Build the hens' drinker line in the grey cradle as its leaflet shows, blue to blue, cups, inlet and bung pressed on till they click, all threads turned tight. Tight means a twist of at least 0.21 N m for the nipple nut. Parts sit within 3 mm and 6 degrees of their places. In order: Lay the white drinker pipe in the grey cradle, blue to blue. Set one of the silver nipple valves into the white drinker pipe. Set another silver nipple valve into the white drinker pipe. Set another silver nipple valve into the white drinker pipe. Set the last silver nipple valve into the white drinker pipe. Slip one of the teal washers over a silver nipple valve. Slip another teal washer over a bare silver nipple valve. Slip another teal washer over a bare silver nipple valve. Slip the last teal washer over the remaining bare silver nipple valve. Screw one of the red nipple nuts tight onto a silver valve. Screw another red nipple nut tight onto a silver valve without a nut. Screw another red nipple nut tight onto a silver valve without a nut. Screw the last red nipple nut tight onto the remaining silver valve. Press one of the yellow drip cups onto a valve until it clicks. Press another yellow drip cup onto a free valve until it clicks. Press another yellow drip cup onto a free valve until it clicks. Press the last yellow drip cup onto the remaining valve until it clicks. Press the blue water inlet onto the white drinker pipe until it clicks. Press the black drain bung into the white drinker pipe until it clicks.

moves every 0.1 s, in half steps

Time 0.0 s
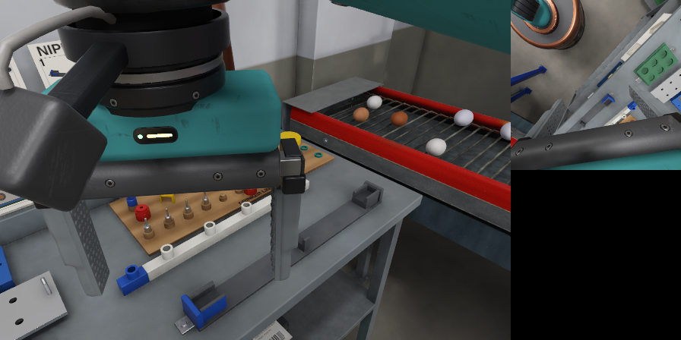C532 R490545291500600500400500491110

R502498498
B503500500
B512500500
B525500500
B538500500
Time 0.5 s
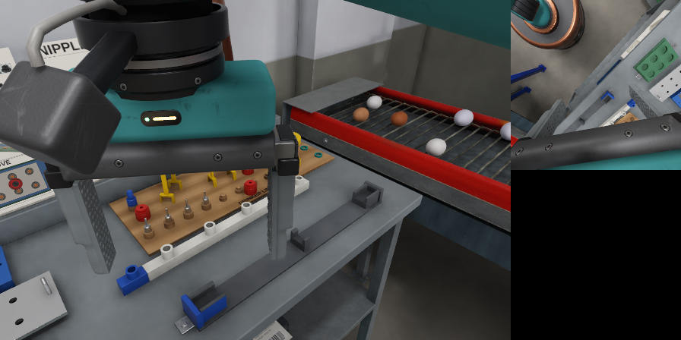C532 R490545297500600500400500491110

B548500500
B556500500
B562500500
B566500501
B567500501
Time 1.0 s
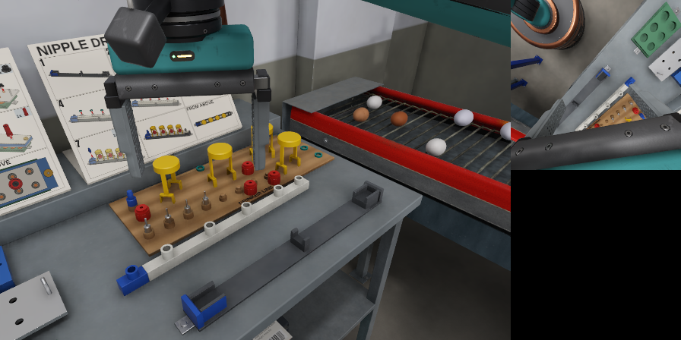C532 R486545328500600500400500490110

B565500500
B561500500
B554500500
B545500500
B535500500
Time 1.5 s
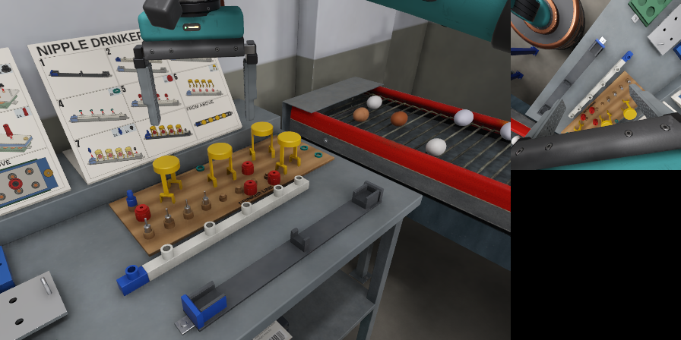C532 R484545357500600500400500490110

B523500500
B510500500
hold
hold
R502498500
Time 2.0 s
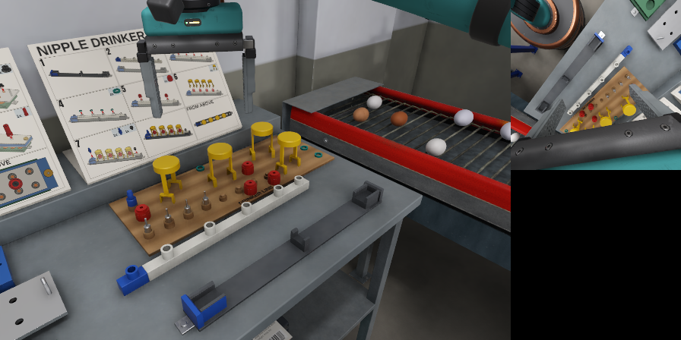C532 R483545360500600500400500490110

hold
hold
hold
R505512505500508500460
R507530516500520500460
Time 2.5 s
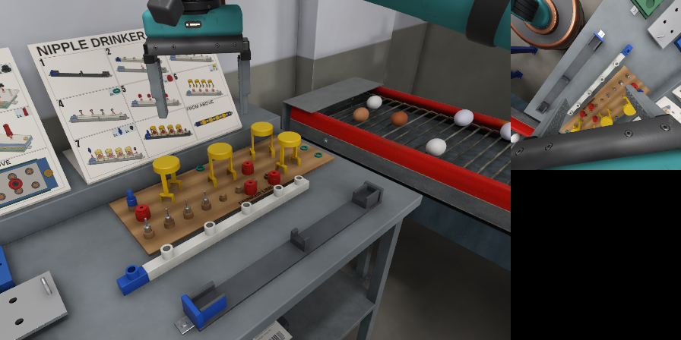C532 R484546361500600500400500493087

R512564533500538500460
R518590546500552500470
R522608555500562500500
R522616557502566500500
R522618559502568500500
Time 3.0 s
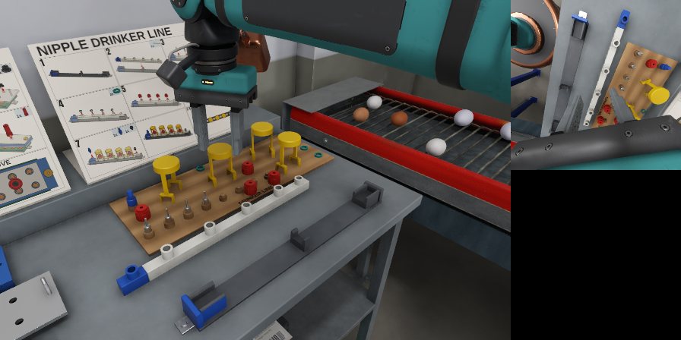C532 R487568373500600499407500536046

R522620557502566500500
R520622555500564500500
R519620550500558498500
R515600537500544498500
R512572525502528500500
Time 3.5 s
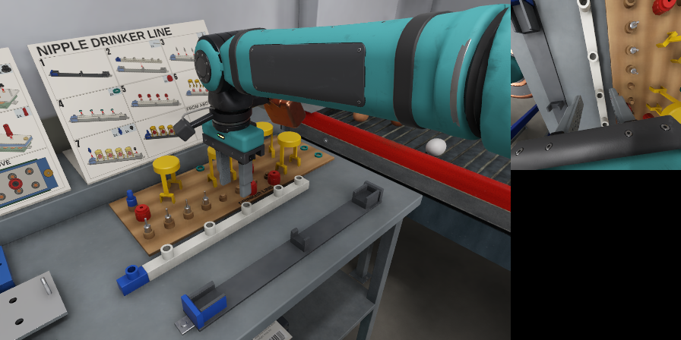C532 R491594384500600499431501572046

R506538511502514500500
R504514503
hold
hold
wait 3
R503494496
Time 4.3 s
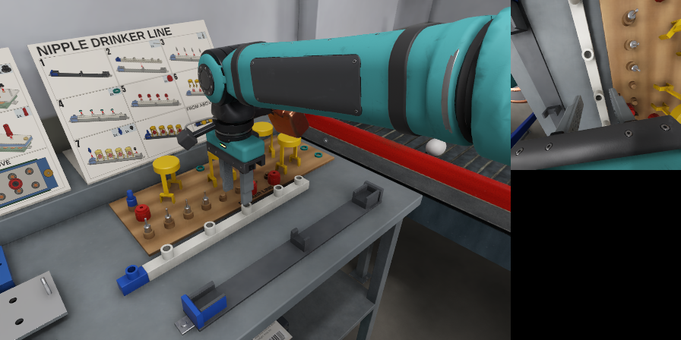C532 R491598385500600500434500575046

hold
hold
hold
hold
R502506500
R500518500
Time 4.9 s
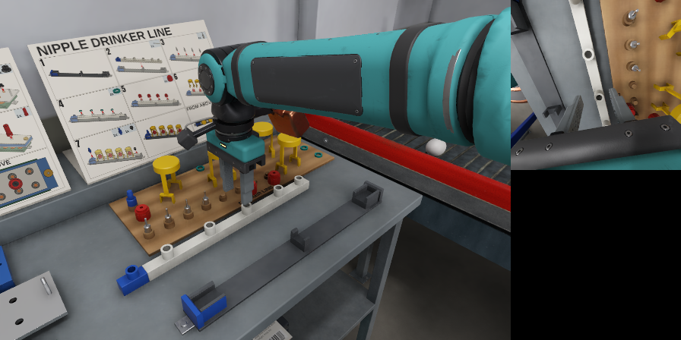C532 R491598385500600500434500575046

R500540500
R500556498
R502558498
R502550498
R502534498
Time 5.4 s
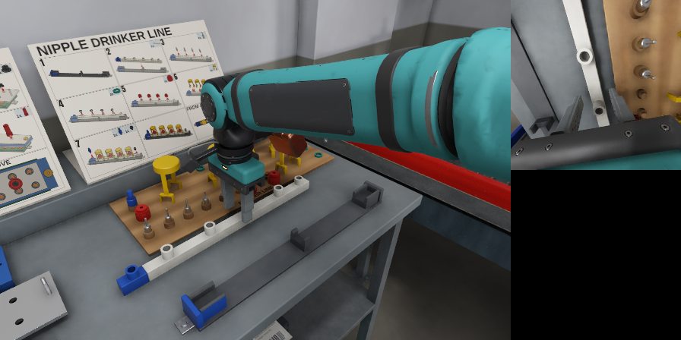C532 R491610385500600500434500575046

R502524498
R500512498
R500506498
hold
R502500498
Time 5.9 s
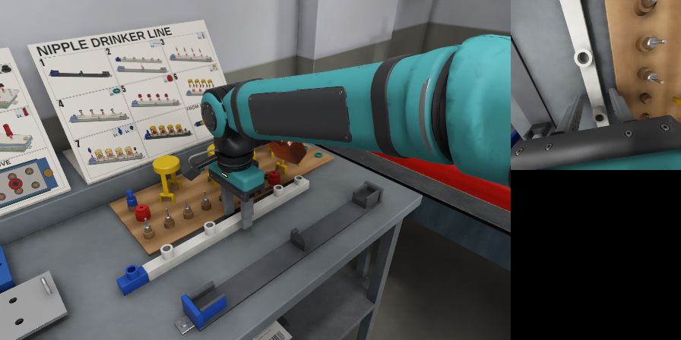C532 R491613385500600500434500575046

R502498498500500500460
R502498498500500500460
R502498498500500500460
R502498498500500500479
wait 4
R502482498
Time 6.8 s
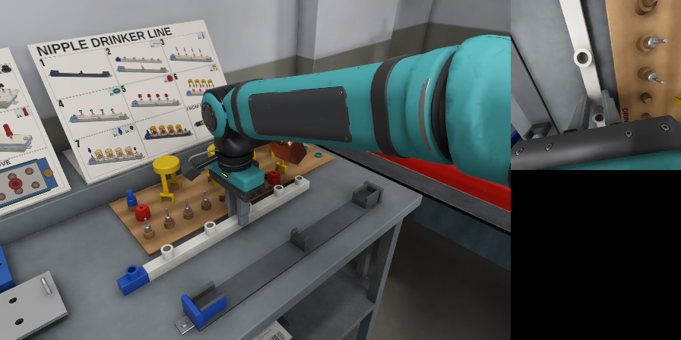C532 R491613385500600500434500575021

R502462498
R509426496
R518402491
R544398484
R570412474
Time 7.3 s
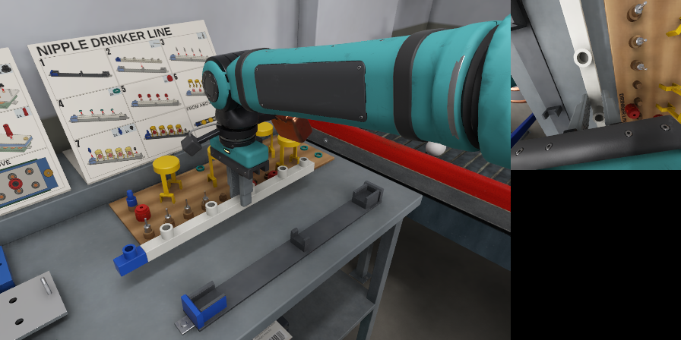C532 R494598384500600500434500575021

R598446463500502502500
R616478456
R621512453500502500500
R614536458500502498500
R585546467
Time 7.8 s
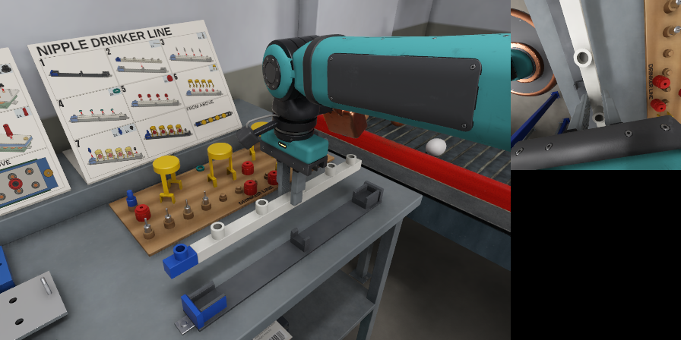C532 R518594375499600500435500576021

R555544480
R524528490
R509512496
hold
hold
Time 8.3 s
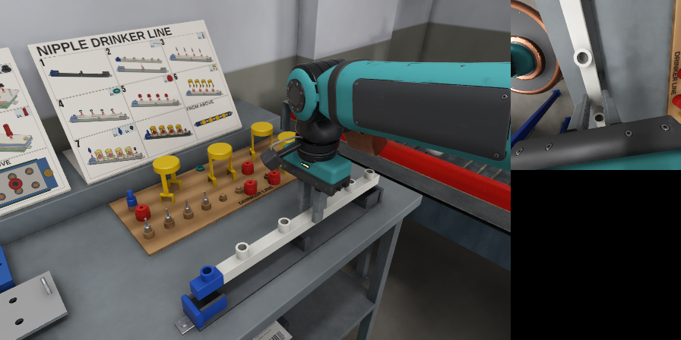C532 R525600373500600500435500576021

hold
R500506498
R498514498
R498518498
R500516500
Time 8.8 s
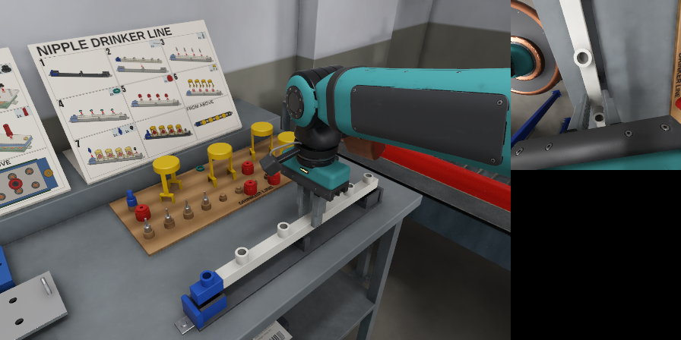C532 R525603372500600500435500576021

R500514500
R500512498
R500512498
R500512498
R502512498
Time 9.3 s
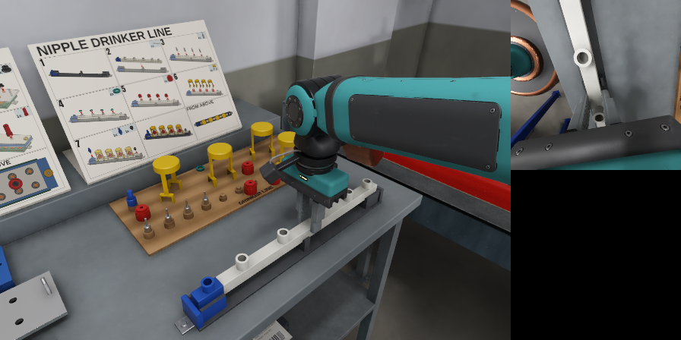C532 R525607373500600500435500576021

R500508498
hold
R500498498
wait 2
R500498498502500502519
hold
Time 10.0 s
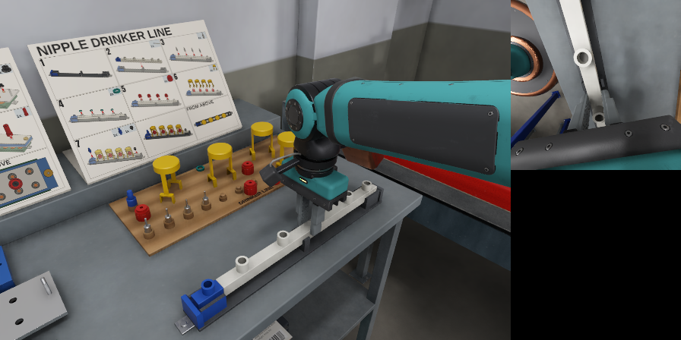C532 R525608373500600500435500576029

R500498498500500500500
hold
hold
hold
R502478498
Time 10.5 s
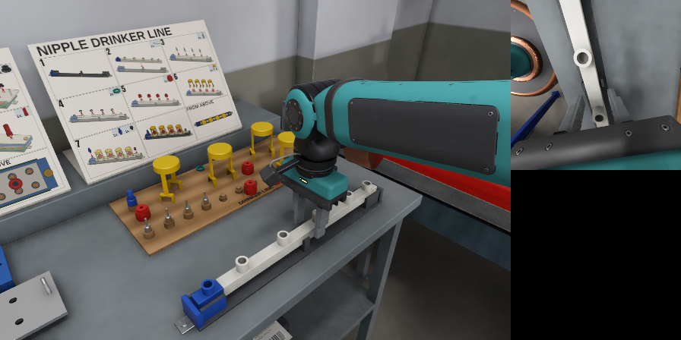C532 R525608373500600500435500576040

R496456499
R473432503500502500500
R440424507500504500488
R400434514500508500500
R368454518500510500500
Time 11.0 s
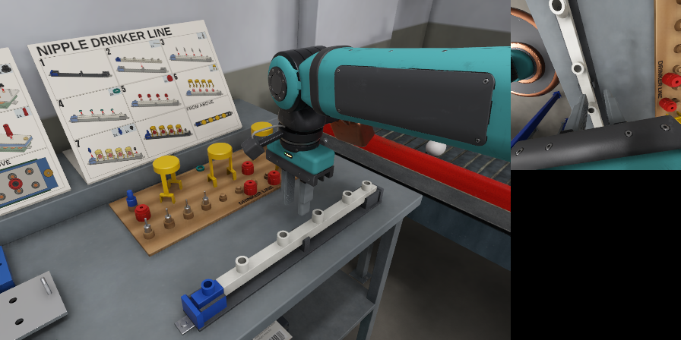C532 R516595374500600500437500578028

R350476521500512502500
R343490522500512502500
R343504522500512502500
R343512522500512502500
R346524520500512502500
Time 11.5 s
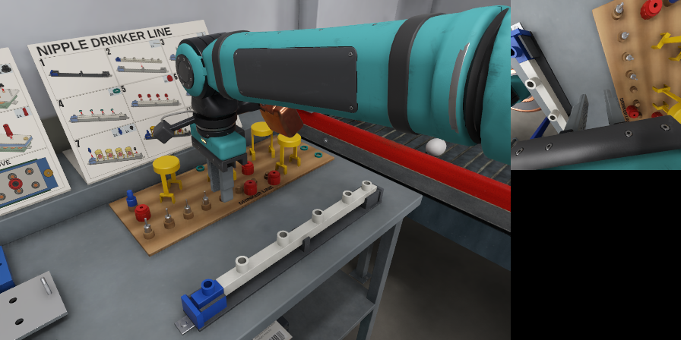C532 R481593379500600500445500583028

R352532519500512502500
R383538515500510502500
R419538509
R460524505500504502500
hold
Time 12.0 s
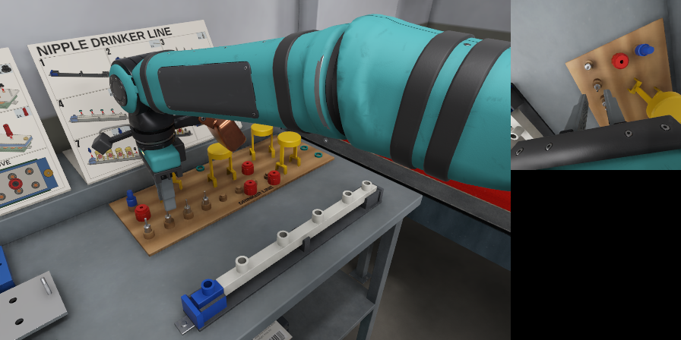C532 R457601383500600500450500587028

R498500500
hold
hold
R502498498
R502500498
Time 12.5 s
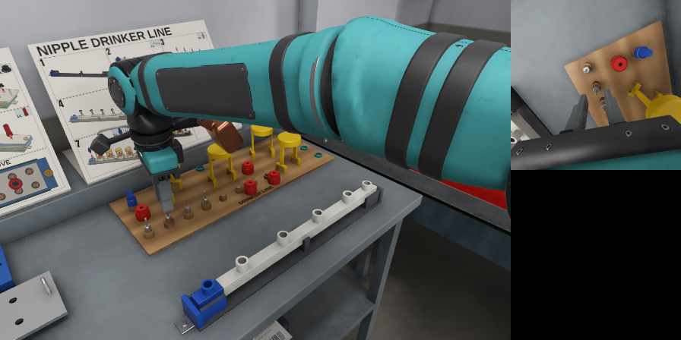C532 R457601383500600500451500587028

R502512498
R502526498
R502534500
R502534500
R502526498
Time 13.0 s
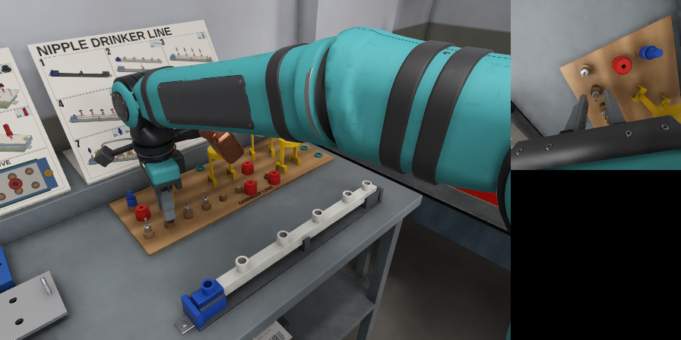C532 R457607383500600500451500587028

R502518498
R500510498
hold
R502500498
hold
R502498498500500500472
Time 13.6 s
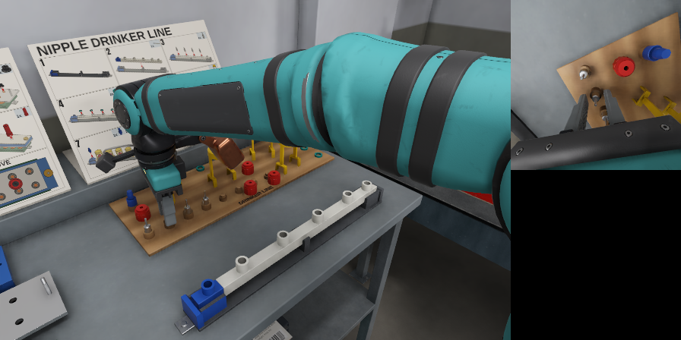C532 R457610383500600500451500587028

hold
hold
hold
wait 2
R503476496
R505454495
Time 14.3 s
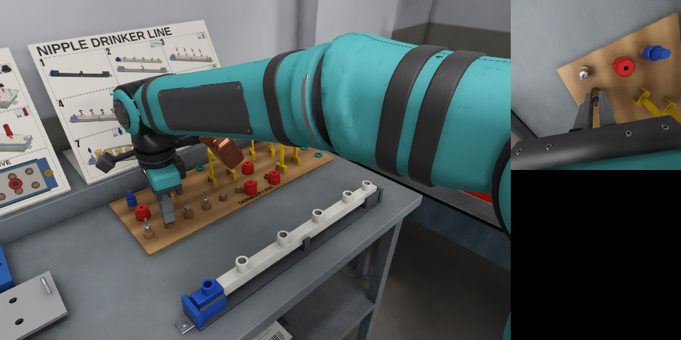C532 R457609383500600500451500587011

R517428485
R532418469
R562420442
R591434415
R610452398
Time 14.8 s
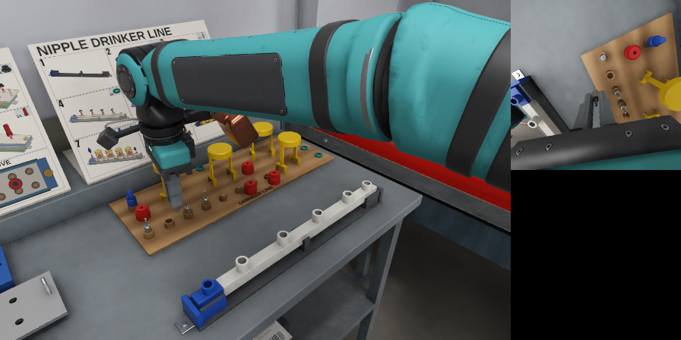C532 R466594374500600500451500587011

R618468392
R618486392
R613502395
R591516415
R562524440
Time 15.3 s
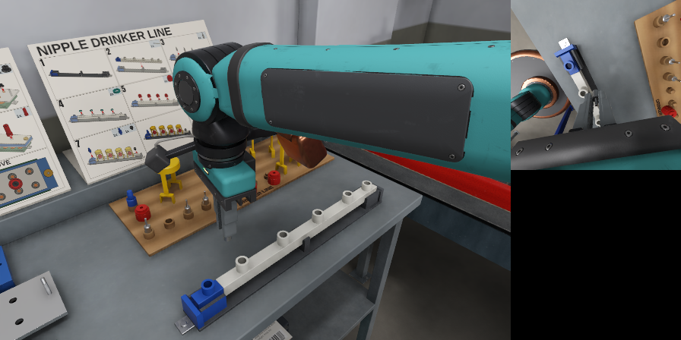C532 R491591351499600500451499587011

R532520469
hold
hold
hold
R500506498
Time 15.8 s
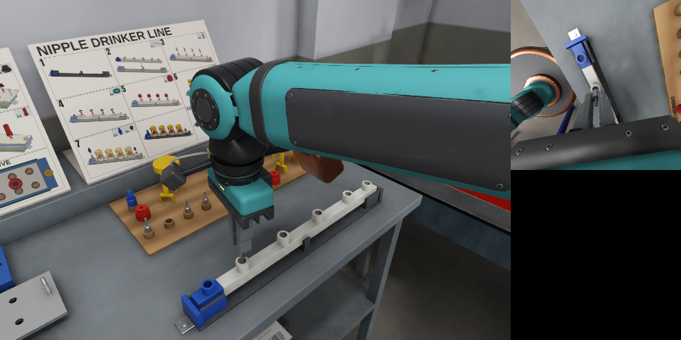C532 R495594347500600500451500587011

R500514498
R500518498
R500516498
R503516496
R502518498
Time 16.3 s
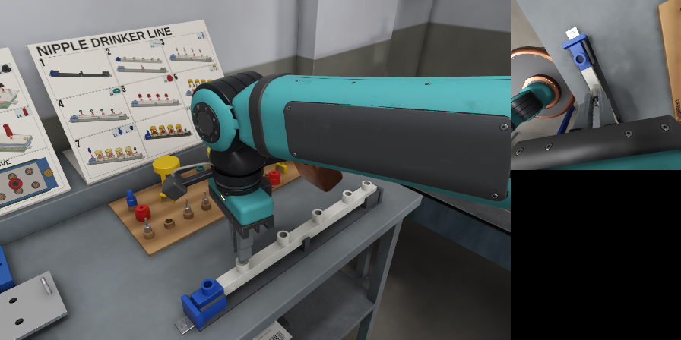C532 R495598347500600500451500587011

R502518498
R500514498
R500508498
R500504498
hold
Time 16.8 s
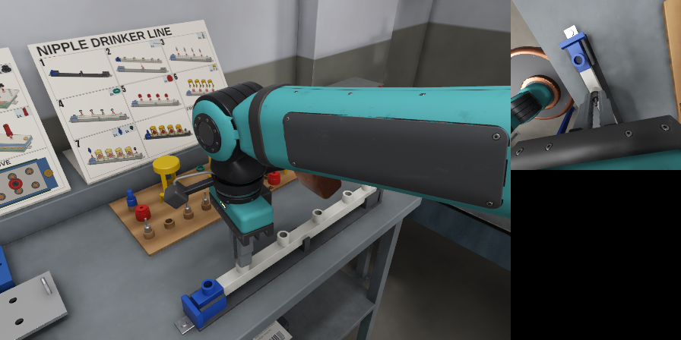C532 R495601347500600500451500587011

hold
hold
R502498498502500500516
hold
hold
R500498498500500500500
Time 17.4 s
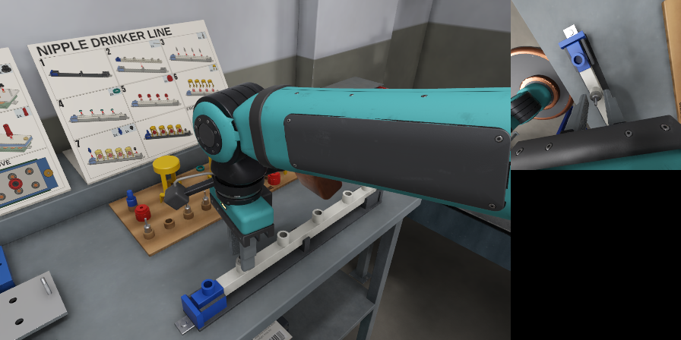C532 R495601347500600501451499587027

R500496498
R500482498
R500464500
R489444506
R470432517
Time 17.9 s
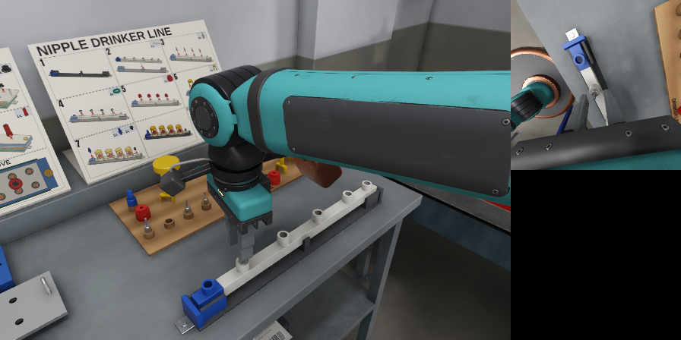C532 R494594348500600500451499587027

R439442535
R411460553
R392484565
R385502570
R383518570
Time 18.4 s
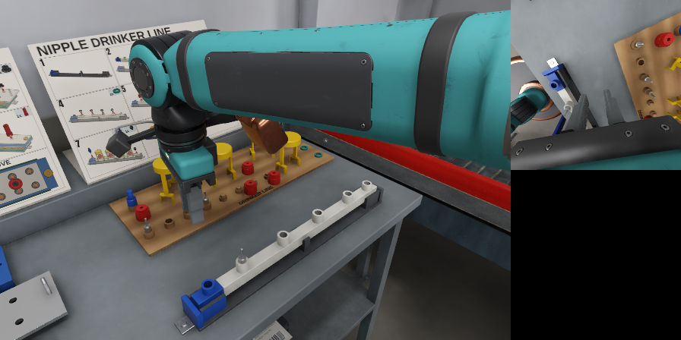C532 R473589361500600500451500587027

R386530568
R390540567
R399548561
R424548547
R452540530
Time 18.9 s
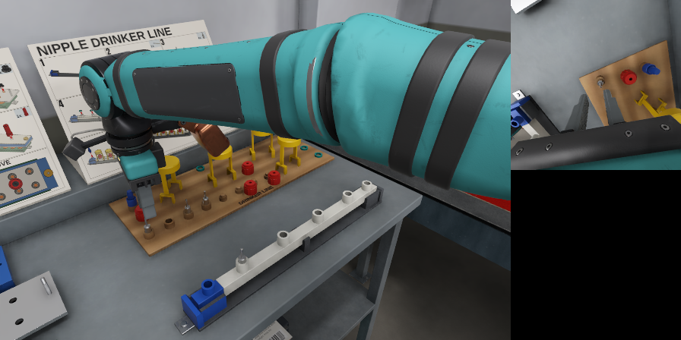C532 R450599375500600500451500587027

R479522512
hold
hold
R502498498
hold
R502500498
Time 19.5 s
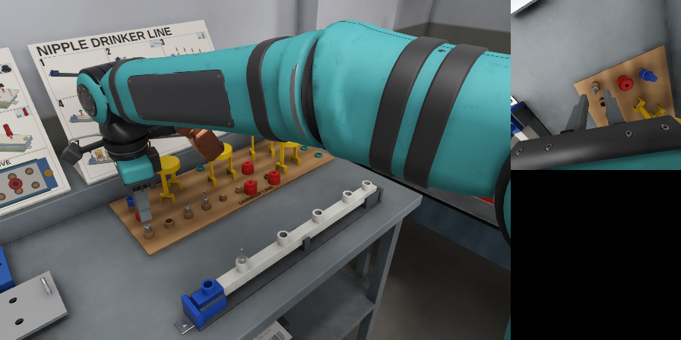C532 R448601376500600500451500587027

R502512498
R503526496
R502534498
R502532498
R502526498
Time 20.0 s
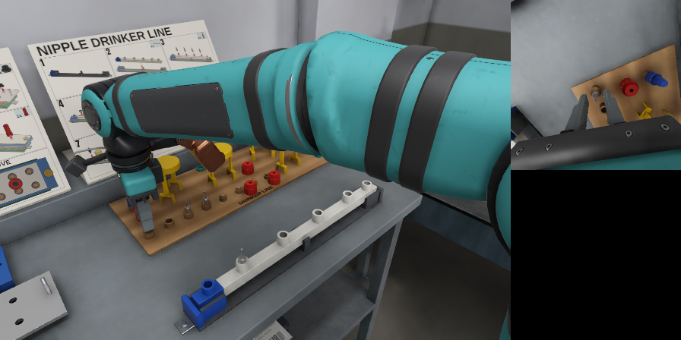C532 R448607376500600500451500587027

R502518498
R502510498
hold
hold
hold
R502498498500500500473
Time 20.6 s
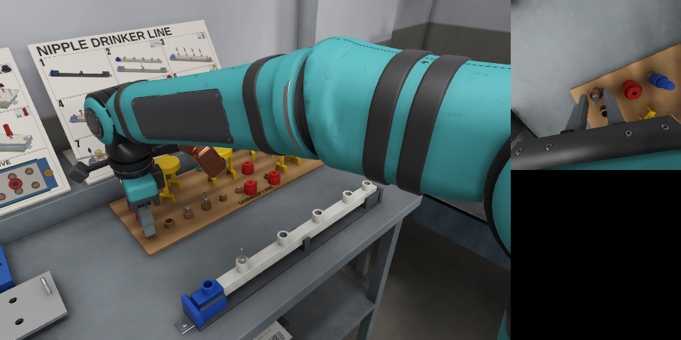C532 R448610376500600500451500587027

hold
hold
hold
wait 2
R502478498
R507454497
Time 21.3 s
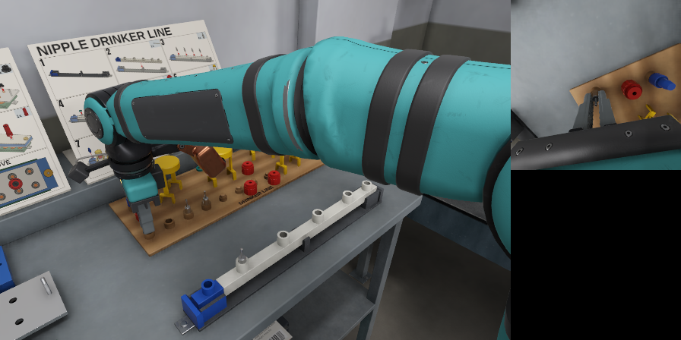C532 R448609376500600500451500587011

R524420492
R549400487
R587402480
R619418473
R640446469
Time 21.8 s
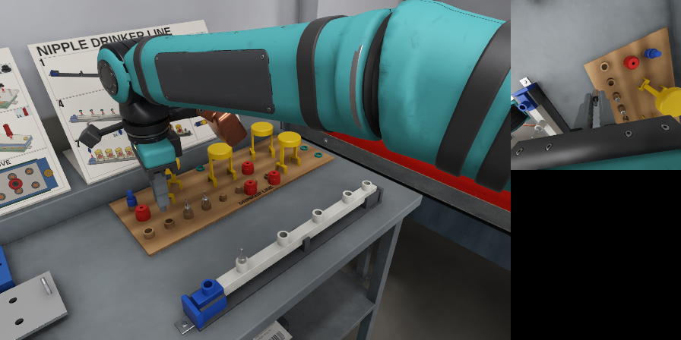C532 R462591373499600500451499587011

R649466467
R651486465
R653498465
R653512465
R647524466
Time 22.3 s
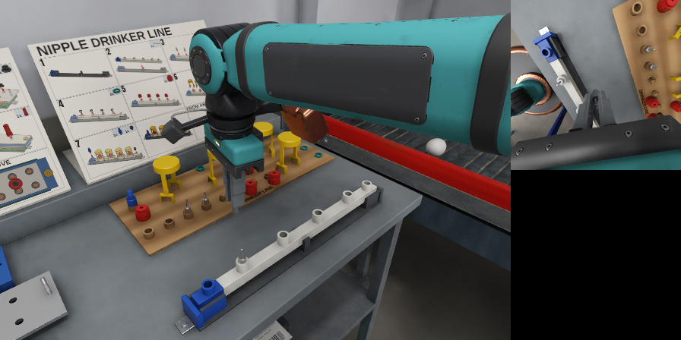C532 R495587365499600500451499587011

R615532473
R579534482
R540526491
hold
hold
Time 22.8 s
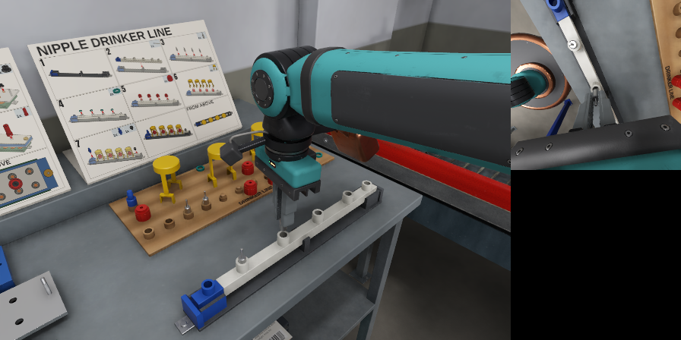C532 R512594362500600500451500587011

hold
R500506498
R500514498
R502518498
R502516498
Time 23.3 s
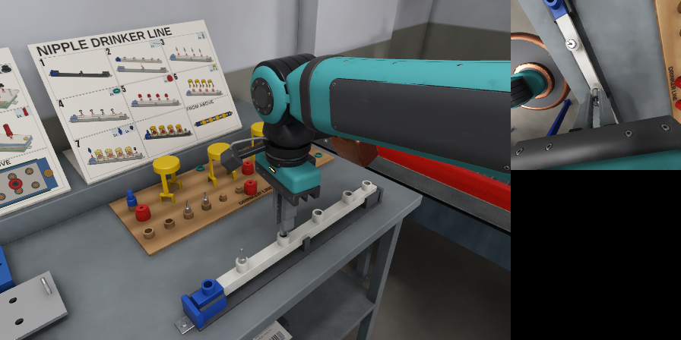C532 R512596362500600500451500587011

R500516498
R500518498
R500518498
R500514498
R500510498
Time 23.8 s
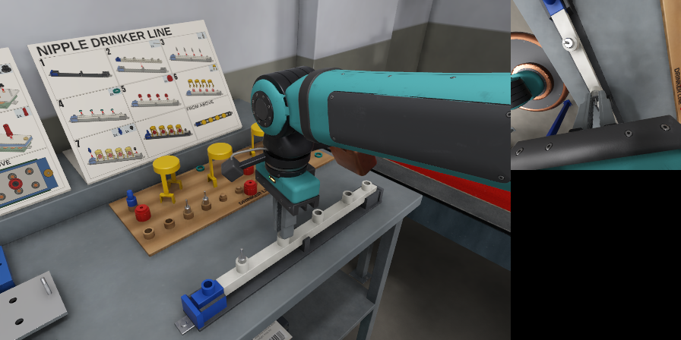C532 R512600362500600500451500587011

hold
hold
hold
R502498498500500500516
hold
hold
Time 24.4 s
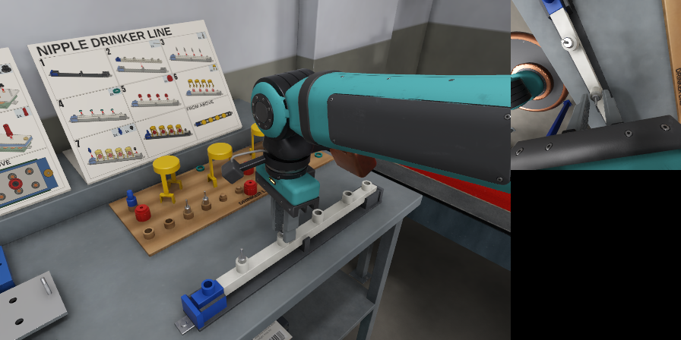C532 R512601362500600500451500587027

R500498498
R500496498
R500482498
R498466500
R487444506
R470432517
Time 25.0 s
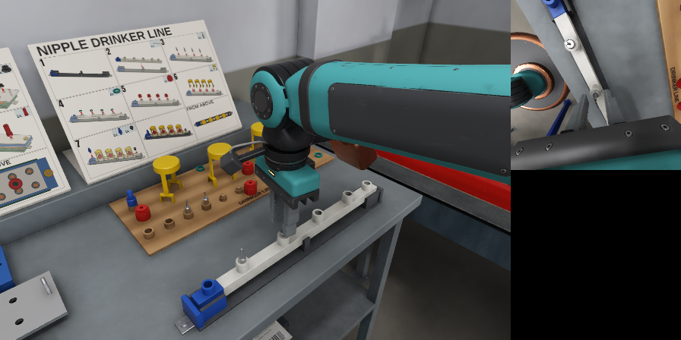C532 R511596362500600500451500587027

R439440535
R411460553
R390484565
R384502568
R384518568
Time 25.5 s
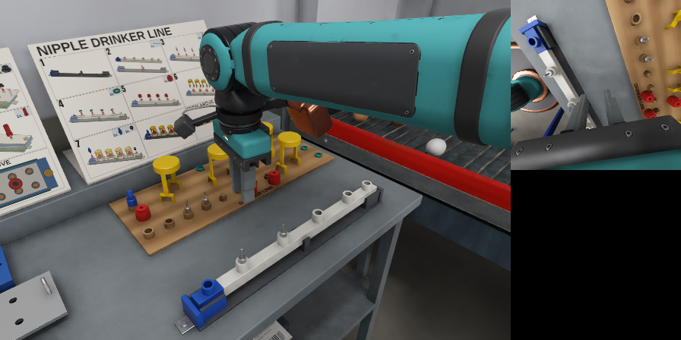C532 R492588374500600500451500587027

R384530568
R388540567
R397548560
R425548545
R452540528
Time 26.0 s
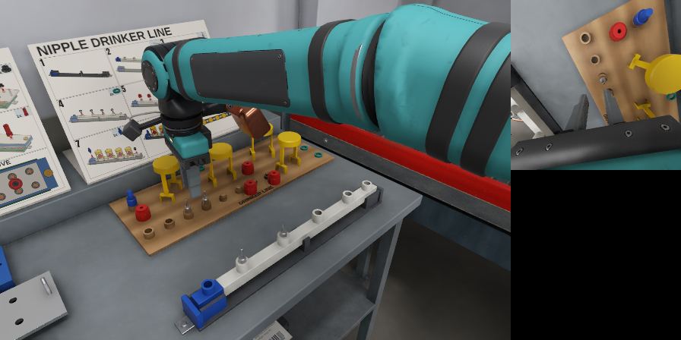C532 R468598388501600500451500587027

R479522512
R493508503
hold
hold
hold
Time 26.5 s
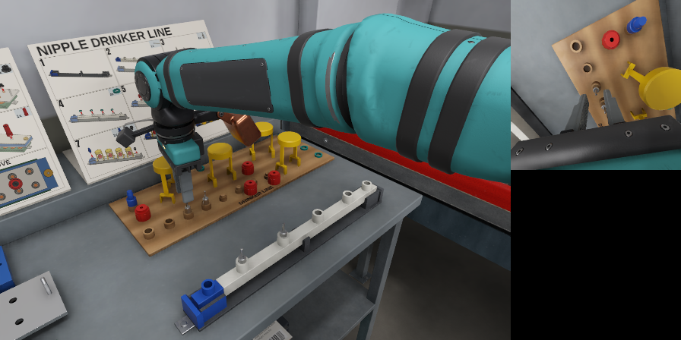C532 R465601390500600500451500587027

R504512499
R504526501
R502536500
R502534500
R502526498
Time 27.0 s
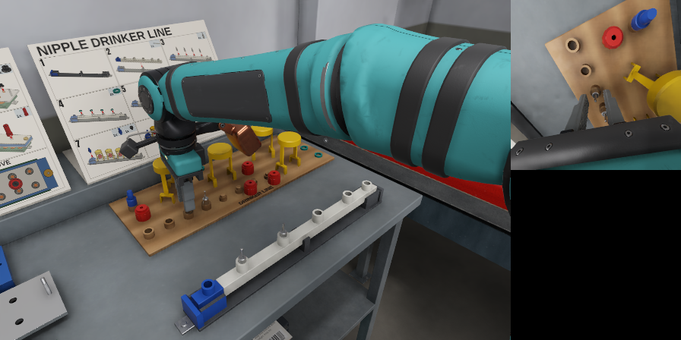C532 R465607390500600500451500587027

R503518496
R502510498
R502504498
hold
R502498498500500500473
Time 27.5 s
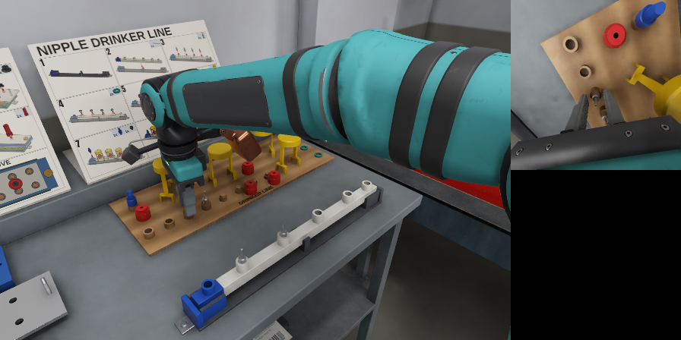C532 R465610390500600500451500587026

hold
hold
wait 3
R500478498
R505454497
R524420492
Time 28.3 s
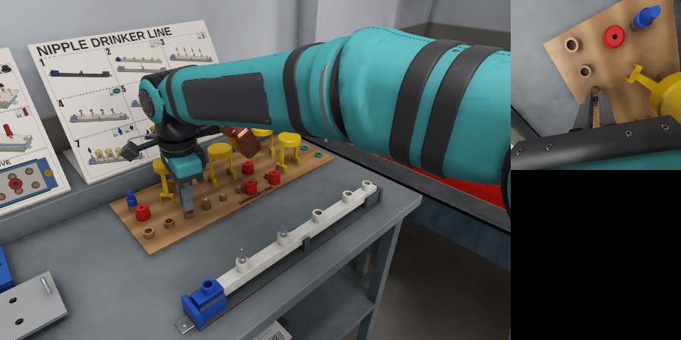C532 R465607390500600500451500587011

R551400487
R589400480
R619418473
R642446469
R651468467
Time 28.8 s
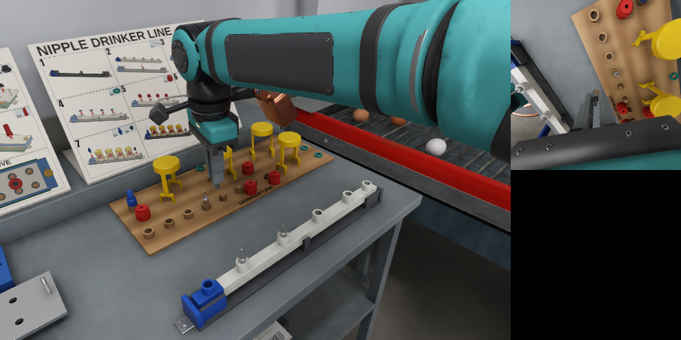C532 R485588386499600500451500587011

R653486465
R655500466
R653512465
R646524468
R617532475
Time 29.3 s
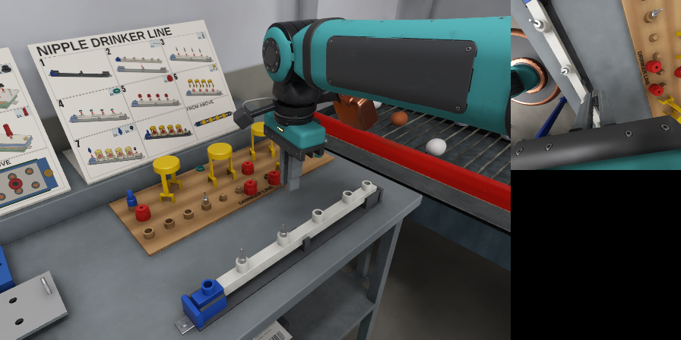C532 R519589378499600500451500587011

R581536482
R543526490
hold
hold
hold
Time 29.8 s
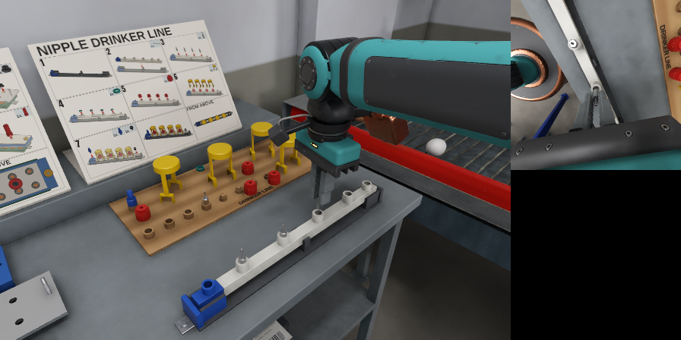C532 R529594376500600500451500587011

R500506500
R500514500
R500520500
R500518498
R501518496
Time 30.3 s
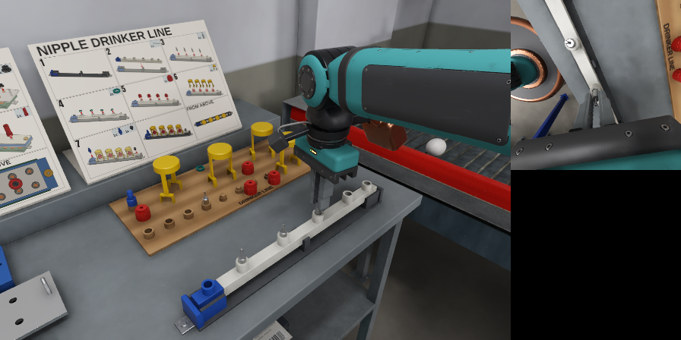C532 R529597376500600500451500587011

R500518498
R500516498
R500514498
R500508498
R500504498
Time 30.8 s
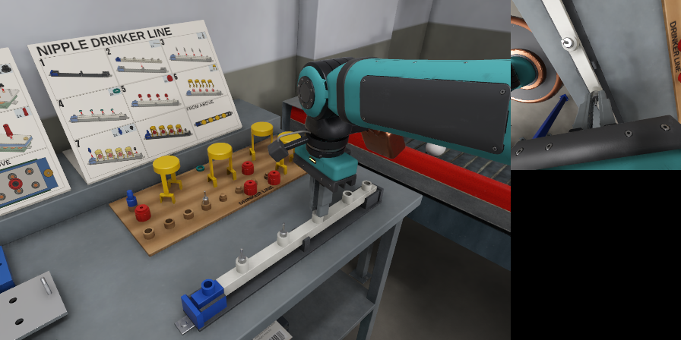C532 R529601376500600500451500587011

hold
R502500498
hold
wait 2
R500498498500500500516
hold
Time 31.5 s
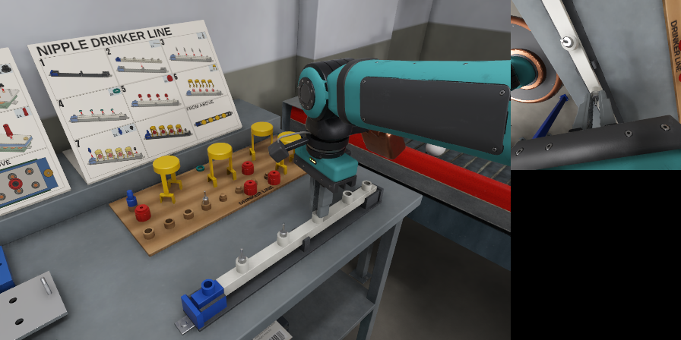C532 R529601376500600500451500587021

hold
hold
R500494498
R498480500
R494462501
R476440508
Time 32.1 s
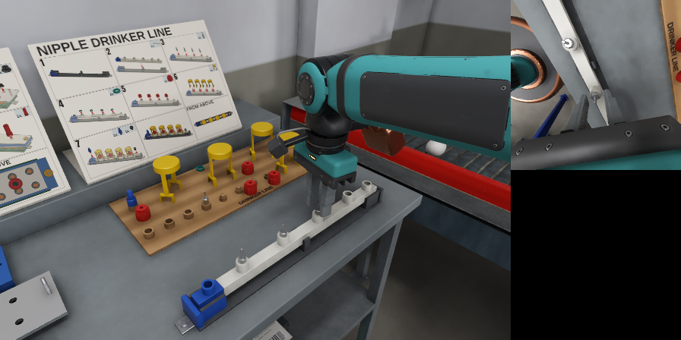C532 R529599377500600500451500587027

R452426516
R417434529
R391454539
R372482545
R367504549
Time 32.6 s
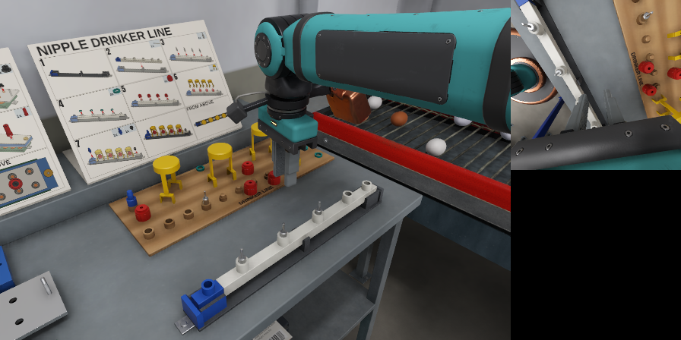C532 R510587383500600500451500587027

R367522547
R369534547
R372544545
R382552541
R411552530
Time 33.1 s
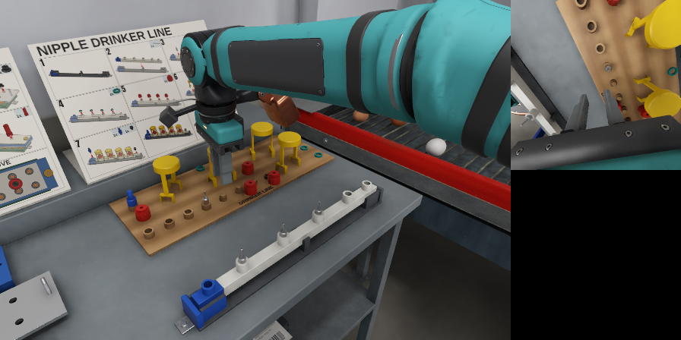C532 R481595394501600500451501587027

R443544520
R474526509
hold
hold
R502498498
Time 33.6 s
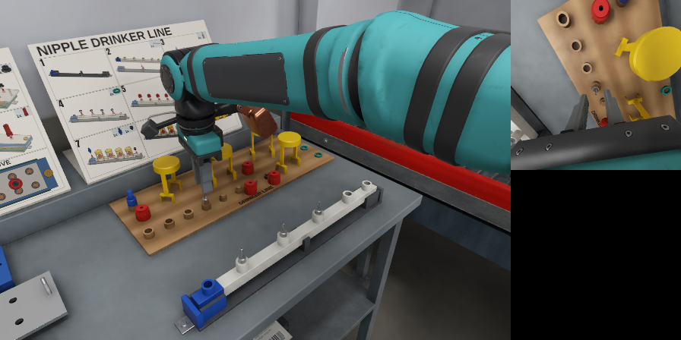C532 R473601397500600500451500587027

hold
R502502498
R502512498
R502526498
R502534498
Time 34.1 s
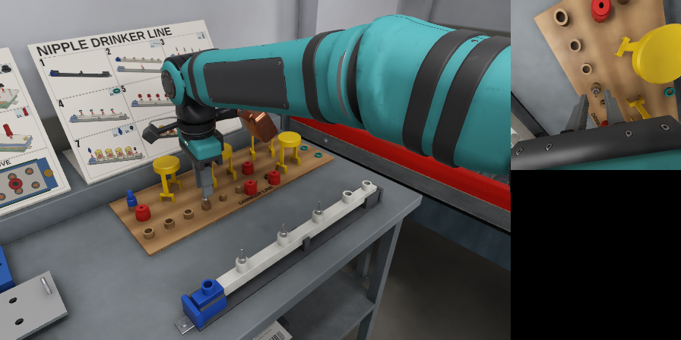C532 R473604397500600500451500587027

R502534498
R502526498
R502518498
R502510498
R500504498
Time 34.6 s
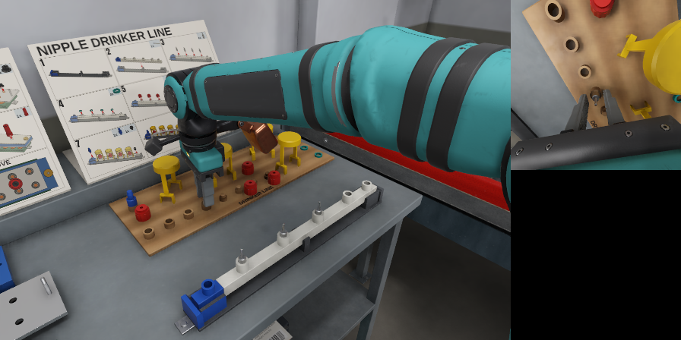C532 R474610397500600500451500587027

hold
R500498498500500500473
R502498498
hold
hold
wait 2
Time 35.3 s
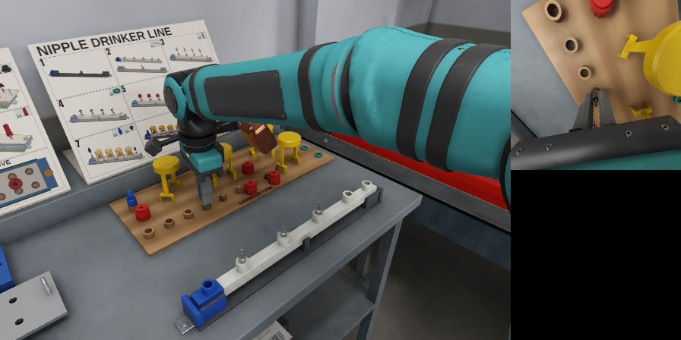C532 R473610397500600500451500587011

R502480498
R504460499
R515438497
R531428496
R569428492
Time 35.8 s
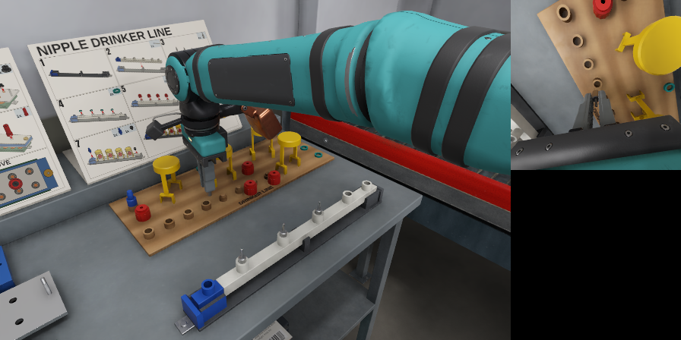C532 R477600397500600500451500587011

R606438489
R635452486
R645464486
R647474487
R649482487
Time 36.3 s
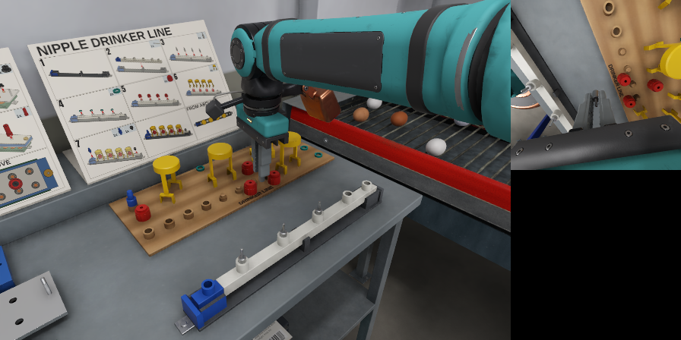C532 R506591394499600500451500587011

R649488485
R651494485
R649502485
R643510486
R614518489
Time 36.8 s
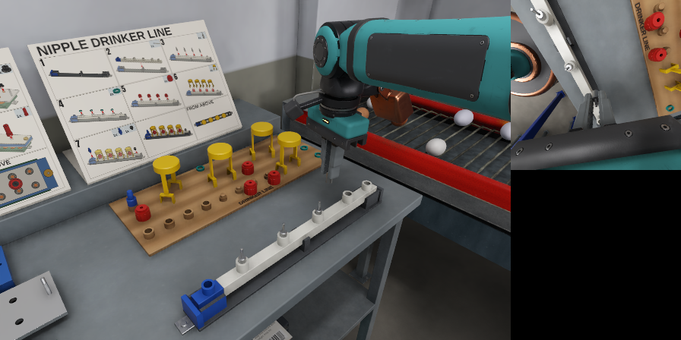C532 R539591391499600500451500587011

R579522492
R540518495
R516508499
hold
hold
hold
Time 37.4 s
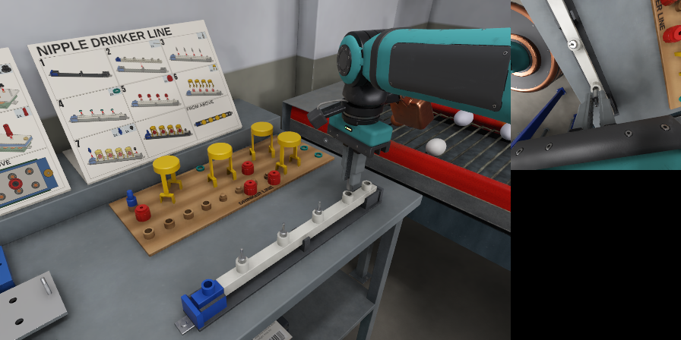C532 R546594391500600500451500587011

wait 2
R500506498
R500514498
R500520498
R500518498
R500518498
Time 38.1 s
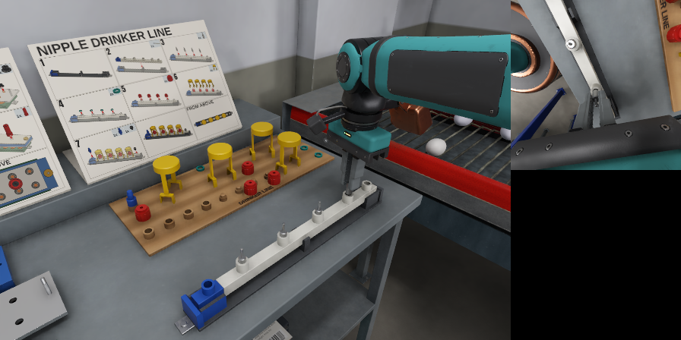C532 R546597391500600500451500587011

R500516498
R500516498
R500514498
R500510498
hold
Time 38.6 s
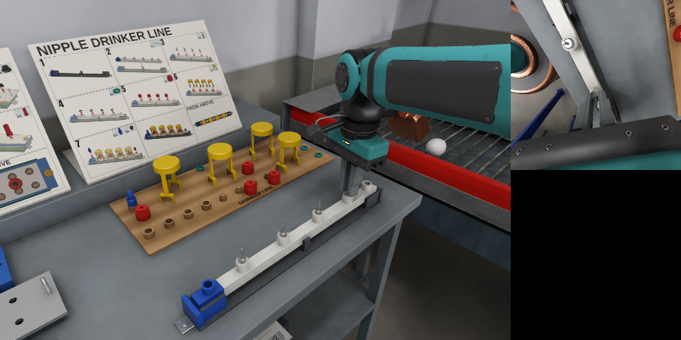C532 R546601391500600500451500587011

R500500498
hold
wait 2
R500498498500500500516
hold
hold
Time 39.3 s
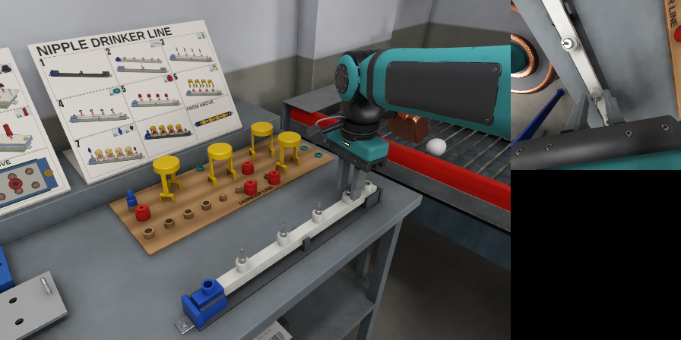C532 R546601391500600500451500587027

hold
R500496498
R500480498
R500460502
R498440520
R497432546500498500508
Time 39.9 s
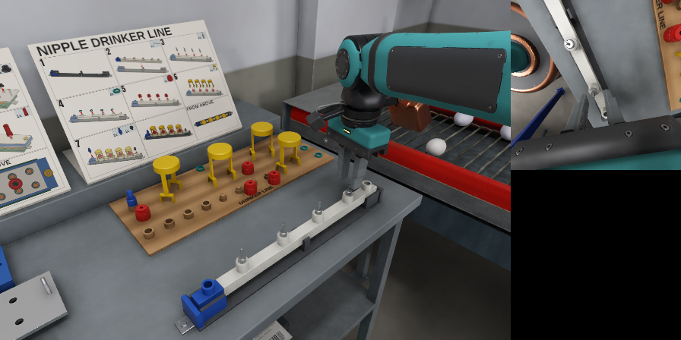C532 R546594393500600500451500587028

R494446588500496500500
R491466623500494500500
R490492643500494500500
R489510648500494500500
R489528646502494500500
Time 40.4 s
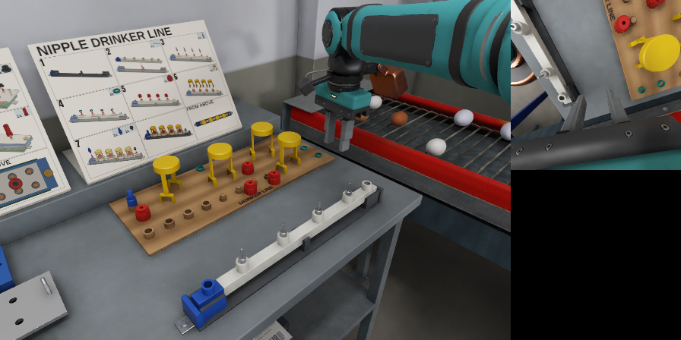C532 R544590421500600499447501585035

R490538643
R491552637502496500500
R491560626502496500500
R493562594500496500500
R495554560
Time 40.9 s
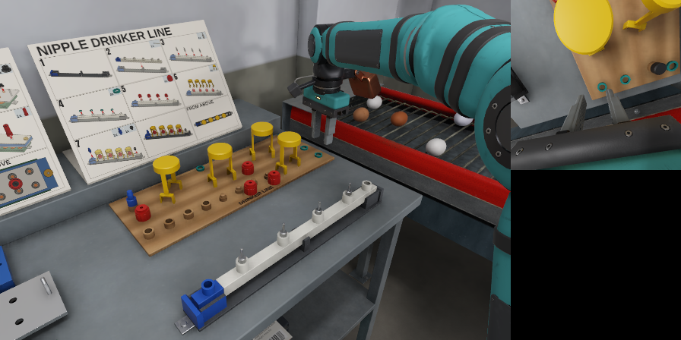C532 R542602449500600499444501583035

R499532526502498500500
hold
hold
hold
R498512498
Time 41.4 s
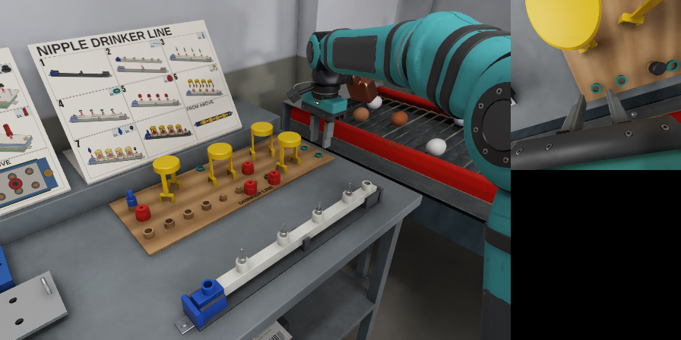C532 R542605451500600500443500582035

R498526498
R498536498
R500534498
R500528498
R500518498
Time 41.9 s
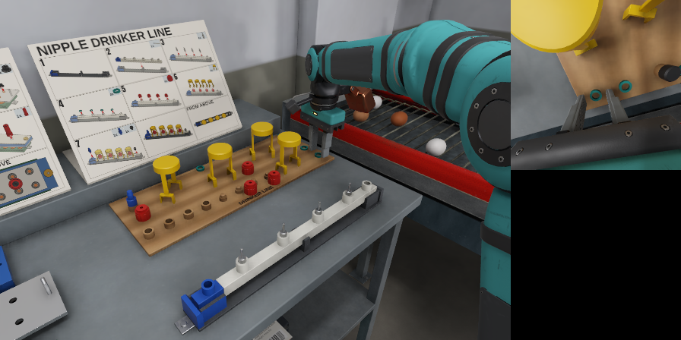C532 R541613451500600500443500583035

R500510498
R500504498
hold
hold
R500498498500500500481
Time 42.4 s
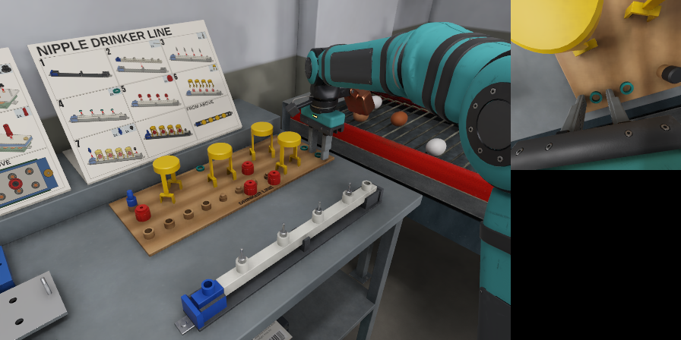C532 R541614451500600500444500583035

hold
hold
hold
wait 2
R502480498
R501460494
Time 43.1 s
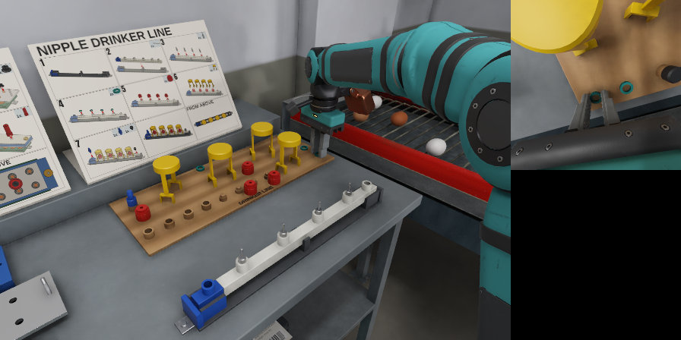C532 R541613451500600500444500583019

R503428474
R504406446
R508400414
R509414388
R510436372
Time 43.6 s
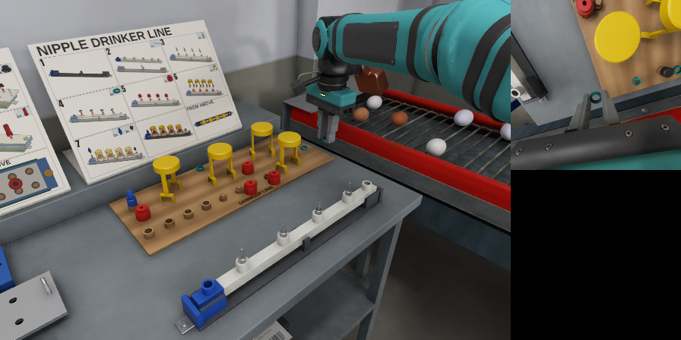C532 R543594435500600501444500583019

R511454362
R513470356
R513482354
R513494356
R511506362
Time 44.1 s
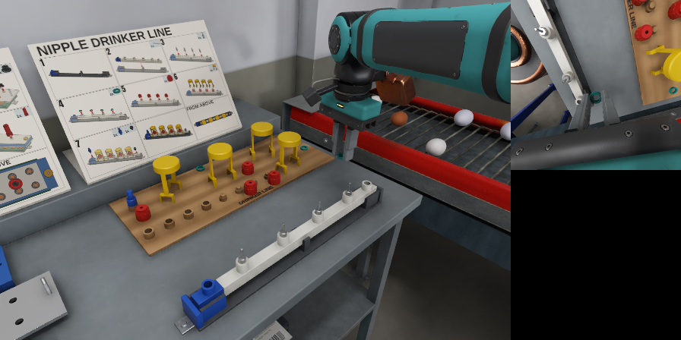C532 R545589403500600501444499583019

R508518392
R506524426
R503520464
hold
hold
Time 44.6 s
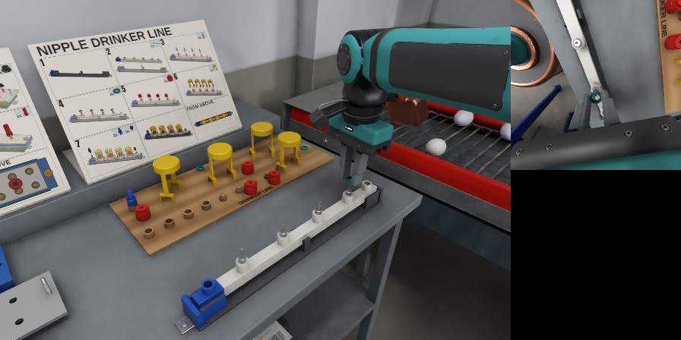C532 R546594391500600500444500583019

hold
R500510498
R502522498
R502530498
R502526498
R500520498
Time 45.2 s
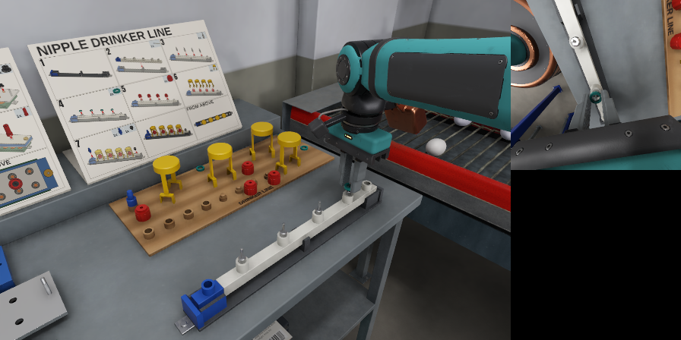C532 R546598391500600500443500583019

R500514498
R500510498
R500508498
R500506498
hold
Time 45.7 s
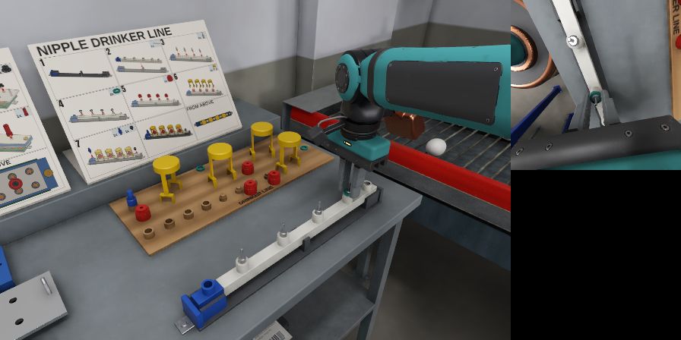C532 R546601391500600500444500583019

hold
R500500498500500500514
hold
hold
hold
R500494498
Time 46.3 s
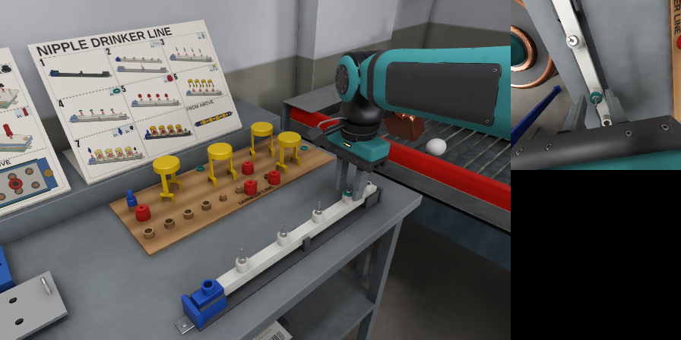C532 R546601391500600500443500583033

R500480498
R500462502
R497444518
R492438541500500500503
R485448579
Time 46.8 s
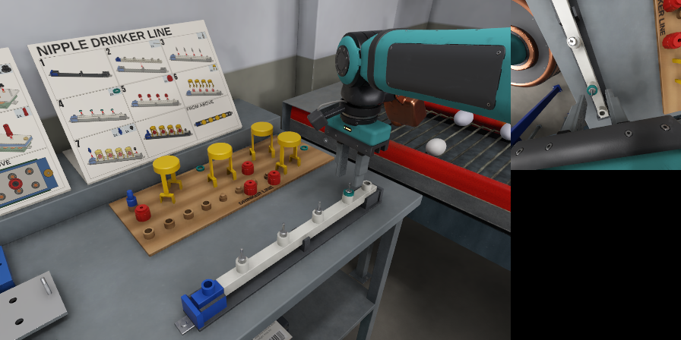C532 R546593394500600500444500583036

R479466612
R476488632
R474504640
R474516640
R474524640
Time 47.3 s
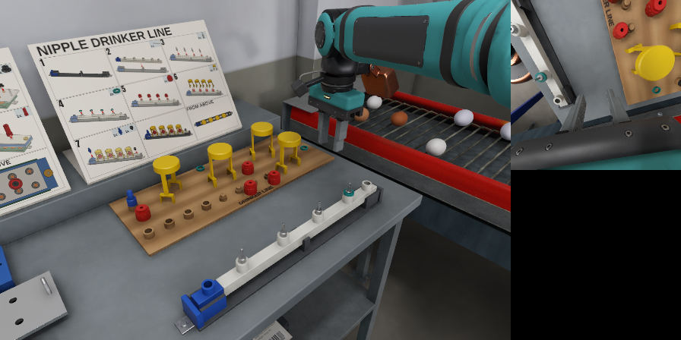C532 R540590422500600500443501582036

R474532638
R475538634
R476544630
R477548622
R482548594
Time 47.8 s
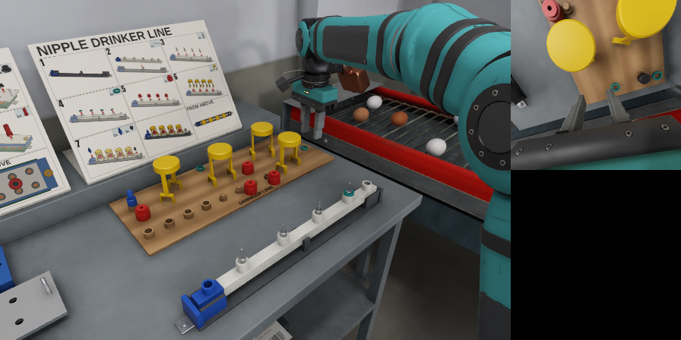C532 R535599453500600499443501582036

R490542563
R497524528
hold
R500500500
hold
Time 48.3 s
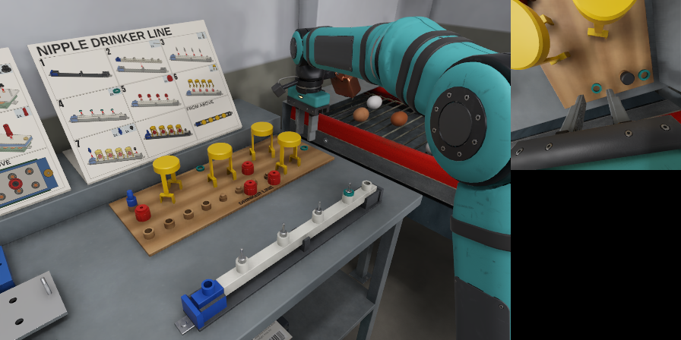C532 R533605461500600500443500582036

hold
hold
R500512498
R498526498
R498536500
R500532500
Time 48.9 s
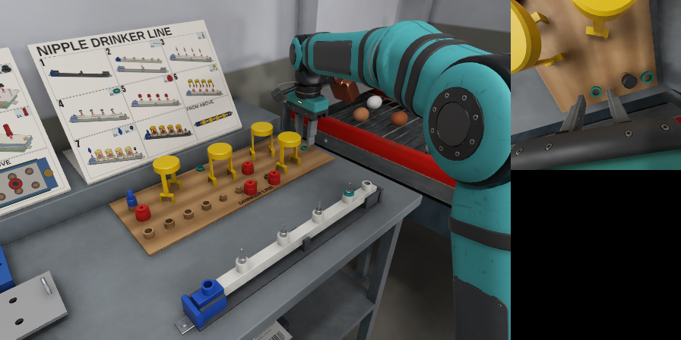C532 R533609461500600500443500583036

R502524498
R503518496
R500510498
R500504498
hold
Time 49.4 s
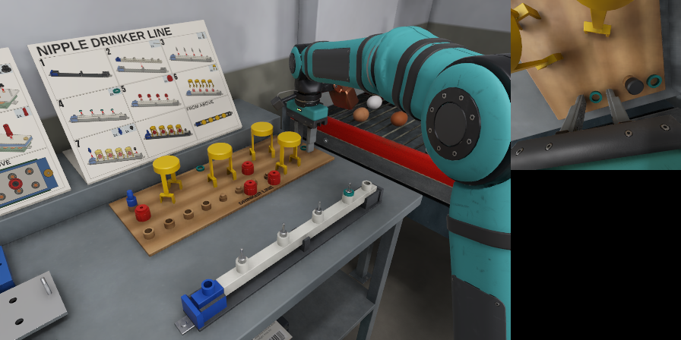C532 R533614461500600500443500583036

R500498498500500500480
hold
hold
hold
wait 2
R500478498
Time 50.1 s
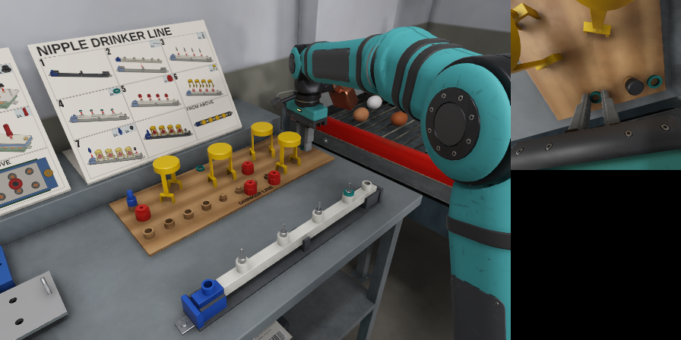C532 R533614461500600500443500583019

R501456492
R500422476
R501400453
R498394422
R497402398
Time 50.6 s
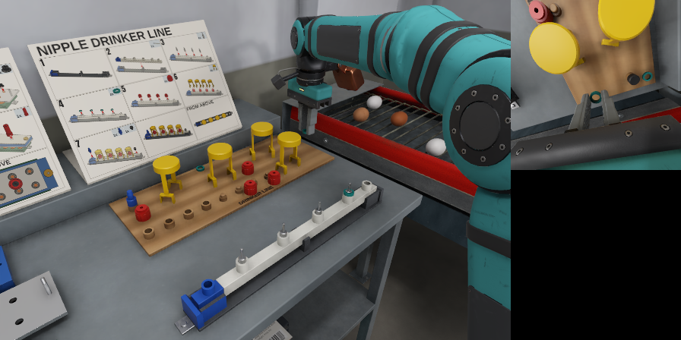C532 R533596452500600500444500583019

R495424375
R495442365
R494458357
R494470355
R495482353
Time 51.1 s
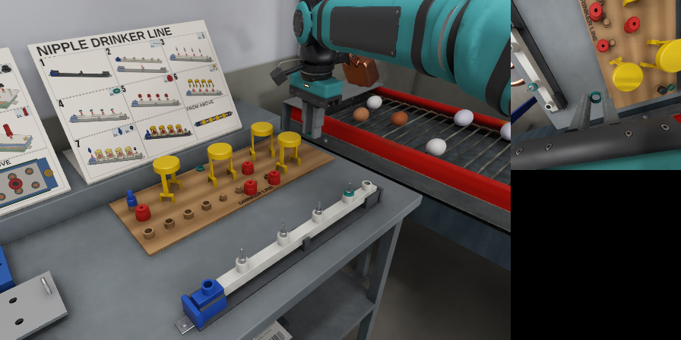C532 R531585421500600500444500583019

R495490351
R493500350
R495508351
R494520355
R495530363
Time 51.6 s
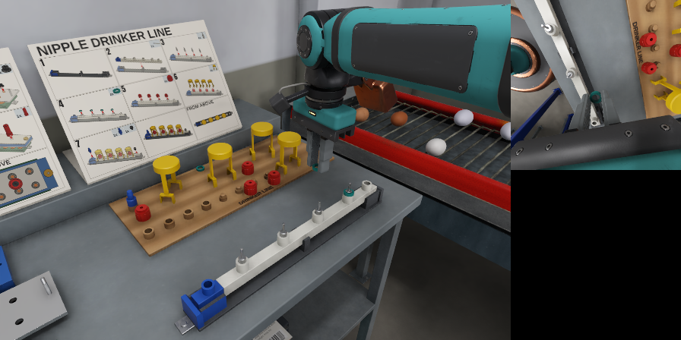C532 R530587388500600500444500583019

R495536395
R498536433
R500526467
hold
hold
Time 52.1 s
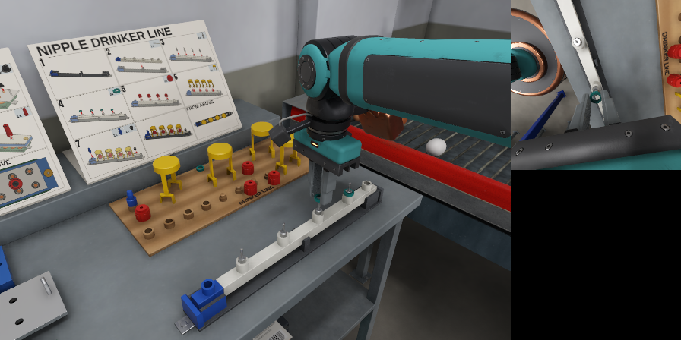C532 R529593376500600500444500583019

hold
R500510498
R500524498
R500530498
R500526498
R500520498
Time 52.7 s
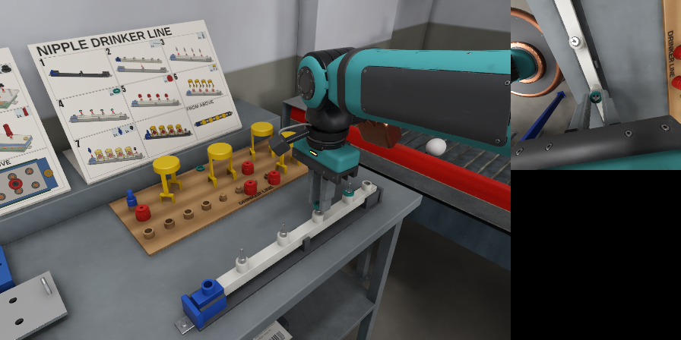C532 R529598376500600500443500582019

R500514498
R502510500
R502508498
R500506498
hold
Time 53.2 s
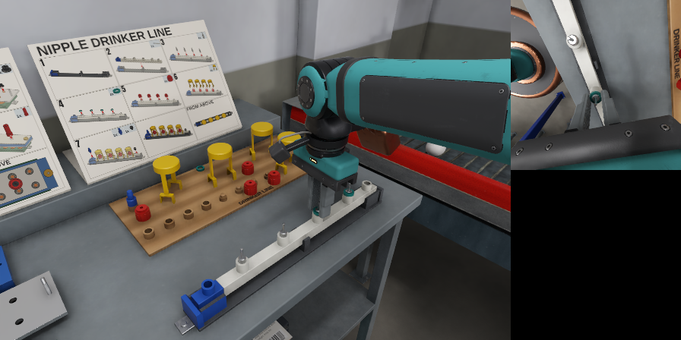C532 R529601376500600500444500583019

R500500498
hold
hold
R500500498500500500514
hold
hold
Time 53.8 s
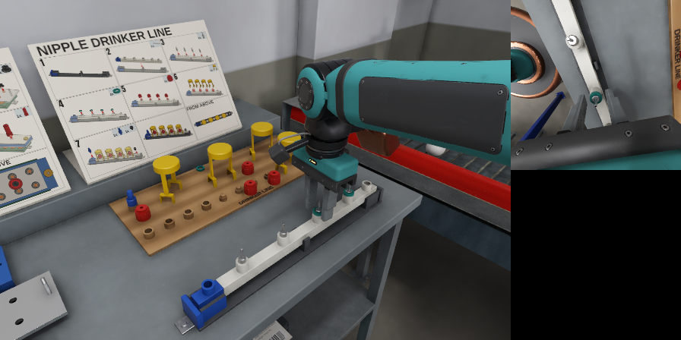C532 R529601376500600500443500583033

hold
R502486498
R502468500
R499442514502506500500
R497420538502518502500
R492416574502532502500
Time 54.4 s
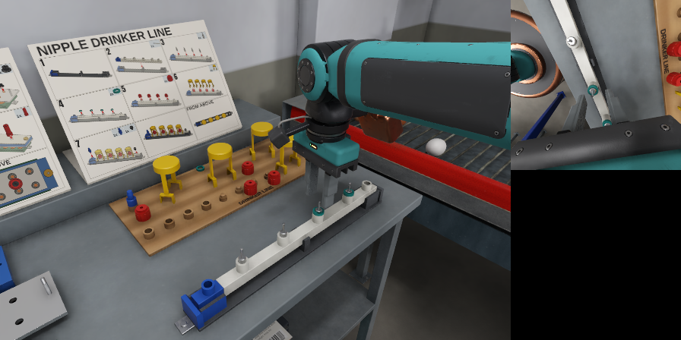C532 R529593379500600501447499585033

R487428612504546503500
R485448638504558503500
R484468652503564505500
R486482654503566507500
R485494656503566507500
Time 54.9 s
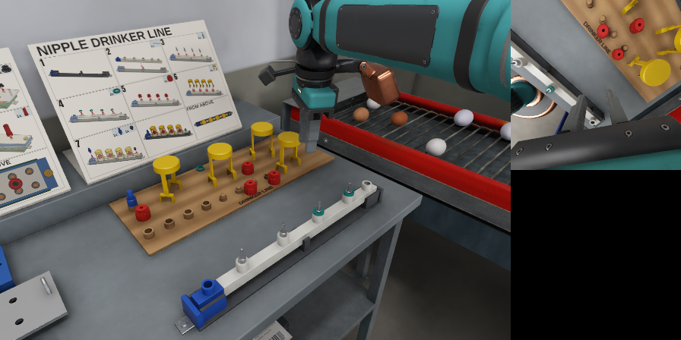C532 R526582408497600503487497599033

R485504656503566507500
R483512656503564507500
R484518654503564507500
R484524654503564507500
R486532652502564509500
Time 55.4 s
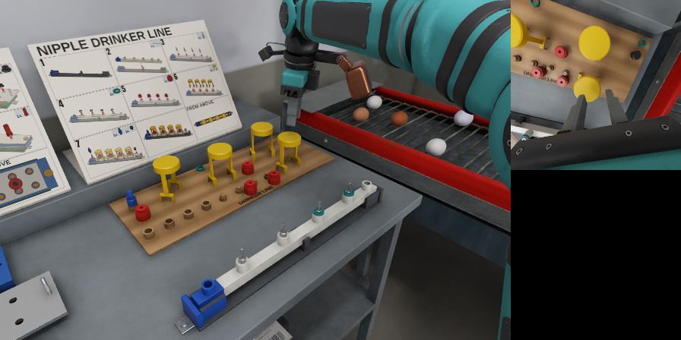C532 R522585444495600506538496593033

R484542650502562509500
R486554642502560509500
R487568634502556509500
R490574608501546508500
R495570570501530506500
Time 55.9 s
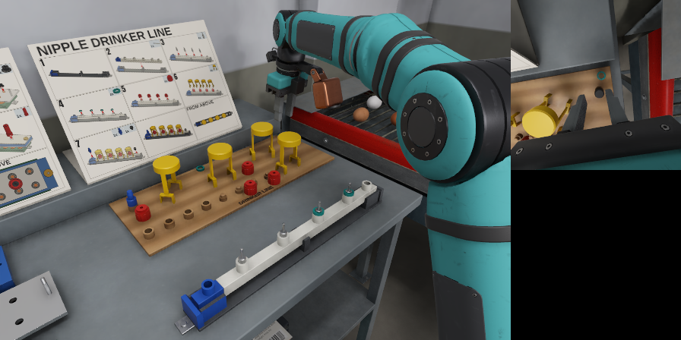C532 R519598475492599509575499566033

R498550534502514502500
R500524510
hold
hold
R500498498500500500500
hold
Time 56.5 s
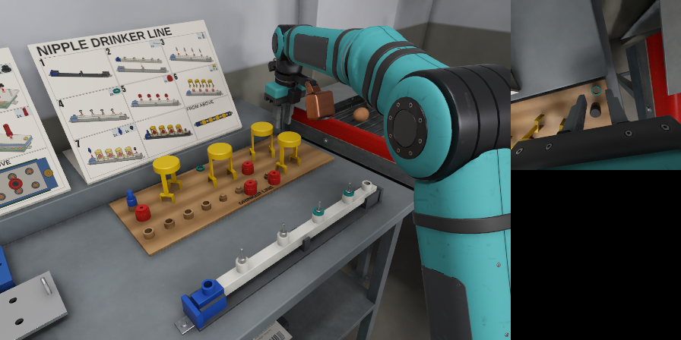C532 R518605480492599510579500562033

R500506498
R500518498
R500530498
R502534498
R502530498
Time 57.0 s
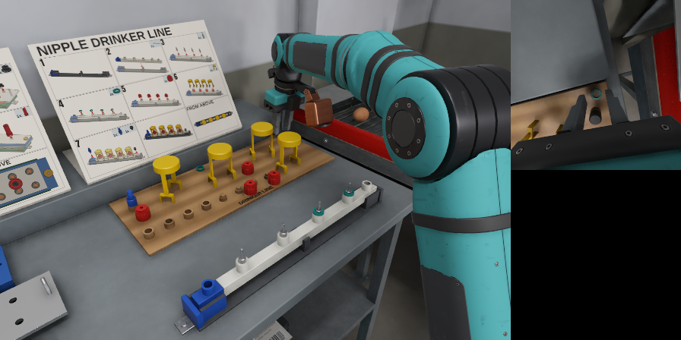C532 R518611480492599510579500562033

R502522498
R500514498
R500506498
R500502498
hold
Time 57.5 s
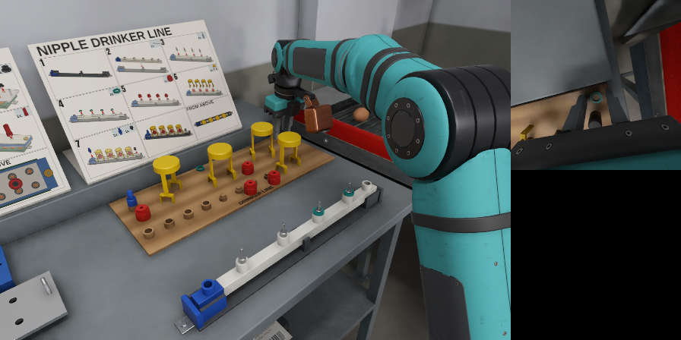C532 R518614480492599510579500562033

R502498498500500500483
hold
hold
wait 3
R500478498
R501454494
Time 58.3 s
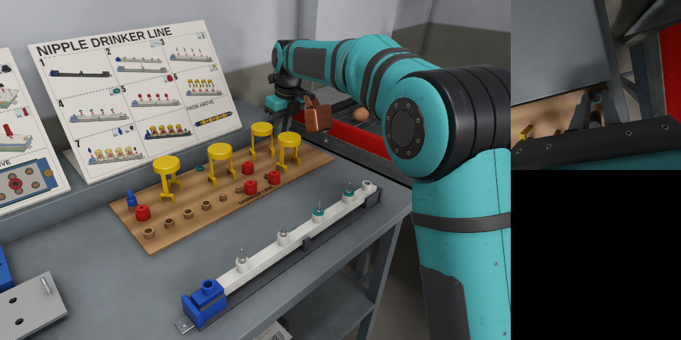C532 R518613480492599510579500562020

R500418478
R498394455
R497392418500496500500
R495406387
R495430365500494500500
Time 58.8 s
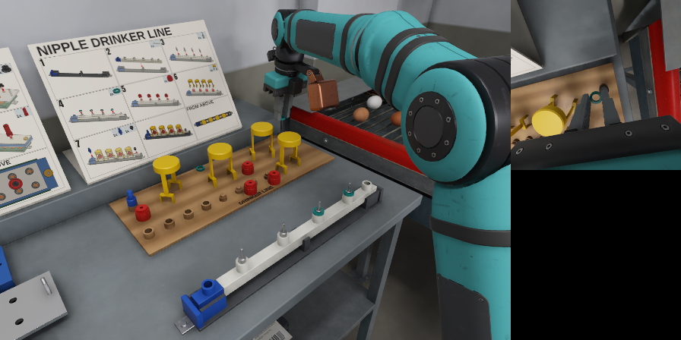C532 R517593468492599510578500563020

R494448355500494500500
R495464351
R494472348498494500500
R494480346498494500500
R492486346498494502500
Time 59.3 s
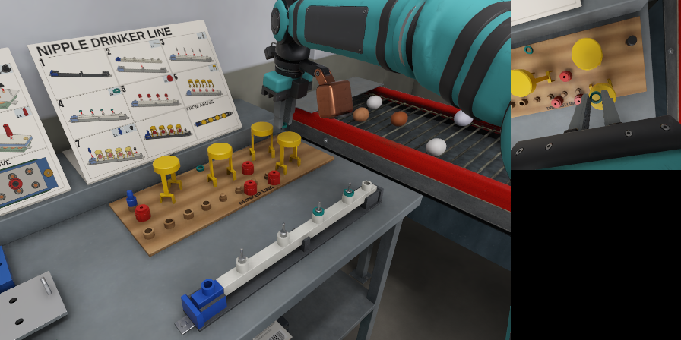C532 R516585434492599510575499566020

R492492344500494502500
R494496344500494500500
R494502344498494500500
R494506344498494500500
R494510346498494500500
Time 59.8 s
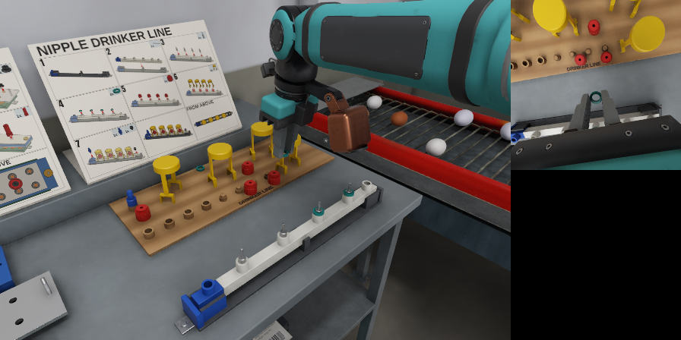C532 R514585400491599510572499569020

R492514346498494500500
R492520348498494500500
R493526354498494502500
R495528383500494502500
R497528418
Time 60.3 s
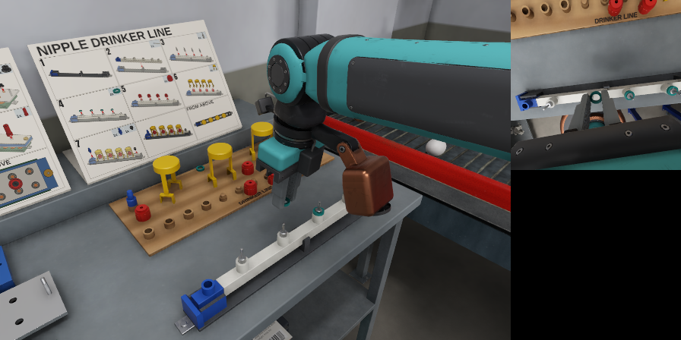C532 R512590367491599510569499572020

R498520457
hold
hold
hold
hold
hold
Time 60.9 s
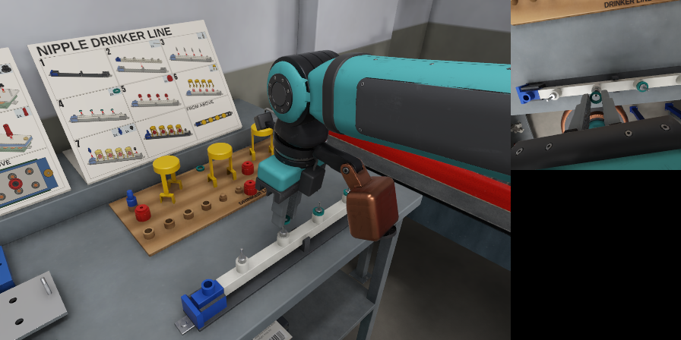C532 R512593362490599509569500573020

R500512498
R500524498
R500530498
R500526498
R502520498
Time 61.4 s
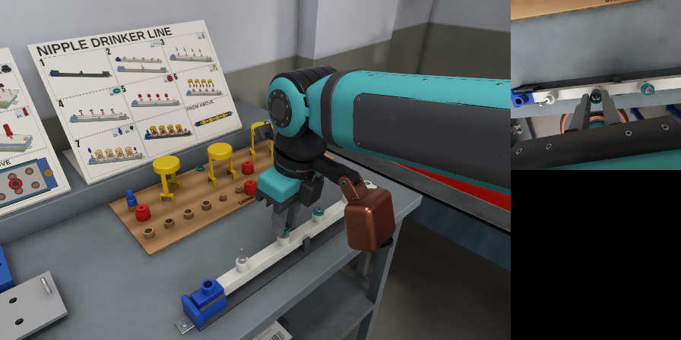C532 R512598362490599509569500573020

R500514498
R500510498
R500508498
R502506498
hold
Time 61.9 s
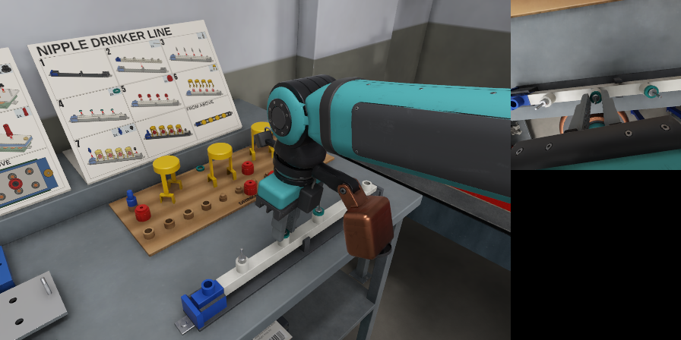C532 R512601362490599509569500573020

R500500498
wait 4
R500500498
hold
hold
R500500498500500500513
hold
hold
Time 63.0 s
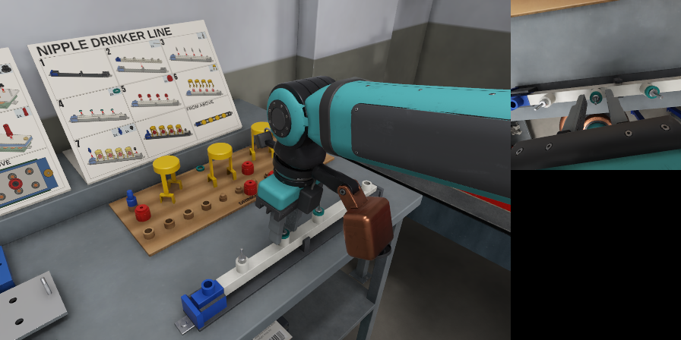C532 R512601362490599509569500573033

hold
R500490500
R498474502
R489450514
R477424534500500500503
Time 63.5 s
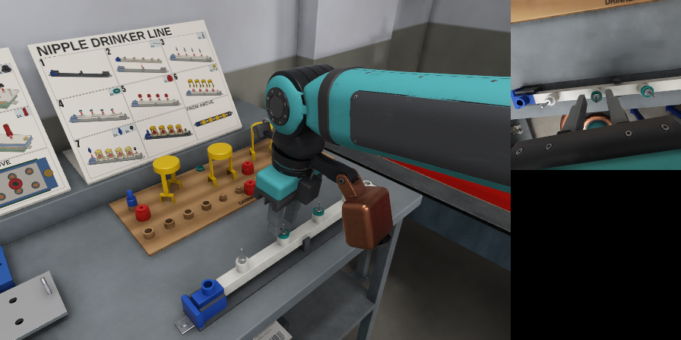C532 R511596363490599509569500573033

R460414562
R445422585498500498500
R434440604
R428456613
R425470616500500500500
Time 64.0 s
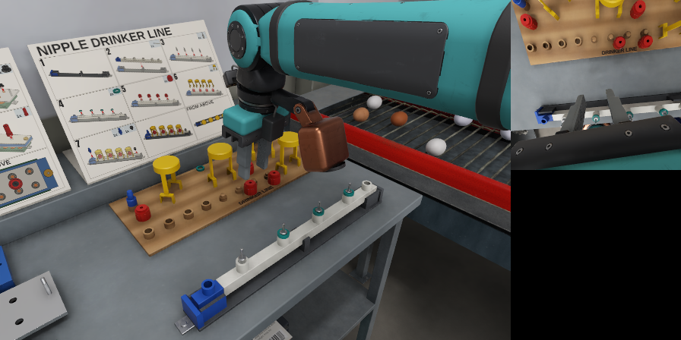C532 R498581384492599508569500573036

R425482618500500500500
R423492620
R423502620500502500500
R425512618498502500500
R427522619
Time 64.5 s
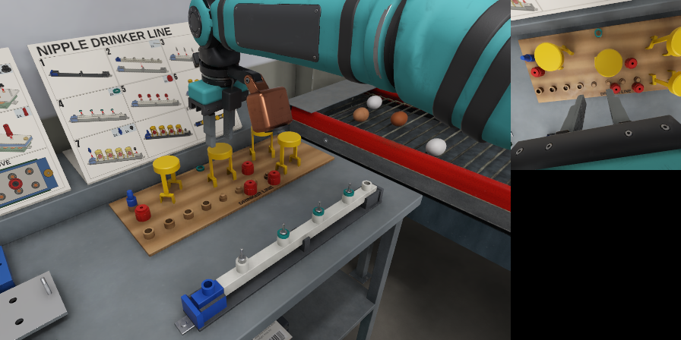C532 R480581411493600506569500572036

R428534615500500498500
R431548609
R439568597
R453588579500500500500
R468592553
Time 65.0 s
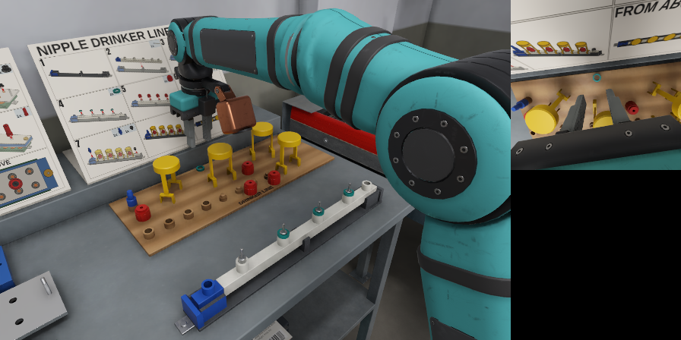C532 R466596434494600506569500572036

R483578527
R497550508
R502522498
hold
hold
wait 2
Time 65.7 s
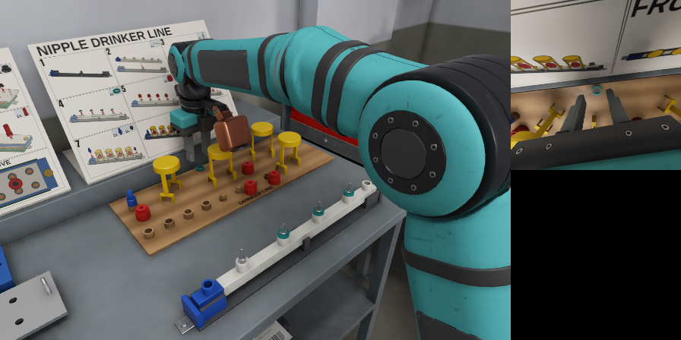C532 R465605436494600506569500572036

hold
hold
R504496499
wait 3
R500510498
R502524498
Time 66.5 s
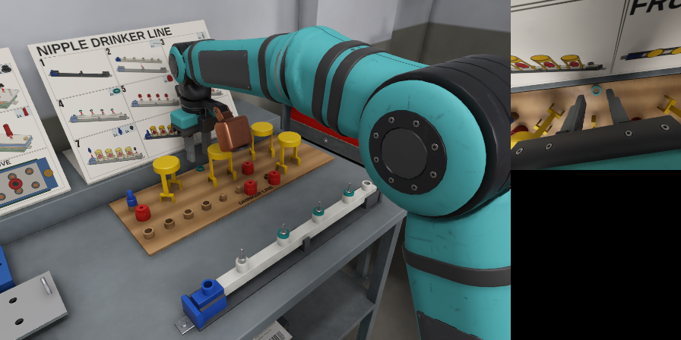C532 R465606436494600506569500572036

R502536498
R502534498
R502526498
R502518498
R502510498
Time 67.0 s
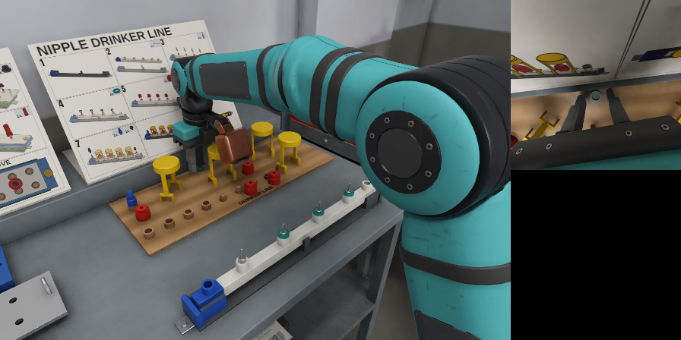C532 R465613436494600506569500572036

R502504498
R500500498
R500500498500500500480
hold
hold
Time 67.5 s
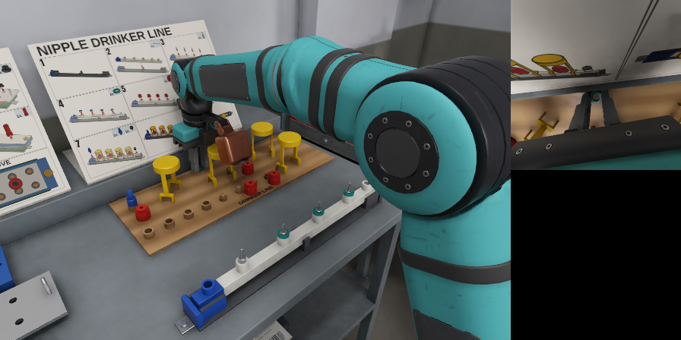C532 R465614436494600506569500572020

R502498498
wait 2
R502478498
R502456498
R503414494
R506386487
R516372460500498500500
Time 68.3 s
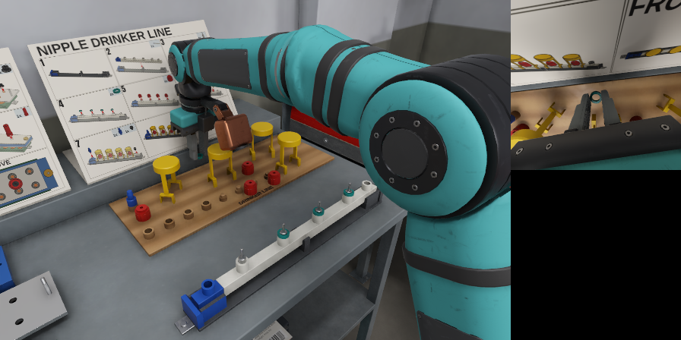C532 R465602435494600506569500572020

R525380429500496500500
R535404399500494500500
R543430378500492500500
R548456364500490500500
R549472359500490500500
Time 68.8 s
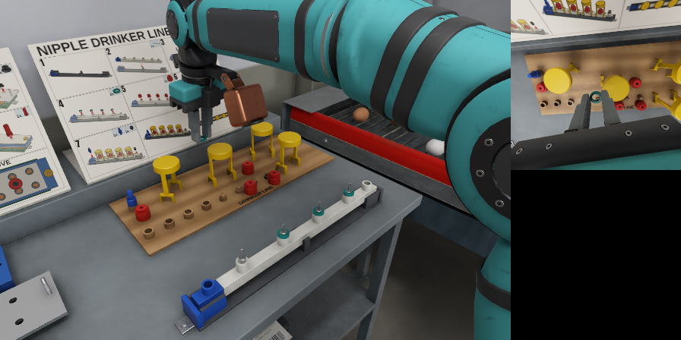C532 R472582414494600506565499576020

R549486357498490500500
R549496357498490500500
R549506355498490500500
R551512355500490500500
R551518357500490500500
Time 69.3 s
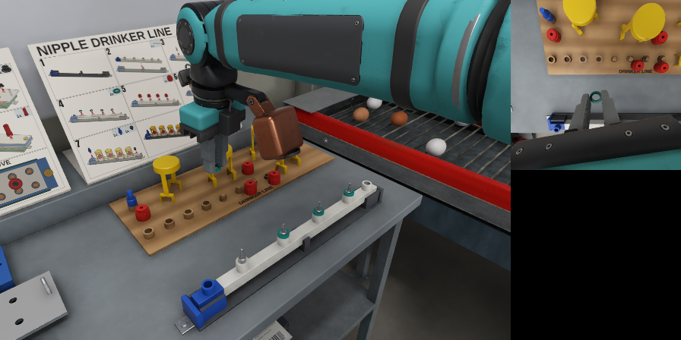C532 R483582381493600506559499580020

R551524359498490500500
R548532360498490500500
R547538368498492500500
R536538395498492500500
R526536427
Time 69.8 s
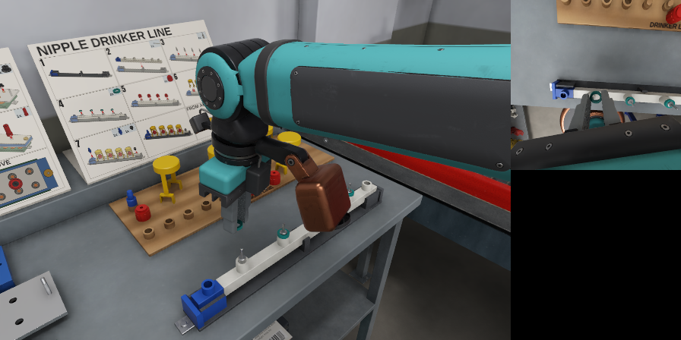C532 R493590352493600505554499584020

R513524464
hold
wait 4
R500498498
hold
hold
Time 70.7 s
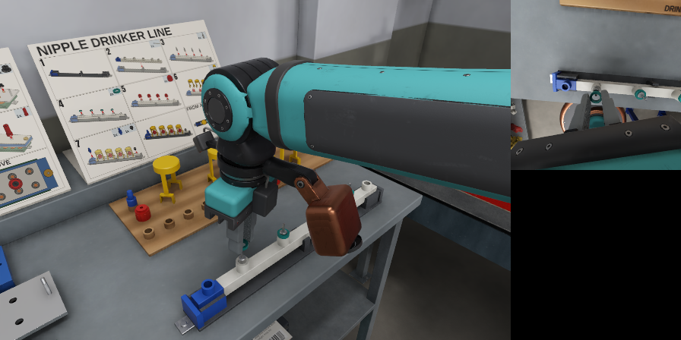C532 R495593347493600504553500585020

R500512498
R500524498
R500532498
R501526496
R501520496
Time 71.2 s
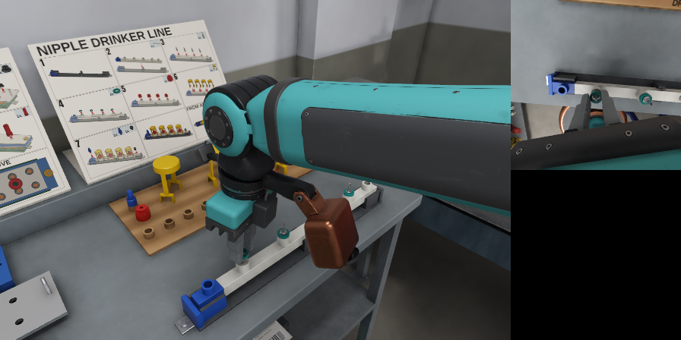C532 R495598347493600504553500585020

R500514498
R502512498
R502508498
R500504498
R500502498
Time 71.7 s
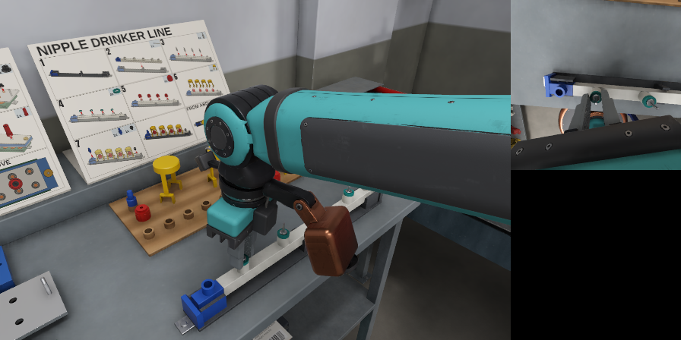C532 R495601347493600504553500585020

hold
hold
R500500498500500500514
hold
hold
hold
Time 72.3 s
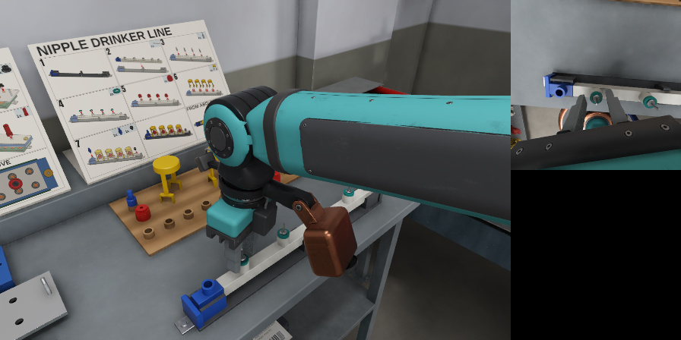C532 R495601347493600504553500585034

R500488500502498500500
R500472500502494500500
R493456505502476498500
R484444511503448496500
R474446522505420495500
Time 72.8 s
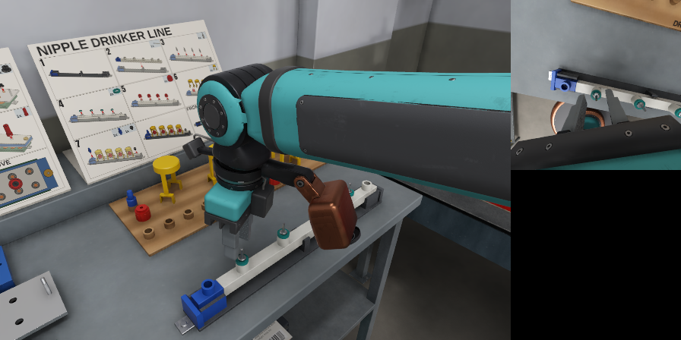C532 R493593349493600504534498594034

R467456526505402495500
R464468528507392495512
R464478528507386495500
R464484530507384495500
R462490530507384495500
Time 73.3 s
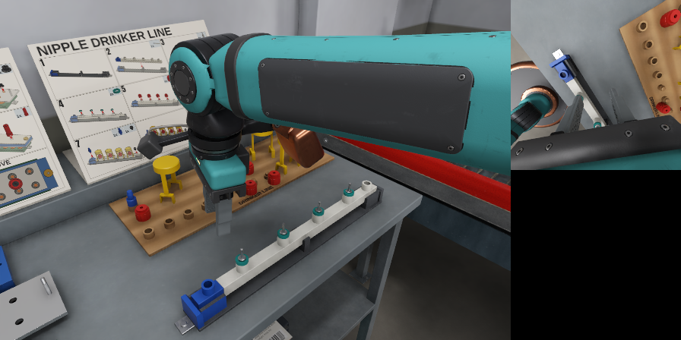C532 R484588355495600503451494587046

R462494530505386495500
R462496528505386495500
R462498530505384495500
R464500530505384497500
R464502530505384497500
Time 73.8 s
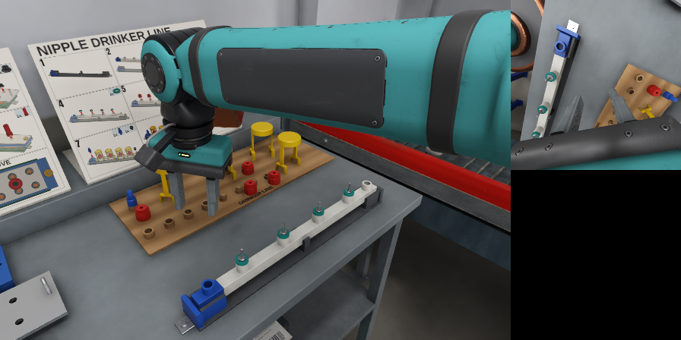C532 R475587363496600502401496514046

R464502528504386499500
R462504528504384499500
R462506530505384497500
R464508530505384497500
R464508530503386496500
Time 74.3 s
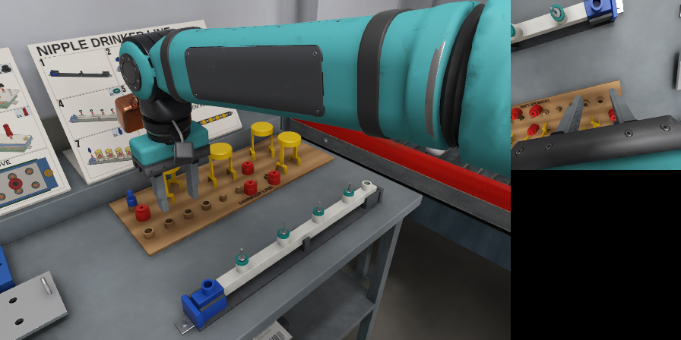C532 R467589370497600502428500430046

R464508528502386498500
R462510530502384498500
R464512530502384498500
R464512530500384498500
R464512530500386498500
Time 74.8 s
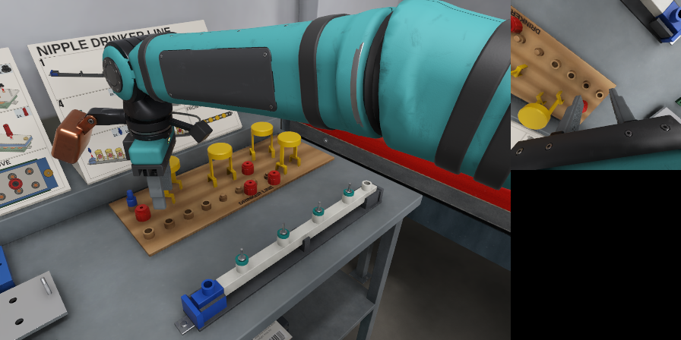C532 R458592377498600501511502401046

R464514528500386498500
R464516528502386498500
R464518528500386498500
R464518530500386498500
R464520530500386498500
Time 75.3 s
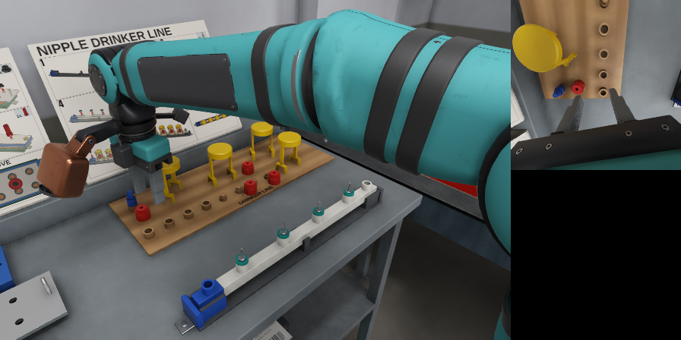C532 R449597384499600500585501447046

R464522530500386498500
R464524528500388498500
R469526525500402498500
R476526518500426498500
R486518510500454500500
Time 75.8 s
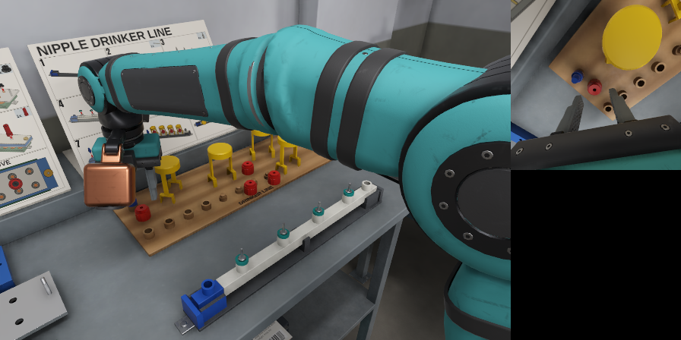C532 R442603389500600500598500519046

R495510505500478500500
hold
hold
hold
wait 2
R503510496
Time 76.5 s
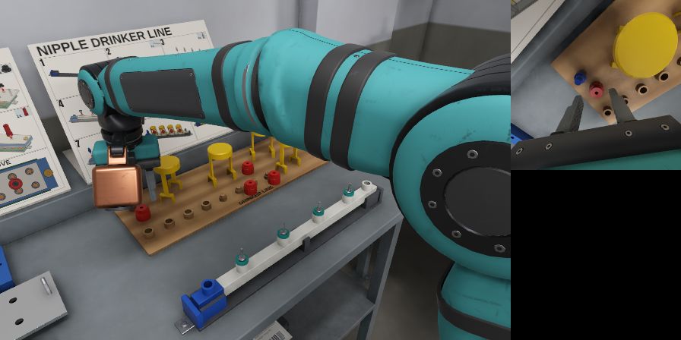C532 R441604390500600500597500525046

R503524496
R503536496
R502534498
R502526498
R502516498
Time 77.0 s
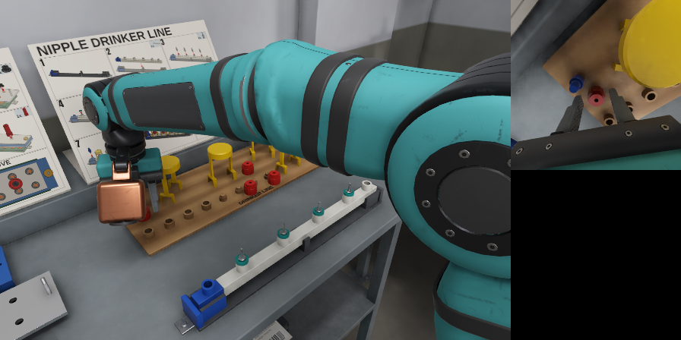C532 R442611390500600500597500524046

R502510498
hold
hold
hold
R500498498500500500460
R500498498500500500460
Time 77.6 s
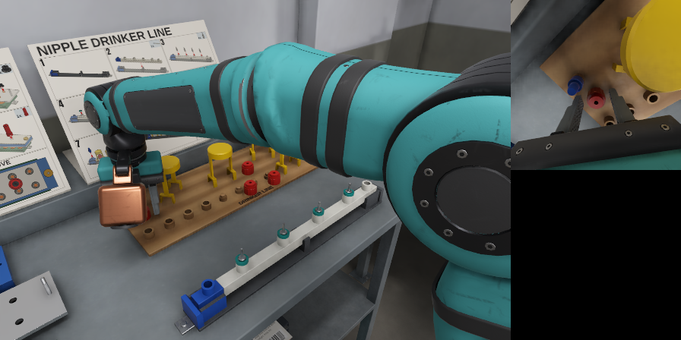C532 R442613390500600500597500524039

R500498498500500500461
R502496498
hold
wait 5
R505478497
R512456492500498500500
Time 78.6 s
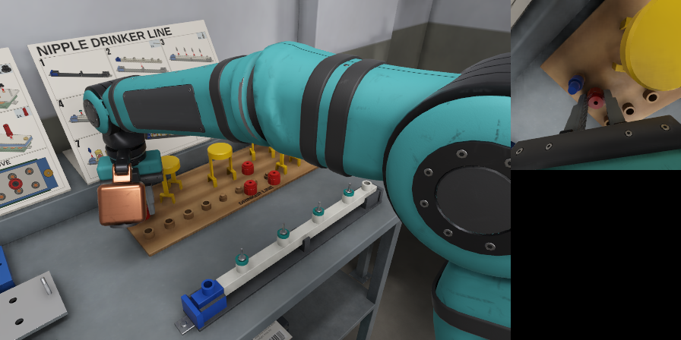C532 R442611390500600500597500525028

R536430472500494500500
R562416451500490500500
R588418429502486500500
R603428417500484500500
R612446411500482500500
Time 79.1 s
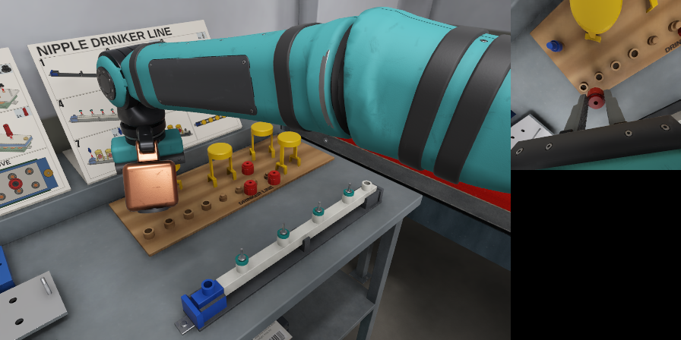C532 R458595377500600500594500534028

R615458407498480500500
R620468404500480500500
R620474404500480498500
R620484404500480498500
R613494409498480498500
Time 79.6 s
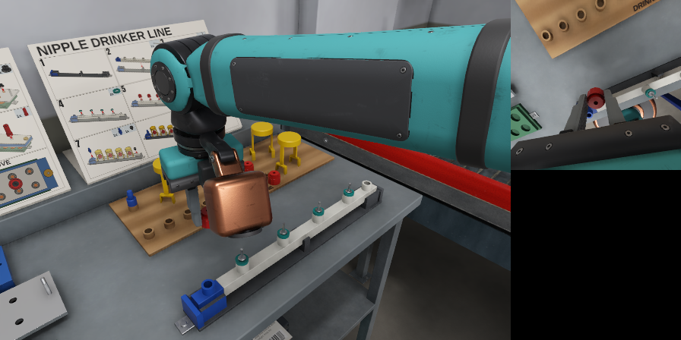C532 R484589356500600501588500548028

R591508425498484500500
R564516449498490500500
R533516474
hold
hold
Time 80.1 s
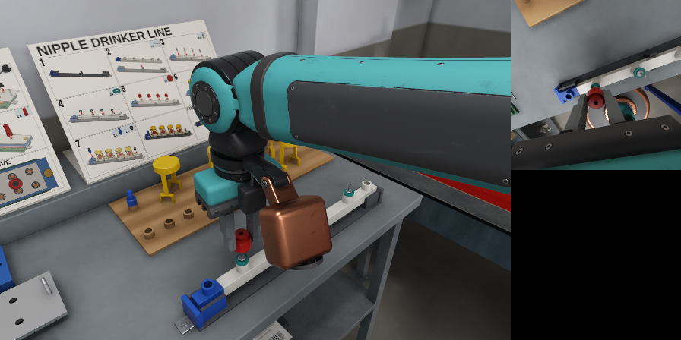C532 R495592347500600500585500553028

hold
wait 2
R500508498
R500518498
R502526498
R502528498
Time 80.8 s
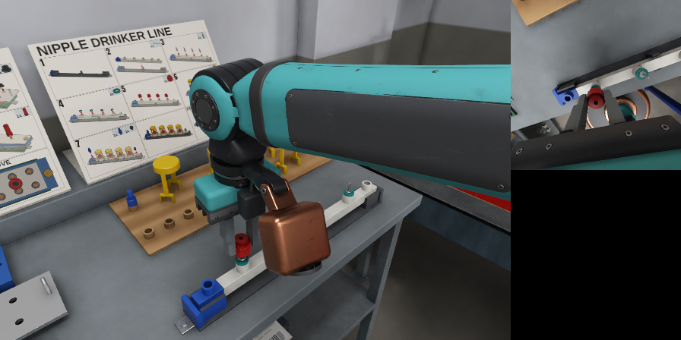C532 R495595347500600500585500553028

R500522498
R500518498
R500512498
R502510498
R502510498
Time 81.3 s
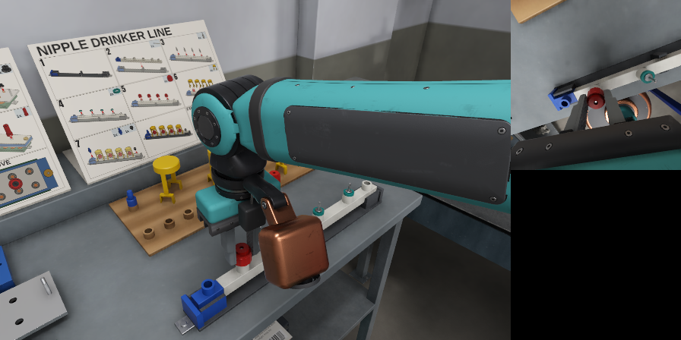C532 R495599347500600500585500553028

R502510498
R500510498
R500508498
hold
hold
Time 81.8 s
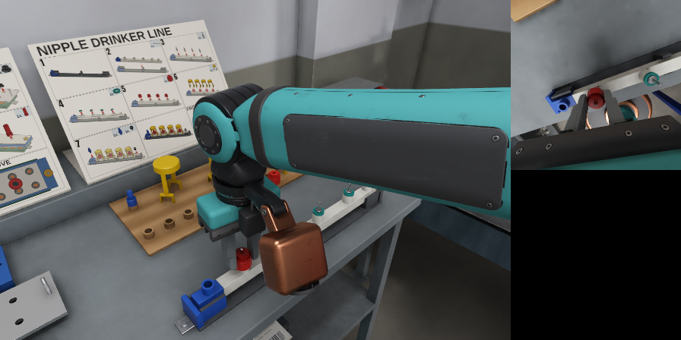C532 R495602347500600500585500553028

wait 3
R500500498
hold
hold
R500500498500546500500
R500500498500592500500
R500500498500626500500
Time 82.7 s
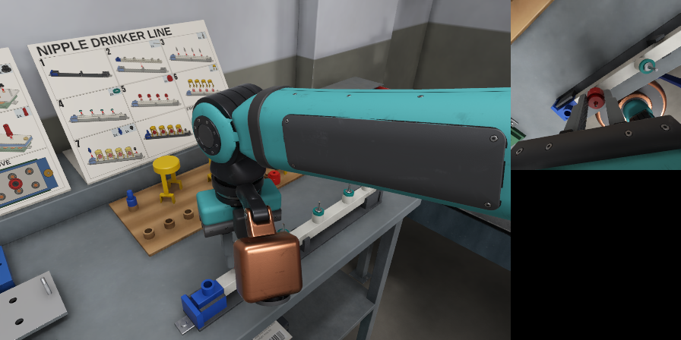C532 R495602347500600500598500522028

R500500498500632500500
R502500498500634500500
R502500498502634500500
R502500498502632500500
R502500498500632500500
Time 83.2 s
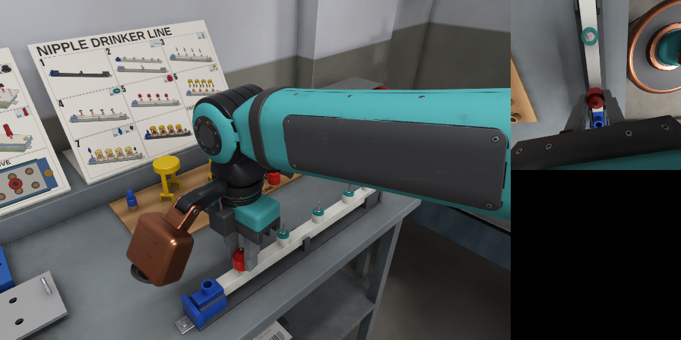C532 R495602347500600500568500427028

R502500498500632500500
R500500498500634500500
R501500496502632500500
R501500496500632500500
R501500496500632500500
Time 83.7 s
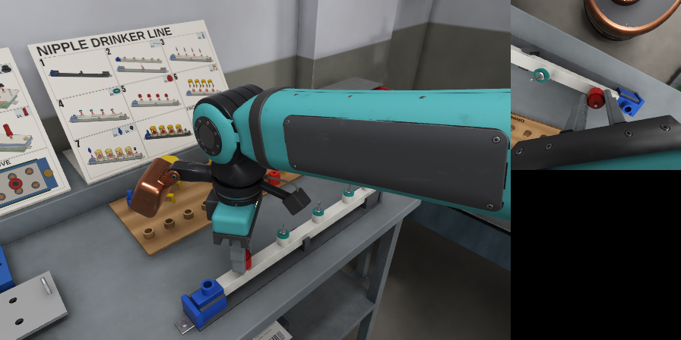C532 R495602347500600500471500404028

R500500498500634500500
R500500498500634500500
R500500498500632500500
R500500498500632500500
R500500498500632500500
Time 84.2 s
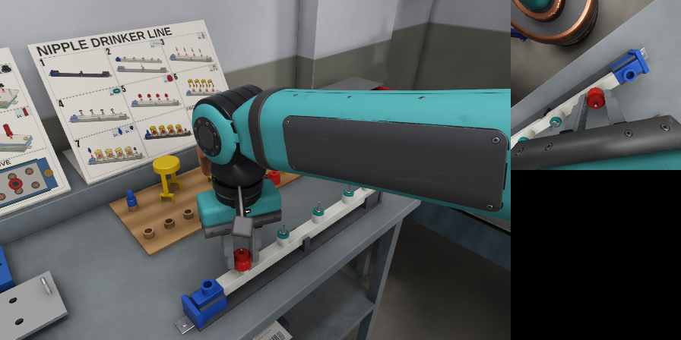C532 R495602347500600500403500477028

R500500498500634500500
R500500498500634500500
R500500498500632500500
R500500498500632500500
R500500498500632500500
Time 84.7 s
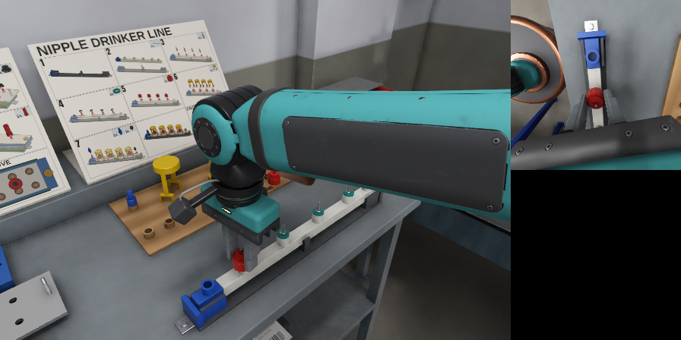C532 R495602347500600500432500573028

R500500498500634500500
R500500498500634500500
R500500498500632500500
R500500498500632500500
R502500498500622500500
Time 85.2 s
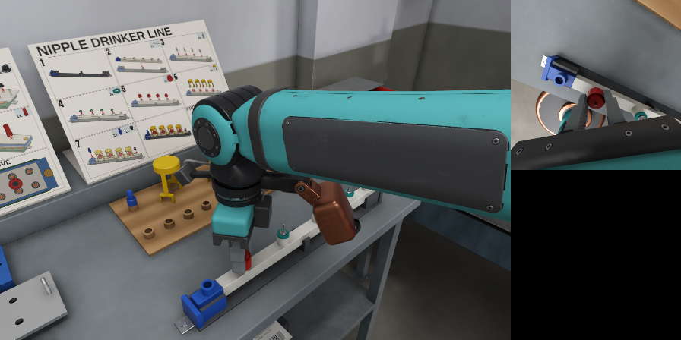C532 R495602347500600500529500596028

R502500498500572500500
R502500498500512500500
R502500498500472500500
R502500498500458500500
R500500498500456500500
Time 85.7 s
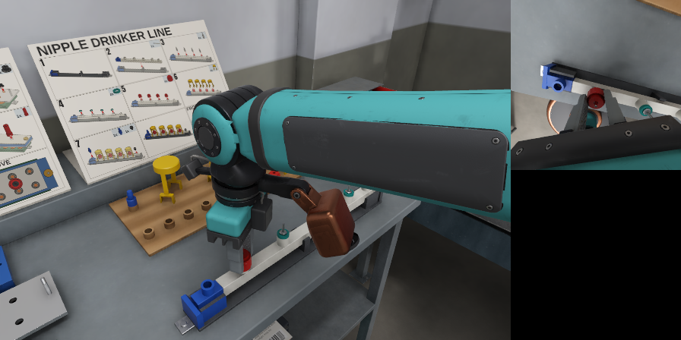C532 R495602347500600500533500595028

R500500498500450500511
R500500498500426500500
R502500498500396500500
R502498498500376500500
R502498498500368500500
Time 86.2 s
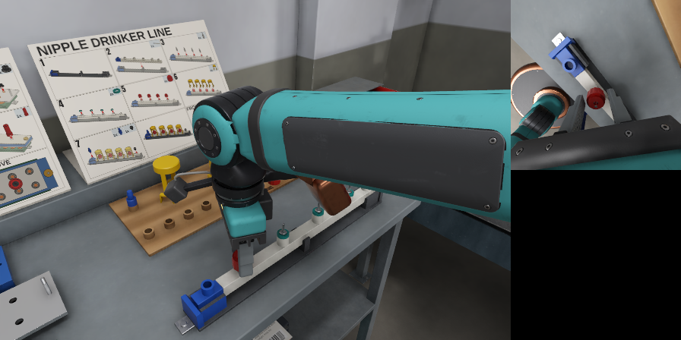C532 R495602347500600500463500593039

R500496498502368500500
R500498498502366500500
R502498498502366500500
R502498498500368500500
R502498498500368500500
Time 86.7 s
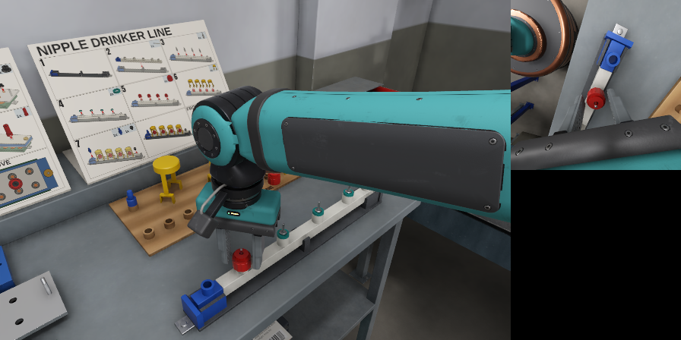C532 R495602347500600500401500515039

R500498498500368500500
R500498498500366502500
R502498498500368502500
R502496498500368502500
R502498498500368500500
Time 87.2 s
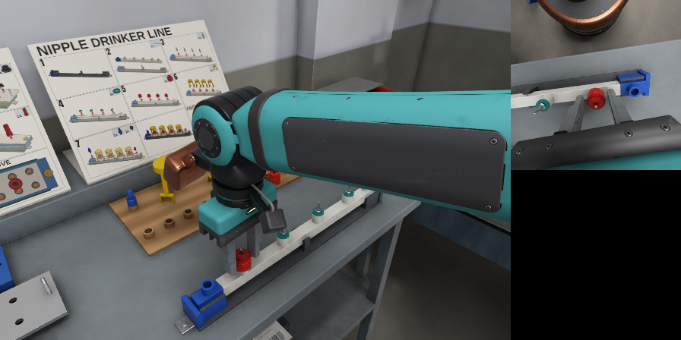C532 R495602347500600500438500422039

R500498498500368500500
R500498498500368500500
R502498498500368502500
R502498498500366502500
R502498498500366500500
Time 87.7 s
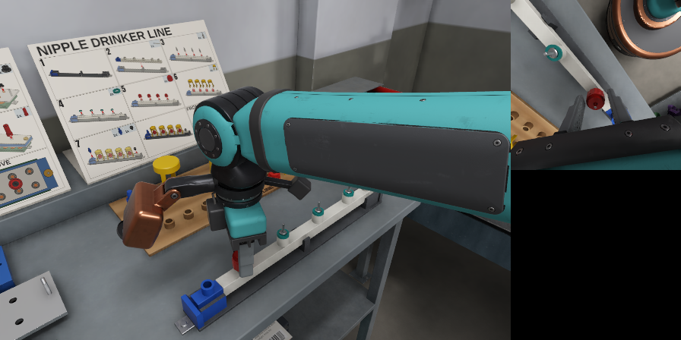C532 R495602347500600500537501407039

R500498500500366500500
R500496500500368500500
R500498498498368500500
R500498498500368498500
R500498498500368498500
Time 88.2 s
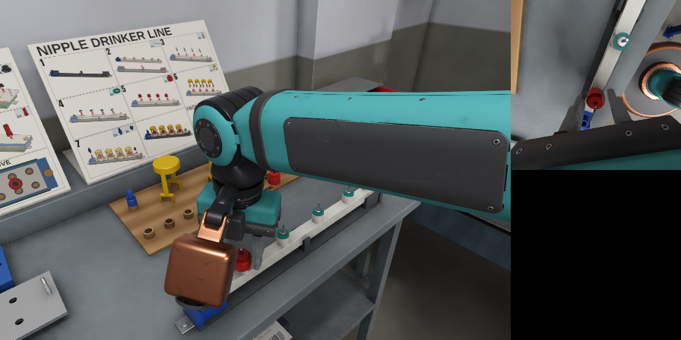C532 R495602347500600500599500485039

R502498498500368498500
R502498498500372500500
R502498498500408500500
hold
hold
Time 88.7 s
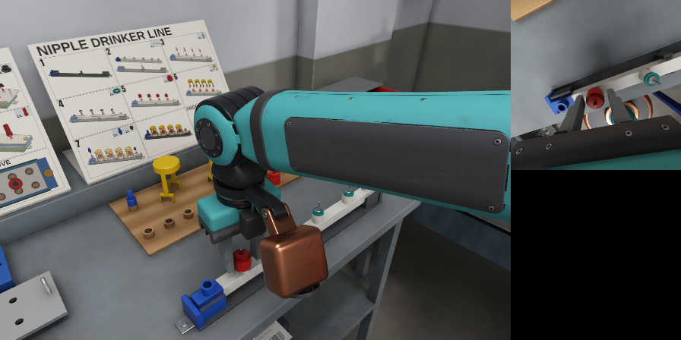C532 R495602347500600500584500554039

R500498498
hold
R500498498500506500461
R500498498500542500500
R500498498500586500500
R502498498500620500500
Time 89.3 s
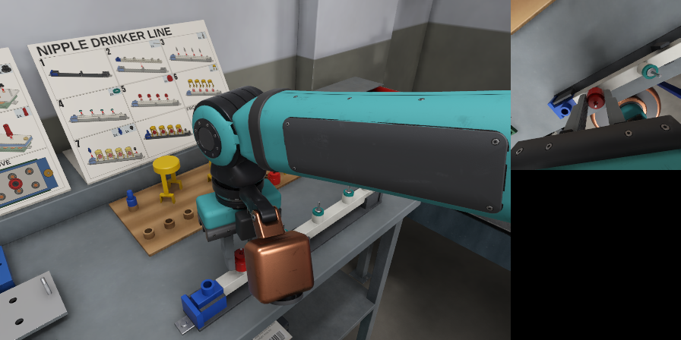C532 R495602347500600500594500533029

R502498498500630500500
R502498498500632500500
R502498498500634500500
R502498498500634500500
R502498498500630500500
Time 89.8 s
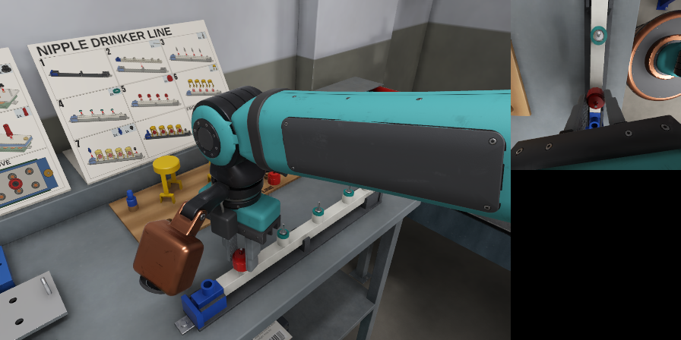C532 R495602347500600500576500435028

R502498498500604500500
R502498498500574500500
R502498498502552500500
R502498498502544500500
R501498496500544500500
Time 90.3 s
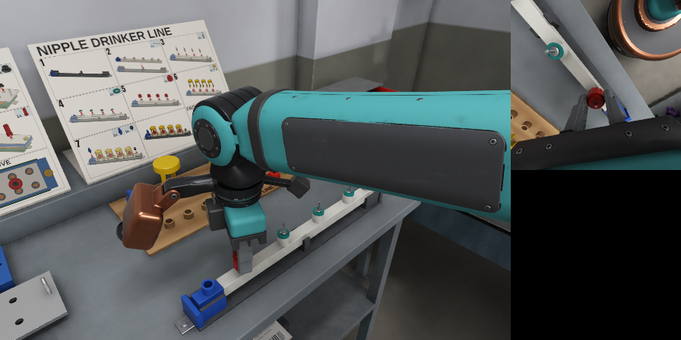C532 R495602347500600500525500403028

R500498498500546500500
R500498498500568500500
R502498498500598500500
R502498498500622500500
R502498498500630500500
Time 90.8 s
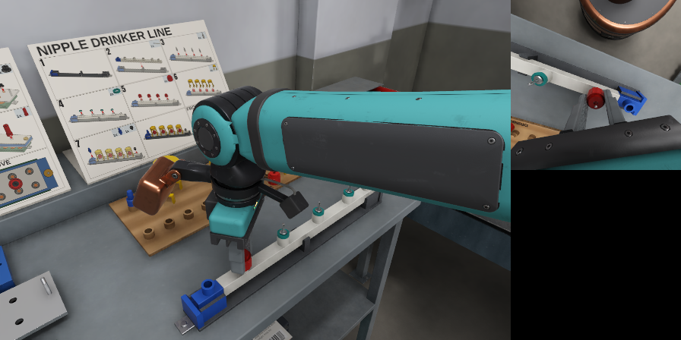C532 R495602347500600500464500407028

R503498496500632500500
R501498496500632500500
R501498496500634500500
R501498496500632500500
R503498496500632500500
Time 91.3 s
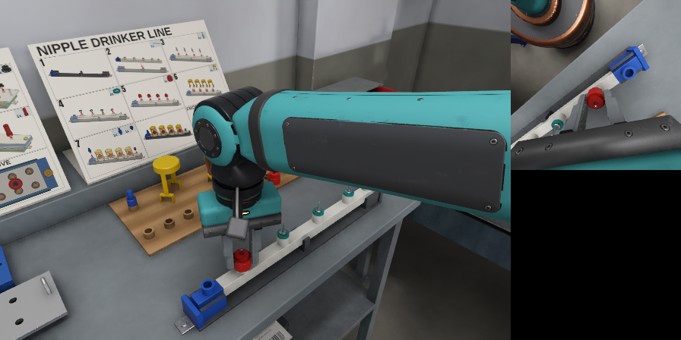C532 R495602347500600500401500484028

R502498498500632500500
R500498498500634500500
R500498498498634500500
R500498498498634500500
R500498498500632500500
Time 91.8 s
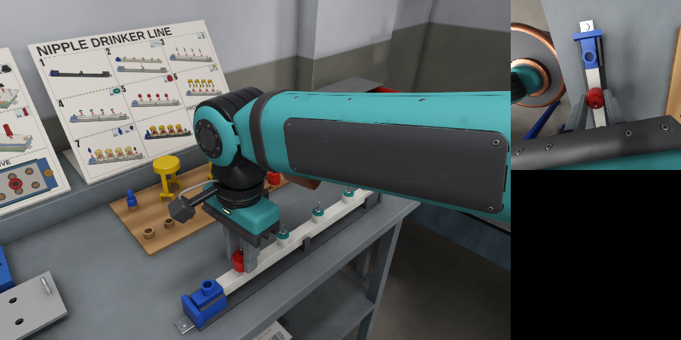C532 R495602347500600500437500577028

R500498498500632500500
R500498498500632500500
R500498498498632500500
R502498498498626500500
R502498498500558500500
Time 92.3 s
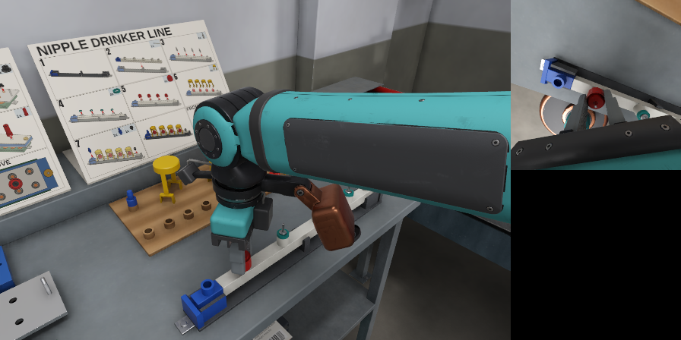C532 R495602347500600500534500594028

R502498498500468500511
R500498498500398500500
R500498498500372498500
R500498498500368498500
R500498498500366500500
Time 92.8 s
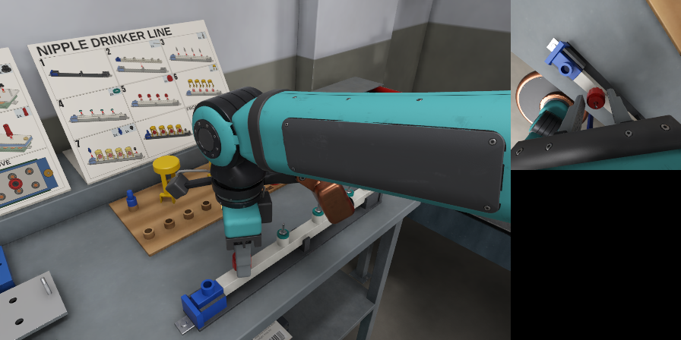C532 R495602347500600500475500597039

R502498498500366500500
R502498498502366500500
R502498498502368500500
R500498498500368502500
R500498498500368502500
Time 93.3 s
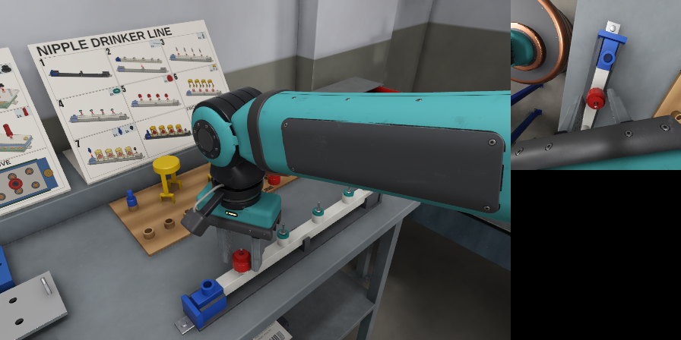C532 R495602347500600500404500527039

R500498498500368500500
R502498498502368500500
R502498498500368500500
R502498498500366502500
R502498498500366502500
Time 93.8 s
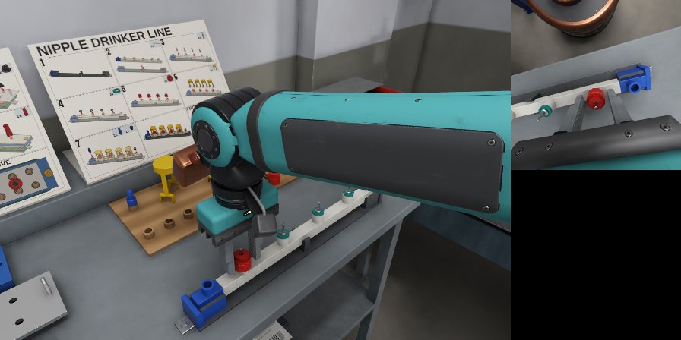C532 R495603347501600500428500430039

R502498498500368502500
R500496498500368500500
R500496498500368500500
R500498498500368500500
R502498498500368500500
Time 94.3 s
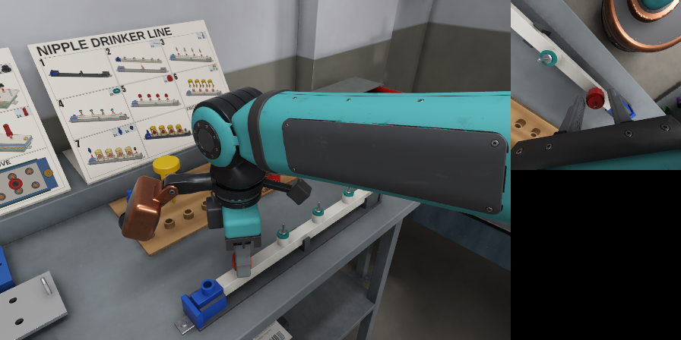C532 R495602347500600501524501403039

R502498498498368500500
R500498500498366500500
R500498500498366500500
R500498498500368500500
R502498498500368500500
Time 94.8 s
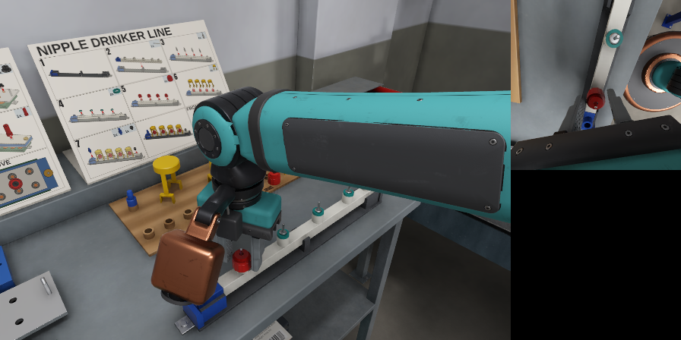C532 R495602347500600500596500473039

R502498498500368500500
R500498498500370500500
R500498498500404498500
R500498498500450498500
hold
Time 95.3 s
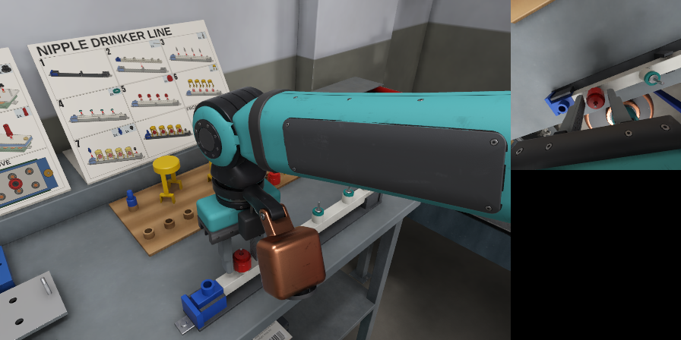C532 R495602347500600500585500553039

hold
hold
R502498498500546500461
R502498498500592500500
R500498498502626500500
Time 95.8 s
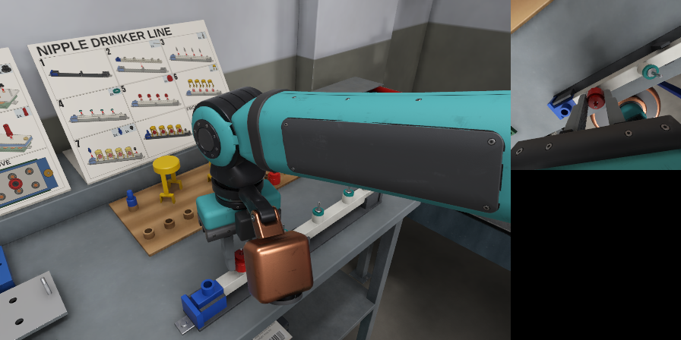C532 R495603347500600500595500532028

R500498498502634500500
R500498498502634500500
R502498498500634500500
R502498498500632500500
R502498498502632500500
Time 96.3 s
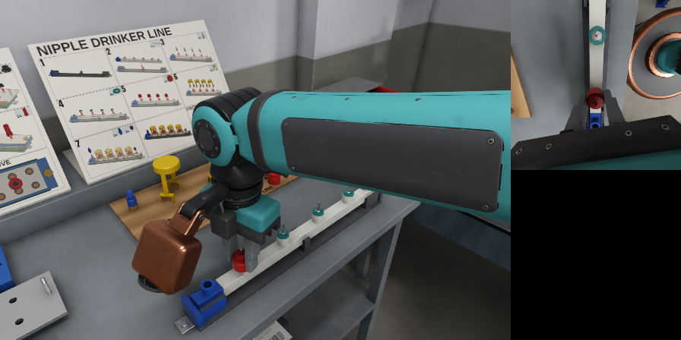C532 R495603347500600499575500434028

R502498498502632500500
R502498498502632500500
R502498498500634500500
R502498498500628500500
R502498498500602500500
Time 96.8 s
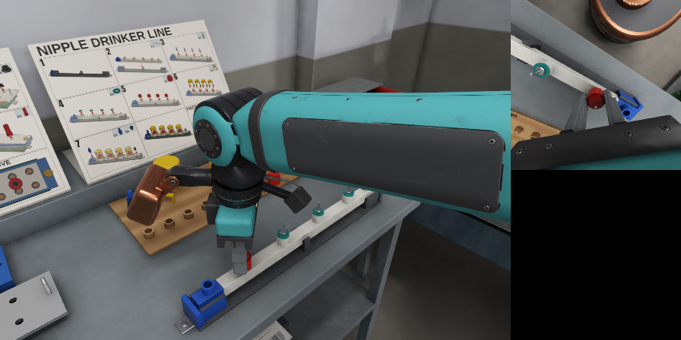C532 R495603347500600500481500402028

R502498498500572500500
R501498496500550500500
R501498496500544500500
R501498496500544500500
R502498498500546500500
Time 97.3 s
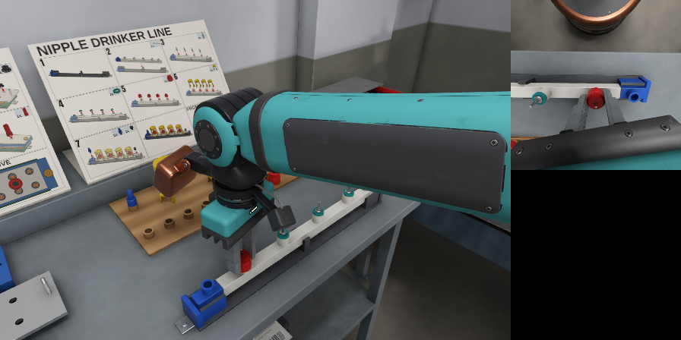C532 R495603347500600500439500421028

R502498498500570500500
R502498498500600500500
R502498498500624500500
R502498498500632500500
R500498498500634500500
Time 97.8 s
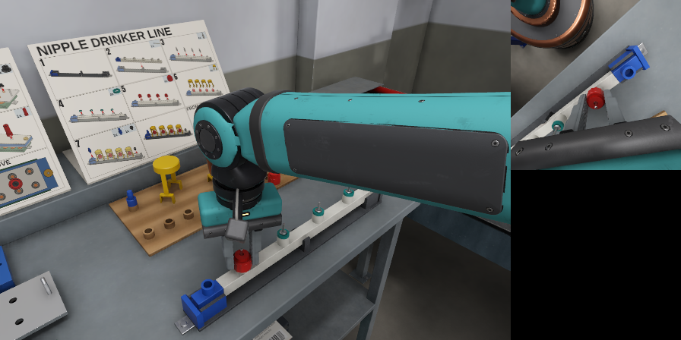C532 R495603347499600500401499486028

R501498496498632500500
R501498496498632500500
R500498498498632500500
R500498498498634500500
R500498498498630500500
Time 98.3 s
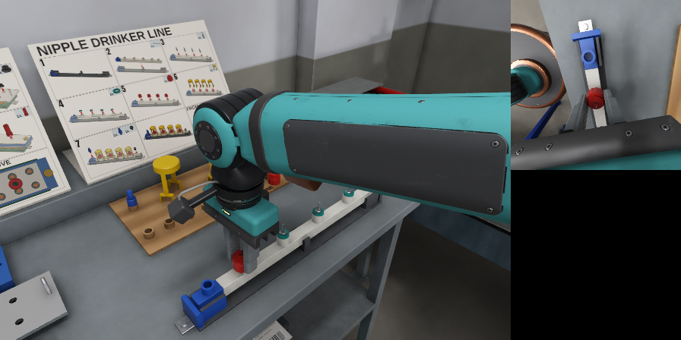C532 R495603347500600500438500578028

R500498498500604500500
R502498498500574500500
R502498498500552500500
R502498498500546500500
R500498498500544500500
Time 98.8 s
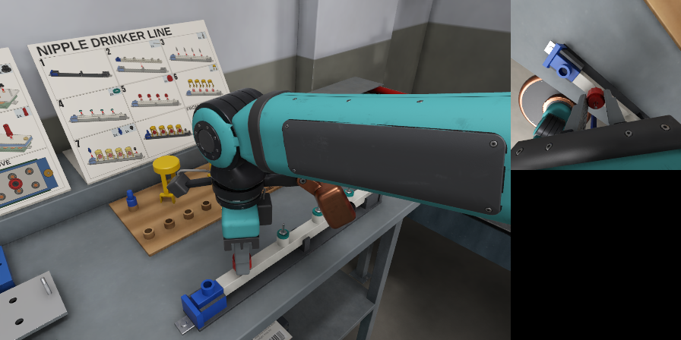C532 R495603347500600500495500600028

R500498498500544500500
R500498498500568500500
R502498498500592500500
R502498498500548500500
R502498498500468500511
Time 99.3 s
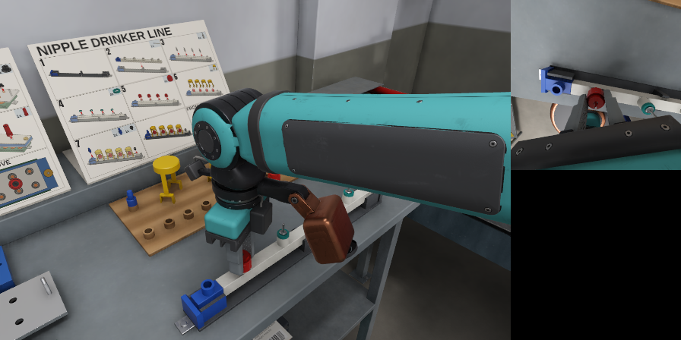C532 R495603347500600500544500590028

R500498498500402500500
R500498498500376500500
R500498498500370500500
R502498498500370500500
R502498498500372500500
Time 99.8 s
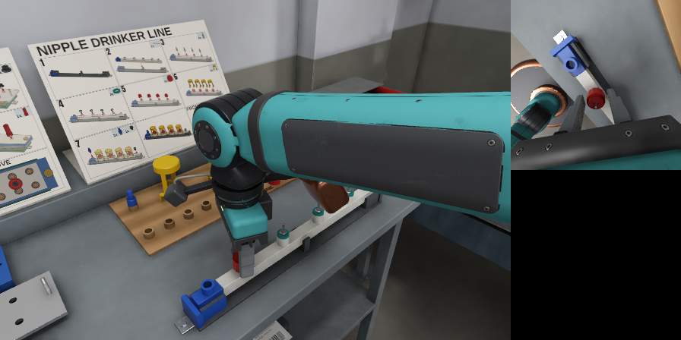C532 R495603347500600500458500591039

R502498498500372500500
R500498498502372500500
R500498498502372500500
R500498498502372500500
R502498498500372500500
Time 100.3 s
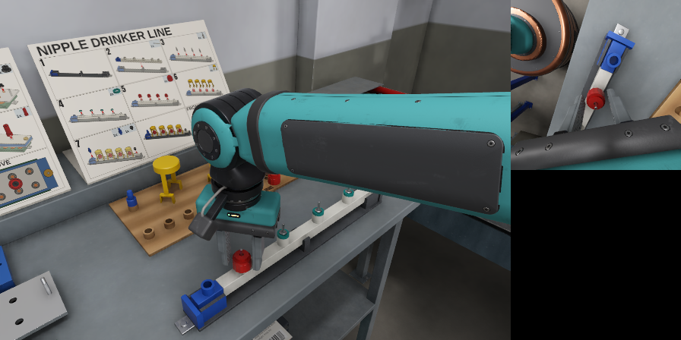C532 R495603347501600500401500513039

R502498498500372502500
R502498498500374502500
R500496498500408502500
R500496498500452500500
R500498498500486500500
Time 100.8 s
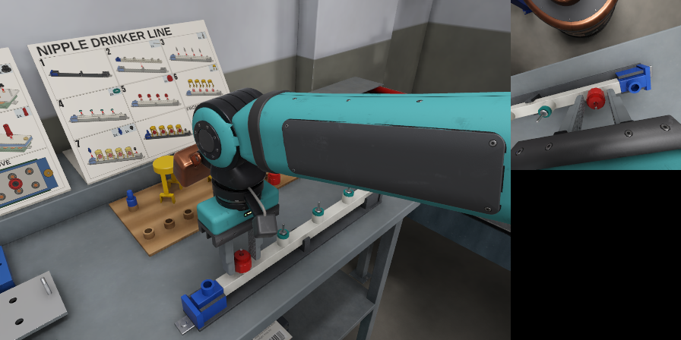C532 R495603347500600500422500437039

hold
hold
R502498498500536500461
R502498498500570500500
R502498498500596500500
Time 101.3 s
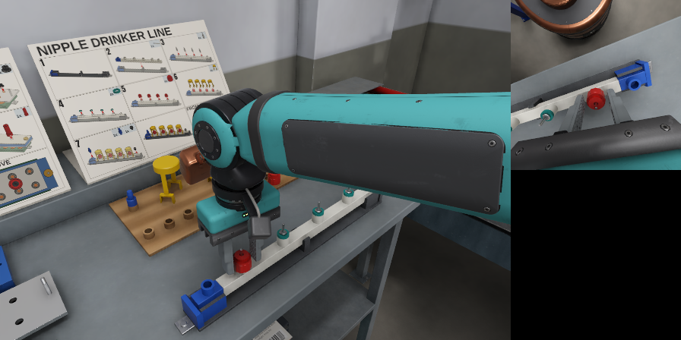C532 R495603347500600500412500452039

R500498498500600500500
R500498498500600500500
R500498498500600500500
R500498498502600500500
R500498498500596500500
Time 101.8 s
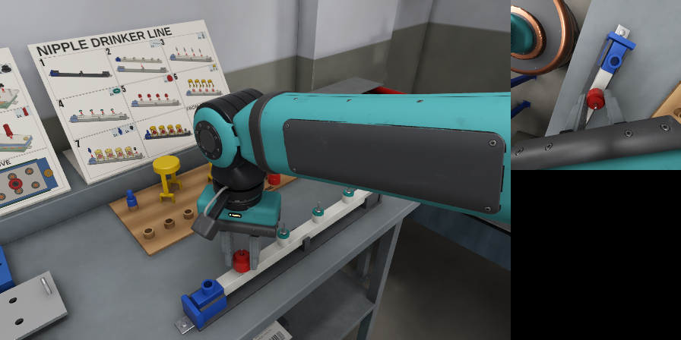C532 R495603347500600500404500528028

R500498498500580498500
R502498498500562498500
R502498498500548498500
R502498498500544500500
R502498498500544498500
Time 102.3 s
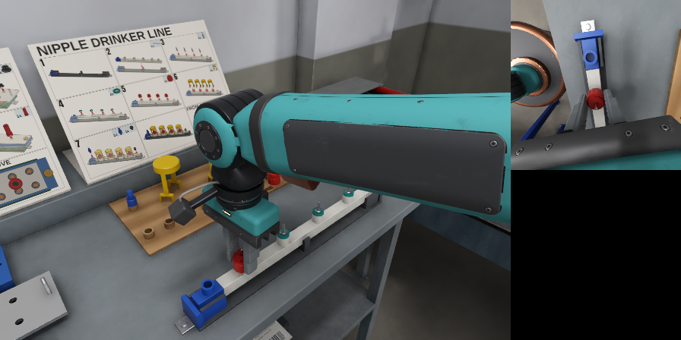C532 R495603347499600500430500571028

R502498498500544498500
R502498498500544498500
R502498498500544498500
R502498498500544498500
R502498498500542498500
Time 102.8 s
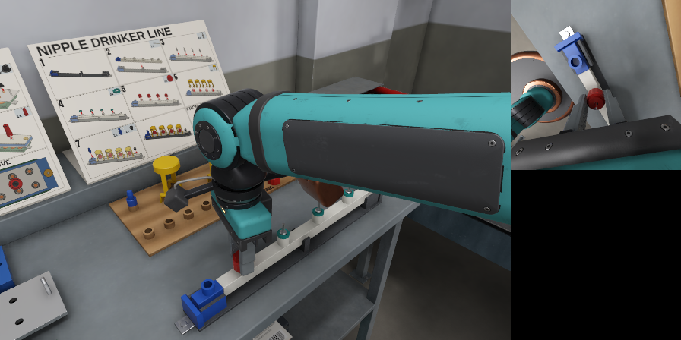C532 R495603347500600500459500591028

R502498498500528500500
hold
hold
hold
R502498498500456498511
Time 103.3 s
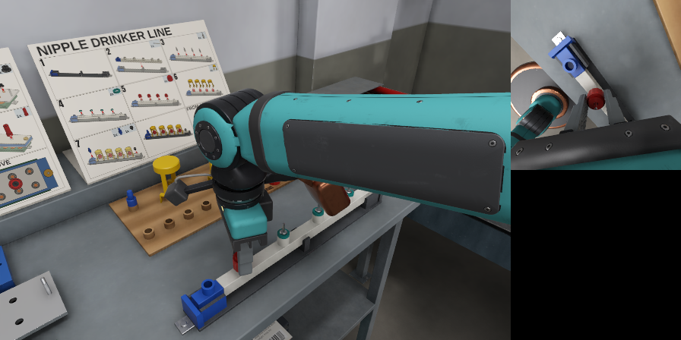C532 R495603347500600500471500596028

R502498498500412498500
R500496498500380500500
R500498498500374500500
R500498498500372500500
R502498498502372500500
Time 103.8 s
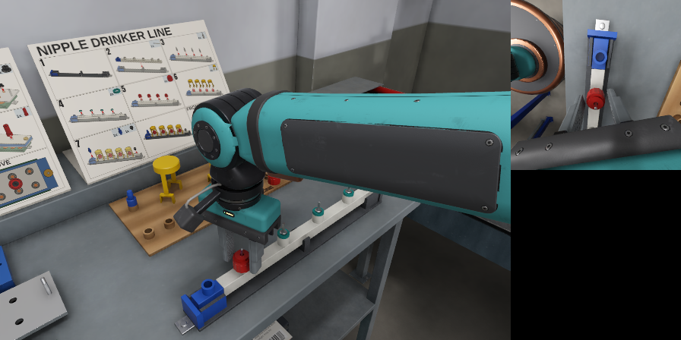C532 R495603347501600500410501543039

R502498498500372502500
R502498498500374502500
R500498498500374502500
R500498498500374500500
R500498498500372500500
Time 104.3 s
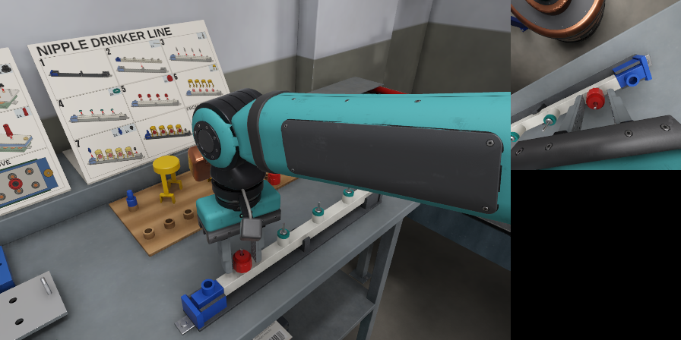C532 R495603347500600500415500447039

R502498498500380500500
R502498498500418502500
R502496498500460502500
hold
hold
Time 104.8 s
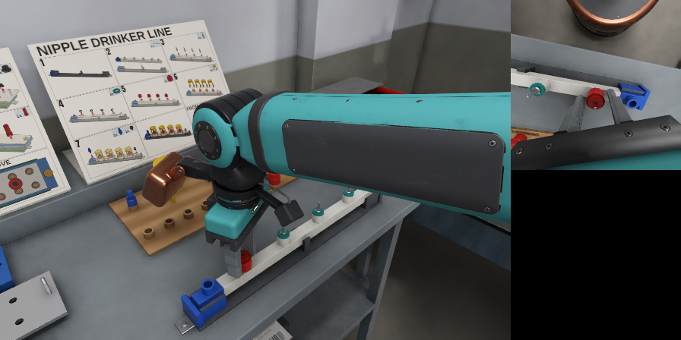C532 R495603347500600500457500410039

hold
R500498498500518500461
R500498498500536500500
R500498498500548500500
R502498498500550500500
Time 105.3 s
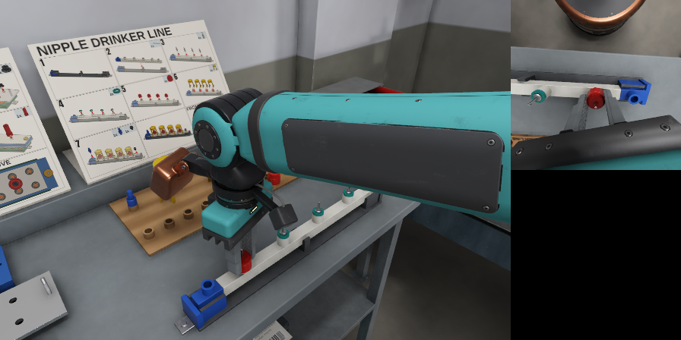C532 R495603347500600500442500418028

R502498498502550500500
R502498498502548500500
R500498498500548500500
R500498498500550500500
R500498498500550500500
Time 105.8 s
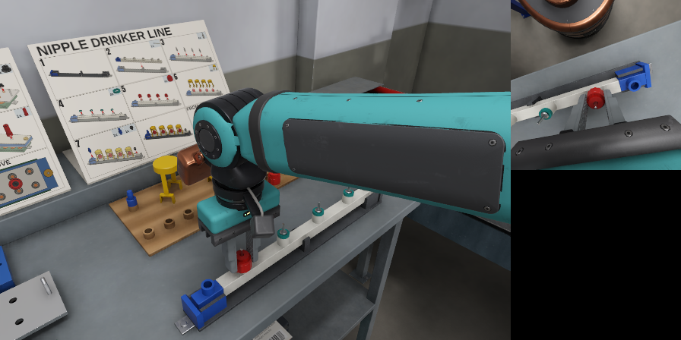C532 R495603347500600500416500446028

R500498498500498500500
hold
hold
hold
R502498498
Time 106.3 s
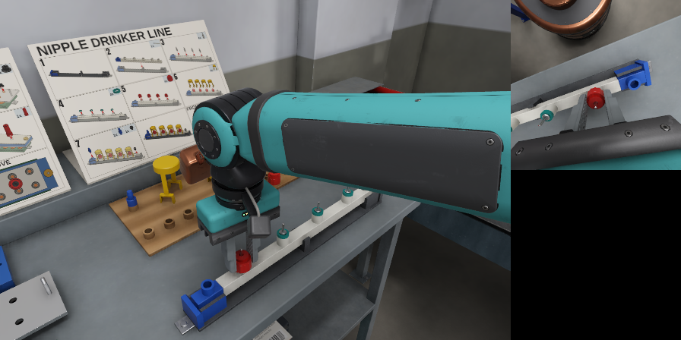C532 R495603347500600500416500446028

hold
R502498498500508500500
R502498498502520500500
R502498498502524500500
hold
hold
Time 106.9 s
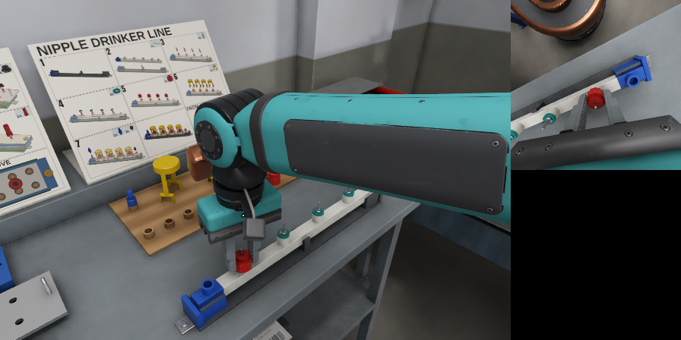C532 R495603347499600500411500454028

hold
R502498498500504500515
hold
hold
hold
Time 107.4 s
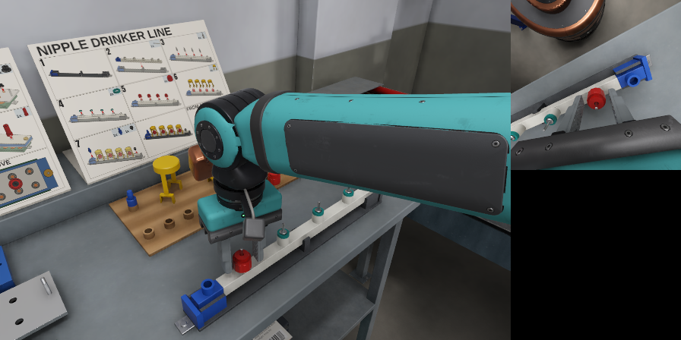C532 R495603347499600500411500455043

hold
R500484500
R502464502500498500500
R502440523500482500503
R503424551500458498500
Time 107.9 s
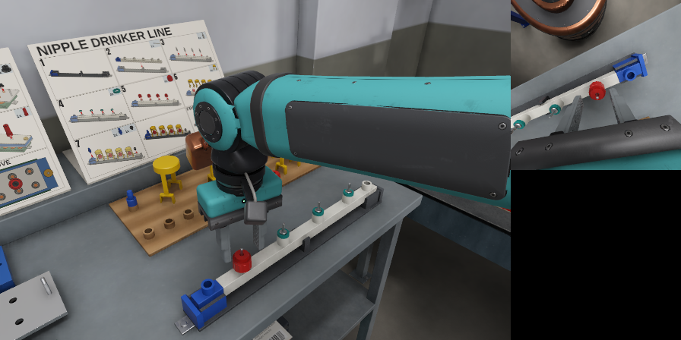C532 R495596349499600500414500450046

R502428588500432498500
R503448614500412500500
R504474631500398500500
R505496639500392500500
R504512643500388500500
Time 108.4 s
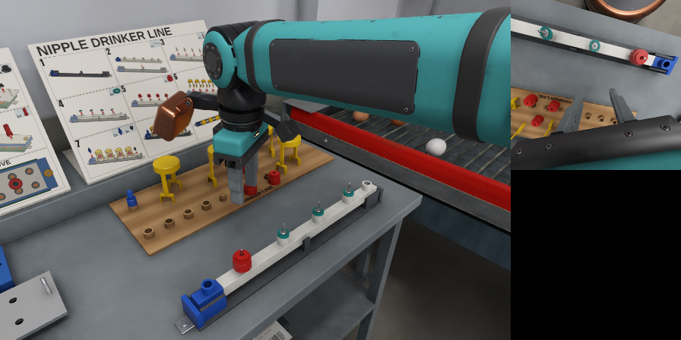C532 R495588377500600500469500405046

R504526645500388500500
R504538643502388500500
R505552639502392500500
R504560619502406500500
R505560584502434500500
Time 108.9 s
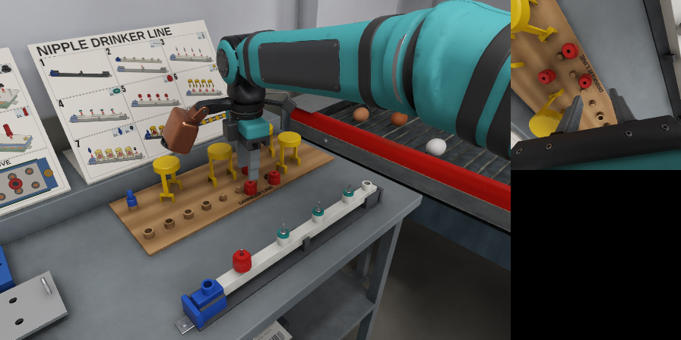C532 R496599407500600500548500412046

R504546545502462498500
R503522517502484498500
R501506504500494500500
hold
hold
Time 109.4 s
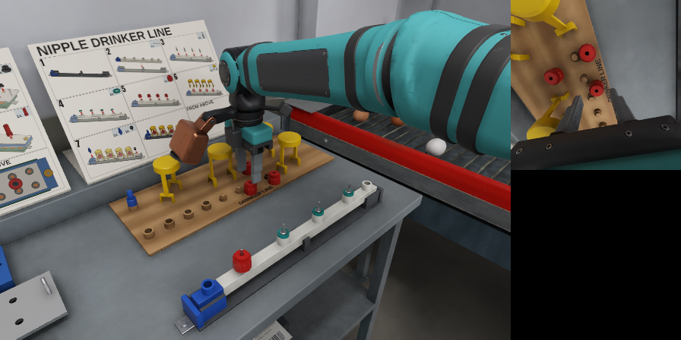C532 R496604411500600500558500418046

hold
R505512497
R507526497502502500500
R507536497
R504534499500502500500
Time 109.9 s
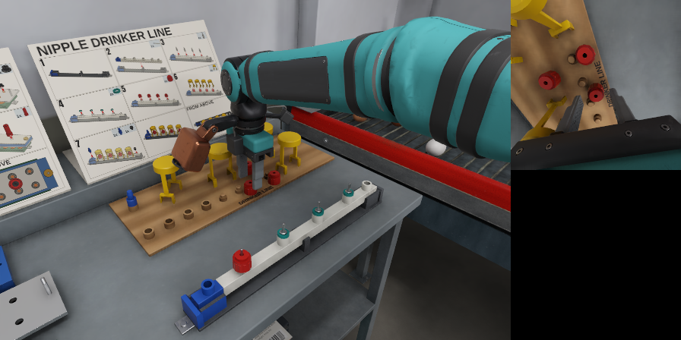C532 R497609411500600501557501418046

R502526498
R502518498
R502510498
R502504498
hold
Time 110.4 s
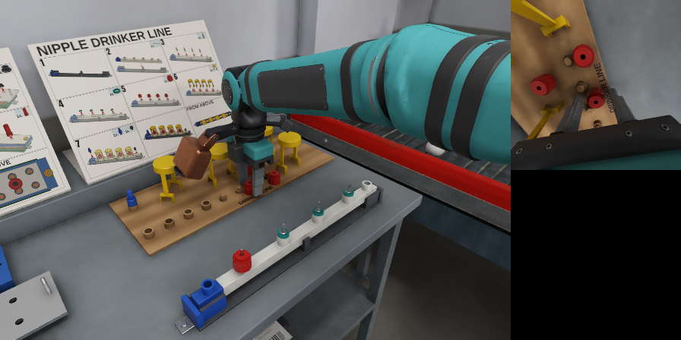C532 R497612411500600500557500418046

hold
R502498498500500500460
R502498498500500500460
R502498498500500500460
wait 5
R502478498
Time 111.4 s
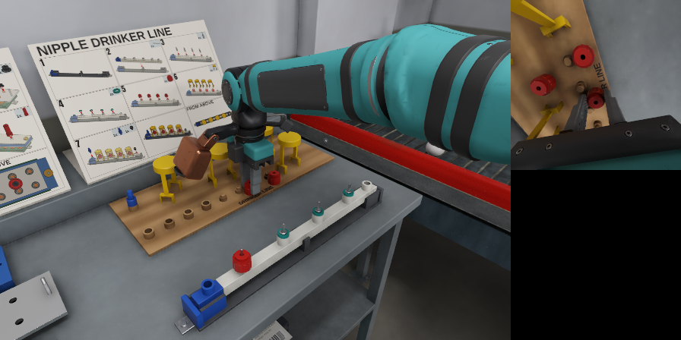C532 R497612411500600500557500418029

R503458492500496500500
R509430471500480500500
R519418441500456500500
R530416406502430500500
R539426379500410500500
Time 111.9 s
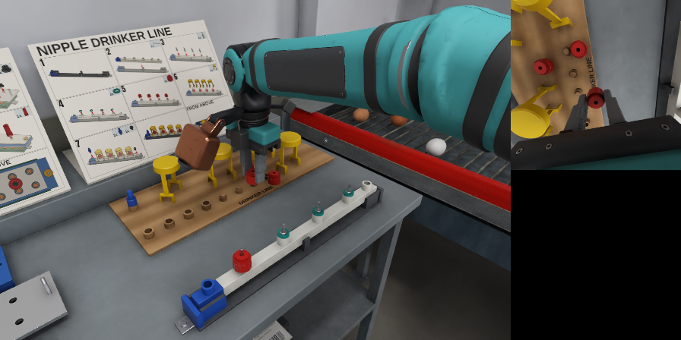C532 R499599403500600500574500433029

R544442364500398500500
R545454358498392498500
R545470356498390498500
R542482359498394498500
R535500389498416500500
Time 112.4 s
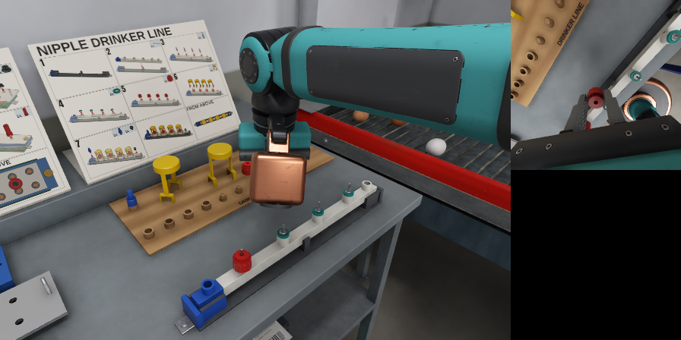C532 R509590372500600501599500510029

R524512423498442500500
R513514462498470500500
hold
hold
hold
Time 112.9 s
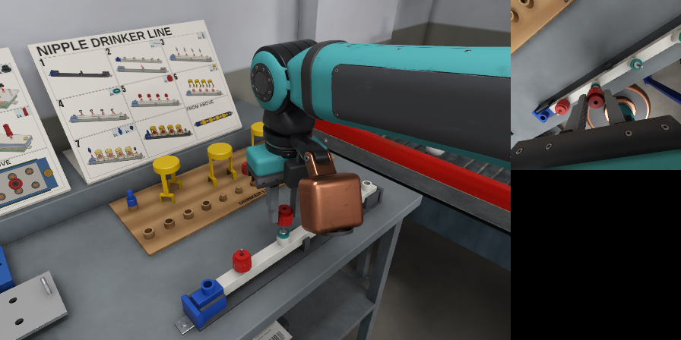C532 R512592362500600500593500536029

R501508496
R501518496
R500528498
R500528498
R500524500
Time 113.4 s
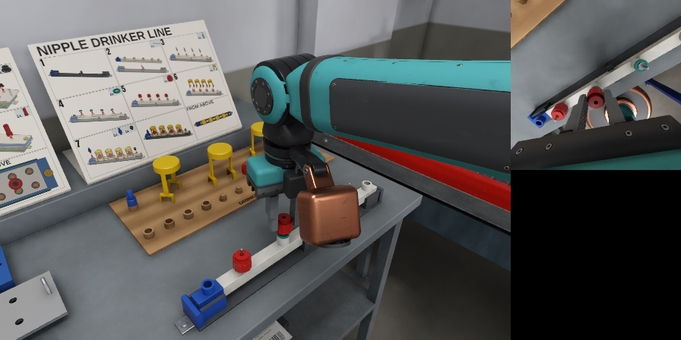C532 R512597362500600500593500536029

R500516498
R500512498
R500510498
R502510498
R502510498
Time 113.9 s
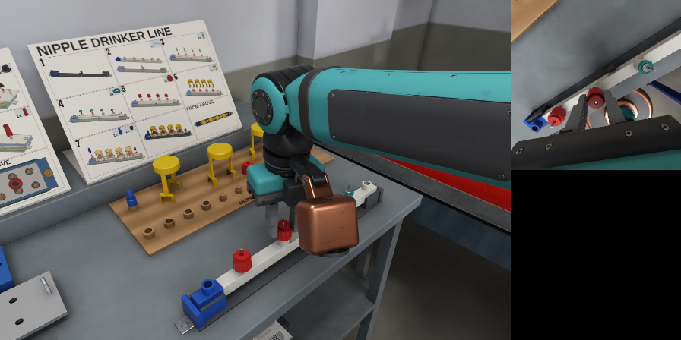C532 R512600362500600500593500536029

R500510498
R500508498
hold
hold
hold
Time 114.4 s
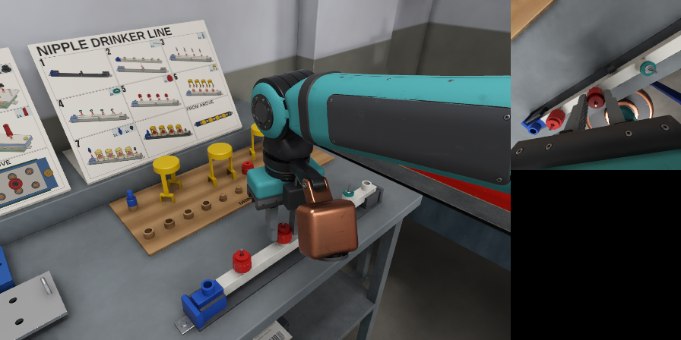C532 R512601362500600500593500536029

hold
R500500498500546498500
R500500498500594498500
R502500498500626500500
R502500498502632500500
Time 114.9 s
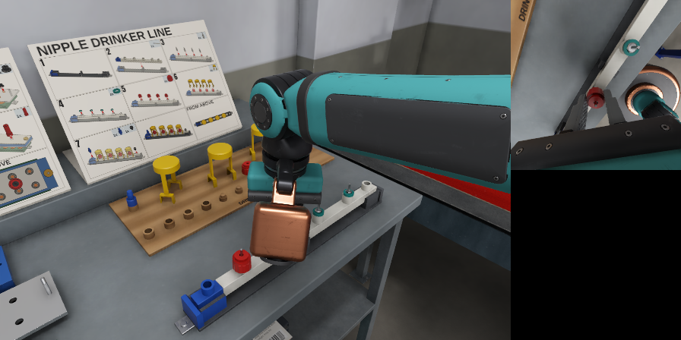C532 R512601362500600499598500481029

R502500498502632500500
R502500498502634498500
R502500498500634498500
R502500498502634500500
R502500498502632500500
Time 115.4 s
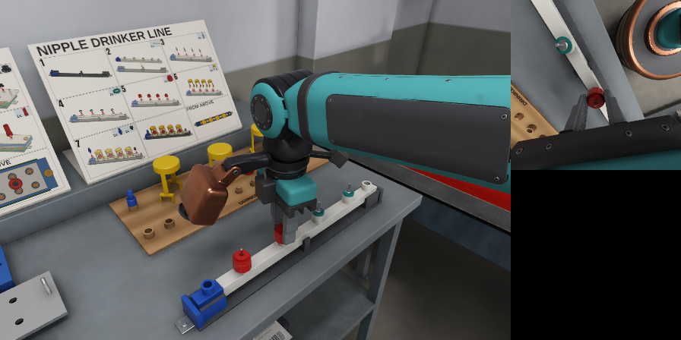C532 R512601362500600500533500405029

R502500498502632500500
R500500498500632500500
R500500498500634500500
R500500498502634498500
R500500498502632498500
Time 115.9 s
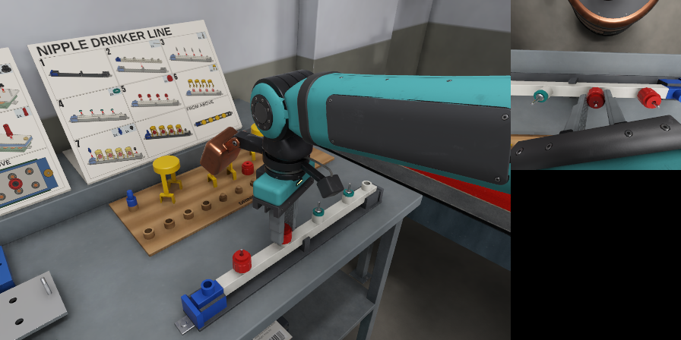C532 R512601362500600500435500424029

R502500498502632500500
R502500498500632500500
R502500498500634500500
R500500498500634498500
R500500498500632498500
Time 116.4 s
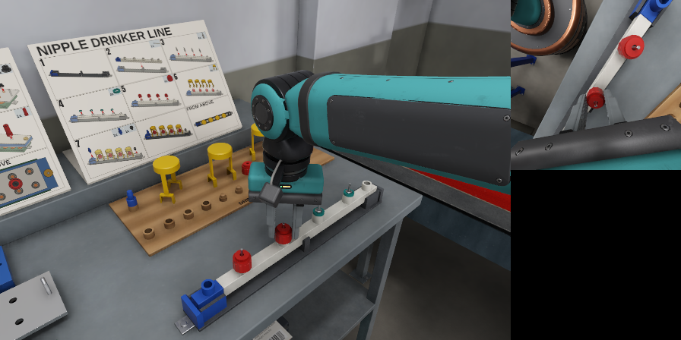C532 R512602362500600500402500519029

R500500498500632500500
R500500498500632500500
R500500498500634500500
R500500498500632500500
R500500498500632500500
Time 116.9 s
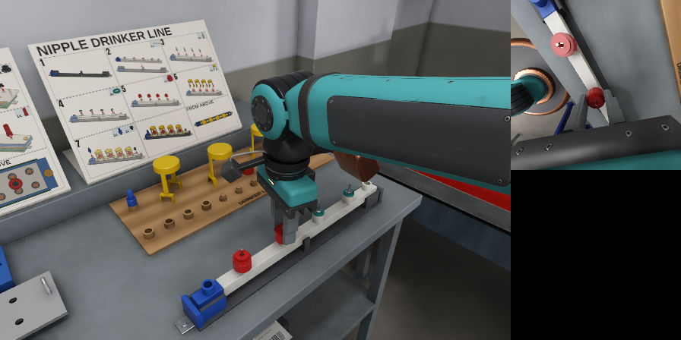C532 R512602362500600501466499594029

R500500498500632500500
R500500498500634500500
R500500498500634500500
R500500498500618500500
R500500498500540500500
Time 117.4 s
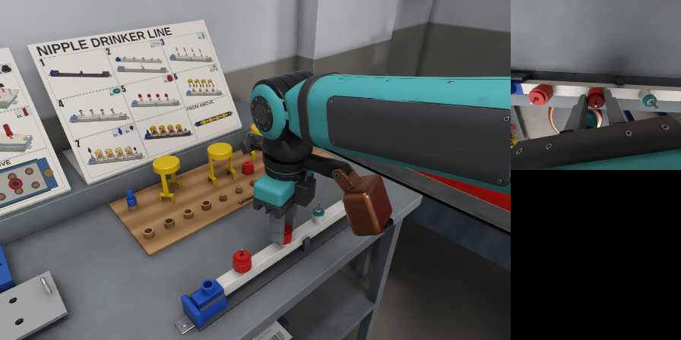C532 R512602362500600500560500580029

R500500498500452500511
R500500498500388500500
R500500498500368500500
R500498498500366498500
R502498498500366498500
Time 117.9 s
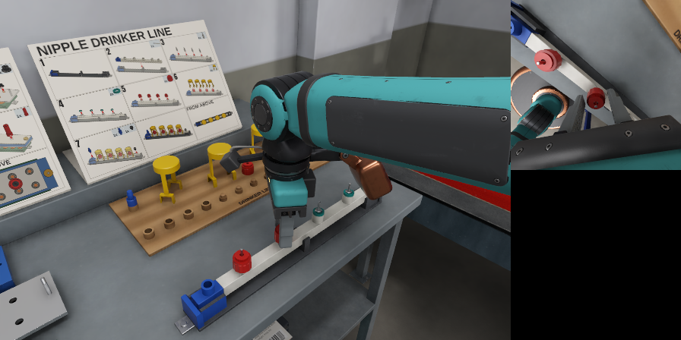C532 R512602362500600500481500598040

R502498498500366500500
R502498498500366500500
R500496498500368500500
R500496498502368500500
R500498498500368500500
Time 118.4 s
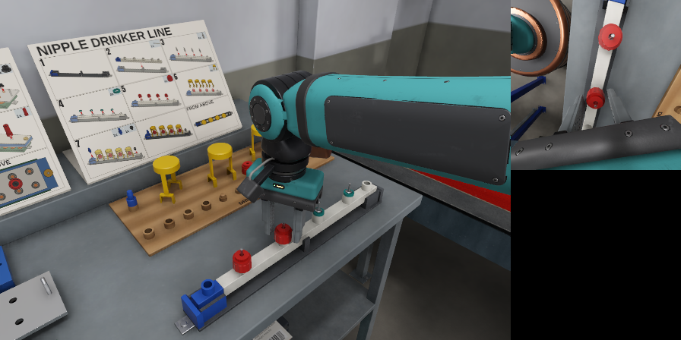C532 R512602362501600500405501532040

R502498498500368502500
R500498498500368500500
R502498498500368502500
R500498498500366500500
R502498498500366500500
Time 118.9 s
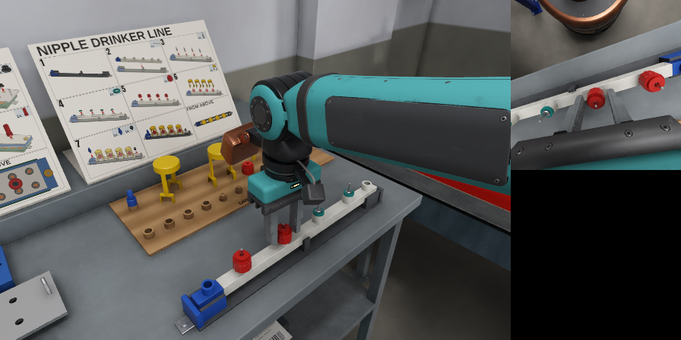C532 R512602362501600500425501434040

R500498498500368500500
R500498498500368502500
R500498498498368502500
R502498498498368500500
R502498498500368500500
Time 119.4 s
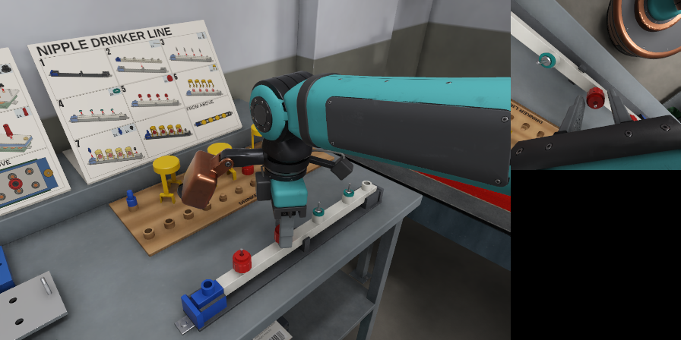C532 R512602362501600500519500402040

R500498498500368500500
R500498498500366500500
R500498500498366500500
R500498500498368500500
R500498498498368500500
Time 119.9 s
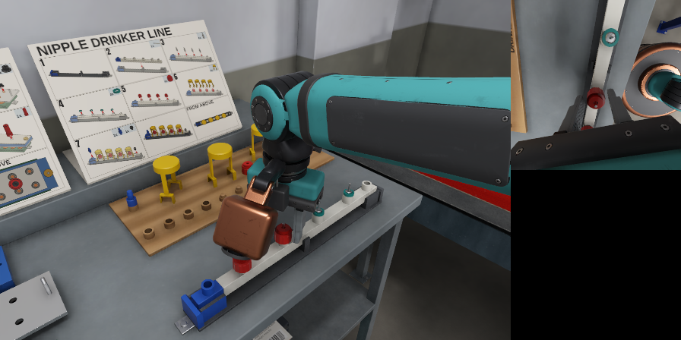C532 R512602362500600500594500467040

R500498498500368500500
R502498498500374498500
R502498498500414498500
R500498498500458498500
hold
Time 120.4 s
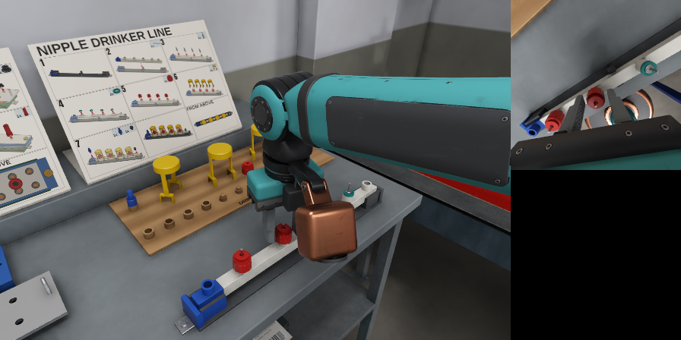C532 R512602362500600500593500536040

hold
hold
R502498498500546500460
R502498498500594500500
R500498498500626502500
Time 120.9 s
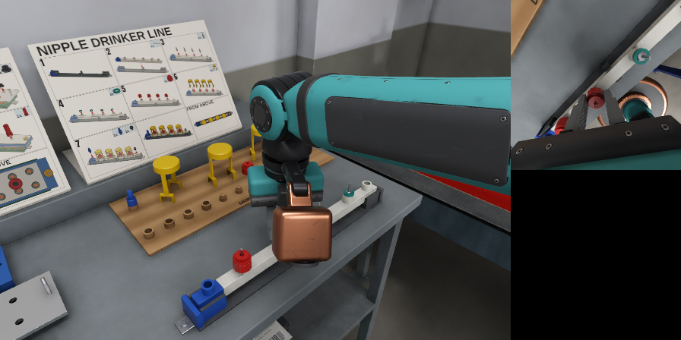C532 R512602362501600500600499502028

R500498498502632502500
R500498498502634500500
R500498498500634500500
R502498498500634500500
R502498498502628500500
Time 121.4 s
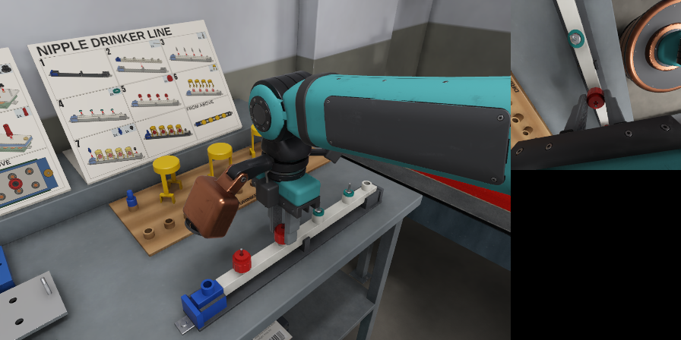C532 R512602362501600499551499414028

R502498498502602500500
R500498498502572500500
R500498498502550500500
R500498498502544500500
R502498498502542500500
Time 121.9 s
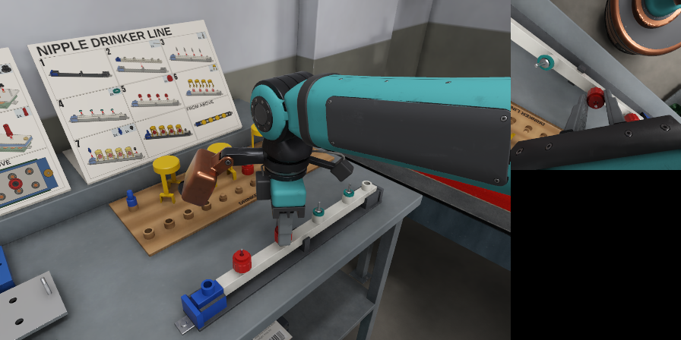C532 R512602362500600500501500400028

R502498498502546500500
R502498498500570500500
R500498498500602498500
R500498498500624498500
R500498498502632498500
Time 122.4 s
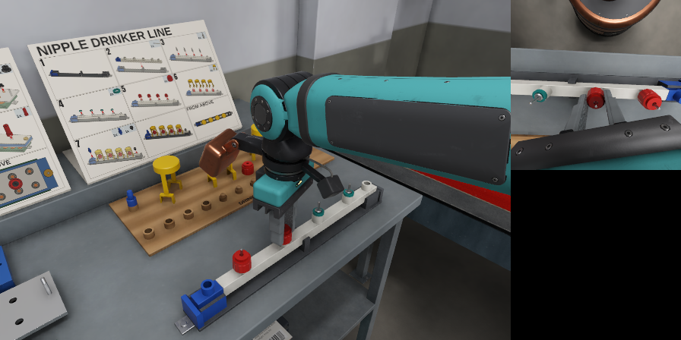C532 R512602362500600499436499423028

R502498498502632498500
R502498498502632498500
R502498498502632498500
R502498498502632498500
R502498498500632498500
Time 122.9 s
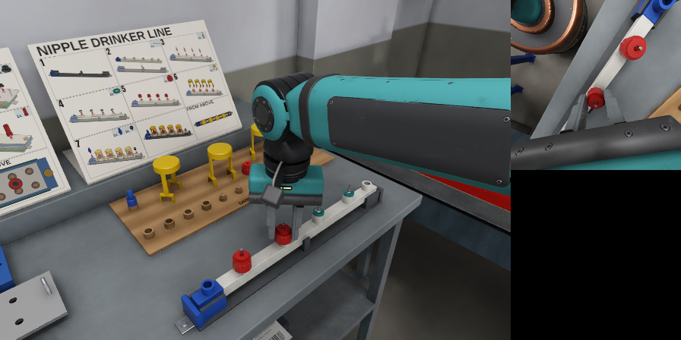C532 R512602362499600500401499516028

R502498498500634498500
R500498498500634498500
R500498498500634498500
R500498498500632498500
R500498498500632500500
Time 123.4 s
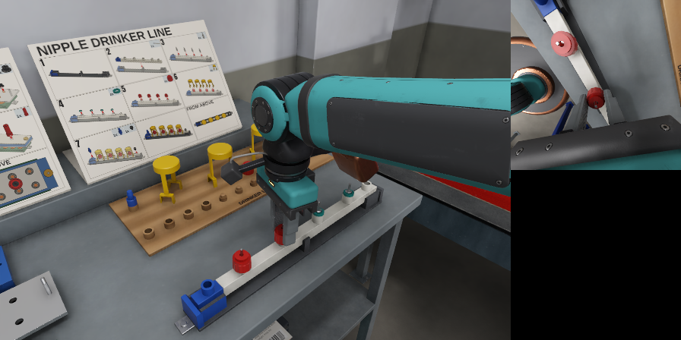C532 R512602362500600500465499594028

R502498498500632500500
R502498498500632500500
R500498498498632500500
R500498498498624500500
R500498498498550500500
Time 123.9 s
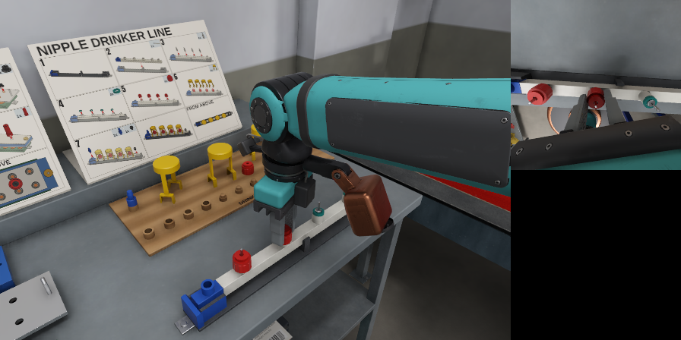C532 R512602362500600500560499580028

R500498498500460500511
R500498498500392500500
R500498498500370500500
R502498498500366500500
R502498498500368500500
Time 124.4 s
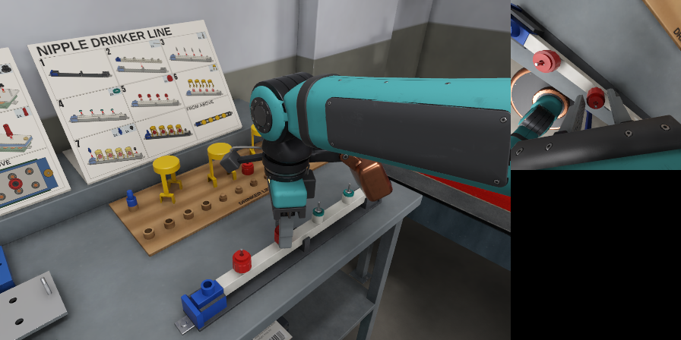C532 R512602362500600500482500598039

R502498498500368500500
R500498498500368500500
R500498498500366500500
R500498498500366500500
R500498498500366500500
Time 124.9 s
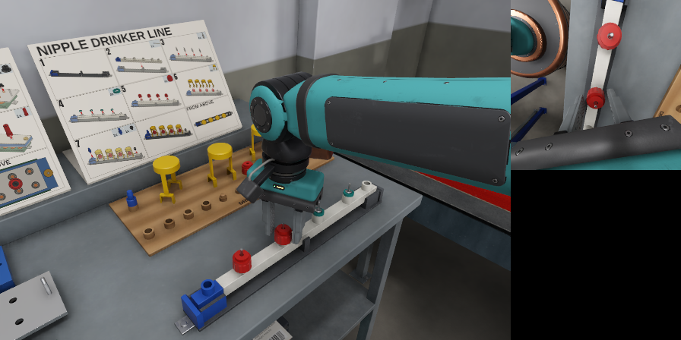C532 R512602362501600500406501534039

R500498498502368500500
R500498498500368500500
R502498498500368502500
R502498498500368502500
R502498498500368502500
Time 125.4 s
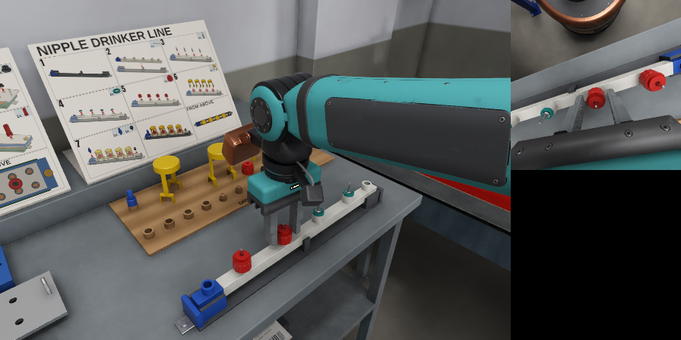C532 R512602362500600500423500436039

R500496498500368500500
R500498498500368500500
R500498498500366500500
R502498498500366500500
R502498498500368500500
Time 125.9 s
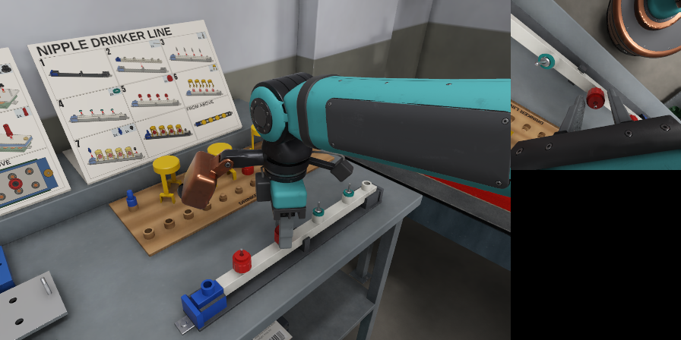C532 R512602362500600501517501402039

R500498498498368500500
R500498498498368500500
R500498500498366500500
R502498500500368500500
R500498498500368500500
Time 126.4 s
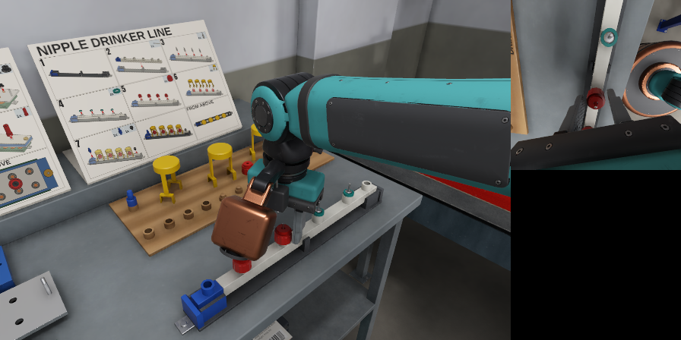C532 R512602362500600501594500465039

R500498498500368498500
R500498498500372498500
R500498498500408498500
hold
hold
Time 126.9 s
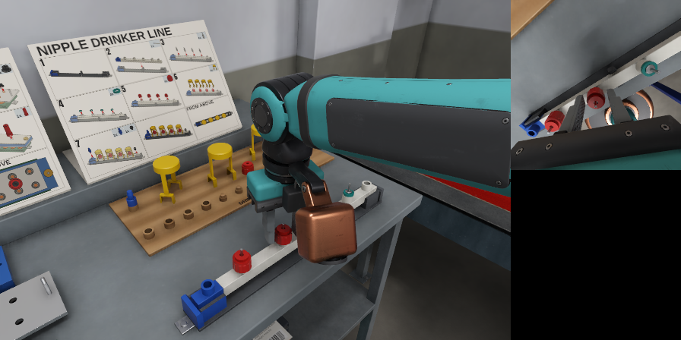C532 R512602362500600501593500536039

hold
R502498498500500500500
hold
hold
R500498498500548500461
R500498498500594500500
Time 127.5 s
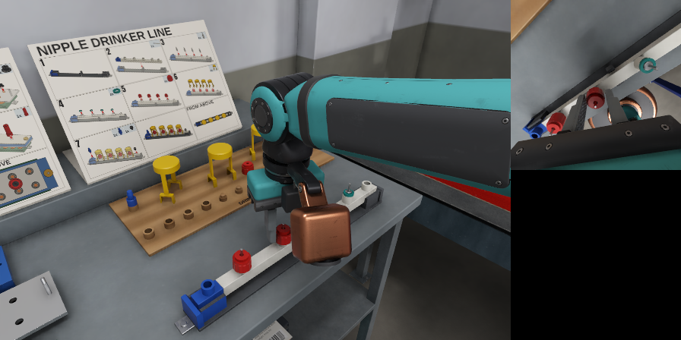C532 R512602361500600500598500521029

R500498498500626500500
R500498498500632500500
R500498498502632500500
R500498498502634500500
R502498498502634500500
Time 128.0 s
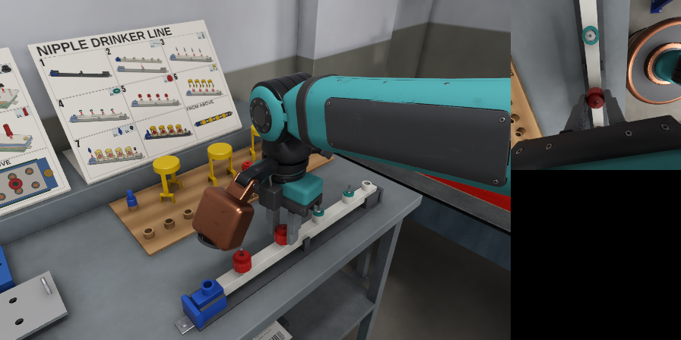C532 R512602361500600500568500427029

R502498498502634500500
R502498498502632500500
R502498498502632500500
R502498498502632500500
R502498498502632500500
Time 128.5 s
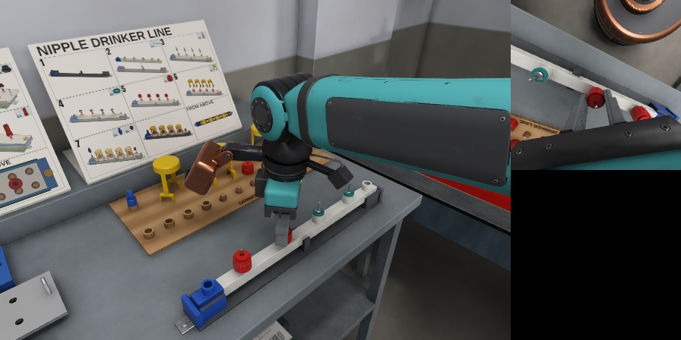C532 R512602362500600500471500404029

R502498498502632500500
R502498498500634498500
R502498498500634498500
R500498498500632498500
R501498496502632498500
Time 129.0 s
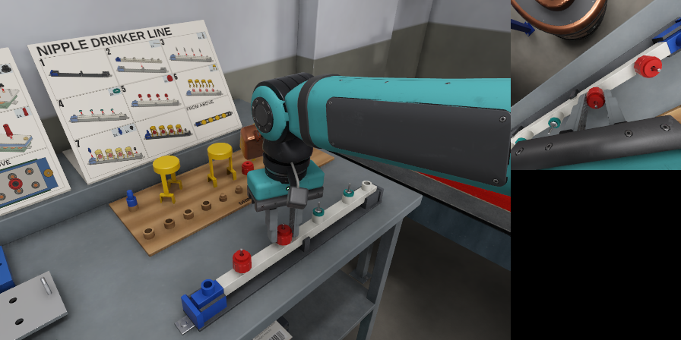C532 R512602362499600500403499477029

R501498496500632498500
R502498498500634498500
R502498498500634498500
R502498498500632498500
R500498498500632498500
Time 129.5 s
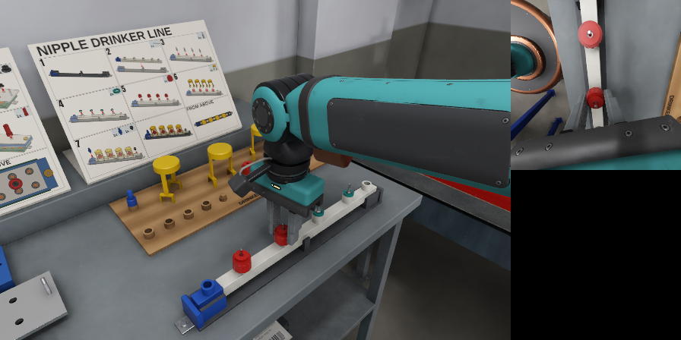C532 R512603362499600500431499573029

R500498498500632498500
R500498498500634500500
R500498498500632500500
R500498498500632500500
R500498498500632500500
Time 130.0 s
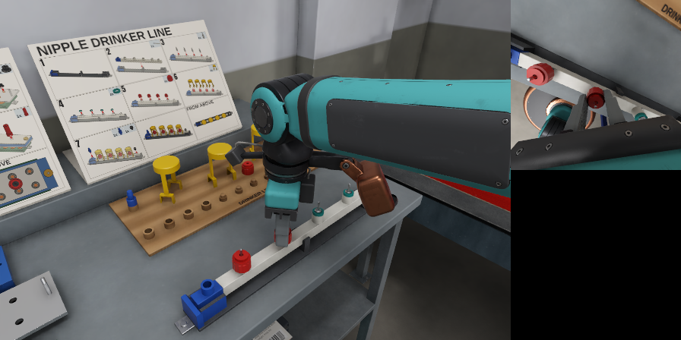C532 R512603362500600501528499596029

R500498498500618500500
R500498498500544500500
R500498498500460500510
R502498498500400500500
R502498498500380500500
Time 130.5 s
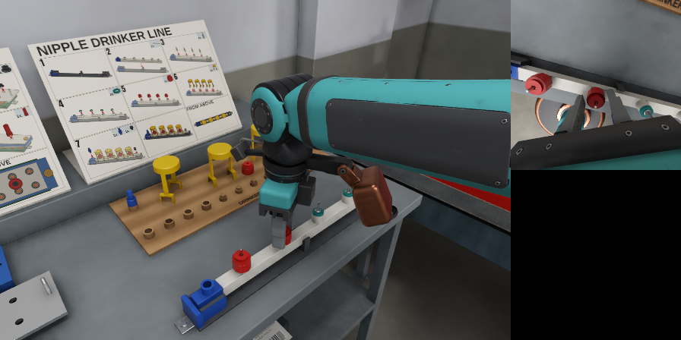C532 R512603362500600500526500596039

R500498498500376500500
R500498498500378500500
R500498498500378500500
R502498498500378500500
R500498498502378500500
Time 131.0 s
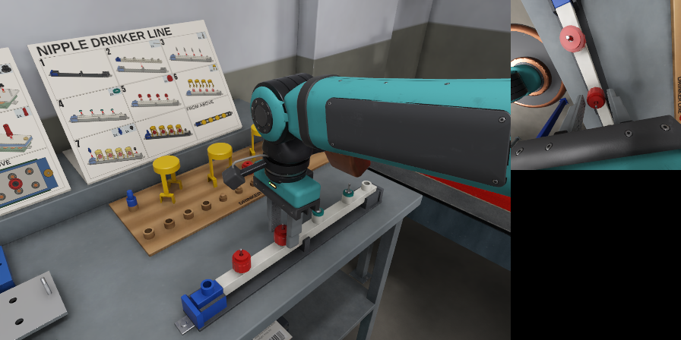C532 R512603362500600499436500577039

R500498498502378500500
R500498498502378500500
R502498498500378500500
R502498498500378500500
R500498498500378500500
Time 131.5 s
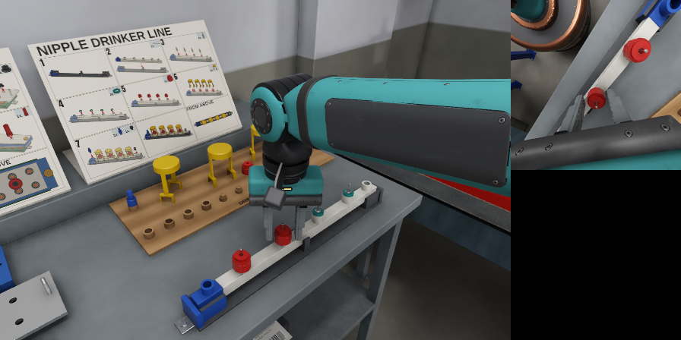C532 R512603362500600500400500491039

R500498498500378500500
R500498498500386500500
R502498498500420500500
hold
hold
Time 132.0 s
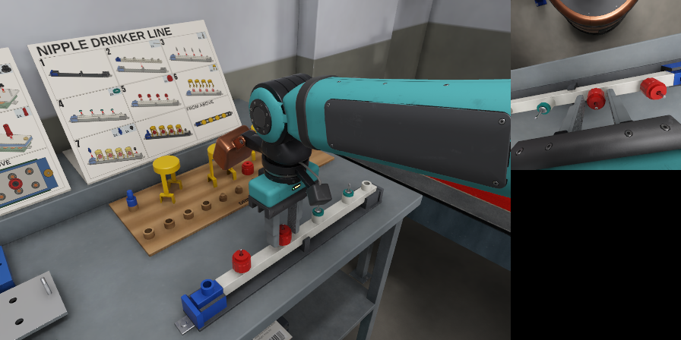C532 R512603361501600500426501433039

R500496498500500502500
hold
hold
R500498498500542500461
R500500500500584500500
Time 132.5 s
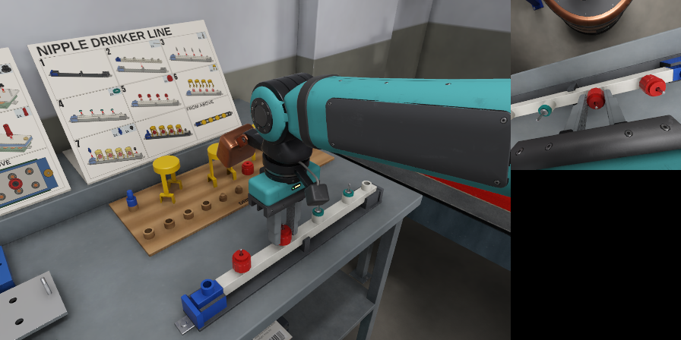C532 R512602361500600500417500444028

R500500500500614500500
R502500498502620500500
R502500498502620500500
R502500498500620500500
R500500498500620500500
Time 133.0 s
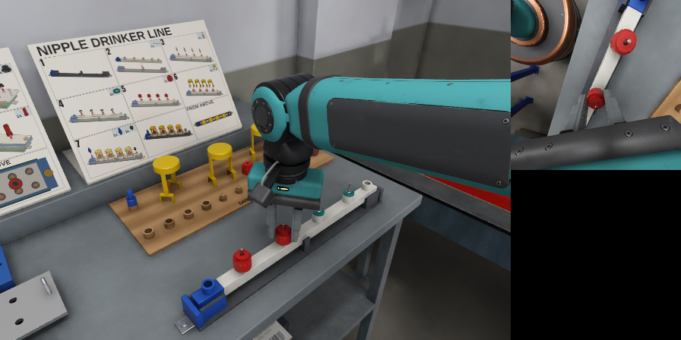C532 R512603362500600500406500533028

R500500498500618500500
R500500498500618500500
R500500498500620500500
R500500498498620498500
R500500498498616498500
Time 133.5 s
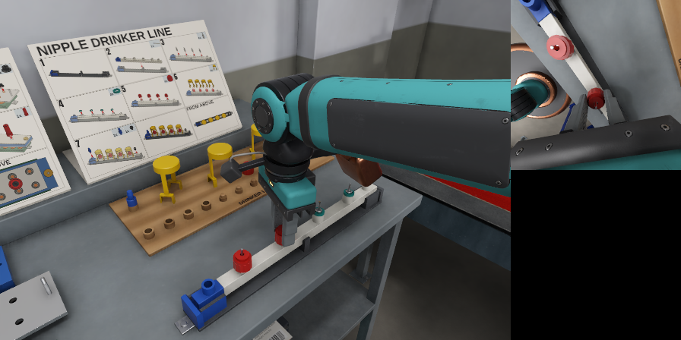C532 R512603362500600500471500596028

R502500498500594498500
R502500498500570500500
R502500498500554500500
R500500498500548500500
R500498498500490500500
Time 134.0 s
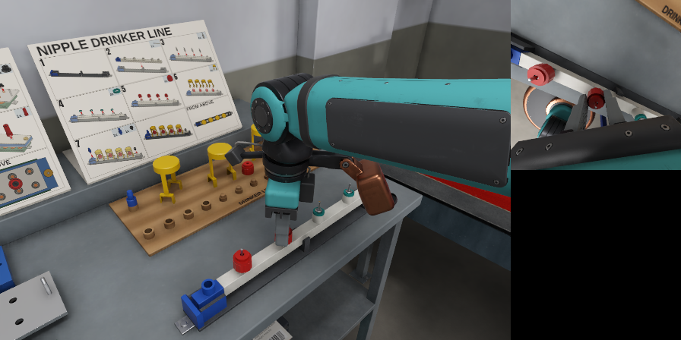C532 R512603362500600500519500598028

hold
hold
hold
hold
R500498498500500500500
R500498498500506500500
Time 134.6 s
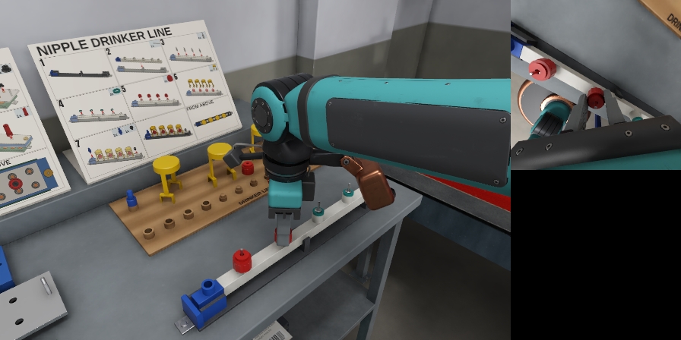C532 R512603362500600500508500600028

hold
R500498498500506500500
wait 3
R502498498500504500515
hold
hold
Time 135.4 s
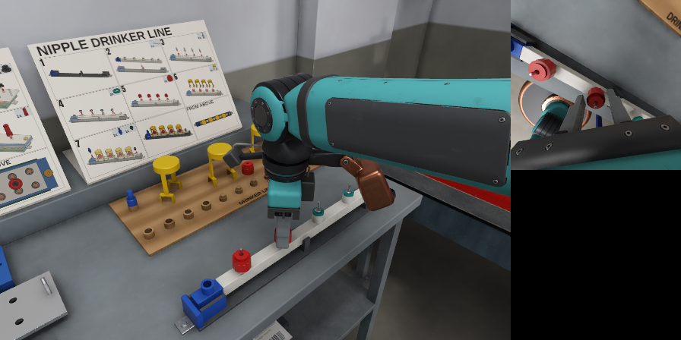C532 R512603362500600500509500600043

hold
R500488498
R500470500500498500500
R498444510502484500500
R493420525500462500500
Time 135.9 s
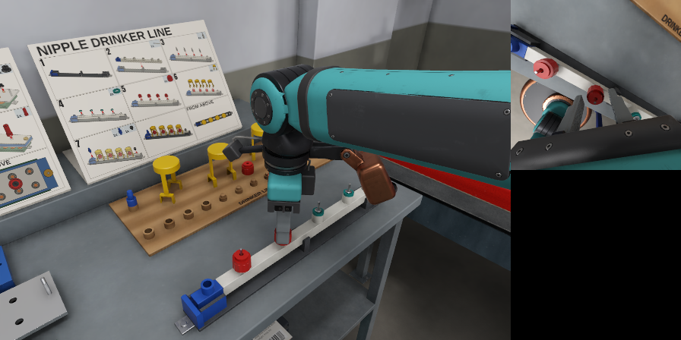C532 R512598362500600500508500600043

R487414546500436500503
R482428566500410500500
R479452578500392500500
R478472583500384500500
R478486585502382500500
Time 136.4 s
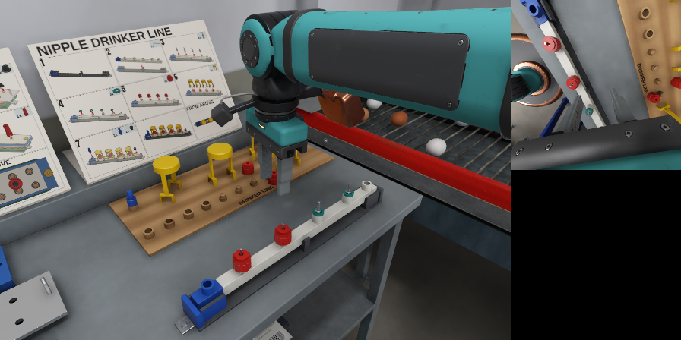C532 R508584377500600499443501582046

R478496587502380500500
R478504587502380500500
R478512587502380500500
R478518585502382500500
R480522586502382502500
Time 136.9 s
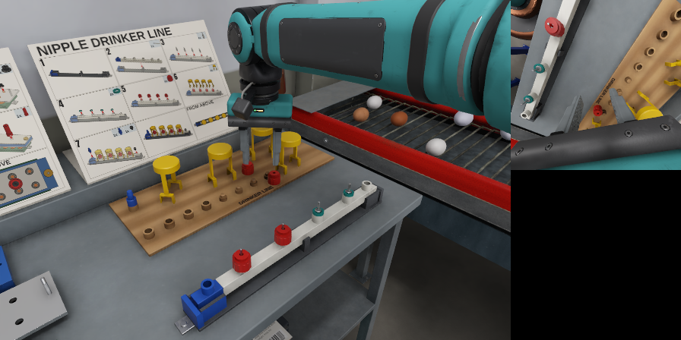C532 R502586397500600500400500502046

R480524586500382500500
R480528586500382500500
R478532583500382500500
R478536583502384502500
R478540583500386502500
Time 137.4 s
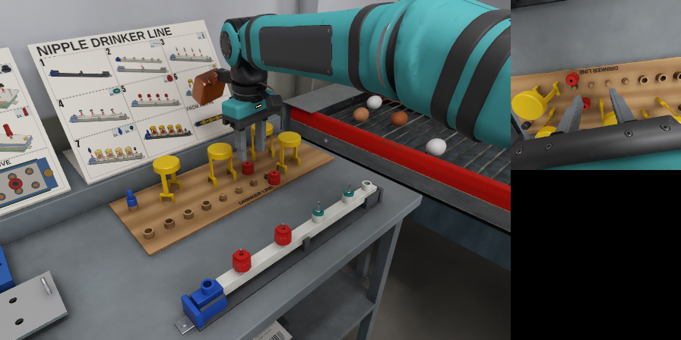C532 R497593416500600500438500421046

R481544582500388500500
R483546570500402500500
R488542553502426500500
R492530531502454502500
hold
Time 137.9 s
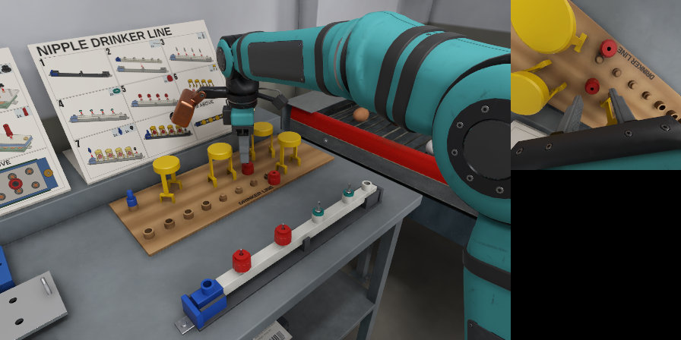C532 R493603431500600500502500400046

hold
R502496498500500500500
hold
R502498498
R506500499500502500500
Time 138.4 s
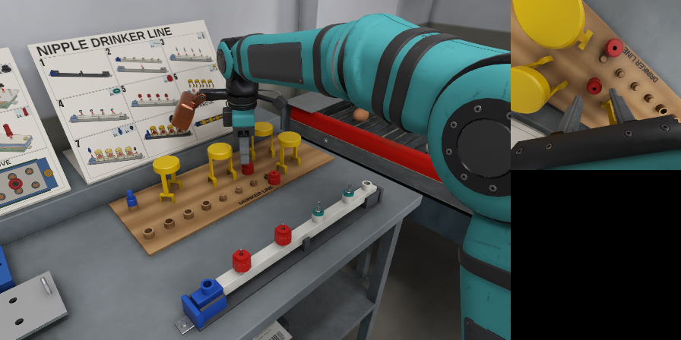C532 R493604432500600500505500400046

R512504500500504500500
R514510503
R510518502500504500500
R506526499
R504532499
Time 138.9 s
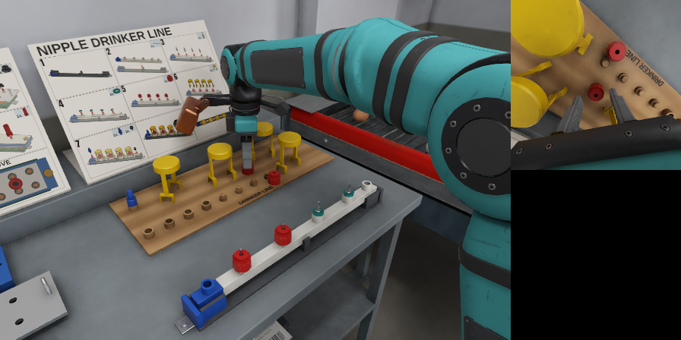C532 R495608432500600500503500400046

R502530498
R502522498
R502512498
R502506498
hold
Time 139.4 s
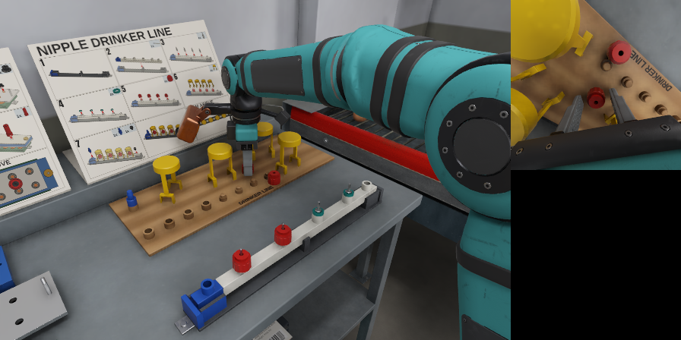C532 R495612432500600500503500400046

R500500498
R500498498500500500460
R502498498500500500460
R502498498500500500467
hold
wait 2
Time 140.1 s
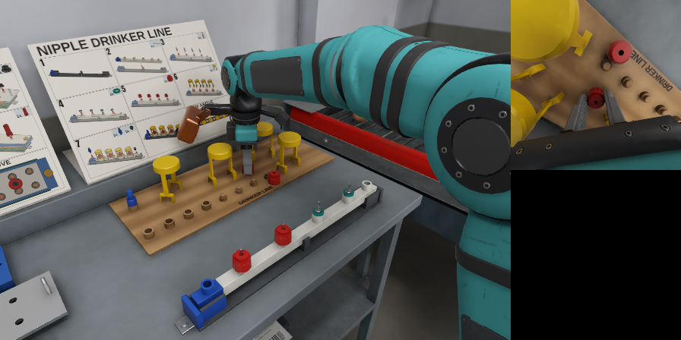C532 R495613432500600500503500400029

R503480496500498500500
R508460489500492500500
R523432466500472500500
R538416438500448500500
R555414411500424500500
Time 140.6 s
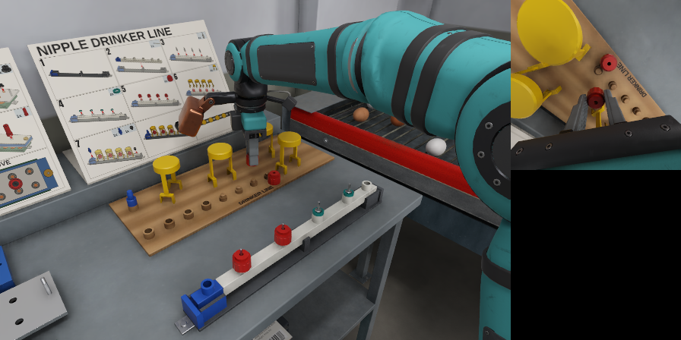C532 R499601425500600500524500403029

R567426392500408500500
R573444383498398500500
R576456376498394500500
R576468374498390500500
R579474372498390498500
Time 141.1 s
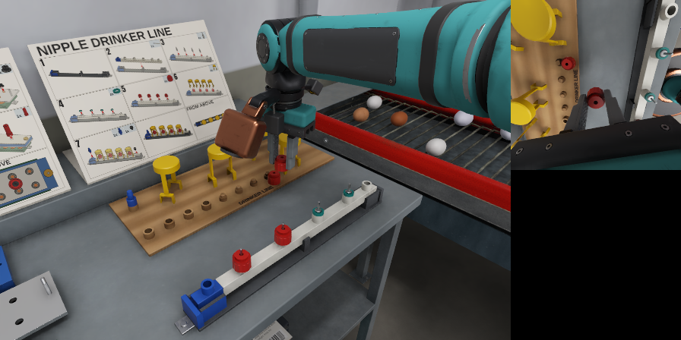C532 R515590399499600501587501451029

R578484374498390498500
R576494378498396498500
R559508403498416500500
R541518432498444500500
R520516467498470498500
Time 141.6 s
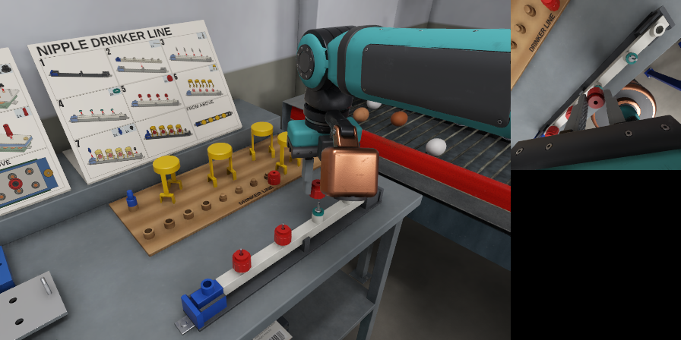C532 R529591377499600500599500514029

R509508485
hold
hold
hold
R500510498
R501520496
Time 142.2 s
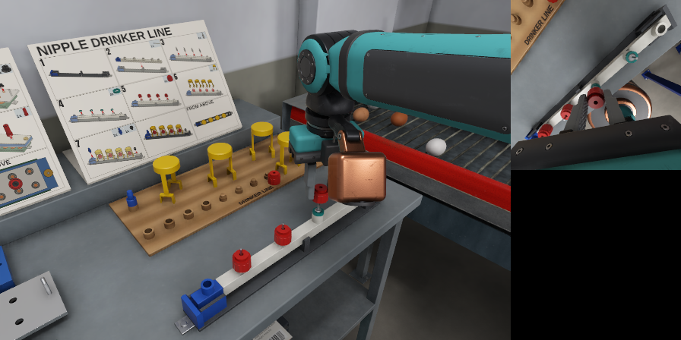C532 R529592376500600500599500517029

R501528496
R500528498
R500522500
R500518498
R500512498
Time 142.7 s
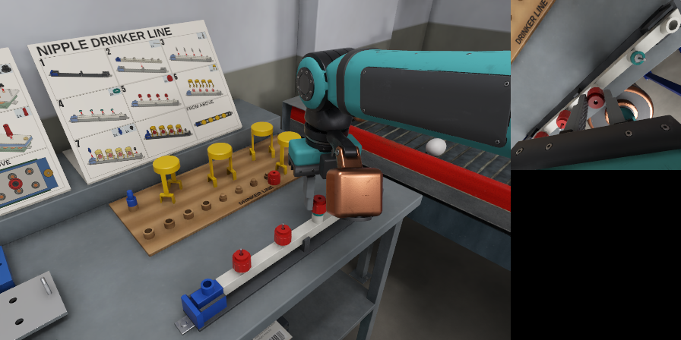C532 R529598376501600500599499517029

R500510498
R500510500
R500510498
R500510498
R500508498
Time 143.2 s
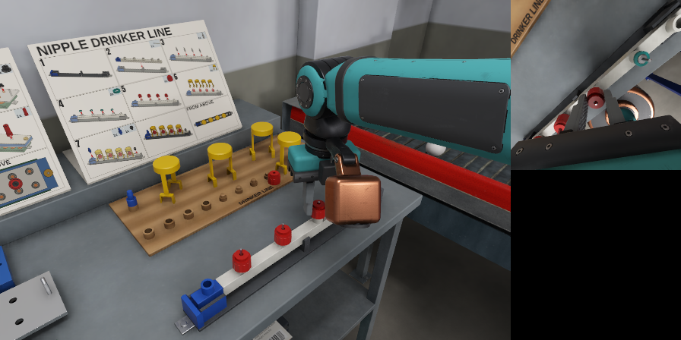C532 R529601376500600500599500517029

hold
hold
R502500498
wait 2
R500500498500546500500
R500500498500594500500
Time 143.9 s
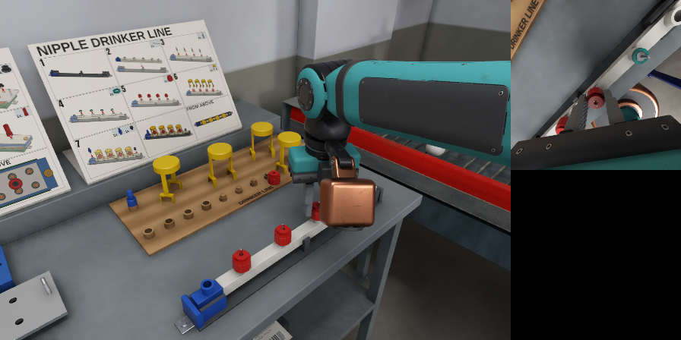C532 R529601376500600500600500503029

R502500498500626500500
R502500498500632500500
R502500498500634500500
R500500498500630500500
R500500498500604500500
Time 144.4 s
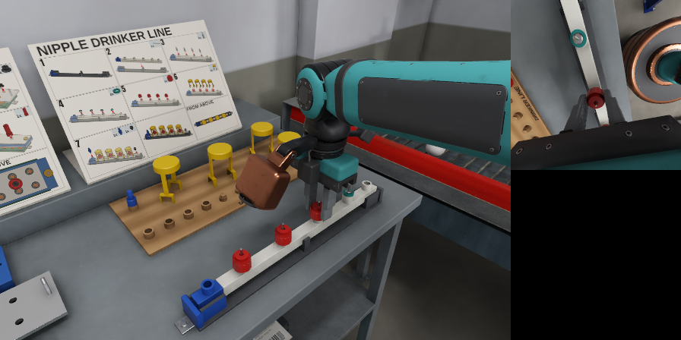C532 R529602376501600500555499416029

R500500498502572502500
R500500498502552502500
R500500498502544500500
R500500498500544500500
R500500498500548500500
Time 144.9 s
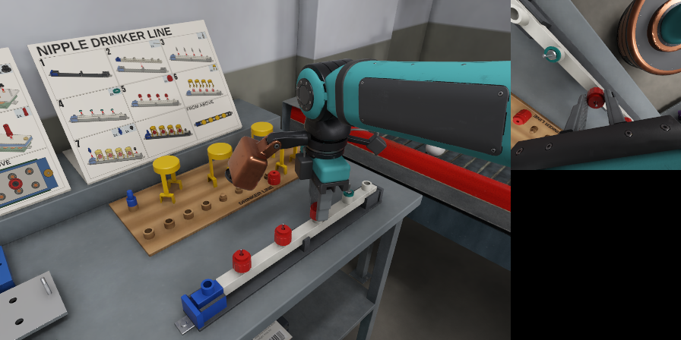C532 R529602376500600500517500401029

R500500498500572500500
R500500498500602500500
R500500498500624500500
R500500498502632500500
R500500498502632500500
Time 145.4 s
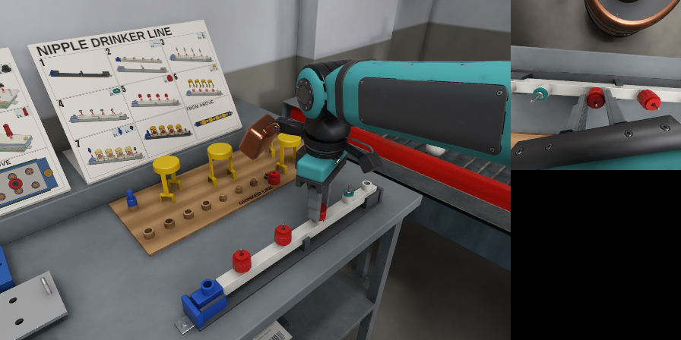C532 R529602376500600500438500422029

R500500498502634500500
R500500498500634500500
R500500498500634500500
R500500498500632500500
R500500498500632500500
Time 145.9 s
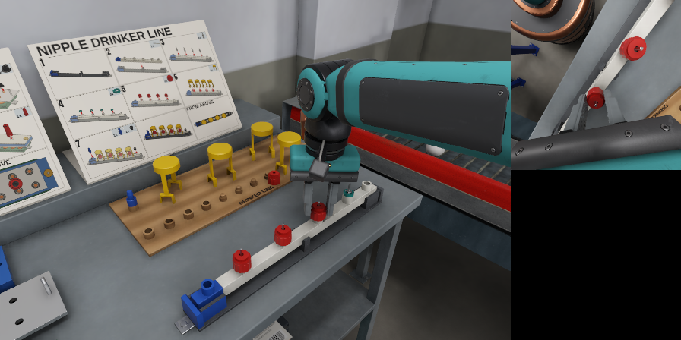C532 R529602376500600500401500515029

R500500498500632500500
R500500498500634500500
R500500498500634500500
R500500498500634500500
R500500498500632500500
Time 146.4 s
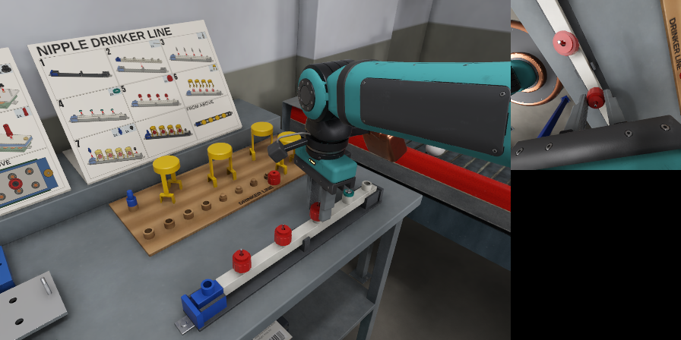C532 R529602376499600500463500593029

R500500498500632500500
R500500498500632500500
R500500498498634500500
R500500498498634500500
R500500498498622500500
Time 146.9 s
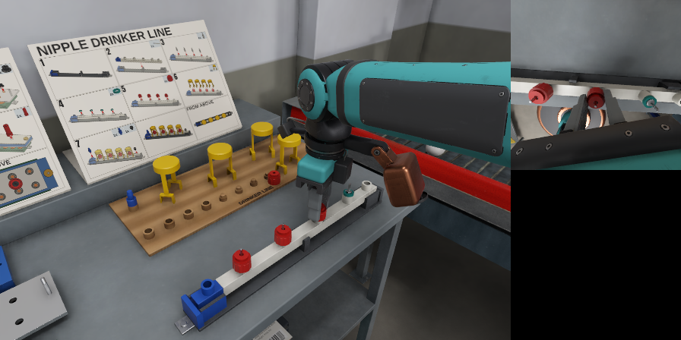C532 R529602376500600500562500579029

R500500498500548500500
R500500498500460500511
R500500498500394500500
R500500498500370500500
R500498498500364500500
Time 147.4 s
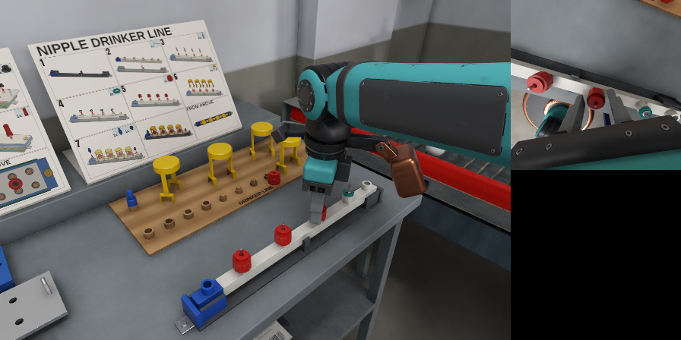C532 R529602376500600500523500597040

R500498498500366500500
R502498498502366500500
R502498498502368500500
R502498498502368500500
R500498498502368500500
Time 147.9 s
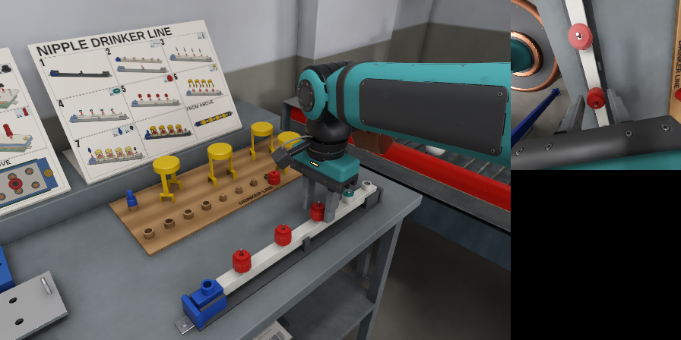C532 R529602376500600500427500568040

R500498498502366500500
R500496498502366500500
R500496498500368500500
R500498498500368500500
R500498498500368500500
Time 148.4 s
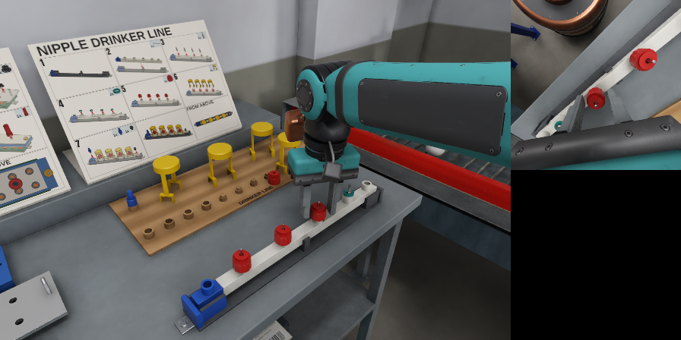C532 R529602376500600500404500471040

R500498498500368500500
R500498498500368502500
R502498498500368502500
R502498498500366502500
R500498498500366500500
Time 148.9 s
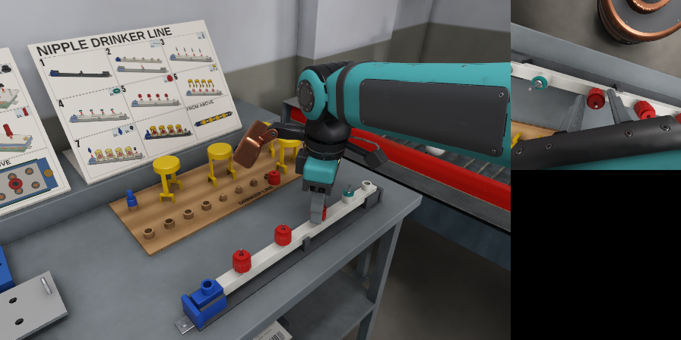C532 R529602376500600500477500403040

R500498500500368500500
R500498500500368500500
R500498498500368500500
R500498498500368500500
R500498498498368500500
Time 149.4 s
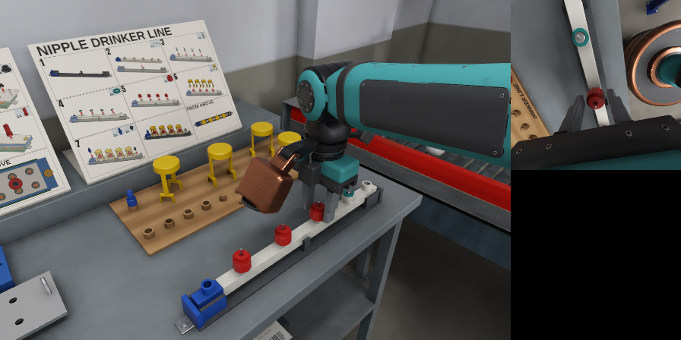C532 R529602376500600501573501431040

R502498498498368500500
R502498498500366500500
R500498498500372500500
R500498498500408498500
hold
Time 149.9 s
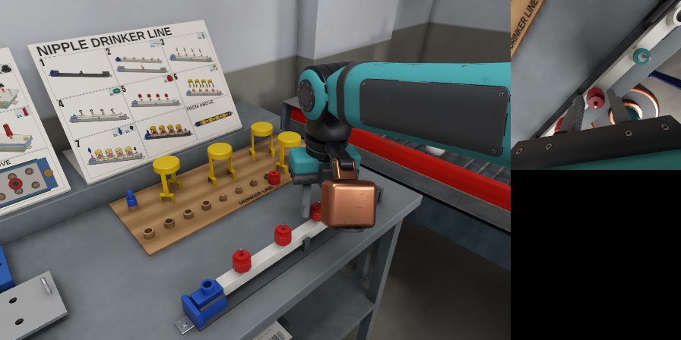C532 R529602376500600500599500515040

hold
R500498498500500500500
hold
R500498498500506500460
R500498498500542500500
R500498498500586500500
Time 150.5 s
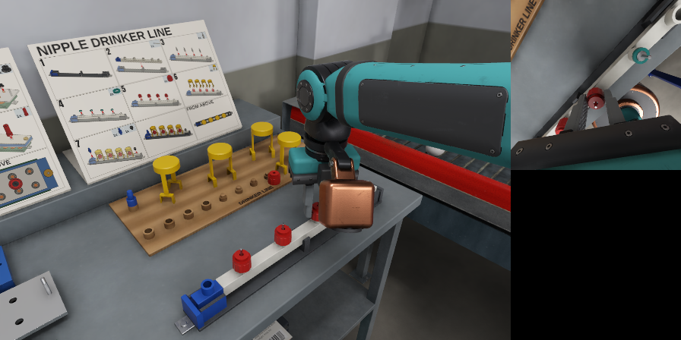C532 R529602376500600500600500503029

R500498498500620500500
R500498498500632500500
R500498498500634500500
R502498498502632500500
R502498498502632500500
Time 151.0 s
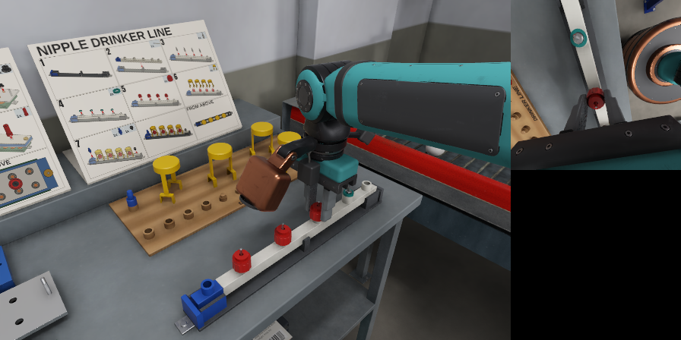C532 R529602376500600500555499416029

R502498498502632500500
R500498498502632500500
R500498498502632500500
R500498498502634500500
R500498498500634500500
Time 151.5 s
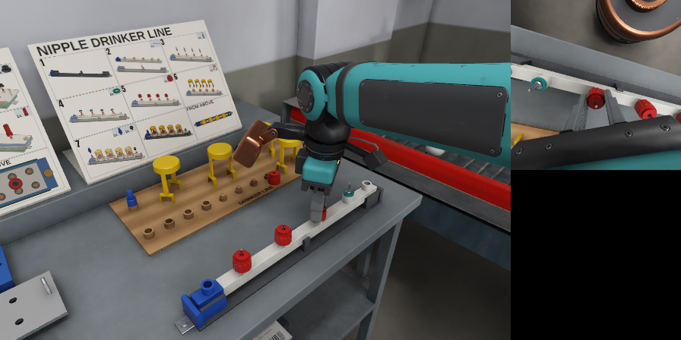C532 R529602376500600500455500411029

R500498498500634500500
R500498498500632500500
R500498498500632500500
R500498498500632500500
R500498498500632500500
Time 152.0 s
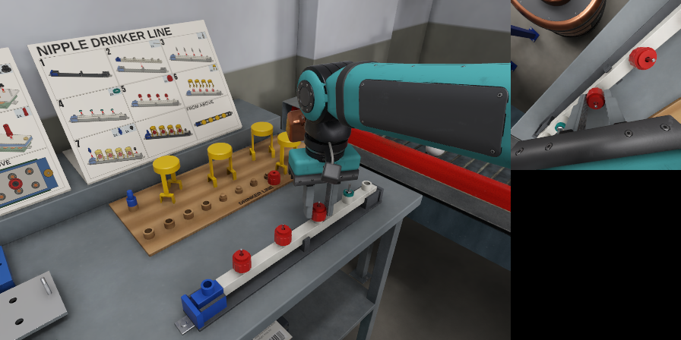C532 R529602376500600500400500494029

R500498498500634500500
R500498498500634500500
R500498498500634500500
R500498498500632500500
R500498498498632500500
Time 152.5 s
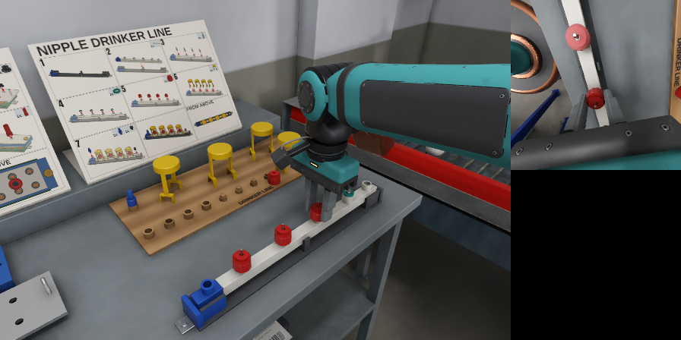C532 R529602376500600501445499583029

R500498498498632500500
R500498498498632500500
R500498498500632500500
R500498498500634500500
R500498498500634500500
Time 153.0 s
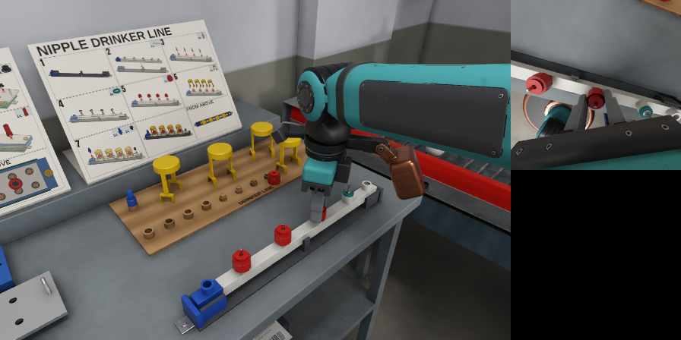C532 R529602376500600500544500590029

R502498498500626500500
hold
R502498498500518500500
R500498498500474500500
R500498498500458500500
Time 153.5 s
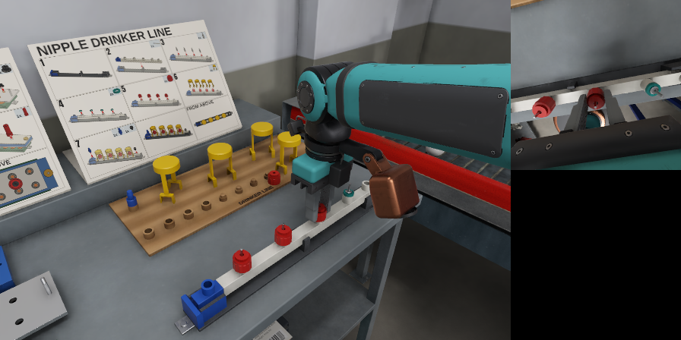C532 R529603376500600500571500570029

R500498498500456500500
R500498498500454500511
R500498498500432500500
R500498498500402500500
R500498498500378500500
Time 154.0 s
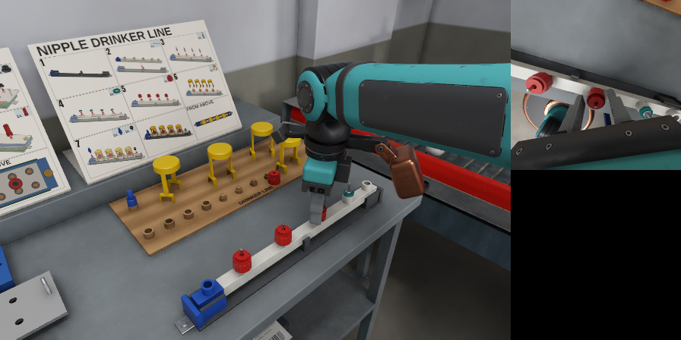C532 R529603376500600500524500597040

R500498498500368500500
R500498498500366500500
R500498498502366500500
R500498498502368500500
R502498498502368500500
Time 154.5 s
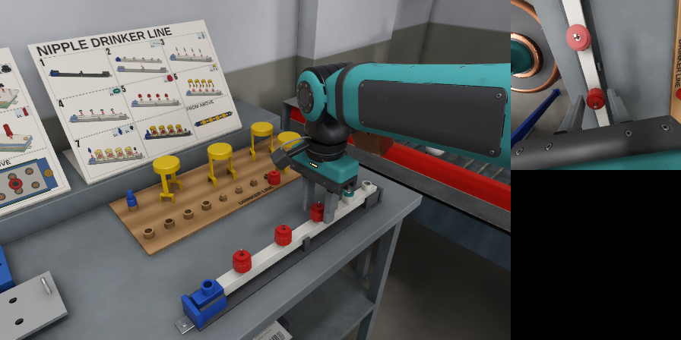C532 R529603376500600500428500570040

R502498498500368500500
R500498498500368500500
R500496498500368500500
R500496498500366502500
R502498498500366502500
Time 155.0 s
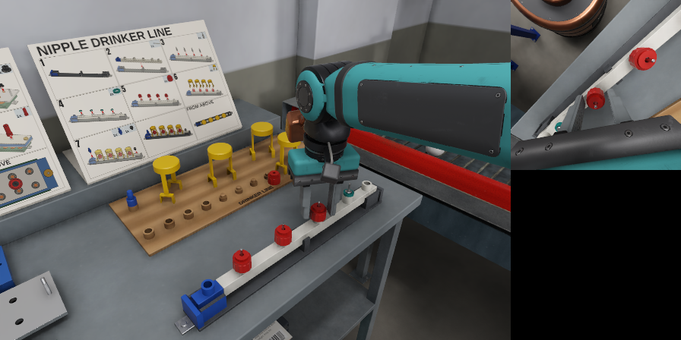C532 R529602376500600500404500473040

R500498498500368502500
R500498498502368500500
R500498498500368500500
R502498498500368500500
R502498500500368500500
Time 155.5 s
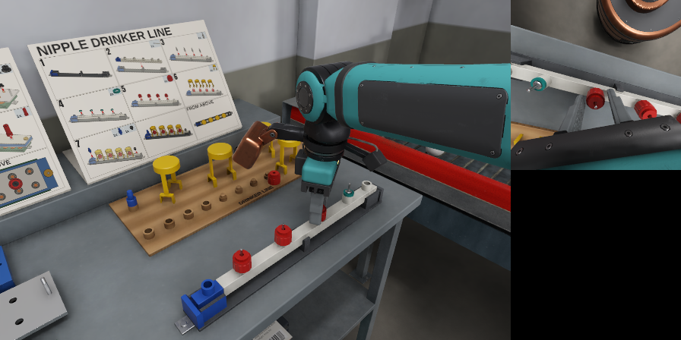C532 R529602376501600500475500403040

R500498500500368502500
R500498498498366500500
R500498498498366500500
R500498498500368500500
R500498498500368500500
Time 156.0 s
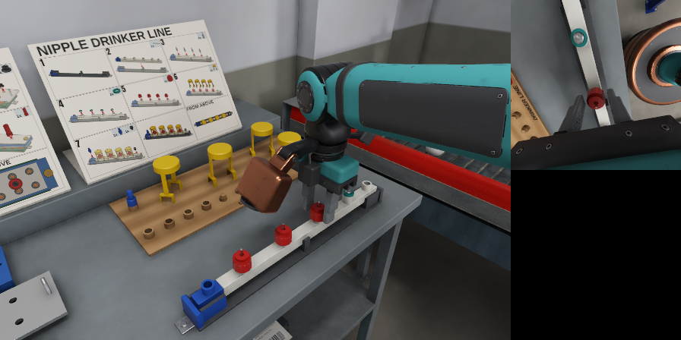C532 R529602376500600501571501430040

R500498498500368500500
R500498498498366500500
R500498498498370500500
R502498498500404500500
hold
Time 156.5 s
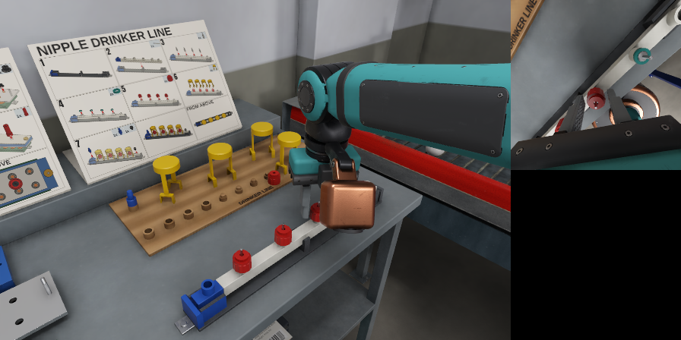C532 R529603376499600500599501515040

R500498498500486498500
hold
hold
R502498498500548500461
R502498498500594500500
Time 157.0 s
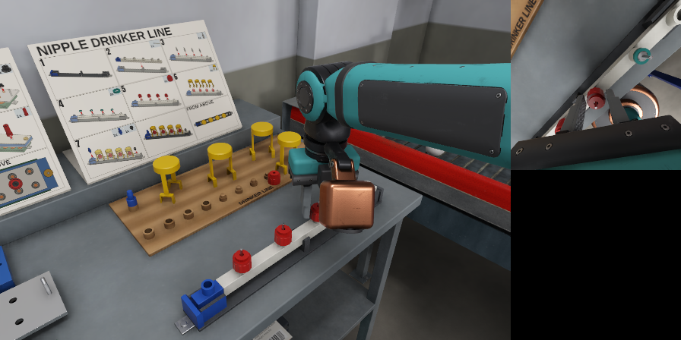C532 R529603376500600500600500502029

R500498498500626500500
R500498498502632500500
R500498498502632500500
R500498498502634500500
R500498498500634500500
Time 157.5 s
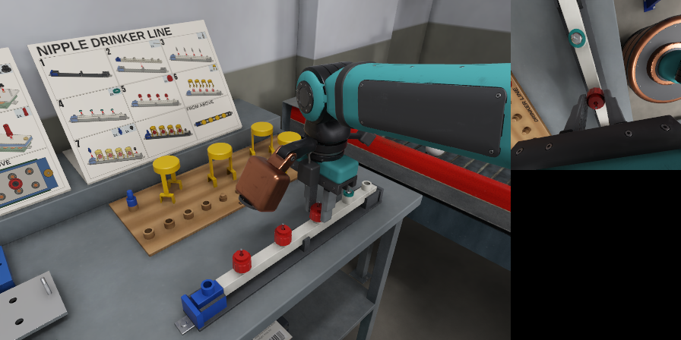C532 R529603376500600500553500415029

R500498498502632500500
R502498498502632500500
R502498498502632500500
R502498498502634500500
R500498498500634500500
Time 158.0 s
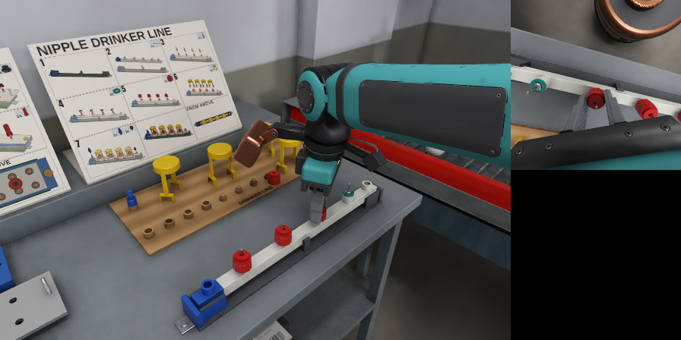C532 R529603376500600500453500412029

R500498498500632500500
R500498498500632500500
R500498498500632500500
R500498498500634500500
R500498498500634500500
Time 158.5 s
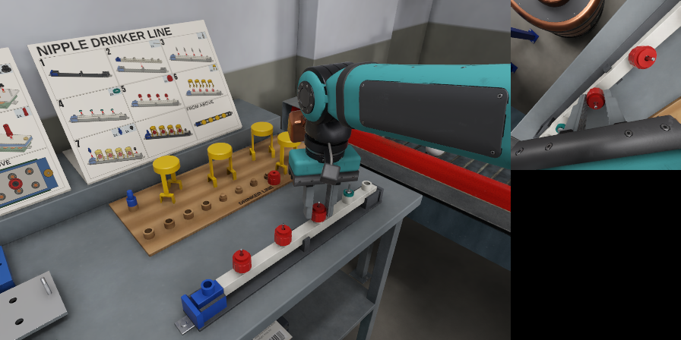C532 R529603376500600500400500496029

R500498498500632500500
R500498498500632500500
R500498498498632500500
R500498498498634500500
R500498498498632500500
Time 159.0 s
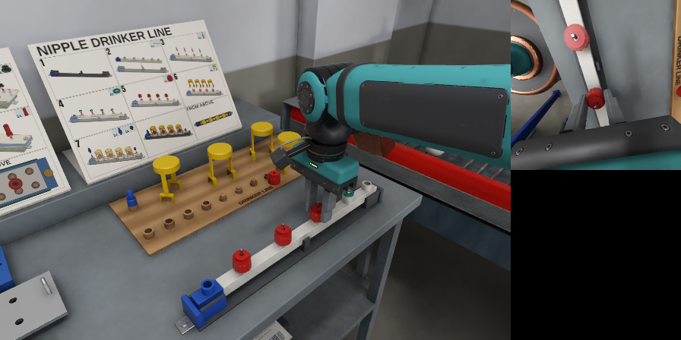C532 R529603376500600500447500585029

R500498498500632500500
R500498498500632500500
R500498498500634500500
R500498498498634500500
R500498498498632500500
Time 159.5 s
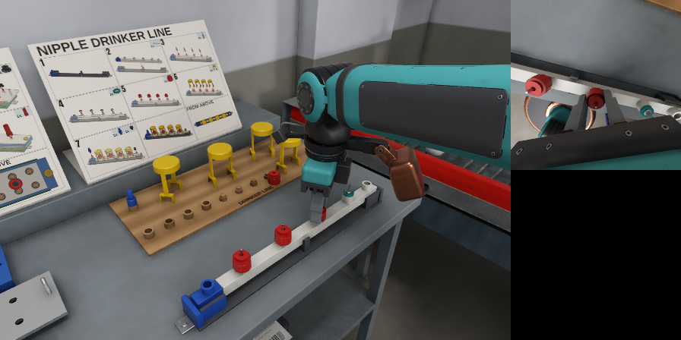C532 R529603376500600500546500589029

R500498498500618500500
R500498498500542500500
R502498498500454500510
R502498498500392500500
R500498498500374500500
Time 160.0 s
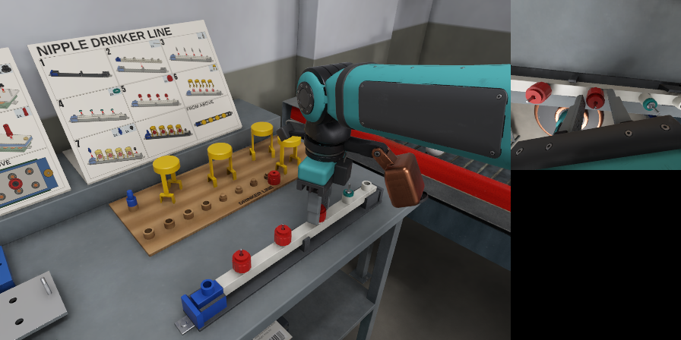C532 R529603376500600500542500591039

R500498498500370500500
R500498498500370500500
R500498498500370500500
R500498498500372500500
R500498498502372500500
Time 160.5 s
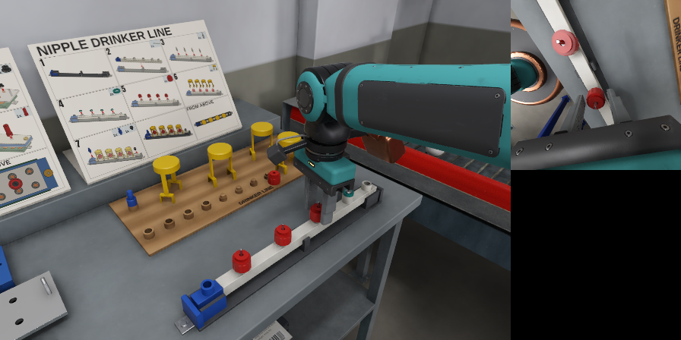C532 R529603376500600499445501583039

R500498498502372500500
R500498498502370500500
R502498498500370500500
R502498498500372500500
R502498498500386502500
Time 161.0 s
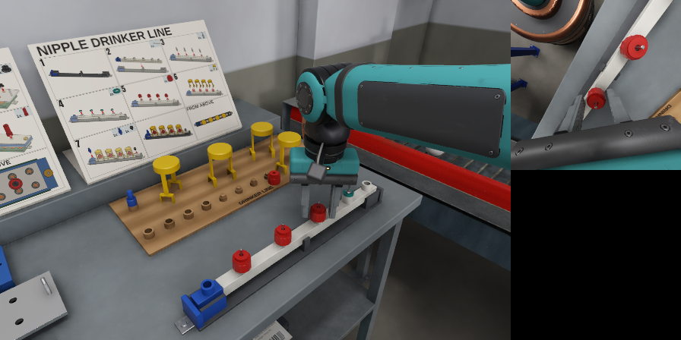C532 R529603376501600500400501497039

R500498498500458502500
R500498498500538500461
R500498500500598500500
R500498500502616500500
R500498498502618500500
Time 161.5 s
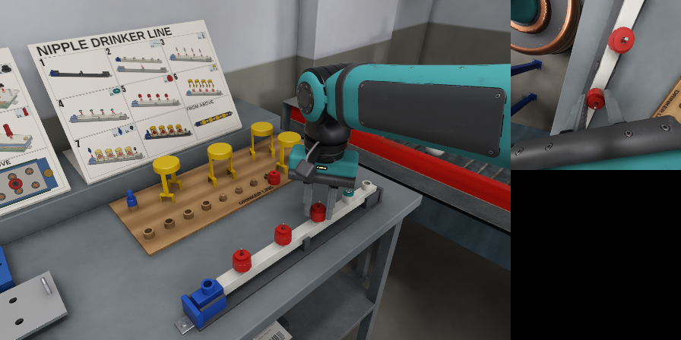C532 R529603376500600500407500536028

R500498498500618500500
R500498498500618500500
R500498498500618498500
R500498498500616498500
R500498498500616498500
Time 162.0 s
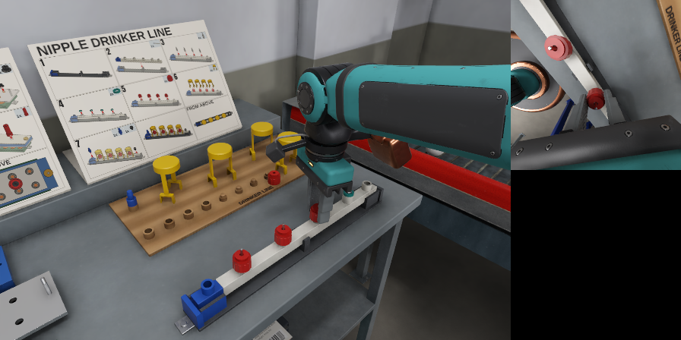C532 R529603376500600500473500596028

R502498498500616500500
R502498498500614500500
R502498498500592500500
R500498498500570500500
R500498498500554500500
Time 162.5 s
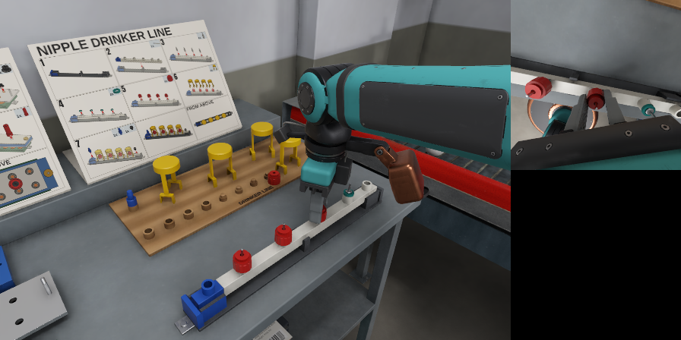C532 R529603376500600500545500589028

R500498498500546500500
R500498498500530500500
hold
hold
hold
R500498498500502500515
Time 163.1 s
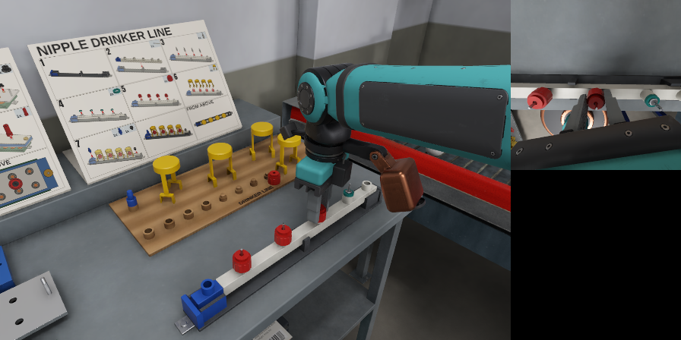C532 R529603376500600500559500581028

hold
hold
hold
R502494498
R502480500500498500500
R500464502500490500500
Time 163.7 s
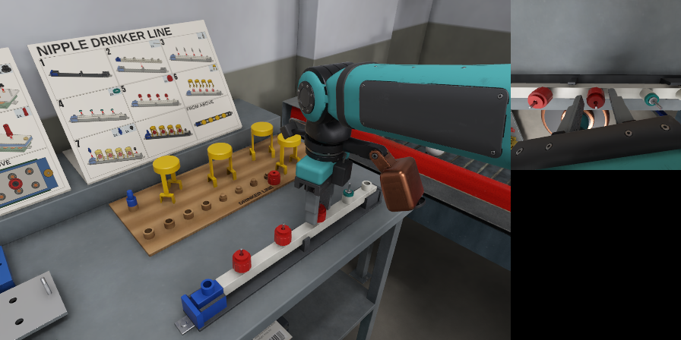C532 R529602376500600500559500581043

R496448509500464500500
R493440517500434500500
R489446524500408500500
R489458528500394500503
R486470530500388500500
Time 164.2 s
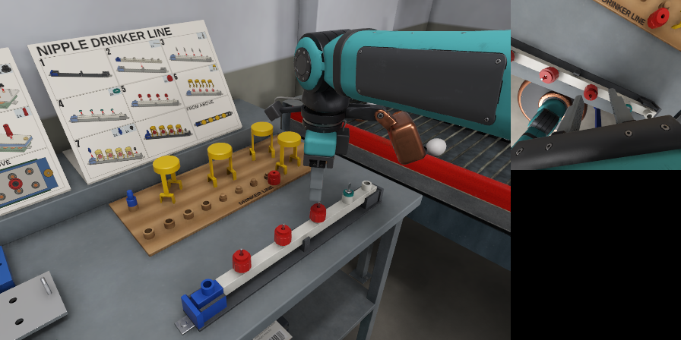C532 R527591381500600500511500599046

R488478530502386500500
R486484530502384500500
R488488530502384500500
R488490530502384500500
R488494530502384500500
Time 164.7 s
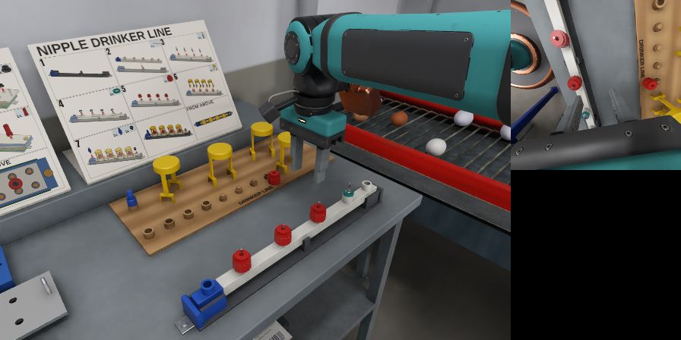C532 R524588388500600500429500570046

R488496530500384500500
R486498530500384500500
R486500530500384500500
R488502530502384502500
R488502530502384502500
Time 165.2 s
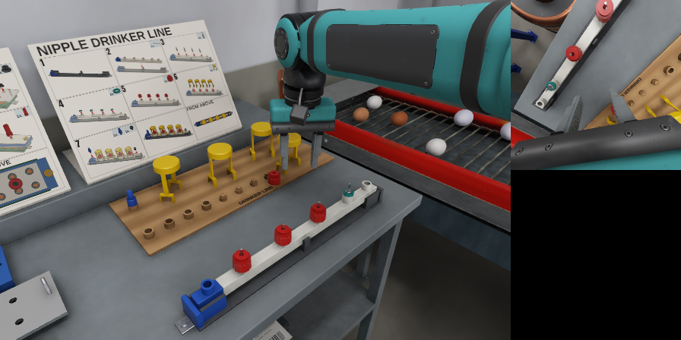C532 R521588395501600500401500486046

R488504530500384502500
R488506532500384500500
R488506532500384500500
R488508530500384500500
R488508530500384502500
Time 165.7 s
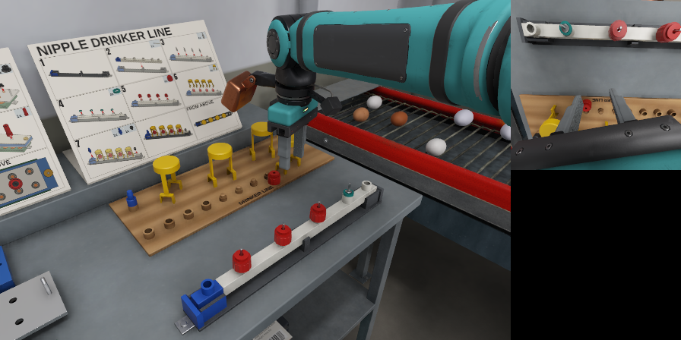C532 R518590403501600500451500413046

R488510530500384502500
R488512532500384500500
R488514530500384500500
R488514530500386500500
R488514530500386500500
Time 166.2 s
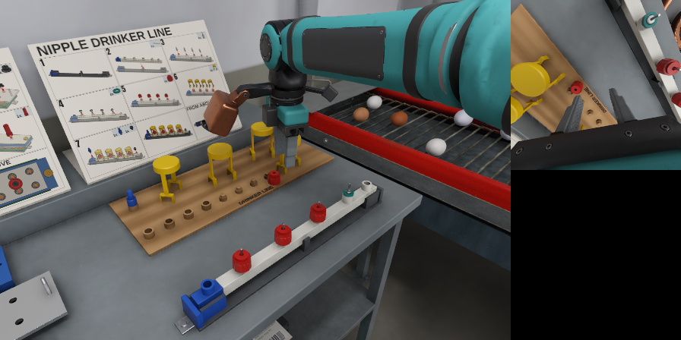C532 R515593410500600500539500408046

R488516532500386500500
R488518530500384500500
R488524530500386500500
R488528530500386500500
R489530528500392500500
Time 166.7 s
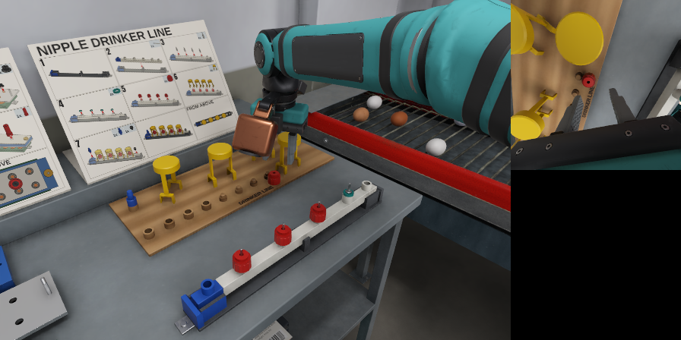C532 R512598417500600500596500473046

R492532523500414500500
R495530513500442500500
R499518506500470500500
R500508502
hold
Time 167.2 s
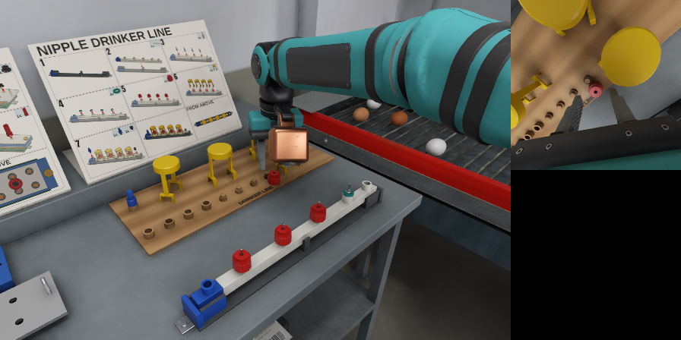C532 R511604421500600500599500517046

hold
hold
R502512498
R502526498
R502536498
R500534498
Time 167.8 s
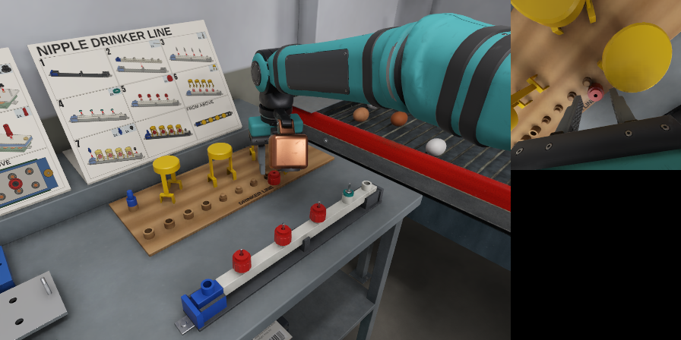C532 R511608421500600500599500517046

R500524498
R500518498
R502510498
R502504498
hold
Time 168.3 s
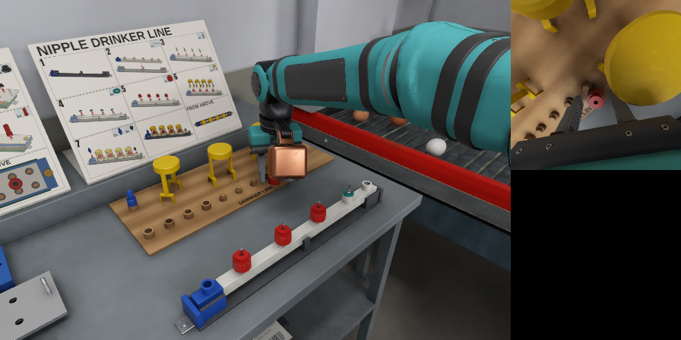C532 R511613421500600500599500517046

hold
R502498498500500498460
R500498498500500498460
R500498498500500500460
R500498498500500500490
R502498498500500500490
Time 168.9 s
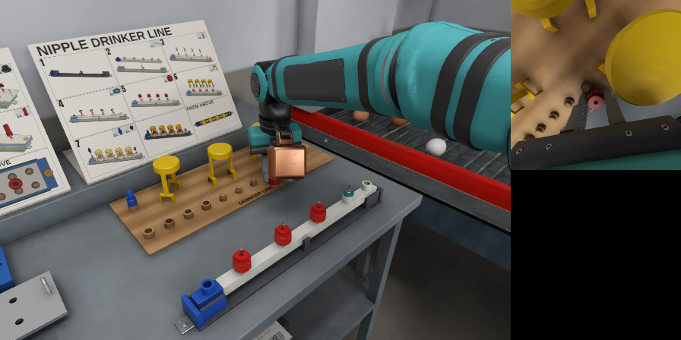C532 R511613421500600500599500517028

R502498498500500500490
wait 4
R502478498
R503452496
R510412492
R522384480500502500500
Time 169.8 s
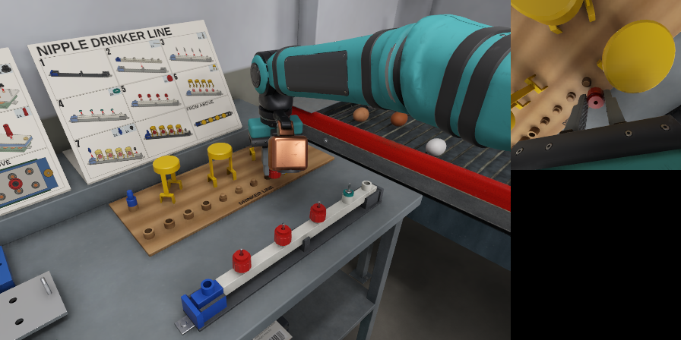C532 R511606421500600500599500517028

R551380457500508500500
R578398433500512500500
R602432413500514500500
R614462403500514500500
R618492400500516500500
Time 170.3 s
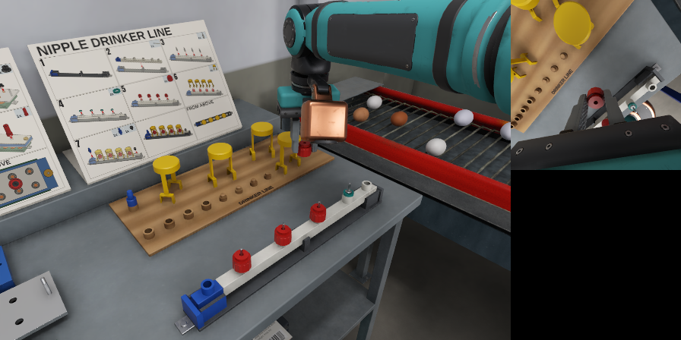C532 R528586406500600500600500509028

R614512403500516500500
R590530423500512498500
R560536448500508498500
R529528473498504498500
hold
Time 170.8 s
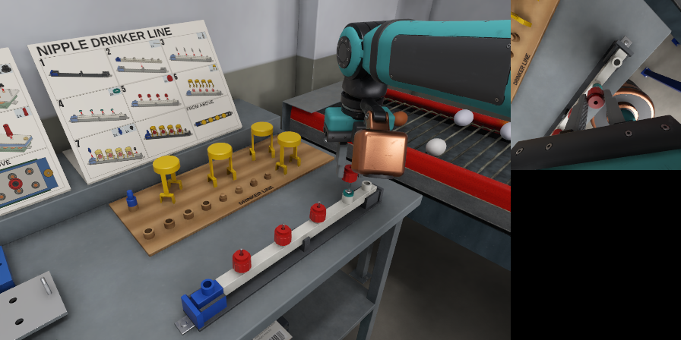C532 R546591391500600500600500500028

hold
hold
hold
hold
R500508498
R500520500
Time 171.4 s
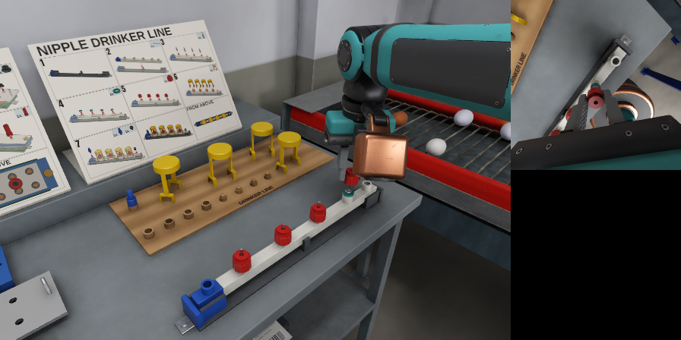C532 R546593390500600500600500500028

R500528500
R500528500
R501522496
R500518498
R500512498
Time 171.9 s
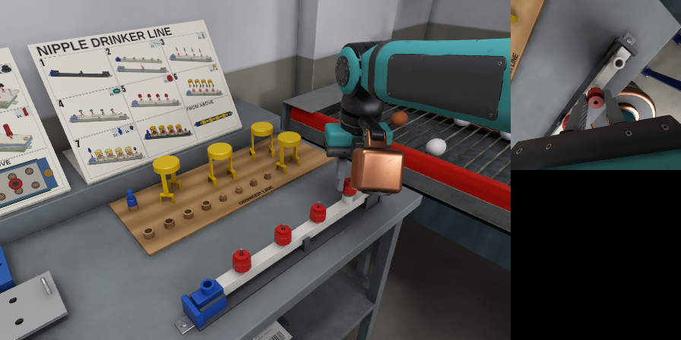C532 R546598391500600500600500500028

R500510500
R500510498
R500510498
R500510498
R500508498
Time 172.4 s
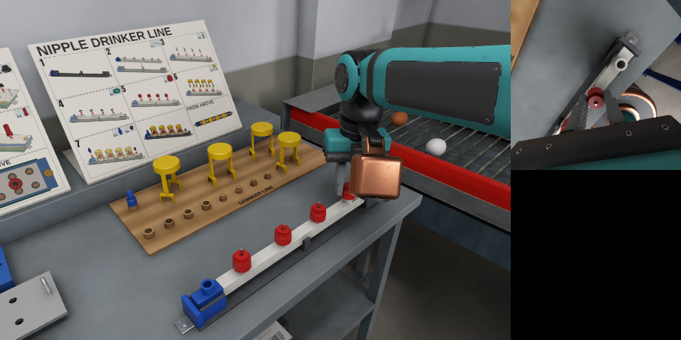C532 R546601391500600500600500500028

hold
hold
R500500498
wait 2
R500500498500546500500
R500500498500594500500
R500500498502626500500
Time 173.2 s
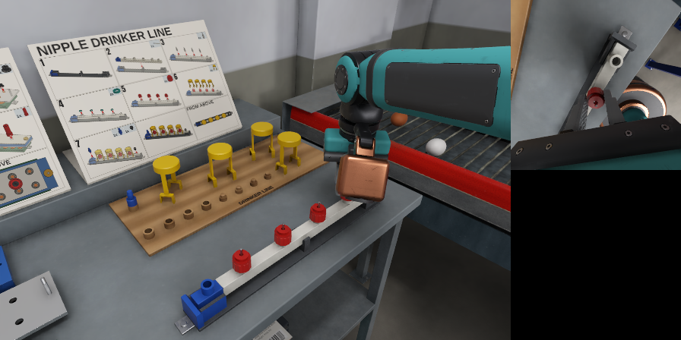C532 R546602391500600500597499476028

R500500498502632500500
R500500498502634500500
R502500500502634500500
R502500498502634500500
R502500498502634500500
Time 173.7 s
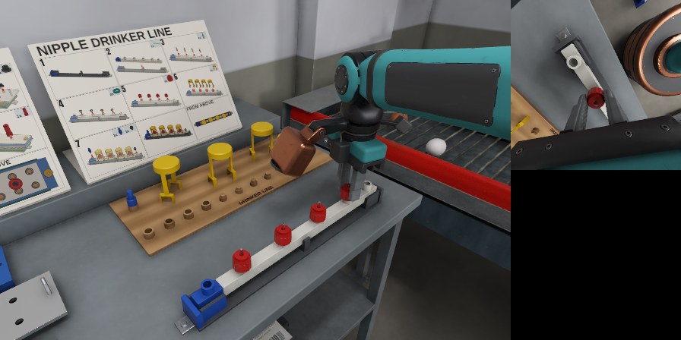C532 R546602391500600500529500404028

R500500498502634500500
R500500498500634500500
R500500498500634500500
R502500498500634498500
R502500498500634498500
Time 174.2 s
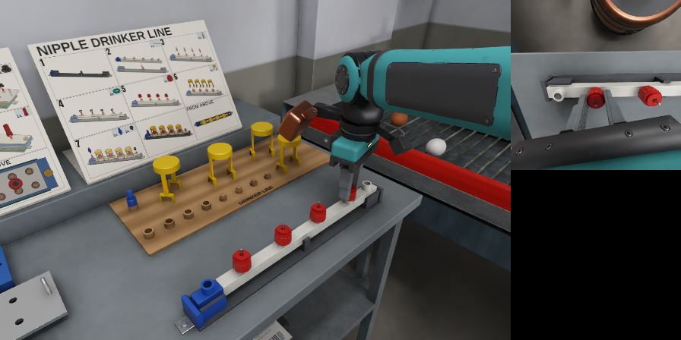C532 R546602391500600500431500427028

R502500498500634498500
R502500498500634498500
R500500498500634498500
R500500498500634500500
R500500498500634500500
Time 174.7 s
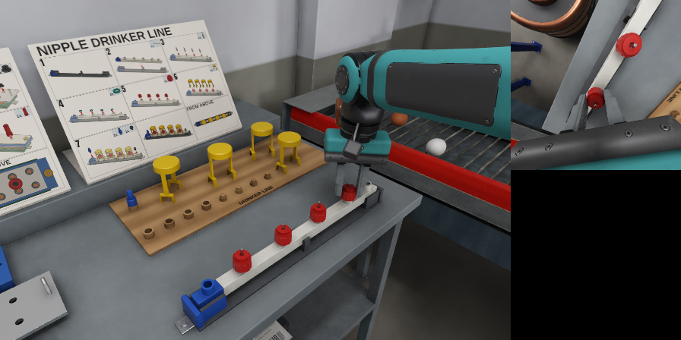C532 R546602391500600500403500523028

R500500498500634500500
R500500498500632500500
R500500498500632500500
R500500498498634500500
R500500498498634500500
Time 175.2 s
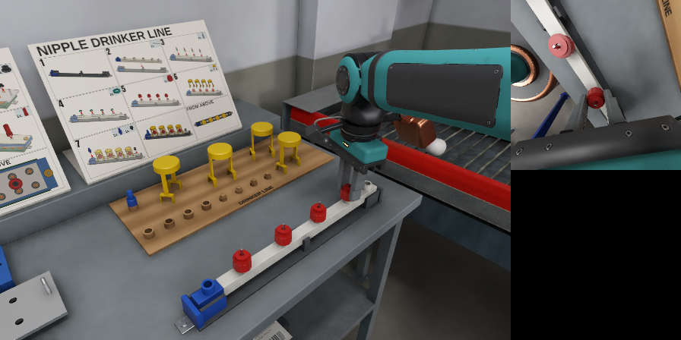C532 R546602391500600501471499596028

R500500498498634500500
R500500498500634500500
R500500498500628500500
R500500498500602500500
R500500498500572500500
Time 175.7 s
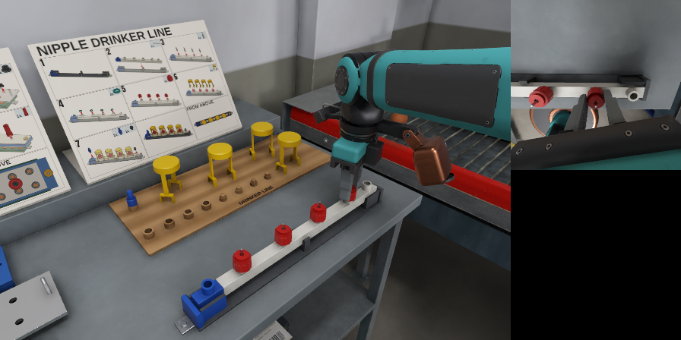C532 R546602391500600500564499577028

R500500498500552500500
R500500498500544500500
R500500498500544500500
R500500498500538500500
R500500498500488500500
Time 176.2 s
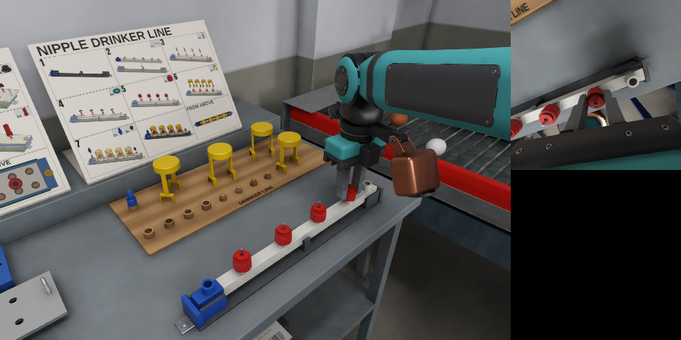C532 R546602391500600500588500548028

R500500498500428500511
R500500498500384500500
R500500498500370500500
R500498498500366500500
R500498498500366500500
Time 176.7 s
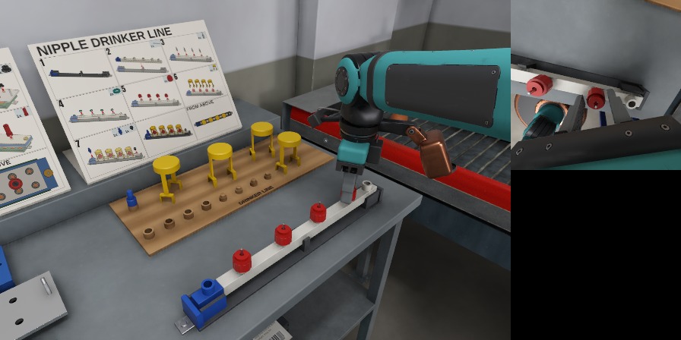C532 R546602391500600500529500596039

R500496498500366500500
R500496498500368500500
R500498498502368500500
R500498498502368500500
R500498498502368500500
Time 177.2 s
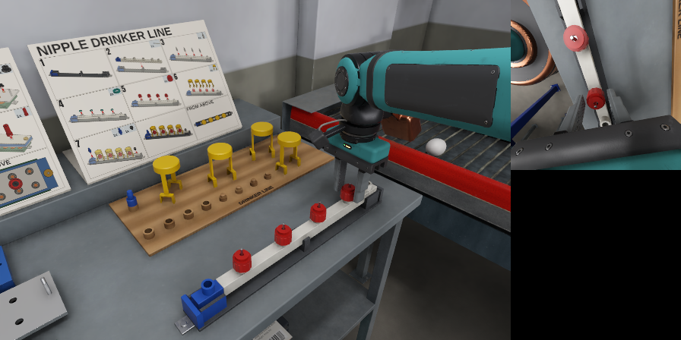C532 R546602391500600500431500573039

R500498498500368500500
R500498498500366500500
R500498498500366500500
R500496498500368502500
R500498498500368502500
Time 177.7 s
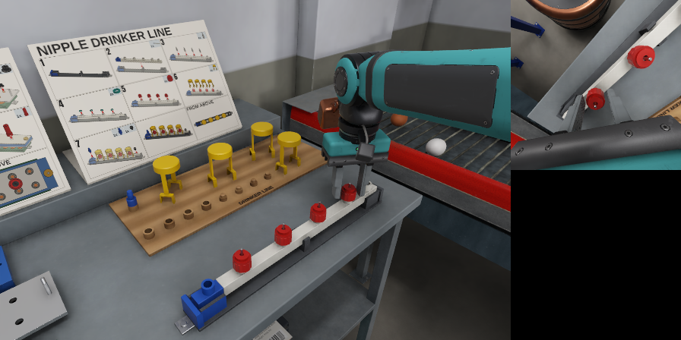C532 R546602391501600500403501477039

R502498500500368502500
R502498498500368500500
R500498498500368500500
R500498498500368500500
R500498498500366502500
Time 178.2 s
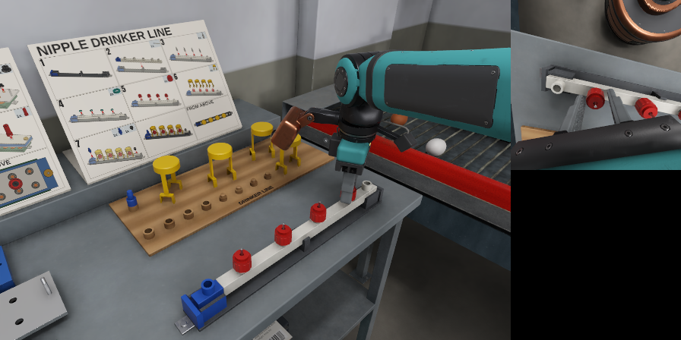C532 R546602391501600500471500404039

R500498498500366502500
R500498498500368500500
R500498498500368500500
R500498498498368500500
R500498498498368500500
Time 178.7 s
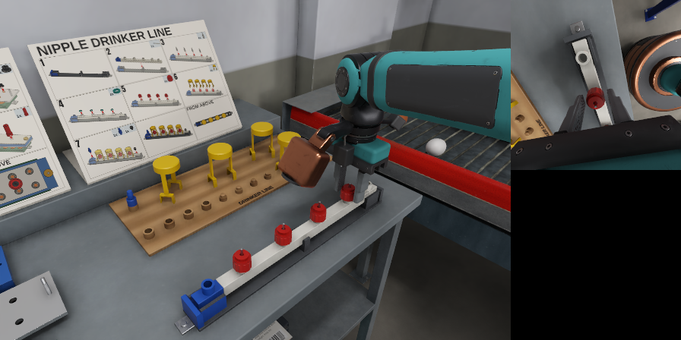C532 R546602391500600500568500427039

R500498498500368500500
R500498498500372500500
R500496498500408498500
R500498500500454498500
hold
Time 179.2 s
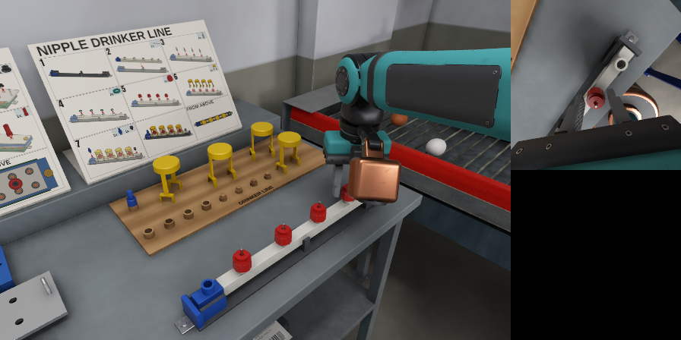C532 R546602391500600500600500500039

R500498498
hold
R500498498500506500461
R502498498500542500500
R502498498500586500500
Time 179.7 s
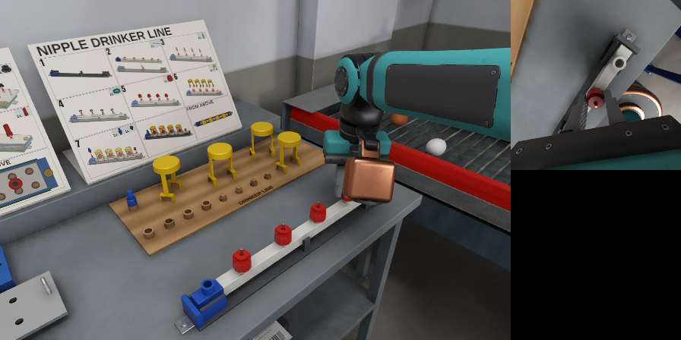C532 R546602391500600500599500486028

R500498498500620500500
R500498498500630500500
R500498498500634500500
R500498498502634500500
R500498498502634500500
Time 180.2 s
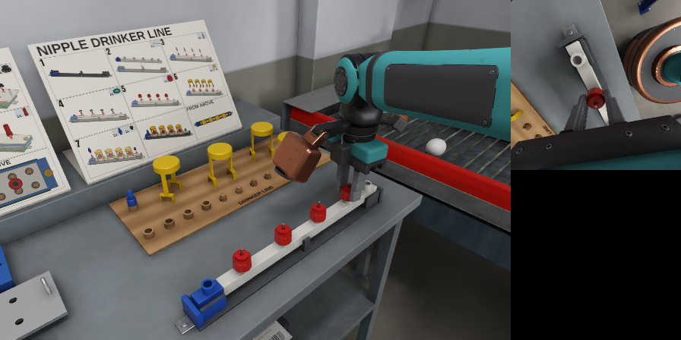C532 R546602391501600500539500408028

R500498498502632500500
R502498498502632500500
R502498498502632500500
R500498498502632500500
R500498498500632500500
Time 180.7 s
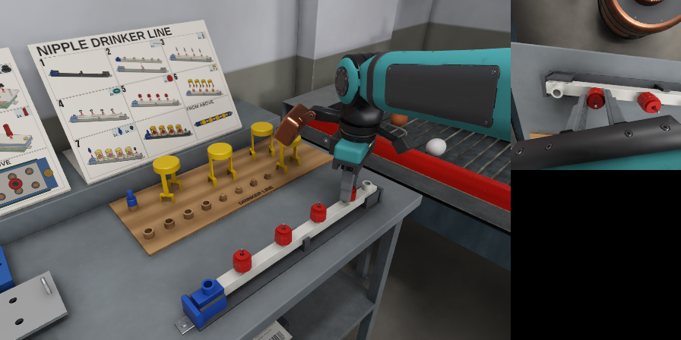C532 R546602391500600500441500419028

R500498498500634500500
R500498498500634500500
R500498498502634500500
R500498498500632500500
R500498498500632500500
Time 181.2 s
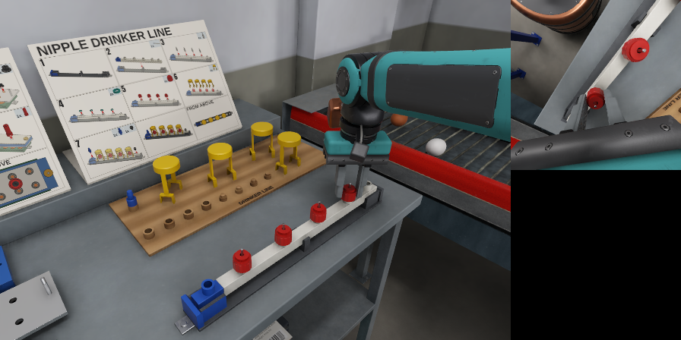C532 R546602391499600500401499511028

R500498498500632498500
R500498498500632498500
R500498498500632500500
R500498498500634500500
R500498498500634500500
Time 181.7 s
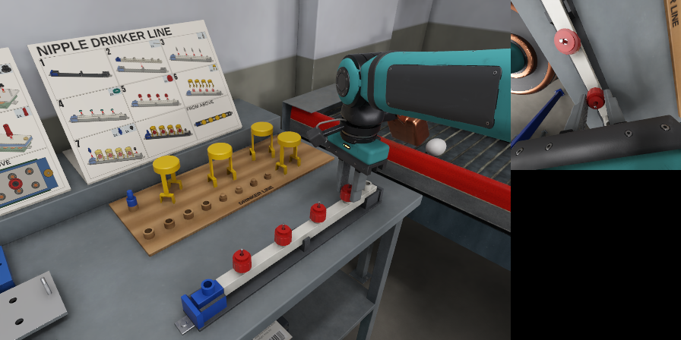C532 R546602391499600500460499592028

R500498498500632500500
R500498498498632500500
R500498498498632500500
R500498498498634500500
R500498498500634500500
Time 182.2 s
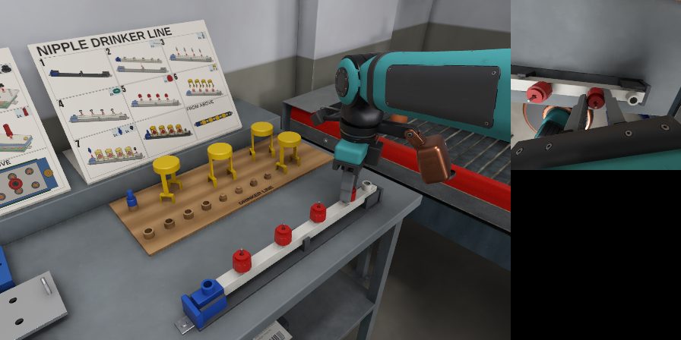C532 R546603391500600500559500581028

R500498498500622500500
R500498498500548500500
R500498498500460500511
R500498498500394500500
R500498498500370500500
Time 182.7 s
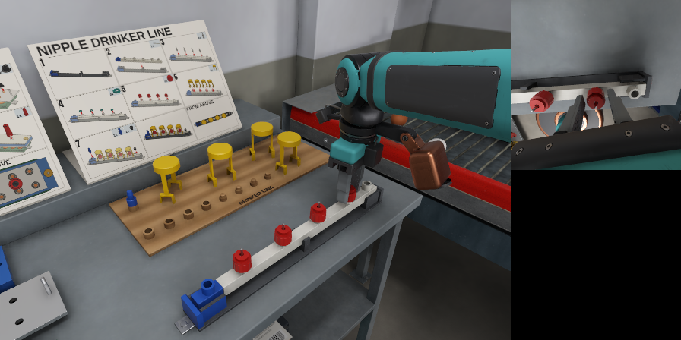C532 R546603391500600500557500582039

R500498498500366500500
R500498498500366500500
R500498498500368500500
R500498498502368500500
R500498498502368500500
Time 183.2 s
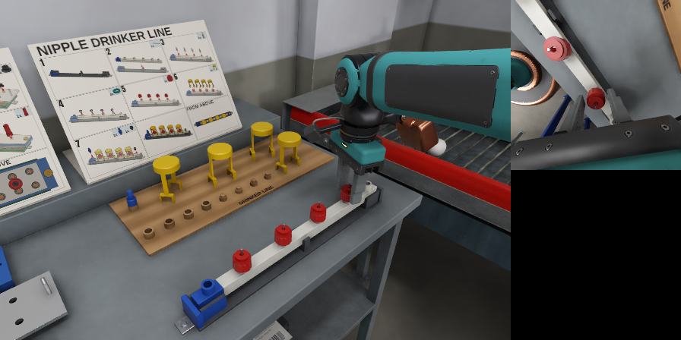C532 R546603391500600500458500591039

R500498498502366500500
R500498498502366500500
R500498498500368500500
R500496498500368500500
R500496498500368500500
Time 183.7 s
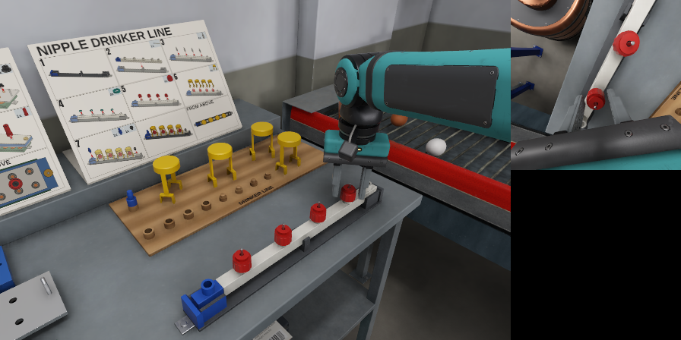C532 R546603391500600500400501508039

R502498498502368500500
R502498498502368502500
R502498498500368502500
R500498498500366500500
R500498500500366500500
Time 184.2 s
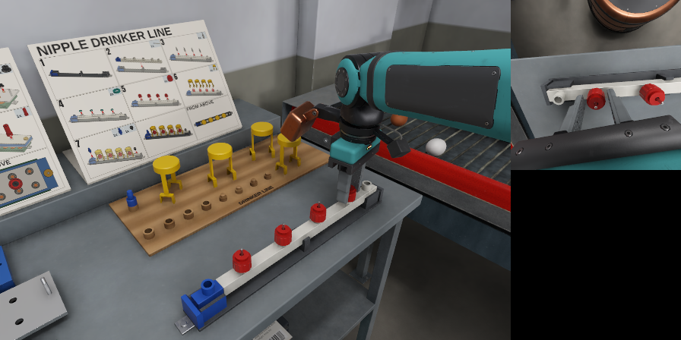C532 R546603391500600500443501418039

R500498498500366500500
R500498498498368500500
R500498498500368500500
R500498498500368500500
R500498498500368500500
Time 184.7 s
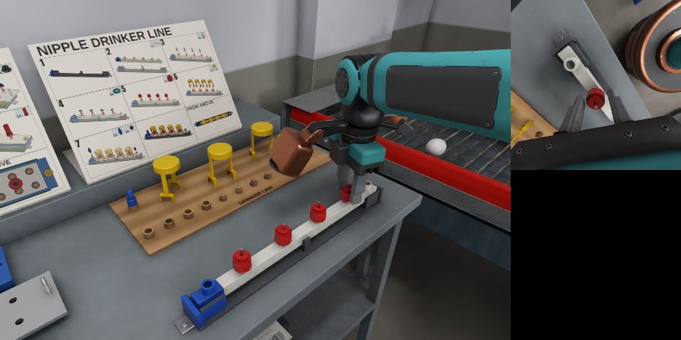C532 R546603391500600501542501409039

R500498498498368500500
R500498500498368500500
R500498500498368500500
R500498498500372500500
R500498498500408500500
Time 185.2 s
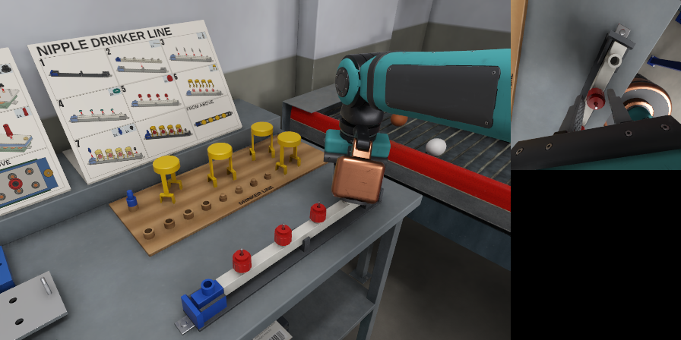C532 R546603391500600500599501489039

hold
R500498498500488498500
hold
hold
R500498498500546500461
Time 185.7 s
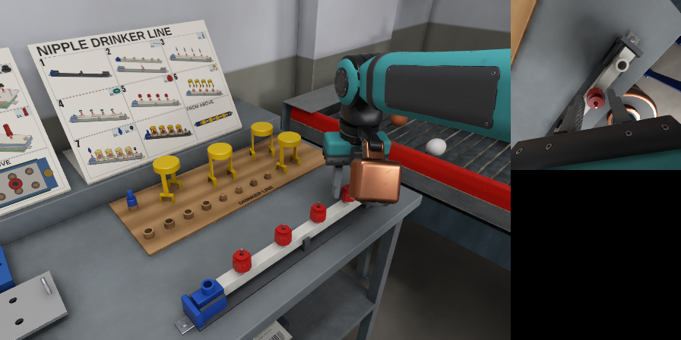C532 R546603391500600500600500499039

R500498498500592500500
R500498498500626500500
R500498498500634500500
R500498498502634500500
R502498498502634500500
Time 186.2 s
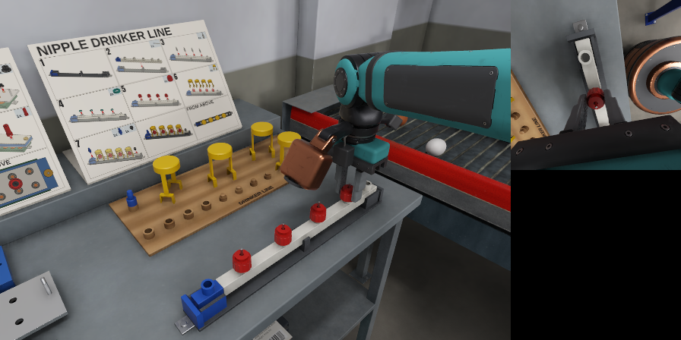C532 R546603391500600500556500417029

R502498498502632500500
R502498498502632500500
R500498498502632500500
R500498498502634500500
R500498498500634500500
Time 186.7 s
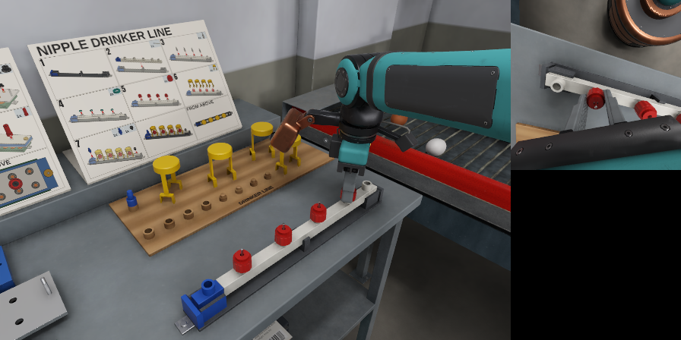C532 R546603391500600500457500410029

R500498498500634500500
R500498498500632500500
R500498498502632500500
R500498498500632500500
R500498498500632500500
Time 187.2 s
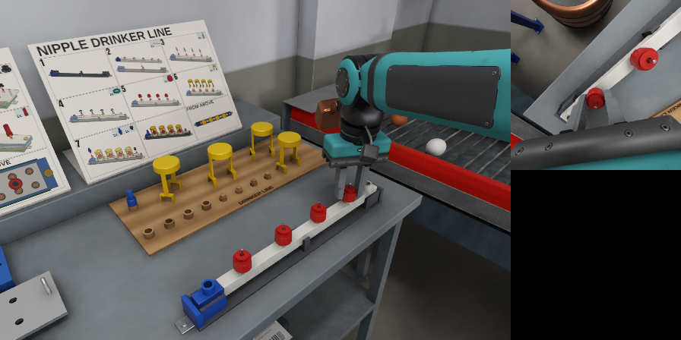C532 R546603391499600500400499492029

R500498498500632498500
R500498498500634498500
R500498498500634500500
R500498498500634500500
R500498498500632500500
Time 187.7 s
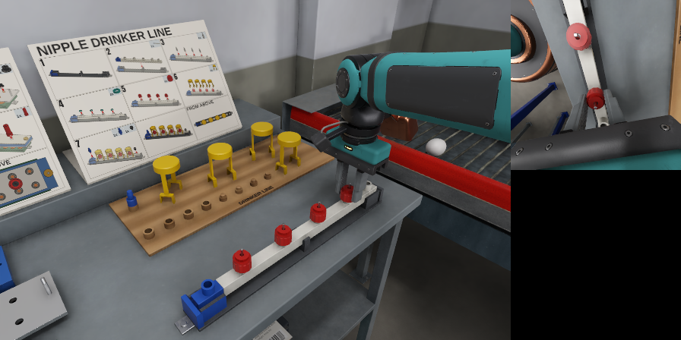C532 R546603391499600500443499583029

R500498498498632500500
R500498498498632500500
R500498498498632500500
R500498498500632500500
R500498498500634500500
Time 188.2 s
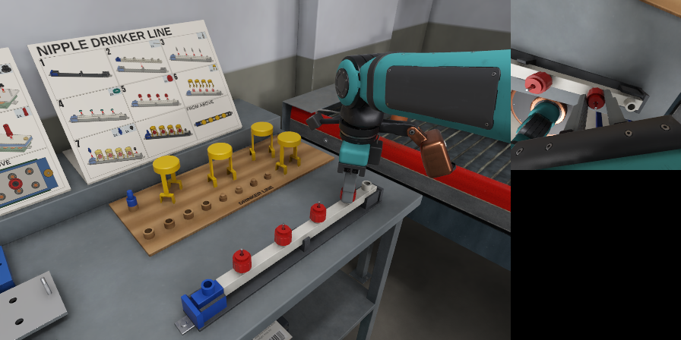C532 R546603391500600500542500591029

R500498498500634500500
R500498498500618500500
R500498498500540500500
R500498498500454500511
R500498498500394500500
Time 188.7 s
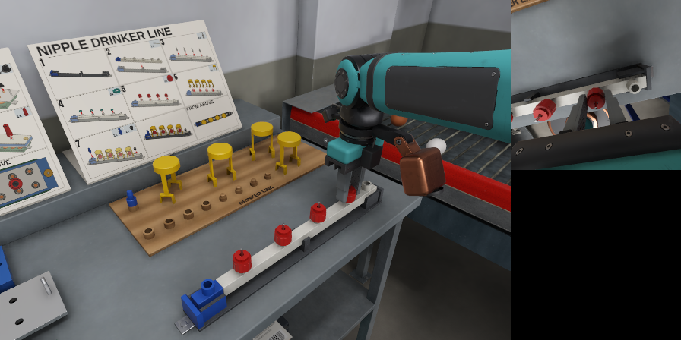C532 R546603391500600500572500570039

R500498498500374500500
R500496498500370500500
R500496498500370500500
R500498498500370500500
R500498498502370500500
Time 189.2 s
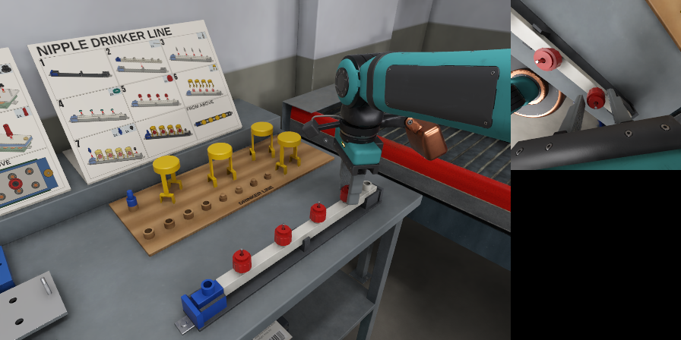C532 R546603391500600499479501598040

R500498498502370500500
R500498498502372500500
R500498498500372498500
R500498498500372500500
R500498498500370500500
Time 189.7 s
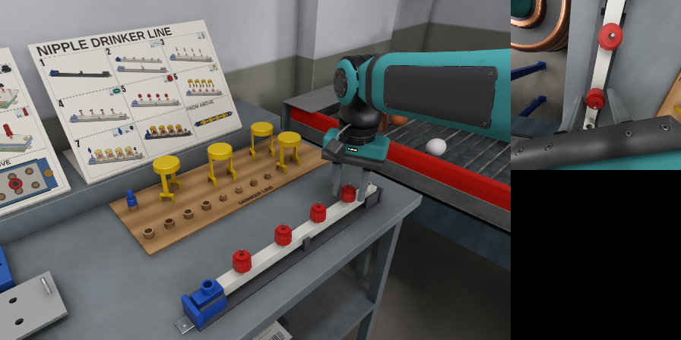C532 R546603391500600499406501533040

R502498498502386502500
R502498498502458500500
R502498498502540500460
R500498498500596500500
R500498500500614500500
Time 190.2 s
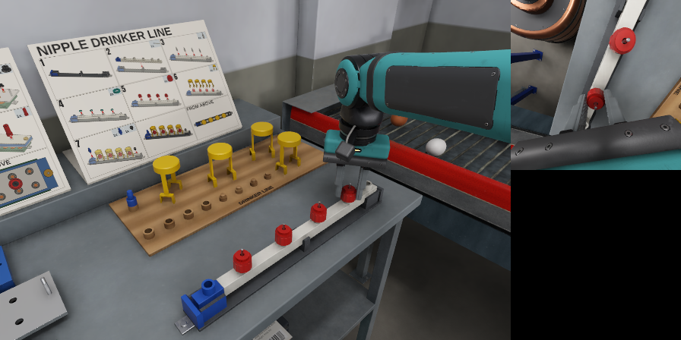C532 R546603391500600500406500534028

R500498498500618500500
R500498498500618500500
R500498498500618500500
R500498498500618500500
R500498498500618500500
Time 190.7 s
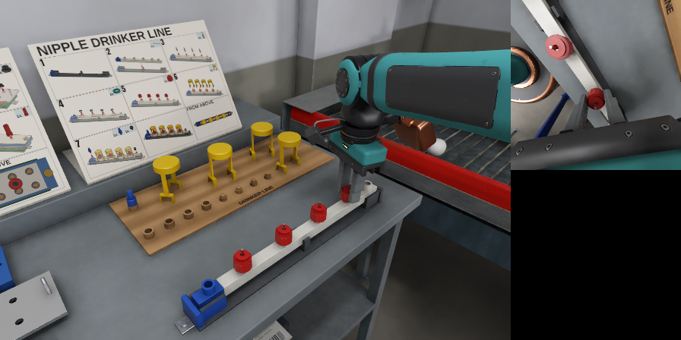C532 R546603391499600500471500596028

R500498498500618498500
R500498498500616498500
R500498498500612498500
R500498498500592500500
R500498498500570498500
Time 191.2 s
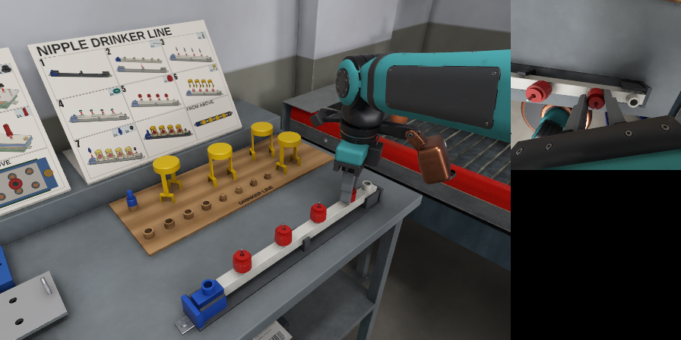C532 R546603391499600500552500586028

R500498498500554498500
R502498498500546498500
R502498498500534498500
hold
R500498498500494500500
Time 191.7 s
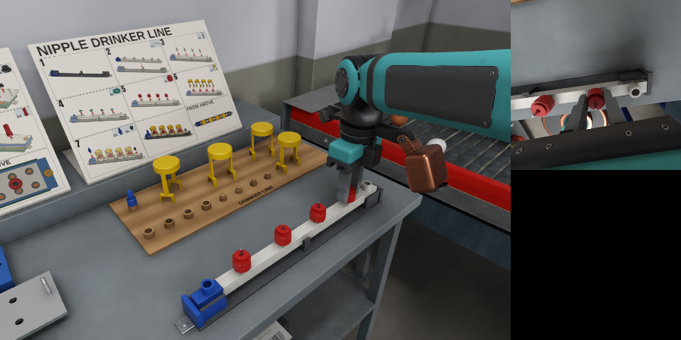C532 R546603391500600499571501570028

hold
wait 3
R500498498500502500500
R500498498502506500500
R500498500502508500500
R500498500
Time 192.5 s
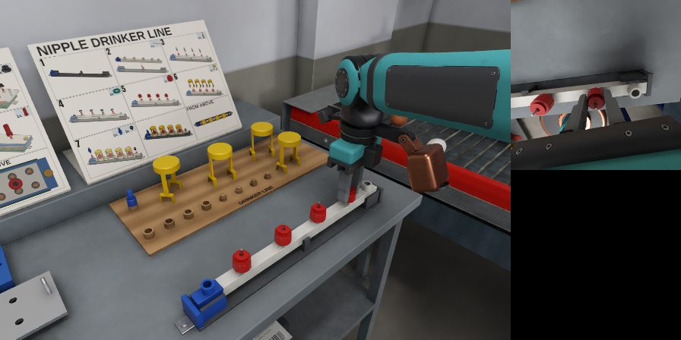C532 R546603391499600500569500572028

hold
hold
R500498500500506500515
hold
hold
R500498498502504500500
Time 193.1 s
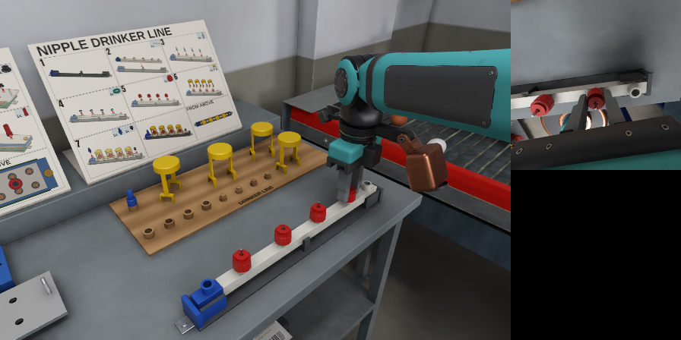C532 R546603391500600499570501571028

hold
hold
hold
hold
R500488500
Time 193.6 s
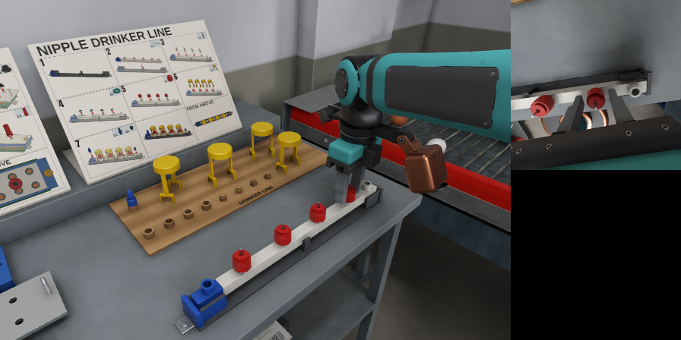C532 R546603391500600500571500570043

R498470502500498500500
R488444518500488500532
R474420544500470500500
R455414577500450500500
R441424601500434500500
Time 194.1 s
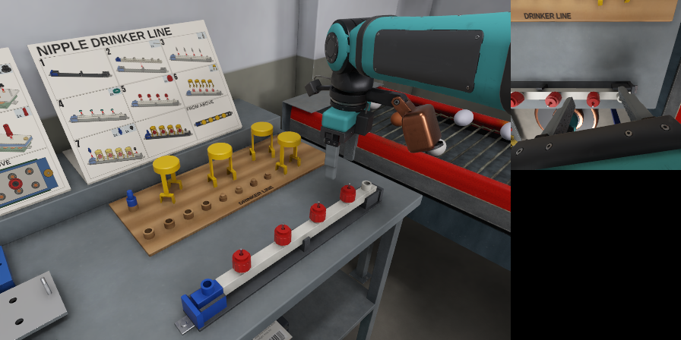C532 R541589400500600500555500583075

R429442617500424500500
R424460624502418500500
R423478628502416500500
R424498626502416502500
R435516608502430502500
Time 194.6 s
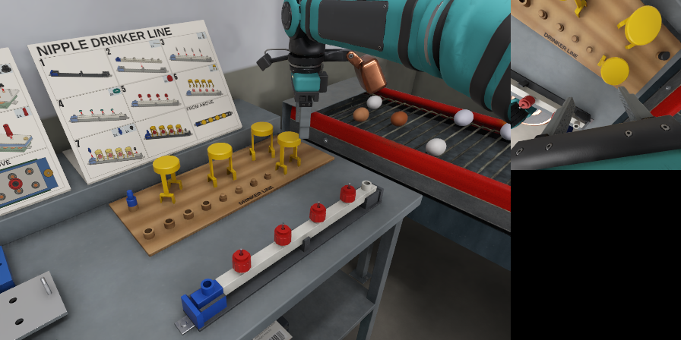C532 R524583428500600499495501600075

R456532575502450500500
R476530540502472500500
hold
R497504504
hold
hold
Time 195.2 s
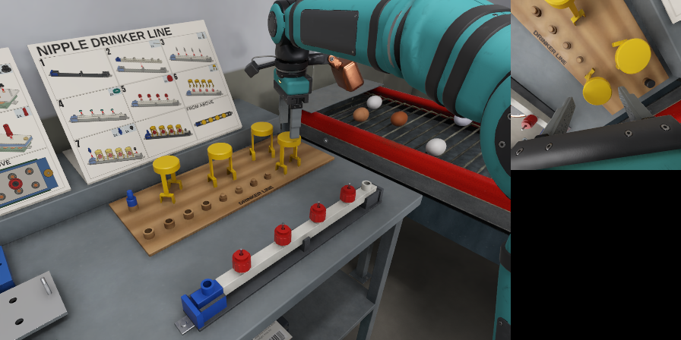C532 R519588436500600500478500598075

hold
hold
R502498500
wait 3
R504512499500502500500
R506526501500504500500
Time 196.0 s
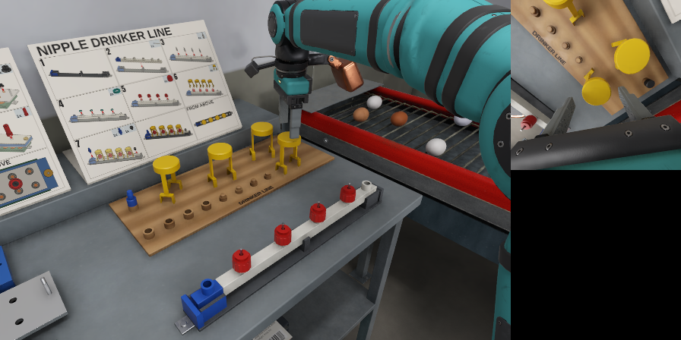C532 R520588436500600500478500598075

R506536501
R504534499
R503526496
R500518498
R500510498
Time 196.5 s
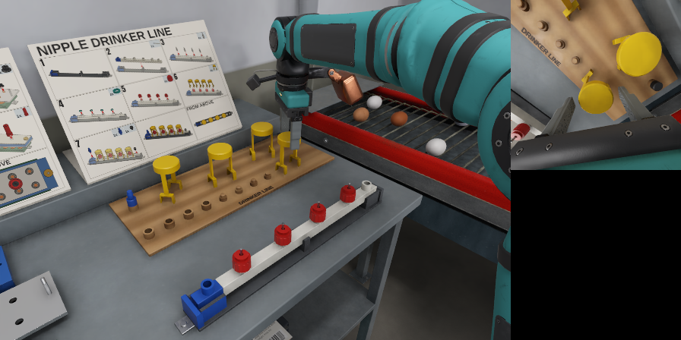C532 R520595437500600500480500598075

hold
R502500498
R502498498500500500474
hold
hold
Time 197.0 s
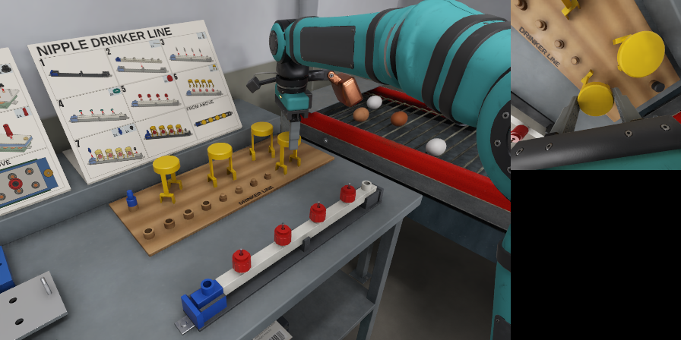C532 R520597437500600500480500598054

hold
hold
hold
R500478498
R501458496
R506430487
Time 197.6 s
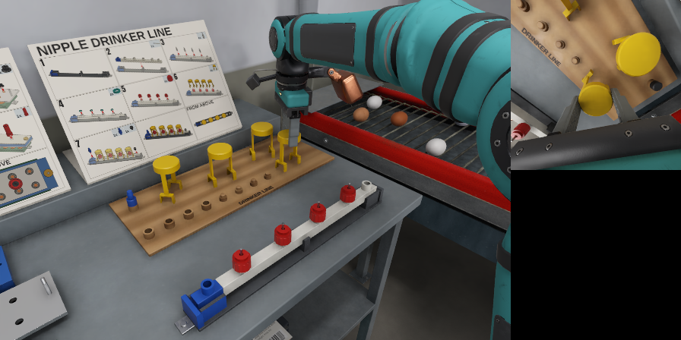C532 R520594437500600500480500598051

R517416473
R535410441500502500500
R551418410500506500500
R566432386
R572450375500506500500
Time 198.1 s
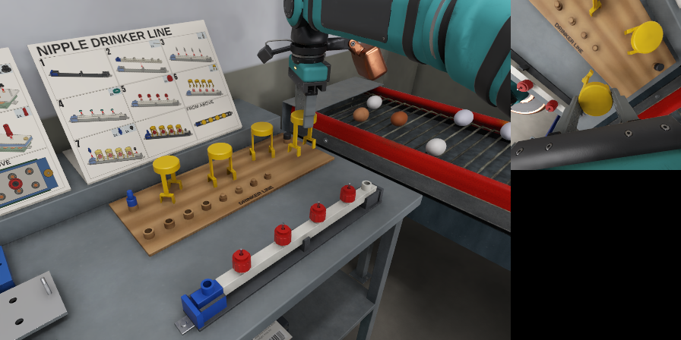C532 R528576422500600500482500598051

R575472371500506500500
R573492371500508500500
R567520380
R559544399498506500500
R539560432
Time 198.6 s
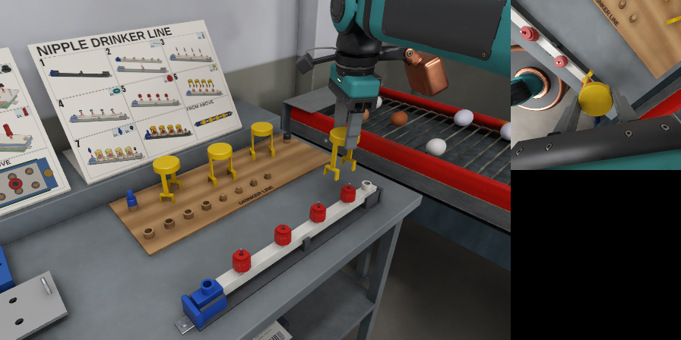C532 R544576395499600501487499599051

R521558463
R507538485
R503516494
hold
hold
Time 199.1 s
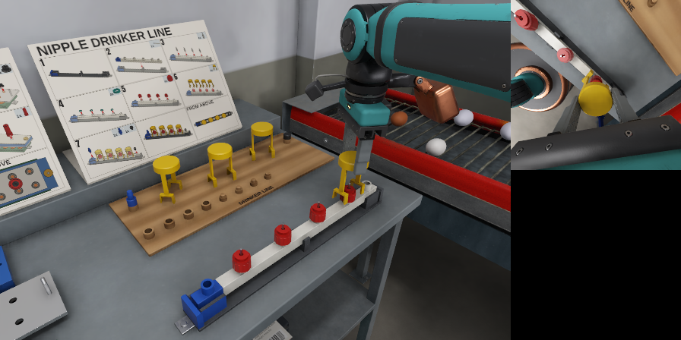C532 R546585391500600500488500599051

hold
R498506498
R498514498
R498518498
R500516498
R500514498
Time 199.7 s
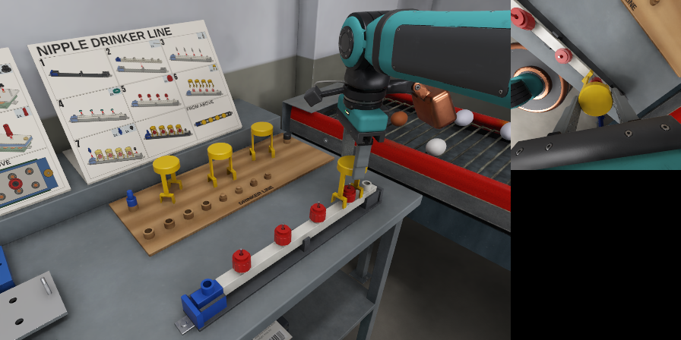C532 R546588391500600500488500599051

R502514498
R500516500
R500516498
R500514498
R500508498
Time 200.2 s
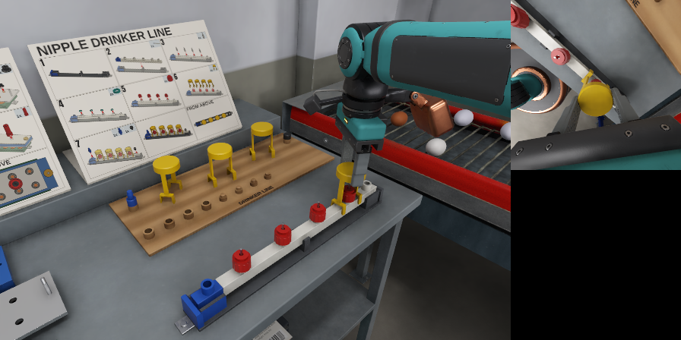C532 R546591391500600500488500599053

hold
R500500498
R500498498502500500507
hold
hold
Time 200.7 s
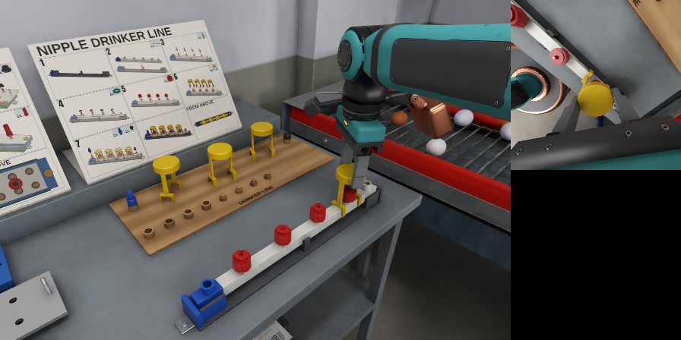C532 R546592391500600500488500599054

hold
hold
R500498498500500500516
hold
hold
hold
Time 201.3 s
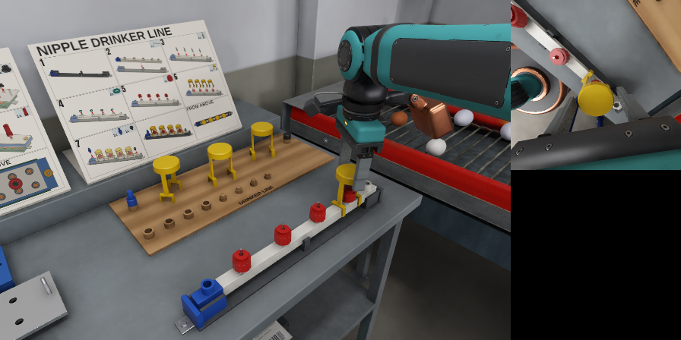C532 R546592391500600500488500599070

R500486498
R500464498
R500454498
R500464498
R500480498
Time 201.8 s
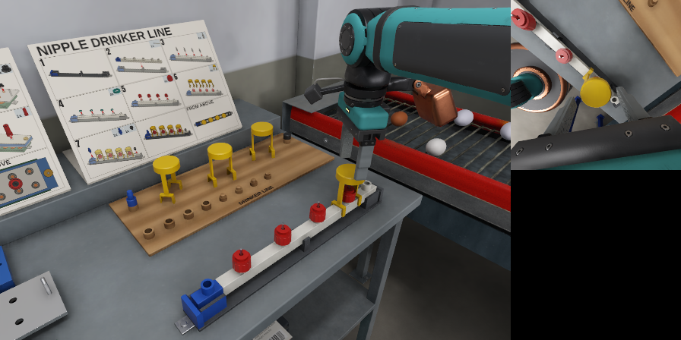C532 R546586391500600500488500599070

hold
hold
hold
R500498498500500500460
R500498498500500500460
R500498498500500500460
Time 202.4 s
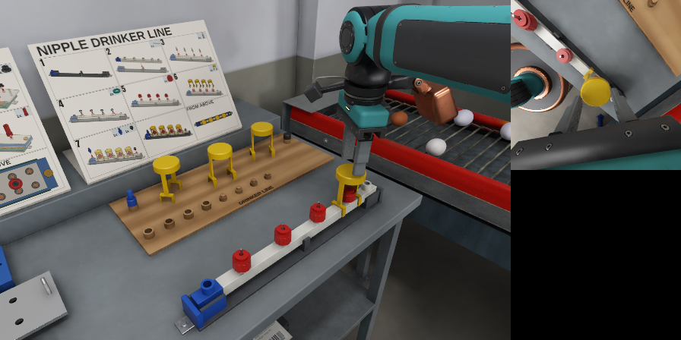C532 R546585391500600500488500599038

R502498498500500500467
hold
hold
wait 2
R498502498
R498512498
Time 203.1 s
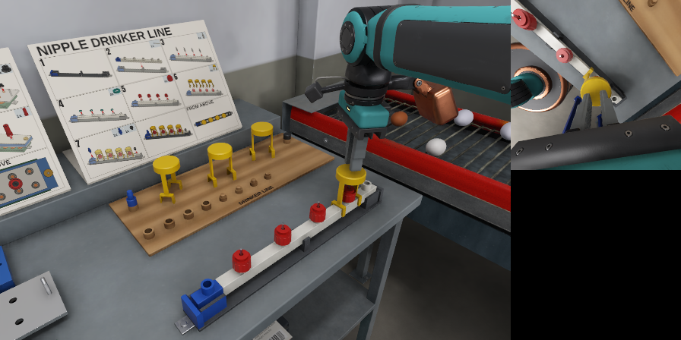C532 R546586391500600500488500599016

R500520498
R500524498
R500524498
R500526498
R500528500
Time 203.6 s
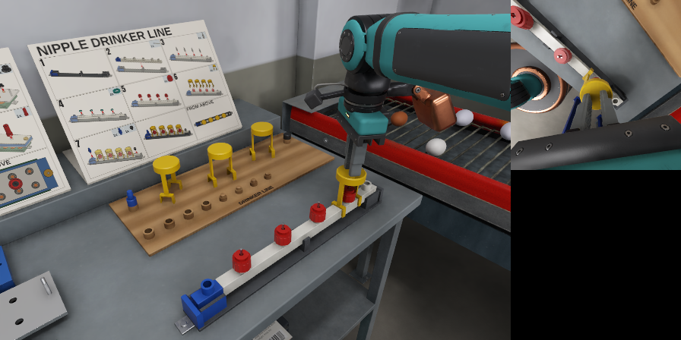C532 R546588391500600501488499599016

hold
hold
hold
R500510500
R498488502
R492458509
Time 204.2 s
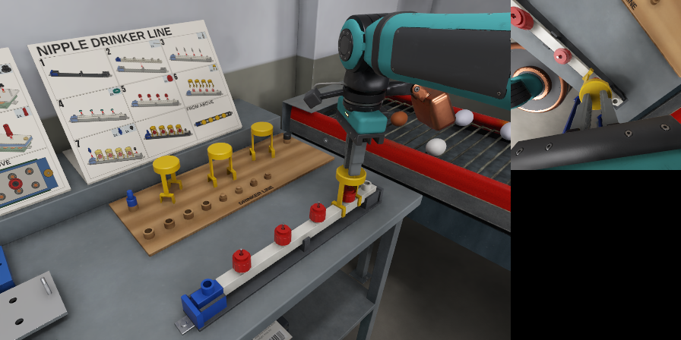C532 R546588391500600500488500599016

R481428523502500500540
R462422554502500500540
R439438586500500500540
R422464614500500500532
R414482622
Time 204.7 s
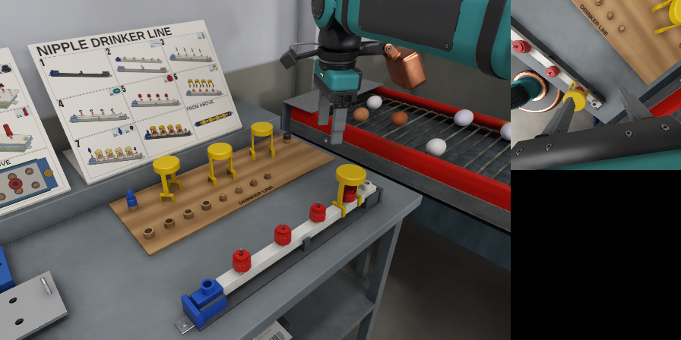C532 R535575408500600500488500599076

R412496624
R412508624
R412518624
R412526622
R417536619
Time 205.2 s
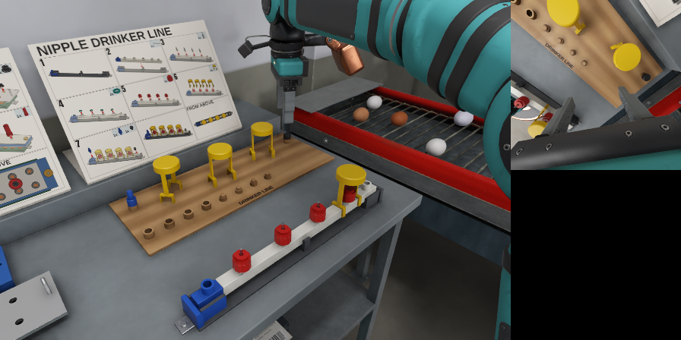C532 R515578436500600500488500599076

R422546612
R442550585
R462546554
R483528523
hold
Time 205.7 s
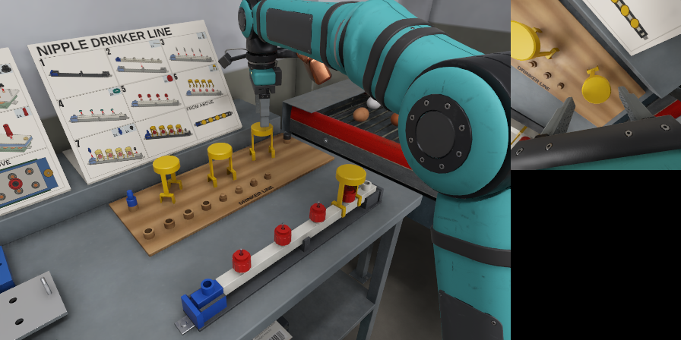C532 R504588451500600500488500599076

hold
hold
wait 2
R502512498
R502526498
R502536498
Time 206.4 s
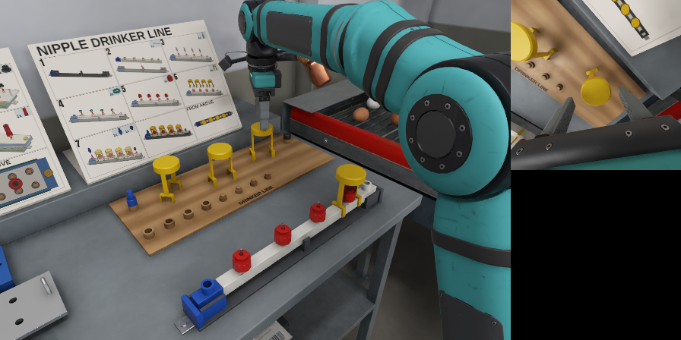C532 R504590451500600500488500599076

R502534498
R502526498
R502518498
R502510498
hold
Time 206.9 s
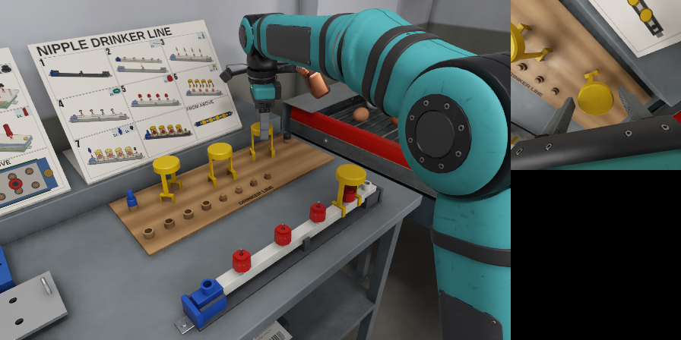C532 R504596451500600500488500599076

R502500498
hold
R502498498500500500474
hold
hold
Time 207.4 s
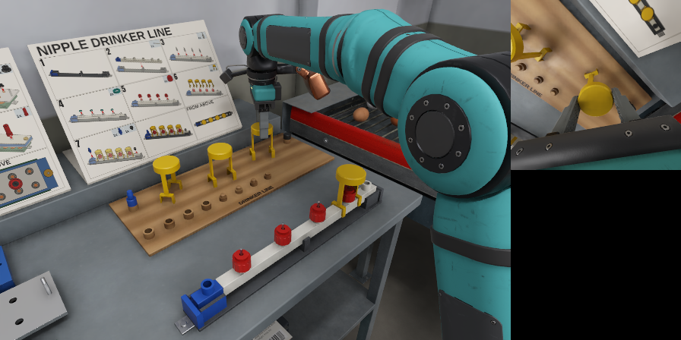C532 R504597451500600500488500599053

hold
hold
hold
R502478498
R503456496
R505428487500498500500
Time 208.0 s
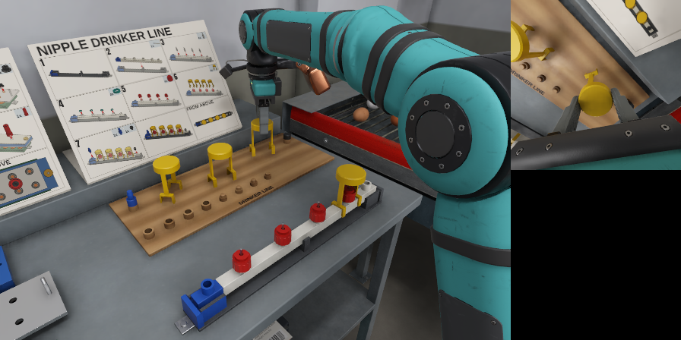C532 R504592451500600500488500599052

R510412469500496500500
R522408435500490500500
R535418401500484500500
R544436374500478500500
R546452362500476500500
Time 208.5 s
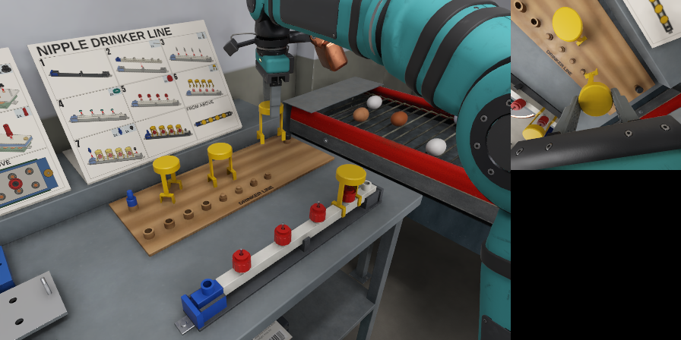C532 R510575433500600501477499597052

R549468359500474500500
R549478359498474500500
R549486357498474500500
R549494357498474500500
R549504355500474500500
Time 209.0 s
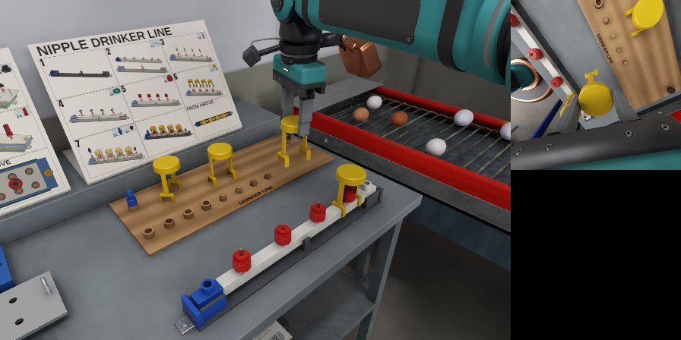C532 R521572401500600500458500591052

R549516359500476500500
R542534372500478500500
R536548393498482500500
R523556431498488500500
R512552466
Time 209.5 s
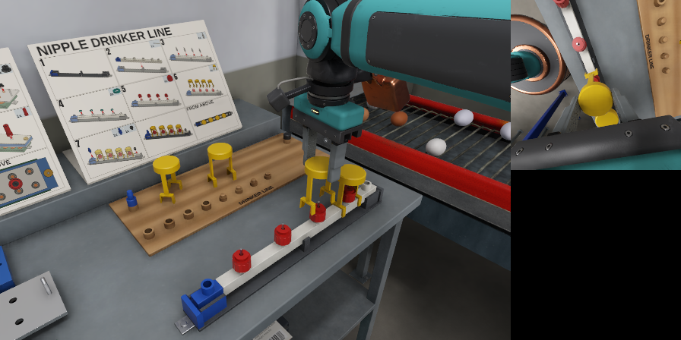C532 R529581377500600500445500584052

R504534491
R500514498
hold
hold
R500498498502500500507
hold
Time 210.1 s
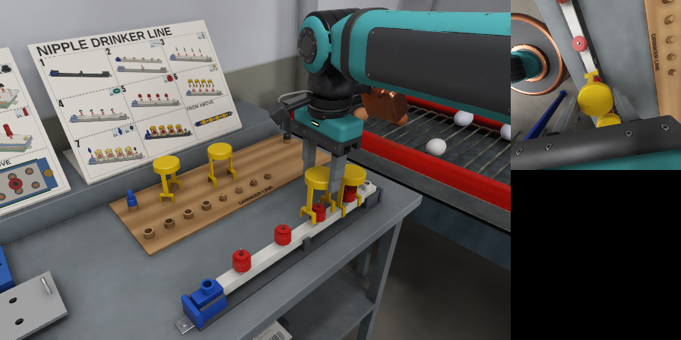C532 R529585377500600500445500584054

hold
R500506498
R500514498
R500518498
R500516498
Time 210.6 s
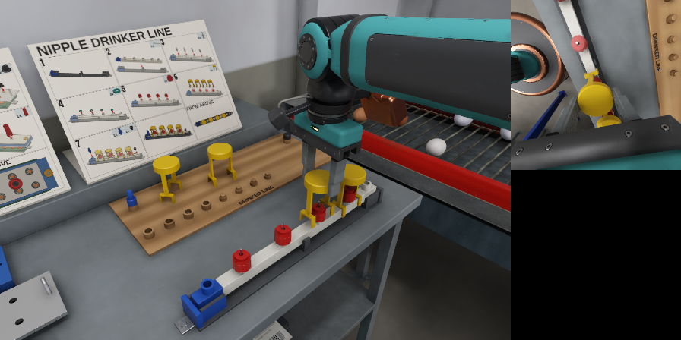C532 R529587377500600500445500584054

R500514498
R502514498
R502516498
R500516498
R500512498
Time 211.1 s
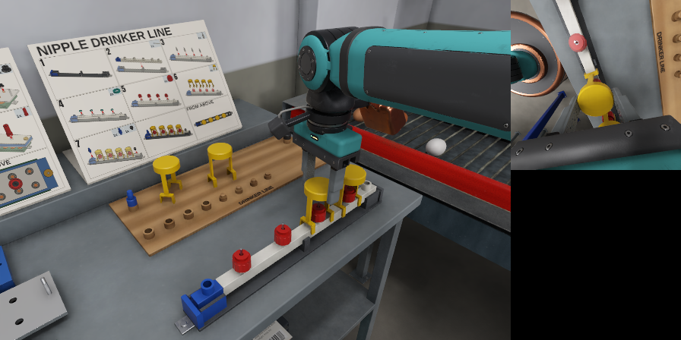C532 R529591377500600500445500584054

R500508498
hold
hold
hold
R500498498500500500516
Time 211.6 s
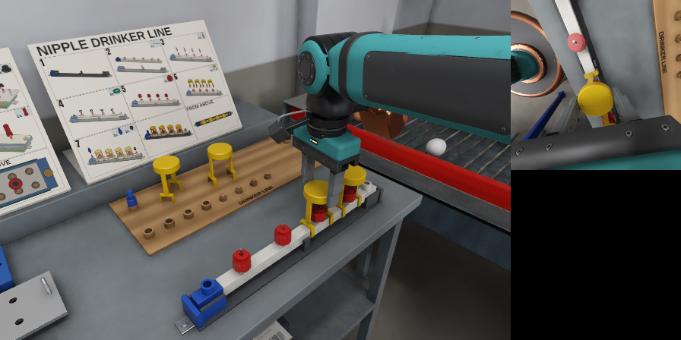C532 R529592377500600500445500584054

hold
hold
hold
R500494498
R500476498
R500458498
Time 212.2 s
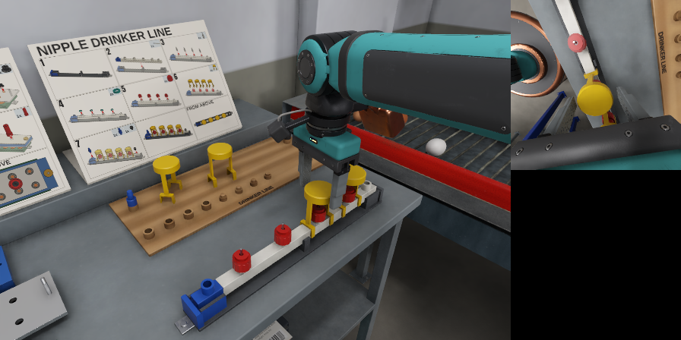C532 R529591377500600500445500584070

R502458498
R500470498
hold
R500494498
hold
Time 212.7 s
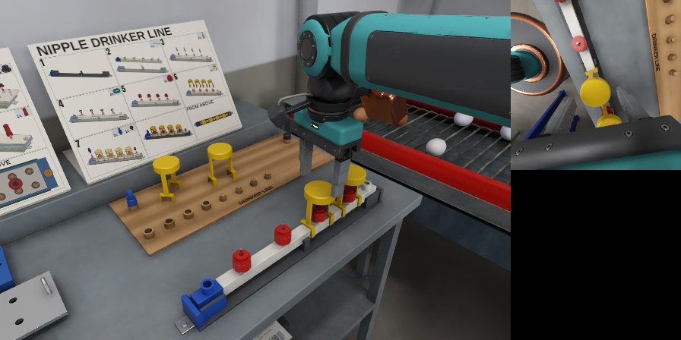C532 R529585377500600500445500584070

R502498498500500500460
R500498498500500500460
R500498498500500500460
R500498498500500500473
hold
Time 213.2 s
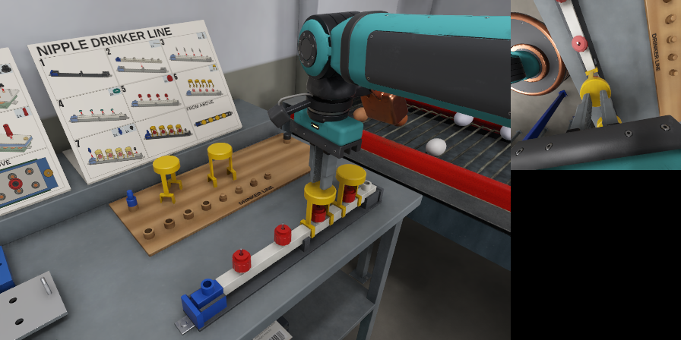C532 R529586377500600500445500584016

hold
R500502498
R500510498
R500518498
R500524498
R501524496
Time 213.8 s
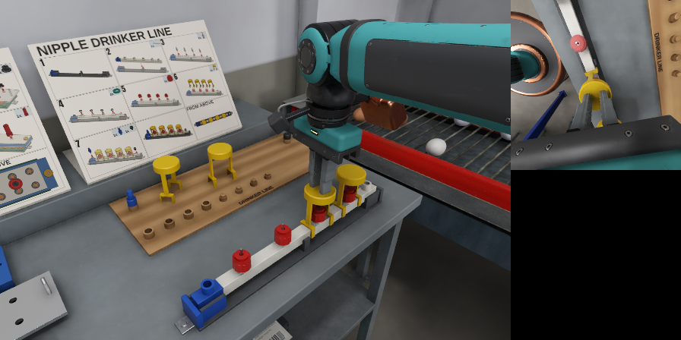C532 R529588377500600500445500584016

R500526498
R500528498
R500530498
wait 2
R500512498
R500492498
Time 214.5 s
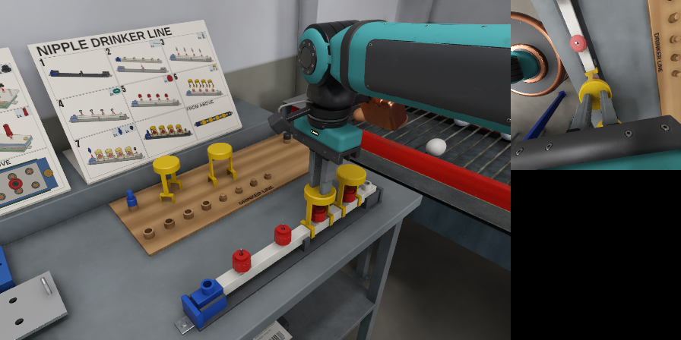C532 R529588377500600500445500584016

R495462503
R485434514500500500540
R459426535500500500540
R432440561500500500540
R409464583500500500532
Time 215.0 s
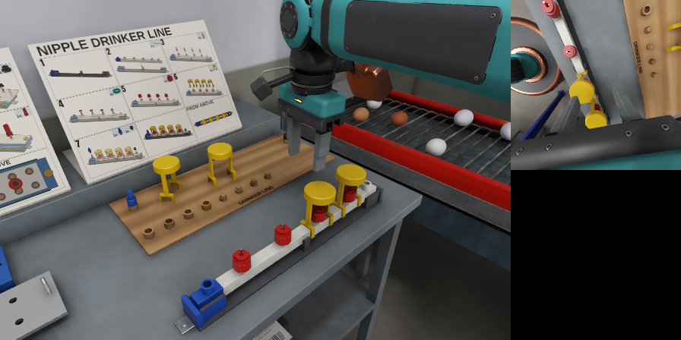C532 R521576384500600500445500584068

R399484593
R395500596
R395510596
R397520597
R399528595
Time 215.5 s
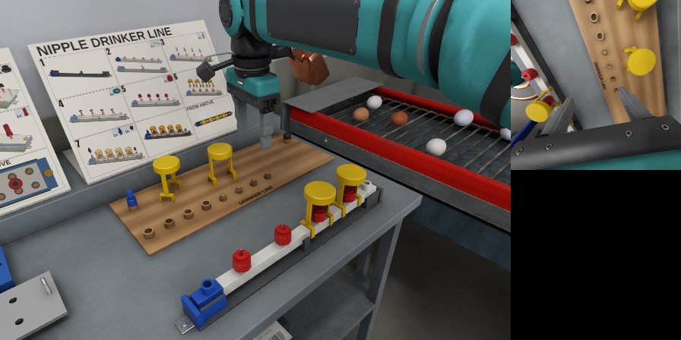C532 R497578406501600500445501584075

R402536592
R407540586
R429542566
R454538542
R480522519
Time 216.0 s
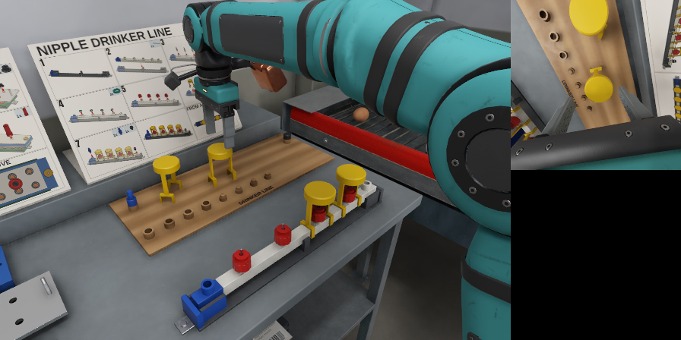C532 R480587422501600500445501584075

hold
hold
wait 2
R502498498
R502506500
R504518501
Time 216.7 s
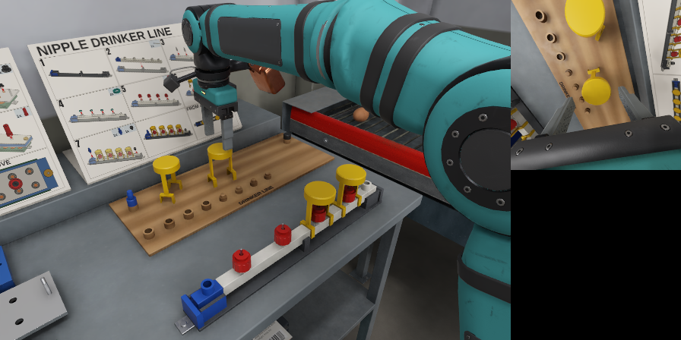C532 R479588423500600500445500584075

R504530503
R504534501
R502530500
R502522498
R502512498
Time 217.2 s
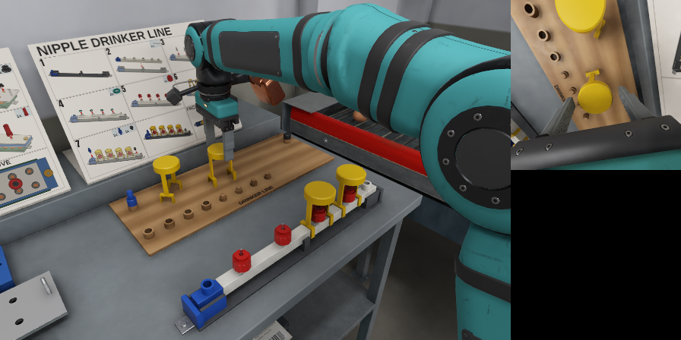C532 R480595423500600500445500584075

R502506498
hold
hold
R502498498500500500474
hold
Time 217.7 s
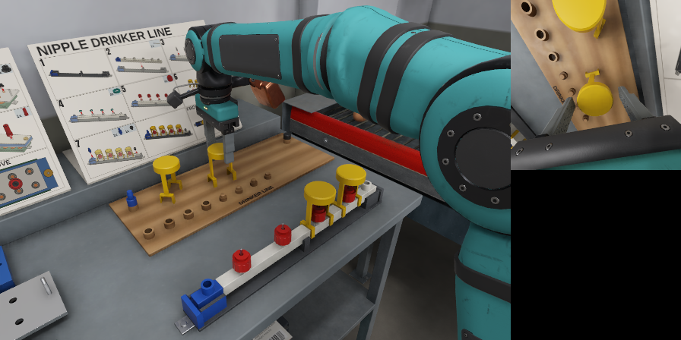C532 R480596423500600500445500584074

hold
hold
hold
hold
R502478498
R503456494
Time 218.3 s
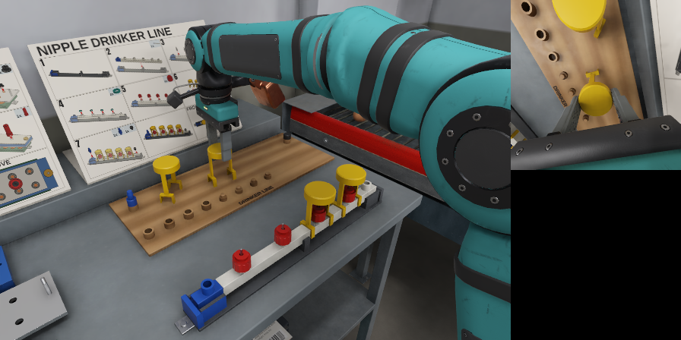C532 R480596423500600500445500584052

R509424485
R516404470
R534402437500498500500
R550412406500496500500
R563432379500494500500
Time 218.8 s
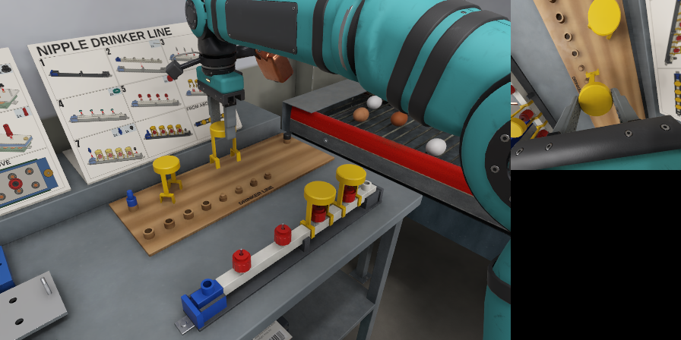C532 R485578414500600500444500583052

R569448370500494500500
R572468367500494500500
R572482365500494500500
R572496365500492500500
R572512367498492500500
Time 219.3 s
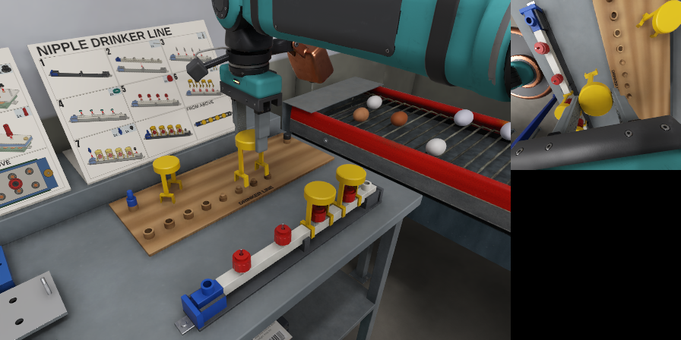C532 R500571384500600501440499580052

R568534374498494500500
R560554387498496500500
R541562420500496500500
R524558456
R509538483
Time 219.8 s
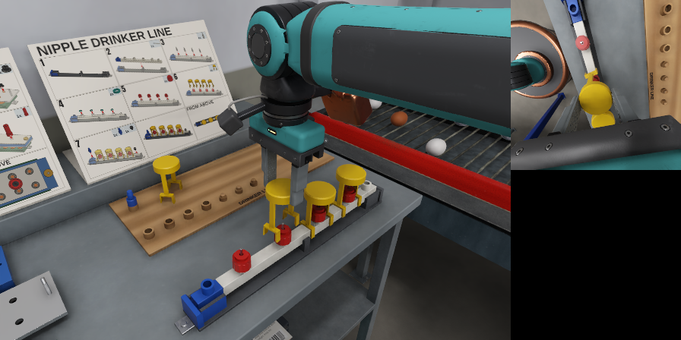C532 R512582362500600500437500578052

R503518494
hold
hold
hold
R501502496500508500500
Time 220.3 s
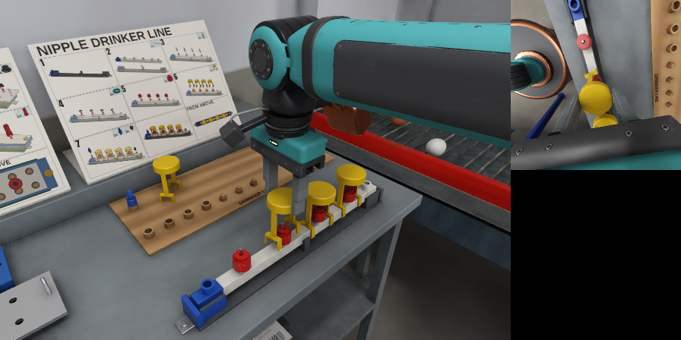C532 R512585362500600500437500578052

R501506496500514500500
R501512496
R500514498500506500500
R500514498
R500514498
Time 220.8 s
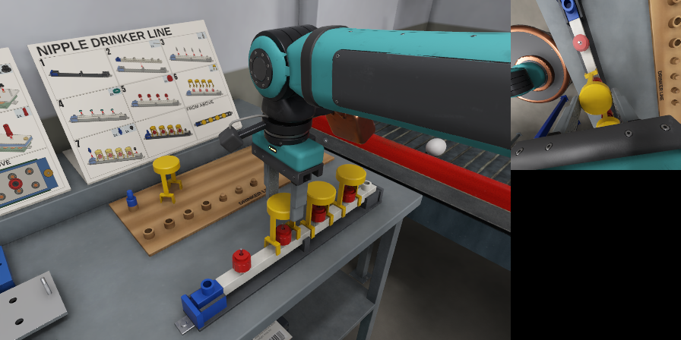C532 R512587362500600500442500582052

R500516498
R500522498
R500526498
R500524498
hold
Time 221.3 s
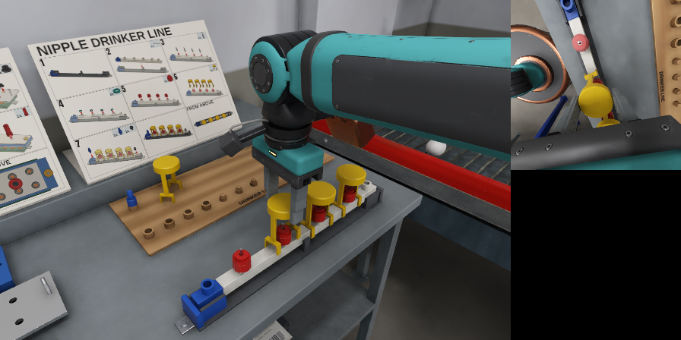C532 R512589362500600500442500582052

hold
hold
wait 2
R500502498
R500494498
R500482498
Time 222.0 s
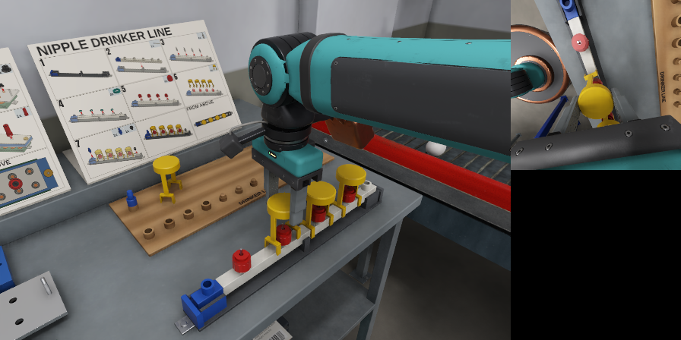C532 R512589362500600500442500582052

R502470498
R502466498
R502470498
R500480498
hold
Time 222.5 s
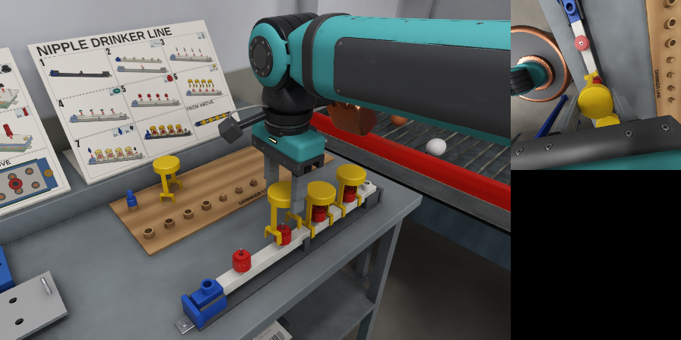C532 R512584362500600500442500582052

hold
hold
R500516498500502500500
R498530498500504500500
R498534498500504500500
R500524498
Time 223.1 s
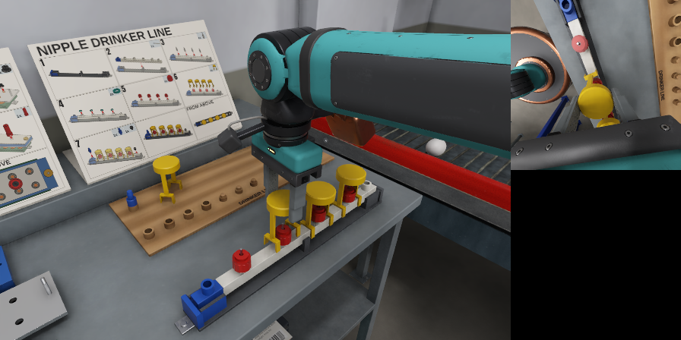C532 R511588362500600500444500583052

R500516498
R500514498
R500516498
R500524498
R500526498
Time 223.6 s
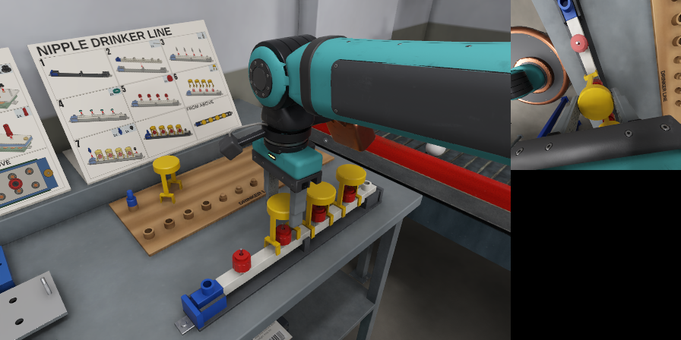C532 R512591362500600500444500583052

R500524498
hold
R498514498500500500500
hold
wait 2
R496502497
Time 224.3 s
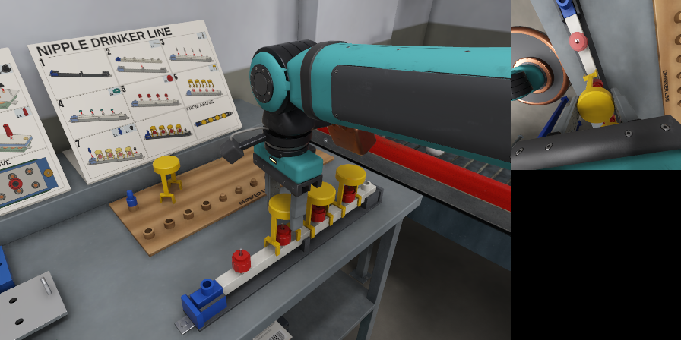C532 R512592362500600500445500583052

R496494497
R498482498
R500470498
R500466498
R500470498
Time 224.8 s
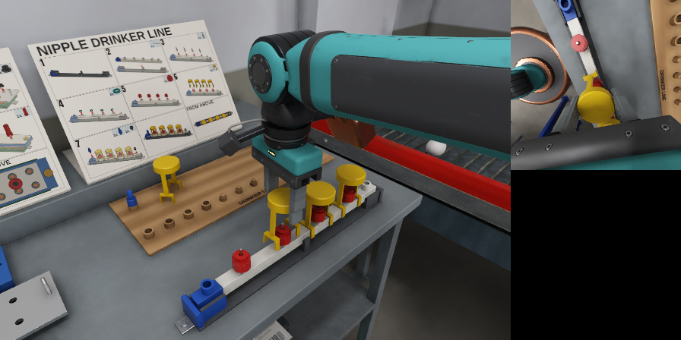C532 R512588362500600500444500583052

R500480498
hold
hold
hold
R500478498
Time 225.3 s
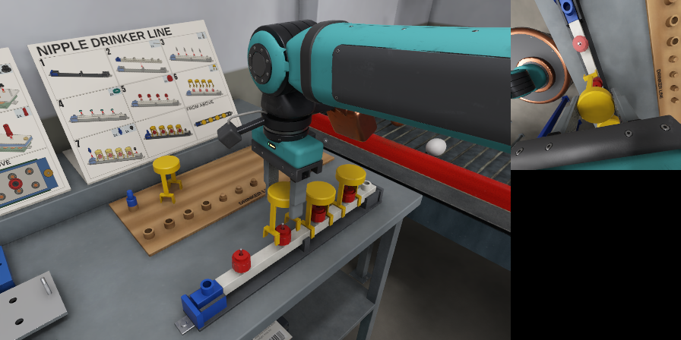C532 R512586362500600500444500583052

R498456500
R489434502
R477436504500500498500
R451470511503500496500
R432518516505500493500
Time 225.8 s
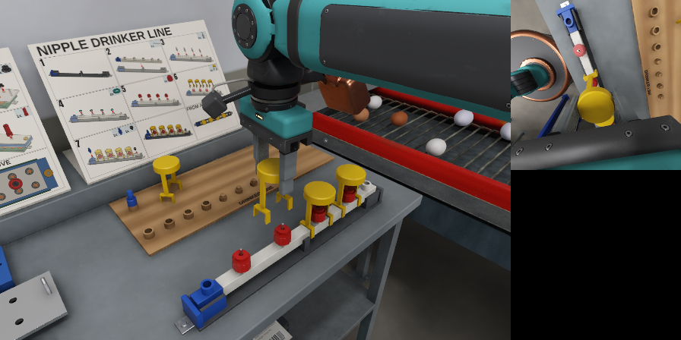C532 R506576363502600501444500583052

R430578517
R445614512503500494500
R468616506
R486590501
R498550498
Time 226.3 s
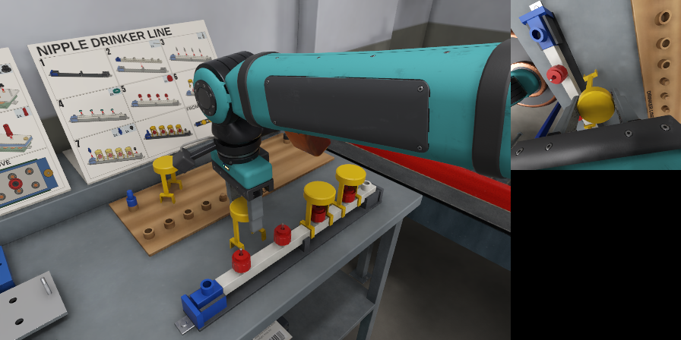C532 R496597366505600503444501583052

hold
R502502498
hold
hold
R502500498
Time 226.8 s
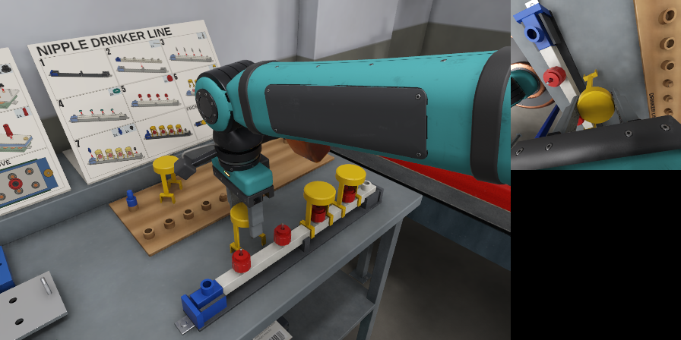C532 R496599366505600503444500583052

R502504498
R502508498
R500510498
R500512498
R500512498
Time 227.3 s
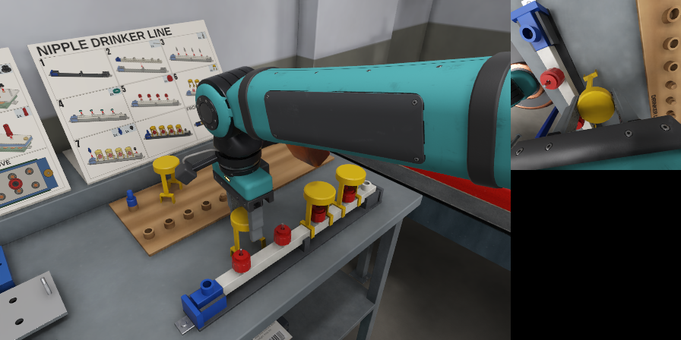C532 R496601366505600503444500583052

R502512498
R502508498
R500498498
hold
hold
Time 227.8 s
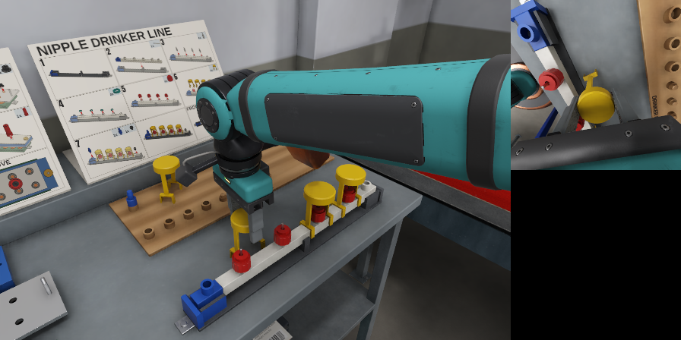C532 R496602366505600503444500583052

hold
hold
hold
R502496498500500500518
hold
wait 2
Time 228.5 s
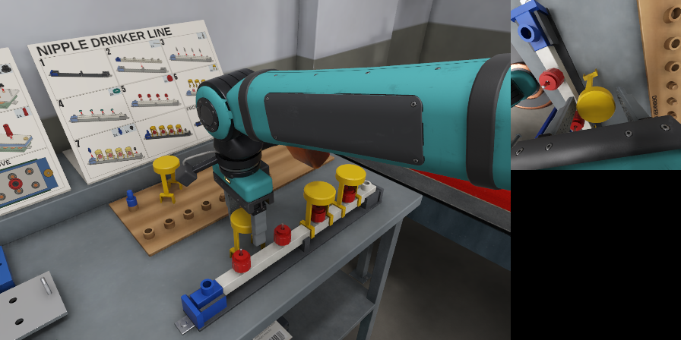C532 R496602366505600503444500583070

R502490498
R502474498
R502452498499500504500
R502430500497500506500
R502430500497500508505
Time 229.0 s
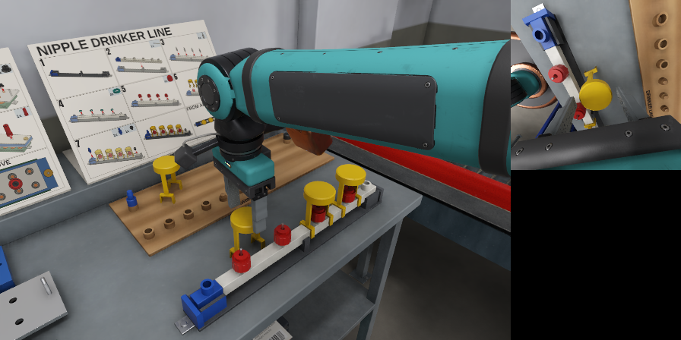C532 R496593366503600502444500583070

R502454500497500508500
R502484498
R502498498498500502500
hold
hold
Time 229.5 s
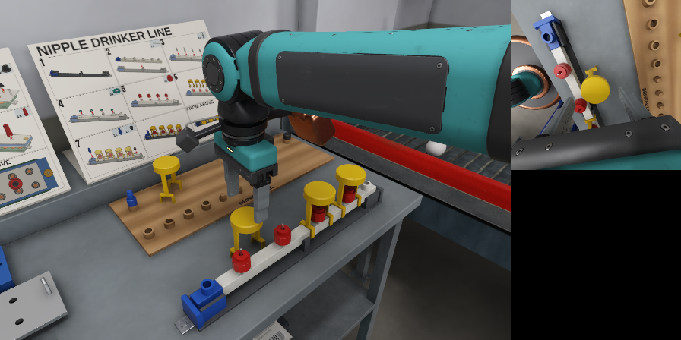C532 R496590366500600500444500583075

hold
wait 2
R503514496
R501528496
R501538496
R500534498
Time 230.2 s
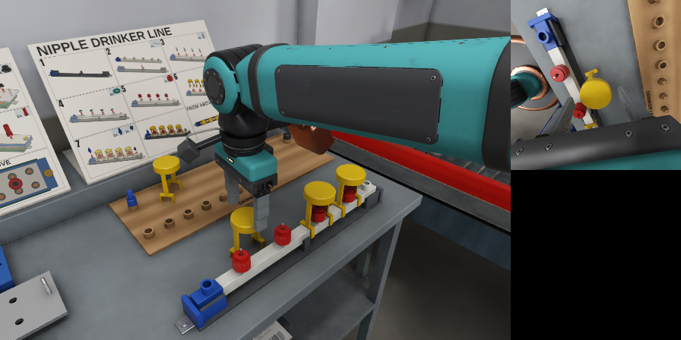C532 R496595366500600500444500583075

R502526498
R502518498
R500510498
R500506498
hold
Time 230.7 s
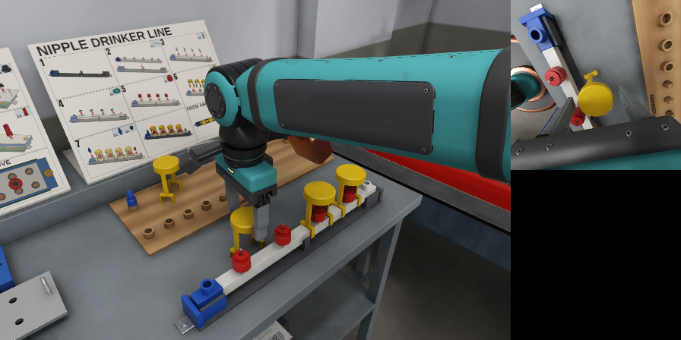C532 R496599366500600500444500583075

hold
R502498498500500500475
hold
hold
hold
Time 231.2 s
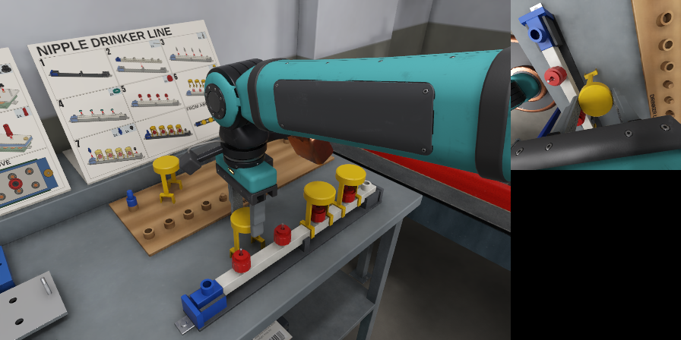C532 R496599366500600500444500583052

hold
hold
R502476498
R502450498
R505406497
R509378496
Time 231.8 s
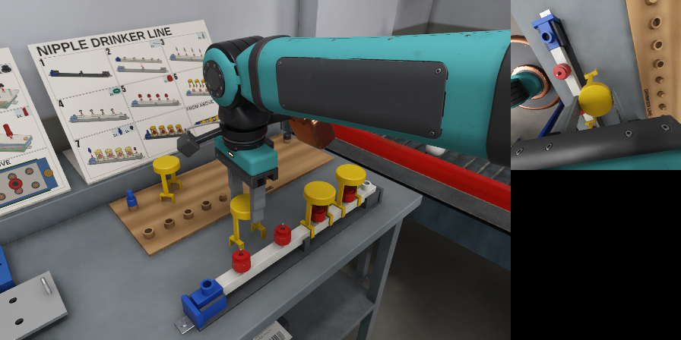C532 R497588366500600500444500583052

R524378492500502500500
R543406488500506500500
R564466483500508500500
R575520479500510500500
R564556483500508500500
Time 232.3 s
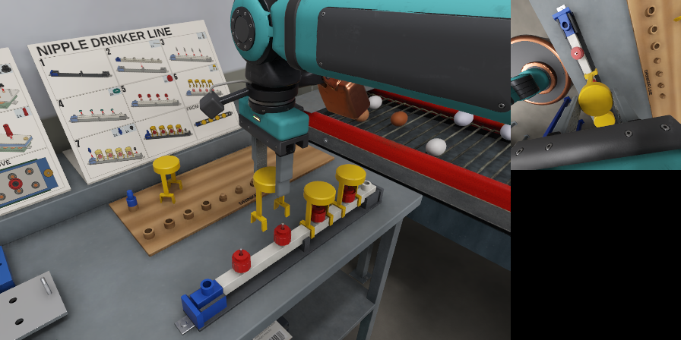C532 R508578363500600500449500586052

R543562490
R519542495500502500500
R507520497
hold
hold
hold
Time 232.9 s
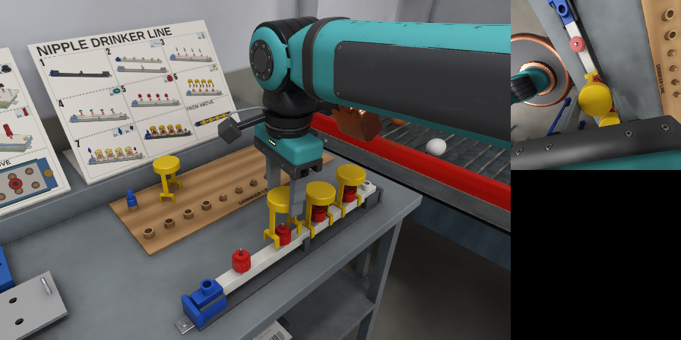C532 R512585362500600500450500587052

R500504498
R500512498
R500518498
R500518498
R500516498
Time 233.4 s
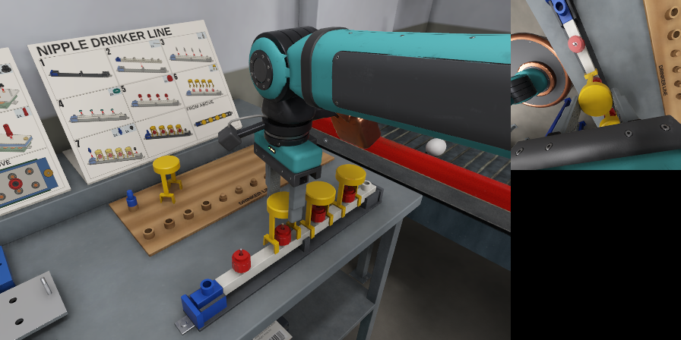C532 R512588362500600500450500587052

R501514496
R500514498
R500514498
R500512498
R500508498
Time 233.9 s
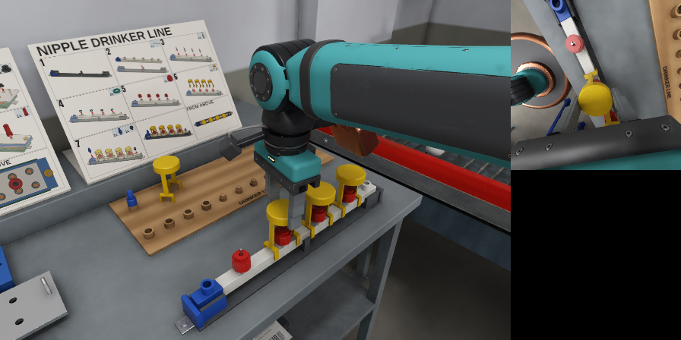C532 R512592362500600500450500587052

hold
R502500498
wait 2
R500498498
R500498498500500500517
hold
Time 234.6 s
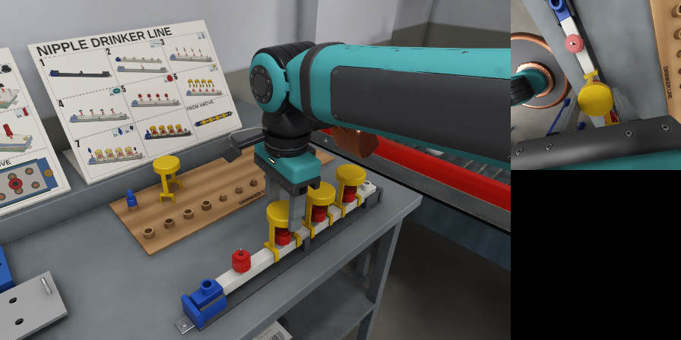C532 R512592362500600500450500587057

hold
hold
R500494498
R500476498
R500458498
R502458498
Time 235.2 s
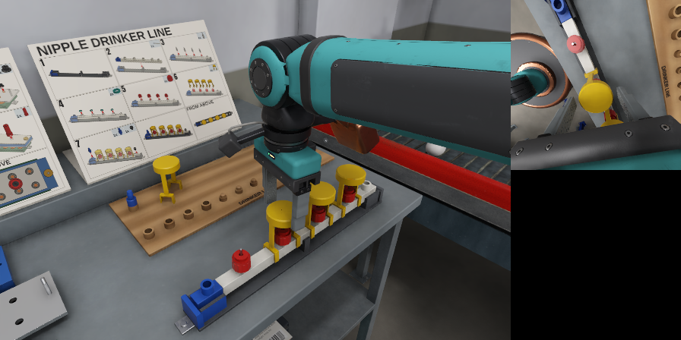C532 R512589362500600500450500587071

R502470498
hold
hold
hold
R500498498500500500460
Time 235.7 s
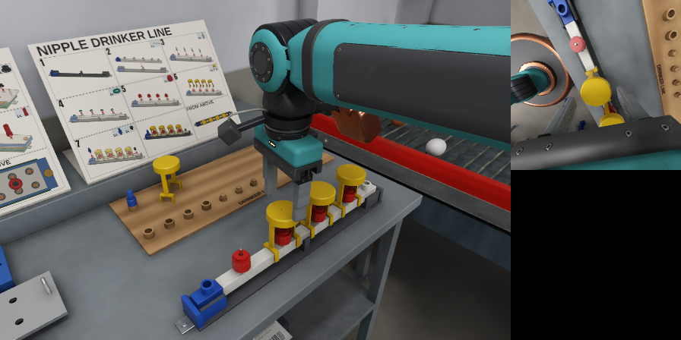C532 R512585362500600500450500587070

R500498498500500500460
R500498498500500500460
R500498498500500500477
hold
hold
R500502498
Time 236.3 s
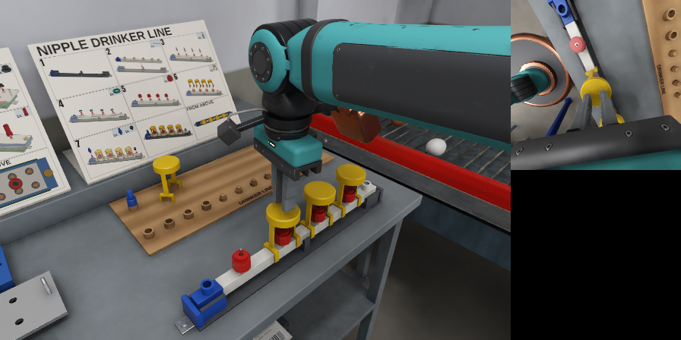C532 R512585362500600500450500587016

R500510498
R500520498
R500524498
R500524498
R500528498
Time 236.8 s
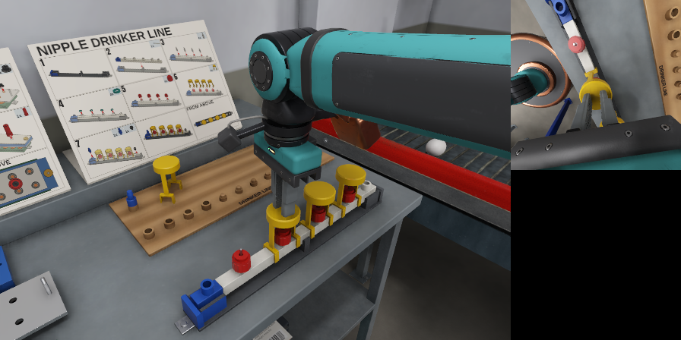C532 R512588362500600500450500587016

R500530498
R500530498
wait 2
R500510498
R498488500
R491458506500498500500
R476430518502496500540
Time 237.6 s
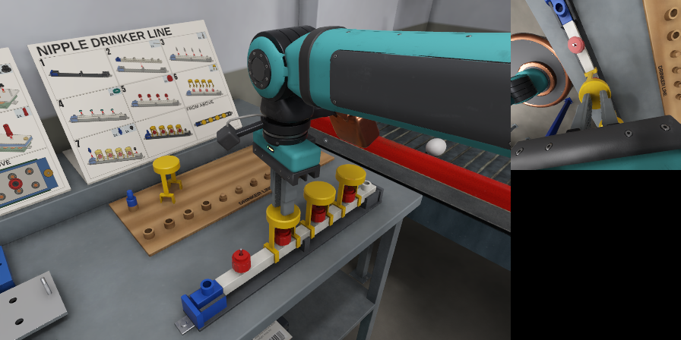C532 R511586362500600500450500586016

R446426541502490500540
R415444566500486500540
R390468587498482500532
R381488594500480500500
R377502595500478500500
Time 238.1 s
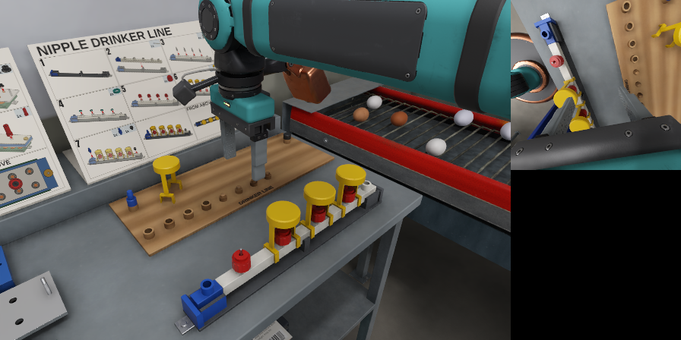C532 R493575377501600500441500580075

R379510593500480500500
R379518593500480502500
R381526594502480502500
R384534590502480502500
R391540585502482502500
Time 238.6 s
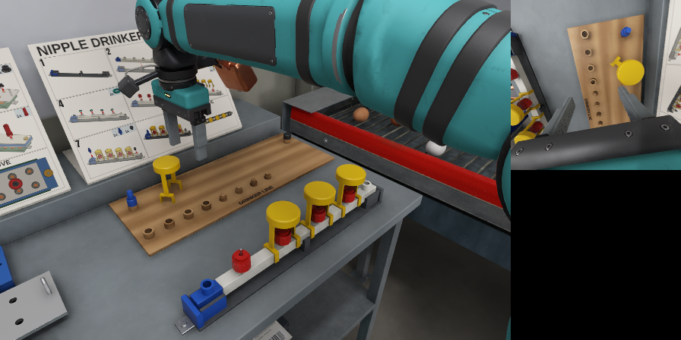C532 R465580398501600500428501570075

R414544567500486502500
R443538546500490502500
R473524524
R490508508502498500500
hold
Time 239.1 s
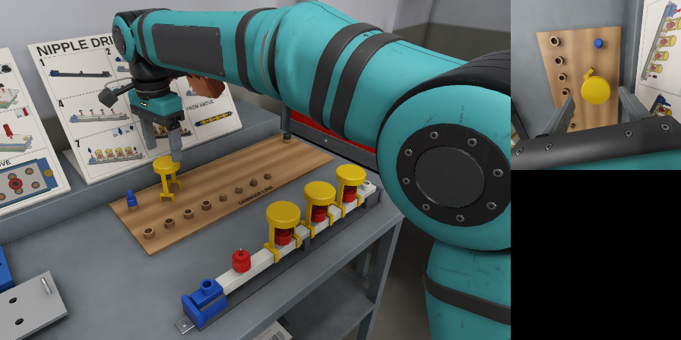C532 R452588409500600500423501564075

hold
hold
R502512498
R504526499
R504534499
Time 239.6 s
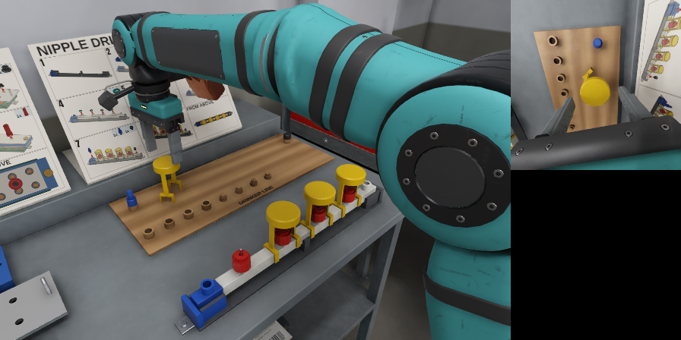C532 R452590409500600500423500564075

R505532497
R503524496
R501518496
R500510498
R502504500
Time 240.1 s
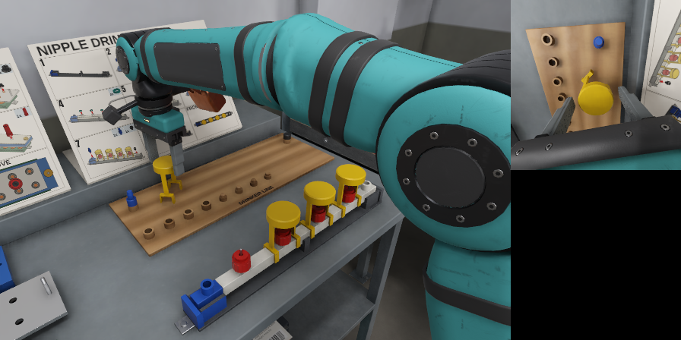C532 R452596409501600500423500564075

R502500498
R502498498500500502474
hold
hold
hold
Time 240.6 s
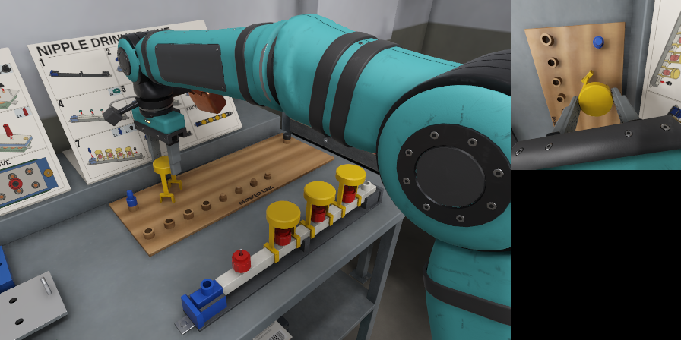C532 R452597409500600500423500564052

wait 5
R503496496
hold
hold
R502496498
hold
R502494498
R502480498
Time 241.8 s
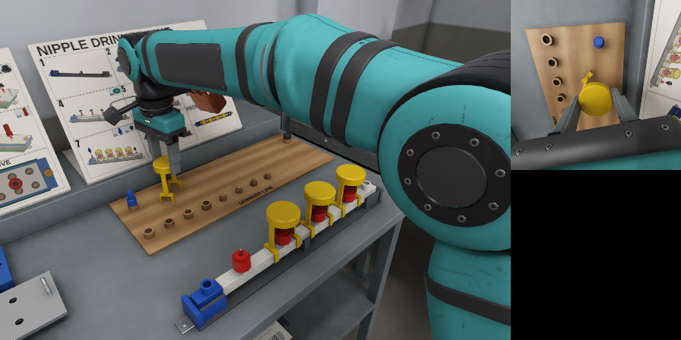C532 R452596409500600500423500564051

R502462498
R508434491500504500500
R516414481500508500500
R533408451500516500500
R551414424500524500500
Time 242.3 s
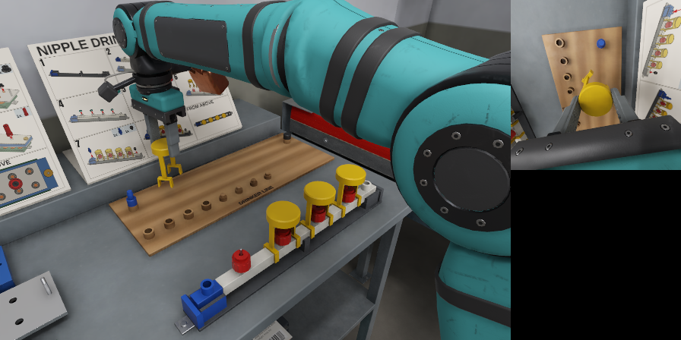C532 R455583406500600500426500568051

R567430401500532500500
R575446390500536500500
R580462385500540500500
R581472383500540500500
R583482383500540500500
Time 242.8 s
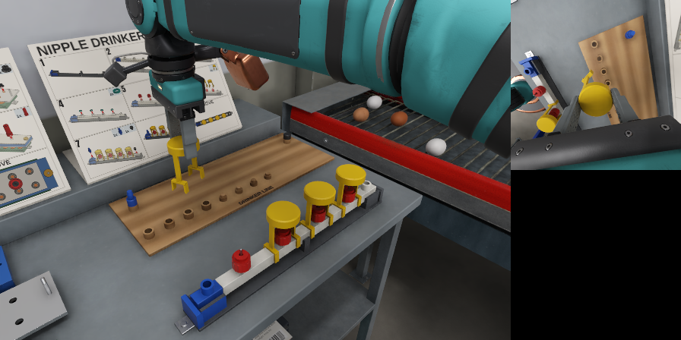C532 R471571382499600501448499586051

R581492383498540500500
R581506381498540500500
R581520383498538498500
R575538392500536498500
R566554407500532500500
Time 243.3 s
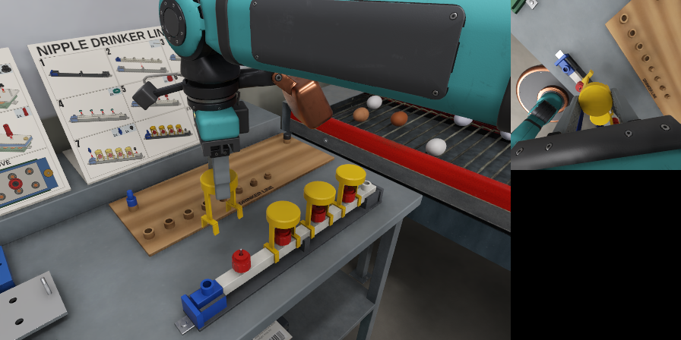C532 R489574356500600501477499597051

R545560435498522500500
R525554464498512500500
R508534487
hold
R503500496
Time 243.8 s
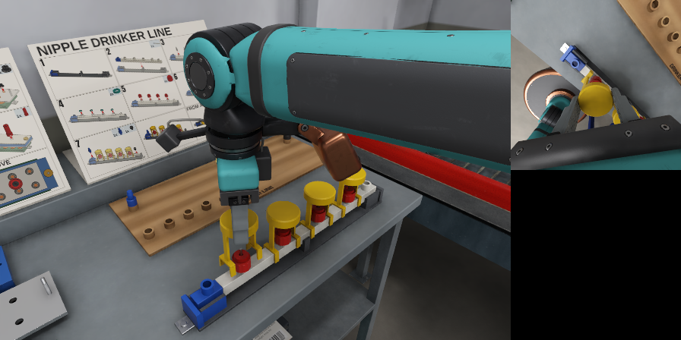C532 R494584347500600500487500599053

hold
R500498498500500500507
R500498498
hold
hold
R500498498
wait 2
R500506498
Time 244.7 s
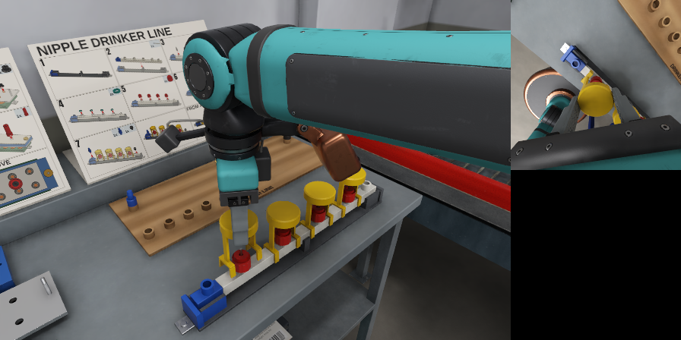C532 R494584347500600500487500599054

R500516498
R500520498
R502518498
R502514498
R502514498
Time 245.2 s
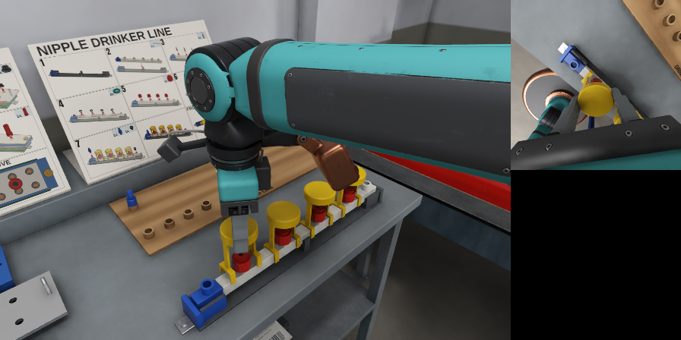C532 R494588347500600500487500599054

R500514498
R500516498
R500512498
R502508498
hold
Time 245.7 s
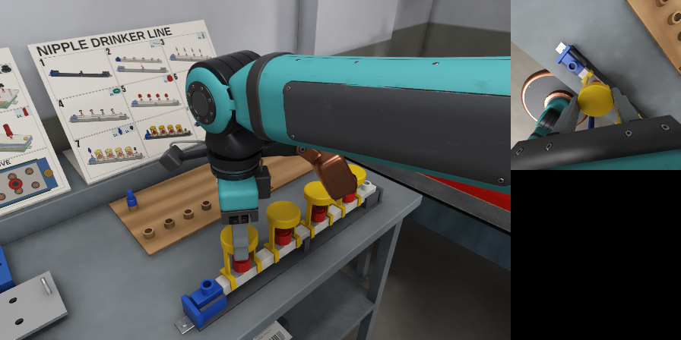C532 R494592347500600500487500599054

R500500498500500500507
hold
hold
hold
hold
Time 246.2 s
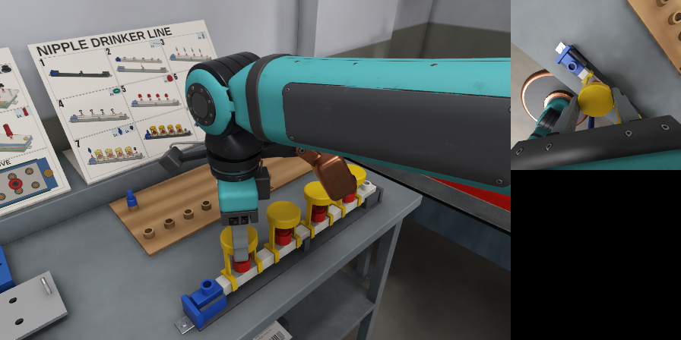C532 R494592347500600500487500599054

R502498498500500500516
hold
hold
hold
R500486498
R500466498
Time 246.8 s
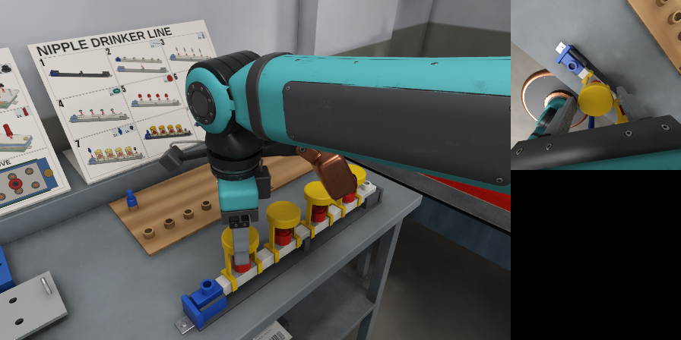C532 R494591347500600500487500599070

R500456498
R502464498
R502480498
hold
hold
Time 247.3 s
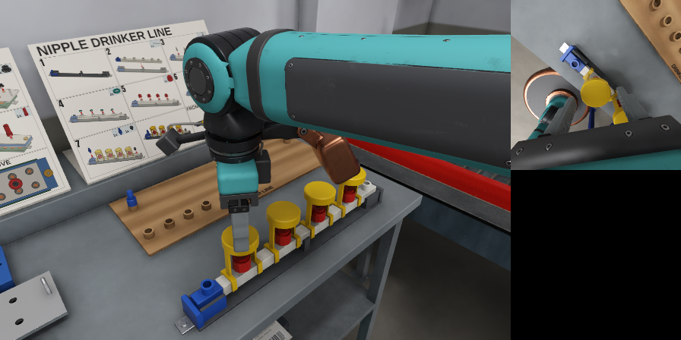C532 R494585347500600500487500599070

hold
R500498498500500500460
R500498498500500500460
R500498498500500500460
R502498498502500500467
hold
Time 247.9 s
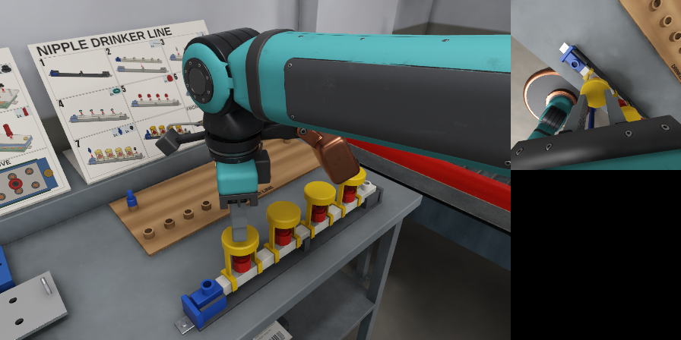C532 R494586347500600500487500599020

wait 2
R500498498
R500502498
R502510498
R502518498
R502524498
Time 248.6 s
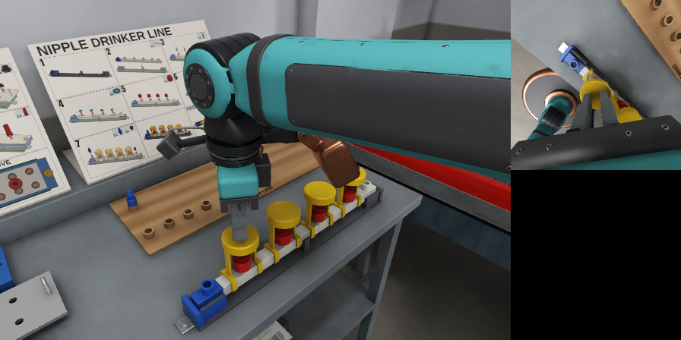C532 R494587347500600501487499599016

R503524496
R502528498
R502532498
R502530498498500500500
hold
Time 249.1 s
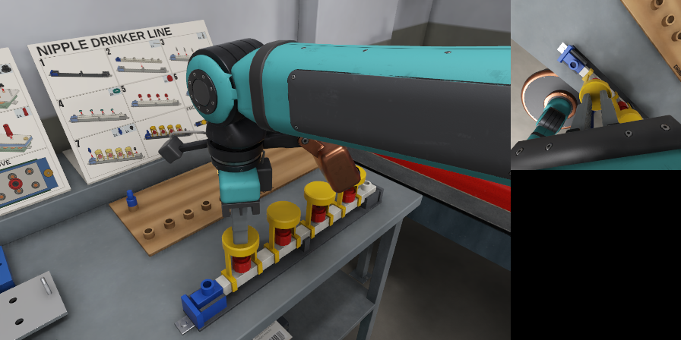C532 R494588347499600501487499599016

hold
hold
R500512498
R500494500
R495466503
R484440511500500500520
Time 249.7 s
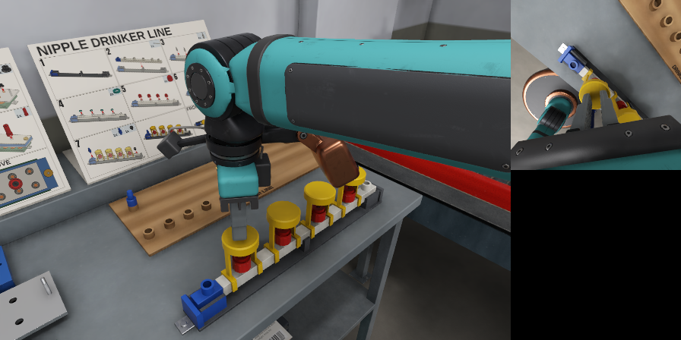C532 R494585348500600500487500599017

R457438533
R429458556
R406486578
R394504586
R392520588
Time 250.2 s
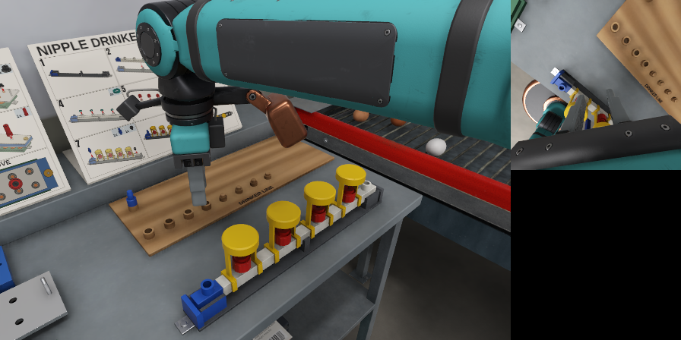C532 R476580363500600500487500599036

R392530588
R394536586
R395542584
R397546585
R399550583
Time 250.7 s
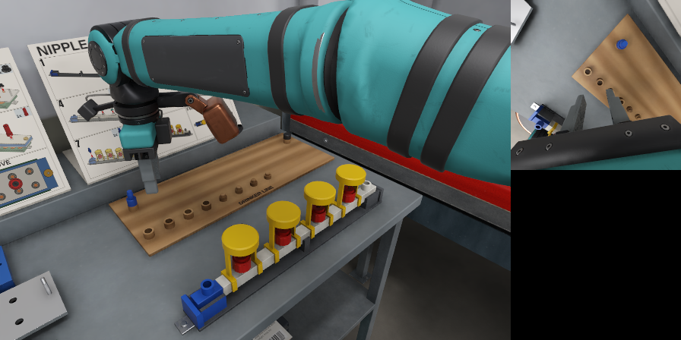C532 R452589382500600500487500599036

R401556581
R409558575
R430554558
R454544538
R481524517
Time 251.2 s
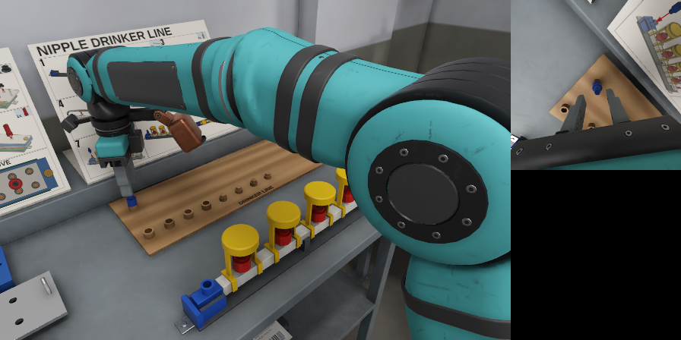C532 R435601396500600500487500599036

hold
R500498500
hold
hold
R502512498
R502526498
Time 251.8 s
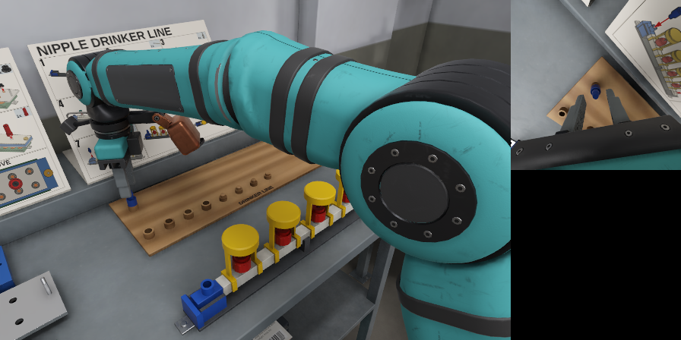C532 R434603397500600500487500599036

R502536498
R502534498
R502526498
R502518498
R502510498
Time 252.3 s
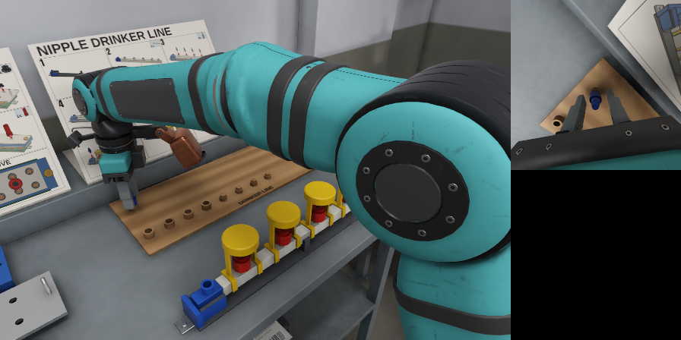C532 R434610397500600500487500599036

R502504498
hold
hold
R502496498500500500464
hold
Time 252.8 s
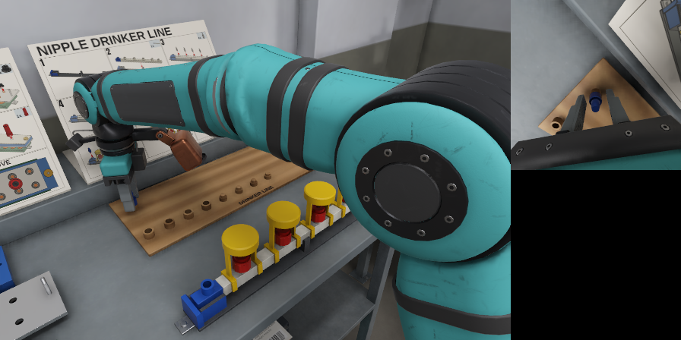C532 R434611397500600500487500599026

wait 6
R502496498
hold
hold
R502478498
R505456495
R516424481
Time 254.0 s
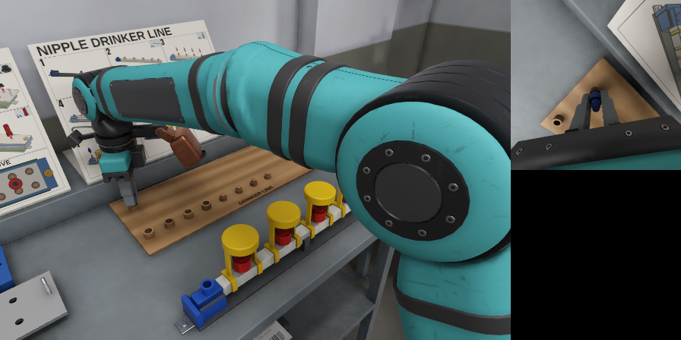C532 R434608397500600500487500599018

R532406459
R556406431
R574422406
R588446390
R593464383
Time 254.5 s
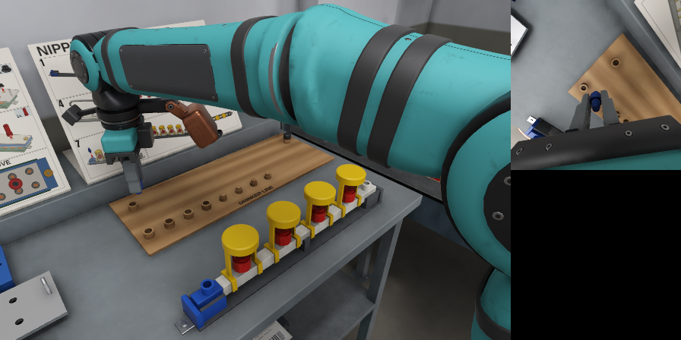C532 R447590381499600501487499599018

R595480381
R595490381
R595498381
R595506381
R595516381
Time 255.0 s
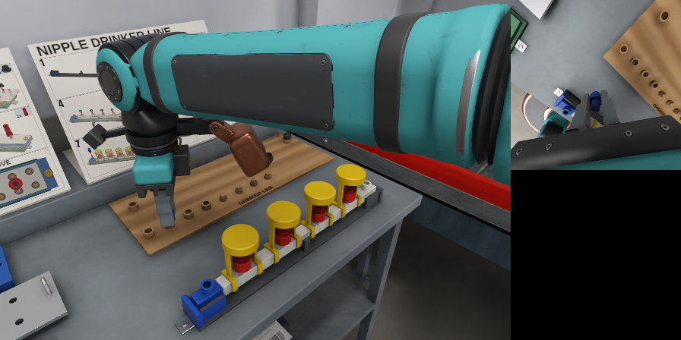C532 R468589355499600501487499599018

R590524387
R571530412
R550530440
R526522470
hold
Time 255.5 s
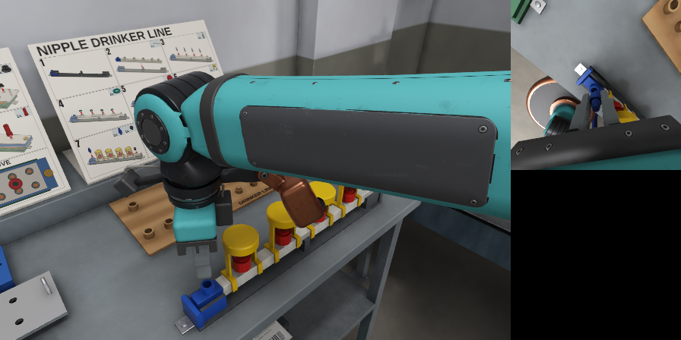C532 R482595337500600500487500599018

hold
hold
hold
hold
R500506498
R500514498
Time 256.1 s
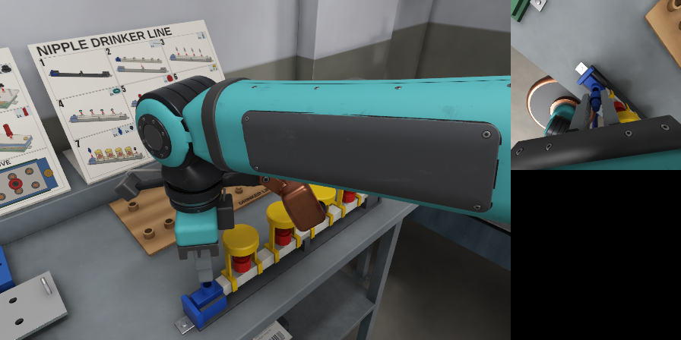C532 R482596337500600500487500599018

R500518498
R500516498
R500514498
R502514498
R502514498
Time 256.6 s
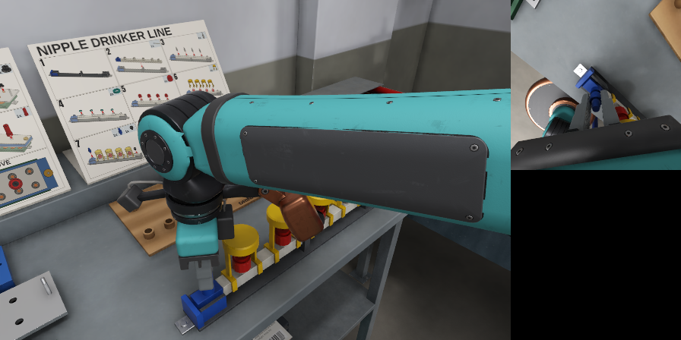C532 R482600337500600500487500599018

R502514498
R500516498
R500518498
R500526498
R500534498
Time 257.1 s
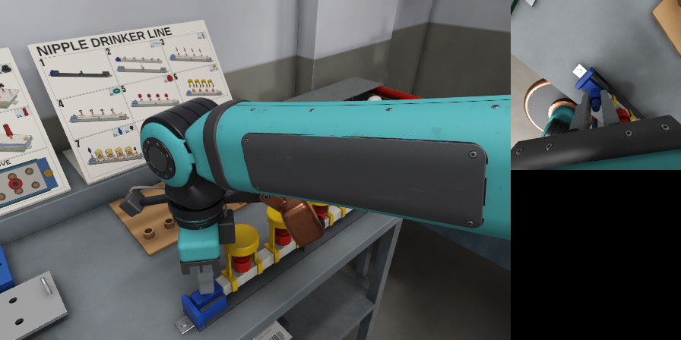C532 R482602337499600501487499599018

R500536498
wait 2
R502520498
R502508498
R502502498
R502498498500500498515
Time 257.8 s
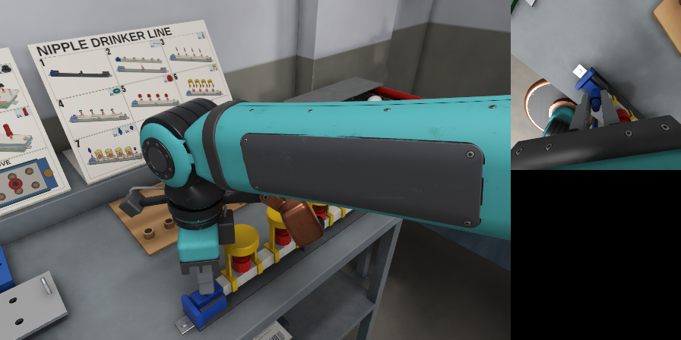C532 R482602337500600500487500599020

hold
R500496498
hold
R500492498
R502478498
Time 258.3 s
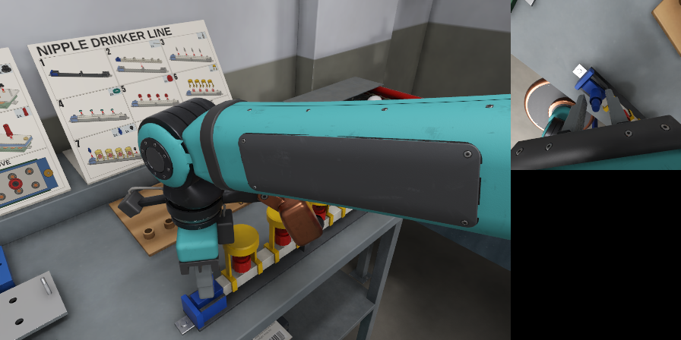C532 R482602337500600500487500599033

R502456500500500502505
R508420514
R512394533500500500500
R522390567
R531406597
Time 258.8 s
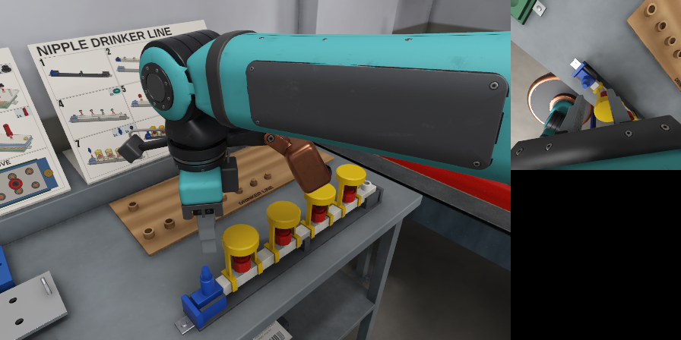C532 R485583344500600500487500599038

R538434623
R542456636
R544476645
R546488647
R546500647
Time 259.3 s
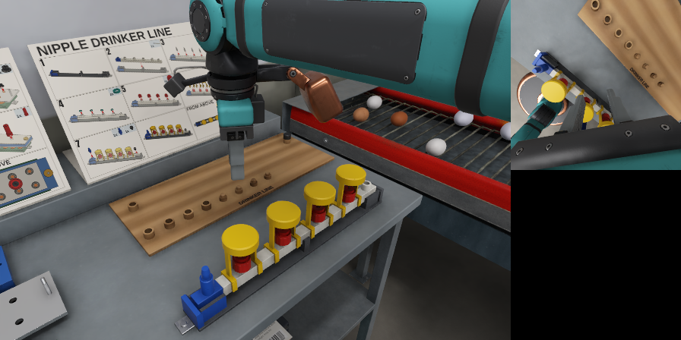C532 R494575375500600500487500599038

R546508647
R546514647
R546520645
R546524645
R547528643
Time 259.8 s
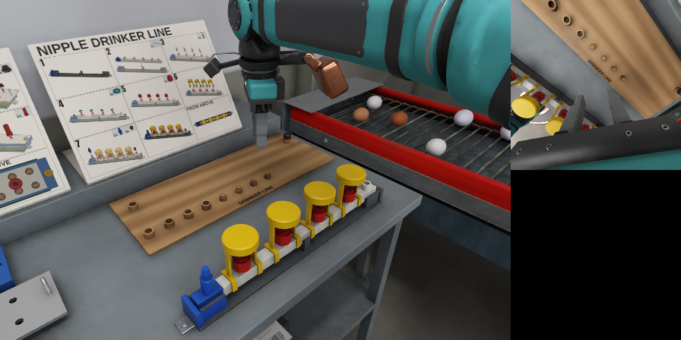C532 R503579408500600500487500599038

R547532643
R547536643
R545540643
R545542643
R545546641
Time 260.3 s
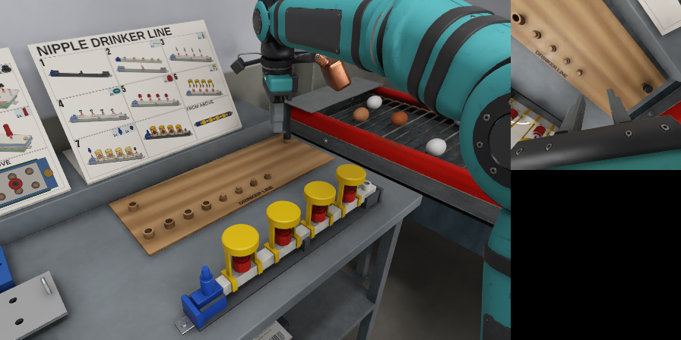C532 R513587440500600500487500599038

R545548639
R544552636
R541554630
R534552602
R522544569
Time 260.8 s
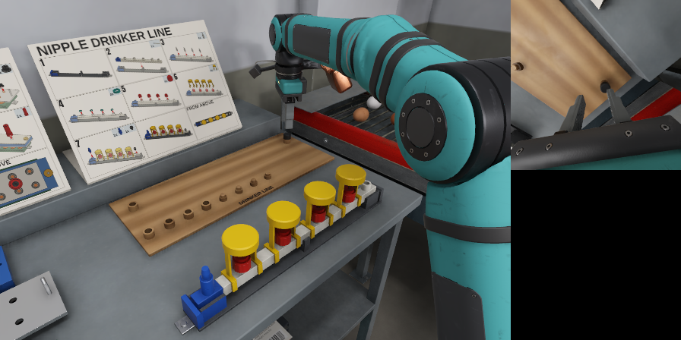C532 R522599468500600500487500599038

R512524533
R506510513
hold
hold
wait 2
R498512500
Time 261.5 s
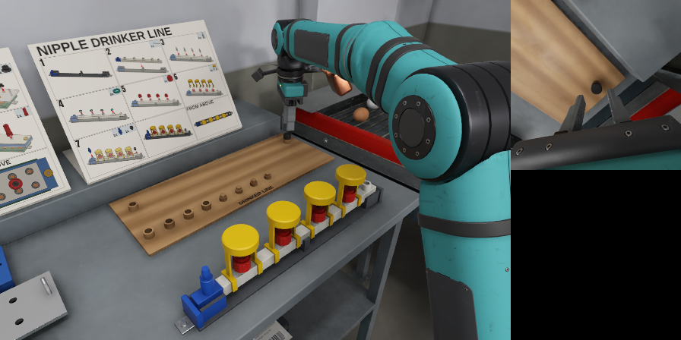C532 R523602471500600500487500599038

R498526502
R498536502
R500534500
R500526498
R500518498
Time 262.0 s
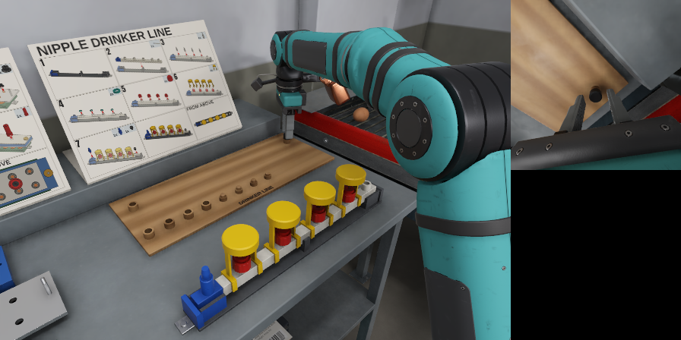C532 R522609471500600500487500599038

R500510498
hold
R502500498
hold
R502498498500500500462
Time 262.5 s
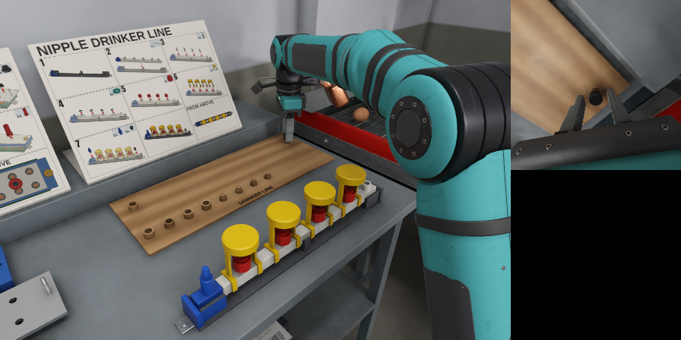C532 R522611471500600500487500599038

hold
hold
hold
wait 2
R500478498
R503456494
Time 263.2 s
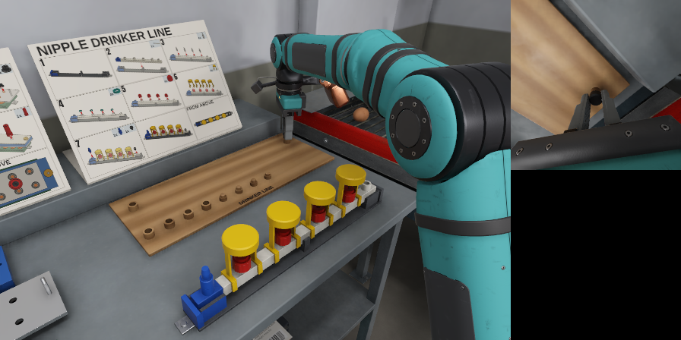C532 R522609471500600500487500599020

R513424476
R525406452
R544406419
R557422393
R566446374
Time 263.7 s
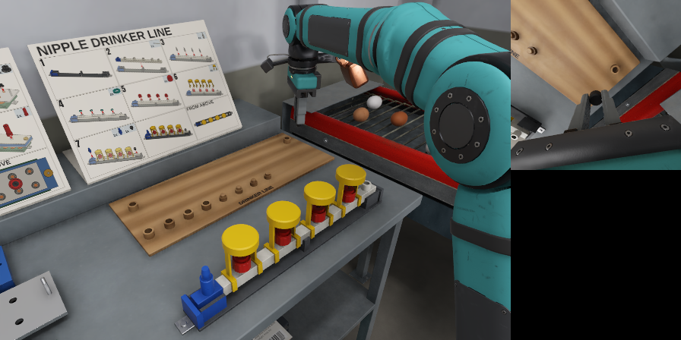C532 R530591456500600501487499599020

R572464367
R572480363
R572488363
R573498361
R572506363
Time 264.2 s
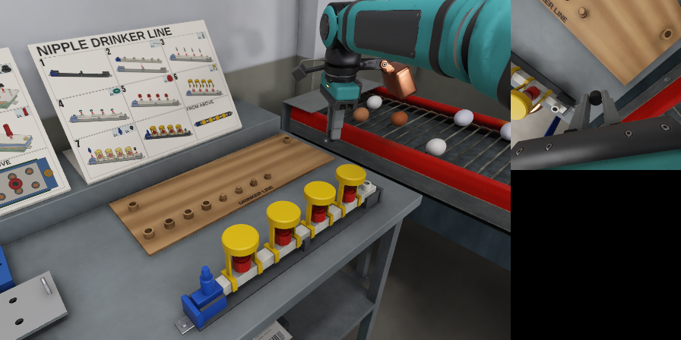C532 R546588426500600501487499599020

R572516365
R567522370
R554528396
R536530427
R519522465
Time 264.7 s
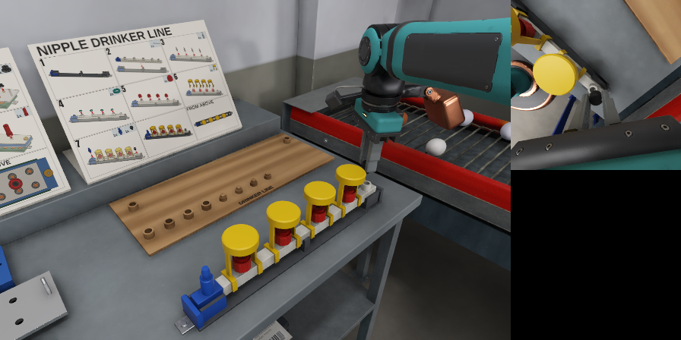C532 R558594402500600500487500599020

R507510485
hold
hold
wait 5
R498508500
R498516498
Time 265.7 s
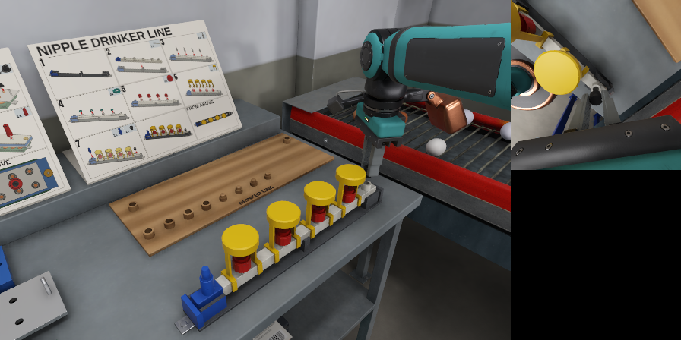C532 R558595401500600500487500599020

R498520498
R500516498
R500514498
R500514498
R500514498
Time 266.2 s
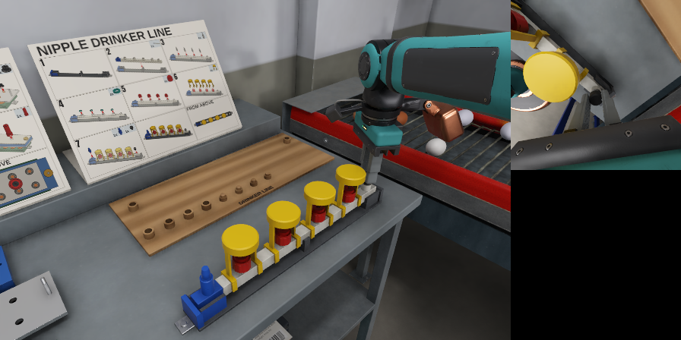C532 R558600401500600500487500599020

R500514498
R500516498
R500518498
R500526498
R500532498
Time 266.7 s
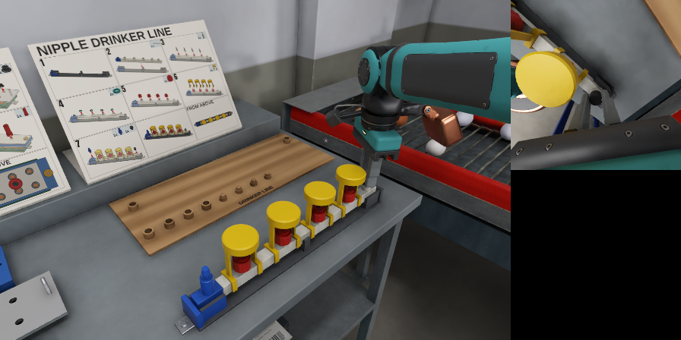C532 R558602401500600501487499599020

R500534498
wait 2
R500520498
R500508498
R500502498
R500498498500500500515
hold
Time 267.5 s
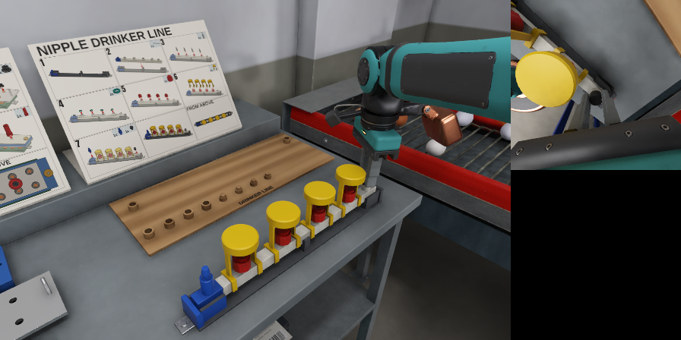C532 R558602402500600500487500599026

hold
hold
R500494498
R500484498
R500468498
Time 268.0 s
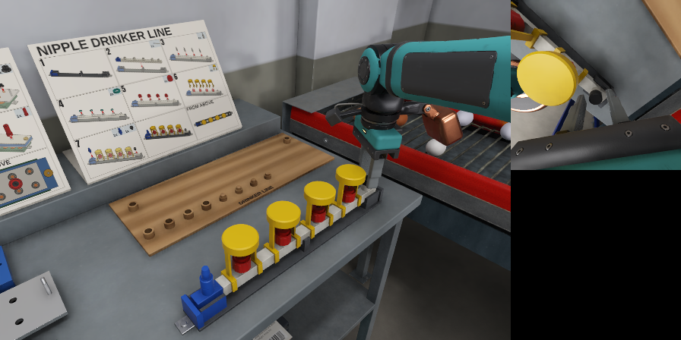C532 R558601402500600500487500599035

R500444498
R500422498500500500535
R500406498
R500396498
R500398498
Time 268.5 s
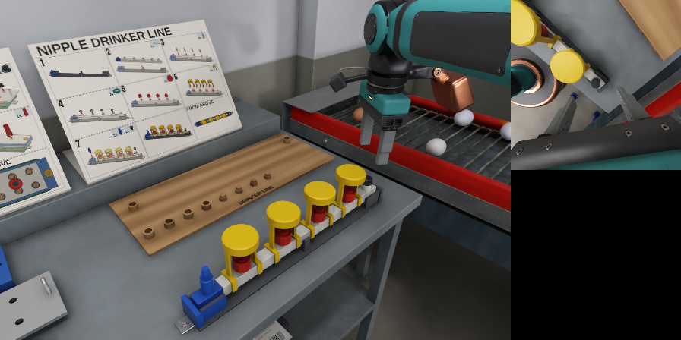C532 R558582401500600500487500599070

R500404498
R498426498
R498448498
R500472498
hold
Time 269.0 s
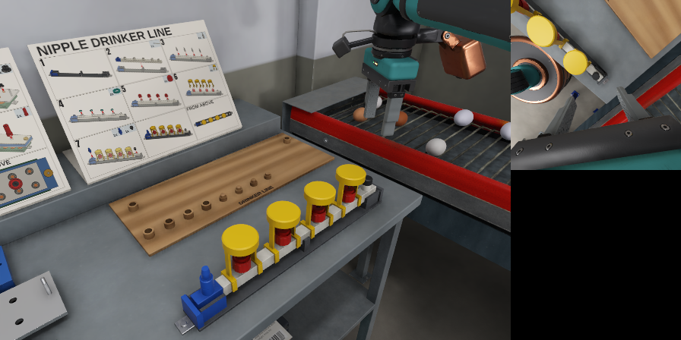C532 R558569401500600500487500599070

hold
hold
hold
hold
hold
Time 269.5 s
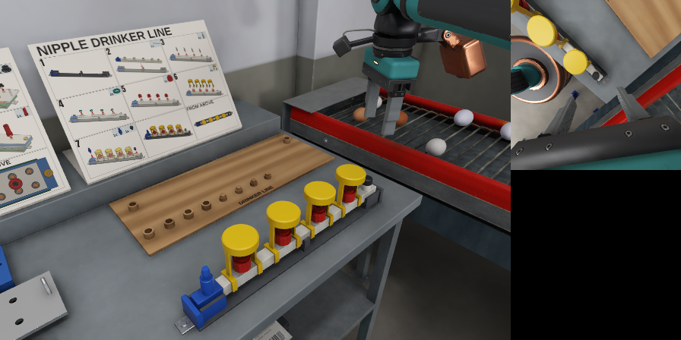C532 R558569401500600500487500599070

hold
hold
hold
hold
hold
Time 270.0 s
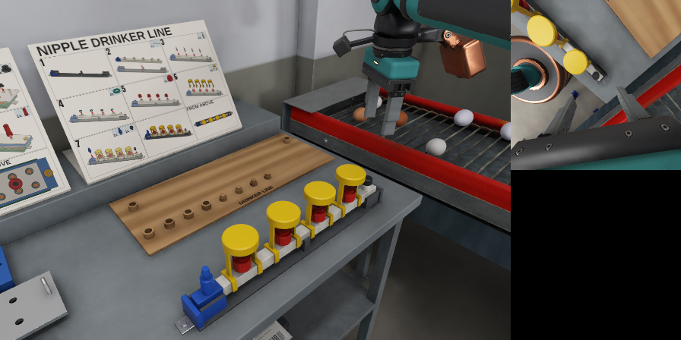C532 R558569401500600500487500599070

done
